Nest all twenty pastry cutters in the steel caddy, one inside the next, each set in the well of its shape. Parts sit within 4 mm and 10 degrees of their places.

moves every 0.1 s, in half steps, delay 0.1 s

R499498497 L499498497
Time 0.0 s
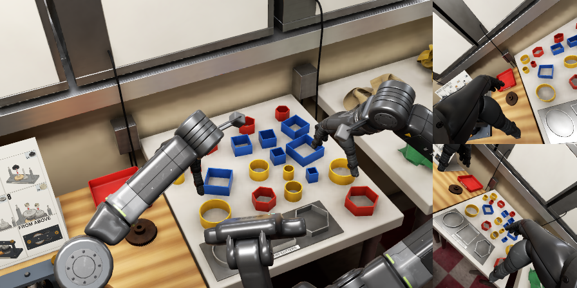C540 R559685463500600500444500583096t515488623i521606624m504606625r487607622l472604602e631687427 L477692461500600500556500417096t515512623i521394624m504394625r487393622l472396602e438669386

L499500497
R498500499e503498502 Le500496500
Re509492501 L498502499e498488499
Re513486502 Le496480495
Re518484502 Le496476495
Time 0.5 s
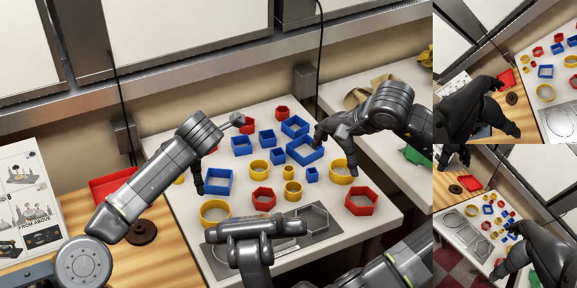C540 R559685463500600500444500583096t515488623i521606624m504606625r487607622l472604602e632685427 L477692461500600500556500417096t515512623i521394624m504394625r487393622l472396602e438667385

R499502497e518482502 Le496474495
Re519480503 Le497470493
Re519480503 Le498468492
Re518478505 Le498466492
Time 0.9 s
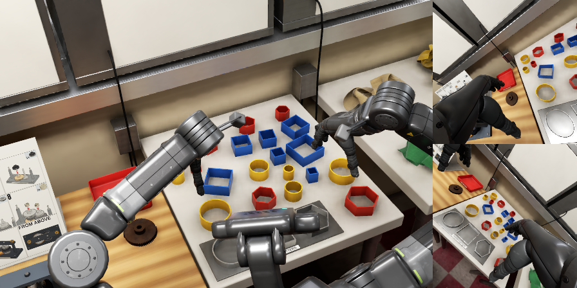C540 R559686463500600500444500583096t515488623i521606624m504606625r487607622l472604602e636681427 L477692461500600500556500417096t515512623i521394624m504394625r487393622l472396602e437661384

Re517480504 Le500466493
R499496497e515480506 L499498497e500466493
Re513484506 L498498496e502470494
Re511488505 L498496496e502474494
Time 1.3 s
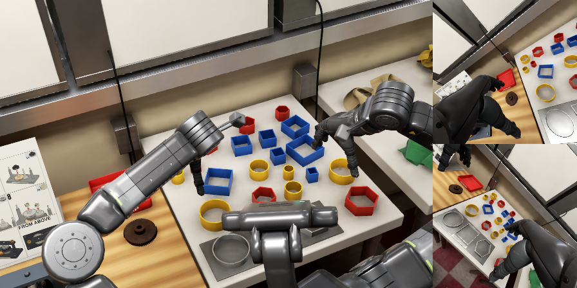C540 R559685463500600500444500583096t515488623i521606624m504606625r487607622l472604602e639677428 L477692461500600500556500417096t515512623i521394624m504394625r487393622l472396602e437655382

Re508492503 Le502478497
R499494497e505494503 L499496497e504482498
Re503496502 L499494497e501488498
Le503494499
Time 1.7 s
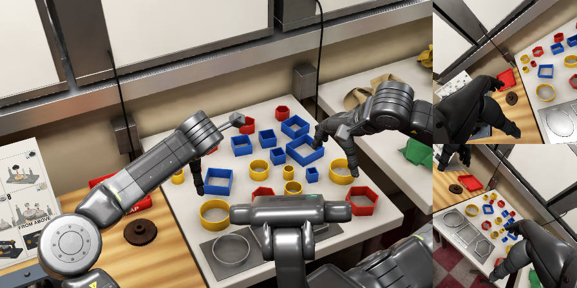C540 R559685463500600500444500583096t515488623i521606624m504606625r487607622l472604602e640675428 L477692461500600500556500417096t515512623i521394624m504394625r487393622l472396602e437651381

L499496497
hold
hold
hold
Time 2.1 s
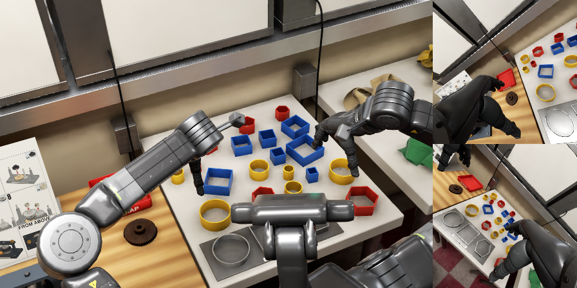C540 R559685463500600500444500583096t515488623i521606624m504606625r487607622l472604602e640675428 L477692461500600500556500417096t515512623i521394624m504394625r487393622l472396602e437651381

hold
B501498499
B505490496
R498498499 B511478491
B518466487
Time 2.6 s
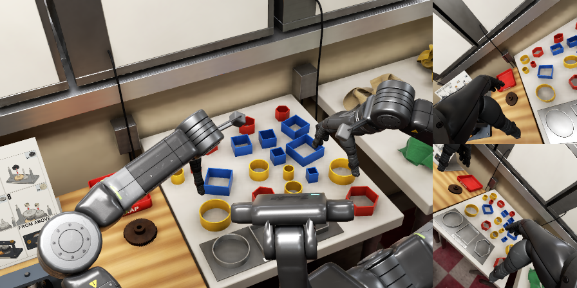C540 R562684465500600500445500583096t515488623i521606624m504606625r487607622l472604602e643675431 L479692464500600500555500417096t515512623i521394624m504394625r487393622l472396602e440651386

B523455483
B527447480
B528444478
R501498498 B528444478
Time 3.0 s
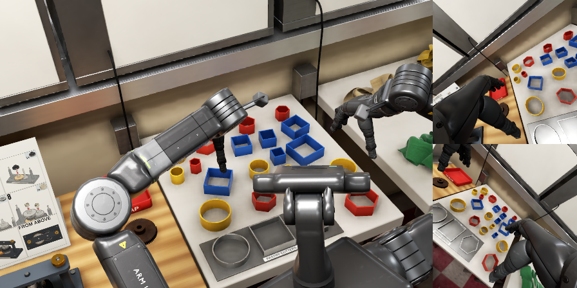C540 R580686485500600500449500586096t515488623i521606624m504606625r487607622l472604602e658675445 L498692488500600500551500414096t515512623i521394624m504394625r487393622l472396602e453651411

B527446479
B524451481
B521459484
B515470488
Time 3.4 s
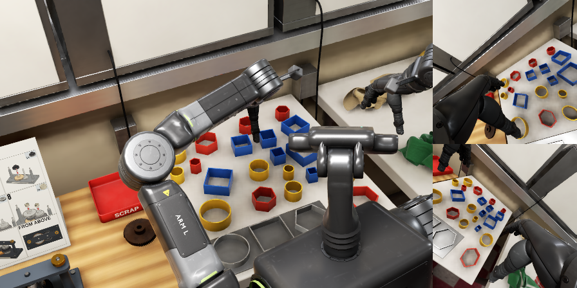C540 R597686500500600499454500589096t515488623i521606624m504606625r487607622l472604602e675675457 L515692508500600500546500411096t515512623i521394624m504394625r487393622l472396602e467651435

B509484493
hold
hold
hold
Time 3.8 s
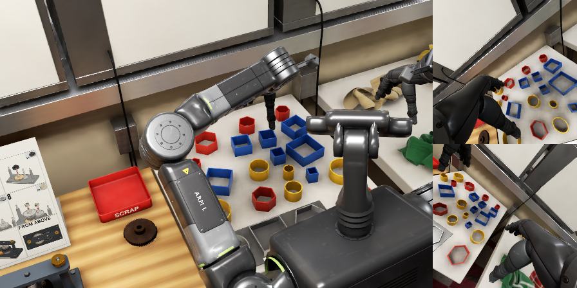C540 R603685505500600500455500589096t515488623i521606624m504606625r487607622l472604602e678674459 L521692514500600500545500411096t515512623i521394624m504394625r487393622l472396602e470651439

hold
hold
hold
hold
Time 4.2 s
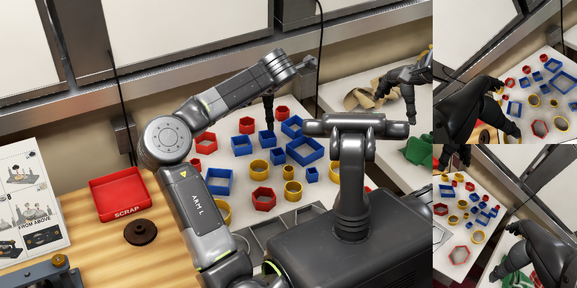C540 R603685505500600500455500589096t515488623i521606624m504606625r487607622l472604602e678675460 L521692514500600500545500411096t515512623i521394624m504394625r487393622l472396602e471651440

hold
hold
hold
hold
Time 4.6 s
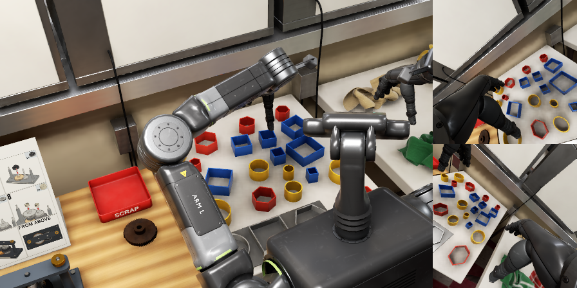C540 R602685504500600500455500589096t515488623i521606624m504606625r487607622l472604602e678675460 L521692513500600500545500411096t515512623i521394624m504394625r487393622l472396602e471651440

hold
Li501500500r500507501l500501501
Li502500500m501500500r500533498l502518507
Lm502500500r502562474l505549500
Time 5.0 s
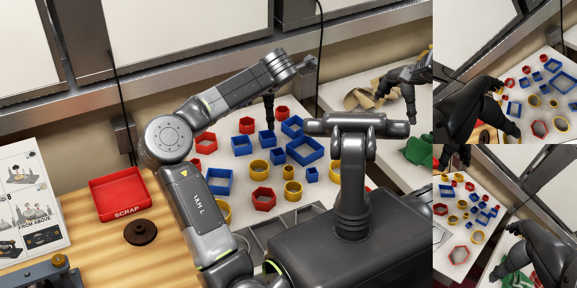C540 R603685505500600500455500589096t515488623i521606624m504606625r487607622l472604602e678675460 L521692514500600500545500411096t515512623i522394624m504394625r488397622l472397603e471651440

Li502500500r502556453l507563475
Lr503533451l505546452
Lr502508471l503518460
Ll500501479
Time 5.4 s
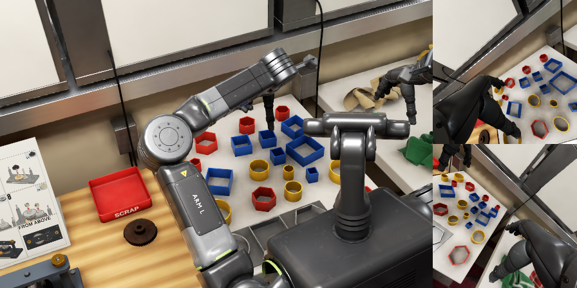C540 R603685504500600500455500589096t515488623i521606624m504606625r487607622l472604602e678675460 L521692514500600500545500411096t515512623i524395624m506394625r490460575l478463572e471651440

Ll501500497
Lr500499496l501499496
Ri501500500r500494501l500499500
Ri502500500m501500500r500467498l502482507 Lr500500498l500500498
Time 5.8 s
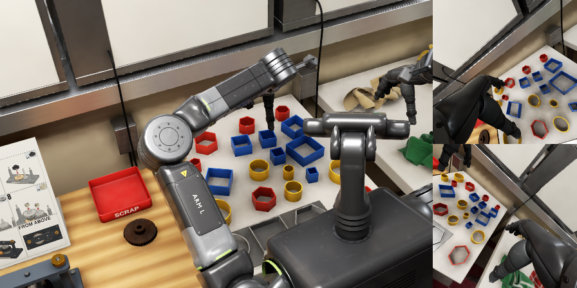C540 R603685504500600500455500589096t515488623i521606624m504606625r487607622l472604602e678675460 L521692514500600500545500411096t515512623i524395624m506394625r490460568l479461561e471651440

Rm502500500r502438474l505451500 Lr500500499l500500499
Ri502500500m502500500r502443453l507437475 Lr500500499
Rr503467451l505454453
Rr502492471l503482460
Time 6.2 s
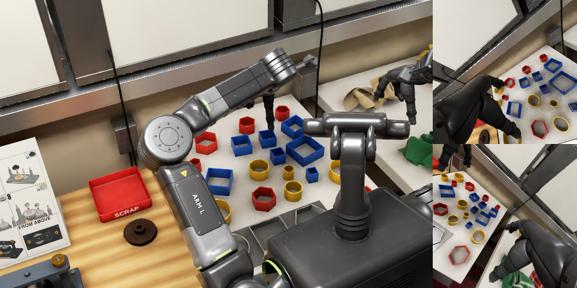C540 R603685504500600500455500589096t515488623i523605624m506606625r490542588l477545593e678675460 L521692514500600500545500411096t515512623i524395624m506394625r490460566l479461559e471651440

Rl500499479
Rl501500496
Rr500501495l501501496
R498498499
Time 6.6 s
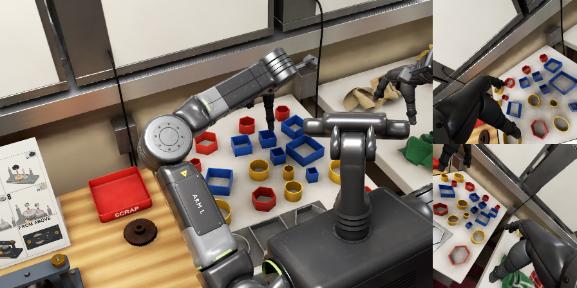C540 R603685504500600500455500589096t515488623i524605624m506606625r490539570l479538562e678675460 L521692514500600500545500411096t515512623i524395624m506394625r490460566l479461559e471651440

R502498501499502502500r500501497l500500498
R504500505r500500499e504512501
R509502508499502504500e506516499
R509504511498504506500e507518497
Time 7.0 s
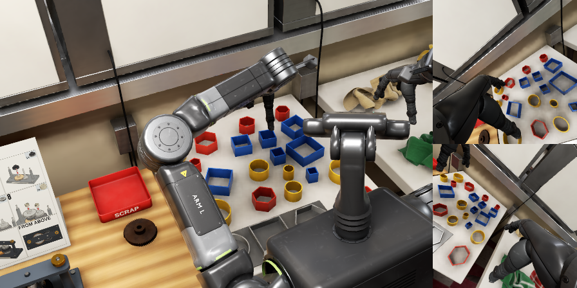C540 R603686505499600499456500590096t515488623i524605624m506606625r490540566l479539560e679676460 L521692514500600500545500411096t515512623i524395624m506394625r490460566l479461559e471651440

R512504515500504507500l500501500e507524500
R512508518499504509500e505528503
R513508521499504509500e507532504
R511512522497504508500e505532506
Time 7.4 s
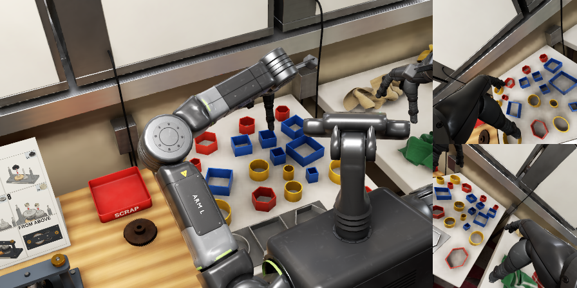C540 R606687509493600498458499591096t515488623i524605624m506606625r490540566l479539560e680681460 L521692514500600500545500411096t515512623i524395624m506394625r490460566l479461559e471651440

R509514526497504508500e503532509
R508516527496504509500e500530510
R504518529496502509500e501534513
R501520530497502508500e499534516
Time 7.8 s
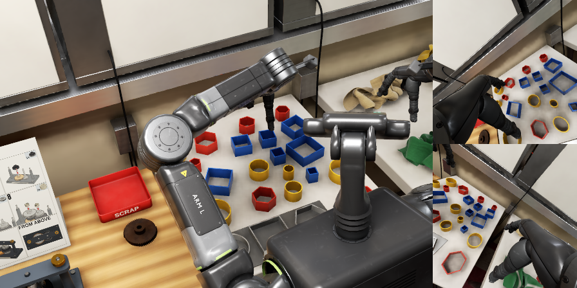C540 R607691514487599496461499592096t515488623i524605624m506606625r490540566l479539560e680687462 L521692514500600500545500411096t515512623i524395624m506394625r490460566l479461559e471651440

R496520531497500508500e497530519
R493520532498500506500e495528521
R488520533498498506500e493522524
R485522533e492518526
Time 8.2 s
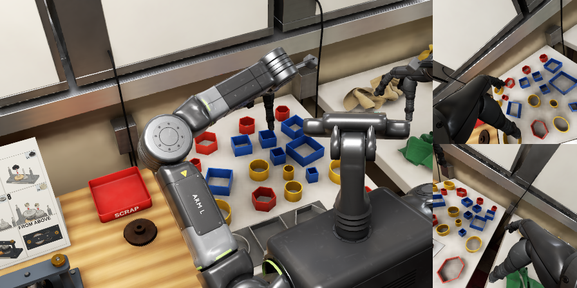C540 R606696522481598494461499592096t515488623i524605624m506606625r490540566l479539560e679693467 L521692514500600500545500411096t515512623i524395624m506394625r490460566l479461559e471651440

R480520533499496502500e488514525
R479520531500496500500
R479518531499494497500
R477514530502496494500e483502529
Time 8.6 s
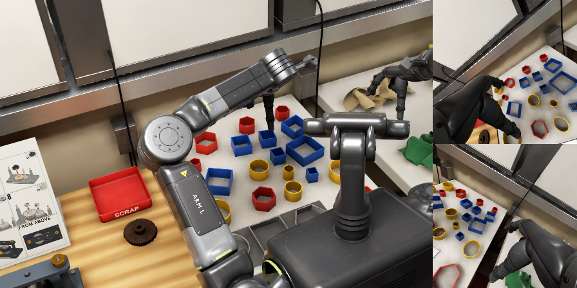C540 R603700528481598492459499591096t515488623i524605624m506606625r490540566l479539560e676696473 L521692514500600500545500411096t515512623i524395624m506394625r490460566l479461559e471651440

R476512528503496492500e485494526 Le504494498
R478510526504496493500e487486520 Le504494498
R480508525506496492500e487486520 Le506500499
R482504526504498491500e485484522 Le502506504
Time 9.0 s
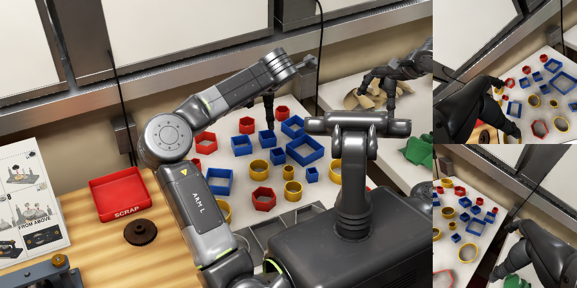C540 R599702533485599493456500590096t515488623i524605624m506606625r490540566l479539560e673694478 L521692513500600500545500411096t515512623i524395624m506394625r490460566l479461559e471650439

R486504524505498489500e484484516
R488502521505498489500e488482514
R493502517504500491500e492482509 Le503496499
R495498514506500492500e491484506
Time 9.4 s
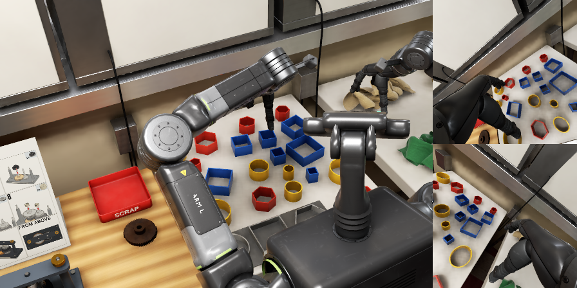C540 R597703539493600496454500589096t515488623i524605624m506606625r490540566l479539560e670690481 L521692514500600500545500411096t515512623i524395624m506394625r490460566l479461559e471650440

R498498513506500492500e491486506
R497496512506500492500e494488505
R499496509504502493500e493484503
R501496506503502495500
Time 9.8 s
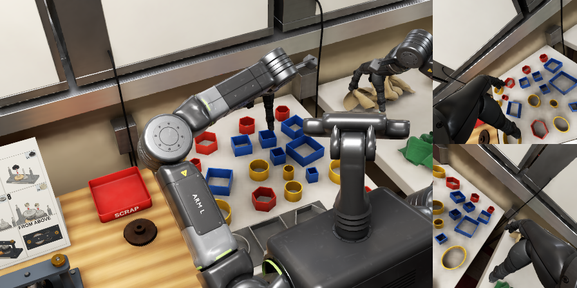C540 R597704542498600499455500589096t515488623i524605624m506606625r490540566l479539560e669687482 L521692514500600500545500411096t515512623i524395624m506394625r490460566l479461559e471651440

R501496503
hold
hold
hold
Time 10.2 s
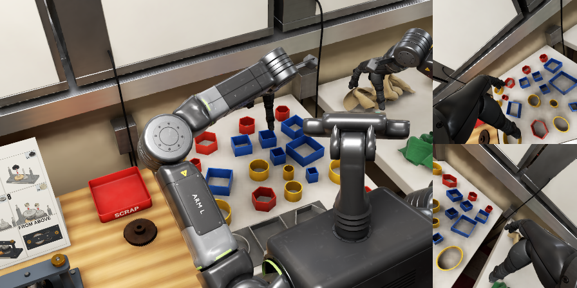C540 R597704543499600500455500589096t515488623i524605624m506606625r490540566l479539560e669687482 L521692514500600500545500411096t515512623i524395624m506394625r490460566l479461559e471651440

hold
hold
hold
R499494494
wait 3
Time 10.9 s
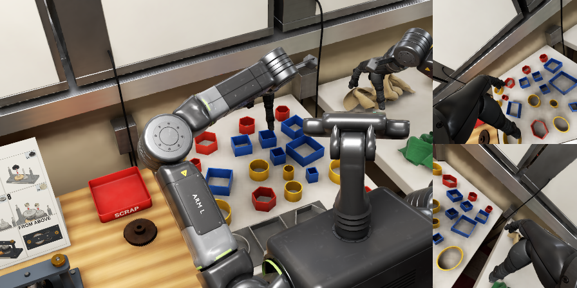C540 R597703543499600500455500589096t515488623i524605624m506606625r490540566l479539560e669687482 L521692514500600500545500411096t515512623i524395624m506394625r490460566l479461559e471651440

R485512487501504498500t500503501i500494501m500497500 L476502486
R469530479501508498500t500509501i500488501m500491500 L451506476500502500500
R448550467498512499500t500512501i500486501m500488500 L419510462500504500500
R435560461500512500500t500511501i500488500m500488500 L402514455
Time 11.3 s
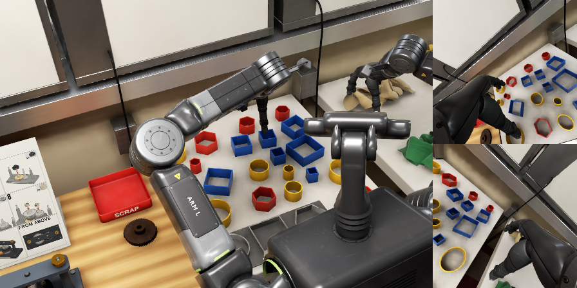C540 R592708540500600500459500591085t515496624i524594626m506598625r490540566l479539560e668687483 L513694510500600500544500410096t515512623i524395624m506394625r490460566l479461559e463652436

R427570455500512500500t500511500i500489500m500488500 L389516449500502500500e410522434
R427570455500512500500t500512500i500489500m500488500 L389516449500504500500e416524428
R427572455500512500500t500511500i500489500m500488500 L389516449e419530423
R427574455500512500500t500511500i500496500m500489500e451480544 L389516449500504500500e424536419
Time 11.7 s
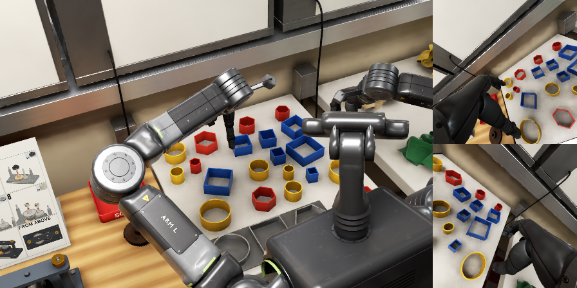C540 R578723531500600500467500594058t515509625i524580626m506584625r490540566l479539560e662685489 L491697501500600500541500409096t515512623i524395624m506394625r490460566l479461559e445657421

R427574455500512500500t500503500i500496500m500495500e440480549 L387518450e431540417
R428572456500512500500t500503500m500496500 L387516450500502500500e439540412
R436570459500512500500t500498500i500499500m501500500 L389516449500502500500
R448566467500512500500t500506499i500497499m500496499r500500499l500500499 L397514452500504500500
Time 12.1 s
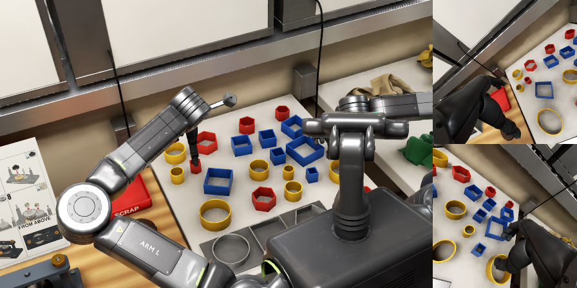C540 R564737523501600500475500597048t515514625i524577626m506577625r490540566l479539560e649682499 L470701491500600500540500408096t515512623i524395624m506394625r490460566l479461559e433665404

R467556478500510500500t500501500i500499500m500499500r499500500l500499500 L412512459
R485544487500508500500t500505500i500498500m500498500 L433510467
R498526496t500501500i500501500m500501500r500500501 L463504480499502502500
Rt500501500i500501500m500501500
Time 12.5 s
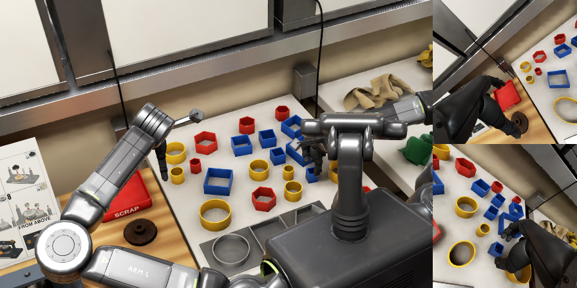C540 R559747520501600500480500598043t515518624i524576625m506576625r490540566l478539560e642684504 L455703484500600500538500407096t515512623i524395624m506394625r490460566l479461559e428672393

Rl501500500
hold
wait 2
L501498498
L502496497
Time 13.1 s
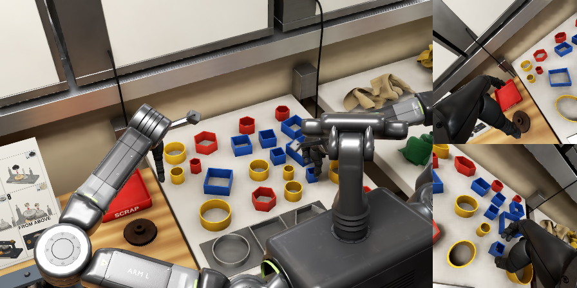C540 R559747520501600500480500598044t515518624i524577625m506577625r490540566l479539560e642684504 L455703484500600500538500407096t515512623i524395624m506394625r490460566l479461559e428672393

R502498501
hold
hold
hold
R499516497t500506500i500494500m500495500
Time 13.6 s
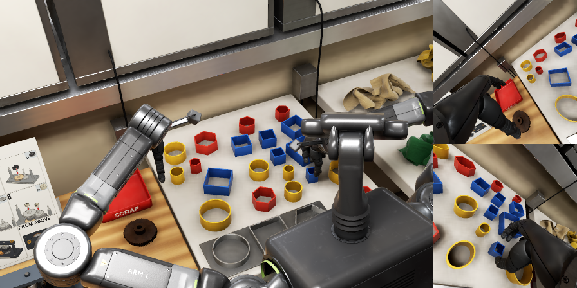C540 R560747521501600500480500598044t515518624i524577625m506577625r490540566l479539560e642684504 L456703484500600500538500407096t515512623i524395624m506394625r490460566l479461559e428672393

R501532496t500511500i500489500m500489500
R502532497t500512500i500488500m500488500
R501518498t500502500i500499500m500499500
Rt500505498i499498499m500499499r500500498l500501499
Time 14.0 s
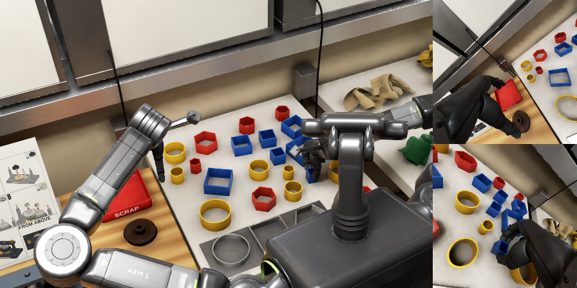C540 R560752521501600500480500598026t515526625i524567626m506567625r490540566l479539560e642687504 L456703484500600500538500407096t515512623i524395624m506394625r490460566l479461559e428672393

Rt501511496i499496498m500497498r500500497l500500497
Rt501515496i499492498m500492498l501500497
R501492498r500500497l501500497
R501468498t501512497r500500497l501501497e503480495
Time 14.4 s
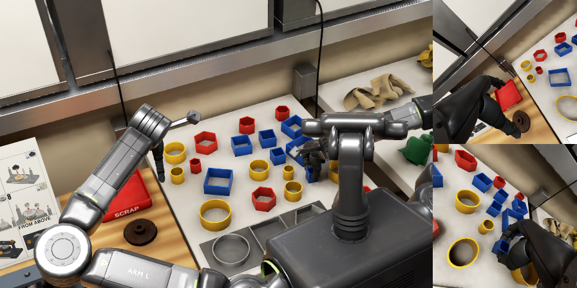C540 R560752520501600500480501598023t515529623i523567625m506567625r490540563l479539557e642687504 L456703484500600500538500407096t515512623i524395624m506394625r490460566l479461559e428672393

R499442494e507470493
R487422479500496500500t501512497r500500497l500500498e496460495
R473424455500494500500r500500497l500500498e476458500
R453444430500492500500
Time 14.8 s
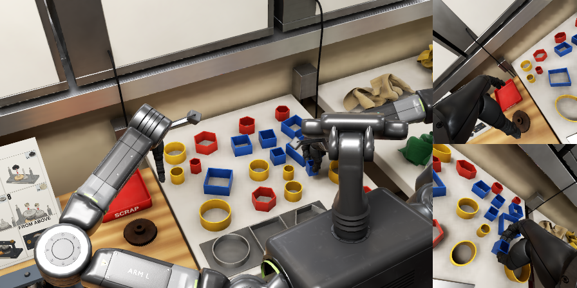C540 R557740517500600500478500598023t515528624i523567625m506567625r490540560l479540554e640680503 L456703484500600500538500407096t515512623i524395624m506394625r490460566l479461559e428672393

R444476411500492500500r500501497l500501498
R436494401500492500500
R436498399500492500500
R436498399500490500500r499501499l500501499e376466515
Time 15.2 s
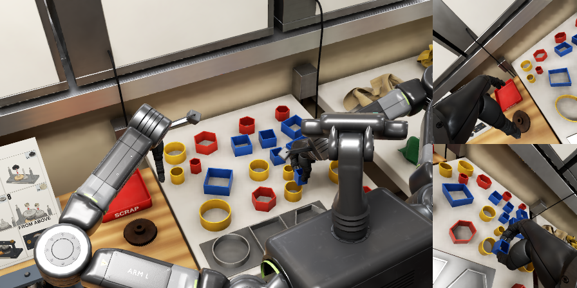C540 R545737499500600500473500596023t515528624i523567625m506567625r491541557l479540552e622674508 L455703484500600500538500407096t515512623i524395624m506394625r490460566l479461559e428672393

R438498400500490500500
R438498400500490500500
R440498404498492499500r500501499l500501499
R445502414498492499500
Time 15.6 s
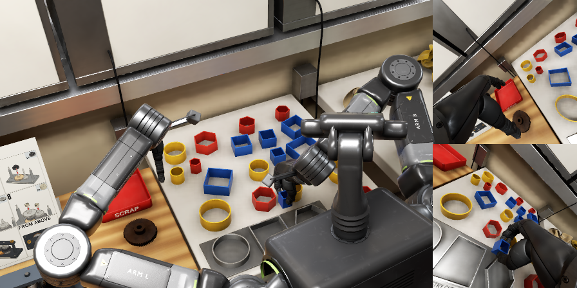C540 R533737479501600501467500594023t515528624i523567625m506567625r490542556l478542551e596668508 L455703484500600500538500407096t515512623i524395624m506394625r490460566l479461559e428672393

R456506426499492502500
R472514449499492502500
R484520470499494502500
R493516488
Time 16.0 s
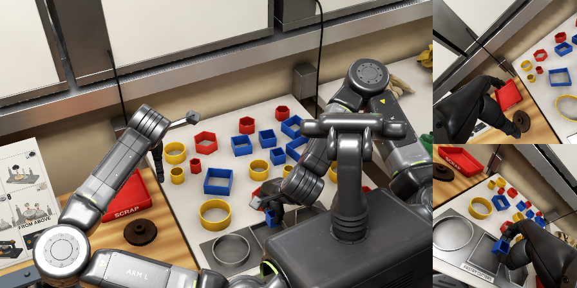C540 R526740468501600500463500593023t515528624i523567625m506567625r490542556l478542551e581669505 L455703484500600500538500407096t515512623i524395624m506394625r490460566l479461559e428672393

R501506496
hold
hold
hold
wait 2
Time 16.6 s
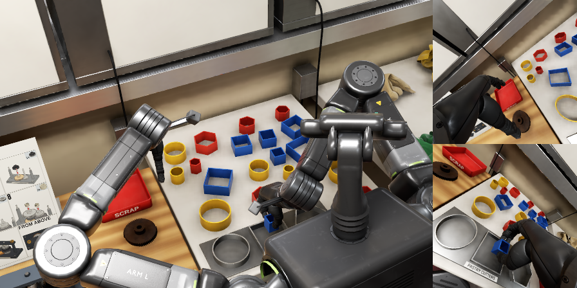C540 R526741468500600500462500593023t515528624i523567625m506567625r490542556l478542551e580669505 L455703484500600500538500407096t515512623i524395624m506394625r490460566l479461559e428672393

hold
hold
R503500499
R504500501
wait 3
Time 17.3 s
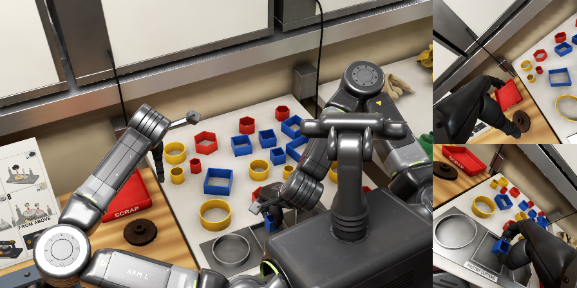C540 R526741468500600500462500593023t515528624i523567625m506567625r490542556l478542551e581669505 L455703484500600500538500407096t515512623i524395624m506394625r490460566l479461559e428672393

R501516498503502499500
R502534497504502498500
R502544497504502498500
R503540499
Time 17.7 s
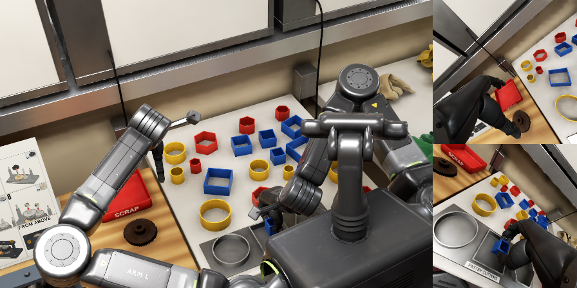C540 R526746468502600502463499593023t515528624i523567625m506567625r490542556l478542551e577672505 L455703484500600500538500407096t515512623i524395624m506394625r490460566l479461559e428672393

R504530501
R504518501
R503508499
R502506497
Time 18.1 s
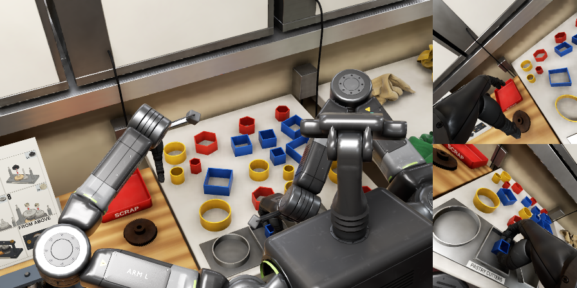C540 R526751468502600502463499593023t515528624i523567625m506567625r490542556l478542551e575675505 L455703484500600500538500407096t515512623i524395624m506394625r490460566l479461559e428672393

hold
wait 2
Rt500506499i500497500m500497499
Rt499500500i500499500m500499500
Rt500499500i500501500m500501500
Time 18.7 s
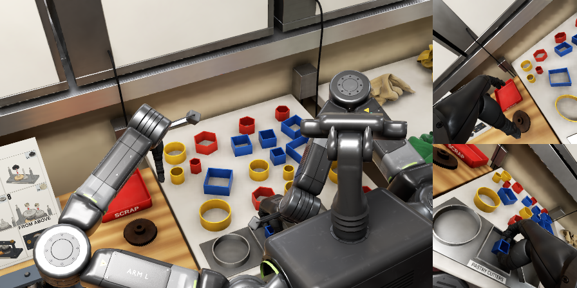C540 R526751468502600502463499593025t515528624i524567625m507567625r490542556l478542551e575676505 L455703484500600500538500407096t515512623i524395624m506394625r490460566l479461559e428672393

Rt500499500i500502500m500502500
Rt500498500i500503500m500503500
Rt500497500i500503500m500503500
Rt500491500i500508500m500508500r500500503l500498503
Rt500488500i500511500m500511500r500499503
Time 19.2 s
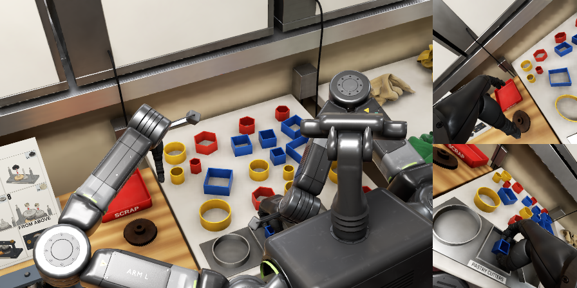C540 R526752468502600502463499593033t515523624i524572625m507572625r490542556l478542551e575676505 L455703484500600500538500407096t515512623i524395624m506394625r490460566l479461559e428672393

Rr500498507l501498506
Rt500494500l500500504
Rl501500503
Rr500500502l500500502
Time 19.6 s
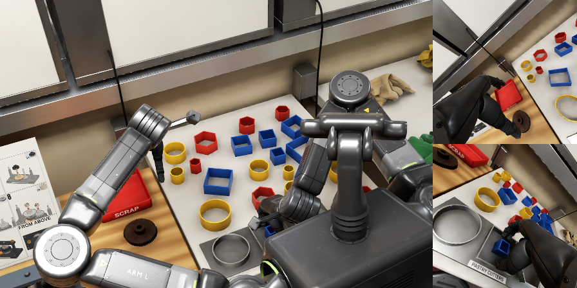C540 R526752468502600502463499593052t515514624i524581625m507581625r490540563l478540557e574676505 L455703484500600500538500407096t515512623i524395624m506394625r490460566l479461559e428672393

R503484499r500500502
R503460499t500499500r500500502l500500502
R505448511r500500502
R507452529499502502500
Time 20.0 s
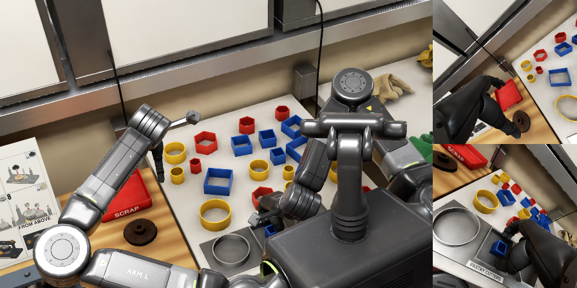C540 R526746468502600502463498593053t515513624i524581625m507581625r490540565l478540559e577672505 L455703484500600500538500407096t515512623i524395624m506394625r490460566l479461559e428672393

R511468556l501499501
R515482588500504500500e595492524
R519492607500504500500
R521496618
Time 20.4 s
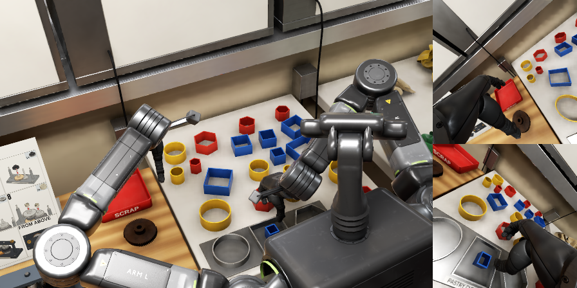C540 R528741484501600502465499594053t515512624i524581625m507581625r490540566l479539560e594670508 L455703484500600500538500407096t515512623i524395624m506394625r490460566l479461559e428672393

R521498618499502502500
R520498620500504500500
R521498618
R521498618500504500500
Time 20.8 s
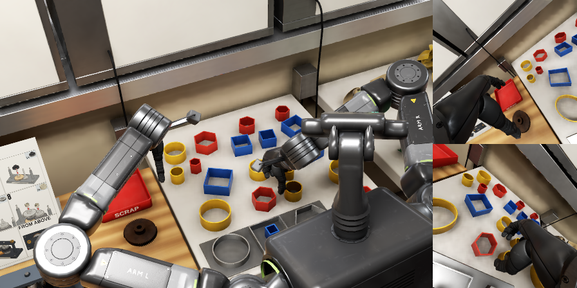C540 R532742507502600500467500594053t515512624i524581625m507581625r490540566l479539560e612675510 L455703484500600500538500407096t515512623i524395624m506394625r490460566l479461559e428672393

R520496620
R520496620501504503500e544512496
R521502616
R518506602501504503500
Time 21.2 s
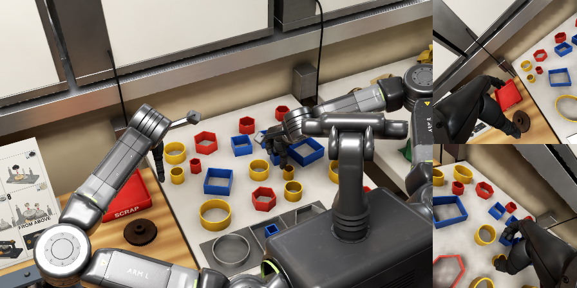C540 R536742530501600500469500595053t515512624i524581625m507581625r490540566l479539560e621678510 L455703484500600500538500407096t515512623i524395624m506394625r490460566l479461559e428672393

R514516579
R509528547
R504528519
R502516504500502500500
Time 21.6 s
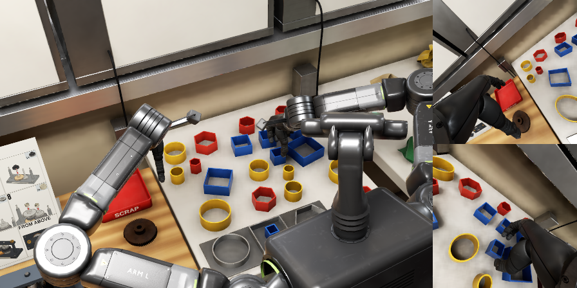C540 R537747542501600499470501595053t515512624i524581625m507581625r490540566l479539560e623681510 L455703484500600500538500407096t515512623i524395624m506394625r490460566l479461559e428672393

hold
hold
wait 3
R498496499
hold
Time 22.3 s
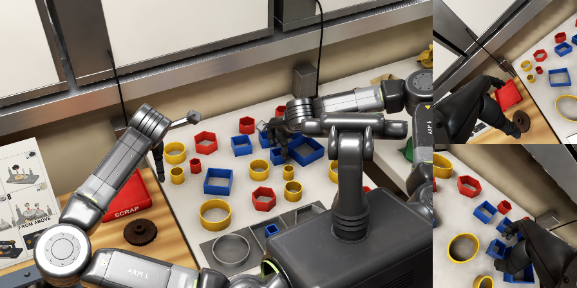C540 R537747542501600499471501596053t515512624i524581625m507581625r490540566l479539560e622682510 L455703484500600500538500407096t515512623i524395624m506394625r490460566l479461559e428672393

R499496497
hold
hold
hold
R501516498t500506500i500494500m500494500
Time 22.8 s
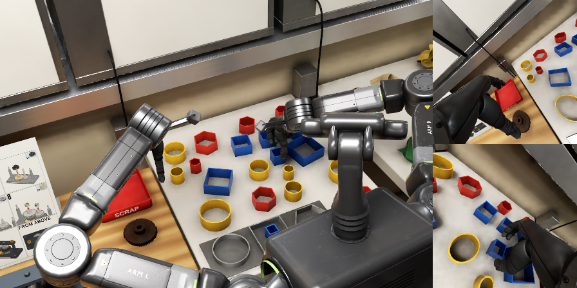C540 R537747542501600499471501596053t515513624i524581625m507581625r490540566l479539560e622682510 L455703484500600500538500407096t515512623i524395624m506394625r490460566l479461559e428672393

R500534500t500512500i500489500m500489500
R501534498t500512500i500488500m500488500
R503518499t500501500i500499500m500499500
Rt500504499i500499499m500499499r500500499l500500499
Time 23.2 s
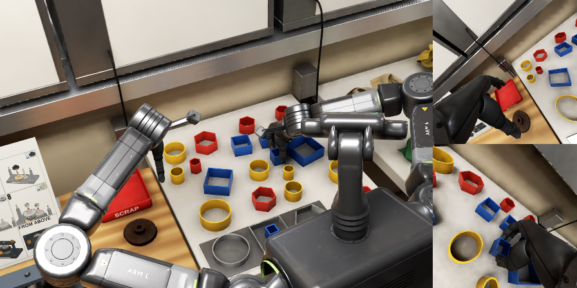C540 R537752542501600500471501596035t515521624i524571626m507571626r490540566l479539560e621684511 L455703484500600500538500407096t515512623i524395624m506394625r490460566l479461559e428672393

Rt501510498i499497499m499497498r500500497l500500497
Rt501514498i499492499m499493498
R500492500t501512498r500500497
R501468498t501512498m500493499r500500497l501501497
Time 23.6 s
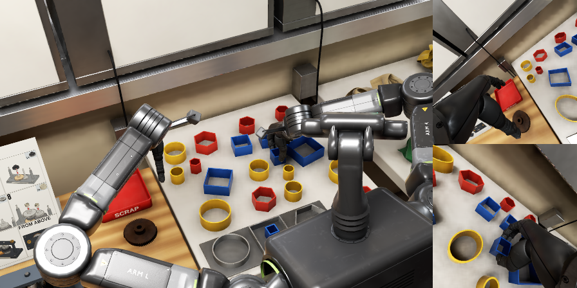C540 R537752542501600499471501596033t515523624i523571625m506571625r490540563l479539557e621684511 L455703484500600500538500407096t515512623i524395624m506394625r490460566l479461559e428672393

R499440494t501513497i500492498
R496422473502498501500r500500497e505456489
R493424447r500500497l500500498e501452488
R488448414500496500500e493464493
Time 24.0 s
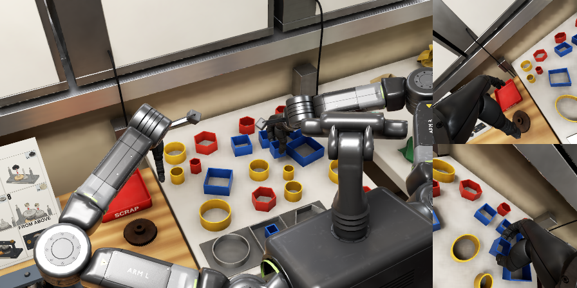C540 R536740538500600500470500595032t515523624i524570625m506571625r490540560l479540554e623677509 L456703484500600500538500407096t515512623i524395624m506394625r490460566l479461559e428672393

R484476392i499493499r500501497l500500498
R483494382498496499500
R482496381500496500500
R483498379m500493498r499501499l500501499
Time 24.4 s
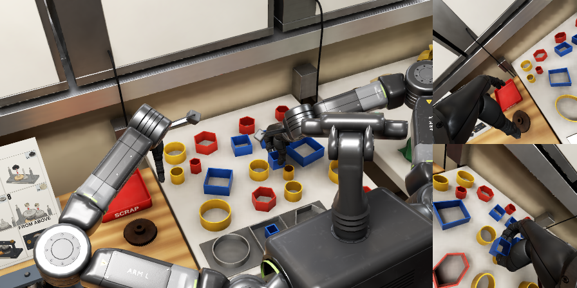C540 R533737516500600500468500595032t515523624i524571625m506571625r490541557l479540552e618674509 L455703484500600500538500407096t515512623i524395624m506394625r490460566l479461559e428672393

R483498379500496500500
R482498381498496499500e427474497
R482498381498496499500r500502499l500501499e418470493
R482498384498496499500
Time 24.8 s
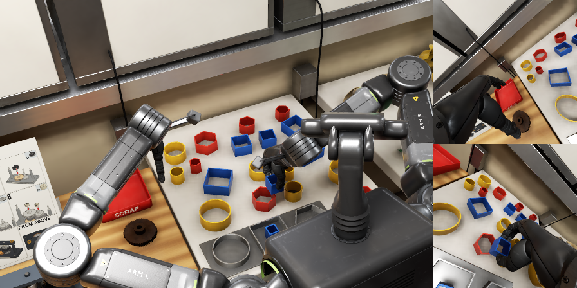C540 R530737493500600500466500594032t515523624i524570625m507571625r490542556l478541551e604669509 L455703484500600500538500407096t515512623i524395624m506394625r490460566l479461559e428672393

R485498383500496500500
R486502396500496500500
R489506410500496500500
R493514439498496499500
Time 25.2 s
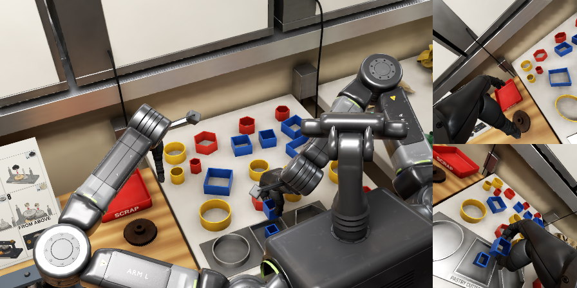C540 R526737473500600501463499593032t515523624i524570625m507571625r490543556l478542551e586665505 L455703484500600500538500407096t515512623i524395624m506394625r490460566l479461559e428672393

R498520464
R500516486
hold
hold
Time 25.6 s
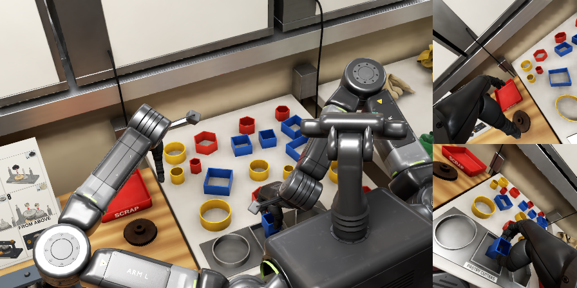C540 R526741468501600500462500593032t515523624i524570625m507571625r490543556l478542551e580667504 L455703484500600500538500407096t515512623i524395624m506394625r490460566l479461559e428672393

hold
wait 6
R504498501
hold
hold
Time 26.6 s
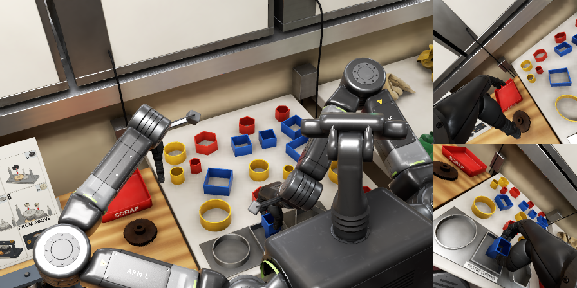C540 R526741468501600500462500593032t515523624i524570625m507571625r490543556l478542551e581667504 L455703484500600500538500407096t515512623i524395624m506394625r490460566l479461559e428672393

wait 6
R504500498
R505502496501500503500
R505506496
R504510498
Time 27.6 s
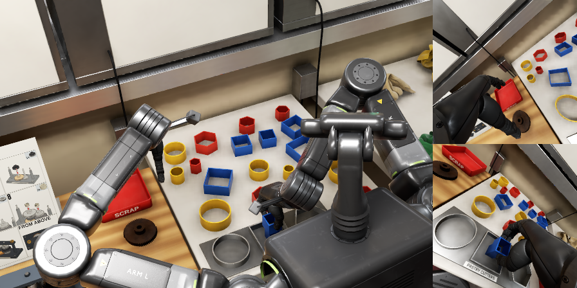C540 R526741468500600500462500593032t515523624i524570625m507571625r490543556l478542551e580667504 L455703484500600500538500407096t515512623i524395624m506394625r490460566l479461559e428672393

R503512499
R502510501
R502510501499502502500
R502510501
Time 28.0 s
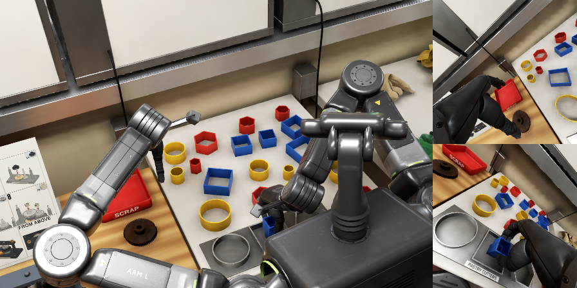C540 R526744468500600500462500593032t515523624i524570625m507571625r490543556l478542551e580669504 L455703484500600500538500407096t515512623i524395624m506394625r490460566l479461559e428672393

R503512499500502500500
R503510499
R501510498
R501510498
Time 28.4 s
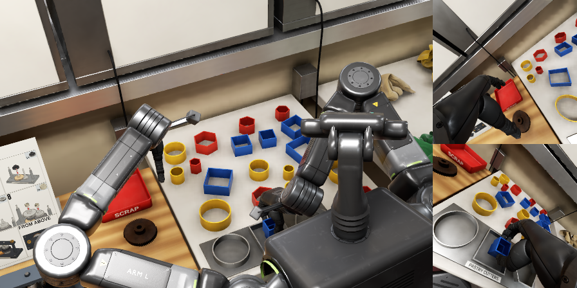C540 R526746468500600500463500593032t515523624i524570625m507571625r490543556l478542551e578670505 L455703484500600500538500407096t515512623i524395624m506394625r490460566l479461559e428672393

R503512499
R503510499
R503510499
R503510499
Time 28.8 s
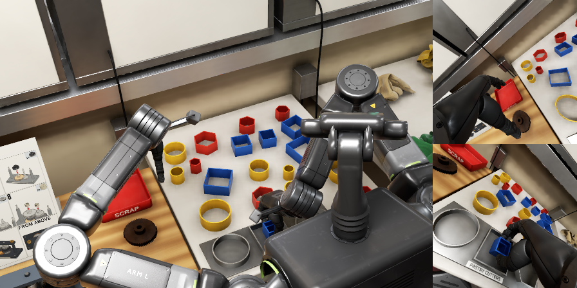C540 R526748468500600500463500593032t515523624i524570625m507571625r490543556l478542551e577672505 L455703484500600500538500407096t515512623i524395624m506394625r490460566l479461559e428672393

R503512499
R503512499
R501508498
R501504498
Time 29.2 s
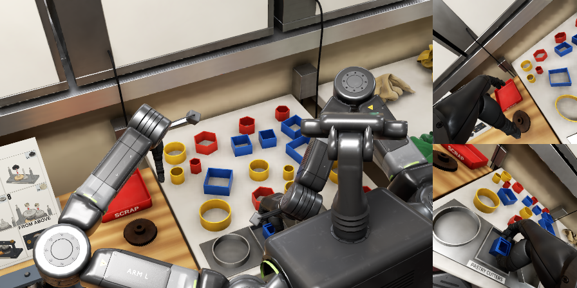C540 R526751468500600500463500593032t515523624i524570625m507571625r490543556l478542551e577674505 L455703484500600500538500407096t515512623i524395624m506394625r490460566l479461559e428672393

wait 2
Rt500507499i499496499m500496499
Rt500501500i500499500m500499500
R503498499t500499500i500501500m500501500
Rt500499500i500502500m500502500
Rt500498500i500502500m500502500
Rt500498500i500503500m500503500
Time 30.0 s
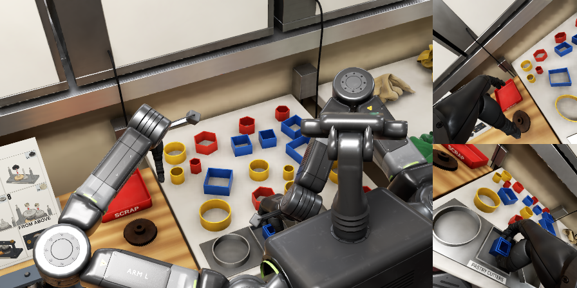C540 R526751468500600500463500593037t515521624i524573625m507573625r490543556l478542551e576674505 L455703484500600500538500407096t515512623i524395624m506394625r490460566l479461559e428672393

Rt500492500i500508500m500507500r500499502l500499501
Rt500493500i500507500r500498506l501498505
Rr500499505l500498504
Rr500499503l501498504
Rr500498504l500499505
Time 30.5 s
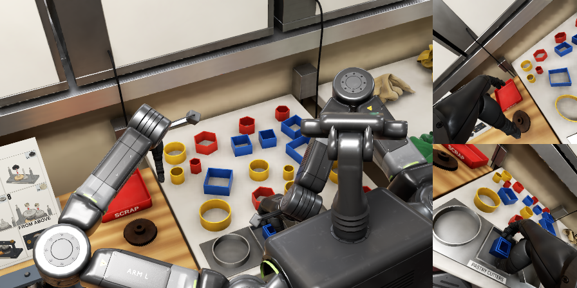C540 R526751468500600500463500593051t515514624i524580626m507580625r490541561l478540555e576674505 L455703484500600500538500407096t515512623i524395624m506394625r490460566l479461559e428672393

hold
R503488499
R503464499r500500502
R504448508
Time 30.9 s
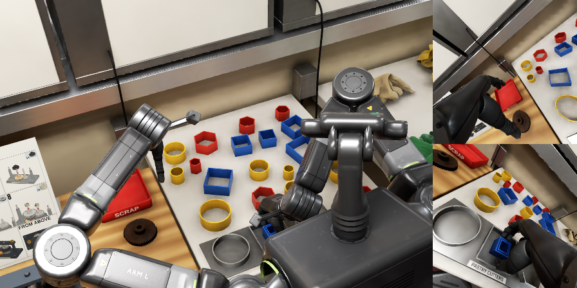C540 R526750468500600500463500593051t515514624i524580625m507580625r490539564l478539559e577672505 L455703484500600500538500407096t515512623i524395624m506394625r490460566l479461559e428672393

R509450523r500501501
R517466546r500501501e570476511
R525480573
R532490595
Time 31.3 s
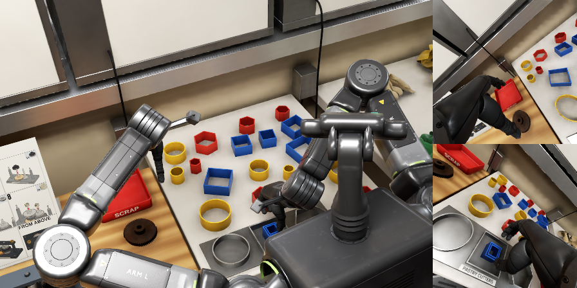C540 R528742474500600500463500593051t515514624i524580625m507580625r490540566l478539559e590668507 L455703484500600500538500407096t515512623i524395624m506394625r490460566l479461559e428672393

R536498607
R537498610500498500500
R537498610
R536498607
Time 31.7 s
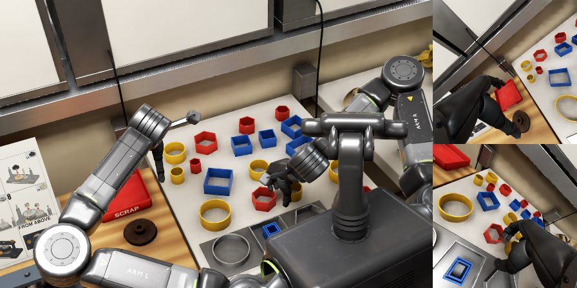C540 R534741495500600499462501593051t515514624i524580625m507580625r490540566l478539559e613672509 L455703484500600500538500407096t515512623i524395624m506394625r490460566l479461559e428672393

R536498607
R534500603503500499500
R531506593
R525516570e534514496
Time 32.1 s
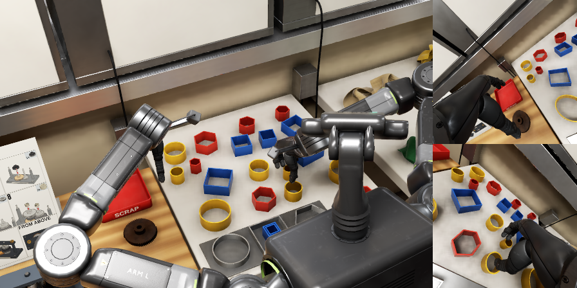C540 R541742516501600500462501593051t515514624i524580625m507580625r490540566l478539559e628677508 L456703484500600500538500407096t515512623i524395624m506394625r490460566l479461559e428672393

R515526542
R508526517500500500500
R502516504
R500504500
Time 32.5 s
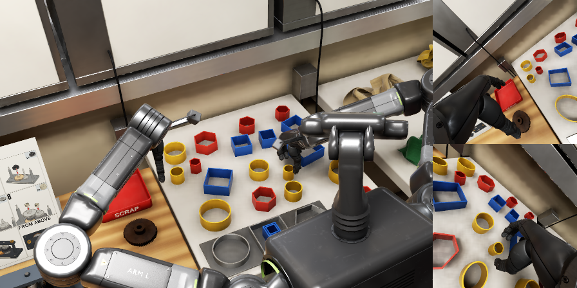C540 R544747524501600500462501592051t515514624i524580625m507580625r490540566l478539559e630679508 L455703484500600500538500407096t515512623i524395624m506394625r490460566l479461559e428672393

hold
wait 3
R499498497
hold
hold
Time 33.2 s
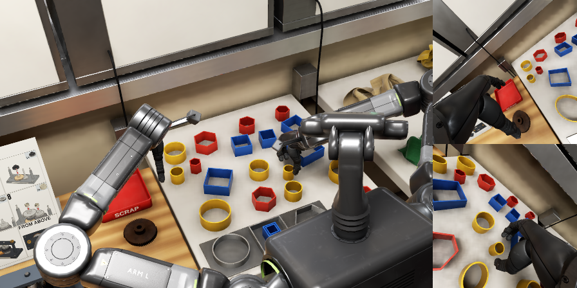C540 R543747524501600500462501593051t515514624i524580625m507580625r490540566l478539559e630679508 L455703484500600500538500407096t515512623i524395624m506394625r490460566l479461559e428672393

hold
R501514498t500505500i500495500m500495500
R501528498t500511500i500489500m500489500
R501530498t500512500i500488500m500488500
R501516498t500511500i500489500m500492500
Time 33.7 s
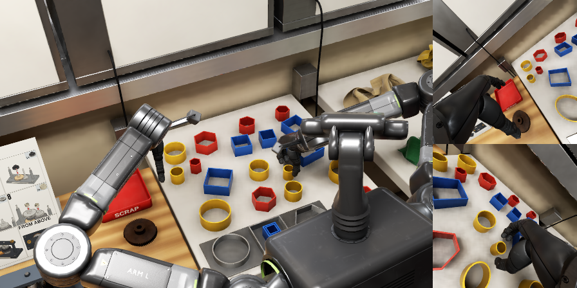C540 R543751524501600500462501592038t515520624i524573626m507573626r490540566l478539559e629681508 L455703484500600500538500407096t515512623i524395624m506394625r490460566l479461559e428672393

Rt500503500i500494500m500494500
Rt500498500i500499500m500499500
Rt501503499i499498499m500497499r500500499
R503494499t501511497i499496498m499496498r500500497l501501498
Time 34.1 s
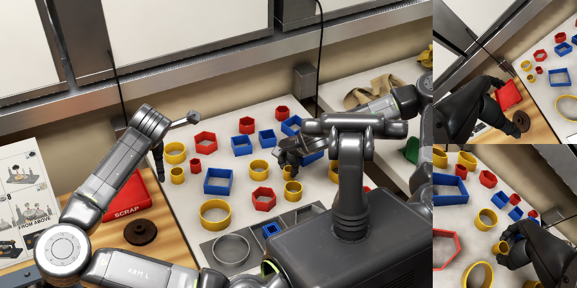C540 R543752524501600500462500593028t514523624i524567626m507567626r490540566l478539559e629682509 L456703484500600500538500407096t515512623i524395624m506394625r490460566l479461559e428672393

R503472499t502515496i499494498m499495497
R499444497t501513497r500500497l501501497
R488424482t501513497i499493498m500494498r500500497
R475422462l500500498
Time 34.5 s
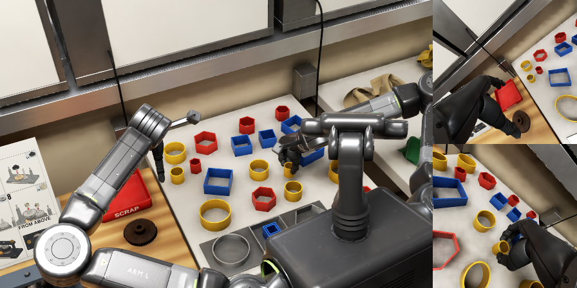C540 R543744523500600500462500593025t515527624i524566625m506566624r490540562l479540556e630678507 L456703484500600500538500407096t515512623i524395624m506394625r490460566l479461559e428672393

R459446436r500500497l500500498e447454500
R447472418r500500497l500500498
R439494408
R437496404t500512497r500501497l500501498
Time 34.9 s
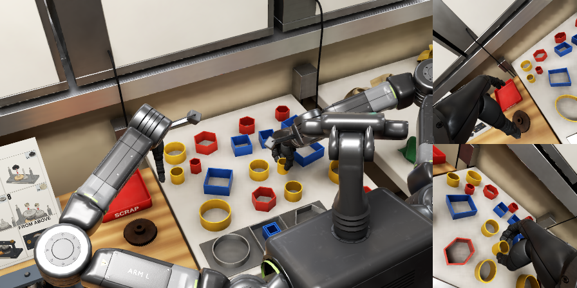C540 R535737511501600500462500593025t515526624i524566625m506566625r490540559l479540554e617670508 L455703484500600500538500407096t515512623i524395624m506394625r490460566l479461559e428672393

R439498405
R439498405
R439498405i499493499r499501499l500501498
R439498405
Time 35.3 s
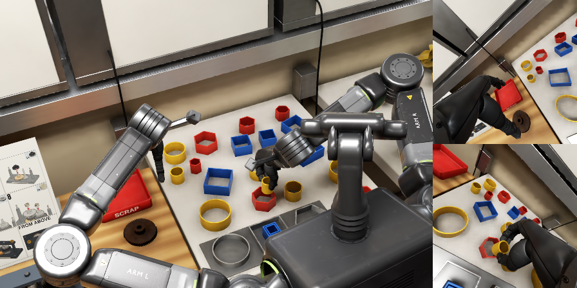C540 R522737493501600500462500593025t515526624i524566625m506566625r490541557l478541553e595667507 L455703484500600500538500407096t515512623i524395624m506394625r490460566l479461559e428672393

R439498405e386486469
R439498405r500501499e387486460
R440498406
R444500409
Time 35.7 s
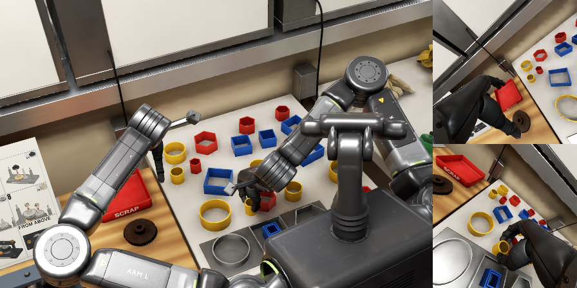C540 R510736474501600500462500593025t515526624i524566625m506566625r490542556l478542551e573664500 L455703484500600500538500407096t515512623i524395624m506394625r490460566l479461559e428672393

R450502417e413524465
R458504433e425538471
R473514458e450548488
R485520475e468546498
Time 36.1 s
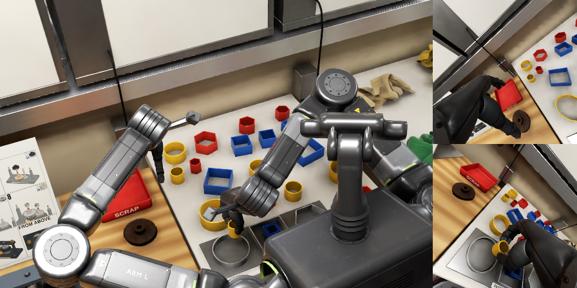C540 R500737459501600500462501593025t515526624i524566625m506566625r490542556l478542551e559670494 L455703484500600500538500407096t515512623i524395624m506394625r490460566l479461559e428672393

R495516489e482540502
hold
hold
hold
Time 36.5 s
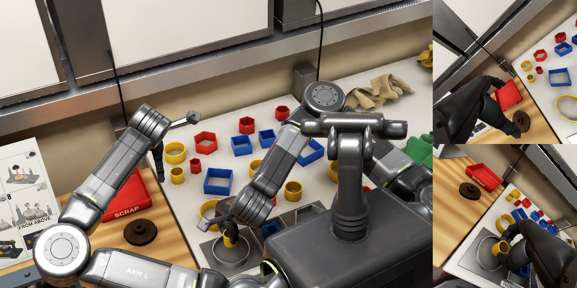C540 R499740457501600500462501593025t515526624i524566625m506566625r490542556l478542551e556675494 L455703484500600500538500407096t515512623i524395624m506394625r490460566l479461559e428672393

hold
R503498499
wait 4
R504498501
hold
hold
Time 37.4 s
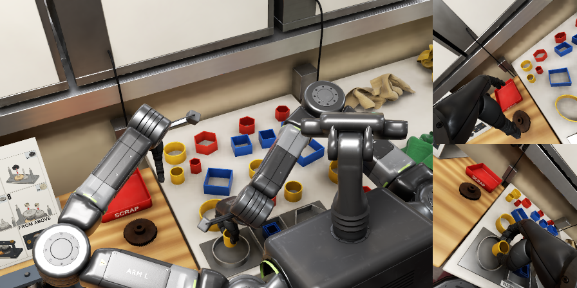C540 R499740457501600500462501593025t515526624i524566625m506566625r490542556l478542551e557675494 L455703484500600500538500407096t515512623i524395624m506394625r490460566l479461559e428672393

hold
R504516498501500503500
R506534499500500507500e496538509
R506546499e492560512
R504542501e494568513
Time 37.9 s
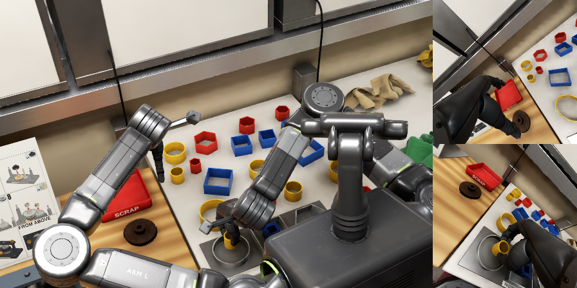C540 R500745457498600500462500592025t515526624i524566625m506566625r490542556l478542551e556681496 L455703484500600500538500407096t515512623i524395624m506394625r490460566l479461559e428672393

R503530499e492554504
R502518497502500501500e495538504
R502510497e498522503
R503506499
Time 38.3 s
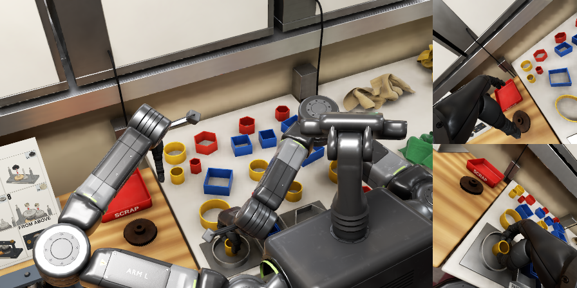C540 R500751457497600500462499592025t515526624i524566625m506566625r490542556l478542551e555689497 L455703484500600500538500407096t515512623i524395624m506394625r490460566l479461559e428672393

hold
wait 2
Rt500506499i500496499m500497499
Rt500501500i500500501m500499500
Rt500499500i500501500m500501500
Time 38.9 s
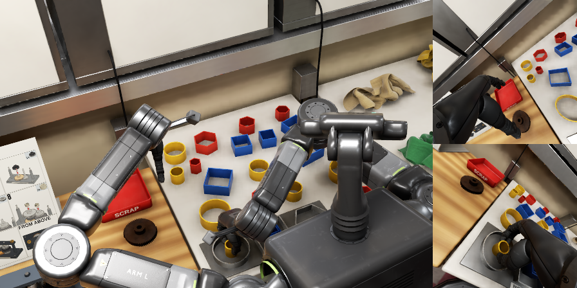C540 R500751457497600500462499593027t514525624i524567626m506567625r490542556l478542551e555689497 L455703484500600500538500407096t515512623i524395624m506394625r490460566l479461559e428672393

Rt500499500i500502500m500502500
Rt500498500i500502499m500503500
Rt500498500i500503500m500503500
Rt500491500i500510500m500509500r500500503l500499503
Rt500486500i500515500m500514500r500499504
Rt501489500r500498507l501498506
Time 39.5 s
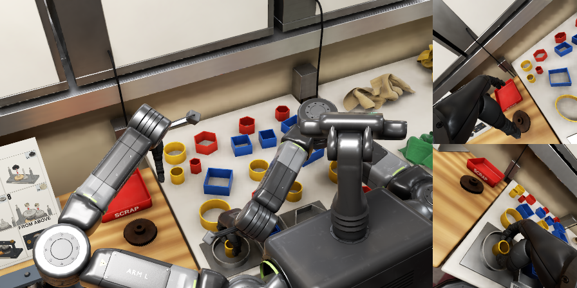C540 R500751457497600500462499593039t514520624i524573626m506573625r490542557l478541552e555689497 L455703484500600500538500407096t515512623i524395624m506394625r490460566l479461559e428672393

Rl500499503
Ri500502500r500500504l500500503
Rr500500502l500500502
Rr500500502
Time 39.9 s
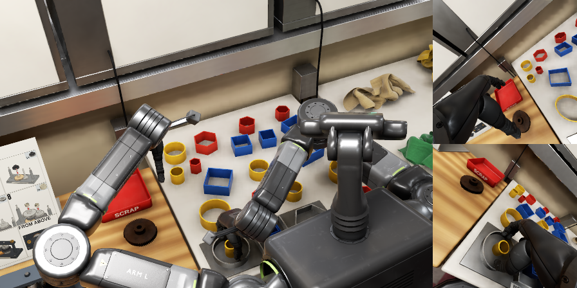C540 R500751457497600500462499593057t515511624i524583626m506583625r490541564l478540558e555689497 L455703484500600500538500407096t515512623i524395624m506394625r490460566l479461559e428672393

hold
R501484498r500500502l501500501
R501460498
R498446506500498500500
R493452522500496500500l500499501
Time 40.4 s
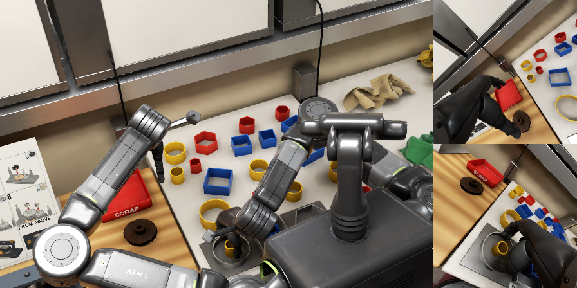C540 R499747457497600500462499592057t515511624i524583626m506583625r490541566l479540559e556686497 L455703484500600500538500407096t515512623i524395624m506394625r490460566l479461559e428672393

R479470546498496499500
R464484570500494500500
R455492588500494500500
R451496597501494498500
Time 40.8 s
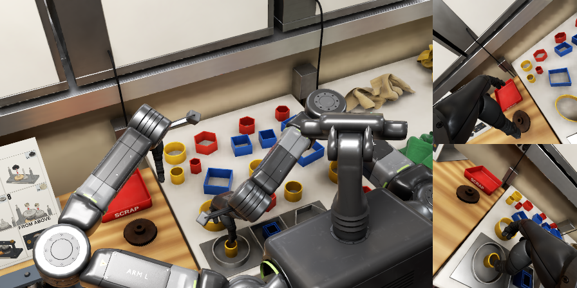C540 R494742467498600500459499591057t515511624i524583626m506583625r490541566l478539560e562684500 L455703484500600500538500407096t515512623i524395624m506394625r490460566l479461559e428672393

R450496599500494500500
R450498599500494500500
R450498599500494500500
R450498599502494501500
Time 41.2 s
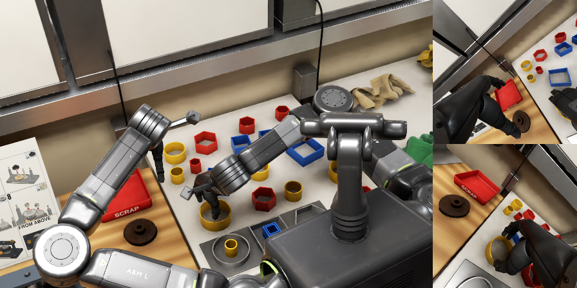C540 R484741486500600499455500589057t515511624i524583626m506583625r490541566l478539560e565685503 L455703484500600500538500407096t515512623i524395624m506394625r490460566l479461559e428672393

R450498599502494501500
R450500599502494501500
R448498598500494500500e475526490
R449498596502494501500e467544488
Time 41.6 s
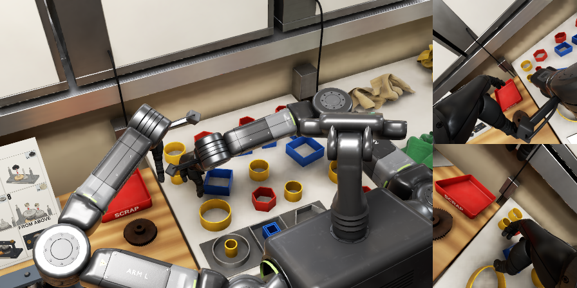C540 R473741506500600500452500587057t515511624i524583626m506583625r490541566l478539560e563688502 L455703484500600500538500407096t515512623i524395624m506394625r490460566l479461559e428672393

R451502590502494501500e462542481
R458510580502494501500
R468518561502494501500
R482528534
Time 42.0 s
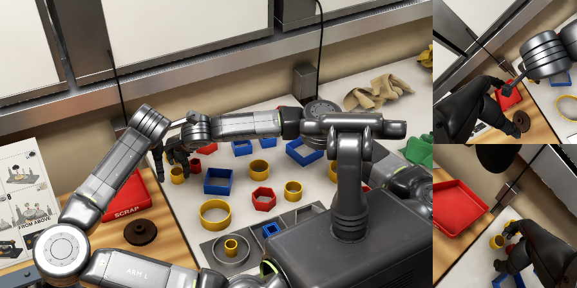C540 R464743523501600499448501585057t515511624i524583626m506583625r490541566l478539560e556694498 L455703484500600500538500407096t515512623i524395624m506394625r490460566l479461559e428672393

R494528513502498501500
R499516502
hold
hold
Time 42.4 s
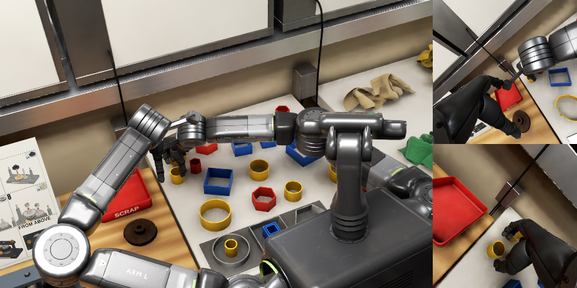C540 R462747527501600500447500585057t515511624i524583626m506583625r490541566l478539560e555696497 L455703484500600500538500407096t515512623i524395624m506394625r490460566l479461559e428672393

hold
hold
R504516498t500503500i500497500m500497500
R504530498t500509500i500492500m500492500
R503530499t500512500i500488500m500488500
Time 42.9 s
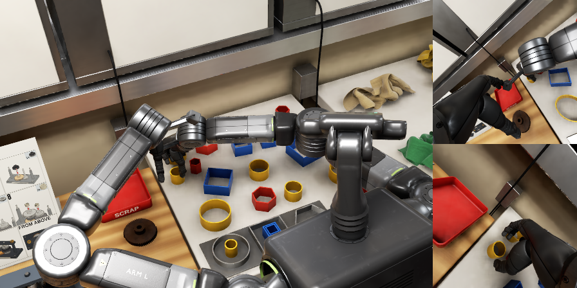C540 R462749526500600500447500585055t515512624i524582626m506582625r490541566l478539560e555698497 L455703484500600500538500407096t515512623i524395624m506394625r490460566l479461559e428672393

R503512499500500500500t500507500i500492500m500492500
R501502498t500504500i500498500m500499500r500500499
Rt500509499i499497499m500497499r500500497l501501498
Rt501514497i499494498m500495498
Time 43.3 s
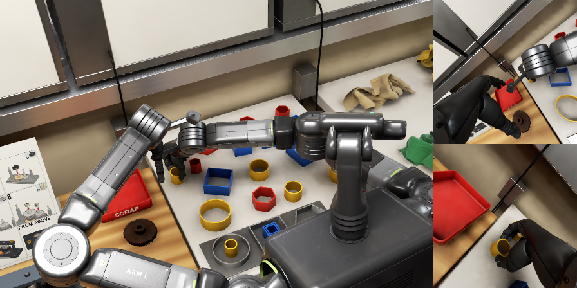C540 R462752526501600500447500585038t515521624i524573626m506574625r490541566l478539560e555699497 L455703484500600500538500407096t515512623i524395624m506394625r490460566l479461559e428672393

R503494499i499494499r500500497l501501497
R503468499t501512498i499493499m500493499r500500497
R506438495l500500498
R517418475r500500497l500500498
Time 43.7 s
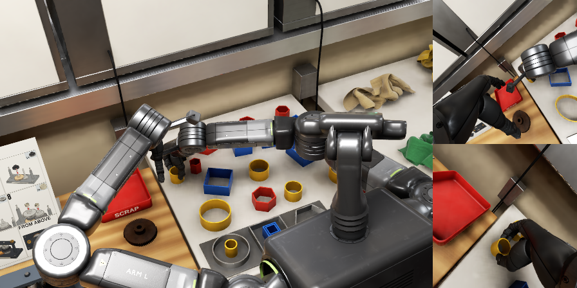C540 R462749526501600500447500585034t515523624i523572625m506573625r490541562l479540556e555696497 L455703484500600500538500407096t515512623i524395624m506394625r490460566l479461559e428672393

R532424446m500493498r500500497l500500498
R545448419
R556476400t500513497i500494499r500501497l500501498
R559494392
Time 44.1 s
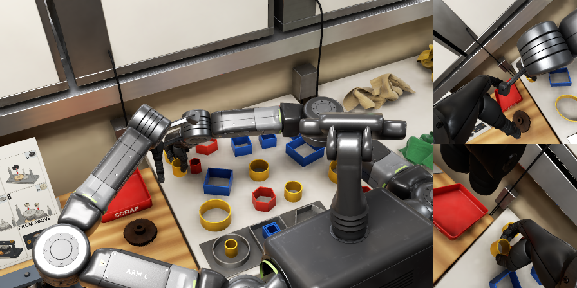C540 R469737513500600500447500585034t515523624i523572625m506572625r490541559l479540554e562688502 L455703484500600500538500407096t515512623i524395624m506394625r490460566l479461559e428672393

R561498389e529494515
R561498389t501513497r500501498l500501498e516498508
R562498387
R562500387
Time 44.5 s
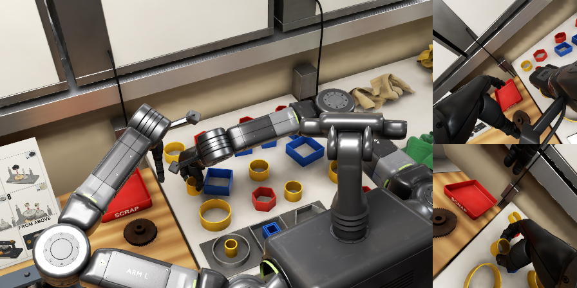C540 R479737494500600500447500585034t515523624i524572625m506572625r490542557l478541552e567687504 L455703484500600500538500407096t515512623i524395624m506394625r490460566l479461559e428672393

R560498391
R560500391
R559500392
R554502399e473474479
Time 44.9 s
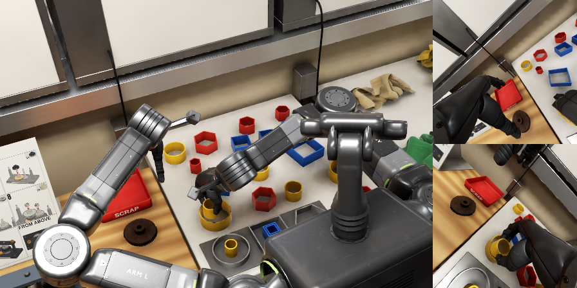C540 R491737473500600500447500585034t515523624i524572625m506572625r490542556l478542551e565685502 L455703484500600500538500407096t515512623i524395624m506394625r490460566l479461559e428672393

R547504413e472468476
R534514439e476482481
R522522464
R510518485
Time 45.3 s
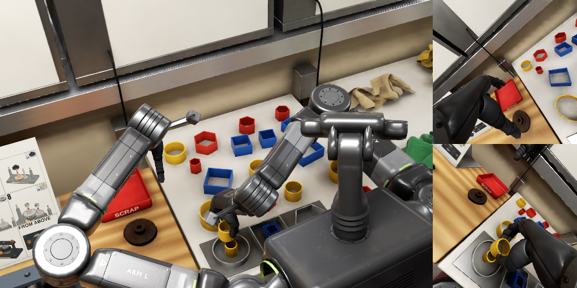C540 R499738458500600500447500585034t515523624i524572625m506572625r490542556l478542551e560682499 L455703484500600500538500407096t515512623i524395624m506394625r490460566l479461559e428672393

hold
hold
hold
hold
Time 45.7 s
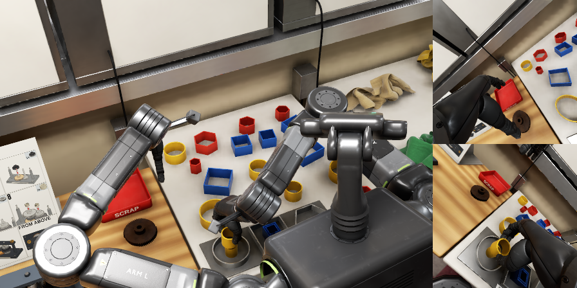C540 R499740457501600500447500585034t515523624i524572625m506572625r490542556l478542551e560682499 L455703484500600500538500407096t515512623i524395624m506394625r490460566l479461559e428672393

hold
hold
R504500498
R505502496499500497500
R505504496501500496500
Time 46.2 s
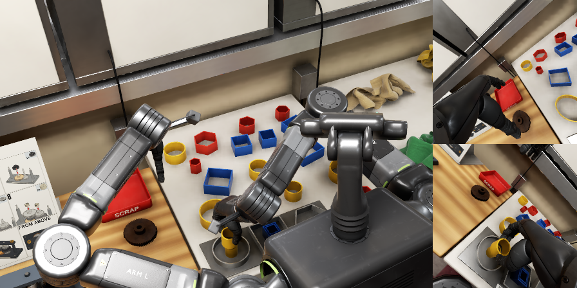C540 R499741457501600500447501585034t515523624i524572625m506572625r490542556l478542551e560682499 L455703484500600500538500407096t515512623i524395624m506394625r490460566l479461559e428672393

R504508498
R503510499
R503512499
R503510499
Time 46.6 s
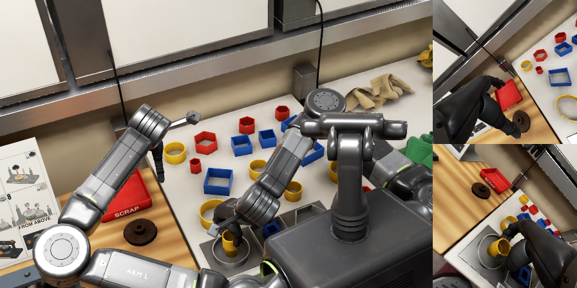C540 R500743457503600500447501585034t515523624i524572625m506572625r490542556l478542551e559683498 L455703484500600500538500407096t515512623i524395624m506394625r490460566l479461559e428672393

R503510499
R501510498
R501512498
R503512499
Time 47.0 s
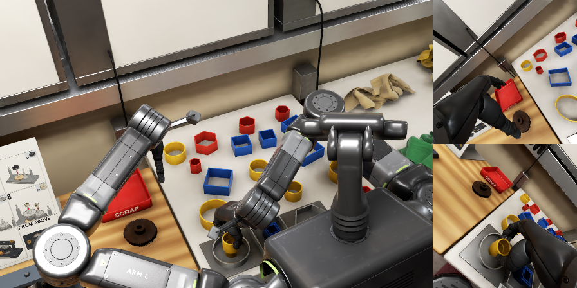C540 R500745457503600500447501585034t515523624i524572625m506572625r490542556l478542551e558685498 L455703484500600500538500407096t515512623i524395624m506394625r490460566l479461559e428672393

R503510499
R503510499
R503510499
R503510499
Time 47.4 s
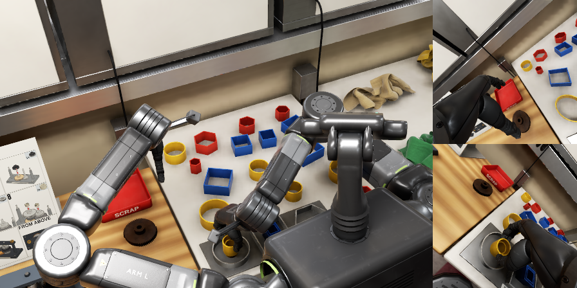C540 R500748457503600500447501585034t515523624i524572625m506572625r490542556l478542551e558686498 L455703484500600500538500407096t515512623i524395624m506394625r490460566l479461559e428672393

R503510499e499516502
R503510499e497520501
R503510499e499520502
R503508499e499514502
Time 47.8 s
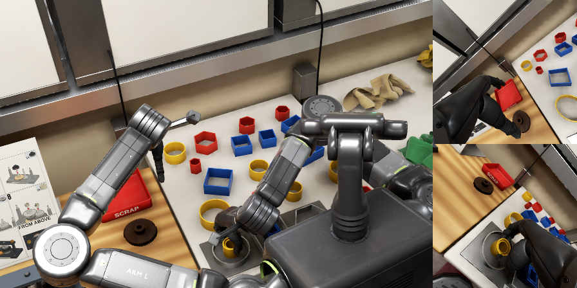C540 R500750457503600500447501585034t515523624i524572625m506572625r490542556l478542551e558689499 L455703484500600500538500407096t515512623i524395624m506394625r490460566l479461559e428672393

hold
hold
hold
hold
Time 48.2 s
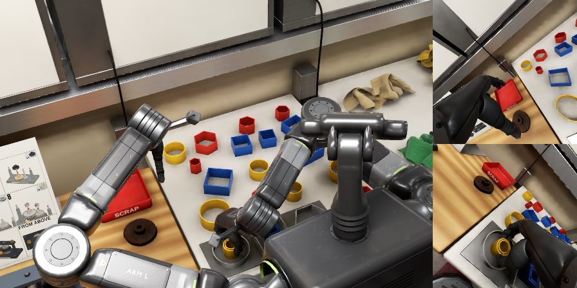C540 R500751457503600500447501585034t515523624i524572625m506573625r490542556l478542551e558690499 L455703484500600500538500407096t515512623i524395624m506394625r490460566l479461559e428672393

Rt501507499i500497500m500497499
Rt499500500i500499500m500499500
Rt500499500i500501500m500501500
Rt500498500i500502500m500502500
Rt500498500i500503500m500503500
Rt500498500i500503500m500503500
Rt500492500i500508500m500508500r500500503l501498502
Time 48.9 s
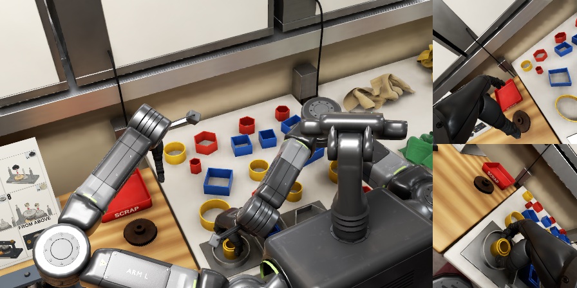C540 R500751457503600500447501585039t515520624i524574625m506575625r490542556l478542551e558690499 L455703484500600500538500407096t515512623i524395624m506394625r490460566l479461559e428672393

Rt500492500m500506500r500499504l501497503
Rr500498508l500498505
Rl500499504
hold
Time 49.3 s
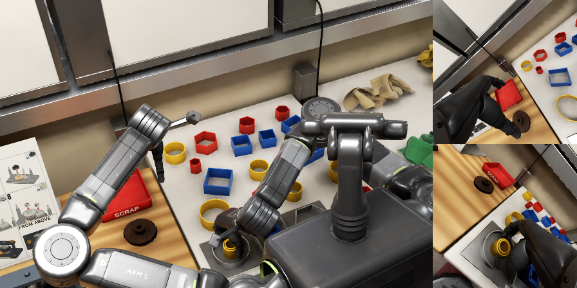C540 R500751457503600500447501585054t515513624i524581625m506582625r491540562l479539555e558690499 L455703484500600500538500407096t515512623i524395624m506394625r490460566l479461559e428672393

Rt500499500r500500502l500500502
R501484498r500500502
R501460498l500500502
R499448509500498500500
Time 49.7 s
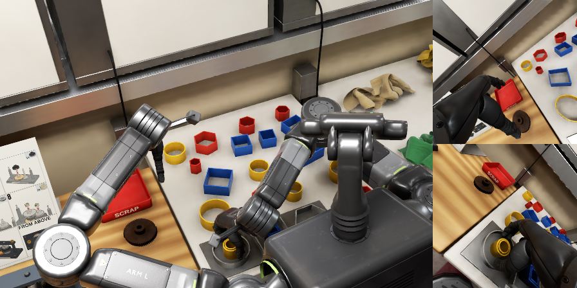C540 R500749457503600500447501585055t515512624i524582625m506582625r490540565l478539558e558688499 L455703484500600500538500407096t515512623i524395624m506394625r490460566l479461559e428672393

R495454525l501500502
R487472554499496502500
R478484582499496502500
R472492602500494500500
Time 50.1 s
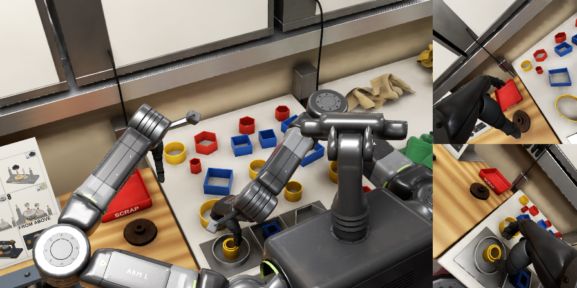C540 R497742466502600500445502583055t515512624i524582625m506582625r490540566l479539560e565685502 L455703484500600500538500407096t515512623i524395624m506394625r490460566l479461559e428672393

R470496608502496501500
R469498610501496503500
R469498610501496503500
R470498612501494503500
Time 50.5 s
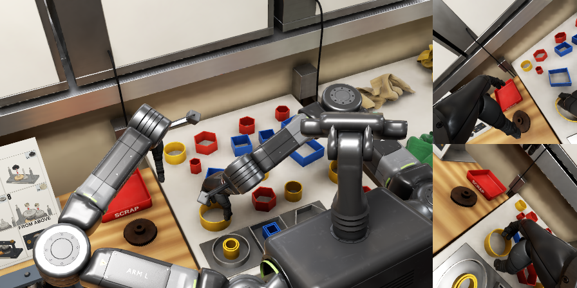C540 R491741485502600500443502582055t515512624i524582625m506582625r490540566l479539560e573686507 L455703484500600500538500407096t515512623i524395624m506394625r490460566l479461559e428672393

R470498612
R468498611502496501500
R468498611502496501500
R467498608501494503500
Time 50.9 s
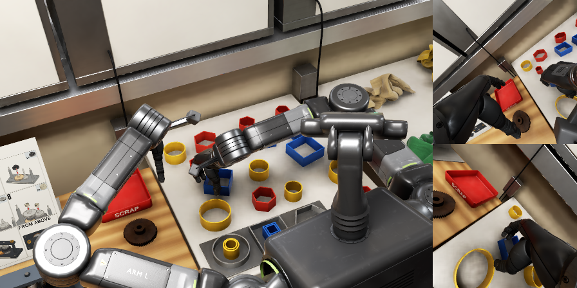C540 R484741507502600500440501580055t515512624i524582625m506582625r490540566l479539560e575688508 L455703484500600500538500407096t515512623i524395624m506394625r490460566l479461559e428672393

R469498610
R470502601501496503500
R474508591502496501500
R479516570502496501500
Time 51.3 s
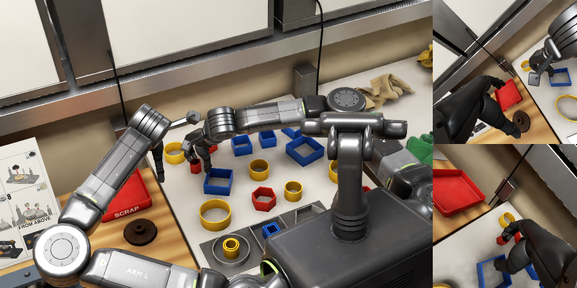C540 R478742528501600500437501578055t515512624i524582625m506582625r490540566l479539560e572691507 L455703484500600500538500407096t515512623i524395624m506394625r490460566l479461559e428672393

R487528540501496503500
R494528515
R501516503
hold
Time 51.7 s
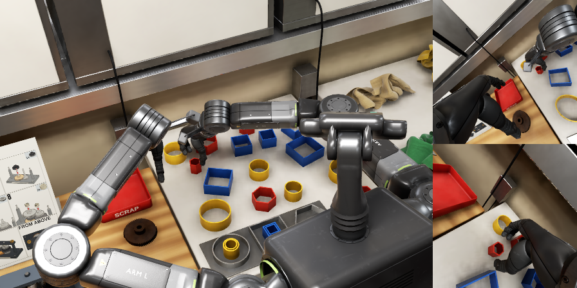C540 R475747536501600500436501577055t515512624i524582625m506582625r490540566l479539560e570695506 L455703484500600500538500407096t515512623i524395624m506394625r490460566l479461559e428672393

hold
hold
R503516499t500503500i499497500m500497500
R503530499t500509500i499491500m500492500
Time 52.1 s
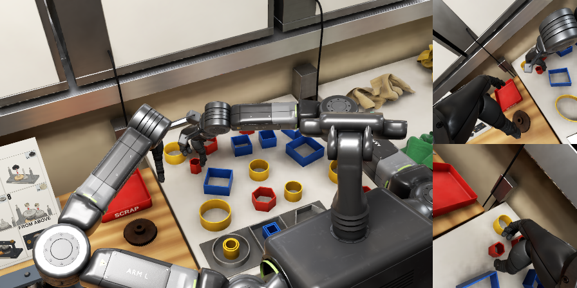C540 R475747536501600500436500577055t515512624i524582625m506582625r490540566l479539560e570695506 L455703484500600500538500407096t515512623i524395624m506394625r490460566l479461559e428672393

R503530499t500512500i500488500m500488500
R501514498t500511500i500488500m500488500
Rt500510500i500494500m500495500
Rt500503500i500494500m500495500
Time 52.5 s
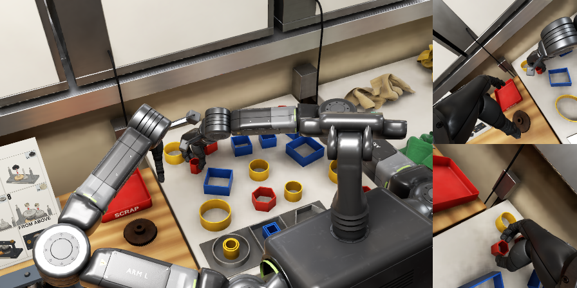C540 R475752536501600500436500577031t515523625i524569626m506569625r490540566l479539560e570697506 L455703484500600500538500407096t515512623i524395624m506394625r490460566l479461559e428672393

R503498499t500500499i500498499m500498499
R503494499t501505498i499495498m500495498r500500498l500500499
R503472499t502513497i499494498m500494498r500500497l500500497
R505442496500502500500t502515497
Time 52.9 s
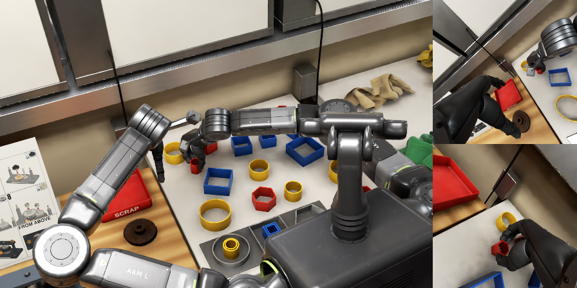C540 R475752536501600500436501577029t515523624i524567625m506567625r491540565l479539559e570697506 L455703484500600500538500407096t515512623i524395624m506394625r490460566l479461559e428672393

R518422488500512500500i499494499r500500497l501500497
R537422474500522500500t501514497i499493499m499494498r500500497l501501497
R560446458500532500500t501513497m499493498
R578472446500536500500r500500497l500500498
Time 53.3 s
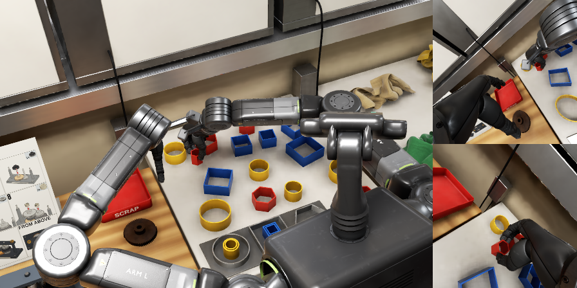C540 R479738533500600500444500583027t515525624i523567625m506567625r491540561l479540555e575688508 L455703484500600500538500407096t515512623i524395624m506394625r490460566l479461559e428672393

R586492437498538499500r499500497l500500498e546484514
R590496435499540497500e543490512
R590500435499540497500
R590500435500540500500r500501498l500501498
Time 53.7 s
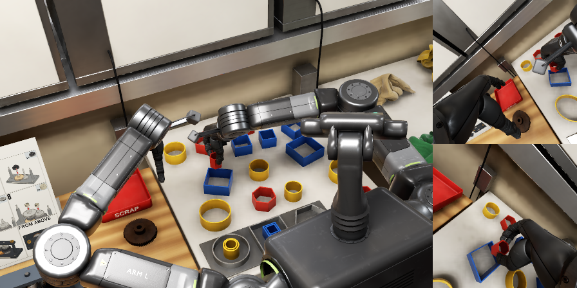C540 R495737521500600500466500594027t515525624i523567626m506567625r490540558l479540553e584685510 L455703484500600500538500407096t515512623i524395624m506394625r490460566l479461559e428672393

R590498435498540499500
R590498435498540499500
R587498436499538497500e519462496
R588500434499538497500t500513497r500502499l500501499e518432488
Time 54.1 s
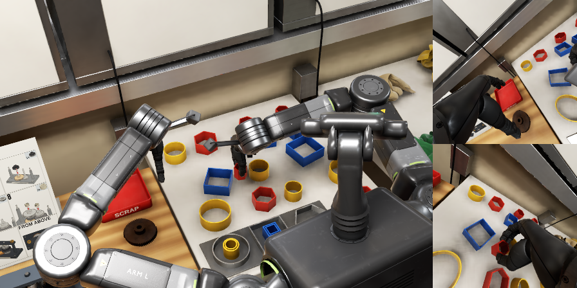C540 R513736509500600500493500600027t515525624i523567626m506567625r490541557l479541551e589682511 L455703484500600500538500407096t515512623i524395624m506394625r490460566l479461559e428672393

R590498435498540499500e512416479
R591500434498540499500e511414473 Le501496498
R590500435498540499500e507418468
R589498437497540498500e505422465
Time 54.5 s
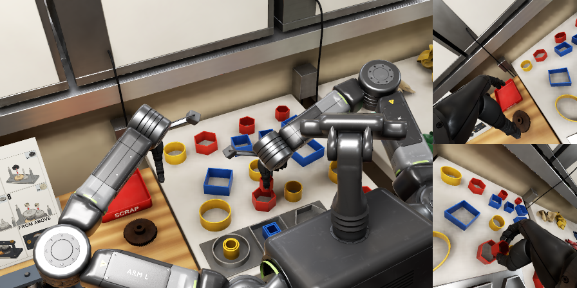C540 R529737497499600500518500598027t515525624i523567626m506567625r490542556l478542551e592665506 L455703484500600500538500407096t515512623i524395624m506394625r490460566l479461559e428671393

R589500437497540498500e505436467
R585500439498540499500e504456476
R576502445499540497500
R563506453498540499500
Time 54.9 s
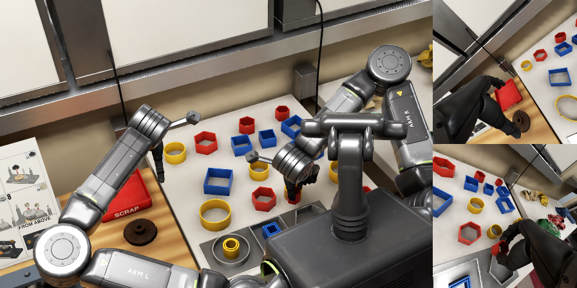C540 R546737485499600500543500590027t515525624i523567626m506567625r490542556l478542550e593656501 L455703484500600500538500407096t515512623i524395624m506394625r490460566l479461559e428671393

R544516467498534499500
R525522481498524499500
R513516492
R505506496498504499500
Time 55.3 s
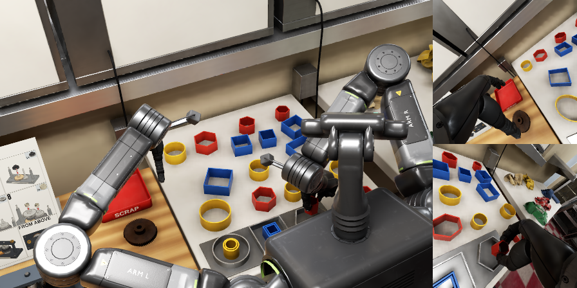C540 R553740479500600500560500580027t515525624i523567626m506567625r490542556l478542550e591657502 L455703484500600500538500407096t515512623i524395624m506394625r490460566l479461559e428671393

hold
hold
hold
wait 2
R503516499
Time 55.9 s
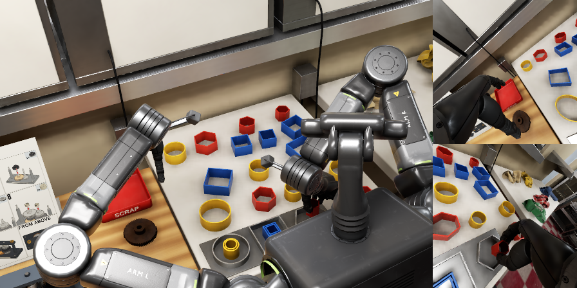C540 R553740479500600499561500579027t515525624i523567626m506567625r490542556l478542550e591658502 L455703484500600500538500407096t515512623i524395624m506394625r490460566l479461559e428671393

R504536501502500501500
R504546501
R503540499
R503530499
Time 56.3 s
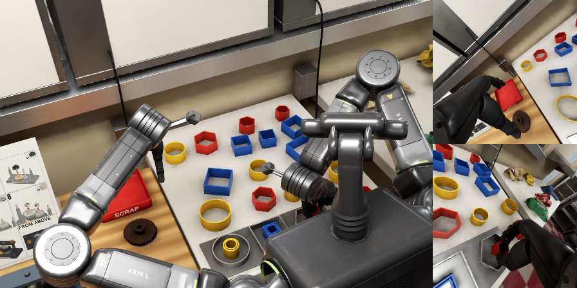C540 R554748479500600500561500579027t515525624i523567626m506567625r490542556l478542550e587662504 L455703484500600500538500407096t515512623i524395624m506394625r490460566l479461559e428671393

R503520499
R503510499
R501506498
hold
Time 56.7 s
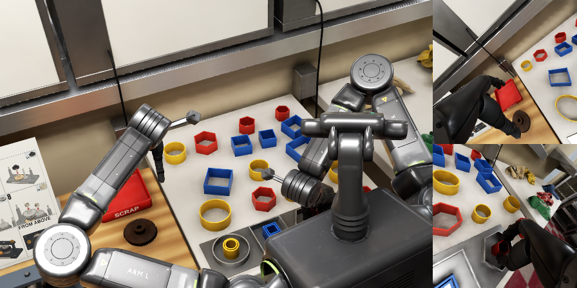C540 R554751479500600500561500579027t515525624i523567626m506567625r490542556l478542550e586664504 L455703484500600500538500407096t515512623i524395624m506394625r490460566l479461559e428671393

R503500499
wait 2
Rt500507499i500496499m500497499
Rt500501500i500501500m500499500
Rt500499500m500501500
Rt500499500i500502500m500502500
Rt500498500i500502500m500503500
Rt500497500i500503500m500503500
Rt500492500i500509500m500509500r500500503l500499503
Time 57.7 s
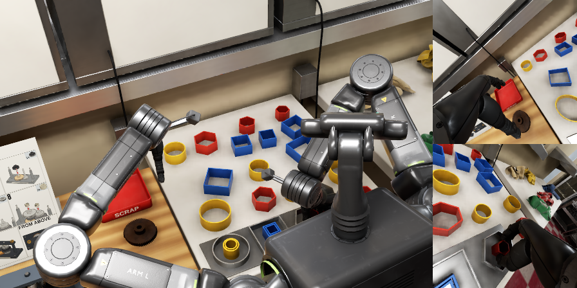C540 R554751479500600500561500579032t514522624i524569626m506570626r490542556l478542550e586665504 L455703484500600500538500407096t515512623i524395624m506394625r490460566l479461559e428671393

Rt501488500i500513500m500513500r500499503
Rt501491500r500498507l501498506
Rr500500504l500499503
Rr500499503
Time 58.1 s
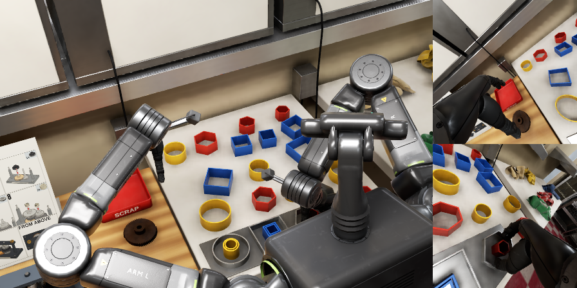C540 R554751479500600500561500579055t515512624i524582626m506582626r490541561l479540555e586665504 L455703484500600500538500407096t515512623i524395624m506394625r490460566l479461559e428671393

Rr500500502l500500502
R503484499
R503460499r500500502e513470485
R502448508500498500500r500500502l500500502e527462485
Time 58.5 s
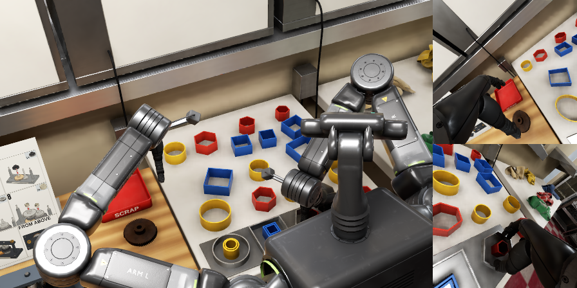C540 R554748480500600500561500579057t515511624i524583626m506583626r490541564l478540557e587662504 L455703484500600500538500407096t515512623i524395624m506394625r490460566l479461559e428671393

R500454524500492500500e542470492
R498470552500488500500r500500502e556494507
R498484581500486500500l501499501e567506512
R498492603500486500500e570512511
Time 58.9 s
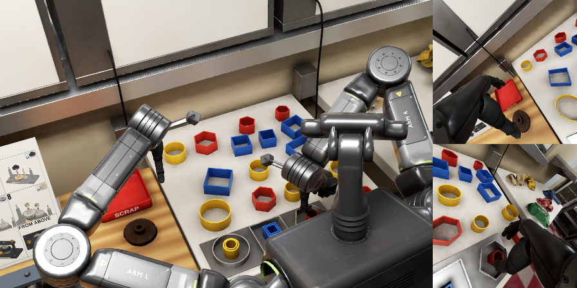C540 R553742489500600500556500583057t515511624i524583626m506583626r490541566l478539559e597659504 L455703484500600500538500407096t515512623i524395624m506394625r490460566l479461559e428671393

R497498611500486500500
R495498615502484501500
R495498615502484501500
R496498613502486501500
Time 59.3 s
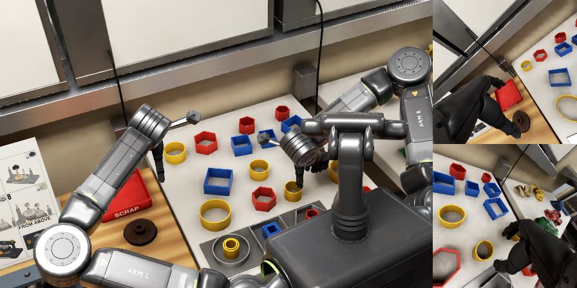C540 R552741510500600499547500588057t515511624i524583626m506583626r490541566l479539560e610663506 L455703484500600500538500407096t515512623i524395624m506394625r490460566l479461559e428671393

R496498616502486501500
R495500615502486501500e519514503
R495500615502486501500
R493498614503486499500
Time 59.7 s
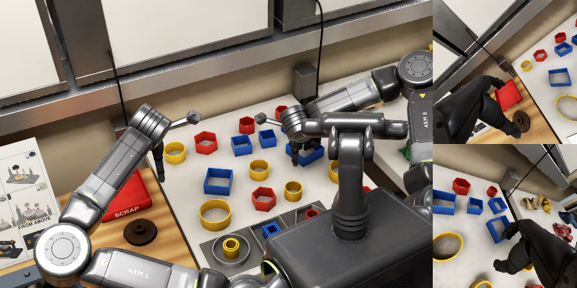C540 R550741533500600499539501592057t515511624i524583626m506583626r490541566l479539560e615666507 L455703484500600500538500407096t515512623i524395624m506394625r490460566l479461559e428671393

R495498615503484499500
R495498615502484501500
R495500615502486501500
R493500616502486501500
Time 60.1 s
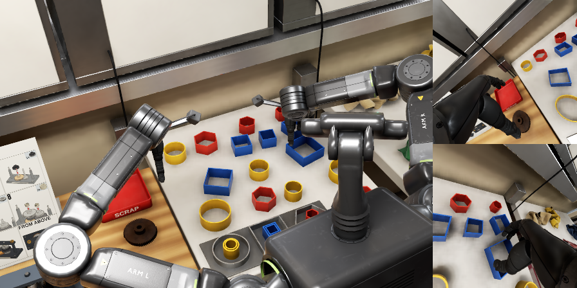C540 R549741556501600499529501596057t515511624i524583626m506583626r490541566l479539560e614670509 L455703484500600500538500407096t515512623i524395624m506394625r490460566l479461559e428671393

R492500615502484501500
R492498615502484501500
R493498614502486501500
R493502606502486501500
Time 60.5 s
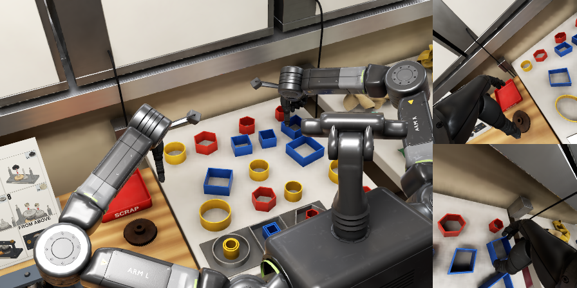C540 R548741578501600499520501598057t515511624i524583626m506583626r490541566l479539560e608677511 L455703484500600500538500407096t515512623i524395624m506394625r490460566l479461559e428671393

R492508594502486501500
R492516572502486501500
R495528543502490501500
R498528518503494502500
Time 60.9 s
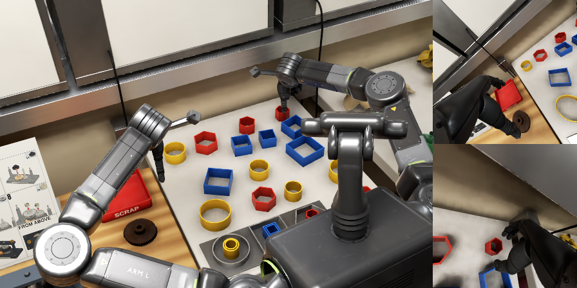C540 R547745593501600498511502599057t515511624i524583626m506583626r490541566l479539560e599685513 L455703484500600500538500407096t515512623i524395624m506394625r490460566l479461559e428671393

hold
hold
R499498497
hold
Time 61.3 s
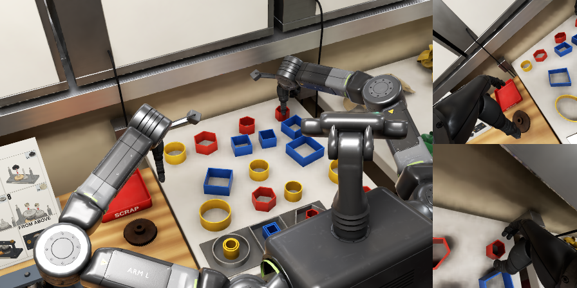C540 R546747594500600500510500599057t515511624i524583626m506583626r490541566l479539560e599686513 L455703484500600500538500407096t515512623i524395624m506394625r490460566l479461559e428671393

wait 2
R499498497
hold
R499498497
hold
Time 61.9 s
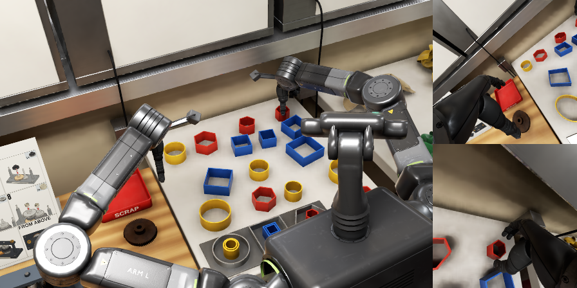C540 R546747594500600500510500599057t515511624i524583626m506583626r490541566l479539560e599686513 L455703484500600500538500407096t515512623i524395624m506394625r490460566l479461559e428671393

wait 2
R501514498t500506500i500495500m500494500
R501530498t500511500i500489500m500489500
R502530497t500512500i500488500m500488500
R501516498t500502500i500499500m500499500
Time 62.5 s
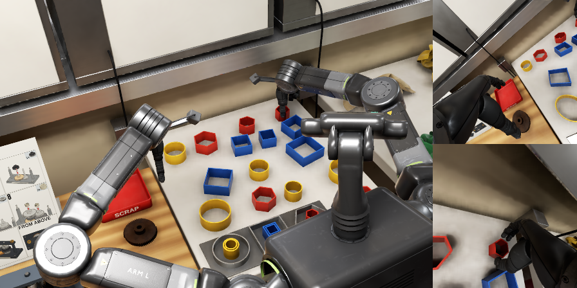C540 R546752594501600500510500599039t515519624i524574626m506574626r490541566l479539560e598688513 L455703484500600500538500407096t515512623i524395624m506394625r490460566l479461559e428671393

R501502498500500500500t500506499i500498499m500497499r500500498l500501499
Rt501511498i500496499m500496498r500500497l500500497
Rt501515497i499492499m500492498l501500497
R501492498r500500497l501500497
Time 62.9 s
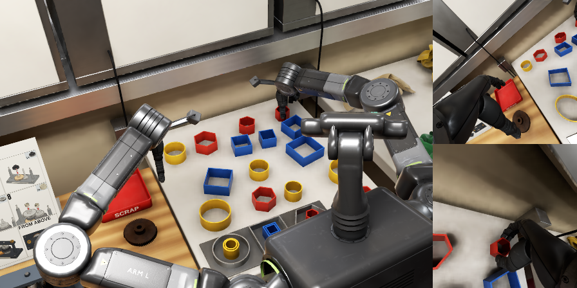C540 R546752594501600499510500599037t515521624i524573625m506573625r491540564l479539557e598689513 L455703484500600500538500407096t515512623i524395624m506394625r490460566l479461559e428671393

R501466498m500492498r499500497l501501497
R502438494i500493498
R504420469500504500500r500500497l500500498e521444490
R506424438500510500500t500514497l500500498
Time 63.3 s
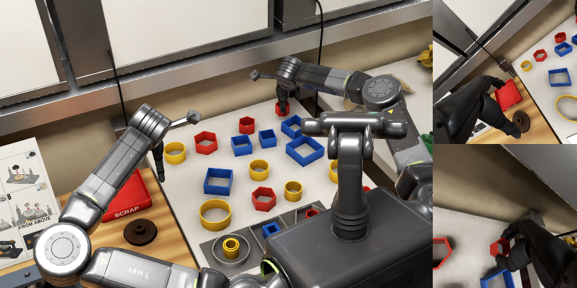C540 R546743592501600500511500599036t515521624i524573625m506573625r490540561l479540554e600683512 L455703484500600500538500407096t515512623i524395624m506394625r490460566l479461559e428671393

R508448406500514500500i499493499r500501497l500500498
R509476387500516500500
R509496376498516499500
R509498373498516499500t501514497r500501498l500501499
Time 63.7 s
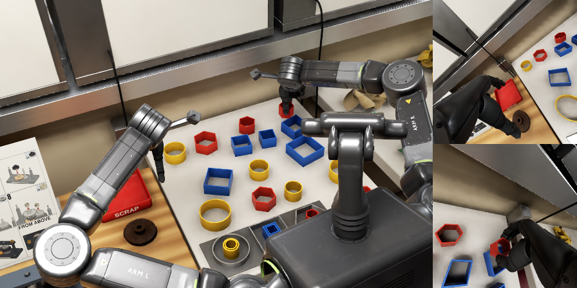C540 R547736572500600500521500598036t515521624i524573625m506573625r490541558l479540553e611672509 L455703484500600500538500407096t515512623i524395624m506394625r490460566l479461559e428671393

R508500375498516499500
R508498375498516499500
R509500373497516501500e511474488
R509498373497516501500r499501499l500501499
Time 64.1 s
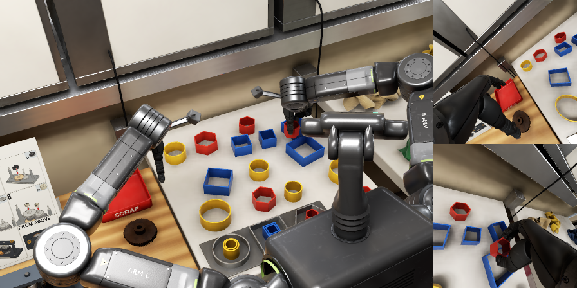C540 R549737548500600500531500595036t515521624i524573625m506573625r490542557l478541552e616667507 L455703484500600500538500407096t515512623i524395624m506394625r490460566l479461559e428671393

R509500373498516499500
R508500375498516499500
R507500372498516499500
R506498374497516501500e470476491
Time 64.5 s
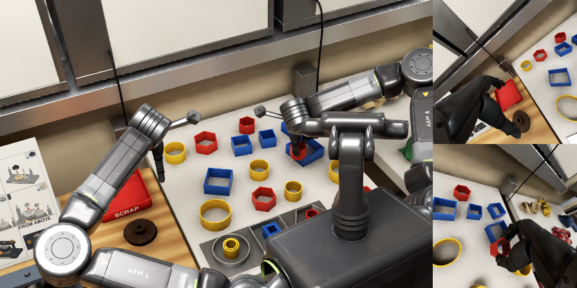C540 R550737524500600501541499591036t515521624i524573625m506573625r490543556l478542551e615663505 L455703484500600500538500407096t515512623i524395624m506394625r490460566l479461559e428671393

R507500372498516499500e458474491
R509498373498518499500e451474491
R508500375498516499500e443478491
R507498376497516501500e436480488
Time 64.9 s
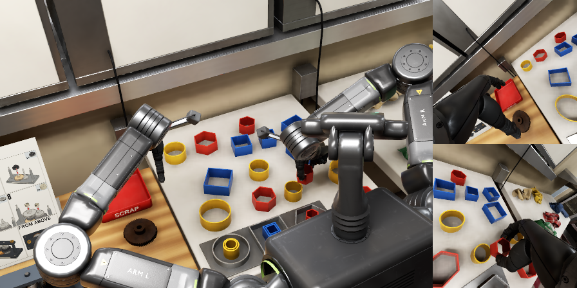C540 R552736500500600501551499586036t515521624i524573625m506573625r490543556l478542551e606657503 L455703484500600500538500407096t515512623i524395624m506394625r490460566l479461559e428671393

R507502386497516501500e432482486
R506504402498516499500
R507516430498514499500
R505522457497510501500
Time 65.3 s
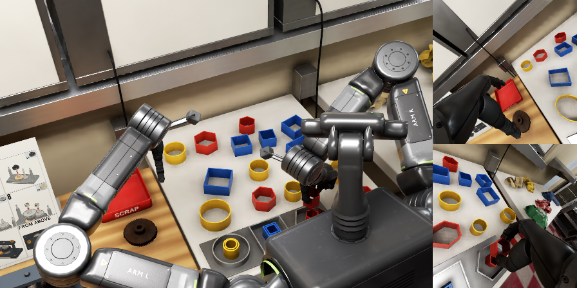C540 R553738481501600501559499581036t515521624i524573625m506573625r490543556l478542551e593654500 L455703484500600500538500407096t515512623i524395624m506394625r490460566l479461559e428671393

R503518481497506501500
hold
hold
hold
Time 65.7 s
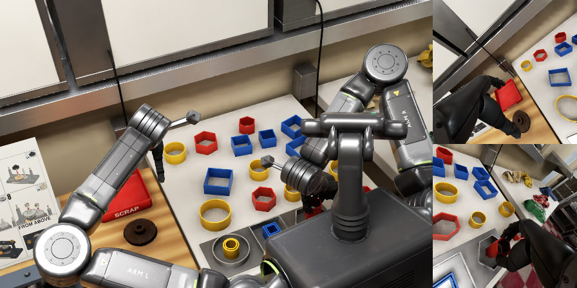C540 R553740479500600500561500579036t515521624i524573625m506573625r490543556l478542551e590656501 L455703484500600500538500407096t515512623i524395624m506394625r490460566l479461559e428671393

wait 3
Rt502514497
hold
hold
R503500499
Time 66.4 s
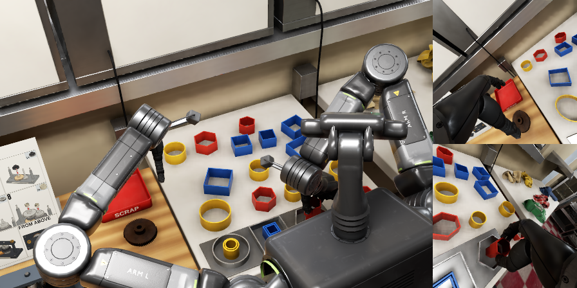C540 R553740479500600500561500579036t516521624i524573625m506573625r490543556l478542551e590656501 L455703484500600500538500407096t515512623i524395624m506394625r490460566l479461559e428671393

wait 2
R503498499
hold
R503500499
R504504501499498502500
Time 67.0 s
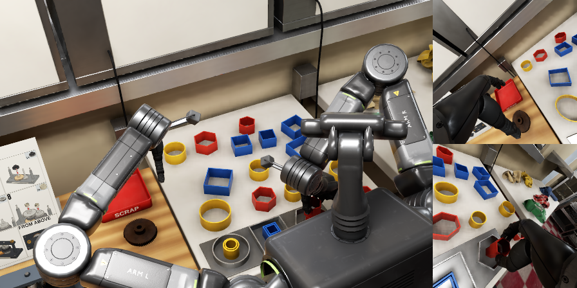C540 R553740479500600500561500579036t516521624i524573625m506573625r490543556l478542551e590656501 L455703484500600500538500407096t515512623i524395624m506394625r490460566l479461559e428671393

R506508499
R506510499
R503512499500498500500
R503512499
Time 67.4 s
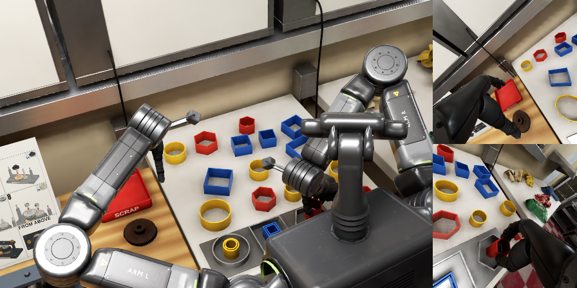C540 R554743479500600499560501580036t516521624i524573625m506573625r490543556l478542551e590657502 L455703484500600500538500407096t515512623i524395624m506394625r490460566l479461559e428671393

R503512499
R503510499
R503510499
R503510499
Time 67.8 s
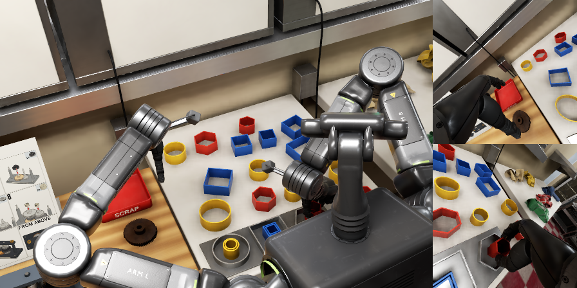C540 R554745479500600499560501580036t516521624i524573625m506573625r490543556l478542551e589659502 L455703484500600500538500407096t515512623i524395624m506394625r490460566l479461559e428671393

R503512499
R501512498
R501512498
R503510499
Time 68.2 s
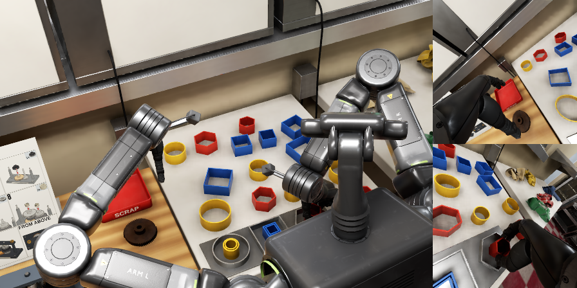C540 R554748479500600499560501580036t516521624i524573625m506573625r490543556l478542551e588661503 L455703484500600500538500407096t515512623i524395624m506394625r490460566l479461559e428671393

R503510499
R503510499
R503512499
R503512499
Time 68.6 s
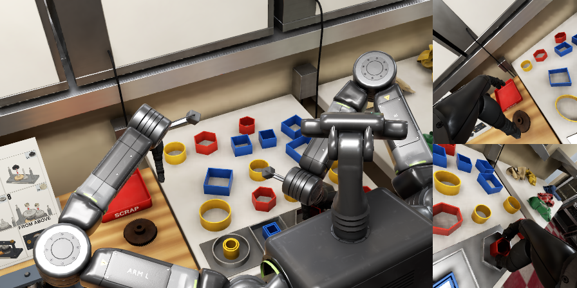C540 R554750479500600499560501580036t516521624i524573625m506573625r490543556l478542551e587662503 L455703484500600500538500407096t515512623i524395624m506394625r490460566l479461559e428671393

R503508499
R501504498
R503498499
hold
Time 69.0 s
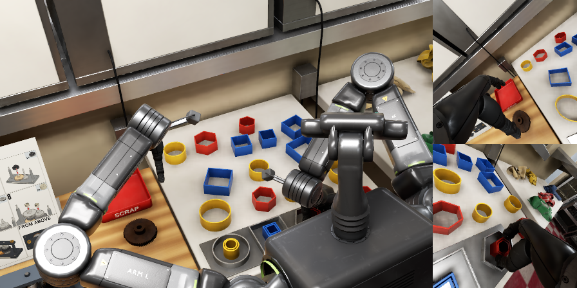C540 R554751479500600499560501580036t516522624i524573625m506573625r490543556l478542551e586663504 L455703484500600500538500407096t515512623i524395624m506394625r490460566l479461559e428671393

Rt500514498
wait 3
Rt500511498i500495499m500495499
Rt500504500i500498500m500498500
Rt500499500i500501500m500501500
Rt500499500i500501500m500501500
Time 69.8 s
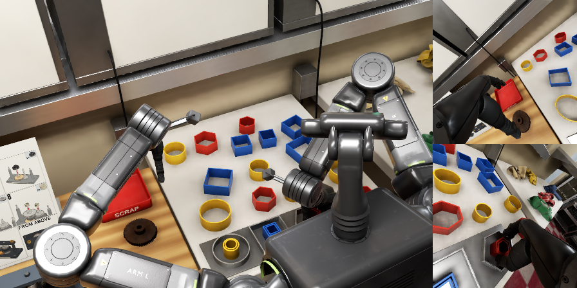C540 R554751479500600499560501580040t516519625i524574625m506574625r490543556l478542551e586663504 L455703484500600500538500407096t515512623i524395624m506394625r490460566l479461559e428671393

Rt500498500i500502500m500502500
Rt500498500i500503500m500502500
Rt500494500i500506500m500506500r500499501l500499501
Rt500489500i500511500m500511500r501497503
Ri500508500m500509500r500498506l501498505
Ri500505500r500499504l501499504
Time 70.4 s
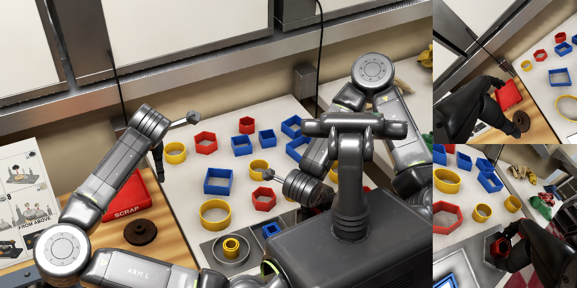C540 R554751479500600499560501580057t515511625i524583625m506584625r490540559l478540552e586663504 L455703484500600500538500407096t515512623i524395624m506394625r490460566l479461559e428671393

Rr500500503l501499506
R501498498t499496499i500503500r500500502
Rr500500502l500499504
Ri500503500r500500502l500500502
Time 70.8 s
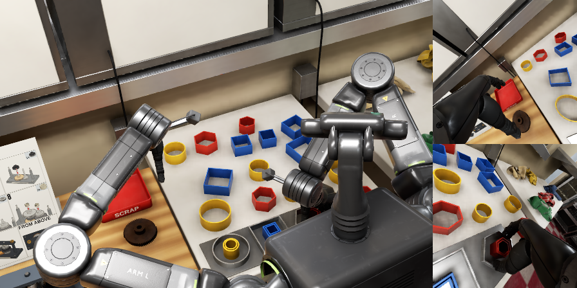C540 R554751479500600499560501580062t515508624i524584625m506585625r490540563l479539558e586663504 L455703484500600500538500407096t515512623i524395624m506394625r490460566l479461559e428671393

R503494499t500500501i500503500r500500502
R503474499t500501500r500500502
R502452504i500501500r500500502
R498448518500490500500i500499500
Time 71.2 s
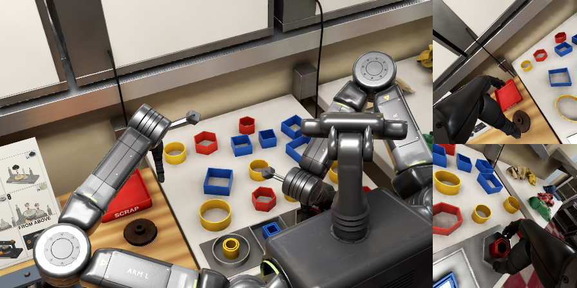C540 R554747479500600499560501580063t515508624i524587625m506585625r490540565l478539559e588660503 L455703484500600500538500407096t515512623i524395624m506394625r490460566l479461559e428671393

R492460540500480500500
R483478571500472500500
R477490598500470500500e563510511
R472496612500470500500e558514510
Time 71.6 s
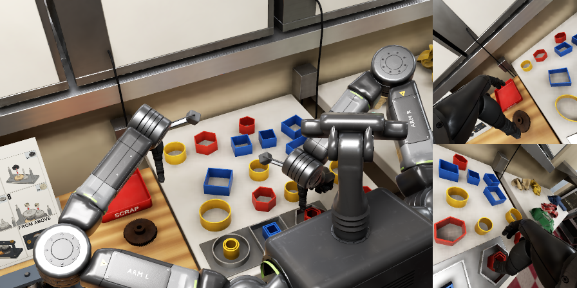C540 R550742492500600498546501589062t515508624i524586625m506585625r490540566l478539559e599659504 L455703484500600500538500407096t515512623i524395624m506394625r490460566l479461559e428671393

R472498616502470501500e554516510
R471498618502472501500e544520510
R472500616502472501500e537522510
R471498618502470501500e528522509
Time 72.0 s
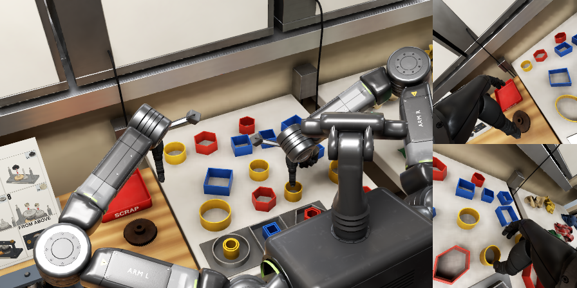C540 R544741514501600498528502596062t515508624i524586625m506585625r490540566l478539559e608663506 L455703484500600500538500407096t515512623i524395624m506394625r490460566l479461559e428671393

R471500618502470501500e519520508
R468498618503470502500e510524510
R469498617503472502500e505526511
R469498617502470501500e495526511
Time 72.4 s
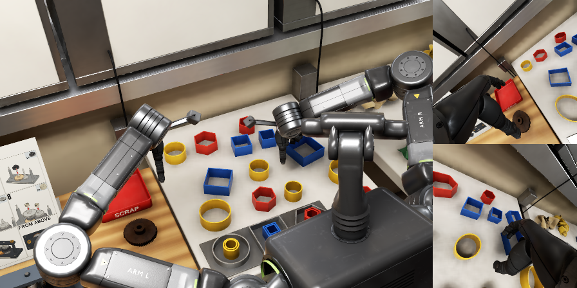C540 R538741538501600499509501600062t515508624i524586625m506585625r490540566l478539559e611667508 L455703484500600500538500407096t515512623i524395624m506394625r490460566l479461559e428671393

R470500615502470501500
R472504605502470501500
R477512591503472502500
R483524564503476502500
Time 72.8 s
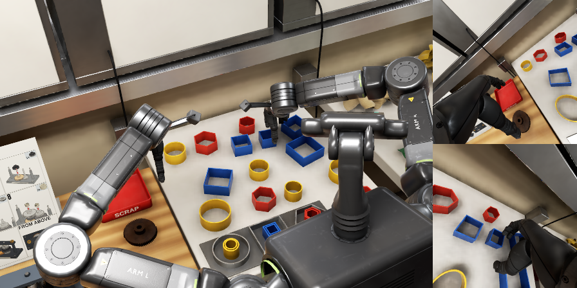C540 R533742559502600499489501599062t515508624i524586625m506585625r490540566l478539559e608673510 L455703484500600500538500407096t515512623i524395624m506394625r490460566l479461559e428671393

R490532532502484501500
R495524511501490503500
R497508501
R499500497
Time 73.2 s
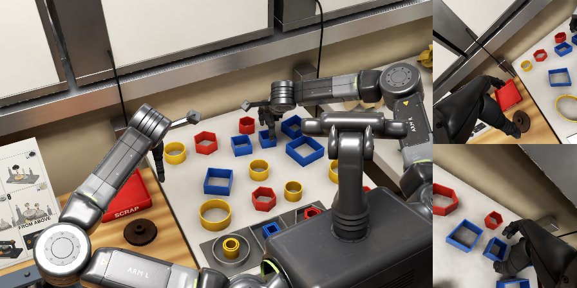C540 R531747563501600500481501598062t515508624i524586625m506585625r490540566l478539559e608677511 L455703484500600500538500407096t515512623i524395624m506394625r490460566l479461559e428671393

hold
hold
hold
R501514498t500504500i500497500m500497500
R501530498t500509500i500492500m500492500
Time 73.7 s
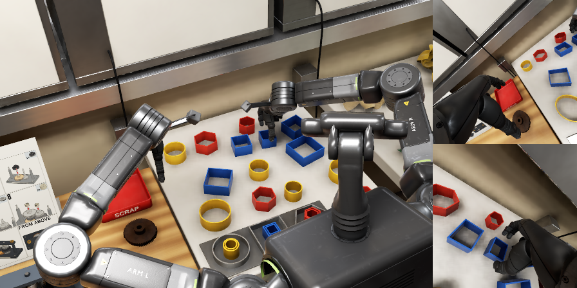C540 R531748563500600500481500598061t515509624i524585625m506585625r490540566l478539559e608677511 L455703484500600500538500407096t515512623i524395624m506394625r490460566l479461559e428671393

R501530498t500513500i500488500m500488500
R501516498t500506500i500492500m500493500
Rt500504500i500498500m500498500
Rt501509499i500498500m500497499r500500498l501500498
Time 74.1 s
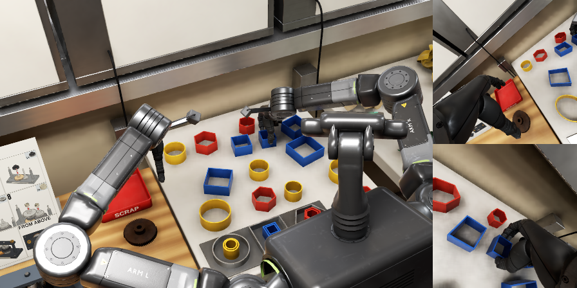C540 R531752563500600500481500598044t515517624i524576626m506576626r490540566l478539559e607679512 L455703484500600500538500407096t515512623i524395624m506394625r490460566l479461559e428671393

Rt501514498i499496499m500495498r500500497
R503494499i499495499m500494498l501500497
R502472501t501514498i499492499m500492498r500500497
R501442496r500500497l501500498
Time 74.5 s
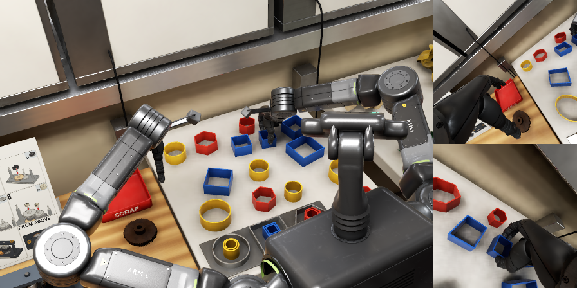C540 R531751563501600500481501598042t515519624i523576625m507576625r490540563l479539557e607679512 L455703484500600500538500407096t515512623i524395624m506394625r490460566l479461559e428671393

R500420476500498500500l500500498
R499422448500496500500r500500497l500500498
R497446418500494500500e516456484
R495474397500494500500r500501497l500501498
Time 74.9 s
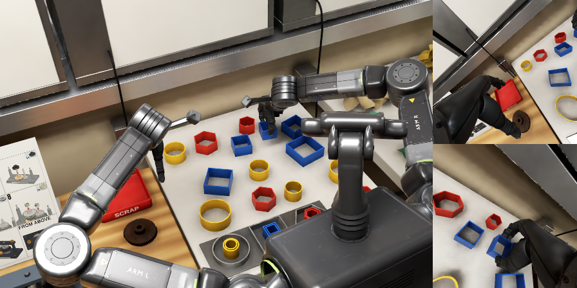C540 R531737555500600500479500598041t515519624i523575625m507575625r490540559l479540554e611671509 L456703484500600500538500407096t515512623i524395624m506394625r490460566l479461559e428671393

R494494385498494499500
R493496382500494500500
R494498380500494500500t500514497r500501498l500501498
R494498380498494499500
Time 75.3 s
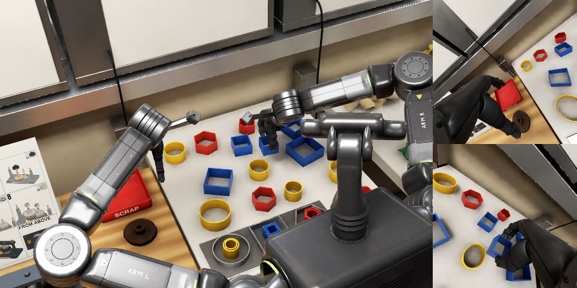C540 R530737530500600501474499597041t515519624i523575625m507575625r490541557l478541552e613666507 L455703484500600500538500407096t515512623i524395624m506394625r490460566l479461559e428672393

R493498382498494499500
R493498382498492499500r499502499l500501499e474476492
R493500382e465472491
R493498382500494500500e455472489
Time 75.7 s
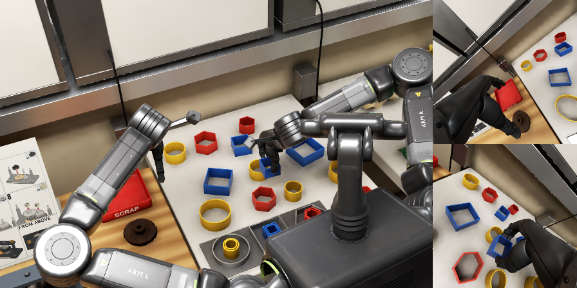C540 R528737510501600500471500596041t515519624i523575625m507575625r490543556l478542551e608661505 L455703484500600500538500407096t515512623i524395624m506394625r490460566l479461559e428671393

R494500380498494499500e447476488
R494498385498492499500e442476485
R494498385498492499500
R495498386500492500500
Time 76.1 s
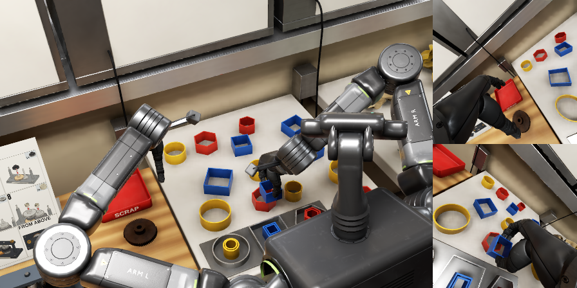C540 R527737487501600500466500594041t515519624i523575625m507575625r490543556l478542551e596656502 L455703484500600500538500407096t515512623i524395624m506394625r490460566l479461559e428671393

R496500398500494500500
R498506414498494499500
R499514441
R499520466497496501500
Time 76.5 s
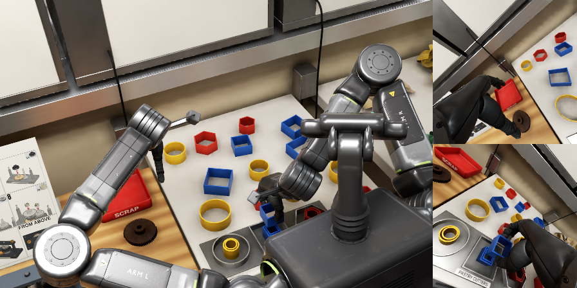C540 R526738470501600500463500593041t515519624i523575625m507575625r490543556l478542551e583654498 L455703484500600500538500407096t515512623i524395624m506394625r490460566l479461559e428671393

R502516487
hold
hold
hold
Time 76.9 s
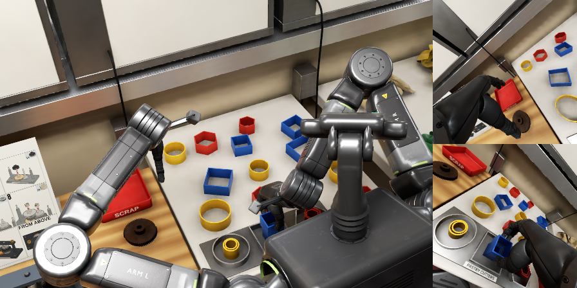C540 R526740468501600500462501592041t515519624i523575625m507575625r490543556l478542551e581656498 L455703484500600500538500407096t515512623i524395624m506394625r490460566l479461559e428671393

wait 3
R503500499
R504502498498500503500
R504506498
R503508499498500503500
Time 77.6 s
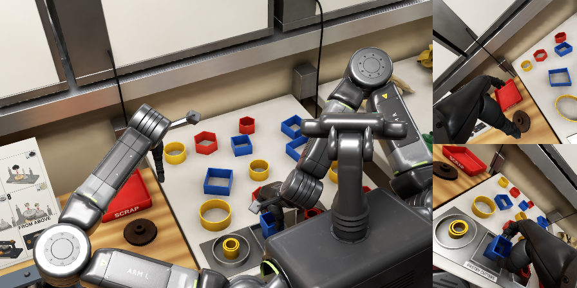C540 R526741468500600499462501592041t515519624i523575625m507575625r490543556l478542551e581656498 L455703484500600500538500407096t515512623i524395624m506394625r490460566l479461559e428671393

R503510499
R503510499t502515498i500494499m499493499
R503510499
R502510501
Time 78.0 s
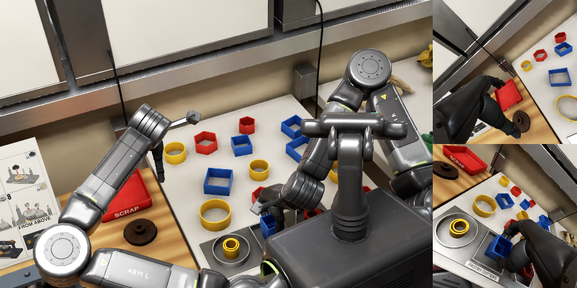C540 R526743468499600498462501592041t515519624i524576625m506576625r490543556l478542551e581658499 L455703484500600500538500407096t515512623i524395624m506394625r490460566l479461559e428671393

R503512499
R501512498e489502498
R501512498
R503510499
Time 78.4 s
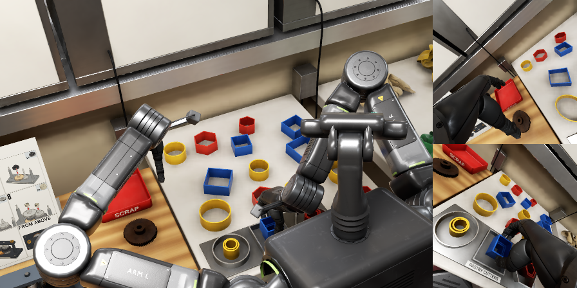C540 R526746468499600498462501592041t515519625i524576625m506576626r490543556l478542551e579659499 L455703484500600500538500407096t515512623i524395624m506394625r490460566l479461559e428671393

R503510499
R503510499
R503510499
R503510499
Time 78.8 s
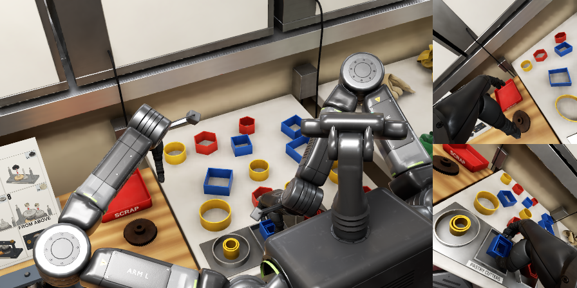C540 R526748468499600498462501592041t515520625i524576625m506576626r490543556l478542551e578660499 L455703484500600500538500407096t515512623i524395624m506394625r490460566l479461559e428671393

R503510499
R503512499t500514497
R503508499
hold
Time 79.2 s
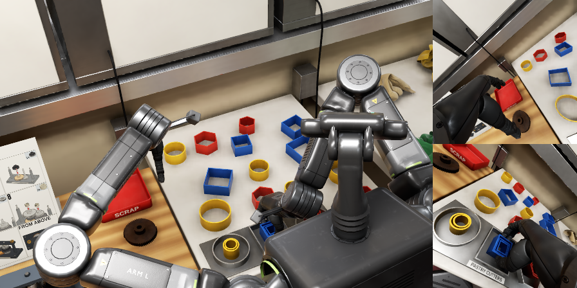C540 R526751468499600498462501592041t515519625i524576625m506576626r490543556l478542551e576662500 L455703484500600500538500407096t515512623i524395624m506394625r490460566l479461559e428671393

hold
R503500499t500510498i500495499m500495499
Rt500503500i500499500m500498500
Rt500499500i500501500m500501500
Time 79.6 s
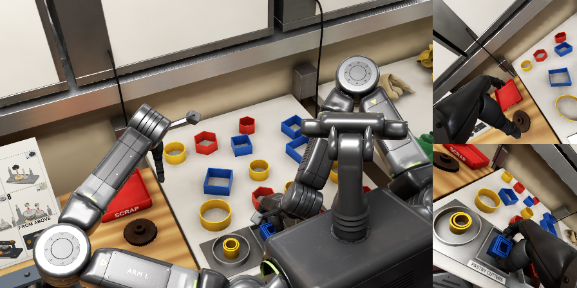C540 R526751468499600498462501592042t515519624i524576625m506576625r490543556l478542551e576662500 L455703484500600500538500407096t515512623i524395624m506394625r490460566l479461559e428671393

R503498499t500499500i500502500m500502500
Rt500499500i500502500m500502500
Rt500498500i500503500m500503500
Rt500493500i500506500m500506500r500499502l500499501
Rt500489500i500510500m500510500r500498504l500499503
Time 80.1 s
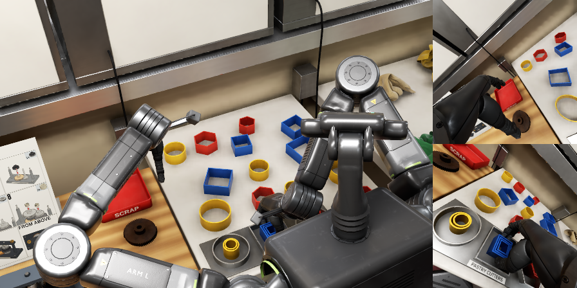C540 R526751468499600498462501592050t515515625i524580625m506580626r490543556l478542551e576662500 L455703484500600500538500407096t515512623i524395624m506394625r490460566l479461559e428671393

Ri500508500m500508500l500499504
Rr500499506l501498506
hold
Rr500500504l500500503
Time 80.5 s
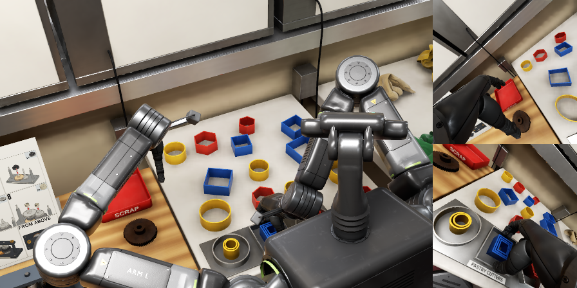C540 R526751468499600498462501592066t515506625i524588625m506588626r490541562l478540557e576662500 L455703484500600500538500407096t515512623i524395624m506394625r490460566l479461559e428671393

R501492498l500500502
R501470498r500500502
R503452502r500500502l501499502
R510450514
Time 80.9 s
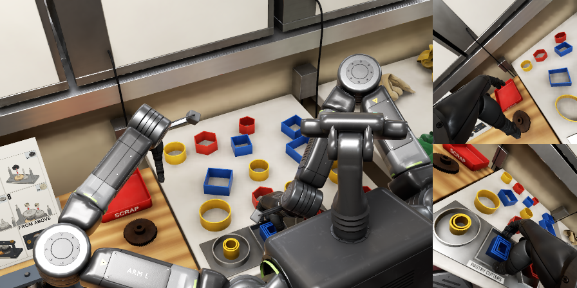C540 R526746468499600498462501592067t515506624i524588625m506588626r490541565l478539559e579659499 L455703484500600500538500407096t515512623i524395624m506394625r490460566l479461559e428671393

R519466532
R529480556501500498500
R540490576
R547496587e609510518
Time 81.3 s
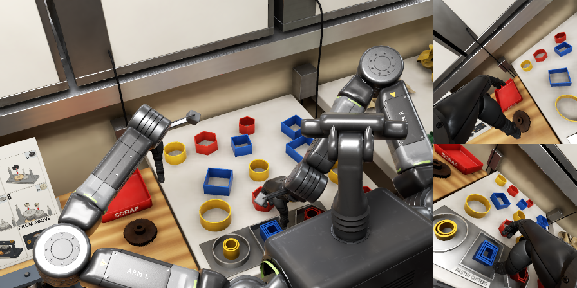C540 R531741478500600499462501592067t515506624i524588625m506588626r490541566l479539560e593658502 L455703484500600500538500407096t515512623i524395624m506394625r490460566l479461559e428671393

R550498590
R549498591503500499500
R545500586
R541506579
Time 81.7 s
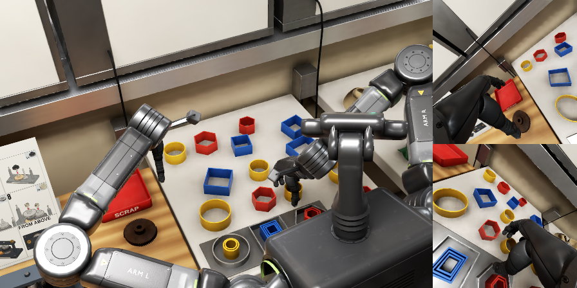C540 R540742496500600499462501592067t515506624i524588625m506588626r490541566l479539560e615661505 L455703484500600500538500407096t515512623i524395624m506394625r490460566l479461559e428671393

R534514564501500498500
R522524542
R509528518
R503518502e495506504
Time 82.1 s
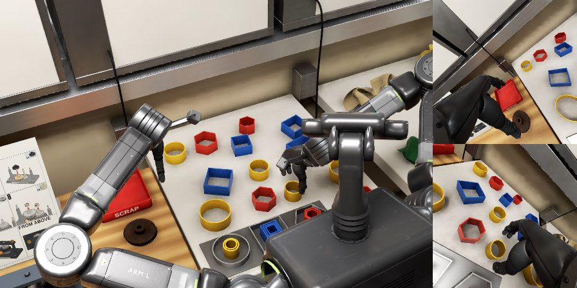C540 R544746505501600499462501592067t515506624i524588625m506588626r490541566l479539560e623667505 L456703484500600500538500407096t515512623i524395624m506394625r490460566l479461559e428671393

R501506498
R501498498
hold
Rm500499500
R501508498t500506500i500494500m500494500
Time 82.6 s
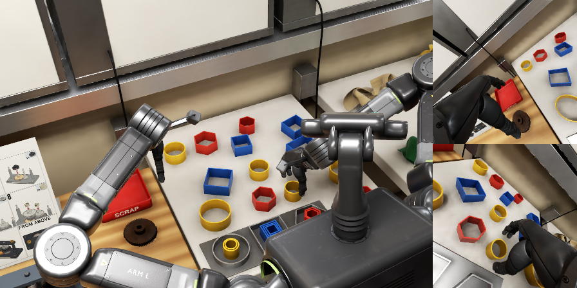C540 R544747505501600500462501592067t515506624i524588625m506588626r490541566l479539560e623666505 L455703484500600500538500407096t515512623i524395624m506394625r490460566l479461559e428671393

R501524498t500511500i500488500m500488500
R501530498t500511500m500488500
R501522498t500501500i499500500m500499500
Rt500505499i499498499m500497499r500500499l500500499
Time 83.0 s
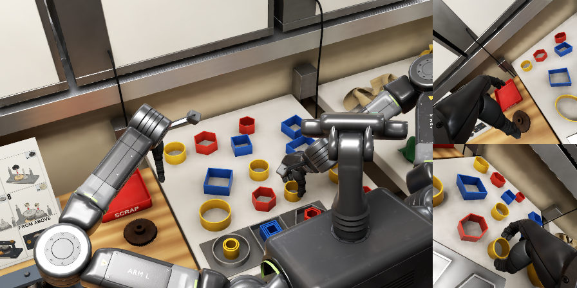C540 R544751505501600500462501592047t515515625i524577626m506577626r490541566l479539560e621669507 L455703484500600500538500407096t515512623i524395624m506394625r490460566l479461559e428671393

R503502499t501510498i499496499m500496498r500500497l501500497
Rt501515498i500491499m500492498
Rr500500497
R501478498t500513498i500493499m500492498r500500497l501500497
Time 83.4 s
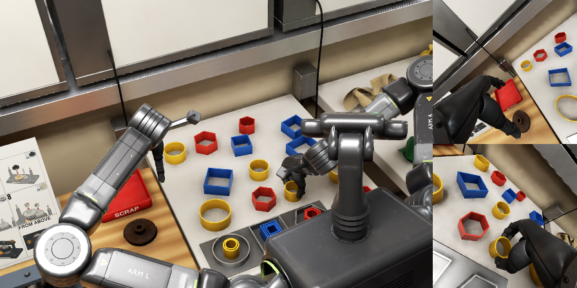C540 R544752505501600500462501592044t515518624i524576625m506577625r490541563l479539557e621670507 L455703484500600500538500407096t515512623i524395624m506394625r490460566l479461559e428671393

R501450498
R488426485r500500497
R470420465t501514498m500492499r500501497l500500498e473444479
R446438441e430442486
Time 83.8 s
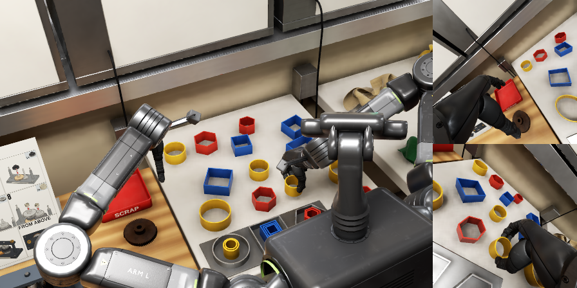C540 R542741503501600500462500592043t515517624i524576625m506576625r490541560l479539554e621663504 L456703484500600500538500407096t515512623i524395624m506394625r490460566l479461559e428671393

R428466425r500501497l500500498e393454490
R419490413e369468491
R416498409
R416498409r500501499l500501499
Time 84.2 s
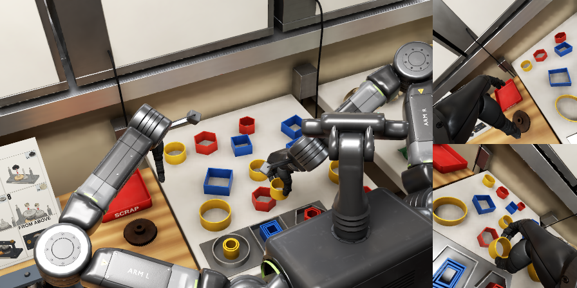C540 R529737489501600500462501592043t515517624i524576625m507576625r490541557l479539552e598655501 L455703484500600500538500407096t515512623i524395624m506394625r490460566l479461559e428671393

R419498409
R419498409
R418498411e383496447
R425500418t502514498r499501499l500501499e395516455
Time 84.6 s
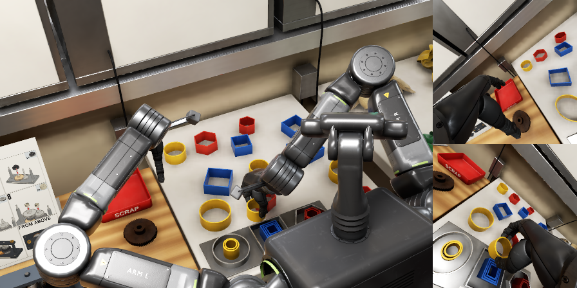C540 R513737472501600500462500592043t515517624i524576625m507576625r490542557l478540552e573654493 L455703484500600500538500407096t515512623i524395624m506394625r490460566l479461559e428671393

R434502426e411540474
R451510445e428562492
R469520467e450562502
R487518484e472544505
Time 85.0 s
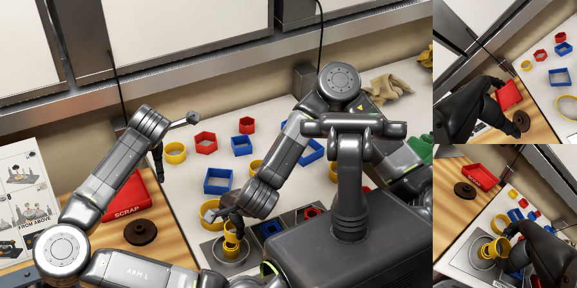C540 R500738459502600500462501592044t516517624i524576625m507576625r490543556l478541551e559663490 L455703484500600500538500407096t515512623i524395624m506394625r490460566l479461559e428671393

Re488524504
hold
hold
hold
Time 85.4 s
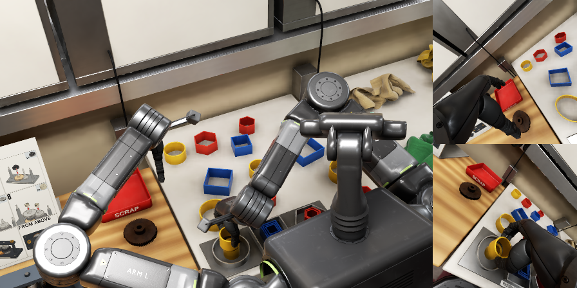C540 R499740457501600500462501592044t516517624i524576625m507576625r490543556l478541551e557666490 L455703484500600500538500407096t515512623i524395624m506394625r490460566l479461559e428671393

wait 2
R503500499
R506502499501500498500e494512501
R506504499502500497500e492520504
R506508499e493524507
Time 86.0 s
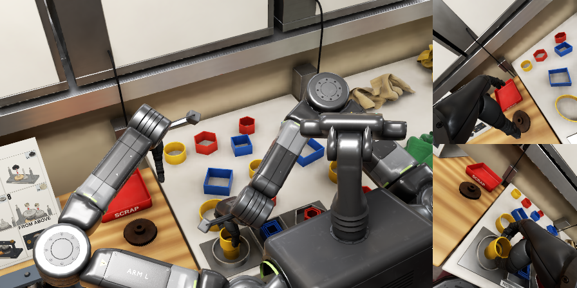C540 R500741457502600501462500592044t516517624i524576625m507576625r490543556l478541551e557668491 L455703484500600500538500407096t515512623i524395624m506394625r490460566l479461559e428672393

R503508499e492520504
R504512498e494524505
R503512499e496522507
R503512499e496524507
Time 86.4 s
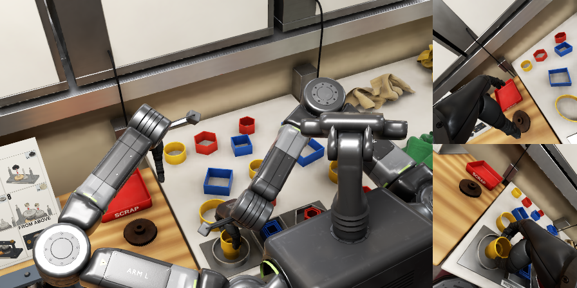C540 R500743457503600501462500592044t516517624i524576625m507576625r490543556l478541551e556672492 L455703484500600500538500407096t515512623i524395624m506394625r490460566l479461559e428671393

R502510501e495520504
R500508500e497518505
R503510499e496514502
R503512499e494518501
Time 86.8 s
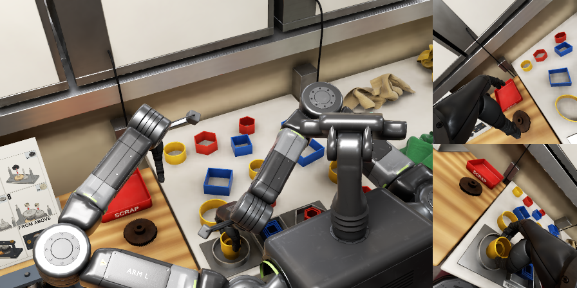C540 R500746457503600501462500592044t516517624i524576625m507576625r490543556l478541551e555675493 L455703484500600500538500407096t515512623i524395624m506394625r490460566l479461559e428671393

R503512499e494518501
R503510499e496518502
R503510499e496518502
R503510499e498516503
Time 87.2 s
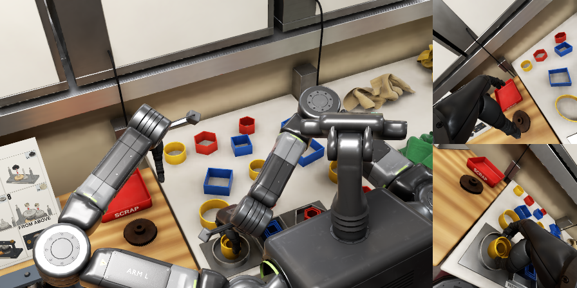C540 R500748457503600501462500592044t516517624i524576625m507576625r490543556l478541551e555679494 L455703484500600500538500407096t515512623i524395624m506394625r490460566l479461559e428671393

R503512499e496518502
R501510498e496518502
R501510498
hold
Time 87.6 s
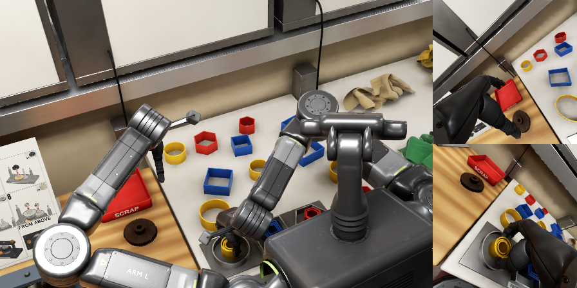C540 R500751457503600501462500592044t516517624i524576625m507576625r490543556l478541551e554682494 L455703484500600500538500407096t515512623i524395624m506394625r490460566l479461559e428671393

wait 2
Rt500510499i499495500m500495499
Rt500503500i500499500m500498500e501510503
Rt500499500i500501500m500501500
Rt500499500i500501500m500501500e501516506
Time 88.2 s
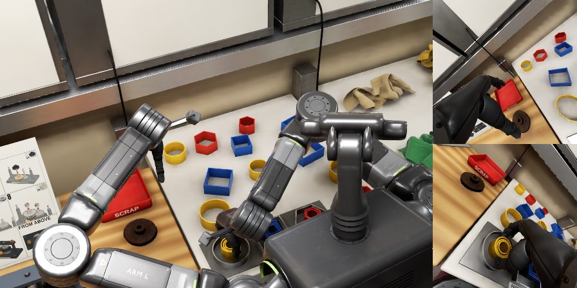C540 R500751457503600501462500592045t516516624i524576625m507577626r490543556l478541551e554683495 L455703484500600500538500407096t515512623i524395624m506394625r490460566l479461559e428671393

Rt500498500i500502500m500502500
Rt500498500i500503500m500503500
Rt500494500i500506500m500507500r500499502l500499501
Rt500489500i500511500m500511500r500498504l500499503
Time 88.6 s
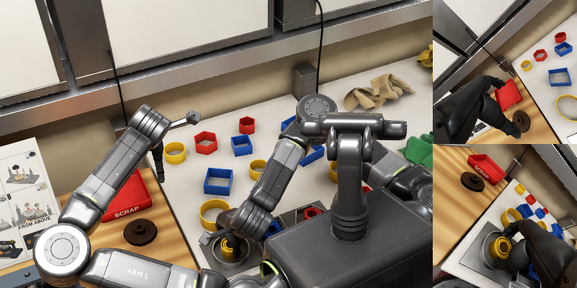C540 R500751457503600501462500592050t516514624i524579625m507579626r490543556l478541551e554684495 L455703484500600500538500407096t515512623i524395624m506394625r490460566l479461559e428671393

Rm500510500r500499503l501498507
Rr500499506
R503498499l501500503
Ri500501500r500500504l501500502
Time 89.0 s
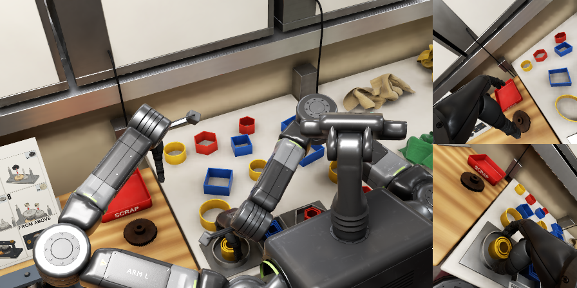C540 R500751457503600501462500592070t516504624i524589625m507590626r490541562l478539557e554684495 L455703484500600500538500407096t515512623i524395624m506394625r490460566l479461559e428671393

R503492499t499500500r500500502l500500502
R503470499r500500502
R502450504
R504448522500502500500r500500501
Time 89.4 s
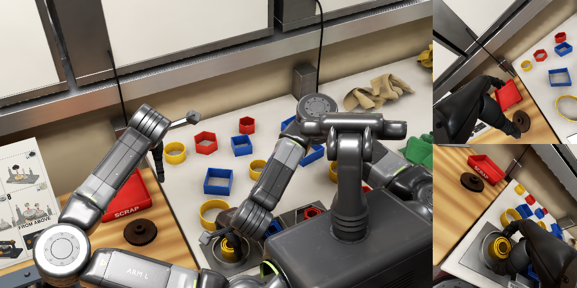C540 R500748457503600501462500592071t515504624i524589625m507590626r490541565l478539559e555682495 L455703484500600500538500407096t515512623i524395624m506394625r490460566l479461559e428671393

R509464544500504500500r500499501
R512480578500506500500
R515490602499506502500
R516496619499506502500
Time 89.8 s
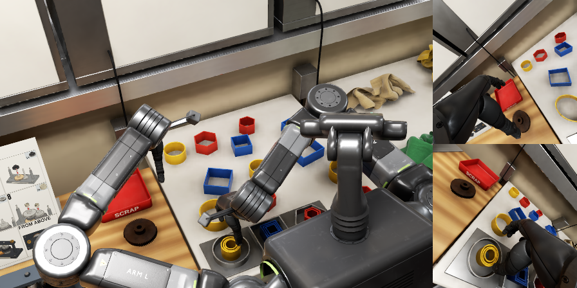C540 R501742468503600501464500593071t515504624i524589625m507590626r490540566l478539559e565679501 L455703484500600500538500407096t515512623i524395624m506394625r490460566l479461559e428671393

R517498621500506500500
R517498621502506501500
R516498619502506501500
R516498622501506503500
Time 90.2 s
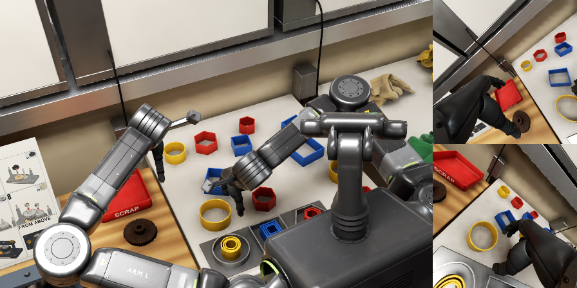C540 R504742495502600500469501595071t515504624i524589625m507590626r490540566l478539559e580680508 L455703484500600500538500407096t515512623i524395624m506394625r490460566l479461559e428671393

R516496622501506503500e559524520
R516496622502506501500e549526516
R517498621502506501500
R516498622502506501500
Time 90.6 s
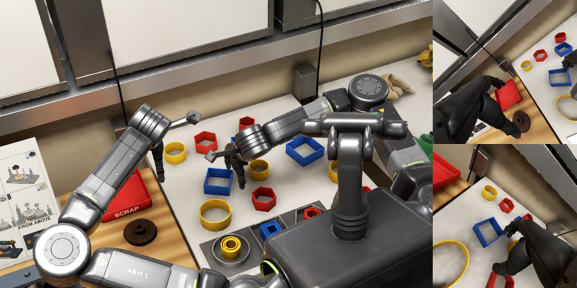C540 R506741516502600500472501596071t515504624i524589625m507590626r490540566l478539559e590684511 L455703484500600500538500407096t515512623i524395624m506394625r490460566l479461559e428671393

R516498622
R517498621500506500500
R518498619501506503500
R515504607501506503500
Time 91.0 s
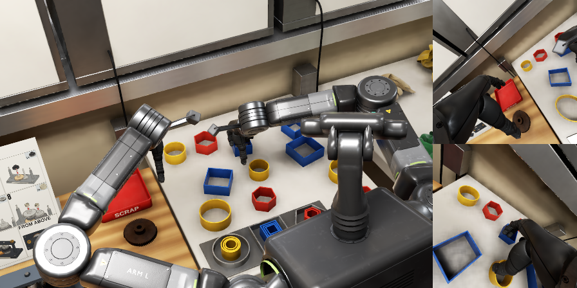C540 R509742540502600499475501597071t515504624i524589625m507590626r490540566l478539559e594687512 L455703484500600500538500407096t515512623i524395624m506394625r490460566l479461559e428671393

R513510591502506501500
R508524559
R503530531502504501500
R500522507
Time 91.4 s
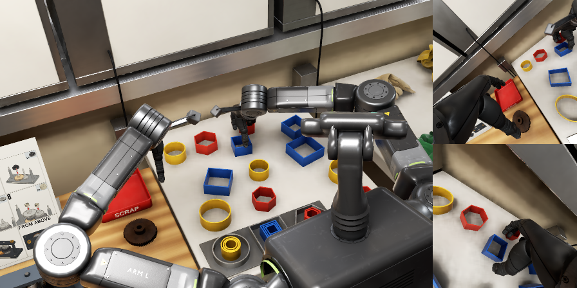C540 R511745556502600499478501598071t515504624i524589625m507590626r490540566l478539559e593690513 L455703484500600500538500407096t515512623i524395624m506394625r490460566l479461559e428671393

hold
R501498498
hold
Ri500498500
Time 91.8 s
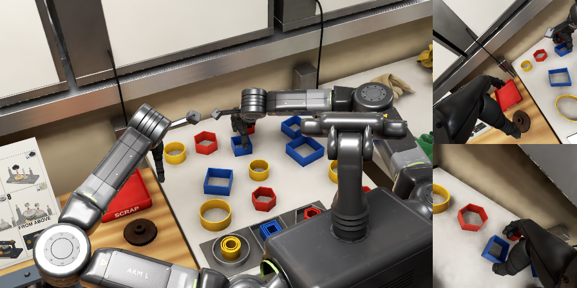C540 R510747557501600500479500598071t515504624i524589625m507590626r490540566l478539559e593691513 L455703484500600500538500407096t515512623i524395624m506394625r490460566l479461559e428671393

R501508498t500506500i500493500m500494500
R501524498t500512500i500487500m500488500
R504530498m500488500
R503520499t500509500i500495500m500495500
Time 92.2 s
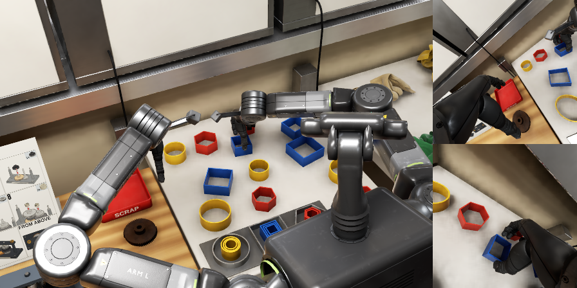C540 R510751557501600500479500598052t515512625i524579625m507580626r490540566l478539559e592693513 L455703484500600500538500407096t515512623i524395624m506394625r490460566l479461559e428671393

R503508499t500499500i499499500
Rt501505500i499497500m500498499r500500499l501500499
Rt501511499i499494500m499494499r500500497l501500497
Rt501514498i499492499m499493498
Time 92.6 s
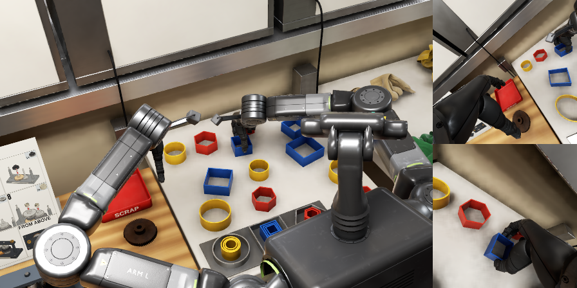C540 R510752557501600500479500598052t515512625i524579625m507579625r490540565l479539558e592693513 L455703484500600500538500407096t515512623i524395624m506394625r490460566l479461559e428671393

R501480498r500500497
R503450499t501515498i500491499m500493499r500500497l501501497
R505424482500498500500m500493499
R510418453500496500500r500500497
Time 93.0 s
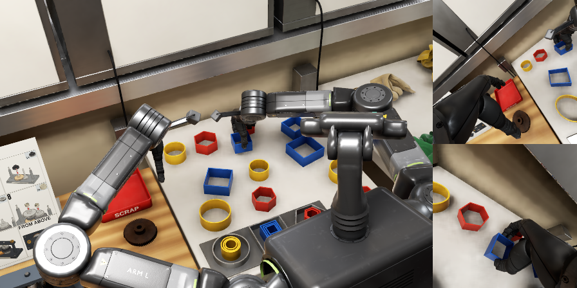C540 R511745556501600500479500598050t515513624i524578625m506578625r490540561l479540555e593690513 L455703484500600500538500407096t515512623i524395624m506394625r490460566l479461559e428671393

R515436421500494500500i499492499r500501497l500500498
R519464397500494500500
R522488382500494500500r500501497l500500498
R523498378498494499500
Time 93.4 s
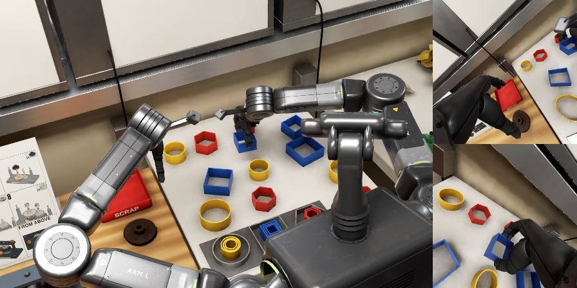C540 R514737538501600501475499597050t515513624i524578625m506578625r490541558l479540553e600684513 L455703484500600500538500407096t515512623i524395624m506394625r490460566l479461559e428671393

R523500378497494501500
R522500375497494501500r500501499l500501499
R524500376498494499500
R523498378498494499500
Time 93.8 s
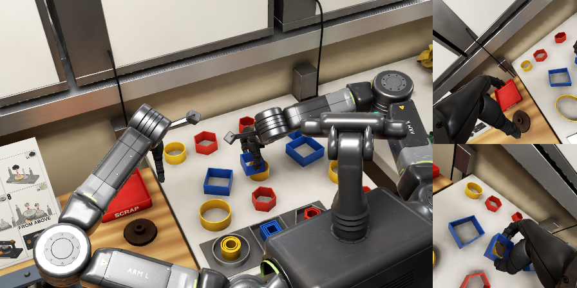C540 R518737514500600500471500596050t515513624i524578625m506578625r490541557l478541551e601682512 L455703484500600500538500407096t515512623i524395624m506394625r490460566l479461559e428671393

R521498376498492499500t500515498r500502499l500501499e475484495
R521498376e464478492
R521500376498494499500e452484492
R521500376498494499500e442486490
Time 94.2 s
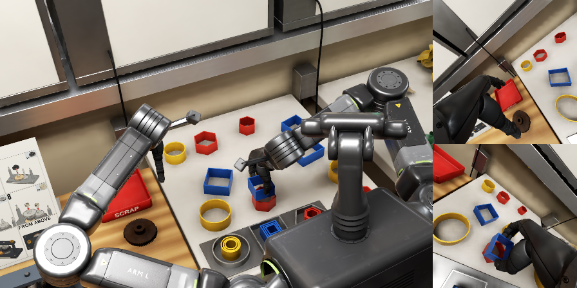C540 R522736491500600500467500595050t514513624i524578625m506578625r490543556l478542550e595678511 L455703484500600500538500407096t515512623i524395624m506394625r490460566l479461559e428671393

R521502384498492499500e437472482
R518502399500492500500e438458475
R516510424e447470478
R509520451498496499500e460494487
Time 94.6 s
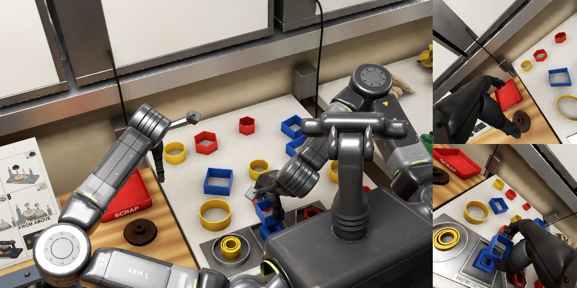C540 R525738471500600501463499593050t514513624i524578625m506578625r490543556l478542550e583672507 L455703484500600500538500407096t515512623i524395624m506394625r490460566l479461559e428671393

R506520477
R504510491
hold
hold
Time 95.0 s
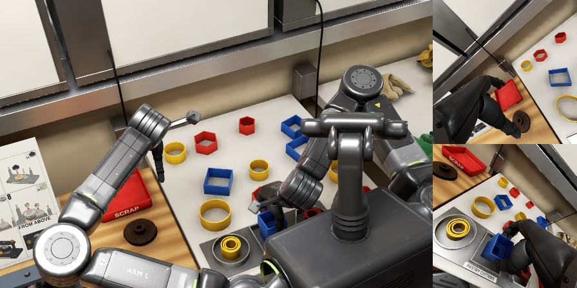C540 R526740468501600500462500593050t514513624i524578625m506578625r490543556l478542550e581673506 L455703484500600500538500407096t515512623i524395624m506394625r490460566l479461559e428671393

hold
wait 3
R502502501
R500504500501502503500
R500508500
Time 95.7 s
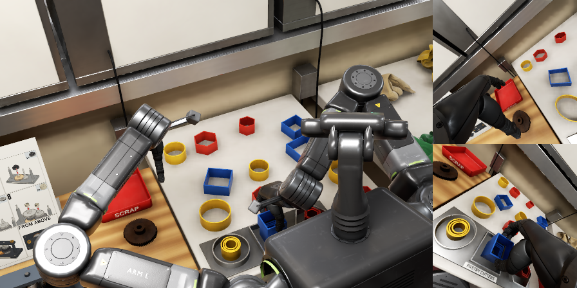C540 R526741468501600500462500593050t514513624i524578625m506578625r490543556l478542550e580674506 L455703484500600500538500407096t515512623i524395624m506394625r490460566l479461559e428671393

R501510498
R503512499
R504510498
R504510498
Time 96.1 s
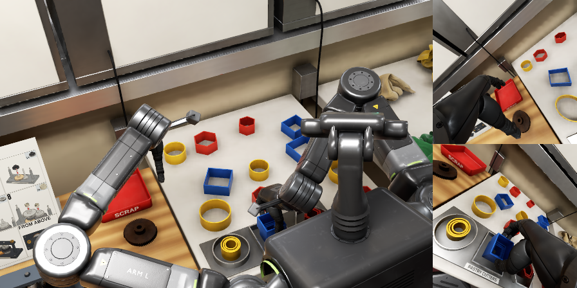C540 R526743468500600500463500593050t514513624i524578625m506578625r490543556l478542550e580675507 L455703484500600500538500407096t515512623i524395624m506394625r490460566l479461559e428671393

R503510499
R503512499
R503510499
R503512499
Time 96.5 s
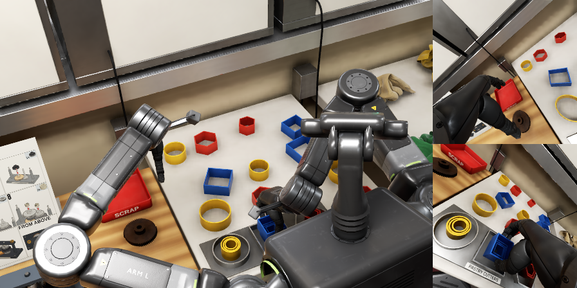C540 R526746468500600500463500593050t514513624i524578625m506578625r490543556l478542550e579677507 L455703484500600500538500407096t515512623i524395624m506394625r490460566l479461559e428671393

R503510499
R503510499
R503510499
R503512499t502515499
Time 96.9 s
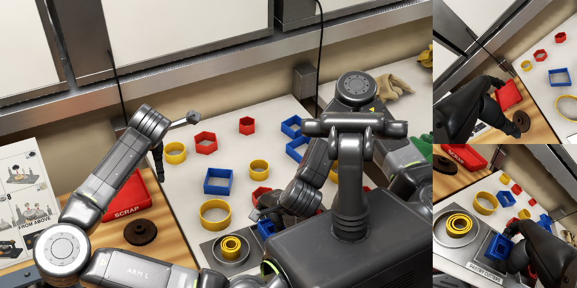C540 R526748468500600500463500593050t514513624i524578625m506578625r490543556l478542550e578678507 L455703484500600500538500407096t515512623i524395624m506394625r490460566l479461559e428671393

R503512499
R501510498
R501510498
hold
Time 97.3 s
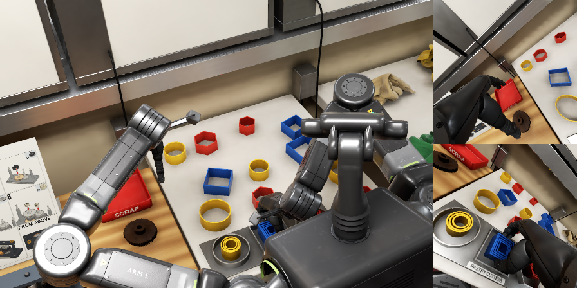C540 R526751468500600500463500593050t515513625i524578625m506578625r490543556l478542550e577680507 L455703484500600500538500407096t515512623i524395624m506394625r490460566l479461559e428671393

hold
R503498499
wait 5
Rt500512498i500494499m500495499
Rt500504500i500498500m500498500
R503498499t500499500i500501500m500501500
Rt500499500
Rt500498500i500502500m500502500
Rt500498500i500503500m500503500
Rt500495500i500506500m500506500r500499501l500499501
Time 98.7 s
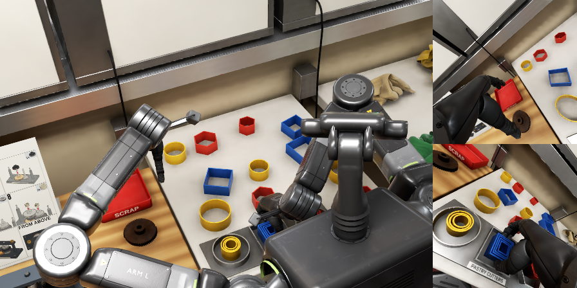C540 R526751468500600500463500593055t515510625i524580625m506581626r490543556l478542550e577680507 L455703484500600500538500407096t515512623i524395624m506394625r490460566l479461559e428671393

Rt500494500i500508500m500508500r500499502l501497503
Rr500498506l500499504
Ri500504500r500499504l500499503
R503494499r500497504l501500506
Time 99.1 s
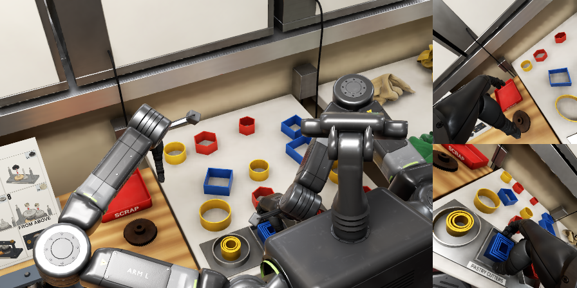C540 R526751468500600500463500593069t514505625i524588625m506588626r490541560l478540554e577680507 L455703484500600500538500407096t515512623i524395624m506394625r490460566l479461559e428671393

R503474499r500499505
R502452504
R501450520l500500502
R498462542r500500502
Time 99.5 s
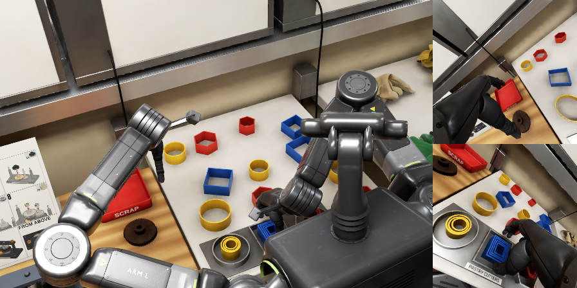C540 R526744470500600500463500593070t514504625i524589625m506588626r490540565l479539559e581676507 L455703484500600500538500407096t515512623i524395624m506394625r490460566l479461559e428671393

R497480575500498500500
R494488602
R493496616500498500500
R492498623
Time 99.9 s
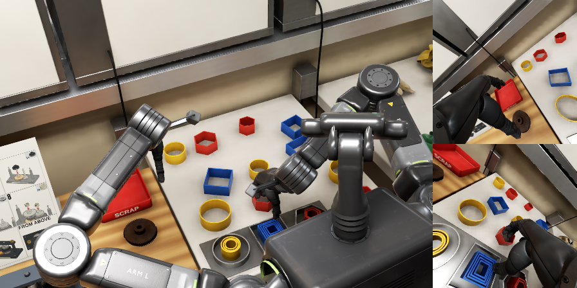C540 R524742488500600500462500592070t514504625i524589625m506588626r491540566l479539560e596676511 L455703484500600500538500407096t515512623i524395624m506394625r490460566l479461559e428671393

R492498623
R492498623502498501500
R493498621
R493498621
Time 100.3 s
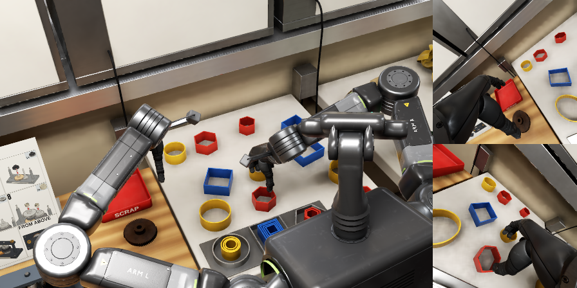C540 R522742512501600500461501592070t514504625i524589625m506588626r491540566l479539560e607680512 L455703484500600500538500407096t515512623i524395624m506394625r490460566l479461559e428671393

R493498621e516510501
R492498623502498501500e509508501
R490498621
R490498621
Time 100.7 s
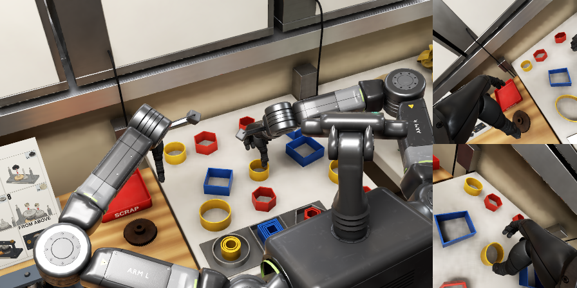C540 R520741536501600500460501592070t514504625i524589625m506588626r491540566l479539560e609682512 L455703484500600500538500407096t515512623i524395624m506394625r490460566l479461559e428671393

R491498620
R490498621500498500500
R488498620
R487498619502498501500
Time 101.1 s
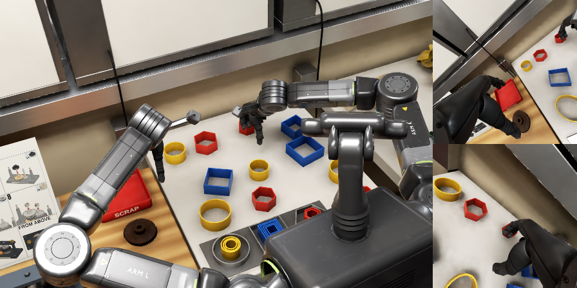C540 R518742563501600499459501591070t514504625i524589625m506588626r491540566l479539560e604686513 L455703484500600500538500407096t515512623i524395624m506394625r490460566l479461559e428671393

R489502609
R490510593
R493522563
R496530534502498501500
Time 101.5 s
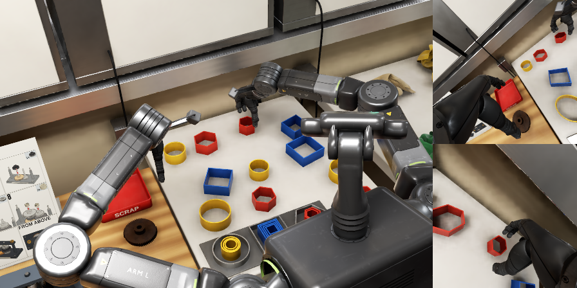C540 R517744579501600499459501591070t514504625i524589625m506589626r491540566l479539560e593691513 L455703484500600500538500407096t515512623i524395624m506394625r490460566l479461559e428671393

R496524509
hold
hold
hold
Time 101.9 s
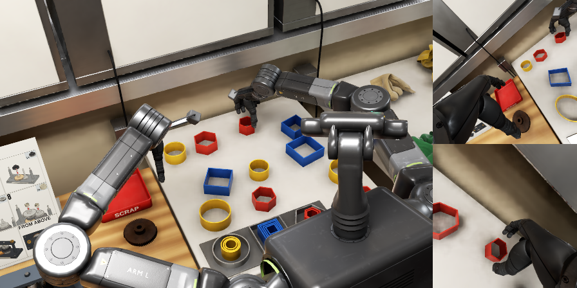C540 R516747580501600500458500591070t514504625i524589625m506589626r491540566l479539560e591693513 L455703484500600500538500407096t515512623i524395624m506394625r490460566l479461559e428671393

hold
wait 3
R502514497t501505500i500495500m500494500
R502528497t501511500i500489500m500489500
R502530497t500511500i500488500m500488500
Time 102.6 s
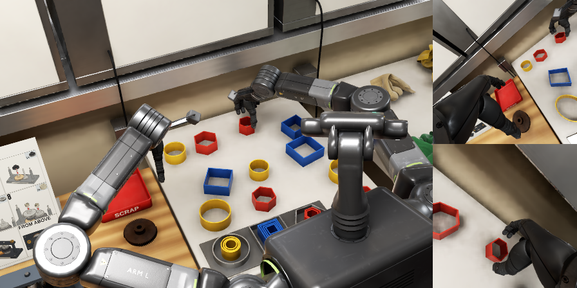C540 R516750580501600500458500591061t515508625i524584625m506584626r491540566l479539560e591694513 L455703484500600500538500407096t515512623i524395624m506394625r490460566l479461559e428671393

R501516498t500511500i500489500m500495500
R501504498t500503500i500495500m500495500
Rt500500499i500499500m500498500
Rt501505499i499497499m500496499r500501498l500500499
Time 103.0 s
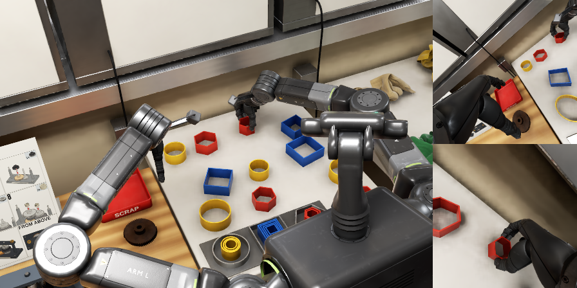C540 R516752580501600500458500591048t515514625i524577626m506577626r491540566l479539560e591695513 L455703484500600500538500407096t515512623i524395624m506394625r490460566l479461559e428671393

R503494499t501512498i499495499m500495498r500500497l500500497
R503470499t501514498i499494499m500494498l501500497
R503442495500502500500t501516498i500492499m500493498r500500497
R510420475500510500500r500500497l501501498
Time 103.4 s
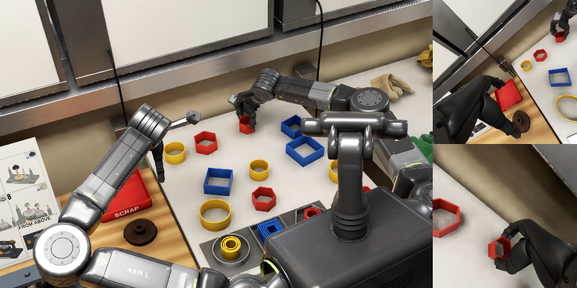C540 R516745580501600500459500591045t515515624i524576625m507576625r491540563l479539557e592693513 L455703484500600500538500407096t515512623i524395624m506394625r490460566l479461559e428671393

R518422449500518500500l500500498
R530444421500526500500i499492499r499500497l500500498
R539474400500530500500r499500497l500500498
R543494391498532499500
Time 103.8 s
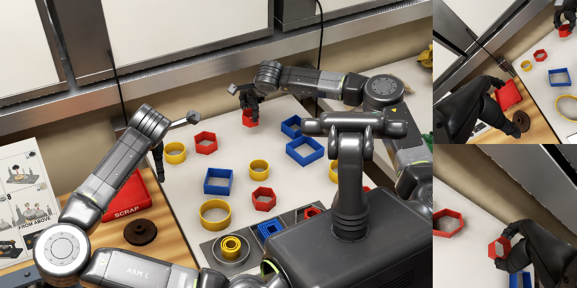C540 R521736567500600500472500596045t515515624i524576625m507576625r490540560l479540554e601684513 L455703484500600500538500407096t515512623i524395624m506394625r490460566l479461559e428671393

R542498388498532499500m499492499r500501497l500501498e541468494
R542500388498532499500
R541498386498532499500
R541500386498532499500r500501499l500501498
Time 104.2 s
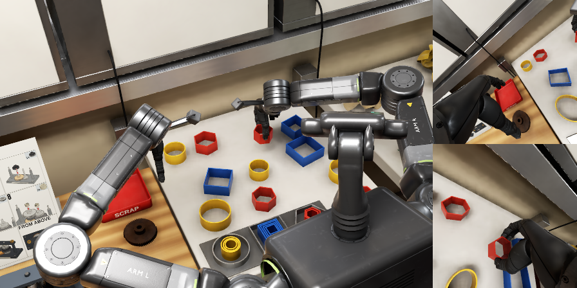C540 R529737545500600500494500600045t515515624i524576625m506575626r490541557l478541552e609678511 L455703484500600500538500407096t515512623i524395624m506394625r490460566l479461559e428671393

R542498388498530499500
R542500388498530499500
R540498387498532499500t500515498m500493498r500502499
R540498387498532499500e483480496
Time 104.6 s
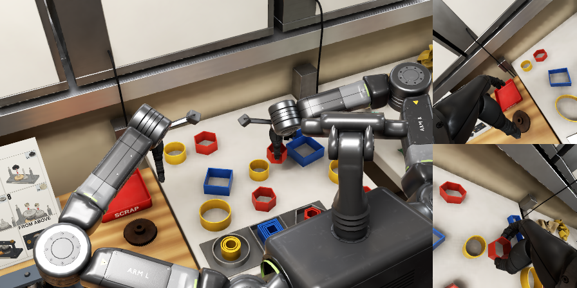C540 R537736524500600501514499599045t515515624i524576625m506575626r490542556l478542551e611676511 L455703484500600500538500407096t515512623i524395624m506394625r490460566l479461559e428671393

R541500386498532499500e473456486
R541500386498530499500e465430476
R540498387497532498500e455416467
R541498386497532498500e448422462
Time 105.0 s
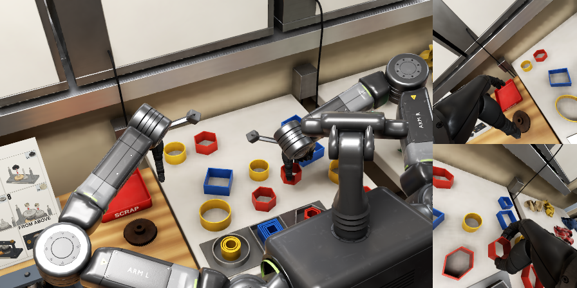C540 R545736503500600500534500594045t515515624i524575625m506575626r490543556l478542551e605664507 L455703484500600500538500407096t515512623i524395624m506394625r490460566l479461559e428671393

R541500390498532499500e445434463
R537502402498532499500e448454470
R533506416498532499500
R523514441497526498500
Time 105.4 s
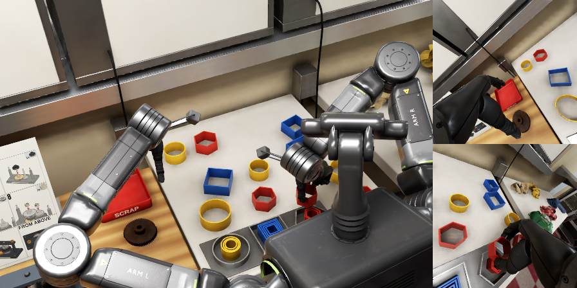C540 R552737484500600501554499584045t515515624i524575625m506575626r490543556l478542551e595654500 L455703484500600500538500407096t515512623i524395624m506394625r490460566l479461559e428671393

R515522464497520501500
R506518485
R504508493498504499500
hold
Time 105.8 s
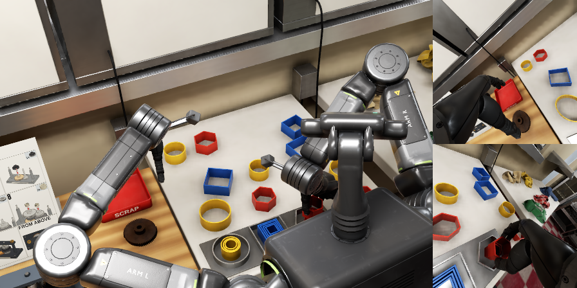C540 R553740479500600500561500579045t515515624i524575625m506575626r490543556l478542551e591655501 L455703484500600500538500407096t515512623i524395624m506394625r490460566l479461559e428671393

R501498498
hold
hold
hold
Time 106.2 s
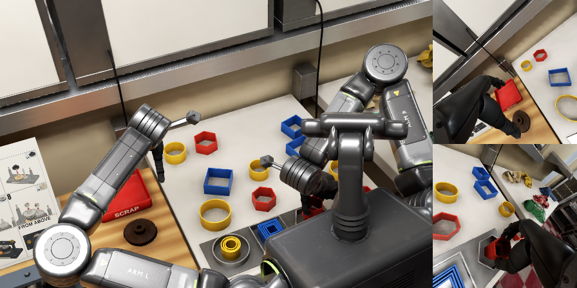C540 R553740479501600499561500579045t515515624i524575625m506575626r490543556l478542551e590656501 L455703484500600500538500407096t515512623i524395624m506394625r490460566l479461559e428671393

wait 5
R504500501
R508502503499498502500
R508506503
R506508502
R503510499
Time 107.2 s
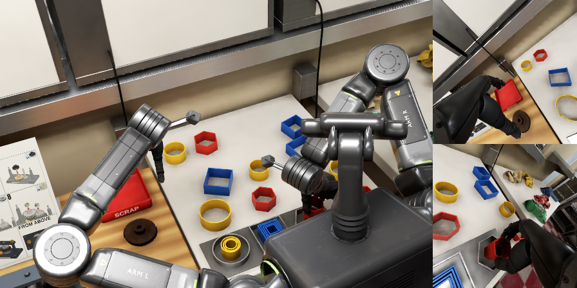C540 R554741480500600499560501580045t515515624i524575625m506575626r490543556l478542551e591656501 L455703484500600500538500407096t515512623i524395624m506394625r490460566l479461559e428671393

R503512499
R501512498
R501512498502502501500
R501510498
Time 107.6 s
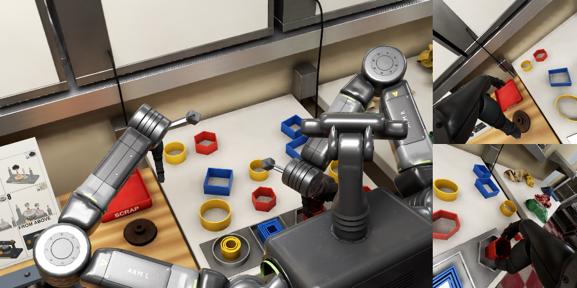C540 R554744480500600499560501580045t515515624i524575625m506575626r490543556l478542551e590658502 L455703484500600500538500407096t515512623i524395624m506394625r490460566l479461559e428671393

R501510498
R503510499
R503512499
R503512499
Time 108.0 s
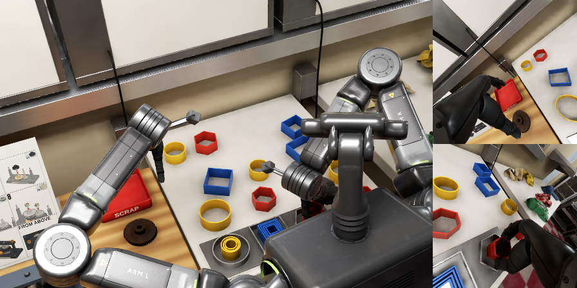C540 R554746480500600500561500579045t515515624i524575625m506575626r490543556l478542551e588660502 L455703484500600500538500407096t515512623i524395624m506394625r490460566l479461559e428671393

R501512498
R501510498
R503510499
R503510499t502515498
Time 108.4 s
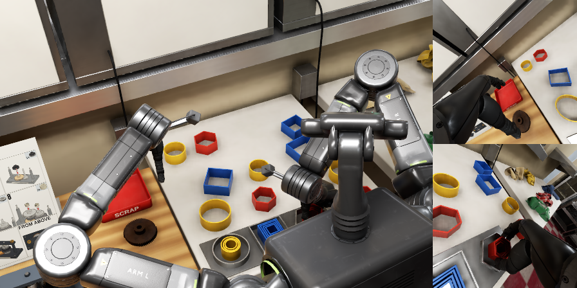C540 R554749480500600499561500579045t515515624i524575625m506575626r490543556l478542551e587661503 L455703484500600500538500407096t515512623i524395624m506394625r490460566l479461559e428671393

R503512499
R503510499
R503504499
hold
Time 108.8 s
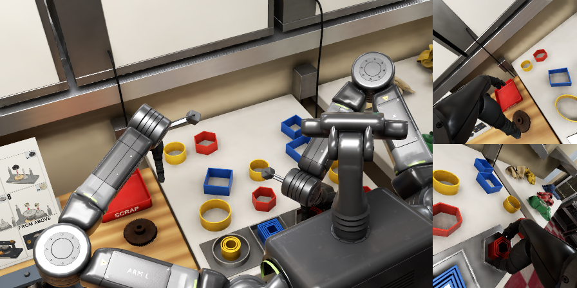C540 R554751480500600500561500579045t515515624i524575625m506575625r490543556l478542551e586663503 L455703484500600500538500407096t515512623i524395624m506394625r490460566l479461559e428671393

hold
Rt500507499i500496499m500496499
Rt499500500i500500501m500499500
Rt500499500i500501500m500501500
Rt500499500i500502500m500502500
Rt500498500i500502500m500503500
Rt500498500i500503500m500503500
Rt500492500i500509500m500509500r500499504l500499503
Rt500488500i500513500m500514500
Rt500491500r500498507l501498506
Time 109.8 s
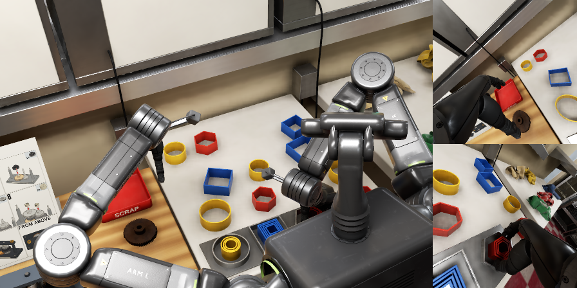C540 R554751480500600499561500579059t515509624i524583626m506582626r490542558l478541552e586663503 L455703484500600500538500407096t515512623i524395624m506394625r490460566l479461559e428671393

Rl500499503
Ri500502500r499500503
Rr500500502l500500502
R503484499r500500502
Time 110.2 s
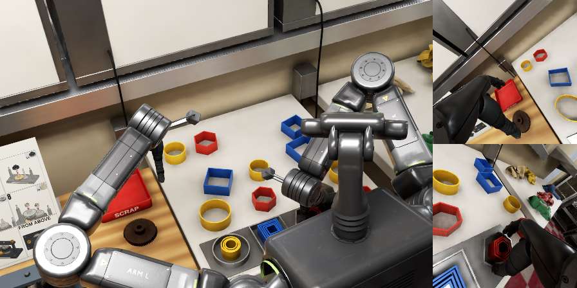C540 R554751480500600499561500579075t515501624i524591626m506592625r490541563l478540556e586663503 L455703484500600500538500407096t515512623i524395624m506394625r490460566l479461559e428671393

R503460499r500499503e518470488
R494448505500494500500l500500502
R478456514500484500500
R455472530500476500500l501500501
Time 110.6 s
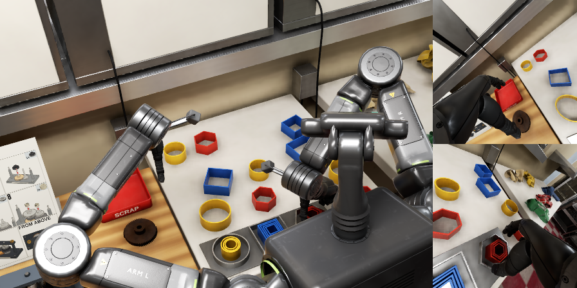C540 R552743481500600500557500582075t515501624i524591626m506592625r490540566l478539559e590657502 L455703484500600500538500407096t515512623i524395624m506394625r490460566l479461559e428671393

R432486543500474500500l501500501
R417494555500474500500
R408498561500472500500
R412500559502472501500e471514500
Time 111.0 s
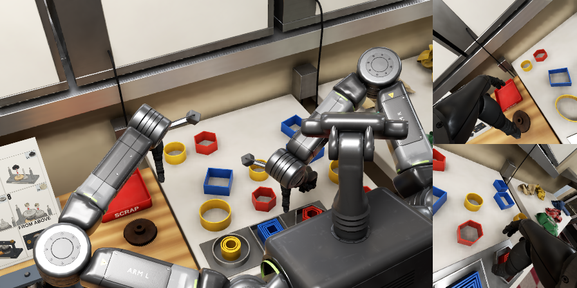C540 R537741491501600499542501591075t515501624i524591626m506592625r490540566l479539560e587659502 L455703484500600500538500407096t515512623i524395624m506394625r490460566l479461559e428671393

R419506551502472501500e471514500
R440516539502476501500e474518502
R464528524501482503500e481520504
R486530510501488503500e489516505
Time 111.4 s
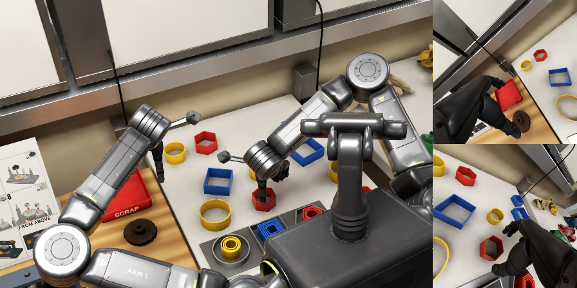C540 R524745499501600499527500596075t515501624i524591626m506592625r490540566l479539560e582662502 L455703484500600500538500407096t515512623i524395624m506394625r490460566l479461559e428671393

Re495512504
hold
R503498499500500500500
hold
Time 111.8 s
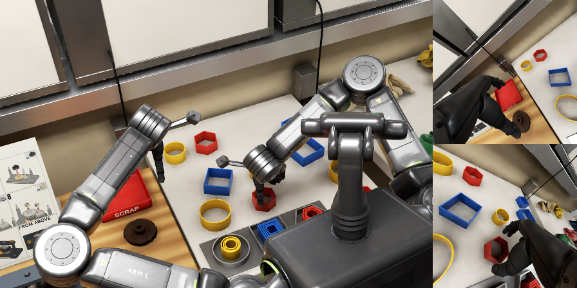C540 R523747499501600499524500597075t515501624i524591626m506592625r490540566l479539560e582664503 L455703484500600500538500407096t515512623i524395624m506394625r490460566l479461559e428671393

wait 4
R503498499
hold
hold
R503516499t500507500i500496500m500495500
R503530499t500512500i500490500m500489500
R503530499t500513500i500490500m500488500
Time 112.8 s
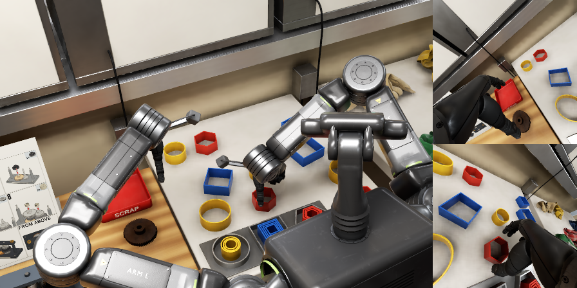C540 R523749499501600499524500597070t515504624i524590626m506590626r490540566l479539560e581666503 L455703484500600500538500407096t515512623i524395624m506394625r490460566l479461559e428671393

R503514499t500505500i500491500m500495500
R503504499t500499500i500500499
Rt500504500i500499499m500498499r500500499l500500499
Rt501511500i499497500m500495499r500500497l500500497
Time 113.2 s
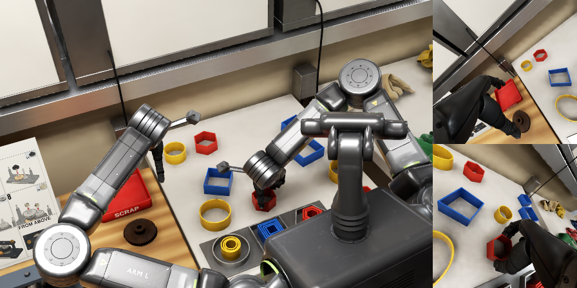C540 R523752499501600499524500597058t515510624i524582625m506583626r490540566l479539560e580667504 L455703484500600500538500407096t515512623i524395624m506394625r490460566l479461559e428671393

R503494499t501516499i499494500m500493499
R503472499r500500497
R504446498t500515498i500492499m500491498r500500497l501501498
R518424488502508501500l501501498
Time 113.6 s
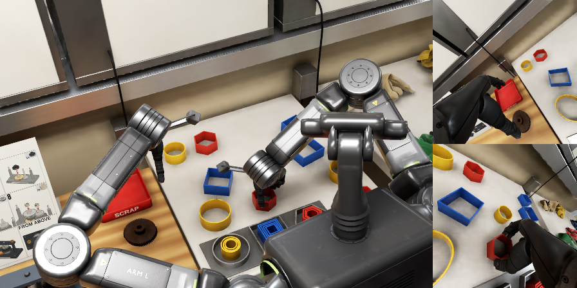C540 R523749500501600499524500597055t515513625i524582625m506582625r490540563l479540557e582664503 L455703484500600500538500407096t515512623i524395624m506394625r490460566l479461559e428671393

R540422474500516500500r500500497l501501498
R565444457500524500500i499493500m500492499r500500497l500500498e533460486
R583472445500528500500e531468490
R593492438500528500500t501515498r500501497l500500498e527478492
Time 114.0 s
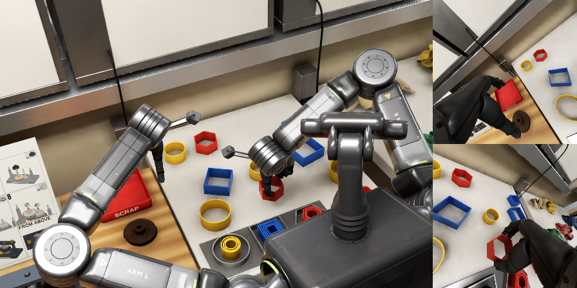C540 R532737494500600500535500594054t515512624i524582625m507582625r490540560l479541554e588657501 L455703484500600500538500407096t515512623i524395624m506394625r490460566l479461559e428671393

R593498438498528499500e525484495
R583504445498530499500e517490497
R569506455498530499500r500501499l500501498
R550516466498524499500
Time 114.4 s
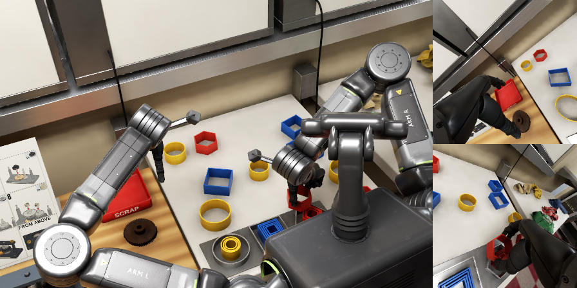C540 R548737483500600500552500585054t515513624i524582625m507582625r490541557l479541552e592654500 L455703484500600500538500407096t515512623i524395624m506394625r490460566l479461559e428671393

R531520480498518499500
R513518492r499501499
hold
R501500498
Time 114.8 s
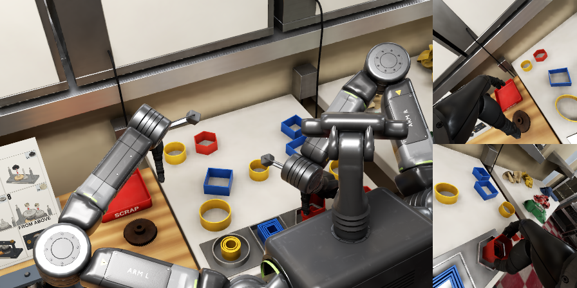C540 R553740479500600499561501579054t515513624i524582625m507582625r490542556l478542551e591655501 L455703484500600500538500407096t515512623i524395624m506394625r490460566l479461559e428671393

hold
hold
R503498499
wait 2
R503500499502502501500
R504502498503504502500
R502506497
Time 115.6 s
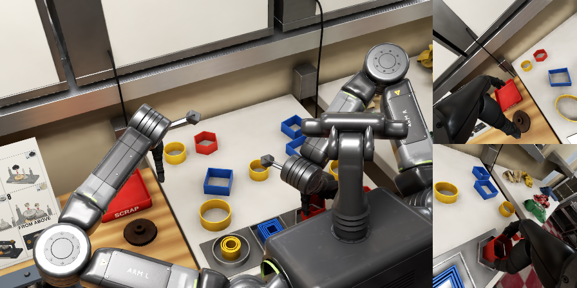C540 R553740479500600499562500579054t515513624i524582625m507582625r490542556l478542551e591655500 L455703484500600500538500407096t515512623i524395624m506394625r490460566l479461559e428671393

R501508498502502501500
R503510499
R503510499
R503512499500498500500
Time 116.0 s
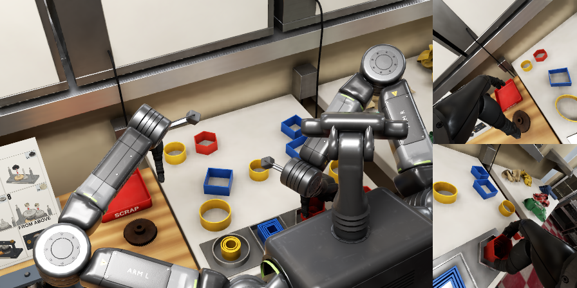C540 R553742479500600501563500578054t515513624i524582625m507582625r490542556l478542551e589656501 L455703484500600500538500407096t515512623i524395624m506394625r490460566l479461559e428671393

R503512499
R503512499500496500500
R503510499
R503510499
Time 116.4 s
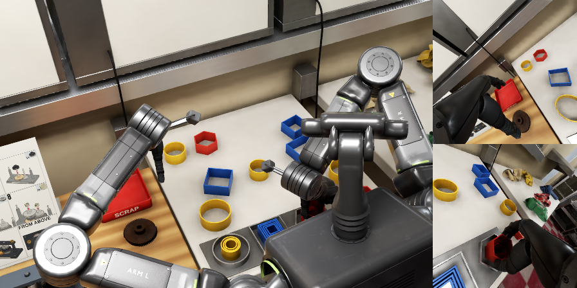C540 R554745479500600500561500579054t515513624i524582625m507582625r490542556l478542551e588658502 L455703484500600500538500407096t515512623i524395624m506394625r490460566l479461559e428671393

R503510499
R501512498
R501512498
R501510498
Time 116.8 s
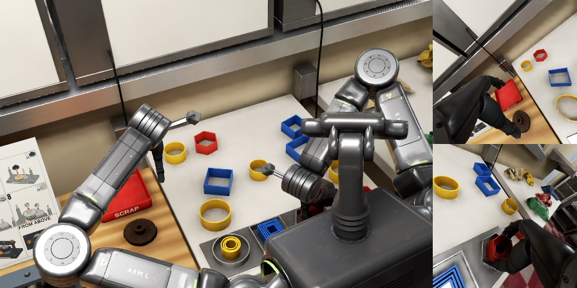C540 R553748479500600500561500579054t515513624i524582625m507582625r490542556l478542551e586660502 L455703484500600500538500407096t515512623i524395624m506394625r490460566l479461559e428671393

R503510499
R503510499t502515499m499491499r500501499
R503512499
R503508499
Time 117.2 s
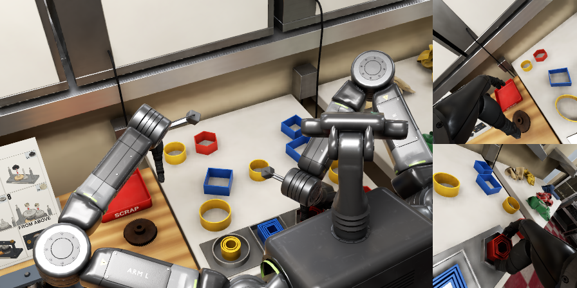C540 R553750479500600501561500579054t515512624i524582625m506582625r490543556l478542551e585661503 L455703484500600500538500407096t515512623i524395624m506394625r490460566l479461559e428671393

R503504499
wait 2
Rt500508499i500496499m500496499
Rt499500500i500500501m500499500
Rt500499500i500501500m500501500
Rt500499500i500502500m500502500
Rt500498500i500502500m500503500
Rt500497500i500503500m500503500
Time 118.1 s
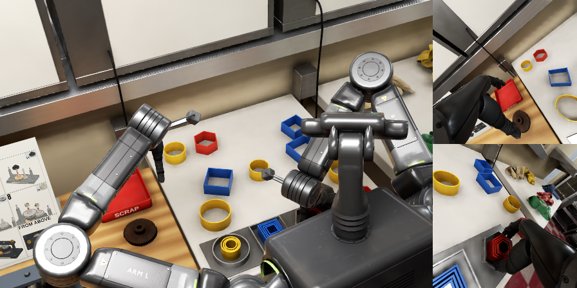C540 R554751479500600500561500579059t516510625i524584626m506583626r490543556l478542551e585662503 L455703484500600500538500407096t515512623i524395624m506394625r490460566l479461559e428671393

Rt500492500i500508500m500508500r500499504l500499503
Rt499490500i500510500m500510500
Rr500498507l501498506
Rr500500504l501499503
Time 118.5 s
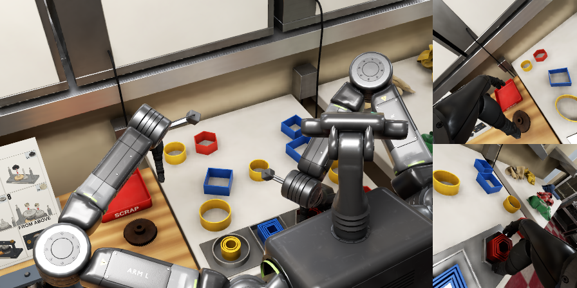C540 R554751479500600501561500579078t515501625i524594626m506593626r490542560l478540554e585662503 L455703484500600500538500407096t515512623i524395624m506394625r490460566l479461559e428671393

Rr500501504
Rr500500502l500500502
R503484499r500500502
R503460499e518472488
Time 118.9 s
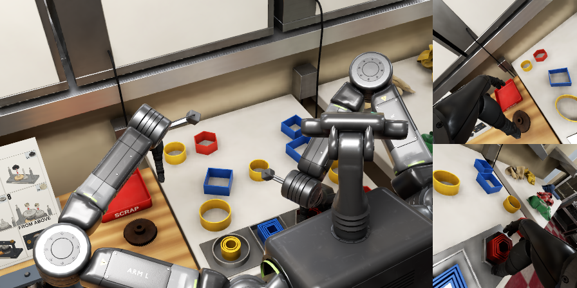C540 R554750479500600500561500579080t515499625i524595626m506594626r490541564l478539557e585662503 L455703484500600500538500407096t515512623i524395624m506394625r490460566l479461559e428671393

R502448511500492500500r500499501l500500502
R503456528500478500500r500499501
R503472556500466500500
R505486585500460500500r500499501l501500501
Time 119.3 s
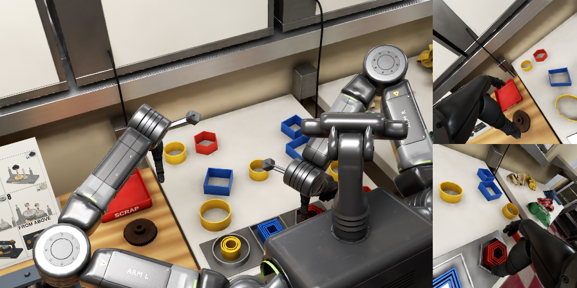C540 R553742485500600500551500586080t515499625i524595626m506594626r490541565l478539559e595657502 L455703484500600500538500407096t515512623i524395624m506394625r490460566l479461559e428671393

R506494605500460500500e603514512
R505496617500460500500e602522506
R502496618502460501500e600522502
R503498620502460501500e592528500
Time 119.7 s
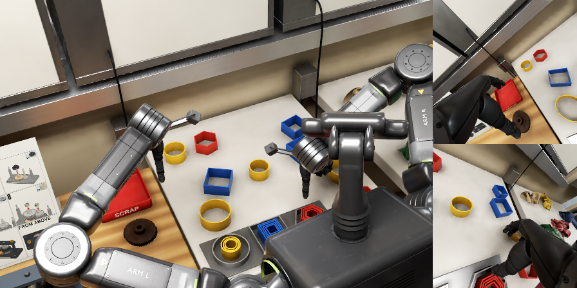C540 R554742509500600499523501597080t515499625i524595626m506594626r490540566l479539560e615660504 L455703484500600500538500407096t515512623i524395624m506394625r490460566l479461559e428671393

R503498620502460501500
R503498620503458499500
R504498619502458501500e563546499
R503500620502458501500e554552503
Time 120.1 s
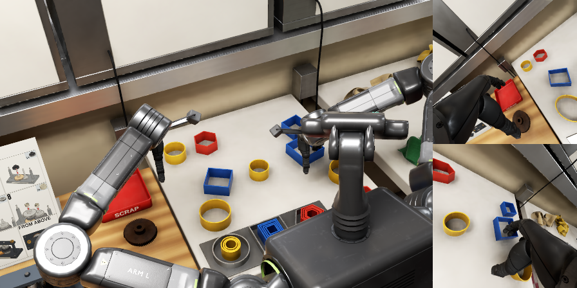C540 R554741529501600499498501600080t515499625i524595626m506594626r490540566l479539560e629667504 L455703484500600500538500407096t515512623i524395624m506394625r490460566l479461559e428671393

R503500620502460501500
R503498620502460501500
R502496618502460501500
R502498618502460501500
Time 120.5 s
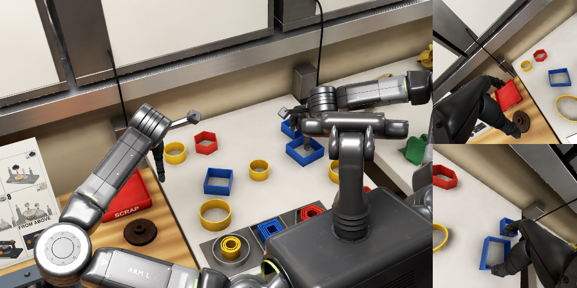C540 R554741553501600499472501596080t515499625i524595626m506594626r490540566l479539560e634674504 L456703484500600500538500407096t515512623i524395624m506394625r490460566l479461559e428671393

R501502612502460501500
R501506602502460501500
R499514577502464501500
R499528548502472501500
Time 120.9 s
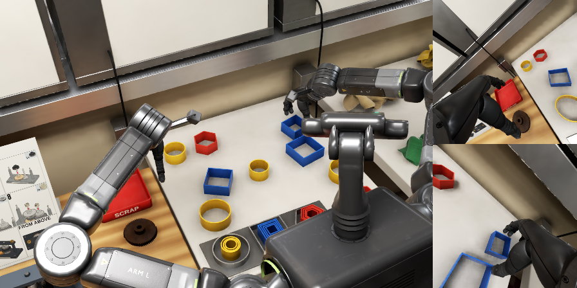C540 R555743573502600499448501585080t515499625i524595626m506594626r490540566l479539560e631680507 L456703484500600500538500407096t515512623i524395624m506394625r490460566l479461559e428671393

R498528521501482503500
R499516504
R498502499502498501500
hold
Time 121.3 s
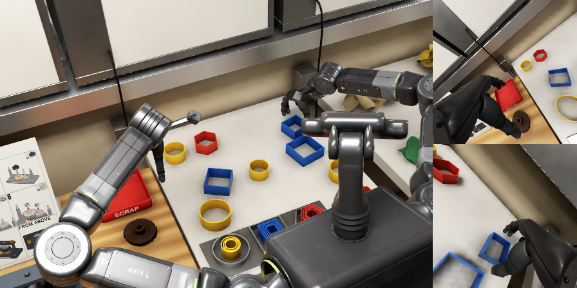C540 R555747575501600500441501581080t515499625i524595626m506594626r490540566l479539560e630683508 L456703484500600500538500407096t515512623i524395624m506394625r490460566l479461559e428671393

hold
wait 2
R499496497
R498496496
hold
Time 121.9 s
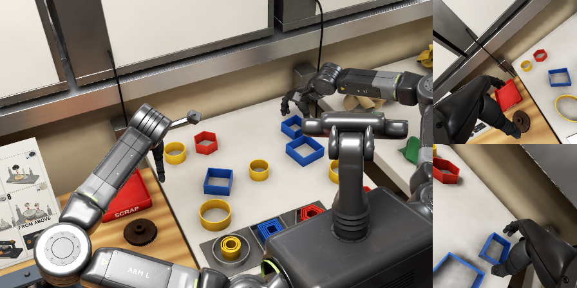C540 R554747575501600500441501581080t515499625i524595626m506594626r490540566l479539560e630683509 L456703484500600500538500407096t515512623i524395624m506394625r490460566l479461559e428671393

hold
hold
R501514498t500502500i500499500m500498500e494498501
R501530498t500508500i500493500m500492500
R501530498t500511500i500490500m500488500
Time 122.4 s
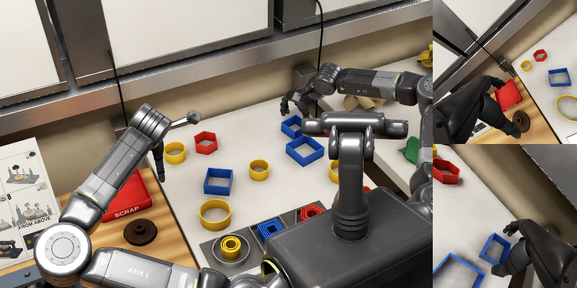C540 R554749575501600500441501581079t515500625i524594626m506593626r490540566l479539560e629683509 L456703484500600500538500407096t515512623i524395624m506394625r490460566l479461559e428671393

R501516498t500511500i500490500m500489500
Rt500503500i500492500m500495500
Rt500498500i500497500m500500499
Rt500502500i500501500m500498500
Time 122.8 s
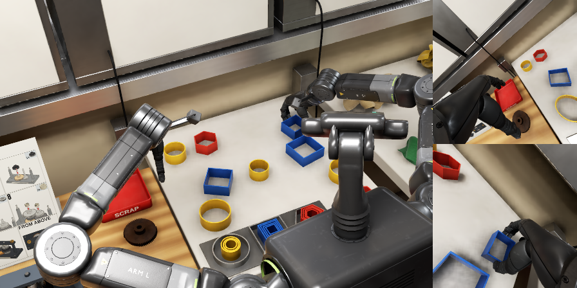C540 R554752575501600500441500581062t515507625i524584626m506584626r490540566l479539560e629684509 L456703484500600500538500407096t515512623i524395624m506394625r490460566l479461559e428671393

R501494498t501510500i500499500m500496499r500501498l500500498
R501470498t501516499i499496499m500493499r500500497
R499440494i499494500m500493499l501500497
R492420473502502501500t500515499i499493500m500491499r500500497
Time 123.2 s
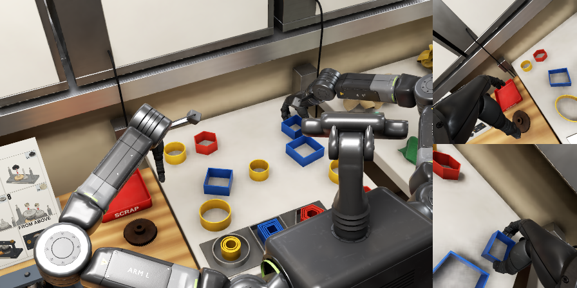C540 R554749575501600500441501581060t515509625i523584625m506584625r490540564l479539558e629682508 L456703485500600500538500407096t515512623i524395624m506394625r490460566l479461559e428671393

R484420446500504500500i500492500r500500497l501501498
R478446415500506500500l500500498
R473474394500506500500m500491498r500500497l500500498
R470496383498506499500e512472486
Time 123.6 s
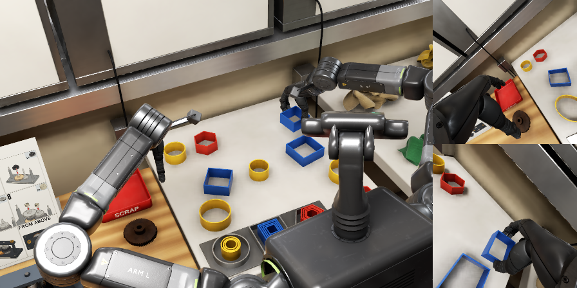C540 R551737564501600501444500583059t515509625i524584626m506583626r490540561l479540555e634675505 L456703484500600500538500407096t515512623i524395624m506394625r490460566l479461559e428671393

R468498384498506499500r500501497l500501498
R469498382498506499500
R469498382500506500500
R469498382500506500500r500501498l500501498
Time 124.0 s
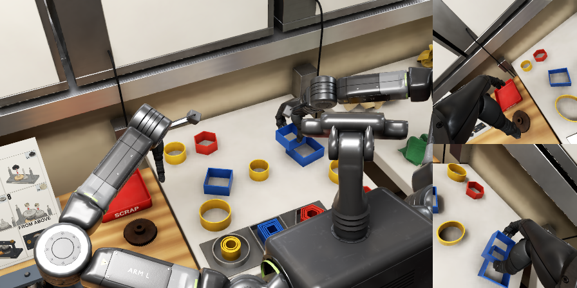C540 R545737541501600501447500585059t515509625i524583626m506583625r490541558l478541553e634671504 L455703484500600500538500407096t515512623i524395624m506394625r490460566l479461559e428671393

R469498382500508500500
R469498385497508501500e454470503
R469498382497506501500r499501499e444468503
R469498382498506499500e435464504
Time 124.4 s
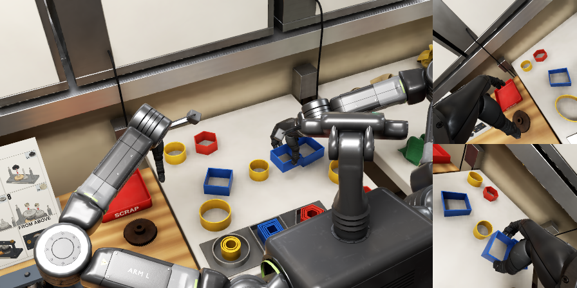C540 R539737519500600500451500587059t515509625i524583626m506583625r490541556l478542551e626665504 L456703484500600500538500407096t515512623i524395624m506394625r490460566l479461559e428671393

R470498380500506500500e421466502
R469498382500506500500
R470498383498506499500
R469498385498508499500
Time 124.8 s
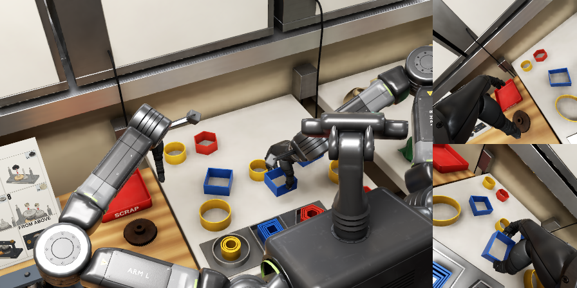C540 R533737496500600501455499589059t515509625i524583626m506583625r490542556l478542551e609659504 L455703484500600500538500407096t515512623i524395624m506394625r490460566l479461559e428671393

R471498386498508499500
R474502395500506500500e390474474
R479506411499506502500e402480470
R486514439
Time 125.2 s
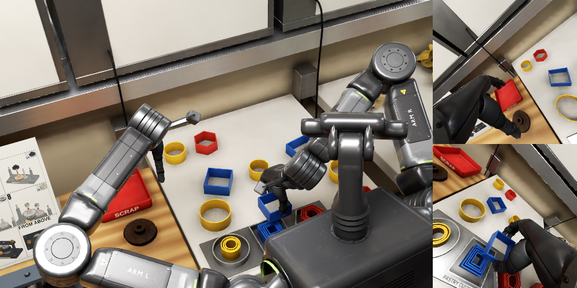C540 R527737475501600501459500591059t515509625i524583626m506583625r490542556l478542551e587654499 L455703484500600500538500407096t515512623i524395624m506394625r490460566l479461559e428671393

R494520467498504499500
R500516486
R501506496
hold
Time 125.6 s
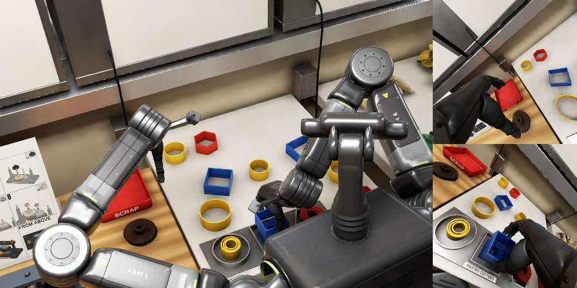C540 R526740468501600500462500592059t515509625i524583626m506583625r490542556l478542551e580655497 L455703484500600500538500407096t515512623i524395624m506394625r490460566l479461559e428671393

hold
hold
R503498499
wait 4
R504498501
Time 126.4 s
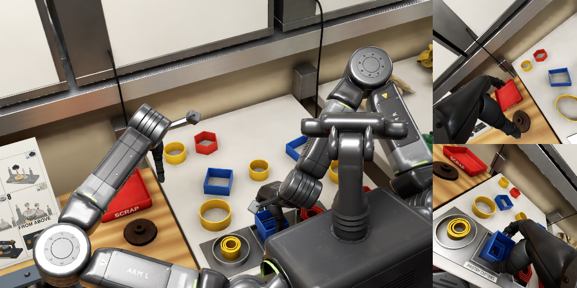C540 R526740468501600500461501592059t515509625i524583626m506583625r490542556l478542551e580655497 L455703484500600500538500407096t515512623i524395624m506394625r490460566l479461559e428671393

hold
hold
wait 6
R503500499499500502500
R503502499
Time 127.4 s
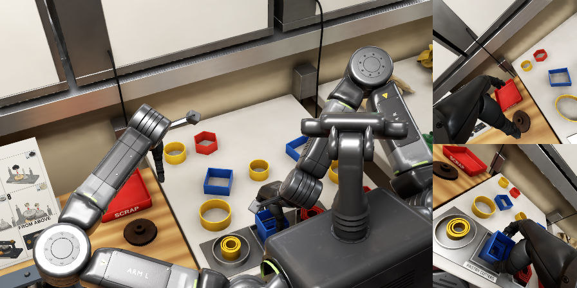C540 R526740468501600500461501592059t515509625i524583626m506583625r490542556l478542551e581655497 L455703484500600500538500407096t515512623i524395624m506394625r490460566l479461559e428671393

R503506499498500503500
R503508499
R504510498
R503510499
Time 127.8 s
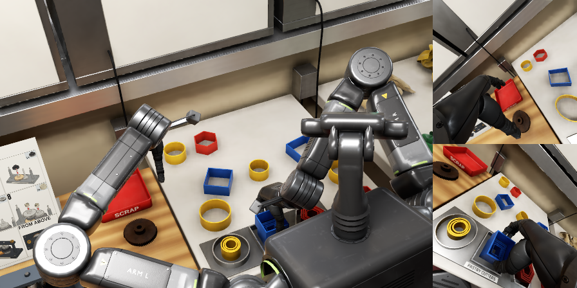C540 R526742468500600499461501592059t515509625i524583626m506583625r490542556l478542551e581656498 L455703484500600500538500407096t515512623i524395624m506394625r490460566l479461559e428671393

R503512499
R503512499
R503512499
R503510499
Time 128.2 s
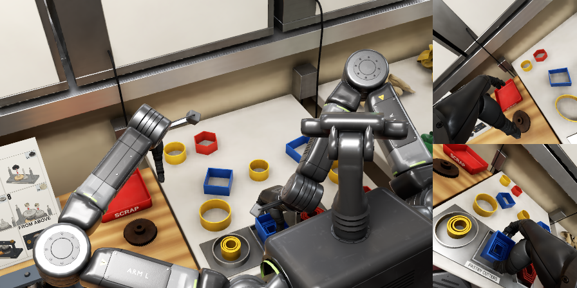C540 R526745468500600499461501592059t515509625i524583626m506583625r490542556l478542551e579658499 L455703484500600500538500407096t515512623i524395624m506394625r490460566l479461559e428671393

R503510499
R503510499
R503510499
R503510499
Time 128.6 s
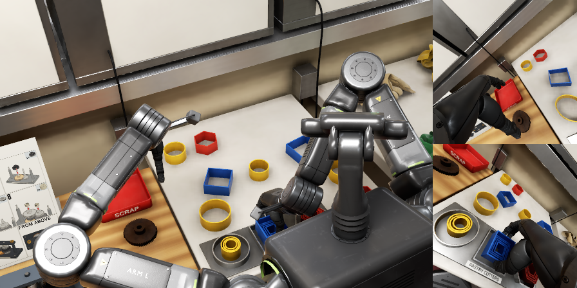C540 R526747468500600499461501592059t515509625i524583626m506583625r490542556l478542551e578660499 L455703484500600500538500407096t515512623i524395624m506394625r490460566l479461559e428671393

R503510499
R503510499t499515499r500501500
R503510499
R501512498
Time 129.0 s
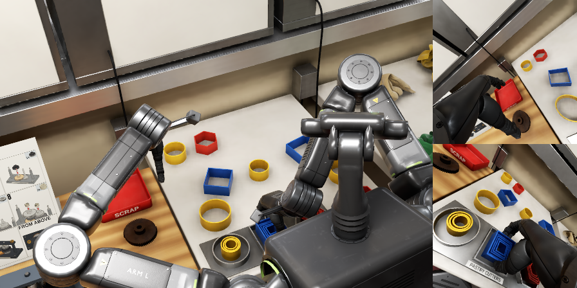C540 R526750468500600499461501592059t515509625i524583626m506583625r490543556l478542551e577661500 L455703484500600500538500407096t515512623i524395624m506394625r490460566l479461559e428671393

hold
R503504499
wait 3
Rt500508500i500497500m500496500
Rt499500500i499500500m500499500
Rt500499500i500501500m500501500
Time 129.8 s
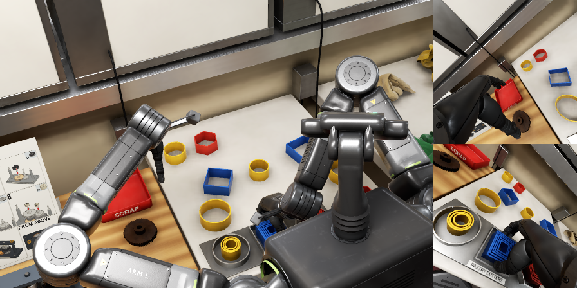C540 R526751468500600499461501592062t514507625i524584626m506584625r490543556l478542551e576662500 L455703484500600500538500407096t515512623i524395624m506394625r490460566l479461559e428671393

Rt500499500i500502500m500502500
Rt500498500i500502500m500502500
Rt500498500i500503500m500503500
Rt500493500i500508500m500508500r500499502l500499501
Rt501494500r500498506l501497503
Rt501496500i500508500r500499505l501498505
Ri500502500m500505500r500499503l501499503
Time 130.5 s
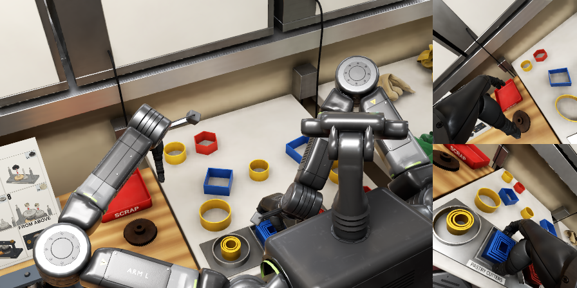C540 R526751468500600499461501592075t514501625i524592626m506590625r490541560l478540553e576662500 L455703484500600500538500407096t515512623i524395624m506394625r490460566l479461559e428671393

R502484501m500505500r500500502l500500502
R502460501m500506500r500500502l500500502
R502448508m500501500r500500502
R500456524m500499500r500500502
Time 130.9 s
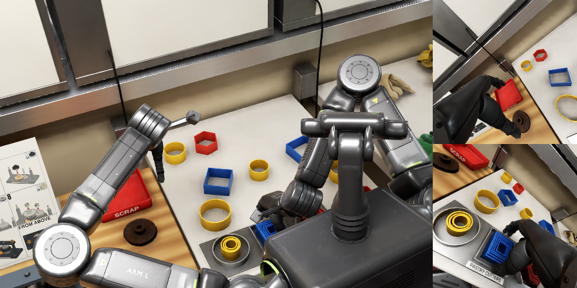C540 R526746469500600499461501592079t515500625i524593626m506595625r490541563l478539557e580659499 L455703484500600500538500407096t515512623i524395624m506394625r490460566l479461559e428671393

R499470555r500500502l501500502e559486509
R496484584501500498500
R496492606
R496498613r500499501l500500501
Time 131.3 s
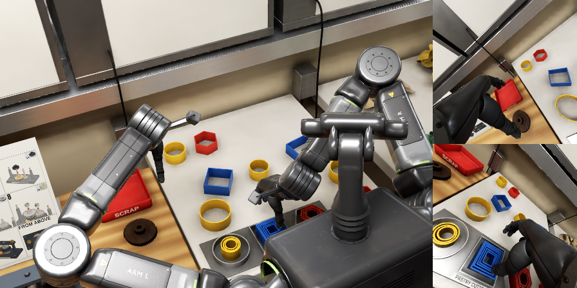C540 R525742481501600499461501592078t515500625i524593626m506594625r490541565l479539559e592658502 L455703484500600500538500407096t515512623i524395624m506394625r490460566l479461559e428671393

R496498616
R495498615
R495498615e541520511
R495498615e530518509
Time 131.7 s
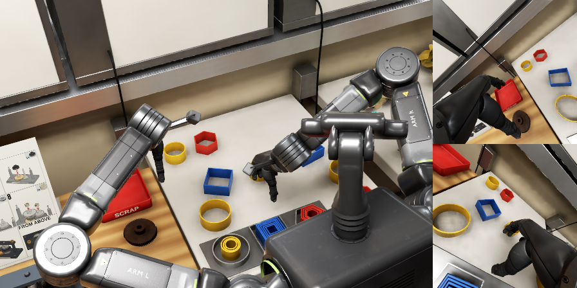C540 R524742504501600499461501592078t515500625i524593626m506594625r490540566l479539559e603663506 L455703484500600500538500407096t515512623i524395624m506394625r490460566l479461559e428671393

R496500609e522518507
R497506597
R499518572
R500526543
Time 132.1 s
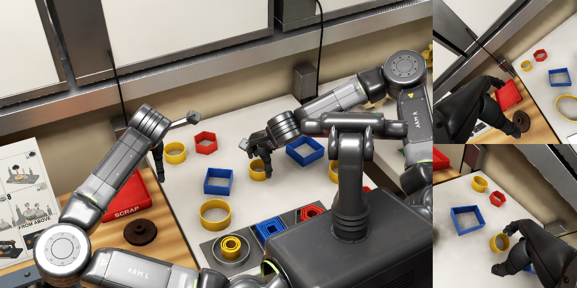C540 R522743526501600499461502592078t515500625i524593626m506594625r490540566l479539559e607667508 L455703484500600500538500407096t515512623i524395624m506394625r490460566l479461559e428671393

R500526517503500499500
R499516504
hold
R501498498
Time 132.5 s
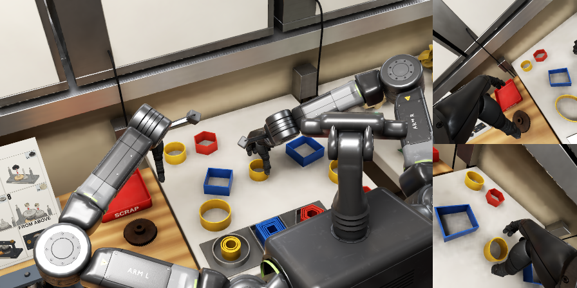C540 R522747528501600500461501592078t515500625i524593626m506594625r490540566l479539559e605669509 L455703484500600500538500407096t515512623i524395624m506394625r490460566l479461559e428671393

hold
R504500498t500502500m500497500
R503514499t500507500i500494500m500491500
R501530498t500511500i500490500m500488500
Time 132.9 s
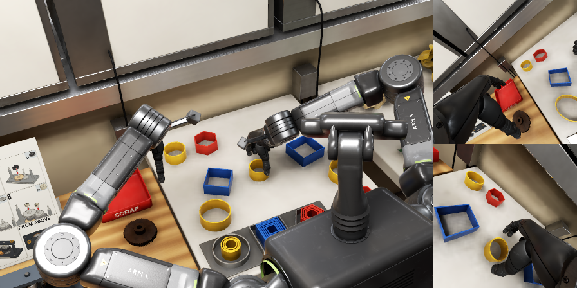C540 R522748528501600500461501592074t515502625i524592626m506590625r490540566l479539559e605670509 L455703484500600500538500407096t515512623i524395624m506394625r490460566l479461559e428671393

R501530498t500511500i500490500m500488500
R501516498t500509500i500490500m500495500
Rt500502500i500497500m500496500
Rt500497500i500496500m500501500
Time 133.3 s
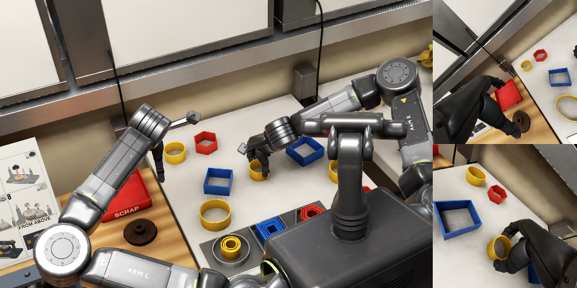C540 R522752528501600500461501592055t515511625i524581626m506581625r490540566l479539559e604672510 L455703484500600500538500407096t515512623i524395624m506394625r490460566l479461559e428671393

Rt500503500i500499500m500497500
R501494498t500510499i500496499m500495499r500500497l500501498
R501470498t501515499i499495499m500492499l501500497
R501442496i499494499r500500497l501501497
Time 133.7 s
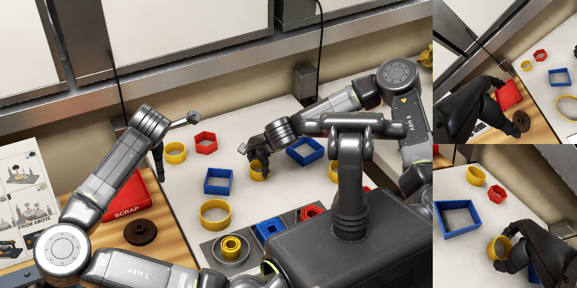C540 R522751528501600500461501592053t515512625i524580625m506580625r490540564l478539558e605671509 L455703484500600500538500407096t515512623i524395624m506394625r490460566l479461559e428671393

R494422477t501515498i499492499m500490498r500500497l501501498e504458483
R486422449r500500497l501501498e490450479
R474446417l500500498e467456480
R468474398m500491498r500500497l500500498e452468485
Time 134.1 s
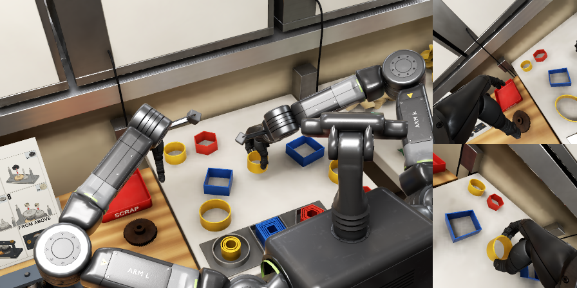C540 R520737520501600500461500592052t515512624i524579625m506579625r490540561l479540555e604663506 L456703484500600500538500407096t515512623i524395624m506394625r490460566l479461559e428671393

R464494389500500500500e435478485
R465500387r500501497l500501498e427482482
R465500384e420478475
R464496386e418480471
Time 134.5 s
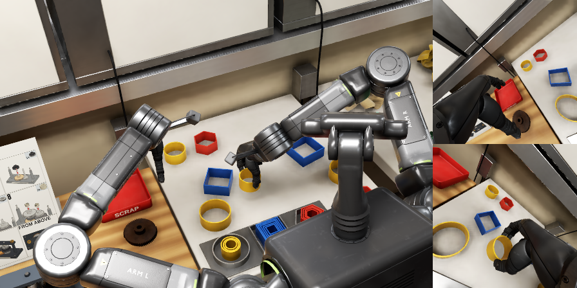C540 R512737498501600500461500592052t515512624i524579625m506579625r490541558l478541553e590658502 L455703484500600500538500407096t515512623i524395624m506394625r490460566l479461559e428671393

R465496387t500515498r500501499l500501498
R465498387
R467500385
R466500390r500501499e413508460
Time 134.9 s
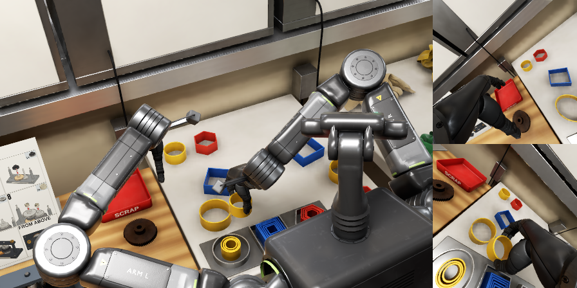C540 R505737476501600500462500592052t515512624i524579625m506579625r490542557l478542551e573655495 L455703484500600500538500407096t515512623i524395624m506394625r490460566l479461559e428671393

R471500400e421530473
R475504415e430554489
R485514444e448562501
R491522467e462560506
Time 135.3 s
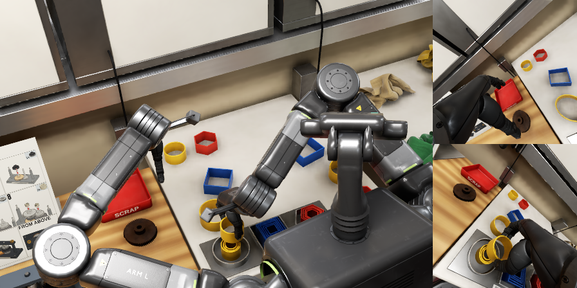C540 R500738459501600500461500592052t515512624i524579625m506579625r490542556l478542551e559664491 L455703484500600500538500407096t515512623i524395624m506394625r490460566l479461559e428671393

R497516486e481538506
hold
hold
hold
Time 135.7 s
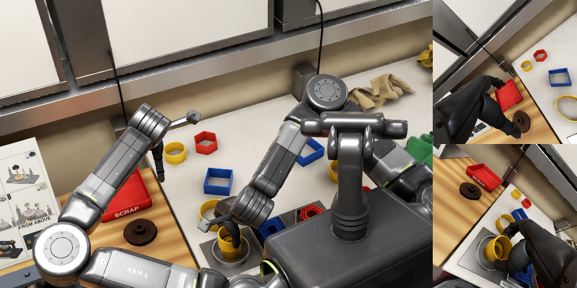C540 R499740457501600500461500592052t515512624i524579625m506579625r490542556l478542551e557668492 L455703484500600500538500407096t515512623i524395624m506394625r490460566l479461559e428671393

hold
hold
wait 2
R503498499
R503502502501500498500e498510503
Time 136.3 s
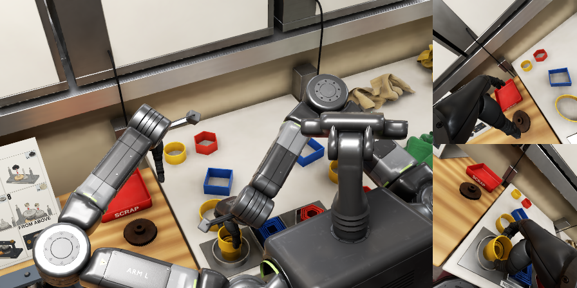C540 R499740457501600500461500592052t515512624i524579625m506579625r490542556l478542551e557668492 L455703484500600500538500407096t515512623i524395624m506394625r490460566l479461559e428671393

R502506504503500495500e493520503
R502508501e491522503
R501508498e492524504
R504510498e496524507
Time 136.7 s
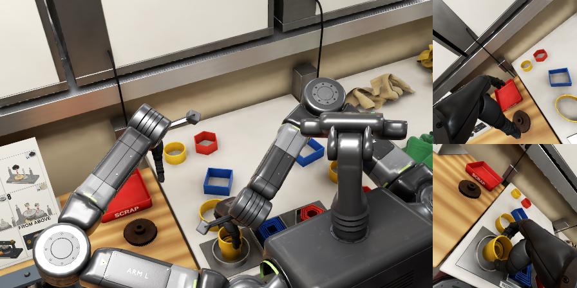C540 R499742458503600501462500592052t515512624i524579625m506579625r490542556l478542551e556672492 L455703484500600500538500407096t515512623i524395624m506394625r490460566l479461559e428671393

R503510499e497518505
R504514501e497520505
R503512499e495522504
R503510499e497522505
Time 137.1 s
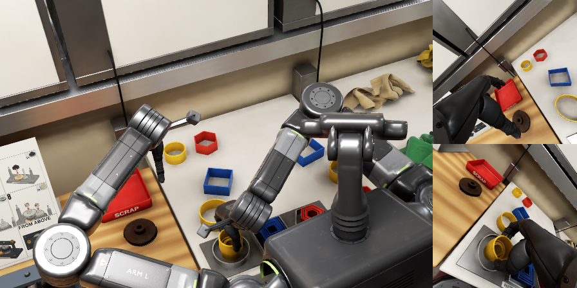C540 R499745458503600501461500592052t515512624i524579625m506579625r490542556l478542551e555676494 L455703484500600500538500407096t515512623i524395624m506394625r490460566l479461559e428671393

R504510498
R501510498
R501510498e496516502
R503510499e496520502
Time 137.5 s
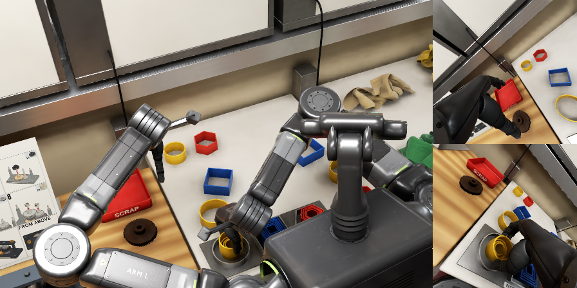C540 R499747458503600502461500592052t515512624i524579625m506579625r490542556l478542551e554679494 L455703484500600500538500407096t515512623i524395624m506394625r490460566l479461559e428671393

R503510499e498520503
R503510499e499516504
R503512499e496516499
R504512498e498518503
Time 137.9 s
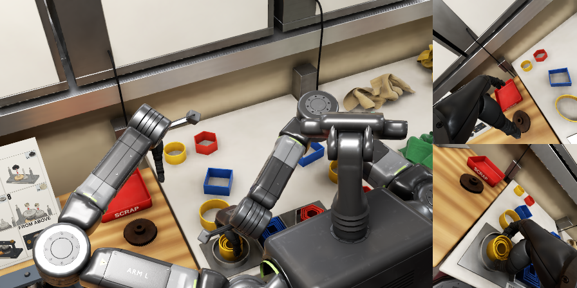C540 R500750458503600501461500592052t515512624i524579625m506579625r490542556l478542551e554683495 L455703484500600500538500407096t515512623i524395624m506394625r490460566l479461559e428671393

R501510498
hold
hold
hold
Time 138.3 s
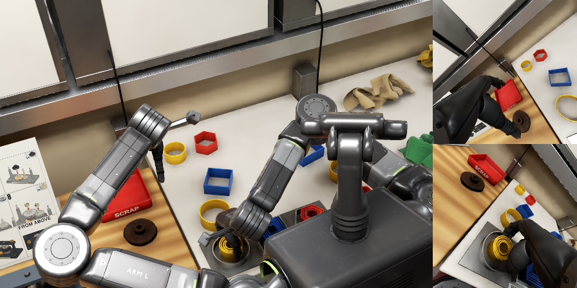C540 R499751458503600501461500592052t515512624i524579625m506579625r490542556l478542551e554684495 L455703484500600500538500407096t515512623i524395624m506394625r490460566l479461559e428671393

R503500499t500512500i500495500m500493499
Rt500504500i500498500m500498500e501512503
Rt500499500i500501500m500501500
Rt500499500m500501500
Rt500498500i500502500m500502500e499510502
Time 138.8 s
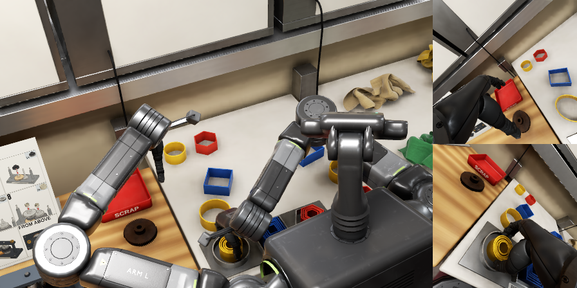C540 R499751458503600501462500592056t515510624i524580625m506580625r490542556l478542551e554686495 L455703484500600500538500407096t515512623i524395624m506394625r490460566l479461559e428671393

Rt500498500i500503500m500502500
Rt500495500i500506500m500507500r500499501l500499501
R503496499t500490500i500511500m500511500r500497503
Rt500489500i500513500m500513500r500498506l501498505
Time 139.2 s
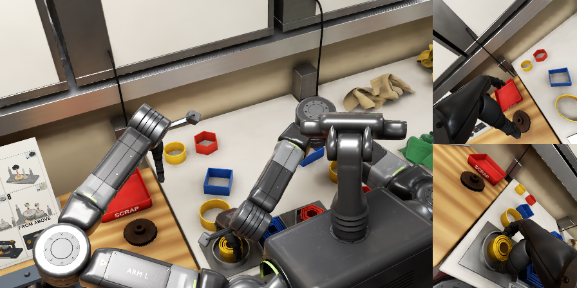C540 R499751458503600501461500592066t515506624i524585625m506587625r490541557l478541551e554687495 L455703484500600500538500407096t515512623i524395624m506394625r490460566l479461559e428671393

Ri500512500l501499504
Ri500512500m500508500l501499506
Ri500513499r500500502
R499496504i500515498m500501500r500500502l500499504
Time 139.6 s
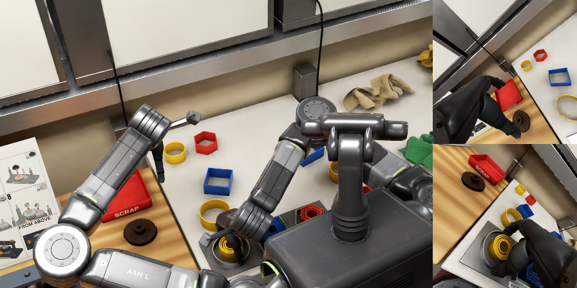C540 R500751457503600501461500592081t515497624i523588627m506597625r490540562l479540557e554687495 L455703484500600500538500407096t515512623i524395624m506394625r490460566l479461559e428671393

R501476506i500516497r500500502l500500502
R500452507i501518496m500499500r500500502l500500501
R499448519500498500500i501504499r500500502
R497460537500494500500i500495501
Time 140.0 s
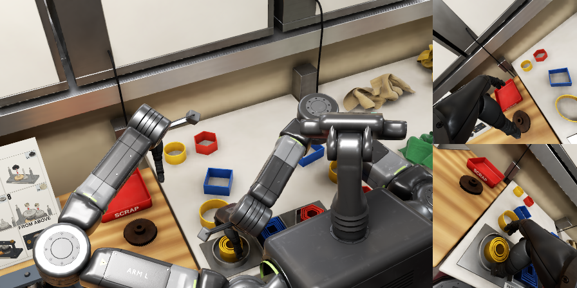C540 R499744459503600502461500592089t515497624i524604624m506597625r490540565l479539559e556683496 L455703484500600500538500407096t515512623i524395624m506394625r490460566l479461559e428671393

R493476568499492502500i500492502
R489486594499492502500
R485494611499494502500
R485498615500492500500i500499500e561514534
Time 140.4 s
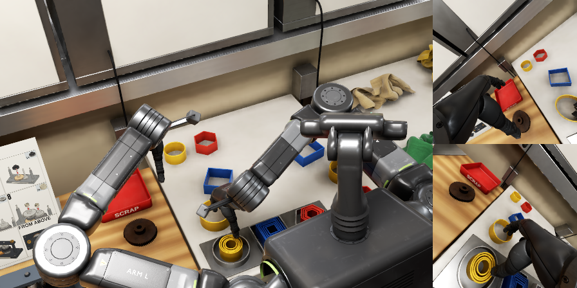C540 R497741475503600501456501590085t515497624i524597626m506597625r490540566l479539559e567682503 L455703484500600500538500407096t515512623i524395624m506394625r490460566l479461559e428671393

R485498615501492503500e556526531
R485498615501492503500e550526526
R485498615501492503500
R485498615502492501500
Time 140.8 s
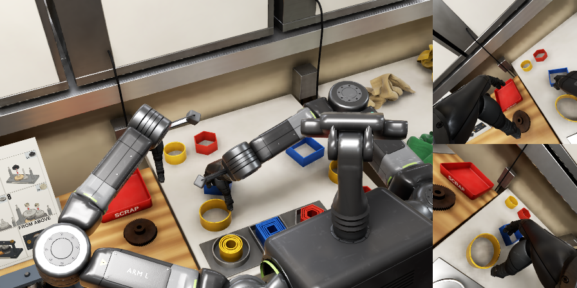C540 R492742501502600501451501587085t515497624i524596626m506597625r490540566l479539559e577686508 L455703484500600500538500407096t515512623i524395624m506394625r490460566l479461559e428671393

R486498614501492503500
R485498615499492502500
R485498615499492502500
R486498614501492503500
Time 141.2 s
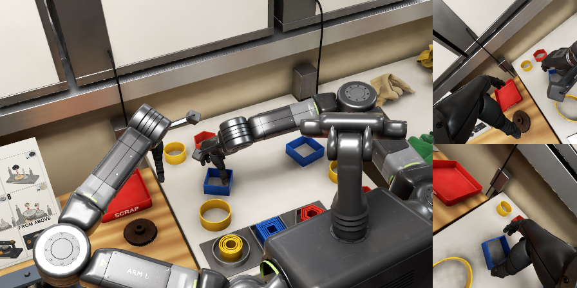C540 R489742520502600500447501584085t515497624i524596626m506597625r490540566l479539559e581688510 L455703484500600500538500407096t515512623i524395624m506394625r490460566l479461559e428671393

R485498615501494503500
R485498615501494503500
R482498611502492501500
R484498610502492501500
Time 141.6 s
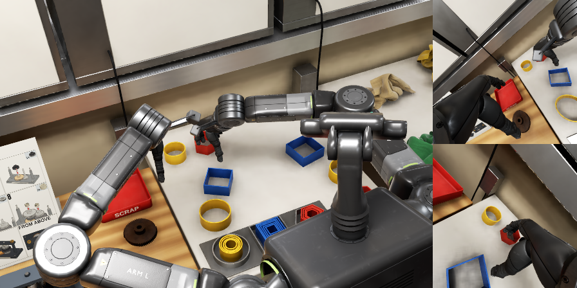C540 R486742546502600500442501581085t515497624i524596626m506597625r490540566l479539559e578691509 L455703484500600500538500407096t515512623i524395624m506394625r490460566l479461559e428671393

R484502598501492503500
R488510586501492503500
R492522555501494503500
R495530528
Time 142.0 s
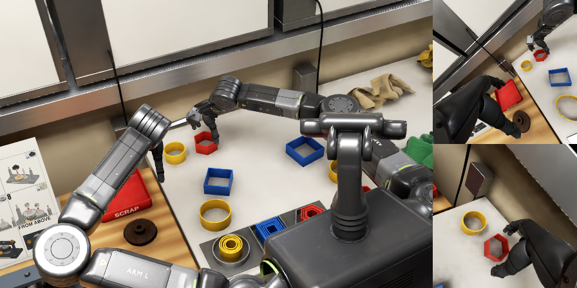C540 R483745561501600500438501579085t515497624i524596626m506597625r490540566l479539559e569695506 L455703484500600500538500407096t515512623i524395624m506394625r490460566l479461559e428671393

R498524506502498501500
hold
hold
hold
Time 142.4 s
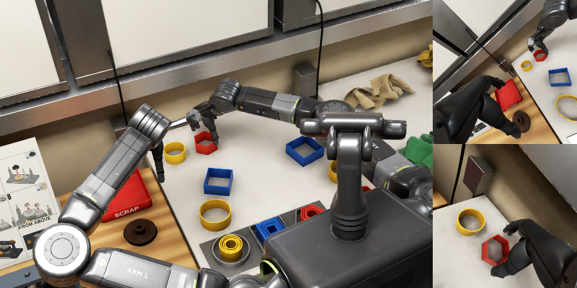C540 R483747562501600500438500578085t515497624i524596626m506597625r490540566l479539559e568697505 L455703484500600500538500407096t515512623i524395624m506394625r490460566l479461559e428671393

hold
hold
hold
R501496498
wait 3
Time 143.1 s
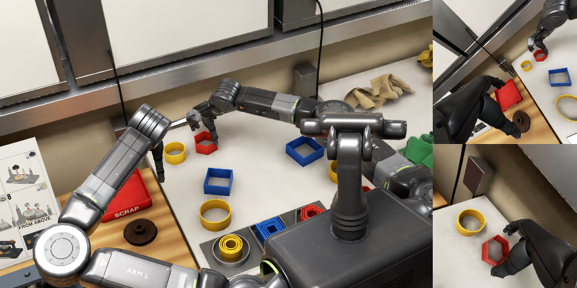C540 R483747562501600500438500578085t515497624i524596626m506597625r490540566l479539559e568697505 L455703484500600500538500407096t515512623i524395624m506394625r490460566l479461559e428671393

R504514498t500503500i500498500m500497500
R504530498t500508500i500493500m500492500
R504530498t500512500i500489500m500488500
R503514499t500511500i500489500m500489500
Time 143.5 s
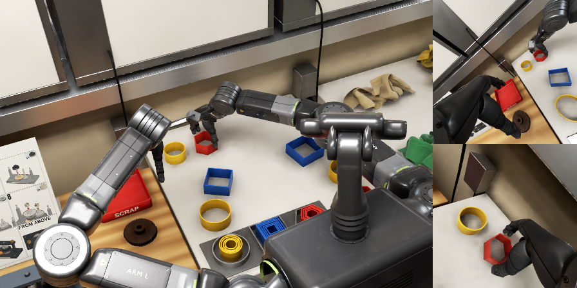C540 R483751562501600500438500578071t515504624i524590626m506590625r490540566l479539559e568700505 L455703484500600500538500407096t515512623i524395624m506394625r490460566l479461559e428671393

Rt500503500i500499500m500499500
R502500497t500508500i500499500m500498499r500501498l500500499
Rt501514500i499496500m500495499r500500497l501500497
R503496499t501514500i499494500m500493499
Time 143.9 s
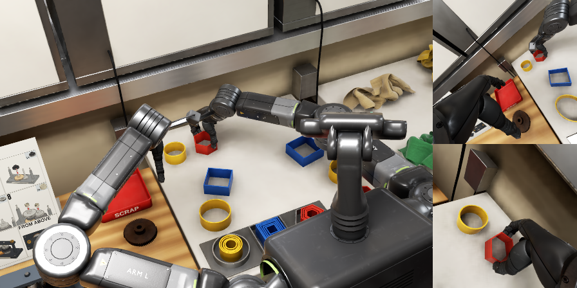C540 R483752562501600501438500578064t515508624i524587626m506587625r490540564l479539558e568700505 L455703484500600500538500407096t515512623i524395624m506394625r490460566l479461559e428671393

R503470499t501514499i499492500m500491499r500500497
R505442496499502502500r500500497l500500498
R519420479499512502500i500492500l500500498
R537420460500522500500r500500497l500500498e551440518
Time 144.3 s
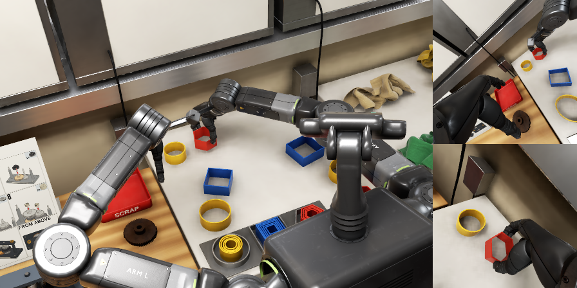C540 R483744561500600500440500580063t515508624i523586626m506586625r491540561l479539555e570695506 L455703484500600500538500407096t515512623i524395624m506394625r490460566l479461559e428671393

R558444436500532500500t501514499i500493500l500501498
R571472420500536500500r500501497l500501498
R578496410498538499500
R579498409498538499500l500501498
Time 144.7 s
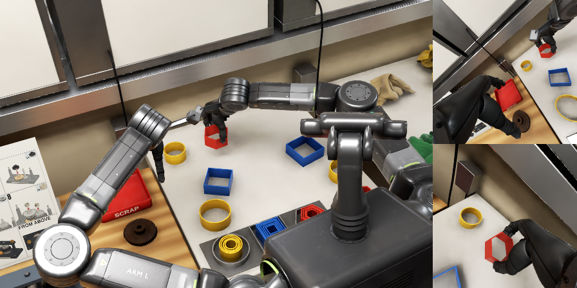C540 R496736547500600501459499591063t515508624i524586626m506586625r491541558l479540553e585685511 L455703484500600500538500407096t515512623i524395624m506394625r490460566l479461559e428671393

R579500409498538499500r499501498
R580498407498538499500
R580498407498540499500
R580498407498540499500r500502499l500501499
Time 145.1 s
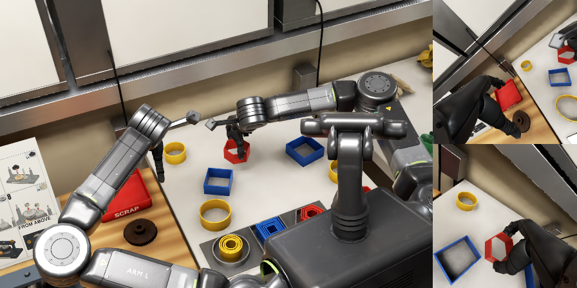C540 R511737529500600500484500599063t515508624i524586626m506586625r490541556l478541551e594681512 L455703484500600500538500407096t515512623i524395624m506394625r490460566l479461559e428671393

R580498407498540499500
R579498409498538499500
R579498409499538497500e508460491
R579498409499538497500e499432480 Le501500503
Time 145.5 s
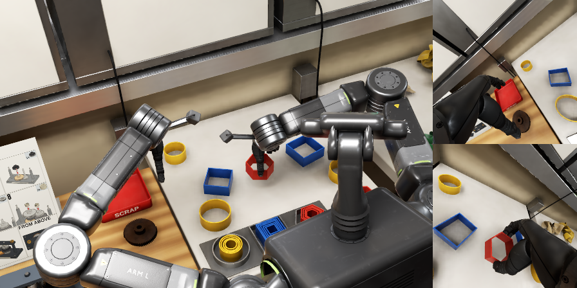C540 R526737511499600501509500600063t515508624i524586626m506586625r490543555l478542551e598678511 L455703484500600500538500407096t515512623i524395624m506394625r490460566l479461559e428671393

R579498409498538499500e492412468
R578500406497538498500e489410463
R577498407497538498500e483412457
R577498412497540498500e483436464
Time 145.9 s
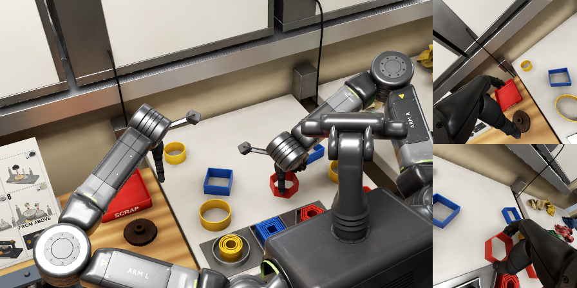C540 R540737494500600500534500594063t515508624i524586626m506586625r490543555l478542551e596661504 L455703484500600500538500407096t515512623i524395624m506394625r490460566l479461559e428671393

R571502420498540499500e481466478
R560508432498538499500e479486488
R541514453498532499500e476498493
R525520471498524499500e477510501
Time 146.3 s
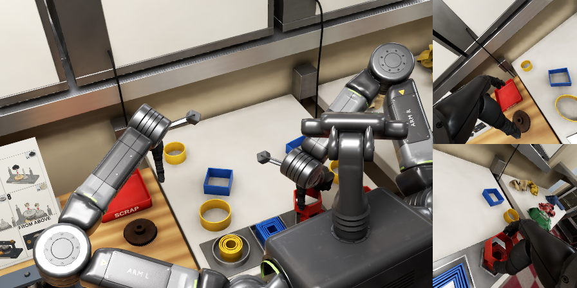C540 R552738481500600501556500583063t515508624i524586626m506586625r490543555l478542551e593655501 L455703484500600500538500407096t515512623i524395624m506394625r490460566l479461559e428671393

R513516485498514499500e483512503
R506506495498506499500
hold
hold
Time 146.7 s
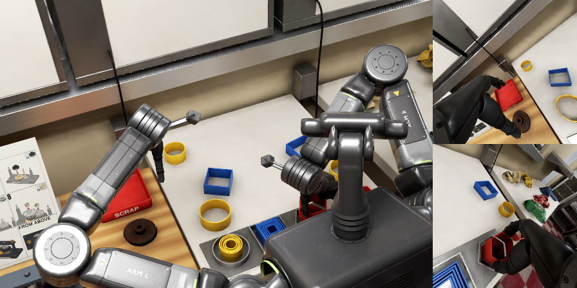C540 R553740479500600500561500579063t515508624i524586626m506586625r490543555l478542551e591657502 L455703484500600500538500407096t515512623i524395624m506394625r490460566l479461559e428671393

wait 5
R503500499
hold
hold
hold
hold
R503500499
R504504498500502500500
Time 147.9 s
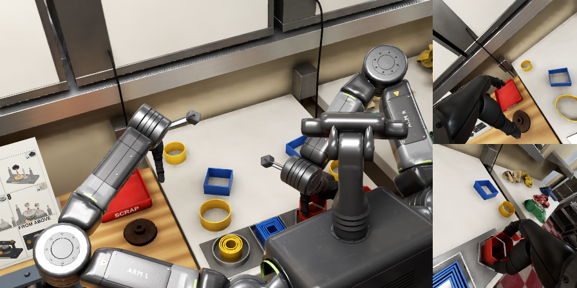C540 R553740479500600499561500579063t515508624i524586626m506586625r490543555l478542551e591657502 L455703484500600500538500407096t515512623i524395624m506394625r490460566l479461559e428671393

R504508498
R504510498
R503512499
R501512498
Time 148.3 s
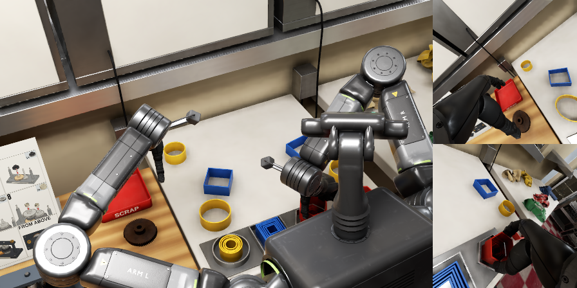C540 R554742479501600499562500579063t515508624i524586626m506586625r490543555l478542551e590659502 L455703484500600500538500407096t515512623i524395624m506394625r490460566l479461559e428671393

R501510498501498503500
R501510498501496503500
R503510499
R503512499
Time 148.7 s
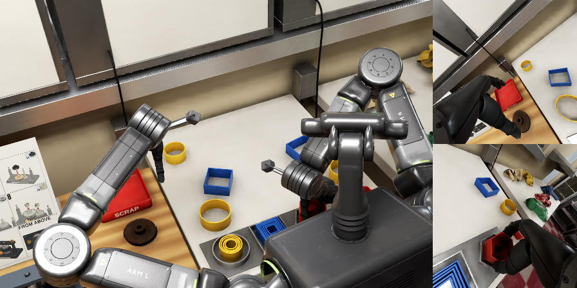C540 R554745479500600500560501580063t515508624i524586626m506586625r490543555l478542551e589660503 L455703484500600500538500407096t515512623i524395624m506394625r490460566l479461559e428671393

R503512499
R503512499
R503510499
R503510499
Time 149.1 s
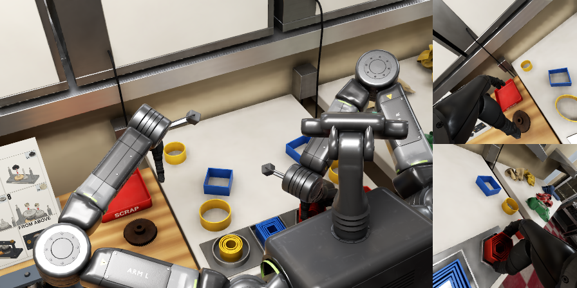C540 R554747479500600500560501580063t515508624i524586626m506586625r490543555l478542551e588662503 L455703484500600500538500407096t515512623i524395624m506394625r490460566l479461559e428671393

R503510499
R503510499t500514499
R501510498
R501510498
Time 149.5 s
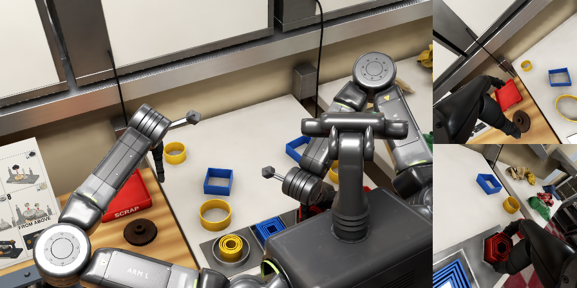C540 R554750479500600500560501580063t515508624i524586626m506586625r490543555l478542551e587663504 L455703484500600500538500407096t515512623i524395624m506394625r490460566l479461559e428671393

hold
R503502499
R503498499
hold
hold
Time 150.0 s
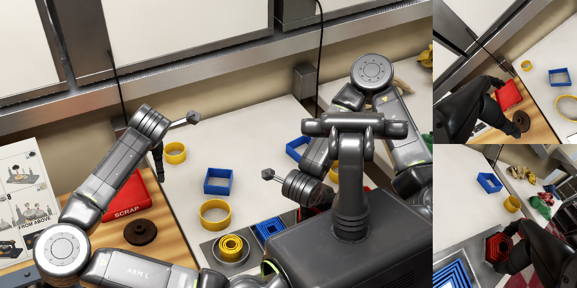C540 R554751479500600500560501580063t515508624i524586626m506586625r490543555l478542551e586664504 L455703484500600500538500407096t515512623i524395624m506394625r490460566l479461559e428671393

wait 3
Rt500511500i500495500m500495500 L503508517t500497501i500506501m500503500
Rt500504500i500498500m500498500 L506520538t500492501i500508501m500505500
Rt500499500i500501500m500501500 L508536563t500495501i500507501
Rt500499500m500501500 L507544579t500495500i500504500m500505500
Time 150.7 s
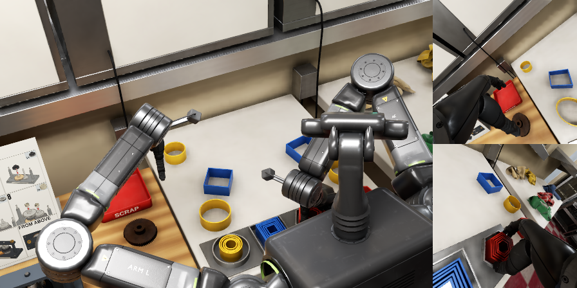C540 R554751479500600500560500580065t515507624i524587626m507587625r490543555l478542551e586664504 L456707491500600500538500407091t515506624i524402625m506398625r490460566l479461559e429672399

Rt500498500i500502500m500502500 L507550589t500497500m500505500
Rt500498500i500503500m500503500 L508550592t500498500i499500500m500501500e522512575
Rt500494500i500506500m500506500r500499501l500499501 L509552593t500492501i500503500m500503500r500500499e528512580
Rt500493500i500507500m500507500r500499502l501497503 L506550594t500499500i501500500r499500500e532516577
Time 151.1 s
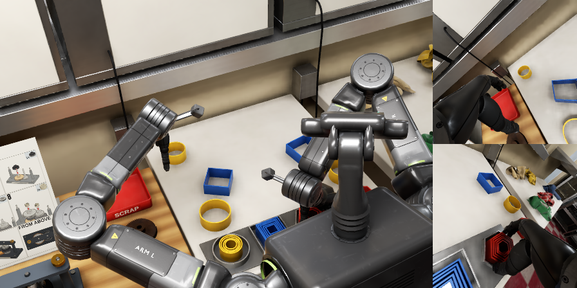C540 R554751479500600500560501580072t515504624i524590626m507590625r490543556l478542551e586664504 L457717509500600499538499407085t515503624i523404626m506401625r490460566l479461559e433674414

Rr500498506l500499504 L506554594i501500500e535522580
Rr500499504l501497504 L506550594i500498500
Rr500497505l501499505 L508556595
R501492498r500498504l501499504 L507550597r501500500
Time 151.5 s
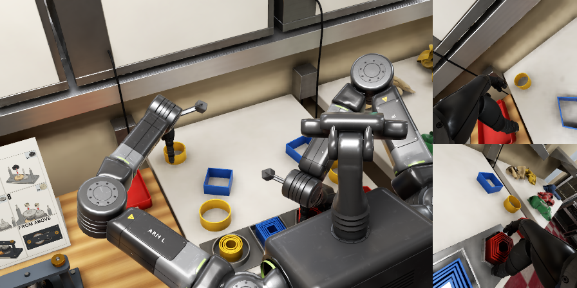C540 R554751479500600500560501580082t514498624i524595626m507595625r490541561l479539556e586664504 L458728527500600499538499407084t515502624i524403625m506404625r489460566l479461559e441679430

R501472498 L508552595
R503450499500498500500r500500502l500500502 L507552589
R505438503501488498500 L506552577
R509436508500476500500r500501501l500500501 L505548564
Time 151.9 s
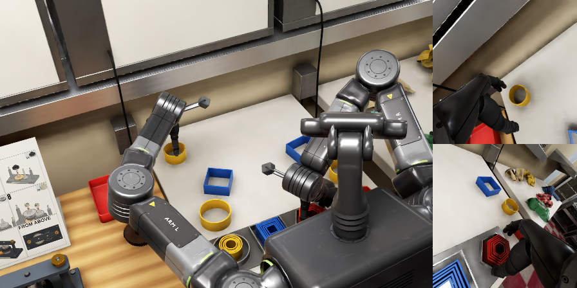C540 R554743480500600500558500581082t514498624i524595626m507595625r490539564l479539559e590659503 L459739545500600499538499407084t515503624i524403626m506404625r490460566l479461559e453687445

R521432526500468500500r500501501e588460487 L504544541
R533428547500466500500r500501501e624452478 L501538520
R549434567500466500500e655470475 L499522504
R558444578500466500500
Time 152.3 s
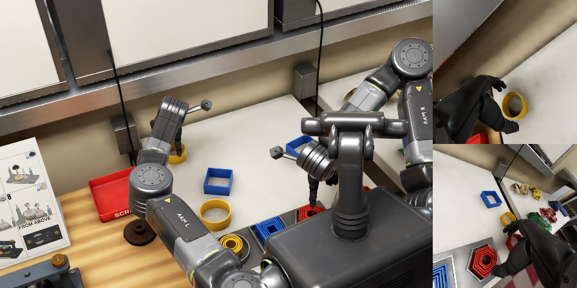C540 R559730488500600499539501592083t514498624i524595626m507595625r490540566l479539559e612652499 L459747551500600499538500407084t515503624i524403626m506404625r491460566l479461559e458693449

R563452586501466498500
R563454589501464498500
R561456588501466498500
R560454586503466499500
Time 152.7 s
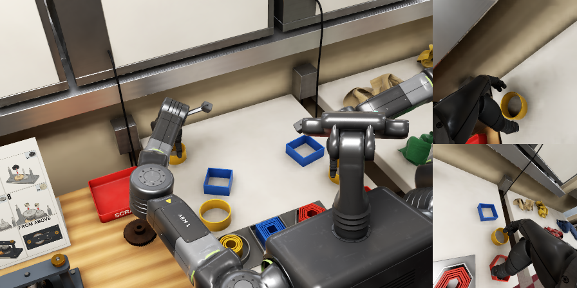C540 R572721505500600499516501599083t514498624i524595626m507595625r490540566l479539559e644662494 L459747551500600500538500407084t515503624i524403626m506404625r491460566l479461559e458693449

R561452588503466499500
R561452588503464499500
R561454585501466498500
R561454585503466499500
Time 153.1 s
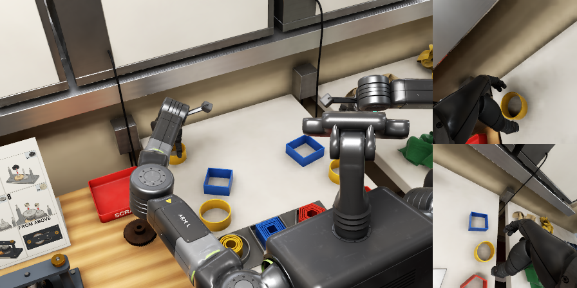C540 R585712525500600499491501600083t514498624i524595626m507595625r490540566l479539559e663676486 L459747551500600500538500407084t515503624i524403626m506404625r491460566l479461559e458693449

R558456583503466499500
R555458579503466499500
R546464565501466498500 L499498497
R537472549501468498500
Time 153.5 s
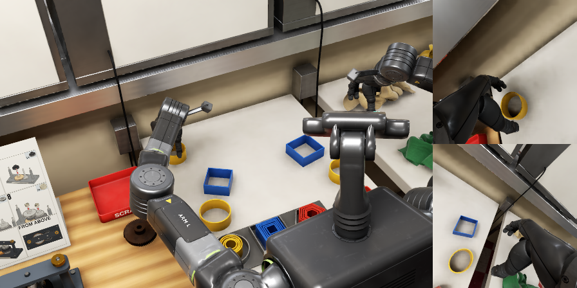C540 R594705539501600500471501596083t514498624i524595626m507595625r490540566l479539559e668683482 L459747551500600500538500407084t515503624i524403626m506404625r491460566l479461559e458693449

R521482526502478501500
R508490510502490501500
hold
R498498496
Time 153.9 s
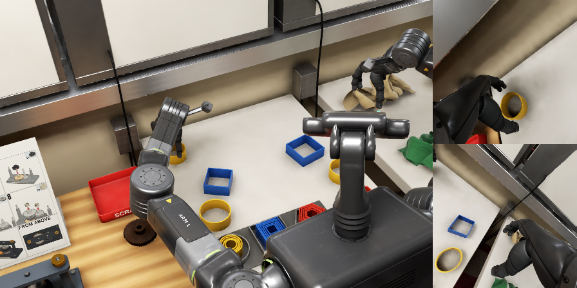C540 R597703543500600500462500592083t514498624i524595626m507595625r490540566l479539559e669684481 L459747551500600500538500407084t515503624i524403626m506404625r491460566l479461559e458693449

hold
hold
hold
R496496495
hold
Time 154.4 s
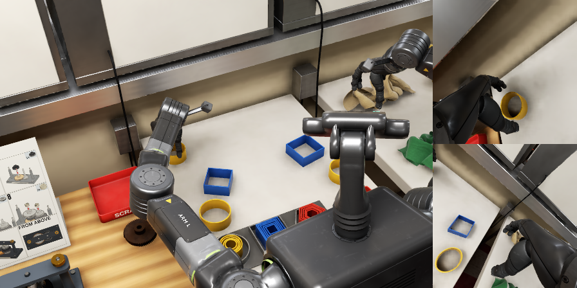C540 R597703543500600500462500592083t514498624i524595626m507595625r490540566l479539559e669684481 L459747551500600500538500407084t515503624i524403626m506404625r491460566l479461559e458693449

R496496495
hold
hold
L499514497t500496500i500502500m500503500
L499530497t500491500i500508500m500508500
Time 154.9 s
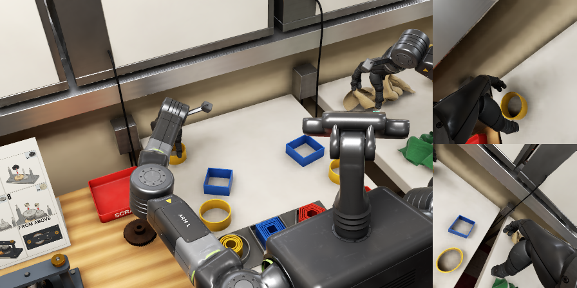C540 R597703542500600500462500592083t514498624i524595626m507595625r490540566l479539559e669684481 L459747551500600500538500407084t515502624i524403626m506404625r491460566l479461559e458693449

L499532497t500487500i500511500m500512500
L498516499t500494500i500511500m501511500
Lt500495500i500504500m501505500
Lt500499500i500499500m501500500
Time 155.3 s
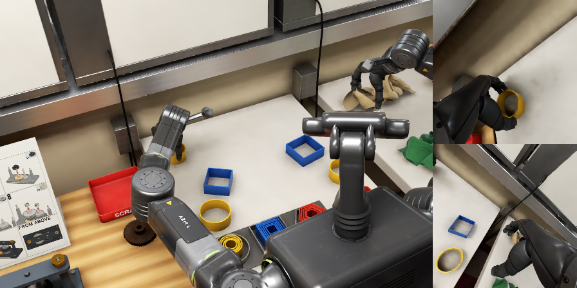C540 R597703542500600500462500592083t514498624i524595626m507595625r490540566l479539559e669684481 L459752551500600500538500407064t515493624i524414626m506415625r491460566l479461559e459696450

Lt500492500i500501500m500501500r500500499
L501494496t500487500i499505500m499505499r500500497l500500497
L499468497t501484499i499507500m499507499l501500497e503480499
L502438494500498500500t501486499r500500497e501464496
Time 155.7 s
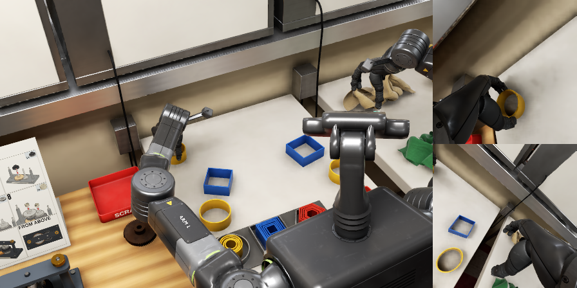C540 R597703542500600500462500592083t514498624i524595626m507595625r490540566l479539559e669684481 L459750551500600500538500407062t515491624i523414626m506414625r491460564l479461557e458695450

L509418472500492500500t501486499i500508500m500509499r500500497l501499498e484446484
L522424442500482500500l500500498
L533448412500476500500i500509500r499500497l500500498
L543476394500474500500m500507499r499500497l500500498
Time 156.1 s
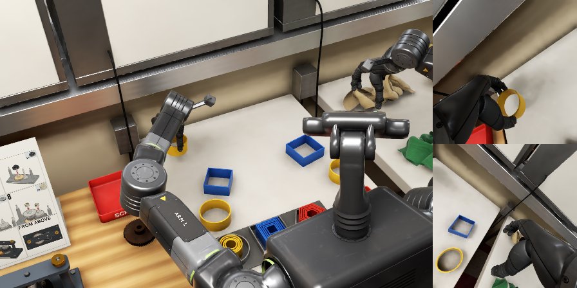C540 R597703542500600500462500592083t514498624i524595626m507595625r490540566l479539559e669684481 L463737542499600500547501412061t515490624i524414626m506415625r491460561l479461555e452684443

L545496383498472499500e457462449
L547498384498472499500r500499497l500499498e467468456
L547498384498472499500e475468462
Re498492499 L548498383498472499500
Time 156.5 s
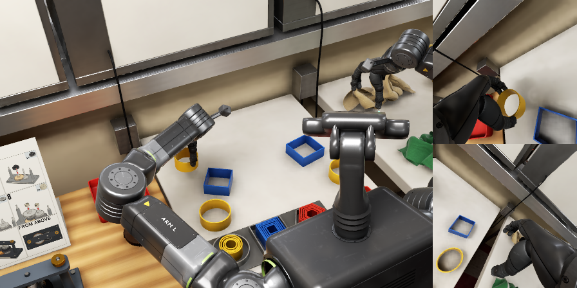C540 R597703542500600500462500592083t514498624i524595626m507595625r490540566l479539559e669684481 L472736520500600501562501421061t515490624i524414626m506415625r490459558l479460552e445677434

L546500382498472499500t501485499r500499499l500499499
L548498383497472501500
L549500381497472501500
L547500384498472499500r500499499l500499499
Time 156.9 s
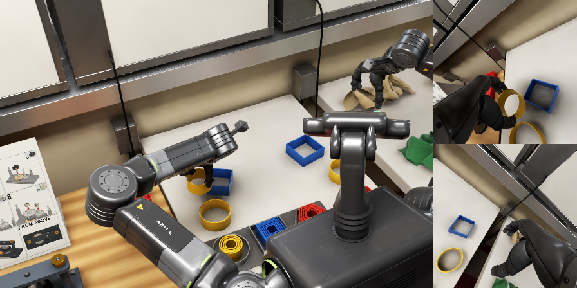C540 R597703542500600500462500592083t514498624i524595626m507595625r490540566l479539559e669683481 L483736495499600501577501436061t515490625i524414626m506415625r490459557l478459551e443673429

Re501500498 L547500384498472499500e506482499
L547498384498472499500e511482505
L548498383497472501500e527460511
L547498384497472501500e543438512
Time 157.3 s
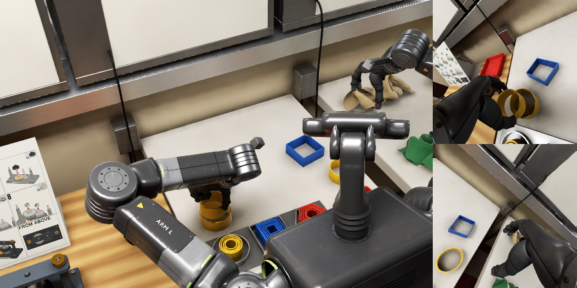C540 R597703542500600500462500592083t514498624i524595626m507595625r490540566l479539559e669683481 L491736476500600501586501450061t515490625i524414626m506416625r490458556l478458551e444669429

L542502396497472501500e551430513
L536504411498474499500e551440513
L527516436498476499500e548458518
L515520460498482499500e535478519
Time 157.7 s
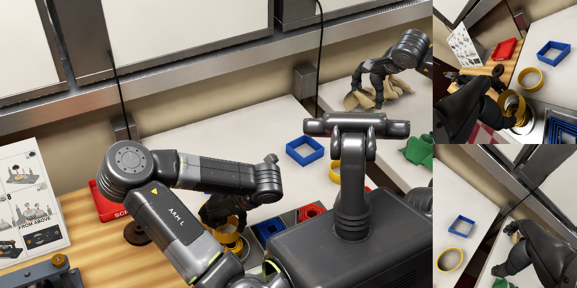C540 R597703542500600500462500592083t514498624i524595626m507595625r490540566l479539559e669683481 L498737459499600501594501465061t515490625i524414626m506416625r490458556l478458551e454657432

L506518480e520496516
L502506494498496499500e507500507
L499502497
hold
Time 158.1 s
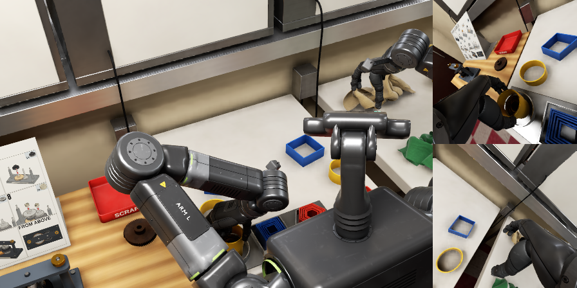C540 R597703542500600500462500592083t514498624i524595626m507595625r490540566l479539559e669682481 L499740457500600500595500470061t515490625i524414626m506415625r490458556l478458551e456657434

L499498497
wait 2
L499498497
L501500496506500499500
L502502494508500498500
L501506496
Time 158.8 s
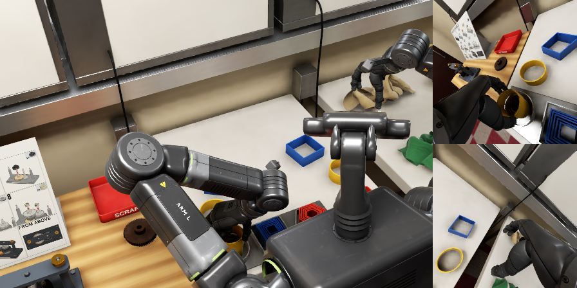C540 R597703542500600500462500592083t514498624i524595626m507595625r490540566l479539559e669682481 L499740457500600502595501470061t515490625i524414626m506415625r490458556l478458551e456657434

L499510497
L498512496
L498510496
L499510497
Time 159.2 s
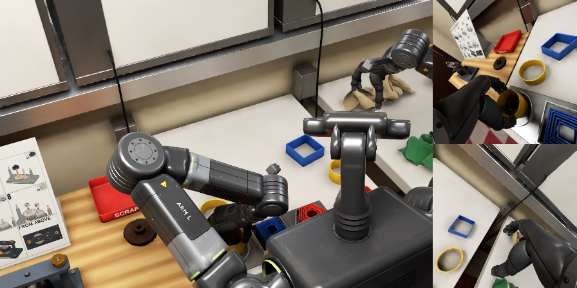C540 R597703542500600500462500592083t514498624i524595626m507595625r490540566l479539559e669682481 L499742457500600503595501470061t515490625i524414626m506415625r490458556l478458551e456658435

L499510497
L501512496
L499512497
L499512497
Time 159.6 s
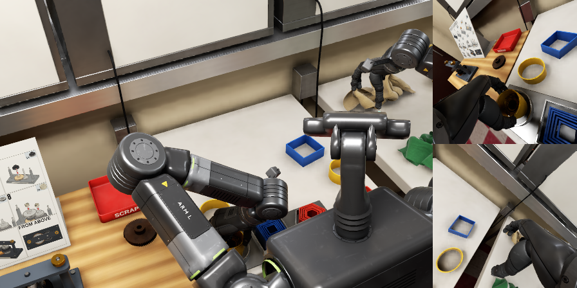C540 R597703542500600500462500592083t514498624i524595626m507595625r490540566l479539559e669682481 L500745456500600503595501470061t515490625i524414626m506415625r490458556l478458551e457660437

L499510497
L499510497
L499510497
L498510499
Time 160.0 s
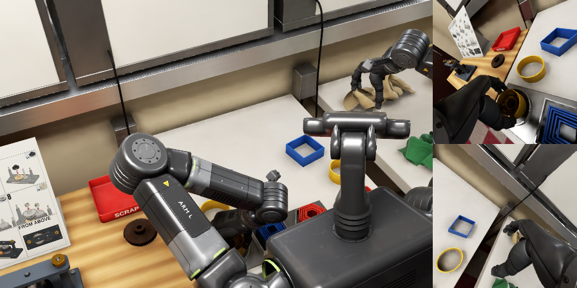C540 R597703542500600500462500592083t514498624i524595626m507595625r490540566l479539559e669682481 L500747456500600503595501470061t515490625i524414626m506415625r490458556l478458551e457661438

L499510497
L499512497
L499508497
hold
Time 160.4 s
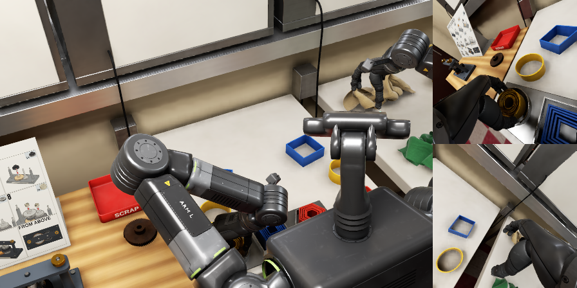C540 R597703542500600500462500592083t514498624i524595626m507595625r490540566l479539559e669682481 L500750456500600503595501470061t515490625i524414626m506415625r490458556l478458551e458663439

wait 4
L497500498
hold
hold
hold
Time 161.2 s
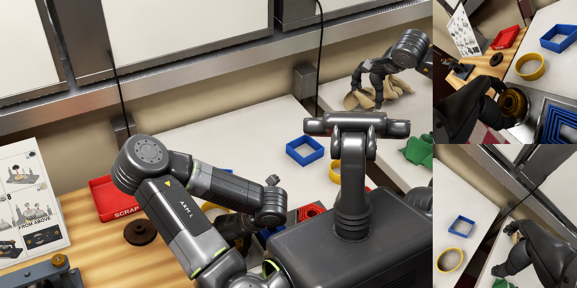C540 R597703542500600500462500592083t514498624i524595626m507595625r490540566l479539559e669682481 L499750456500600503595501470061t515490625i524414626m506415625r490458556l478458551e457663439

Lt501490500i499506500m500505500r500499500
Lt500497500i500502500m500501500r500499500
Lt500501500i500499500m500499500r500501500
Lt500501500i500498500m500498500r500501500
Lt500501500i500498500m500498500
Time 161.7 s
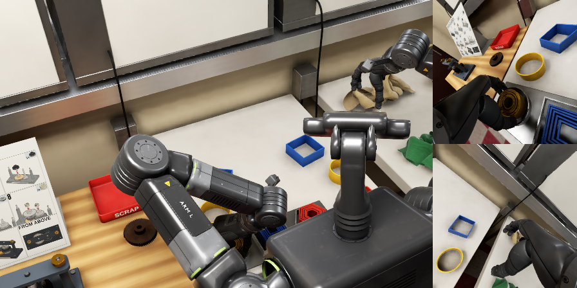C540 R597703542500600500462500592083t514498624i524595626m507595625r490540566l479539559e669682481 L499750456500600503595501470064t515492625i524413626m506414625r490458556l478458551e457663439

Lt500502500i500497500m500497500
Lt500507500i500494500m500494500r500500502l500501501
Lt500512500i500489500m500489500r500501504l500501503
Lm500490500r500501503l501502506
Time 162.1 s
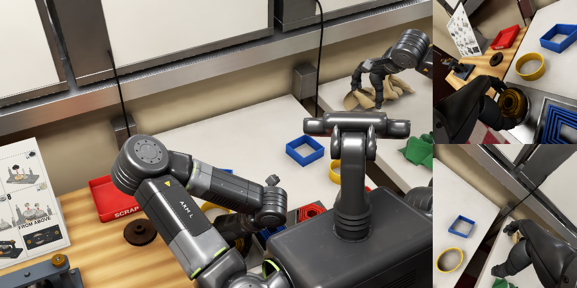C540 R597703542500600500462500592083t514498624i524595626m507595625r490540566l479539559e669682481 L499750456500600503595501470073t515496625i524408626m506410625r490458557l478458551e457663439

Li499496500r500501506l501501504
Li499500500
Lr500500504l500500502
L499492497
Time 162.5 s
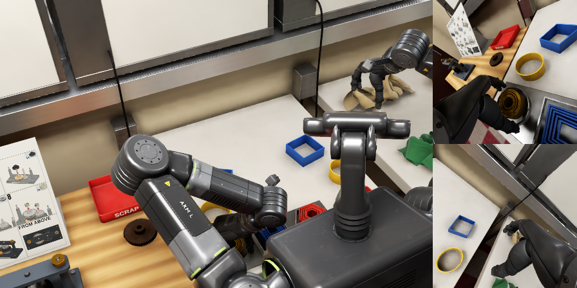C540 R597703542500600500462500592083t514498624i524595626m507595625r490540566l479539559e669682481 L499750456500600503595501470089t515505625i524402626m506401625r491460563l479460556e457663439

L499470497r500500502
L498450503l500500502
L495452521500498500500r500500502
L494468544498496499500
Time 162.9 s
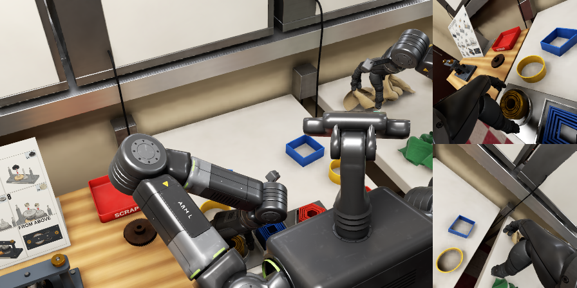C540 R597703542500600500462500592083t514498624i524595626m507595625r490540566l479539559e669682481 L499744457500600504595501470089t515505625i523402626m506401625r491460565l478460558e456659435

L492484576497494501500l501501501e507498504
L488494600497494501500e513506516
L486498614499494502500
L486498616500494500500
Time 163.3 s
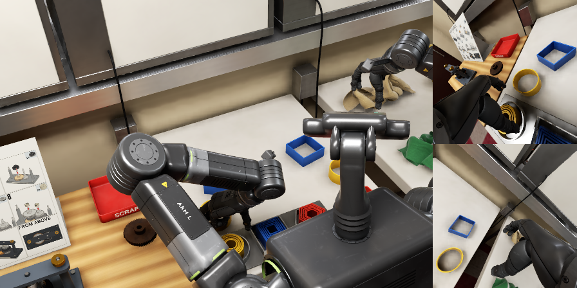C540 R597703542500600500462500592083t514498624i524595626m507595625r490540566l479539559e669682481 L497741473500600501596500473089t515505625i523402626m506401625r491460566l479461559e458660438

L486498616500494500500
L486498616
L485498618500496500500e542522541
L486500616502494501500
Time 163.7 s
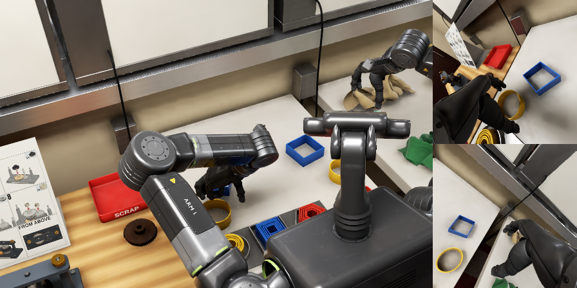C540 R597703542500600500462500592083t514498624i524595626m507595625r490540566l479539559e669682481 L495741496500600500597500477089t515505625i523402626m506401625r491460566l479461559e463665445

L487504608502494501500
L489512587502496501500
L492524558502496501500
L495532528
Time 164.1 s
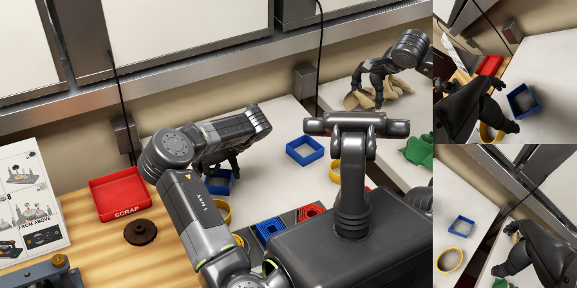C540 R597703542500600500462500592083t514498624i524595626m507595625r490540566l479539559e669683481 L492743516500600499598500481089t515505625i523402626m506401625r491460566l479461559e471672452

L499522509
hold
L501498498
hold
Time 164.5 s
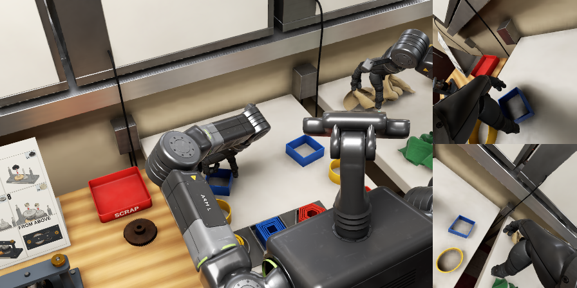C540 R597703542500600500462500592083t514498624i524595626m507595625r490540566l479539559e669683481 L492747518499600500598501482089t515505625i523402626m506401625r491460566l479461559e472674453

hold
hold
L499516497t500497500i500502500m500503500
L499530497t500492500i500508500m500509500
L499530497t500489500i500511500m500512500
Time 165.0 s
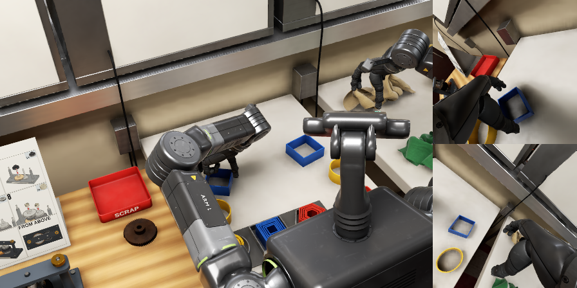C540 R597703542500600500462500592083t514498624i524595626m507595625r490540566l479539559e669683481 L492750518499600500598501481083t515502625i523405626m506404625r491460566l479461559e472676454

L498514499t500490500i500510500m500510500
Lt500498500i500499500m500501500
L499500497t500493500i500501500m500502499r499500498l500500498
Lt500486500i500504500m500505499r500500497
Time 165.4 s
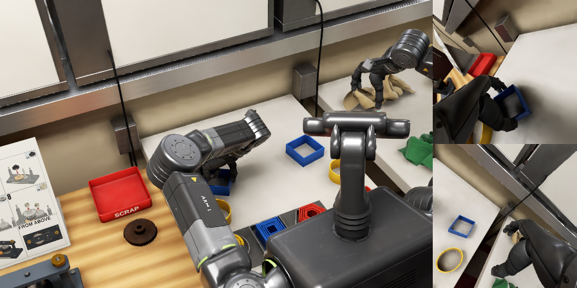C540 R597703542500600500462500592083t514498624i524595626m507595625r490540566l479539559e669683481 L492752518499600500598501481071t515497625i523410626m506411625r491460566l479461559e472677454

L499496497m500506499l501500497e506496502
L497470498t501485500i500507500m500509500r500500497e503480495
L499442494500502500500r500500497l501500497e501464488
L510422482500512500500e490452479
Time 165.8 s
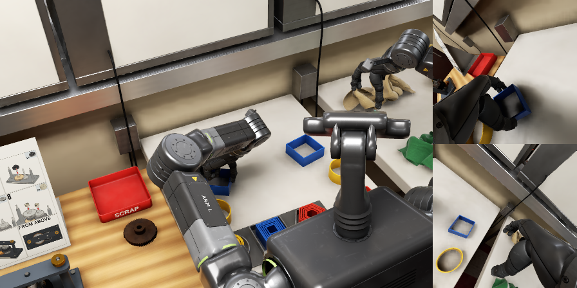C540 R597703542500600500462500592083t514498624i524595626m507595625r490540566l479539559e669682481 L492749518499600500598501481069t515495625i524411626m506411625r490460563l480461556e472673453

L523426462500524500500r500500497l500500498e480450469
L538446441500534500500r500500497l500500498e476448464
L546472425498538499500
L553488418498540499500r500499497l500499498
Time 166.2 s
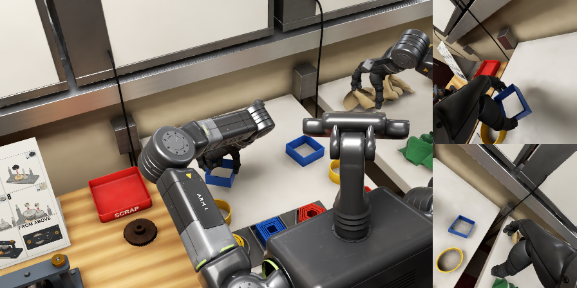C540 R597703542500600500462500592083t514498624i524595626m507595625r490540566l479539559e669683481 L497737510499600500594501465069t516495625i524411626m506412625r491460559l479461554e468664447

L556498414498540499500
L556498414500540500500
L553498415500540500500m500508499r499499499l500499499e495478482
L554498413500540500500e497476483
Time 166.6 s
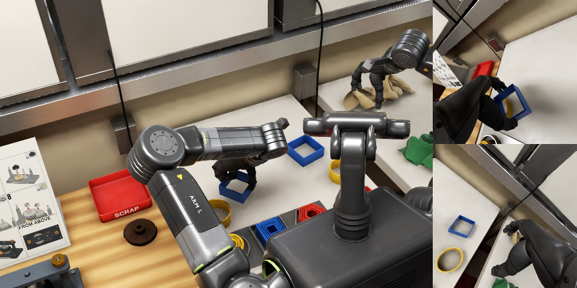C540 R597703542500600500462500592083t514498624i524595626m507595625r490540566l479539559e669683481 L509736493499600500579501439069t516495625i524411626m506412625r491459557l479460552e464660442

L554498413498540499500e503480488
L552498419498540499500r500499499l500499499e501486491
L550500423498540499500e503488495
L544502431498540499500e504494498
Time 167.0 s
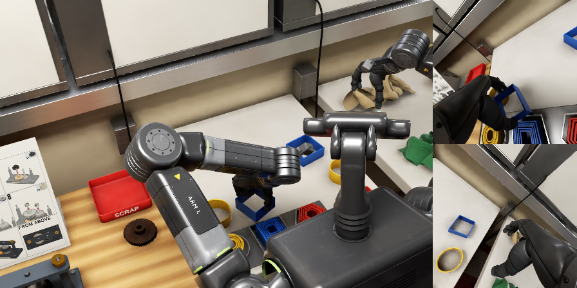C540 R597703542500600500462500592083t514498624i524595626m507595625r490540566l479539559e669683481 L519736479499600500562501422069t516495625i524411626m506412625r490458556l478458551e465656440

L536504440500538500500e503496499
L524514458498532499500e499504502
L514520476498524499500
L505516489498514499500
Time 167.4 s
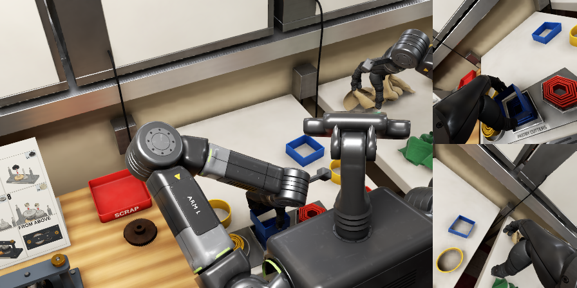C540 R597703542500600500462500592083t514498624i524595626m507595625r490540566l479539559e669682481 L525738469499600500542500409069t516495625i524411626m506412625r490458556l478458551e465656440

hold
hold
hold
hold
hold
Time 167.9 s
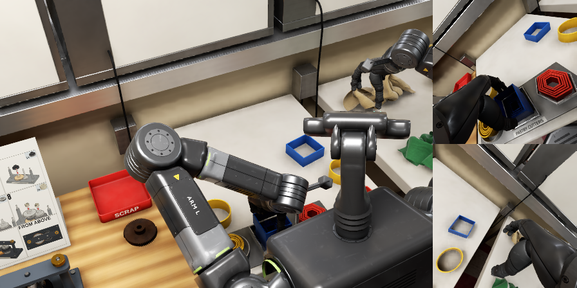C540 R597703542500600500462500592083t514498624i524595626m507595625r490540566l479539559e669682481 L526740468500600500538500407069t516495625i524411626m506412625r490458556l478458551e464657441

hold
L499498497502498501500
L501500498504498505500
L501504498504498508500
L501508498
L499510497
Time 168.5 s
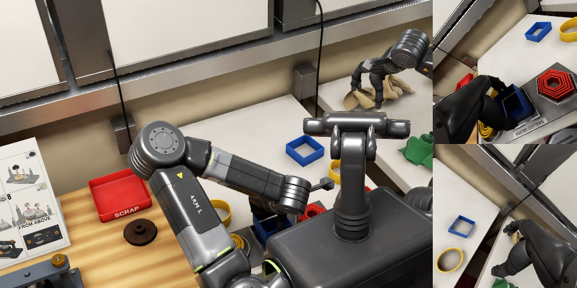C540 R597703542500600500462500592083t514498624i524595626m507595625r490540566l479539559e669682481 L526741468496600501539503408069t516495625i524411626m506412625r490458556l478458551e468657442

L499512497
L497512498500502500500
L498512499500504500500
L498510499
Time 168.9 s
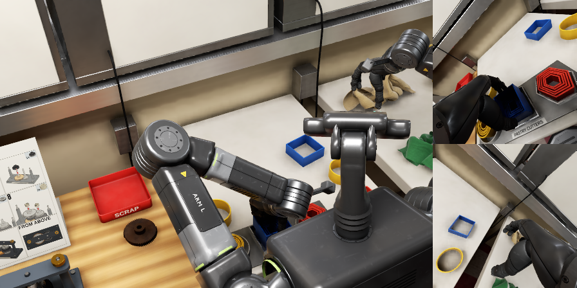C540 R597703542500600500462500592083t514498624i524595626m507595625r490540566l479539559e669682481 L526744468496600501538503407069t516495625i524411626m506412625r490458556l478458551e468659444

L499510497
L499510497
L499510497
L499510497
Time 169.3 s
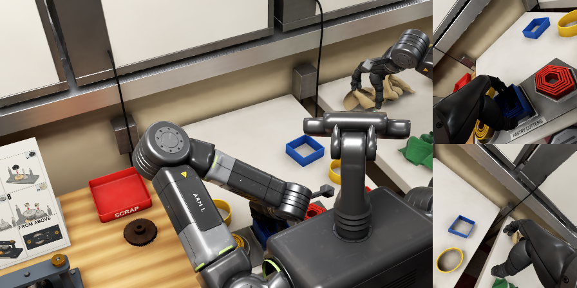C540 R597703542500600500462500592083t514498624i524595626m507595625r490540566l479539559e669682481 L526746468496600501537503407069t516495625i524411626m506412625r490458556l478458551e468660445

L499512497
L499512497
L498510499
L498510499
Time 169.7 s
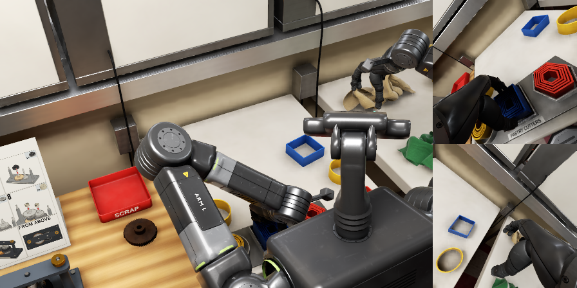C540 R597703542500600500462500592083t514498624i524595626m507595625r490540566l479539559e669682481 L526748468496600501537503407069t516495625i524411626m506412625r490458556l478458551e469662446

L499510497
L499508497
hold
hold
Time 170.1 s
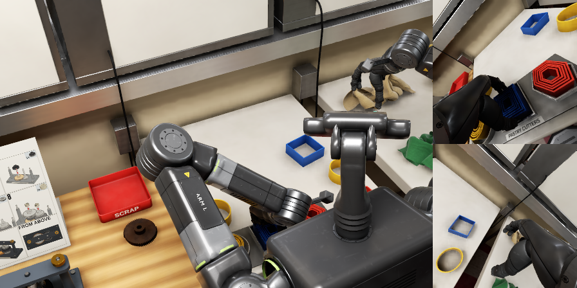C540 R597703542500600500462500592083t514498624i524595626m507595625r490540566l479539559e669682481 L526750468496600501537503407069t516495625i524411626m506412625r490458556l478458551e469663447

Lt500487500m500507499r500499500
Lt500494500i500503500m500503500
Lt500501500i500499500m500499500r500501500
Lt500501500r500501500
Lt500502500i500498500m500498500
Lt500502500i500498500m500498500
Lt500504500i500496500m500496500
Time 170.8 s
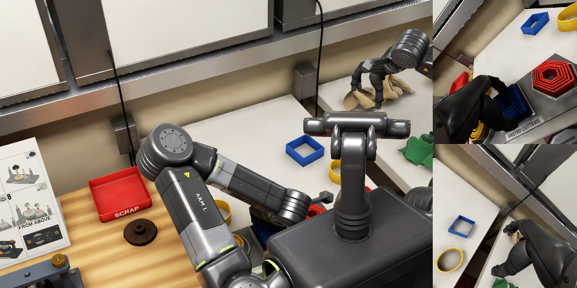C540 R597703542500600500462500592083t514498624i524595626m507595625r490540566l479539559e669682481 L526750468496600501537503407073t516497625i524409626m506409625r490458556l478458550e469663447

Lt500509500i500491500m500490500r500501502l501502502
Li500491500r500501506l501502505
Ll500501504
L498496499t499502500l500501506
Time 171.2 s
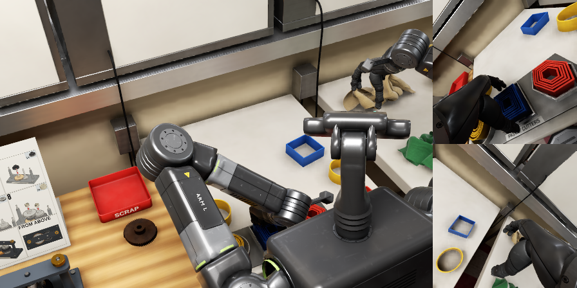C540 R597703542500600500462500592083t514498624i524595626m507595625r490540566l479539559e669682481 L526750468496600501537503407092t516506625i524399625m506400625r490459561l479460554e469663447

L498480499r500500502
L499456497r500500502l500501504e493468478
L507450500501512498500e487466472
L515460503500526500500r500500502e485476475
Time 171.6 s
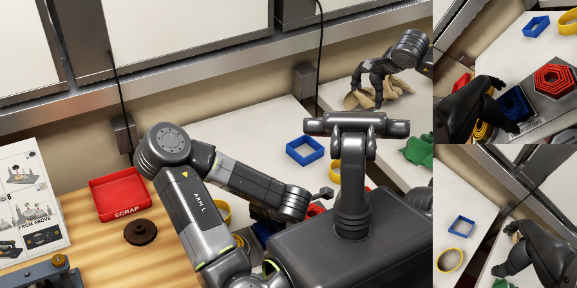C540 R597703542500600500462500592083t514498624i524595626m507595625r490540566l479539559e669683481 L526744468496600502535503407093t515507625i524399626m506399625r490459563l478461559e468659444

L529478510498538499500r500500502e487492487
L544486518498540499500
L559492523498540499500r500500502
L568496524500540500500
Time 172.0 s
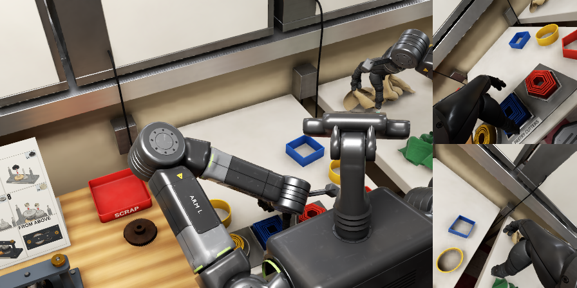C540 R597703542500600500462500592083t514498624i524595626m507595625r490540566l479539559e669683481 L534741472497600501510502401093t515507625i524399626m506399625r490459565l478461559e467658443

L572498525501540498500
L574498526499540497500e529508522
L574498526499540497500
L573498528498540499500
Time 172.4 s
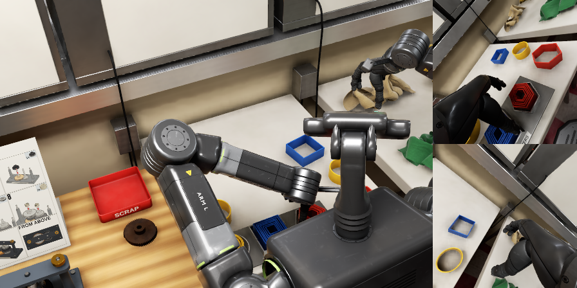C540 R597703542500600500462500592083t514498624i524595626m507595625r490540566l479539559e669682481 L549741477498600501483501401093t515507625i524399626m506399625r490459566l478461559e473660448

L573498528500540500500
L573498528501540498500
L572498525499540497500e522550532
L574498526499540497500e520574538
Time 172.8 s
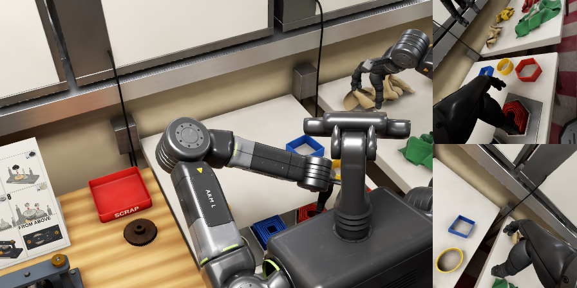C540 R597703542500600500462500592083t514498624i524595626m507595625r490540566l479539559e669682481 L563741483498600501457500410093t515507625i524399626m506399625r490459566l478461559e479665453

L573498528499540497500e520584538
L573498528501540498500e530584535
L570498526501540498500e533580530
L566500523498540499500e542562524
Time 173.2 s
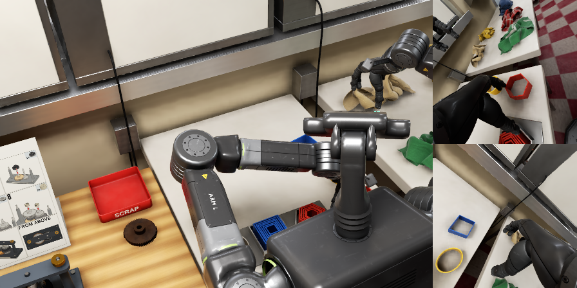C540 R597703542500600500462500592083t514498624i524595626m507595625r490540566l479539559e669682481 L578741489499600501434500425093t515507625i524399626m506399625r490459566l478461559e484682460

L558504522499540497500
L550510519501540498500
L535520512501534498500
L518526505500526500500
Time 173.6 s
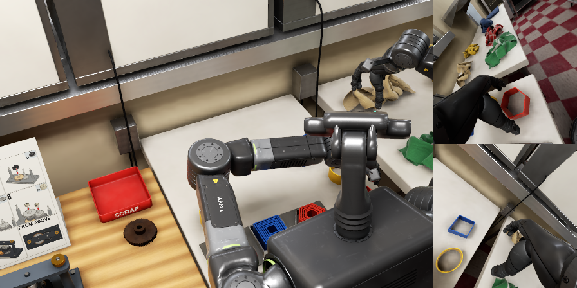C540 R597703542500600500462500592083t514498624i524595626m507595625r490540566l479539559e669682481 L588744493500600500417500444093t515507625i524399626m506399625r490459566l478461559e491689462

L506522499500516500500e507538504
L499510497e501526503
L498500499501502498500e502512501
hold
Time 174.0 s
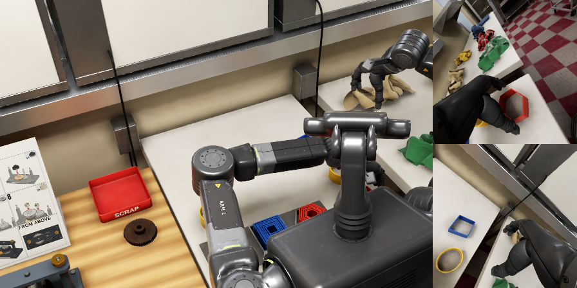C540 R597703542500600500462500592083t514498624i524595626m507595625r490540566l479539559e669683481 L589747494500600500413500450093t515507625i524399626m506399625r490459566l478461559e491694463

hold
L499516497t500497500i500504500m500504500e503526502
L499530497t500492500i500509500m500509500e503546502
L499530497t500489500i500511500m500512500e502544501
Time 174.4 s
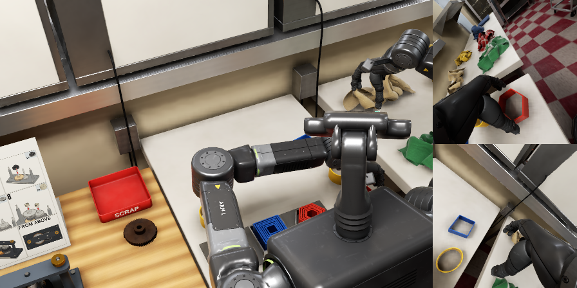C540 R597703542500600500462500592083t514498624i524595626m507595625r490540566l479539559e669683481 L589750494500600500413500450085t515504625i524404626m506403625r490459566l478461559e491698463

L498514499t500490500i500510500m500510500
Lt500497500i500504500m500505500
Li499500500m500501500
L498500496t500492501i500502501m500503500r500500498l501500498
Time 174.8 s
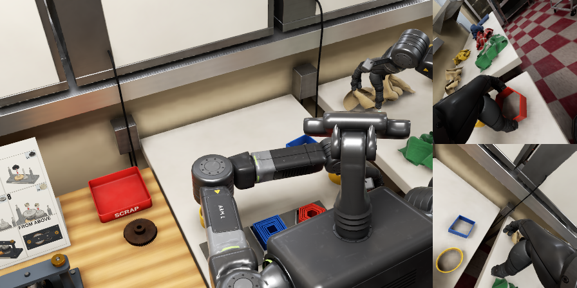C540 R597703542500600500462500592083t514498624i524595626m507595625r490540566l479539559e669683481 L589752494500600500413500450075t515499625i524409625m506409625r490459566l478461559e491700463

L498496496t501486500i500505500m500506499r500500497
L499472497t501485500i500506500l501499497
L495444497500498500500i499507500m500508499r500500497
L478422490500492500500t500486500i499508500r500500497l501500498e482440495
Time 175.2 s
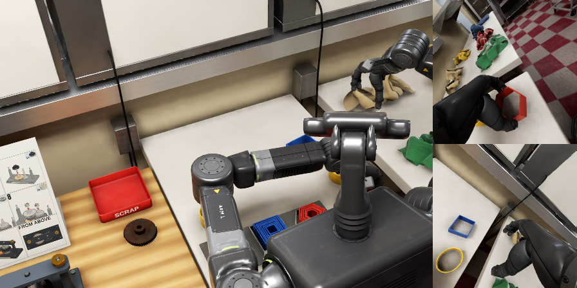C540 R597703542500600500462500592083t514498624i524595626m507595625r490540566l479539559e669683481 L589747494500600500413500450073t515497625i524409625m506409625r491459563l479460556e491698463

L454422479500484500500l500500498e460432487
L426444467500478500500r499500497l500500498
L403472458500474500500
L391494455500474500500i500507500r500500497l500499498
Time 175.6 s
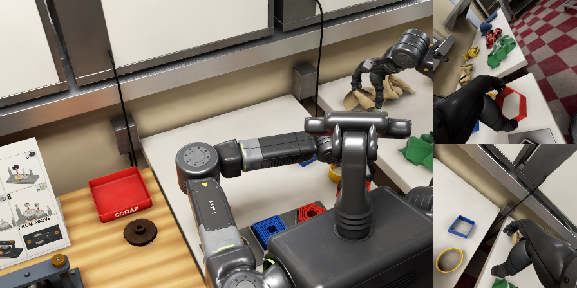C540 R597703542500600500462500592083t514498624i524595626m507595625r490540566l479539559e669682481 L576737488500600500421500439072t515497625i523410625m506410625r490460560l479460554e478688459

L394498457500474500500
L404502459499474502500
L422504466499474502500r500499498l500499498e438508467
L446514476499478502500
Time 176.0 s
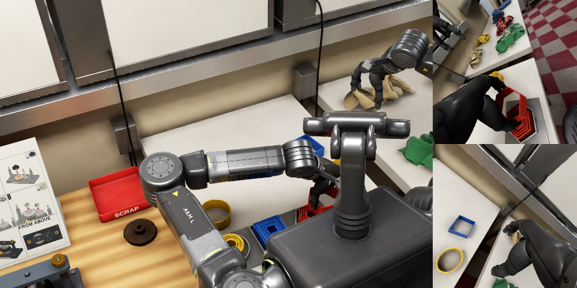C540 R597703542500600500462500592083t514498624i524595626m507595625r490540566l479539559e669682481 L557737481500600501433501426072t515497625i524410625m506410625r490459558l479459552e462688451

L468520486499484502500
L487516494499492502500r499499499
hold
L499500497500500500500
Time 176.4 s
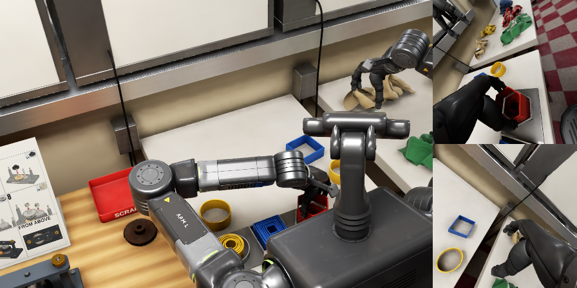C540 R597703542500600500462500592083t514498624i524595626m507595625r490540566l479539559e669683481 L553740479500600500439500421072t515497625i524410625m506410625r490458556l478458551e459690450

hold
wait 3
L499498497502498501500
L499500497501496503500
L499504497
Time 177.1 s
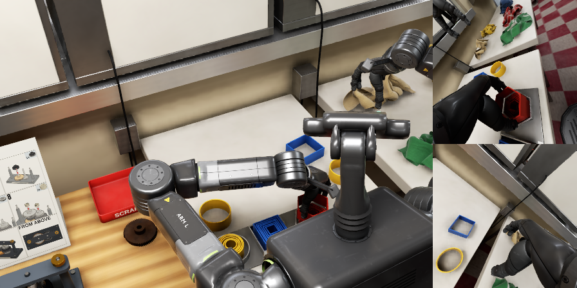C540 R597703542500600500462500592083t514498624i524595626m507595625r490540566l479539559e669683481 L553740479499600501439500420072t515497625i524410625m506410625r490458556l478458551e460690450

L501508498
L499510497502500501500
L499510497
L499510497
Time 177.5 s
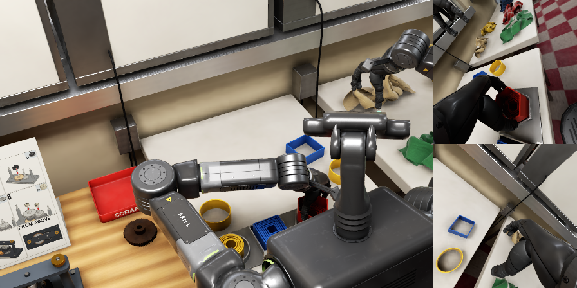C540 R597703542500600500462500592083t514498624i524595626m507595625r490540566l479539559e669683481 L553743479498600501440499420072t515497625i524410625m506410625r490458556l478458551e460691450

L499510497500502500500
L498510499
L498510499500502500500
L498510499
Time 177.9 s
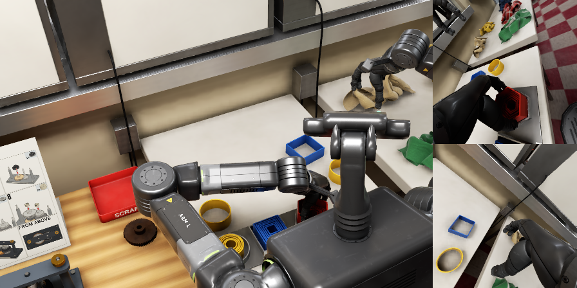C540 R597703542500600500462500592083t514498624i524595626m507595625r490540566l479539559e669683481 L553745479498600501439499421072t515497625i524410625m506410625r490458556l478458551e460693451

L499510497
L499510497
L499512497
L499512497
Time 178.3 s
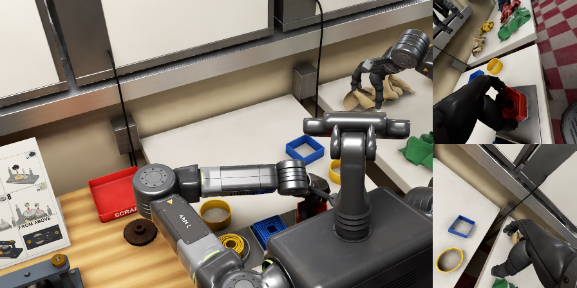C540 R597703542500600500462500592083t514498624i524595626m507595625r490540566l479539559e669683481 L553747479498600501439499421072t515497625i524410625m506410625r490458556l478458551e460695451

L499510497
L499510497
L499510497
L499508497
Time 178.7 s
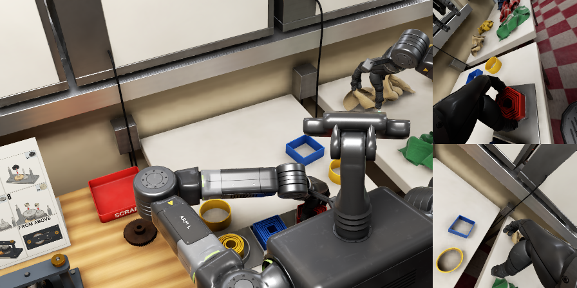C540 R597703542500600500462500592083t514498624i524595626m507595625r490540566l479539559e669683481 L554750479498600501439499421072t515497625i524410625m506410625r490458556l478458551e460697451

hold
hold
hold
R484512499500496500500t501496500i500504500m500504500 Lt500491501i500504501m500505500r500499500
R467530502500494500500t501493500i499505500m500508500 L498496499t500498500i500501500m500501500r500499500
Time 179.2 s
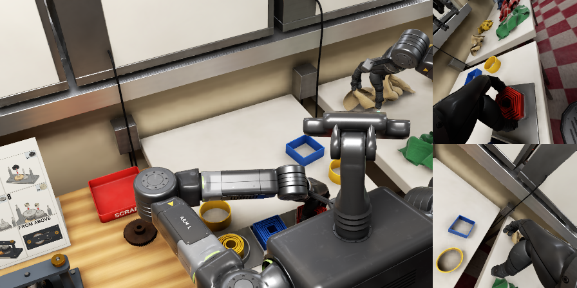C540 R596704542500600500461500592084t515497624i524596626m507596625r490540566l479539559e668683481 L554750479498600501439499421073t515497625i524410625m506410625r490458556l478458551e460697451

R448550506500492500500i500505500 Lt500501500i500499500m500499500r500501500
R435560507500492500500i500504500 Lt500501500i500499500m500498500r500501500
R425570507500490500500t500499500 Lt500502500i500498500m500498500
R422574508500490500500 Lt500502500i500497500m500497500
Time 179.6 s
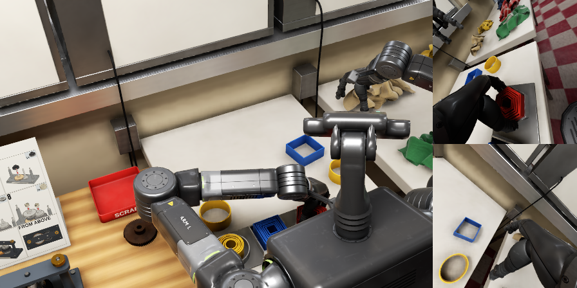C540 R582717544501600500455501589096t515490624i524602626m507603625r490540566l479539559e664681486 L553750479498600501439499421077t515500624i524408625m506408625r490459556l478458551e460697451

R421574509502492501500 Lt500506500i500492500m500493500r500500502l500501501
R422574508502492501500 Lm500493500l501503503
R424576509502492501500 Lt500504500r500501506l501502505
R427574508502492501500 Lr500501504l500501503
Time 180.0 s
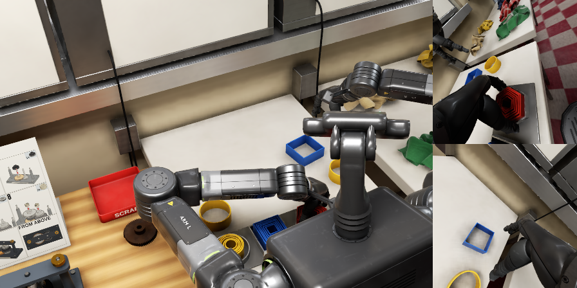C540 R569731546501600500451501587096t515490624i524601626m507603625r490540566l479539559e654679495 L553750479498600501439499421090t515505624i524400625m506401625r490459559l479461554e460697451

R435568507502492501500e448500537 Ll500500502
R448562506500492500500e454502532 L499494497r500500502l500499503
R469552503500492500500 L499474497r500500502
R484542499 L499450497501498498500r500500502
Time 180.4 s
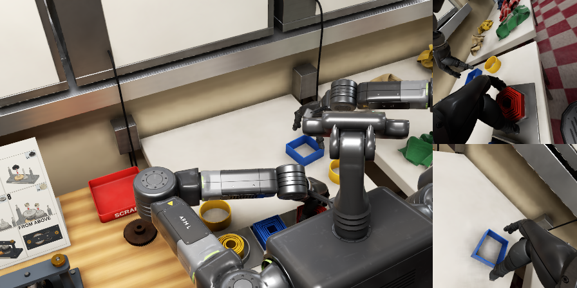C540 R559744548501600499446501584096t515490624i524601626m507603625r490540566l479539559e645680501 L553749479498600501439499421091t515506624i524400625m506400625r490460563l478460557e460696451

R497524498502498501500 L497438498501490498500r500500502l500500502e501458498
L487438498500480500500r500500502
R498498499 L464434500500474500500r500500502
L438432502500472500500l501501501
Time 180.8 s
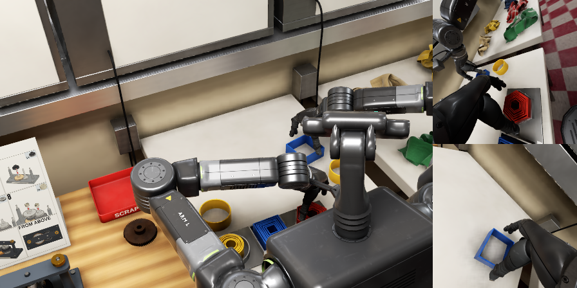C540 R558747548500600500445500584096t515490624i524601626m507603625r490540566l479539559e645682502 L551737480498600501448500415091t515506624i524400625m506400625r490460565l478460559e459687449

L414440502500472500500
L398454504500472500500
L391462504500472500500e429482430
L390462505500472500500
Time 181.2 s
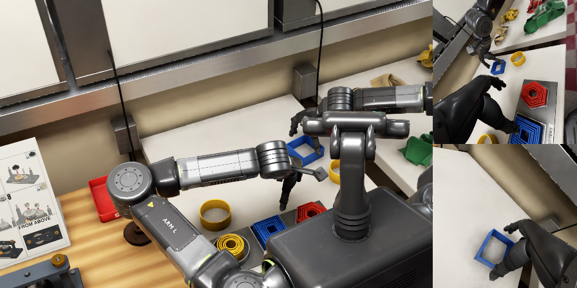C540 R558747548500600500445500584096t515490624i524601626m507603625r490540566l479539559e645682502 L530726481499600501467501406091t515506624i524400625m506400625r490460566l479461560e447683438

L390462505500472500500
L391464504500472500500
L391464504500472500500
L391464504500472500500
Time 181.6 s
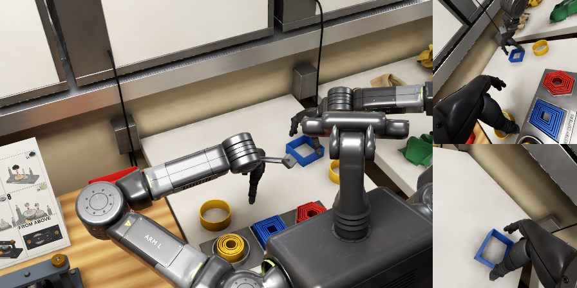C540 R558747548500600500445500584096t515490624i524601626m507603625r490540566l479539559e645682502 L511720482499600501484501401091t515506624i524400625m506400625r490460566l479461560e436682423

L393464505500472500500e467494431
L390464505500472500500e471494432
L390464505500472500500e474494434
L391464504500472500500
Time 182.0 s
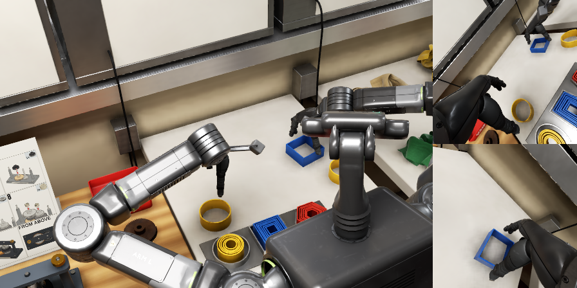C540 R558747548500600500445500584096t515490624i524601626m507603625r490540566l479539559e645682502 L490714483500600500502500400091t515506624i524400625m506400625r490460566l479461560e429681409

L393464505500472500500
L390462505500472500500
L396464504500472500500
L404468503499472502500
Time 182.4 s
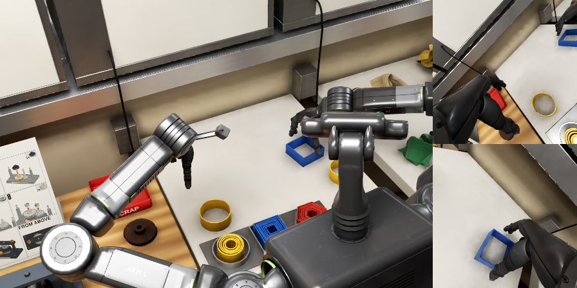C540 R558747548500600500445500584096t515490624i524601626m507603625r490540566l479539559e645682502 L469707484500600500521500402091t515506624i524400625m506400625r490460566l479461560e427681400

L420472504499472502500
L436478502502472501500
L463486501502482501500
hold
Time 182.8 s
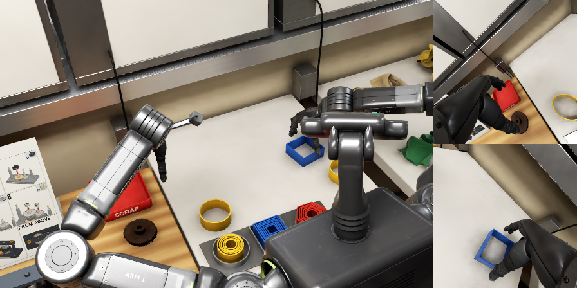C540 R558747548500600500445500584096t515490624i524601626m507603625r490540566l479539559e645682502 L456703485500600500537500407091t515506624i524400625m506400625r490460566l479461560e426681397

hold
hold
hold
hold
R503496499 L504498498
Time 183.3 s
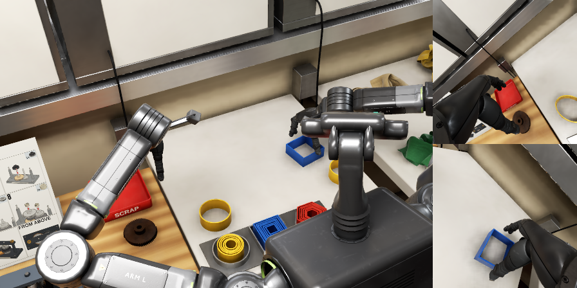C540 R558747548500600500445500584096t515490624i524601626m507603625r490540566l479539559e645682502 L455703485500600500538500407091t515506624i524400625m506400625r490460566l479461560e426681398

hold
hold
hold
R501516498t500504500i500500499m500497500
R501530498t500509500i500495499m500491500e495504504
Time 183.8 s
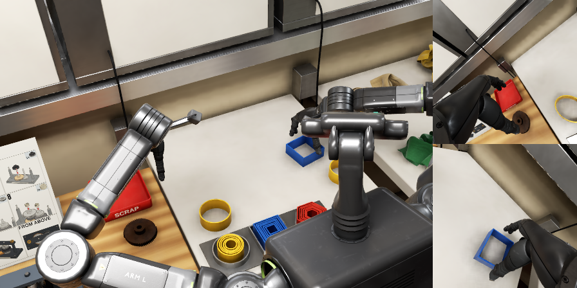C540 R558747548500600500445500584096t515490624i524601626m507603625r490540566l479539559e645683502 L456703485500600500538500407091t515506624i524400625m506400625r490460566l479461560e426681398

R501530498t500513500i500492499m500488500
R498512499t500510500m500490500
R499506497t500500499i500498499
Rt500502501i500500501m500498500
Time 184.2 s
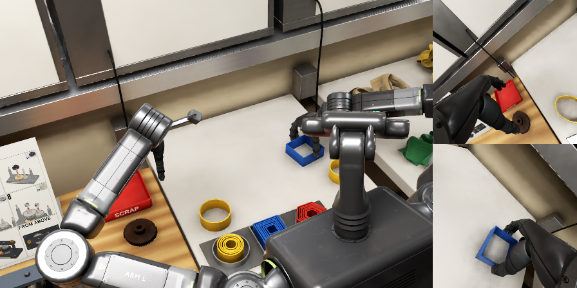C540 R558752548500600500445500584079t515500624i524594625m507594625r490540566l479539559e644683502 L456703485500600500538500407091t515506624i524400625m506400625r490460566l479461560e426680397

Rt500509501i500497501m500496500r500500498l500501498
R501494498t500515502i500495501m500494500r500500497l501500497
R501470498
R499442494t501515501i500493501m500492500r500500497l501501497
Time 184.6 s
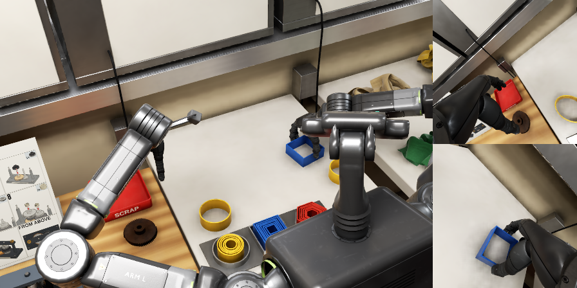C540 R558752548501600500445500584078t515501625i524594626m507593625r490540563l479539557e644683502 L456703485500600500538500407091t515506624i524400625m506400625r490460566l479461560e426680397

R491420474500502500500r500500497l501500498
R479420449500504500500l500500498
R467446420500506500500i499493500r500500497l500500498
R458474401500506500500e475470505
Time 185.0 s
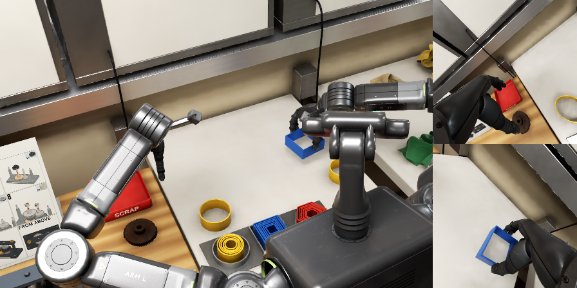C540 R556738542500600500447500585077t516501625i524593626m507593625r491540560l479539555e645678501 L456703485500600500538500407091t515506624i524400625m506400625r490460566l479461560e426680397

R456494390500506500500t500514500r499501497l500501498
R456496390500506500500
R456498390500506500500
R456498390498506499500r500501499l500501498
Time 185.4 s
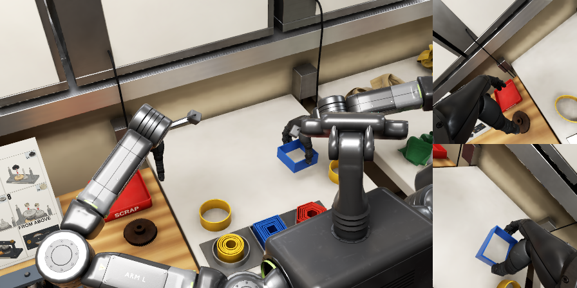C540 R547736521500600501450500587077t515501625i524593625m507593625r490541558l479541553e637672503 L456703485500600500538500407091t515506624i524400625m506400625r490460566l479461560e426681398

R455500388498506499500e411462517
R455498388500506500500
R455498388500506500500r500501499
R455498388498508499500
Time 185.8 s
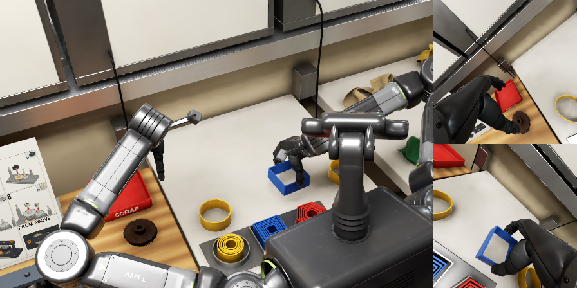C540 R539736500500600501454499589077t515501625i524593625m507593625r490542557l478541551e618665506 L456703485500600500538500407091t515506624i524400625m506400625r490460566l479461560e426681398

R456498390498508499500
R458498391500506500500e367466482
R463502402500506500500e378476477
R469504418500506500500e394480471
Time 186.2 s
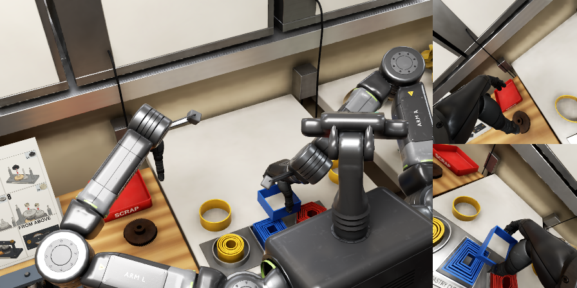C540 R530737478501600501458500591077t515501625i524593625m507593625r490542556l478541551e592659503 L456703485500600500538500407091t515506624i524400625m506400625r490460566l479461560e426680398

R479514445497506501500
R488520468
R497516486
hold
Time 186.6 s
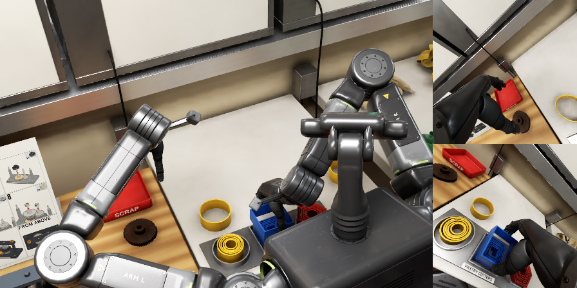C540 R526740468501600500461500592077t515501625i524593625m507593625r490542556l478541551e581659500 L456703484500600500538500407091t515506624i524400625m506400625r490460566l479461560e426681398

R503498499
hold
hold
hold
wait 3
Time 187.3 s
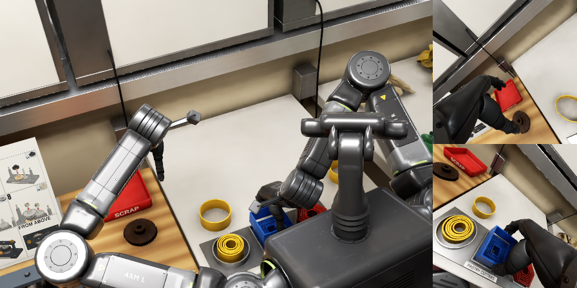C540 R526740468501600500461500592077t515501625i524593625m507593625r490542556l478541551e581659500 L456703485500600500538500407091t515506624i524400625m506400625r490460566l479461560e426681398

R504498501
hold
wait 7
R503500499501500498500
R503502499502500494500
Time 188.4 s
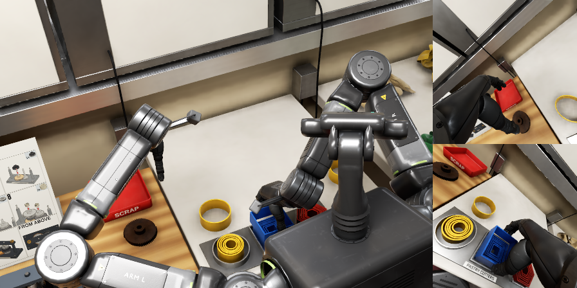C540 R526740468501600500461500592077t515501625i524593625m507593625r490542556l478541551e581659500 L456703485500600500538500407091t515506624i524400625m506400625r490460566l479461560e426681398

R503506499501500491500
R503508499
R501510498
R503510499
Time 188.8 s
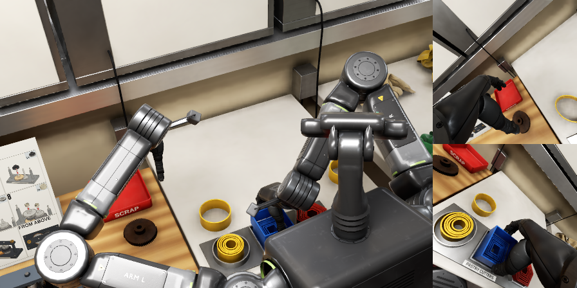C540 R526742468505600501461501592077t515501625i524593625m507593625r490542556l478541551e579660500 L456703485500600500538500407091t515506624i524400625m506400625r490460566l479461560e426681398

R503510499
R503510499
R502510497
R503510499
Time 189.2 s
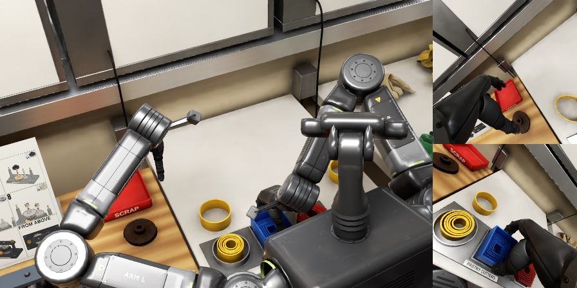C540 R526745468505600500461502592077t515501625i524593625m507593625r490542556l478541551e578662500 L456703485500600500538500407091t515506624i524400625m506400625r490460566l479461560e426681398

R503512499
R503512499
R504512498
R503510499
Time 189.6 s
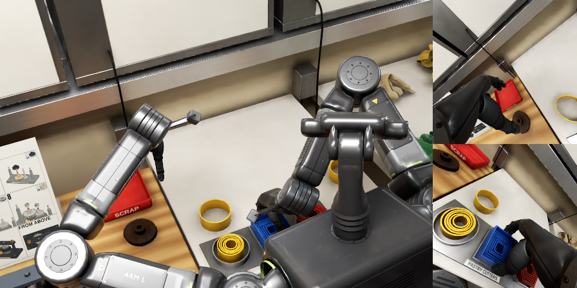C540 R526747468505600500461502592077t515501625i524593625m507593625r490542556l478541551e576663501 L456703485500600500538500407091t515506624i524400625m506400625r490460566l479461560e426681398

R501510498
R501510498
R503510499
R503510499
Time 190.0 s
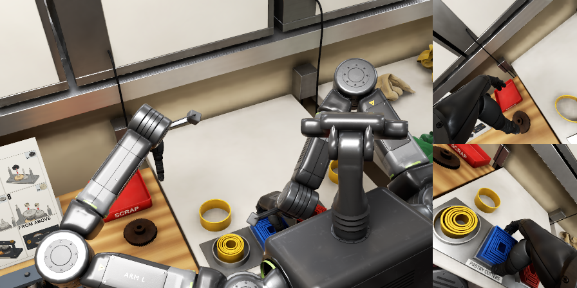C540 R526750468505600501461501592077t515501625i524593625m507593625r490542556l478541551e575665501 L456703485500600500538500407091t515506624i524400625m506400625r490460566l479461560e426681398

R503508499
hold
hold
Rt500513501i500494501r500501500
Rt500506501i500498501m500497500
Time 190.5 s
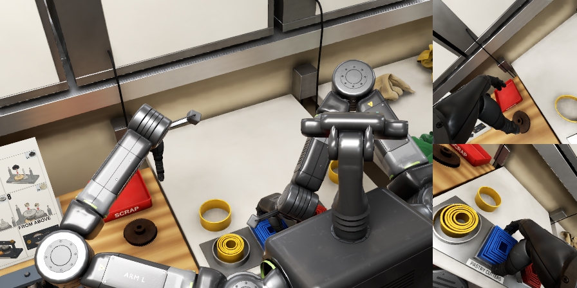C540 R526751468505600501461501592080t515499625i524594626m507594625r490542556l478541551e575666501 L456703485500600500538500407091t515506624i524400625m506400625r490460566l479461560e426681398

Rt500499500i500501500m500501500r500499500
Rt500499500r500499500
Rt500499500i500502500m500502500
Rt500498500i500502500m500502500
Rt500497500i500504500m500504500
Rt500493500i500506500m500507500r500500503l500500503
Rt500495500i500506500r500499504l500499503
Rr500499507l501498506
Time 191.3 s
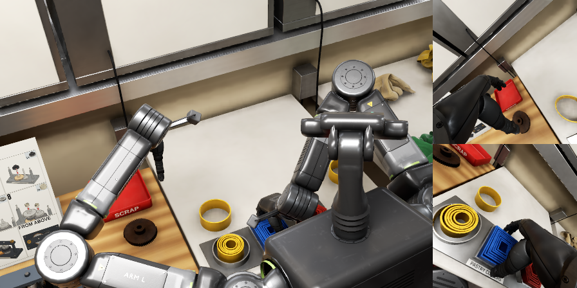C540 R526751468505600501461501592095t515492624i524602625m507601625r490541559l478541553e575666501 L456703485500600500538500407091t515506624i524400625m506400625r490460566l479461560e426681398

R503496499l500499504
R503480499r500499504l500500503
R503456499r500500502l500500502
R508448510r500500502
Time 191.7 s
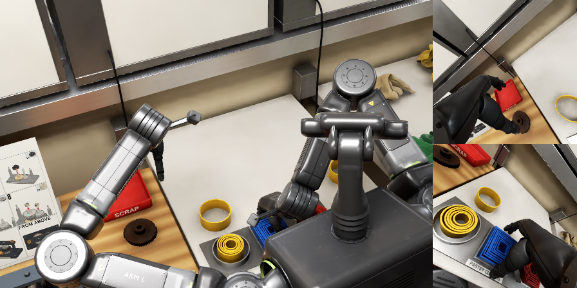C540 R526747468505600500461501592095t515492624i524602625m507602625r490540564l478540557e576664501 L456703485500600500538500407091t515506624i524400625m506400625r490460566l479461560e426681398

R518458527502500501500
R534476550l500500501
R548488571499500502500r500500501
R560494586499500502500l500500501e630506523
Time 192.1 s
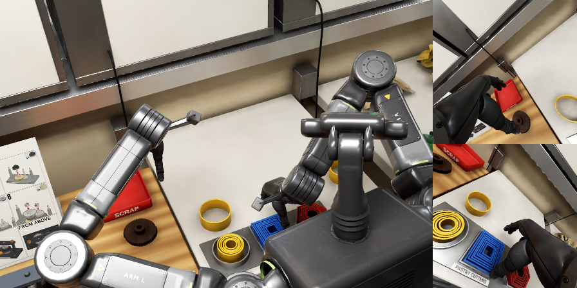C540 R531742477504600501461501592095t515492624i524602625m507602625r490540565l478540559e591661504 L456703484500600500538500407091t515506624i524400625m506400625r490460566l479461560e426681398

R568498592
R571498587501500503500
R575498585l501499501
R580498581
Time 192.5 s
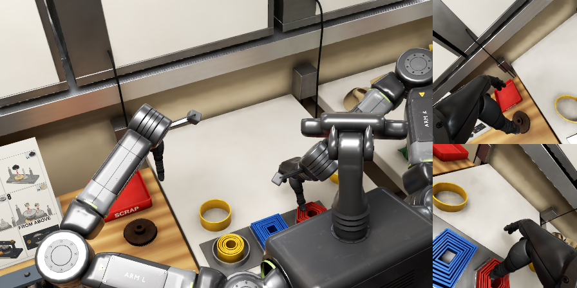C540 R545742494503600500461501592095t515492624i524602625m507602625r490540566l478539559e619665506 L456703485500600500538500407091t515506624i524400625m506400625r490460566l479461560e426681398

R583498578e638536471
R586498576502502501500e635538458
R589496572
R592498565501500503500
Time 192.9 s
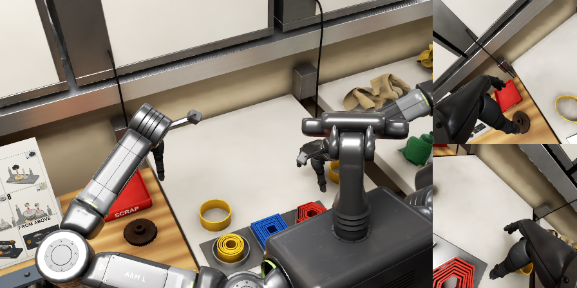C540 R561741510502600500462501592095t515492624i524602625m507602625r490540566l479539560e646673498 L456703485500600500538500407091t515506624i524400625m506400625r490460566l479461560e426681397

R592498560
R589504553e595574434
R579508544
R557520529
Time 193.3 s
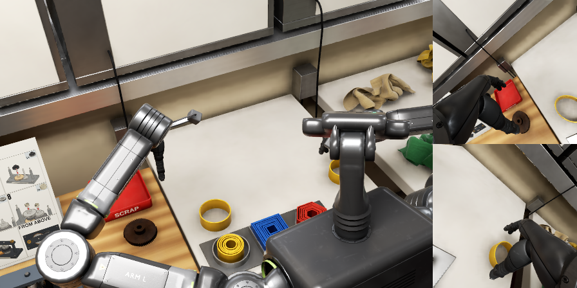C540 R578742521501600500461500592095t515492624i524602625m507602625r490540566l479539560e666687486 L456703485500600500538500407091t515506624i524400625m506400625r490460566l479461560e426680397

R533528515
R513526506
R503512499500502500500
hold
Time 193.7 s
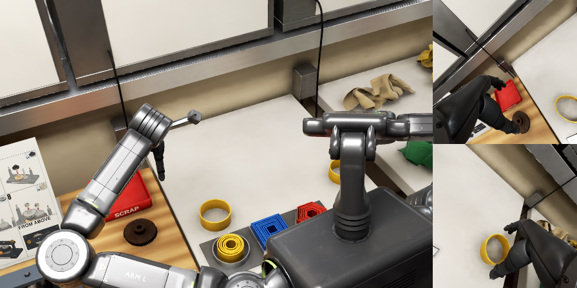C540 R582747523501600500462501592095t515492624i524602625m507602625r490540566l479539560e669691483 L456703485500600500538500407091t515506624i524400625m506400625r490460566l479461560e426680398

hold
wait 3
R497498498
hold
hold
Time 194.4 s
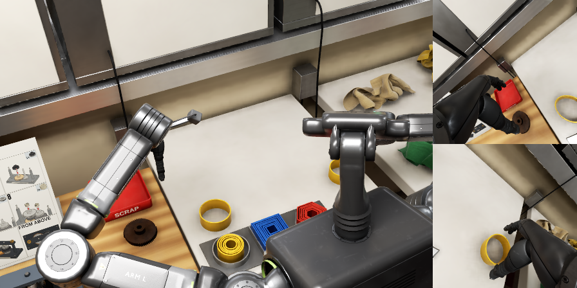C540 R582747523501600500462500593095t515492624i524602625m507602625r490540566l479539560e668690483 L456703485500600500538500407091t515506624i524400625m506400625r490460566l479461560e426680398

hold
R499514497t500504500i500498500m500496500
R499528497t500510500i500492500m500490500
R501528498t500512500i500490500m500488500
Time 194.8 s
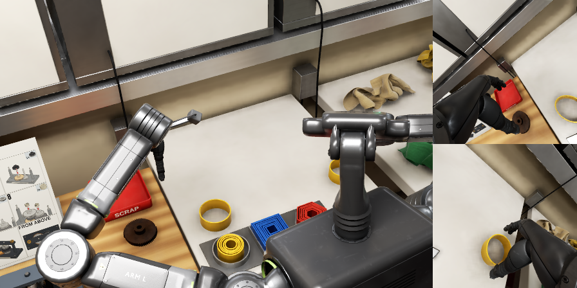C540 R582750523501600500462501593087t515496625i524599626m507598625r490540566l479539560e668691484 L456703485500600500538500407091t515506624i524400625m506400625r490460566l479461560e426680398

R501514498t500510500i500490500m500489500
R501504498t500504500i500497500m500495500
Rt499500500i500497500m499500500
Rt500505500i500501500m500498500
R499494497t500511500i500497500m500495500r500500498l500501498
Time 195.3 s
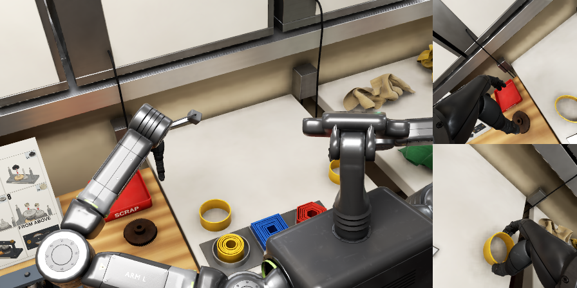C540 R582752523501600500462500593074t515502624i524591626m506591625r490540566l479539560e668691484 L456703485500600500538500407091t515506624i524400625m506400625r490460566l479461560e426680398

R499470497t501517500i500495500m500492499r500500497l500500497
R496442495i499493500l501500497
R479424488t501516500i499493500m500491499r500500497l501500497
R456422475r500500497
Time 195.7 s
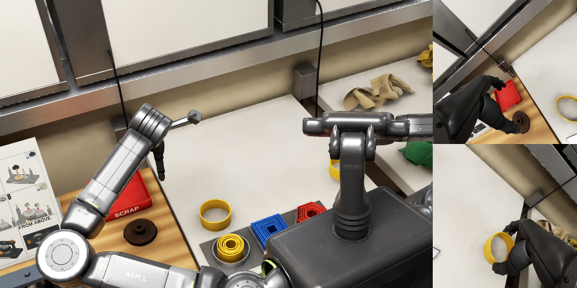C540 R581743522501600500462500593071t515505624i524591625m506590625r491540563l479539557e668689484 L456703485500600500538500407091t515506624i524400625m506400625r490460566l479461560e426680398

R427446462l500500498
R408472450r499500497l500500498
R398494443
R399498439t500516500r500500497l500501498
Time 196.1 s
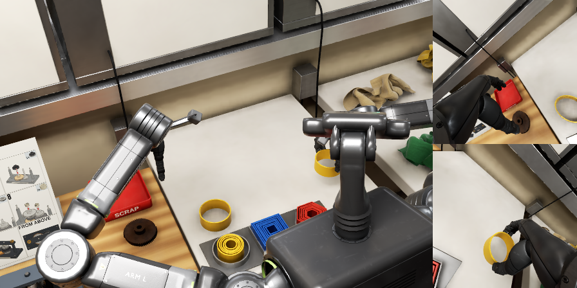C540 R564737514501600500462500593071t516505625i524591625m506590625r490540560l479539554e652679496 L456703485500600500538500407091t515506624i524400625m506400625r490460566l479461560e426680398

R402498438
R402496434e368450548
R403496432r500501498l500501498e362454537
R406496432e361460524
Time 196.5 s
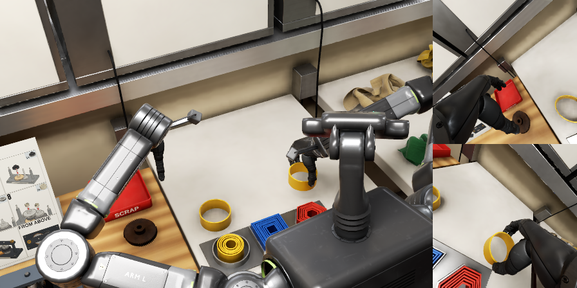C540 R545736501501600500462500593071t515505625i524591625m506590625r491540558l479540552e627669505 L456703485500600500538500407091t515506624i524400625m506400625r490460566l479461560e426681398

R407498427
R410498427499498502500r499502499l500501499
R414498424
R416498424
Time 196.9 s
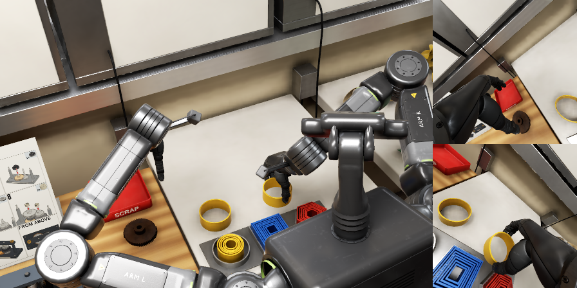C540 R527736487501600500462501592071t515505625i524591625m506590625r490542556l478542551e599665507 L456703485500600500538500407091t515506624i524400625m506400625r490460566l479461560e426681398

R417498419
R418498418e374490461
R422498416
R428498417
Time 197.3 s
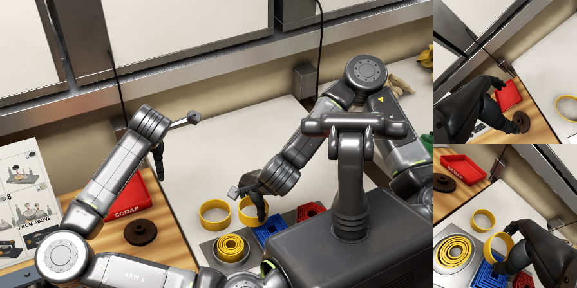C540 R511737471501600500462501592071t515505625i524591625m506590625r490543556l478542551e575663500 L456703485500600500538500407091t515506624i524400625m506400625r490460566l479461560e426681398

R438500424e406524460
R447506435e418552475
R465514455e441568491
R482520476e465548495
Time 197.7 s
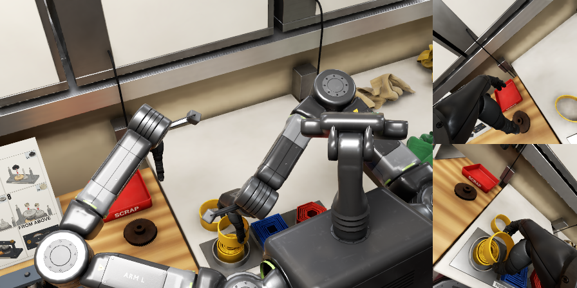C540 R500738458501600500461501592071t515505625i524591625m506590625r490543556l478542551e559670494 L456703484500600500538500407091t515506624i524400625m506400625r490460566l479461560e426680398

R495516489e484526499
Re494506498
Le501494496
hold
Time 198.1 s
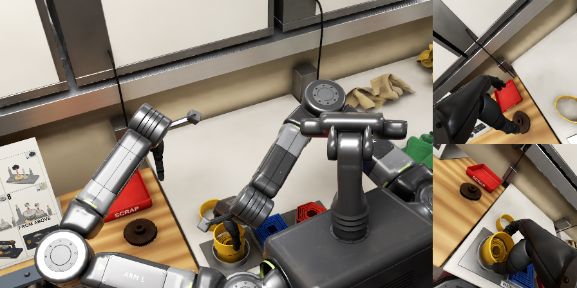C540 R499740457501600500461501592071t515505625i524591625m506590625r490543556l478542551e557673494 L456703485500600500538500407091t515506624i524400625m506400625r490460566l479461560e426681398

hold
hold
hold
hold
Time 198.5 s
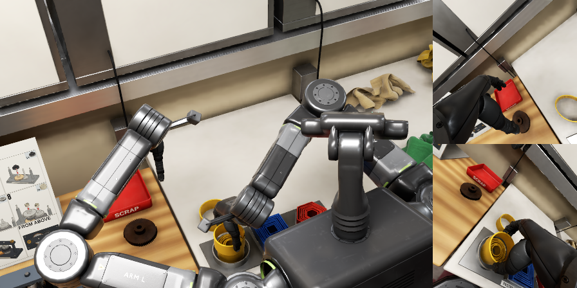C540 R499740457501600500461501592071t515505625i524591625m506590625r490543556l478542551e557673493 L456703485500600500538500407091t515506624i524400625m506400625r490460566l479461560e426680397

hold
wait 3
R504498501
hold
hold
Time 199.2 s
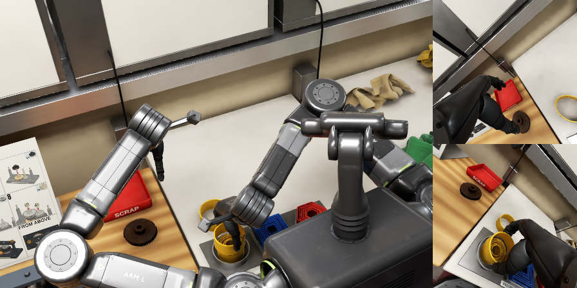C540 R499740457501600500461501592071t515505625i524591625m506590625r490543556l478542551e557673494 L456703485500600500538500407091t515506624i524400625m506400625r490460566l479461560e426680397

hold
R503498499
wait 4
R503500499
R504502498501500498500
R504504498499500497500e492512497
R502508497e495518504
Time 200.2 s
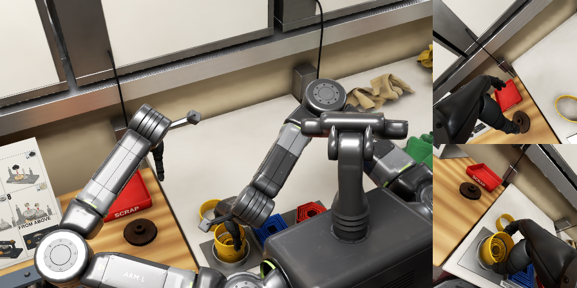C540 R500741457502600500461501592071t515505625i524591625m506590625r490543556l478542551e557673494 L456703485500600500538500407091t515506624i524400625m506400625r490460566l479461560e426680397

R501510498t499515499e493524503
R503510499e497522505
R503510499e497524505
R504510501e498524506
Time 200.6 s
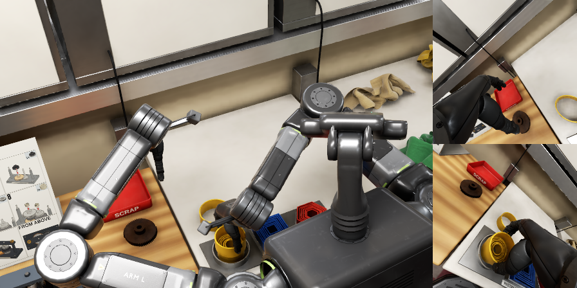C540 R499743457502600499461501592071t514505624i524590625m506590625r490543556l478542551e556678495 L456703485500600500538500407091t515506624i524400625m506400625r490460566l479461560e426680397

R504510501e496522502
R503510499e498518503
R503512499t502515500e496514499
R503512499e496516499
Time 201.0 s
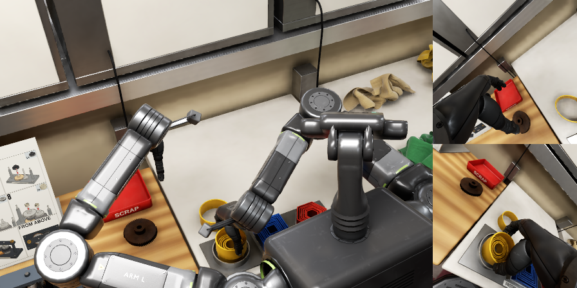C540 R500745457502600499461501592071t514505624i524590625m506590625r490543556l478542551e556681495 L456703485500600500538500407091t515506624i524400625m506400625r490460566l479461560e426680397

R503512499e494518498
R503510499e496518499
R503510499e497516501
R503510499e497516501
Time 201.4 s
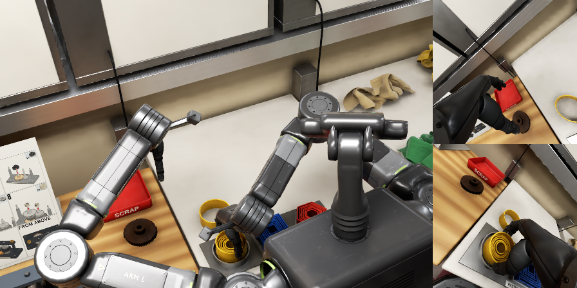C540 R500748457502600500461501592071t515505624i524590625m506590625r490543556l478542551e555685496 L456703485500600500538500407091t515506624i524400625m506400625r490460566l479461560e426680397

R503510499e497518501
R503510499e496518499
R501506498e495512497
hold
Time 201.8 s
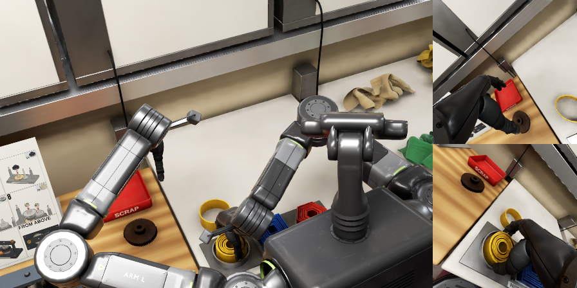C540 R500750457502600499461501592071t515505624i524590625m506590625r490543556l478542551e555688496 L456703485500600500538500407091t515506624i524400625m506400625r490460566l479461560e426680398

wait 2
Rt500511500i499495501m500494500
Rt500503500i500499500m500498500
Rt500499500i500501500m500501500
Rt500499500i500501500m500501500
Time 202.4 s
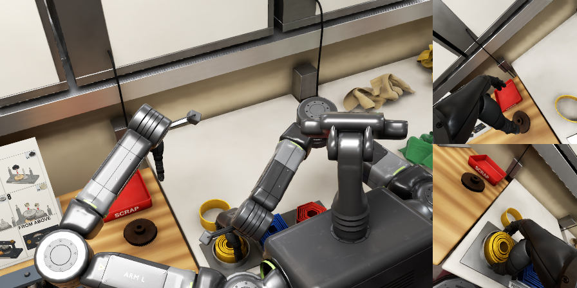C540 R500751457502600500461501592073t515503624i524592625m506591625r490543556l478542551e555688496 L456703485500600500538500407091t515506624i524400625m506400625r490460566l479461560e426680397

Rt500498500i500502500m500502500
Rt500498500i500503500m500503500
Rt500493500i500506500m500506500r500499502l500499501
Rt500489500i500509500m500511500r500499504l500498504
Rt500488499m500511500l501498506
Rt500493499i500505499r500499506l500500504
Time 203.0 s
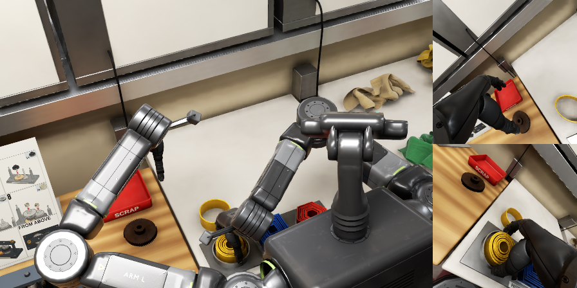C540 R500751457502600500461501592092t515493624i524601626m506600625r490541559l478540553e555688496 L456703485500600500538500407091t515506624i524400625m506400625r490460566l479461560e426680397

Ri500503499m500503500l501500502
Rr500499505l500500502
R503492499r500499503
R503470499r500500502
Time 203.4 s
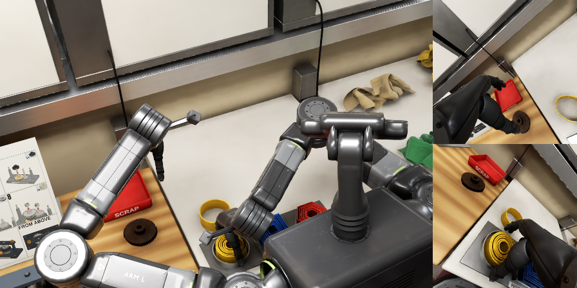C540 R500751457502600499461501592096t515489623i524604625m506605625r490540564l478540557e555688496 L456703485500600500538500407091t515506624i524400625m506400625r490460566l479461560e426680397

R502452504r500500501l500500502
R497450515
R492466533l501500501
R482480558
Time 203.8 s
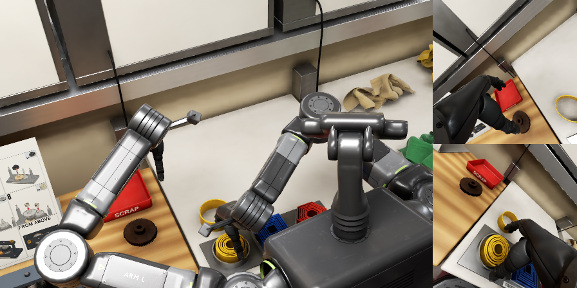C540 R499743460502600500461501592096t515489623i524605624m506605625r490540566l478540559e558683497 L456703484500600500538500407091t515506624i524400625m506400625r490460566l479461560e426680397

R475490580502500501500l501499501
R471496592
R473500593
R475506582501500503500
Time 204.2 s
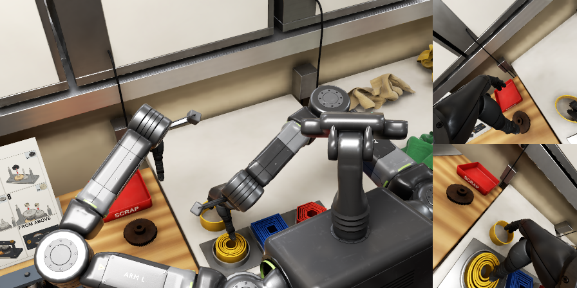C540 R494742475502600500461501592096t515489623i524605624m506605625r490540566l479539560e564683502 L456703485500600500538500407091t515506624i524400625m506400625r490460566l479461560e426680397

R481512567
R489522541
R495528521
R499520504
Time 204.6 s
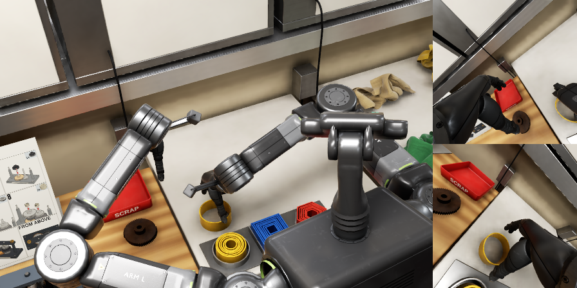C540 R490745486501600500461501592096t515489623i524605624m506605625r490540566l479539560e567685504 L456703485500600500538500407091t515506624i524400625m506400625r490460566l479461560e426680397

hold
hold
hold
R503500499i500499500m500499500
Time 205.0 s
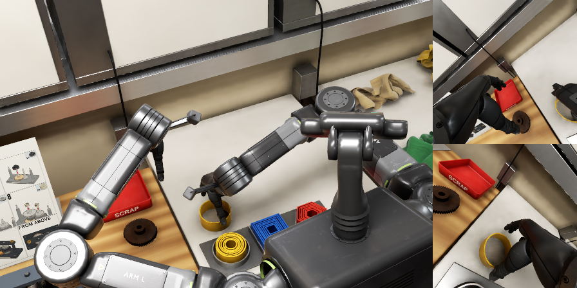C540 R490747487501600500461500592096t515489623i524605624m506605625r490540566l479539560e567686504 L456703484500600500538500407091t515506624i524400625m506400625r490460566l479461560e426680397

R503514499t500505501i500491501m500494500
R503528499t500511501i500487501m500488500
R503528499t500511501i500493501m500488500
R503516499t500505500i500495500m500495500
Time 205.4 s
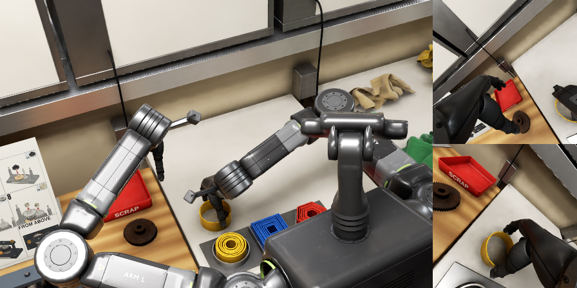C540 R490751487501600500461500592082t515497625i524594626m506595625r490540566l479539560e566688504 L456703485500600500538500407091t515506624i524400625m506400625r490460566l479461560e426680397

Rt499500500i500499500
Rt500506501i500497500m500498500r500500499l500500499
Rt500513502i500495501m500495500r500500497l500500497
R501494498t501516502i499493501m500493500l501500497
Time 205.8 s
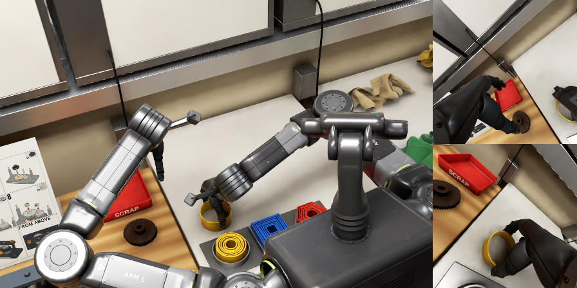C540 R490752487501600500461500592081t515498625i524594625m506594625r490540565l479539559e566689504 L456703485500600500538500407091t515506624i524400625m506400625r490460566l479461560e426680397

R501474498r500500497
R502450497i499491501m500492500r500500497l501501497
R507428486t500514501
R513422470r500500497
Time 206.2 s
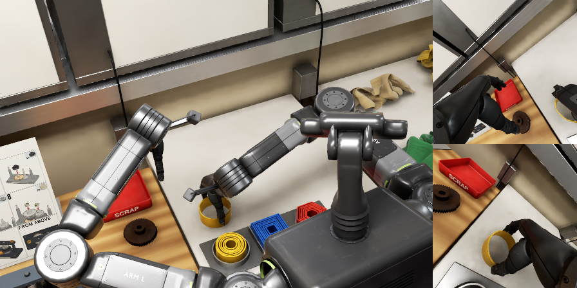C540 R490744486501600500461500592079t515499625i524593626m506594625r490540561l479540555e567684503 L456703485500600500538500407091t515506624i524400625m506400625r490460566l479461560e426680397

R520440441r500500497l500500498e487472487
R527468417e477486484
R531490405r500501497l500500498
R532496406
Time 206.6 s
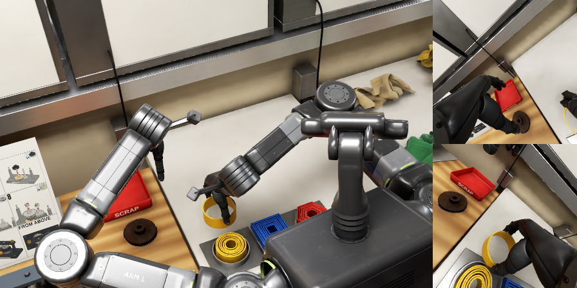C540 R494737472501600500461500592079t515499625i524593626m506594625r490540558l479540553e563680500 L456703484500600500538500407091t515506624i524400625m506400625r490460566l479461560e426680397

R529500418
R526506430i499492500r500501499l500501499e469476471
R518514456e479478478
R511518476e486488485
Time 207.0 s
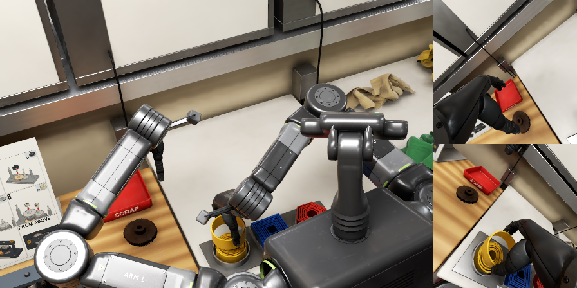C540 R499738458500600501461500592079t515499625i524593625m506594625r490541557l478541552e557677495 L456703484500600500538500407091t515506624i524400625m506400625r490460566l479461560e426680397

R507516490r499501499l500501499
hold
hold
hold
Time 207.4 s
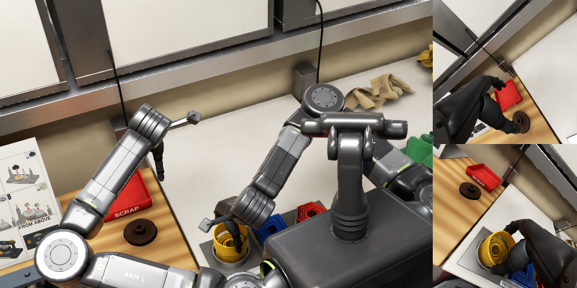C540 R500740457501600500461500592079t515499625i524593625m506594625r490542556l478542551e557677495 L456703485500600500538500407091t515506624i524400625m506400625r490460566l479461560e426680398

hold
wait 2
R500498500
R501500498498500499500
R499504497
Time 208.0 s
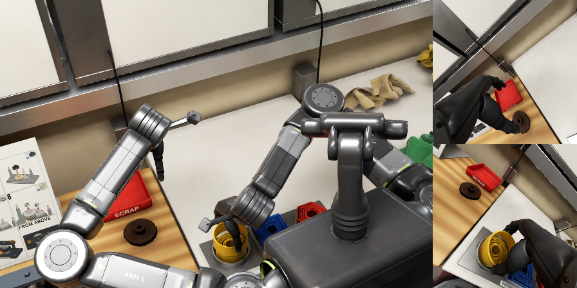C540 R499740457501600500461501592079t515499625i524593625m506594625r490542556l478542551e557677495 L456703485500600500538500407091t515506624i524400625m506400625r490460566l479461560e426680397

R501508498
R503510499
R503510499
R503510499
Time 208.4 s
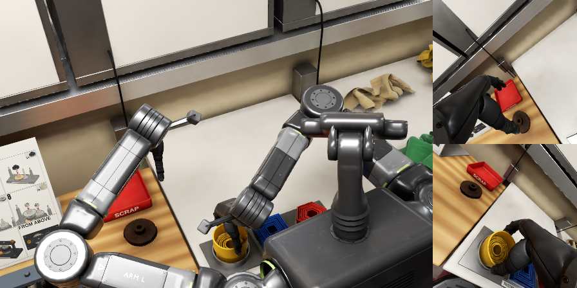C540 R499743457502600499461501592079t515499625i524593625m506594625r490542556l478542551e556678495 L456703485500600500538500407091t515506624i524400625m506400625r490460566l479461560e426680397

R503510499
R503512499
R503512499
R503512499e498516503
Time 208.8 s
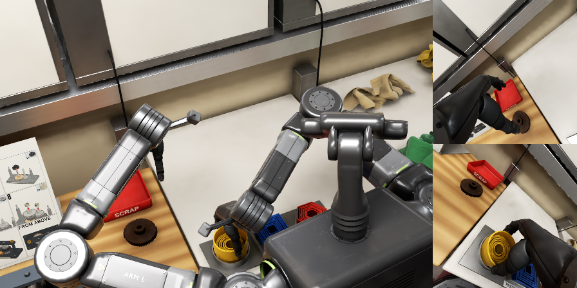C540 R499745457502600499461501592079t515499625i524593625m506594625r490542556l478542551e556680495 L456703485500600500538500407091t515506624i524400625m506400625r490460566l479461560e426680397

R503510499e498518503
R501510498e496518502
R503510499e496516499
R503510499e497516501
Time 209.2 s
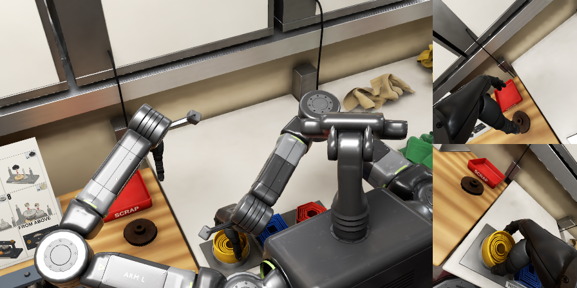C540 R499748457502600499461501592079t515499625i524593625m506594625r490542556l478542551e555683496 L456703485500600500538500407091t515506624i524400625m506400625r490460566l479461560e426680398

R503508499e497516501
R503510499e497518501
R503512499e496518499
R503508499e499512502
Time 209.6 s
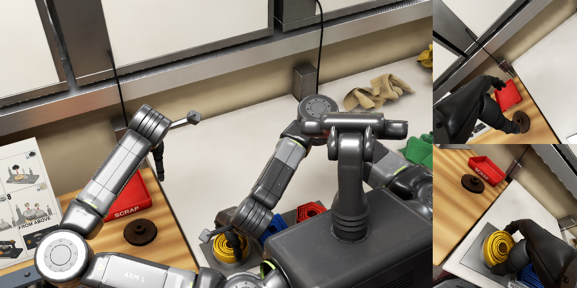C540 R499750457502600499461501592079t515499625i524593625m506594625r490542556l478542551e555686496 L456703485500600500538500407091t515506624i524400625m506400625r490460566l479461560e426680397

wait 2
Rt501510501i500494501m500495500r500501500
Rt500503500i500498500m500498500
Rt500499500i500501500m500501500r500499500
R500498500t500499500i500501500m500501500r500499500
Rt500499500i500502500m500502500
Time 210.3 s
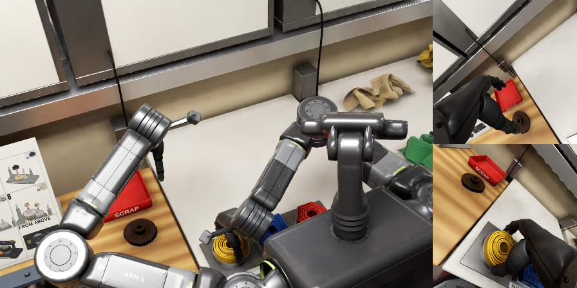C540 R499751457501600499461501592082t515497625i524594625m506595625r490542556l478542551e555687496 L456703485500600500538500407091t515506624i524400625m506400625r490460566l479461560e426680397

Rt500499500i500503500m500503500
Rt500495499i500507500m500507500r500500501l500499501
Rt500492499i500509499m500510500r500499504
Rl501498505
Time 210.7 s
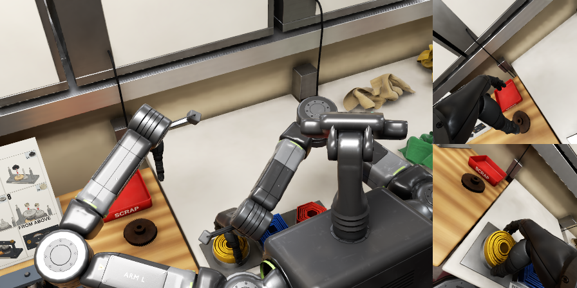C540 R499751457502600499461501592091t515494624i524600625m506600625r490541557l478541551e555687496 L456703485500600500538500407091t515506624i524400625m506400625r490460566l479461560e426680397

Rt500496499i500504499r500499507l501499504
hold
Rr500500504l501499503
Rt500499500r500500502l501499503
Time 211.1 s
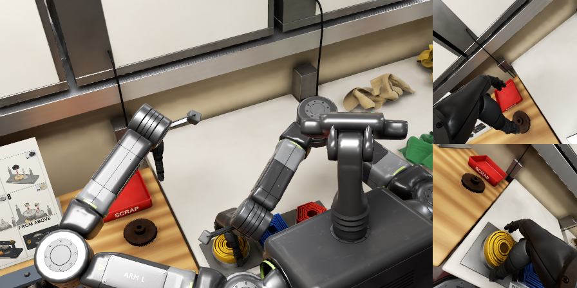C540 R499751457502600499461501592096t515489623i524606624m506606625r490540563l478540556e555687496 L456703485500600500538500407091t515506624i524400625m506400625r490460566l479461560e426680397

Rr500500502
Rl500500502
hold
R503494499
R504472498
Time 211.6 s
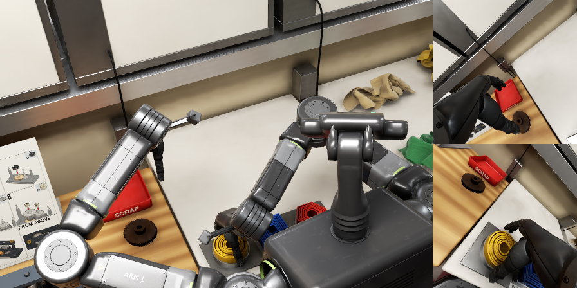C540 R499751457502600499461501592096t515488623i524606624m506606625r490540566l479539559e555687496 L456703485500600500538500407091t515506624i524400625m506400625r490460566l479461560e426680397

R503450499
R506436502
R513436509e521450502
R533436527e547432513
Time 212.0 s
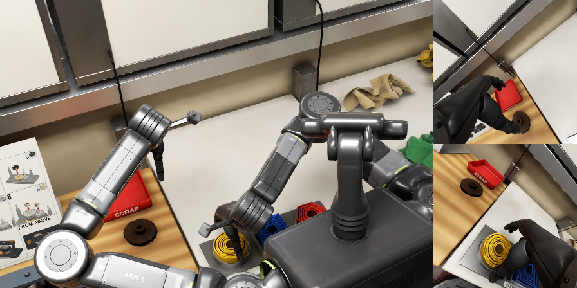C540 R500742458501600499461501592096t515488623i524606624m506606625r490540566l479539559e557681496 L456703484500600500538500407091t515506624i524400625m506400625r490460566l479461560e426680397

R552436548e576412520
R573448564e600436531
R582462575e616462540
R585474577e622488542
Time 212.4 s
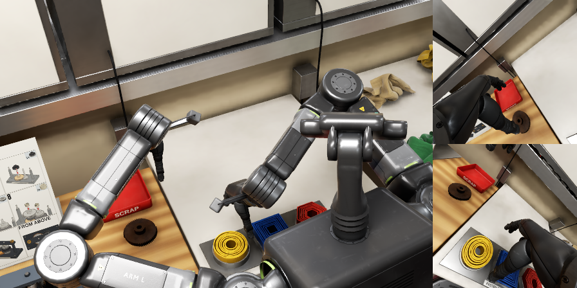C540 R510731467501600499461501592096t515488623i524606624m506606625r490540566l479539559e575668502 L456703485500600500538500407091t515506624i524400625m506400625r490460566l479461560e426680397

R587476578e629498537
R587474578e634510531
R585474577e633512518
R587476578e640516508
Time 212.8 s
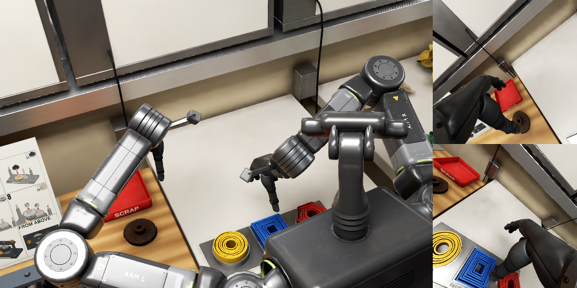C540 R526726483501600499461501592096t515488623i524606624m506606625r490540566l479539559e601669509 L456703485500600500538500407091t515506624i524400625m506400625r490460566l479461560e426680397

R587472578
R587476578
R585474577
R585474577502502501500
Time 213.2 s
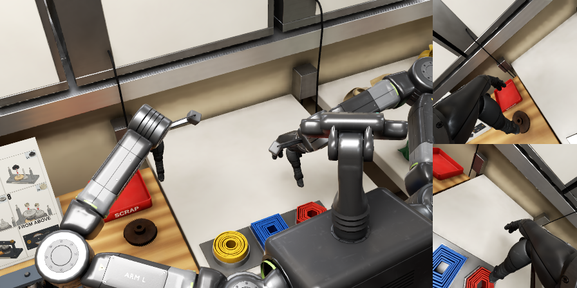C540 R545721501501600499461501592096t515488623i524606624m506606625r490540566l479539559e628674507 L456703485500600500538500407091t515506624i524400625m506400625r490460566l479461560e426680397

R587474578
R586474580
R585476577
R585476577
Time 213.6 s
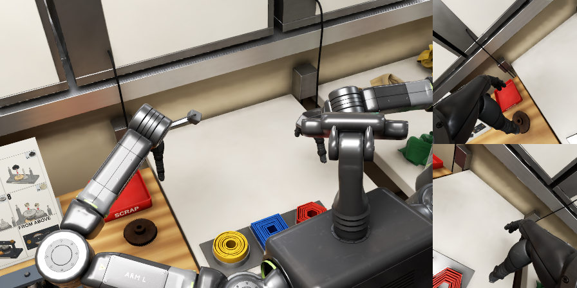C540 R559717514501600499462501592096t515488623i524606624m506606625r490540566l479539559e649681499 L456703485500600500538500407091t515506624i524400625m506400625r490460566l479461560e426680397

R584476576
R579476573
R572478566
R562480554
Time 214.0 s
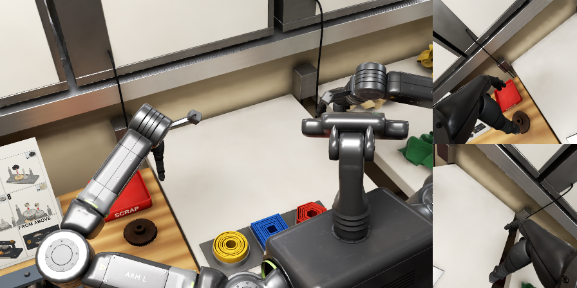C540 R575713529501600499462501592096t515488623i524606624m506606625r490540566l479539559e660686491 L456703485500600500538500407091t515506624i524400625m506400625r490460566l479461560e426680397

R547484541
R526490522
hold
hold
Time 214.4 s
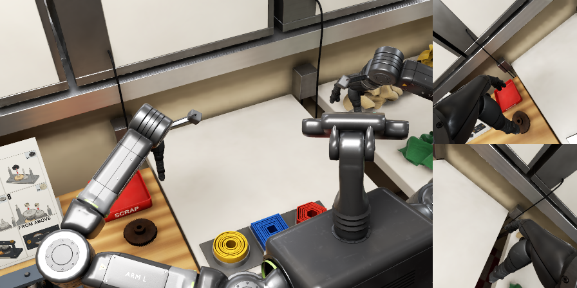C540 R583711537501600499462501592096t515488623i524606624m506606625r490540566l479539559e663688489 L456703485500600500538500407091t515506624i524400625m506400625r490460566l479461560e426680397

hold
hold
hold
R498496496
hold
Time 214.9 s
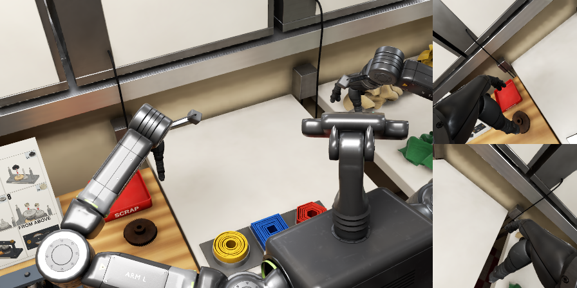C540 R583711537501600500462501593096t515488623i524606624m506606625r490540566l479539559e663688489 L456703485500600500538500407091t515506624i524400625m506400625r490460566l479461560e426680397

hold
R498498499
hold
hold
R499498497
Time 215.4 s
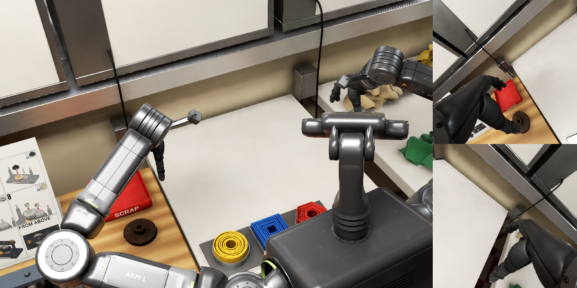C540 R583710537501600500462501593096t515488623i524606624m506606625r490540566l479539559e662688489 L456703485500600500538500407091t515506624i524400625m506400625r490460566l479461560e426680397

hold
hold
hold
hold
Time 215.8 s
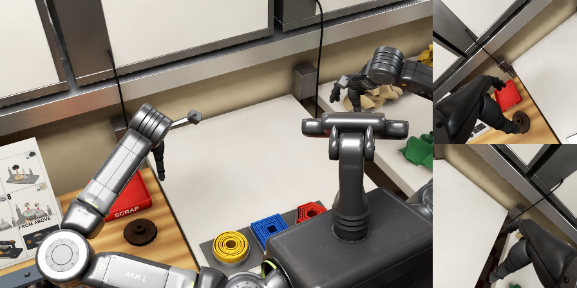C540 R583711537501600500462501593096t515488623i524606624m506606625r490540566l479539559e662688489 L456703485500600500538500407091t515506624i524400625m506400625r490460566l479461560e426680397

hold
hold
hold
hold
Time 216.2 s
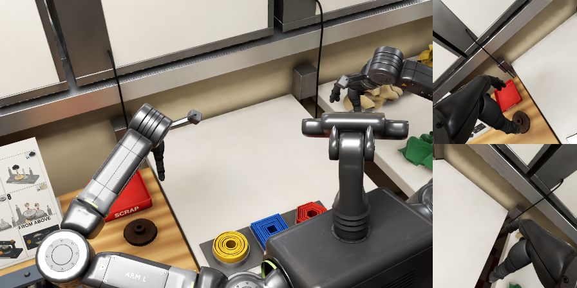C540 R583711537501600500462501593096t515488623i524606624m506606625r490540566l479539559e662688489 L456703485500600500538500407091t515506624i524400625m506400625r490460566l479461560e426680397

done
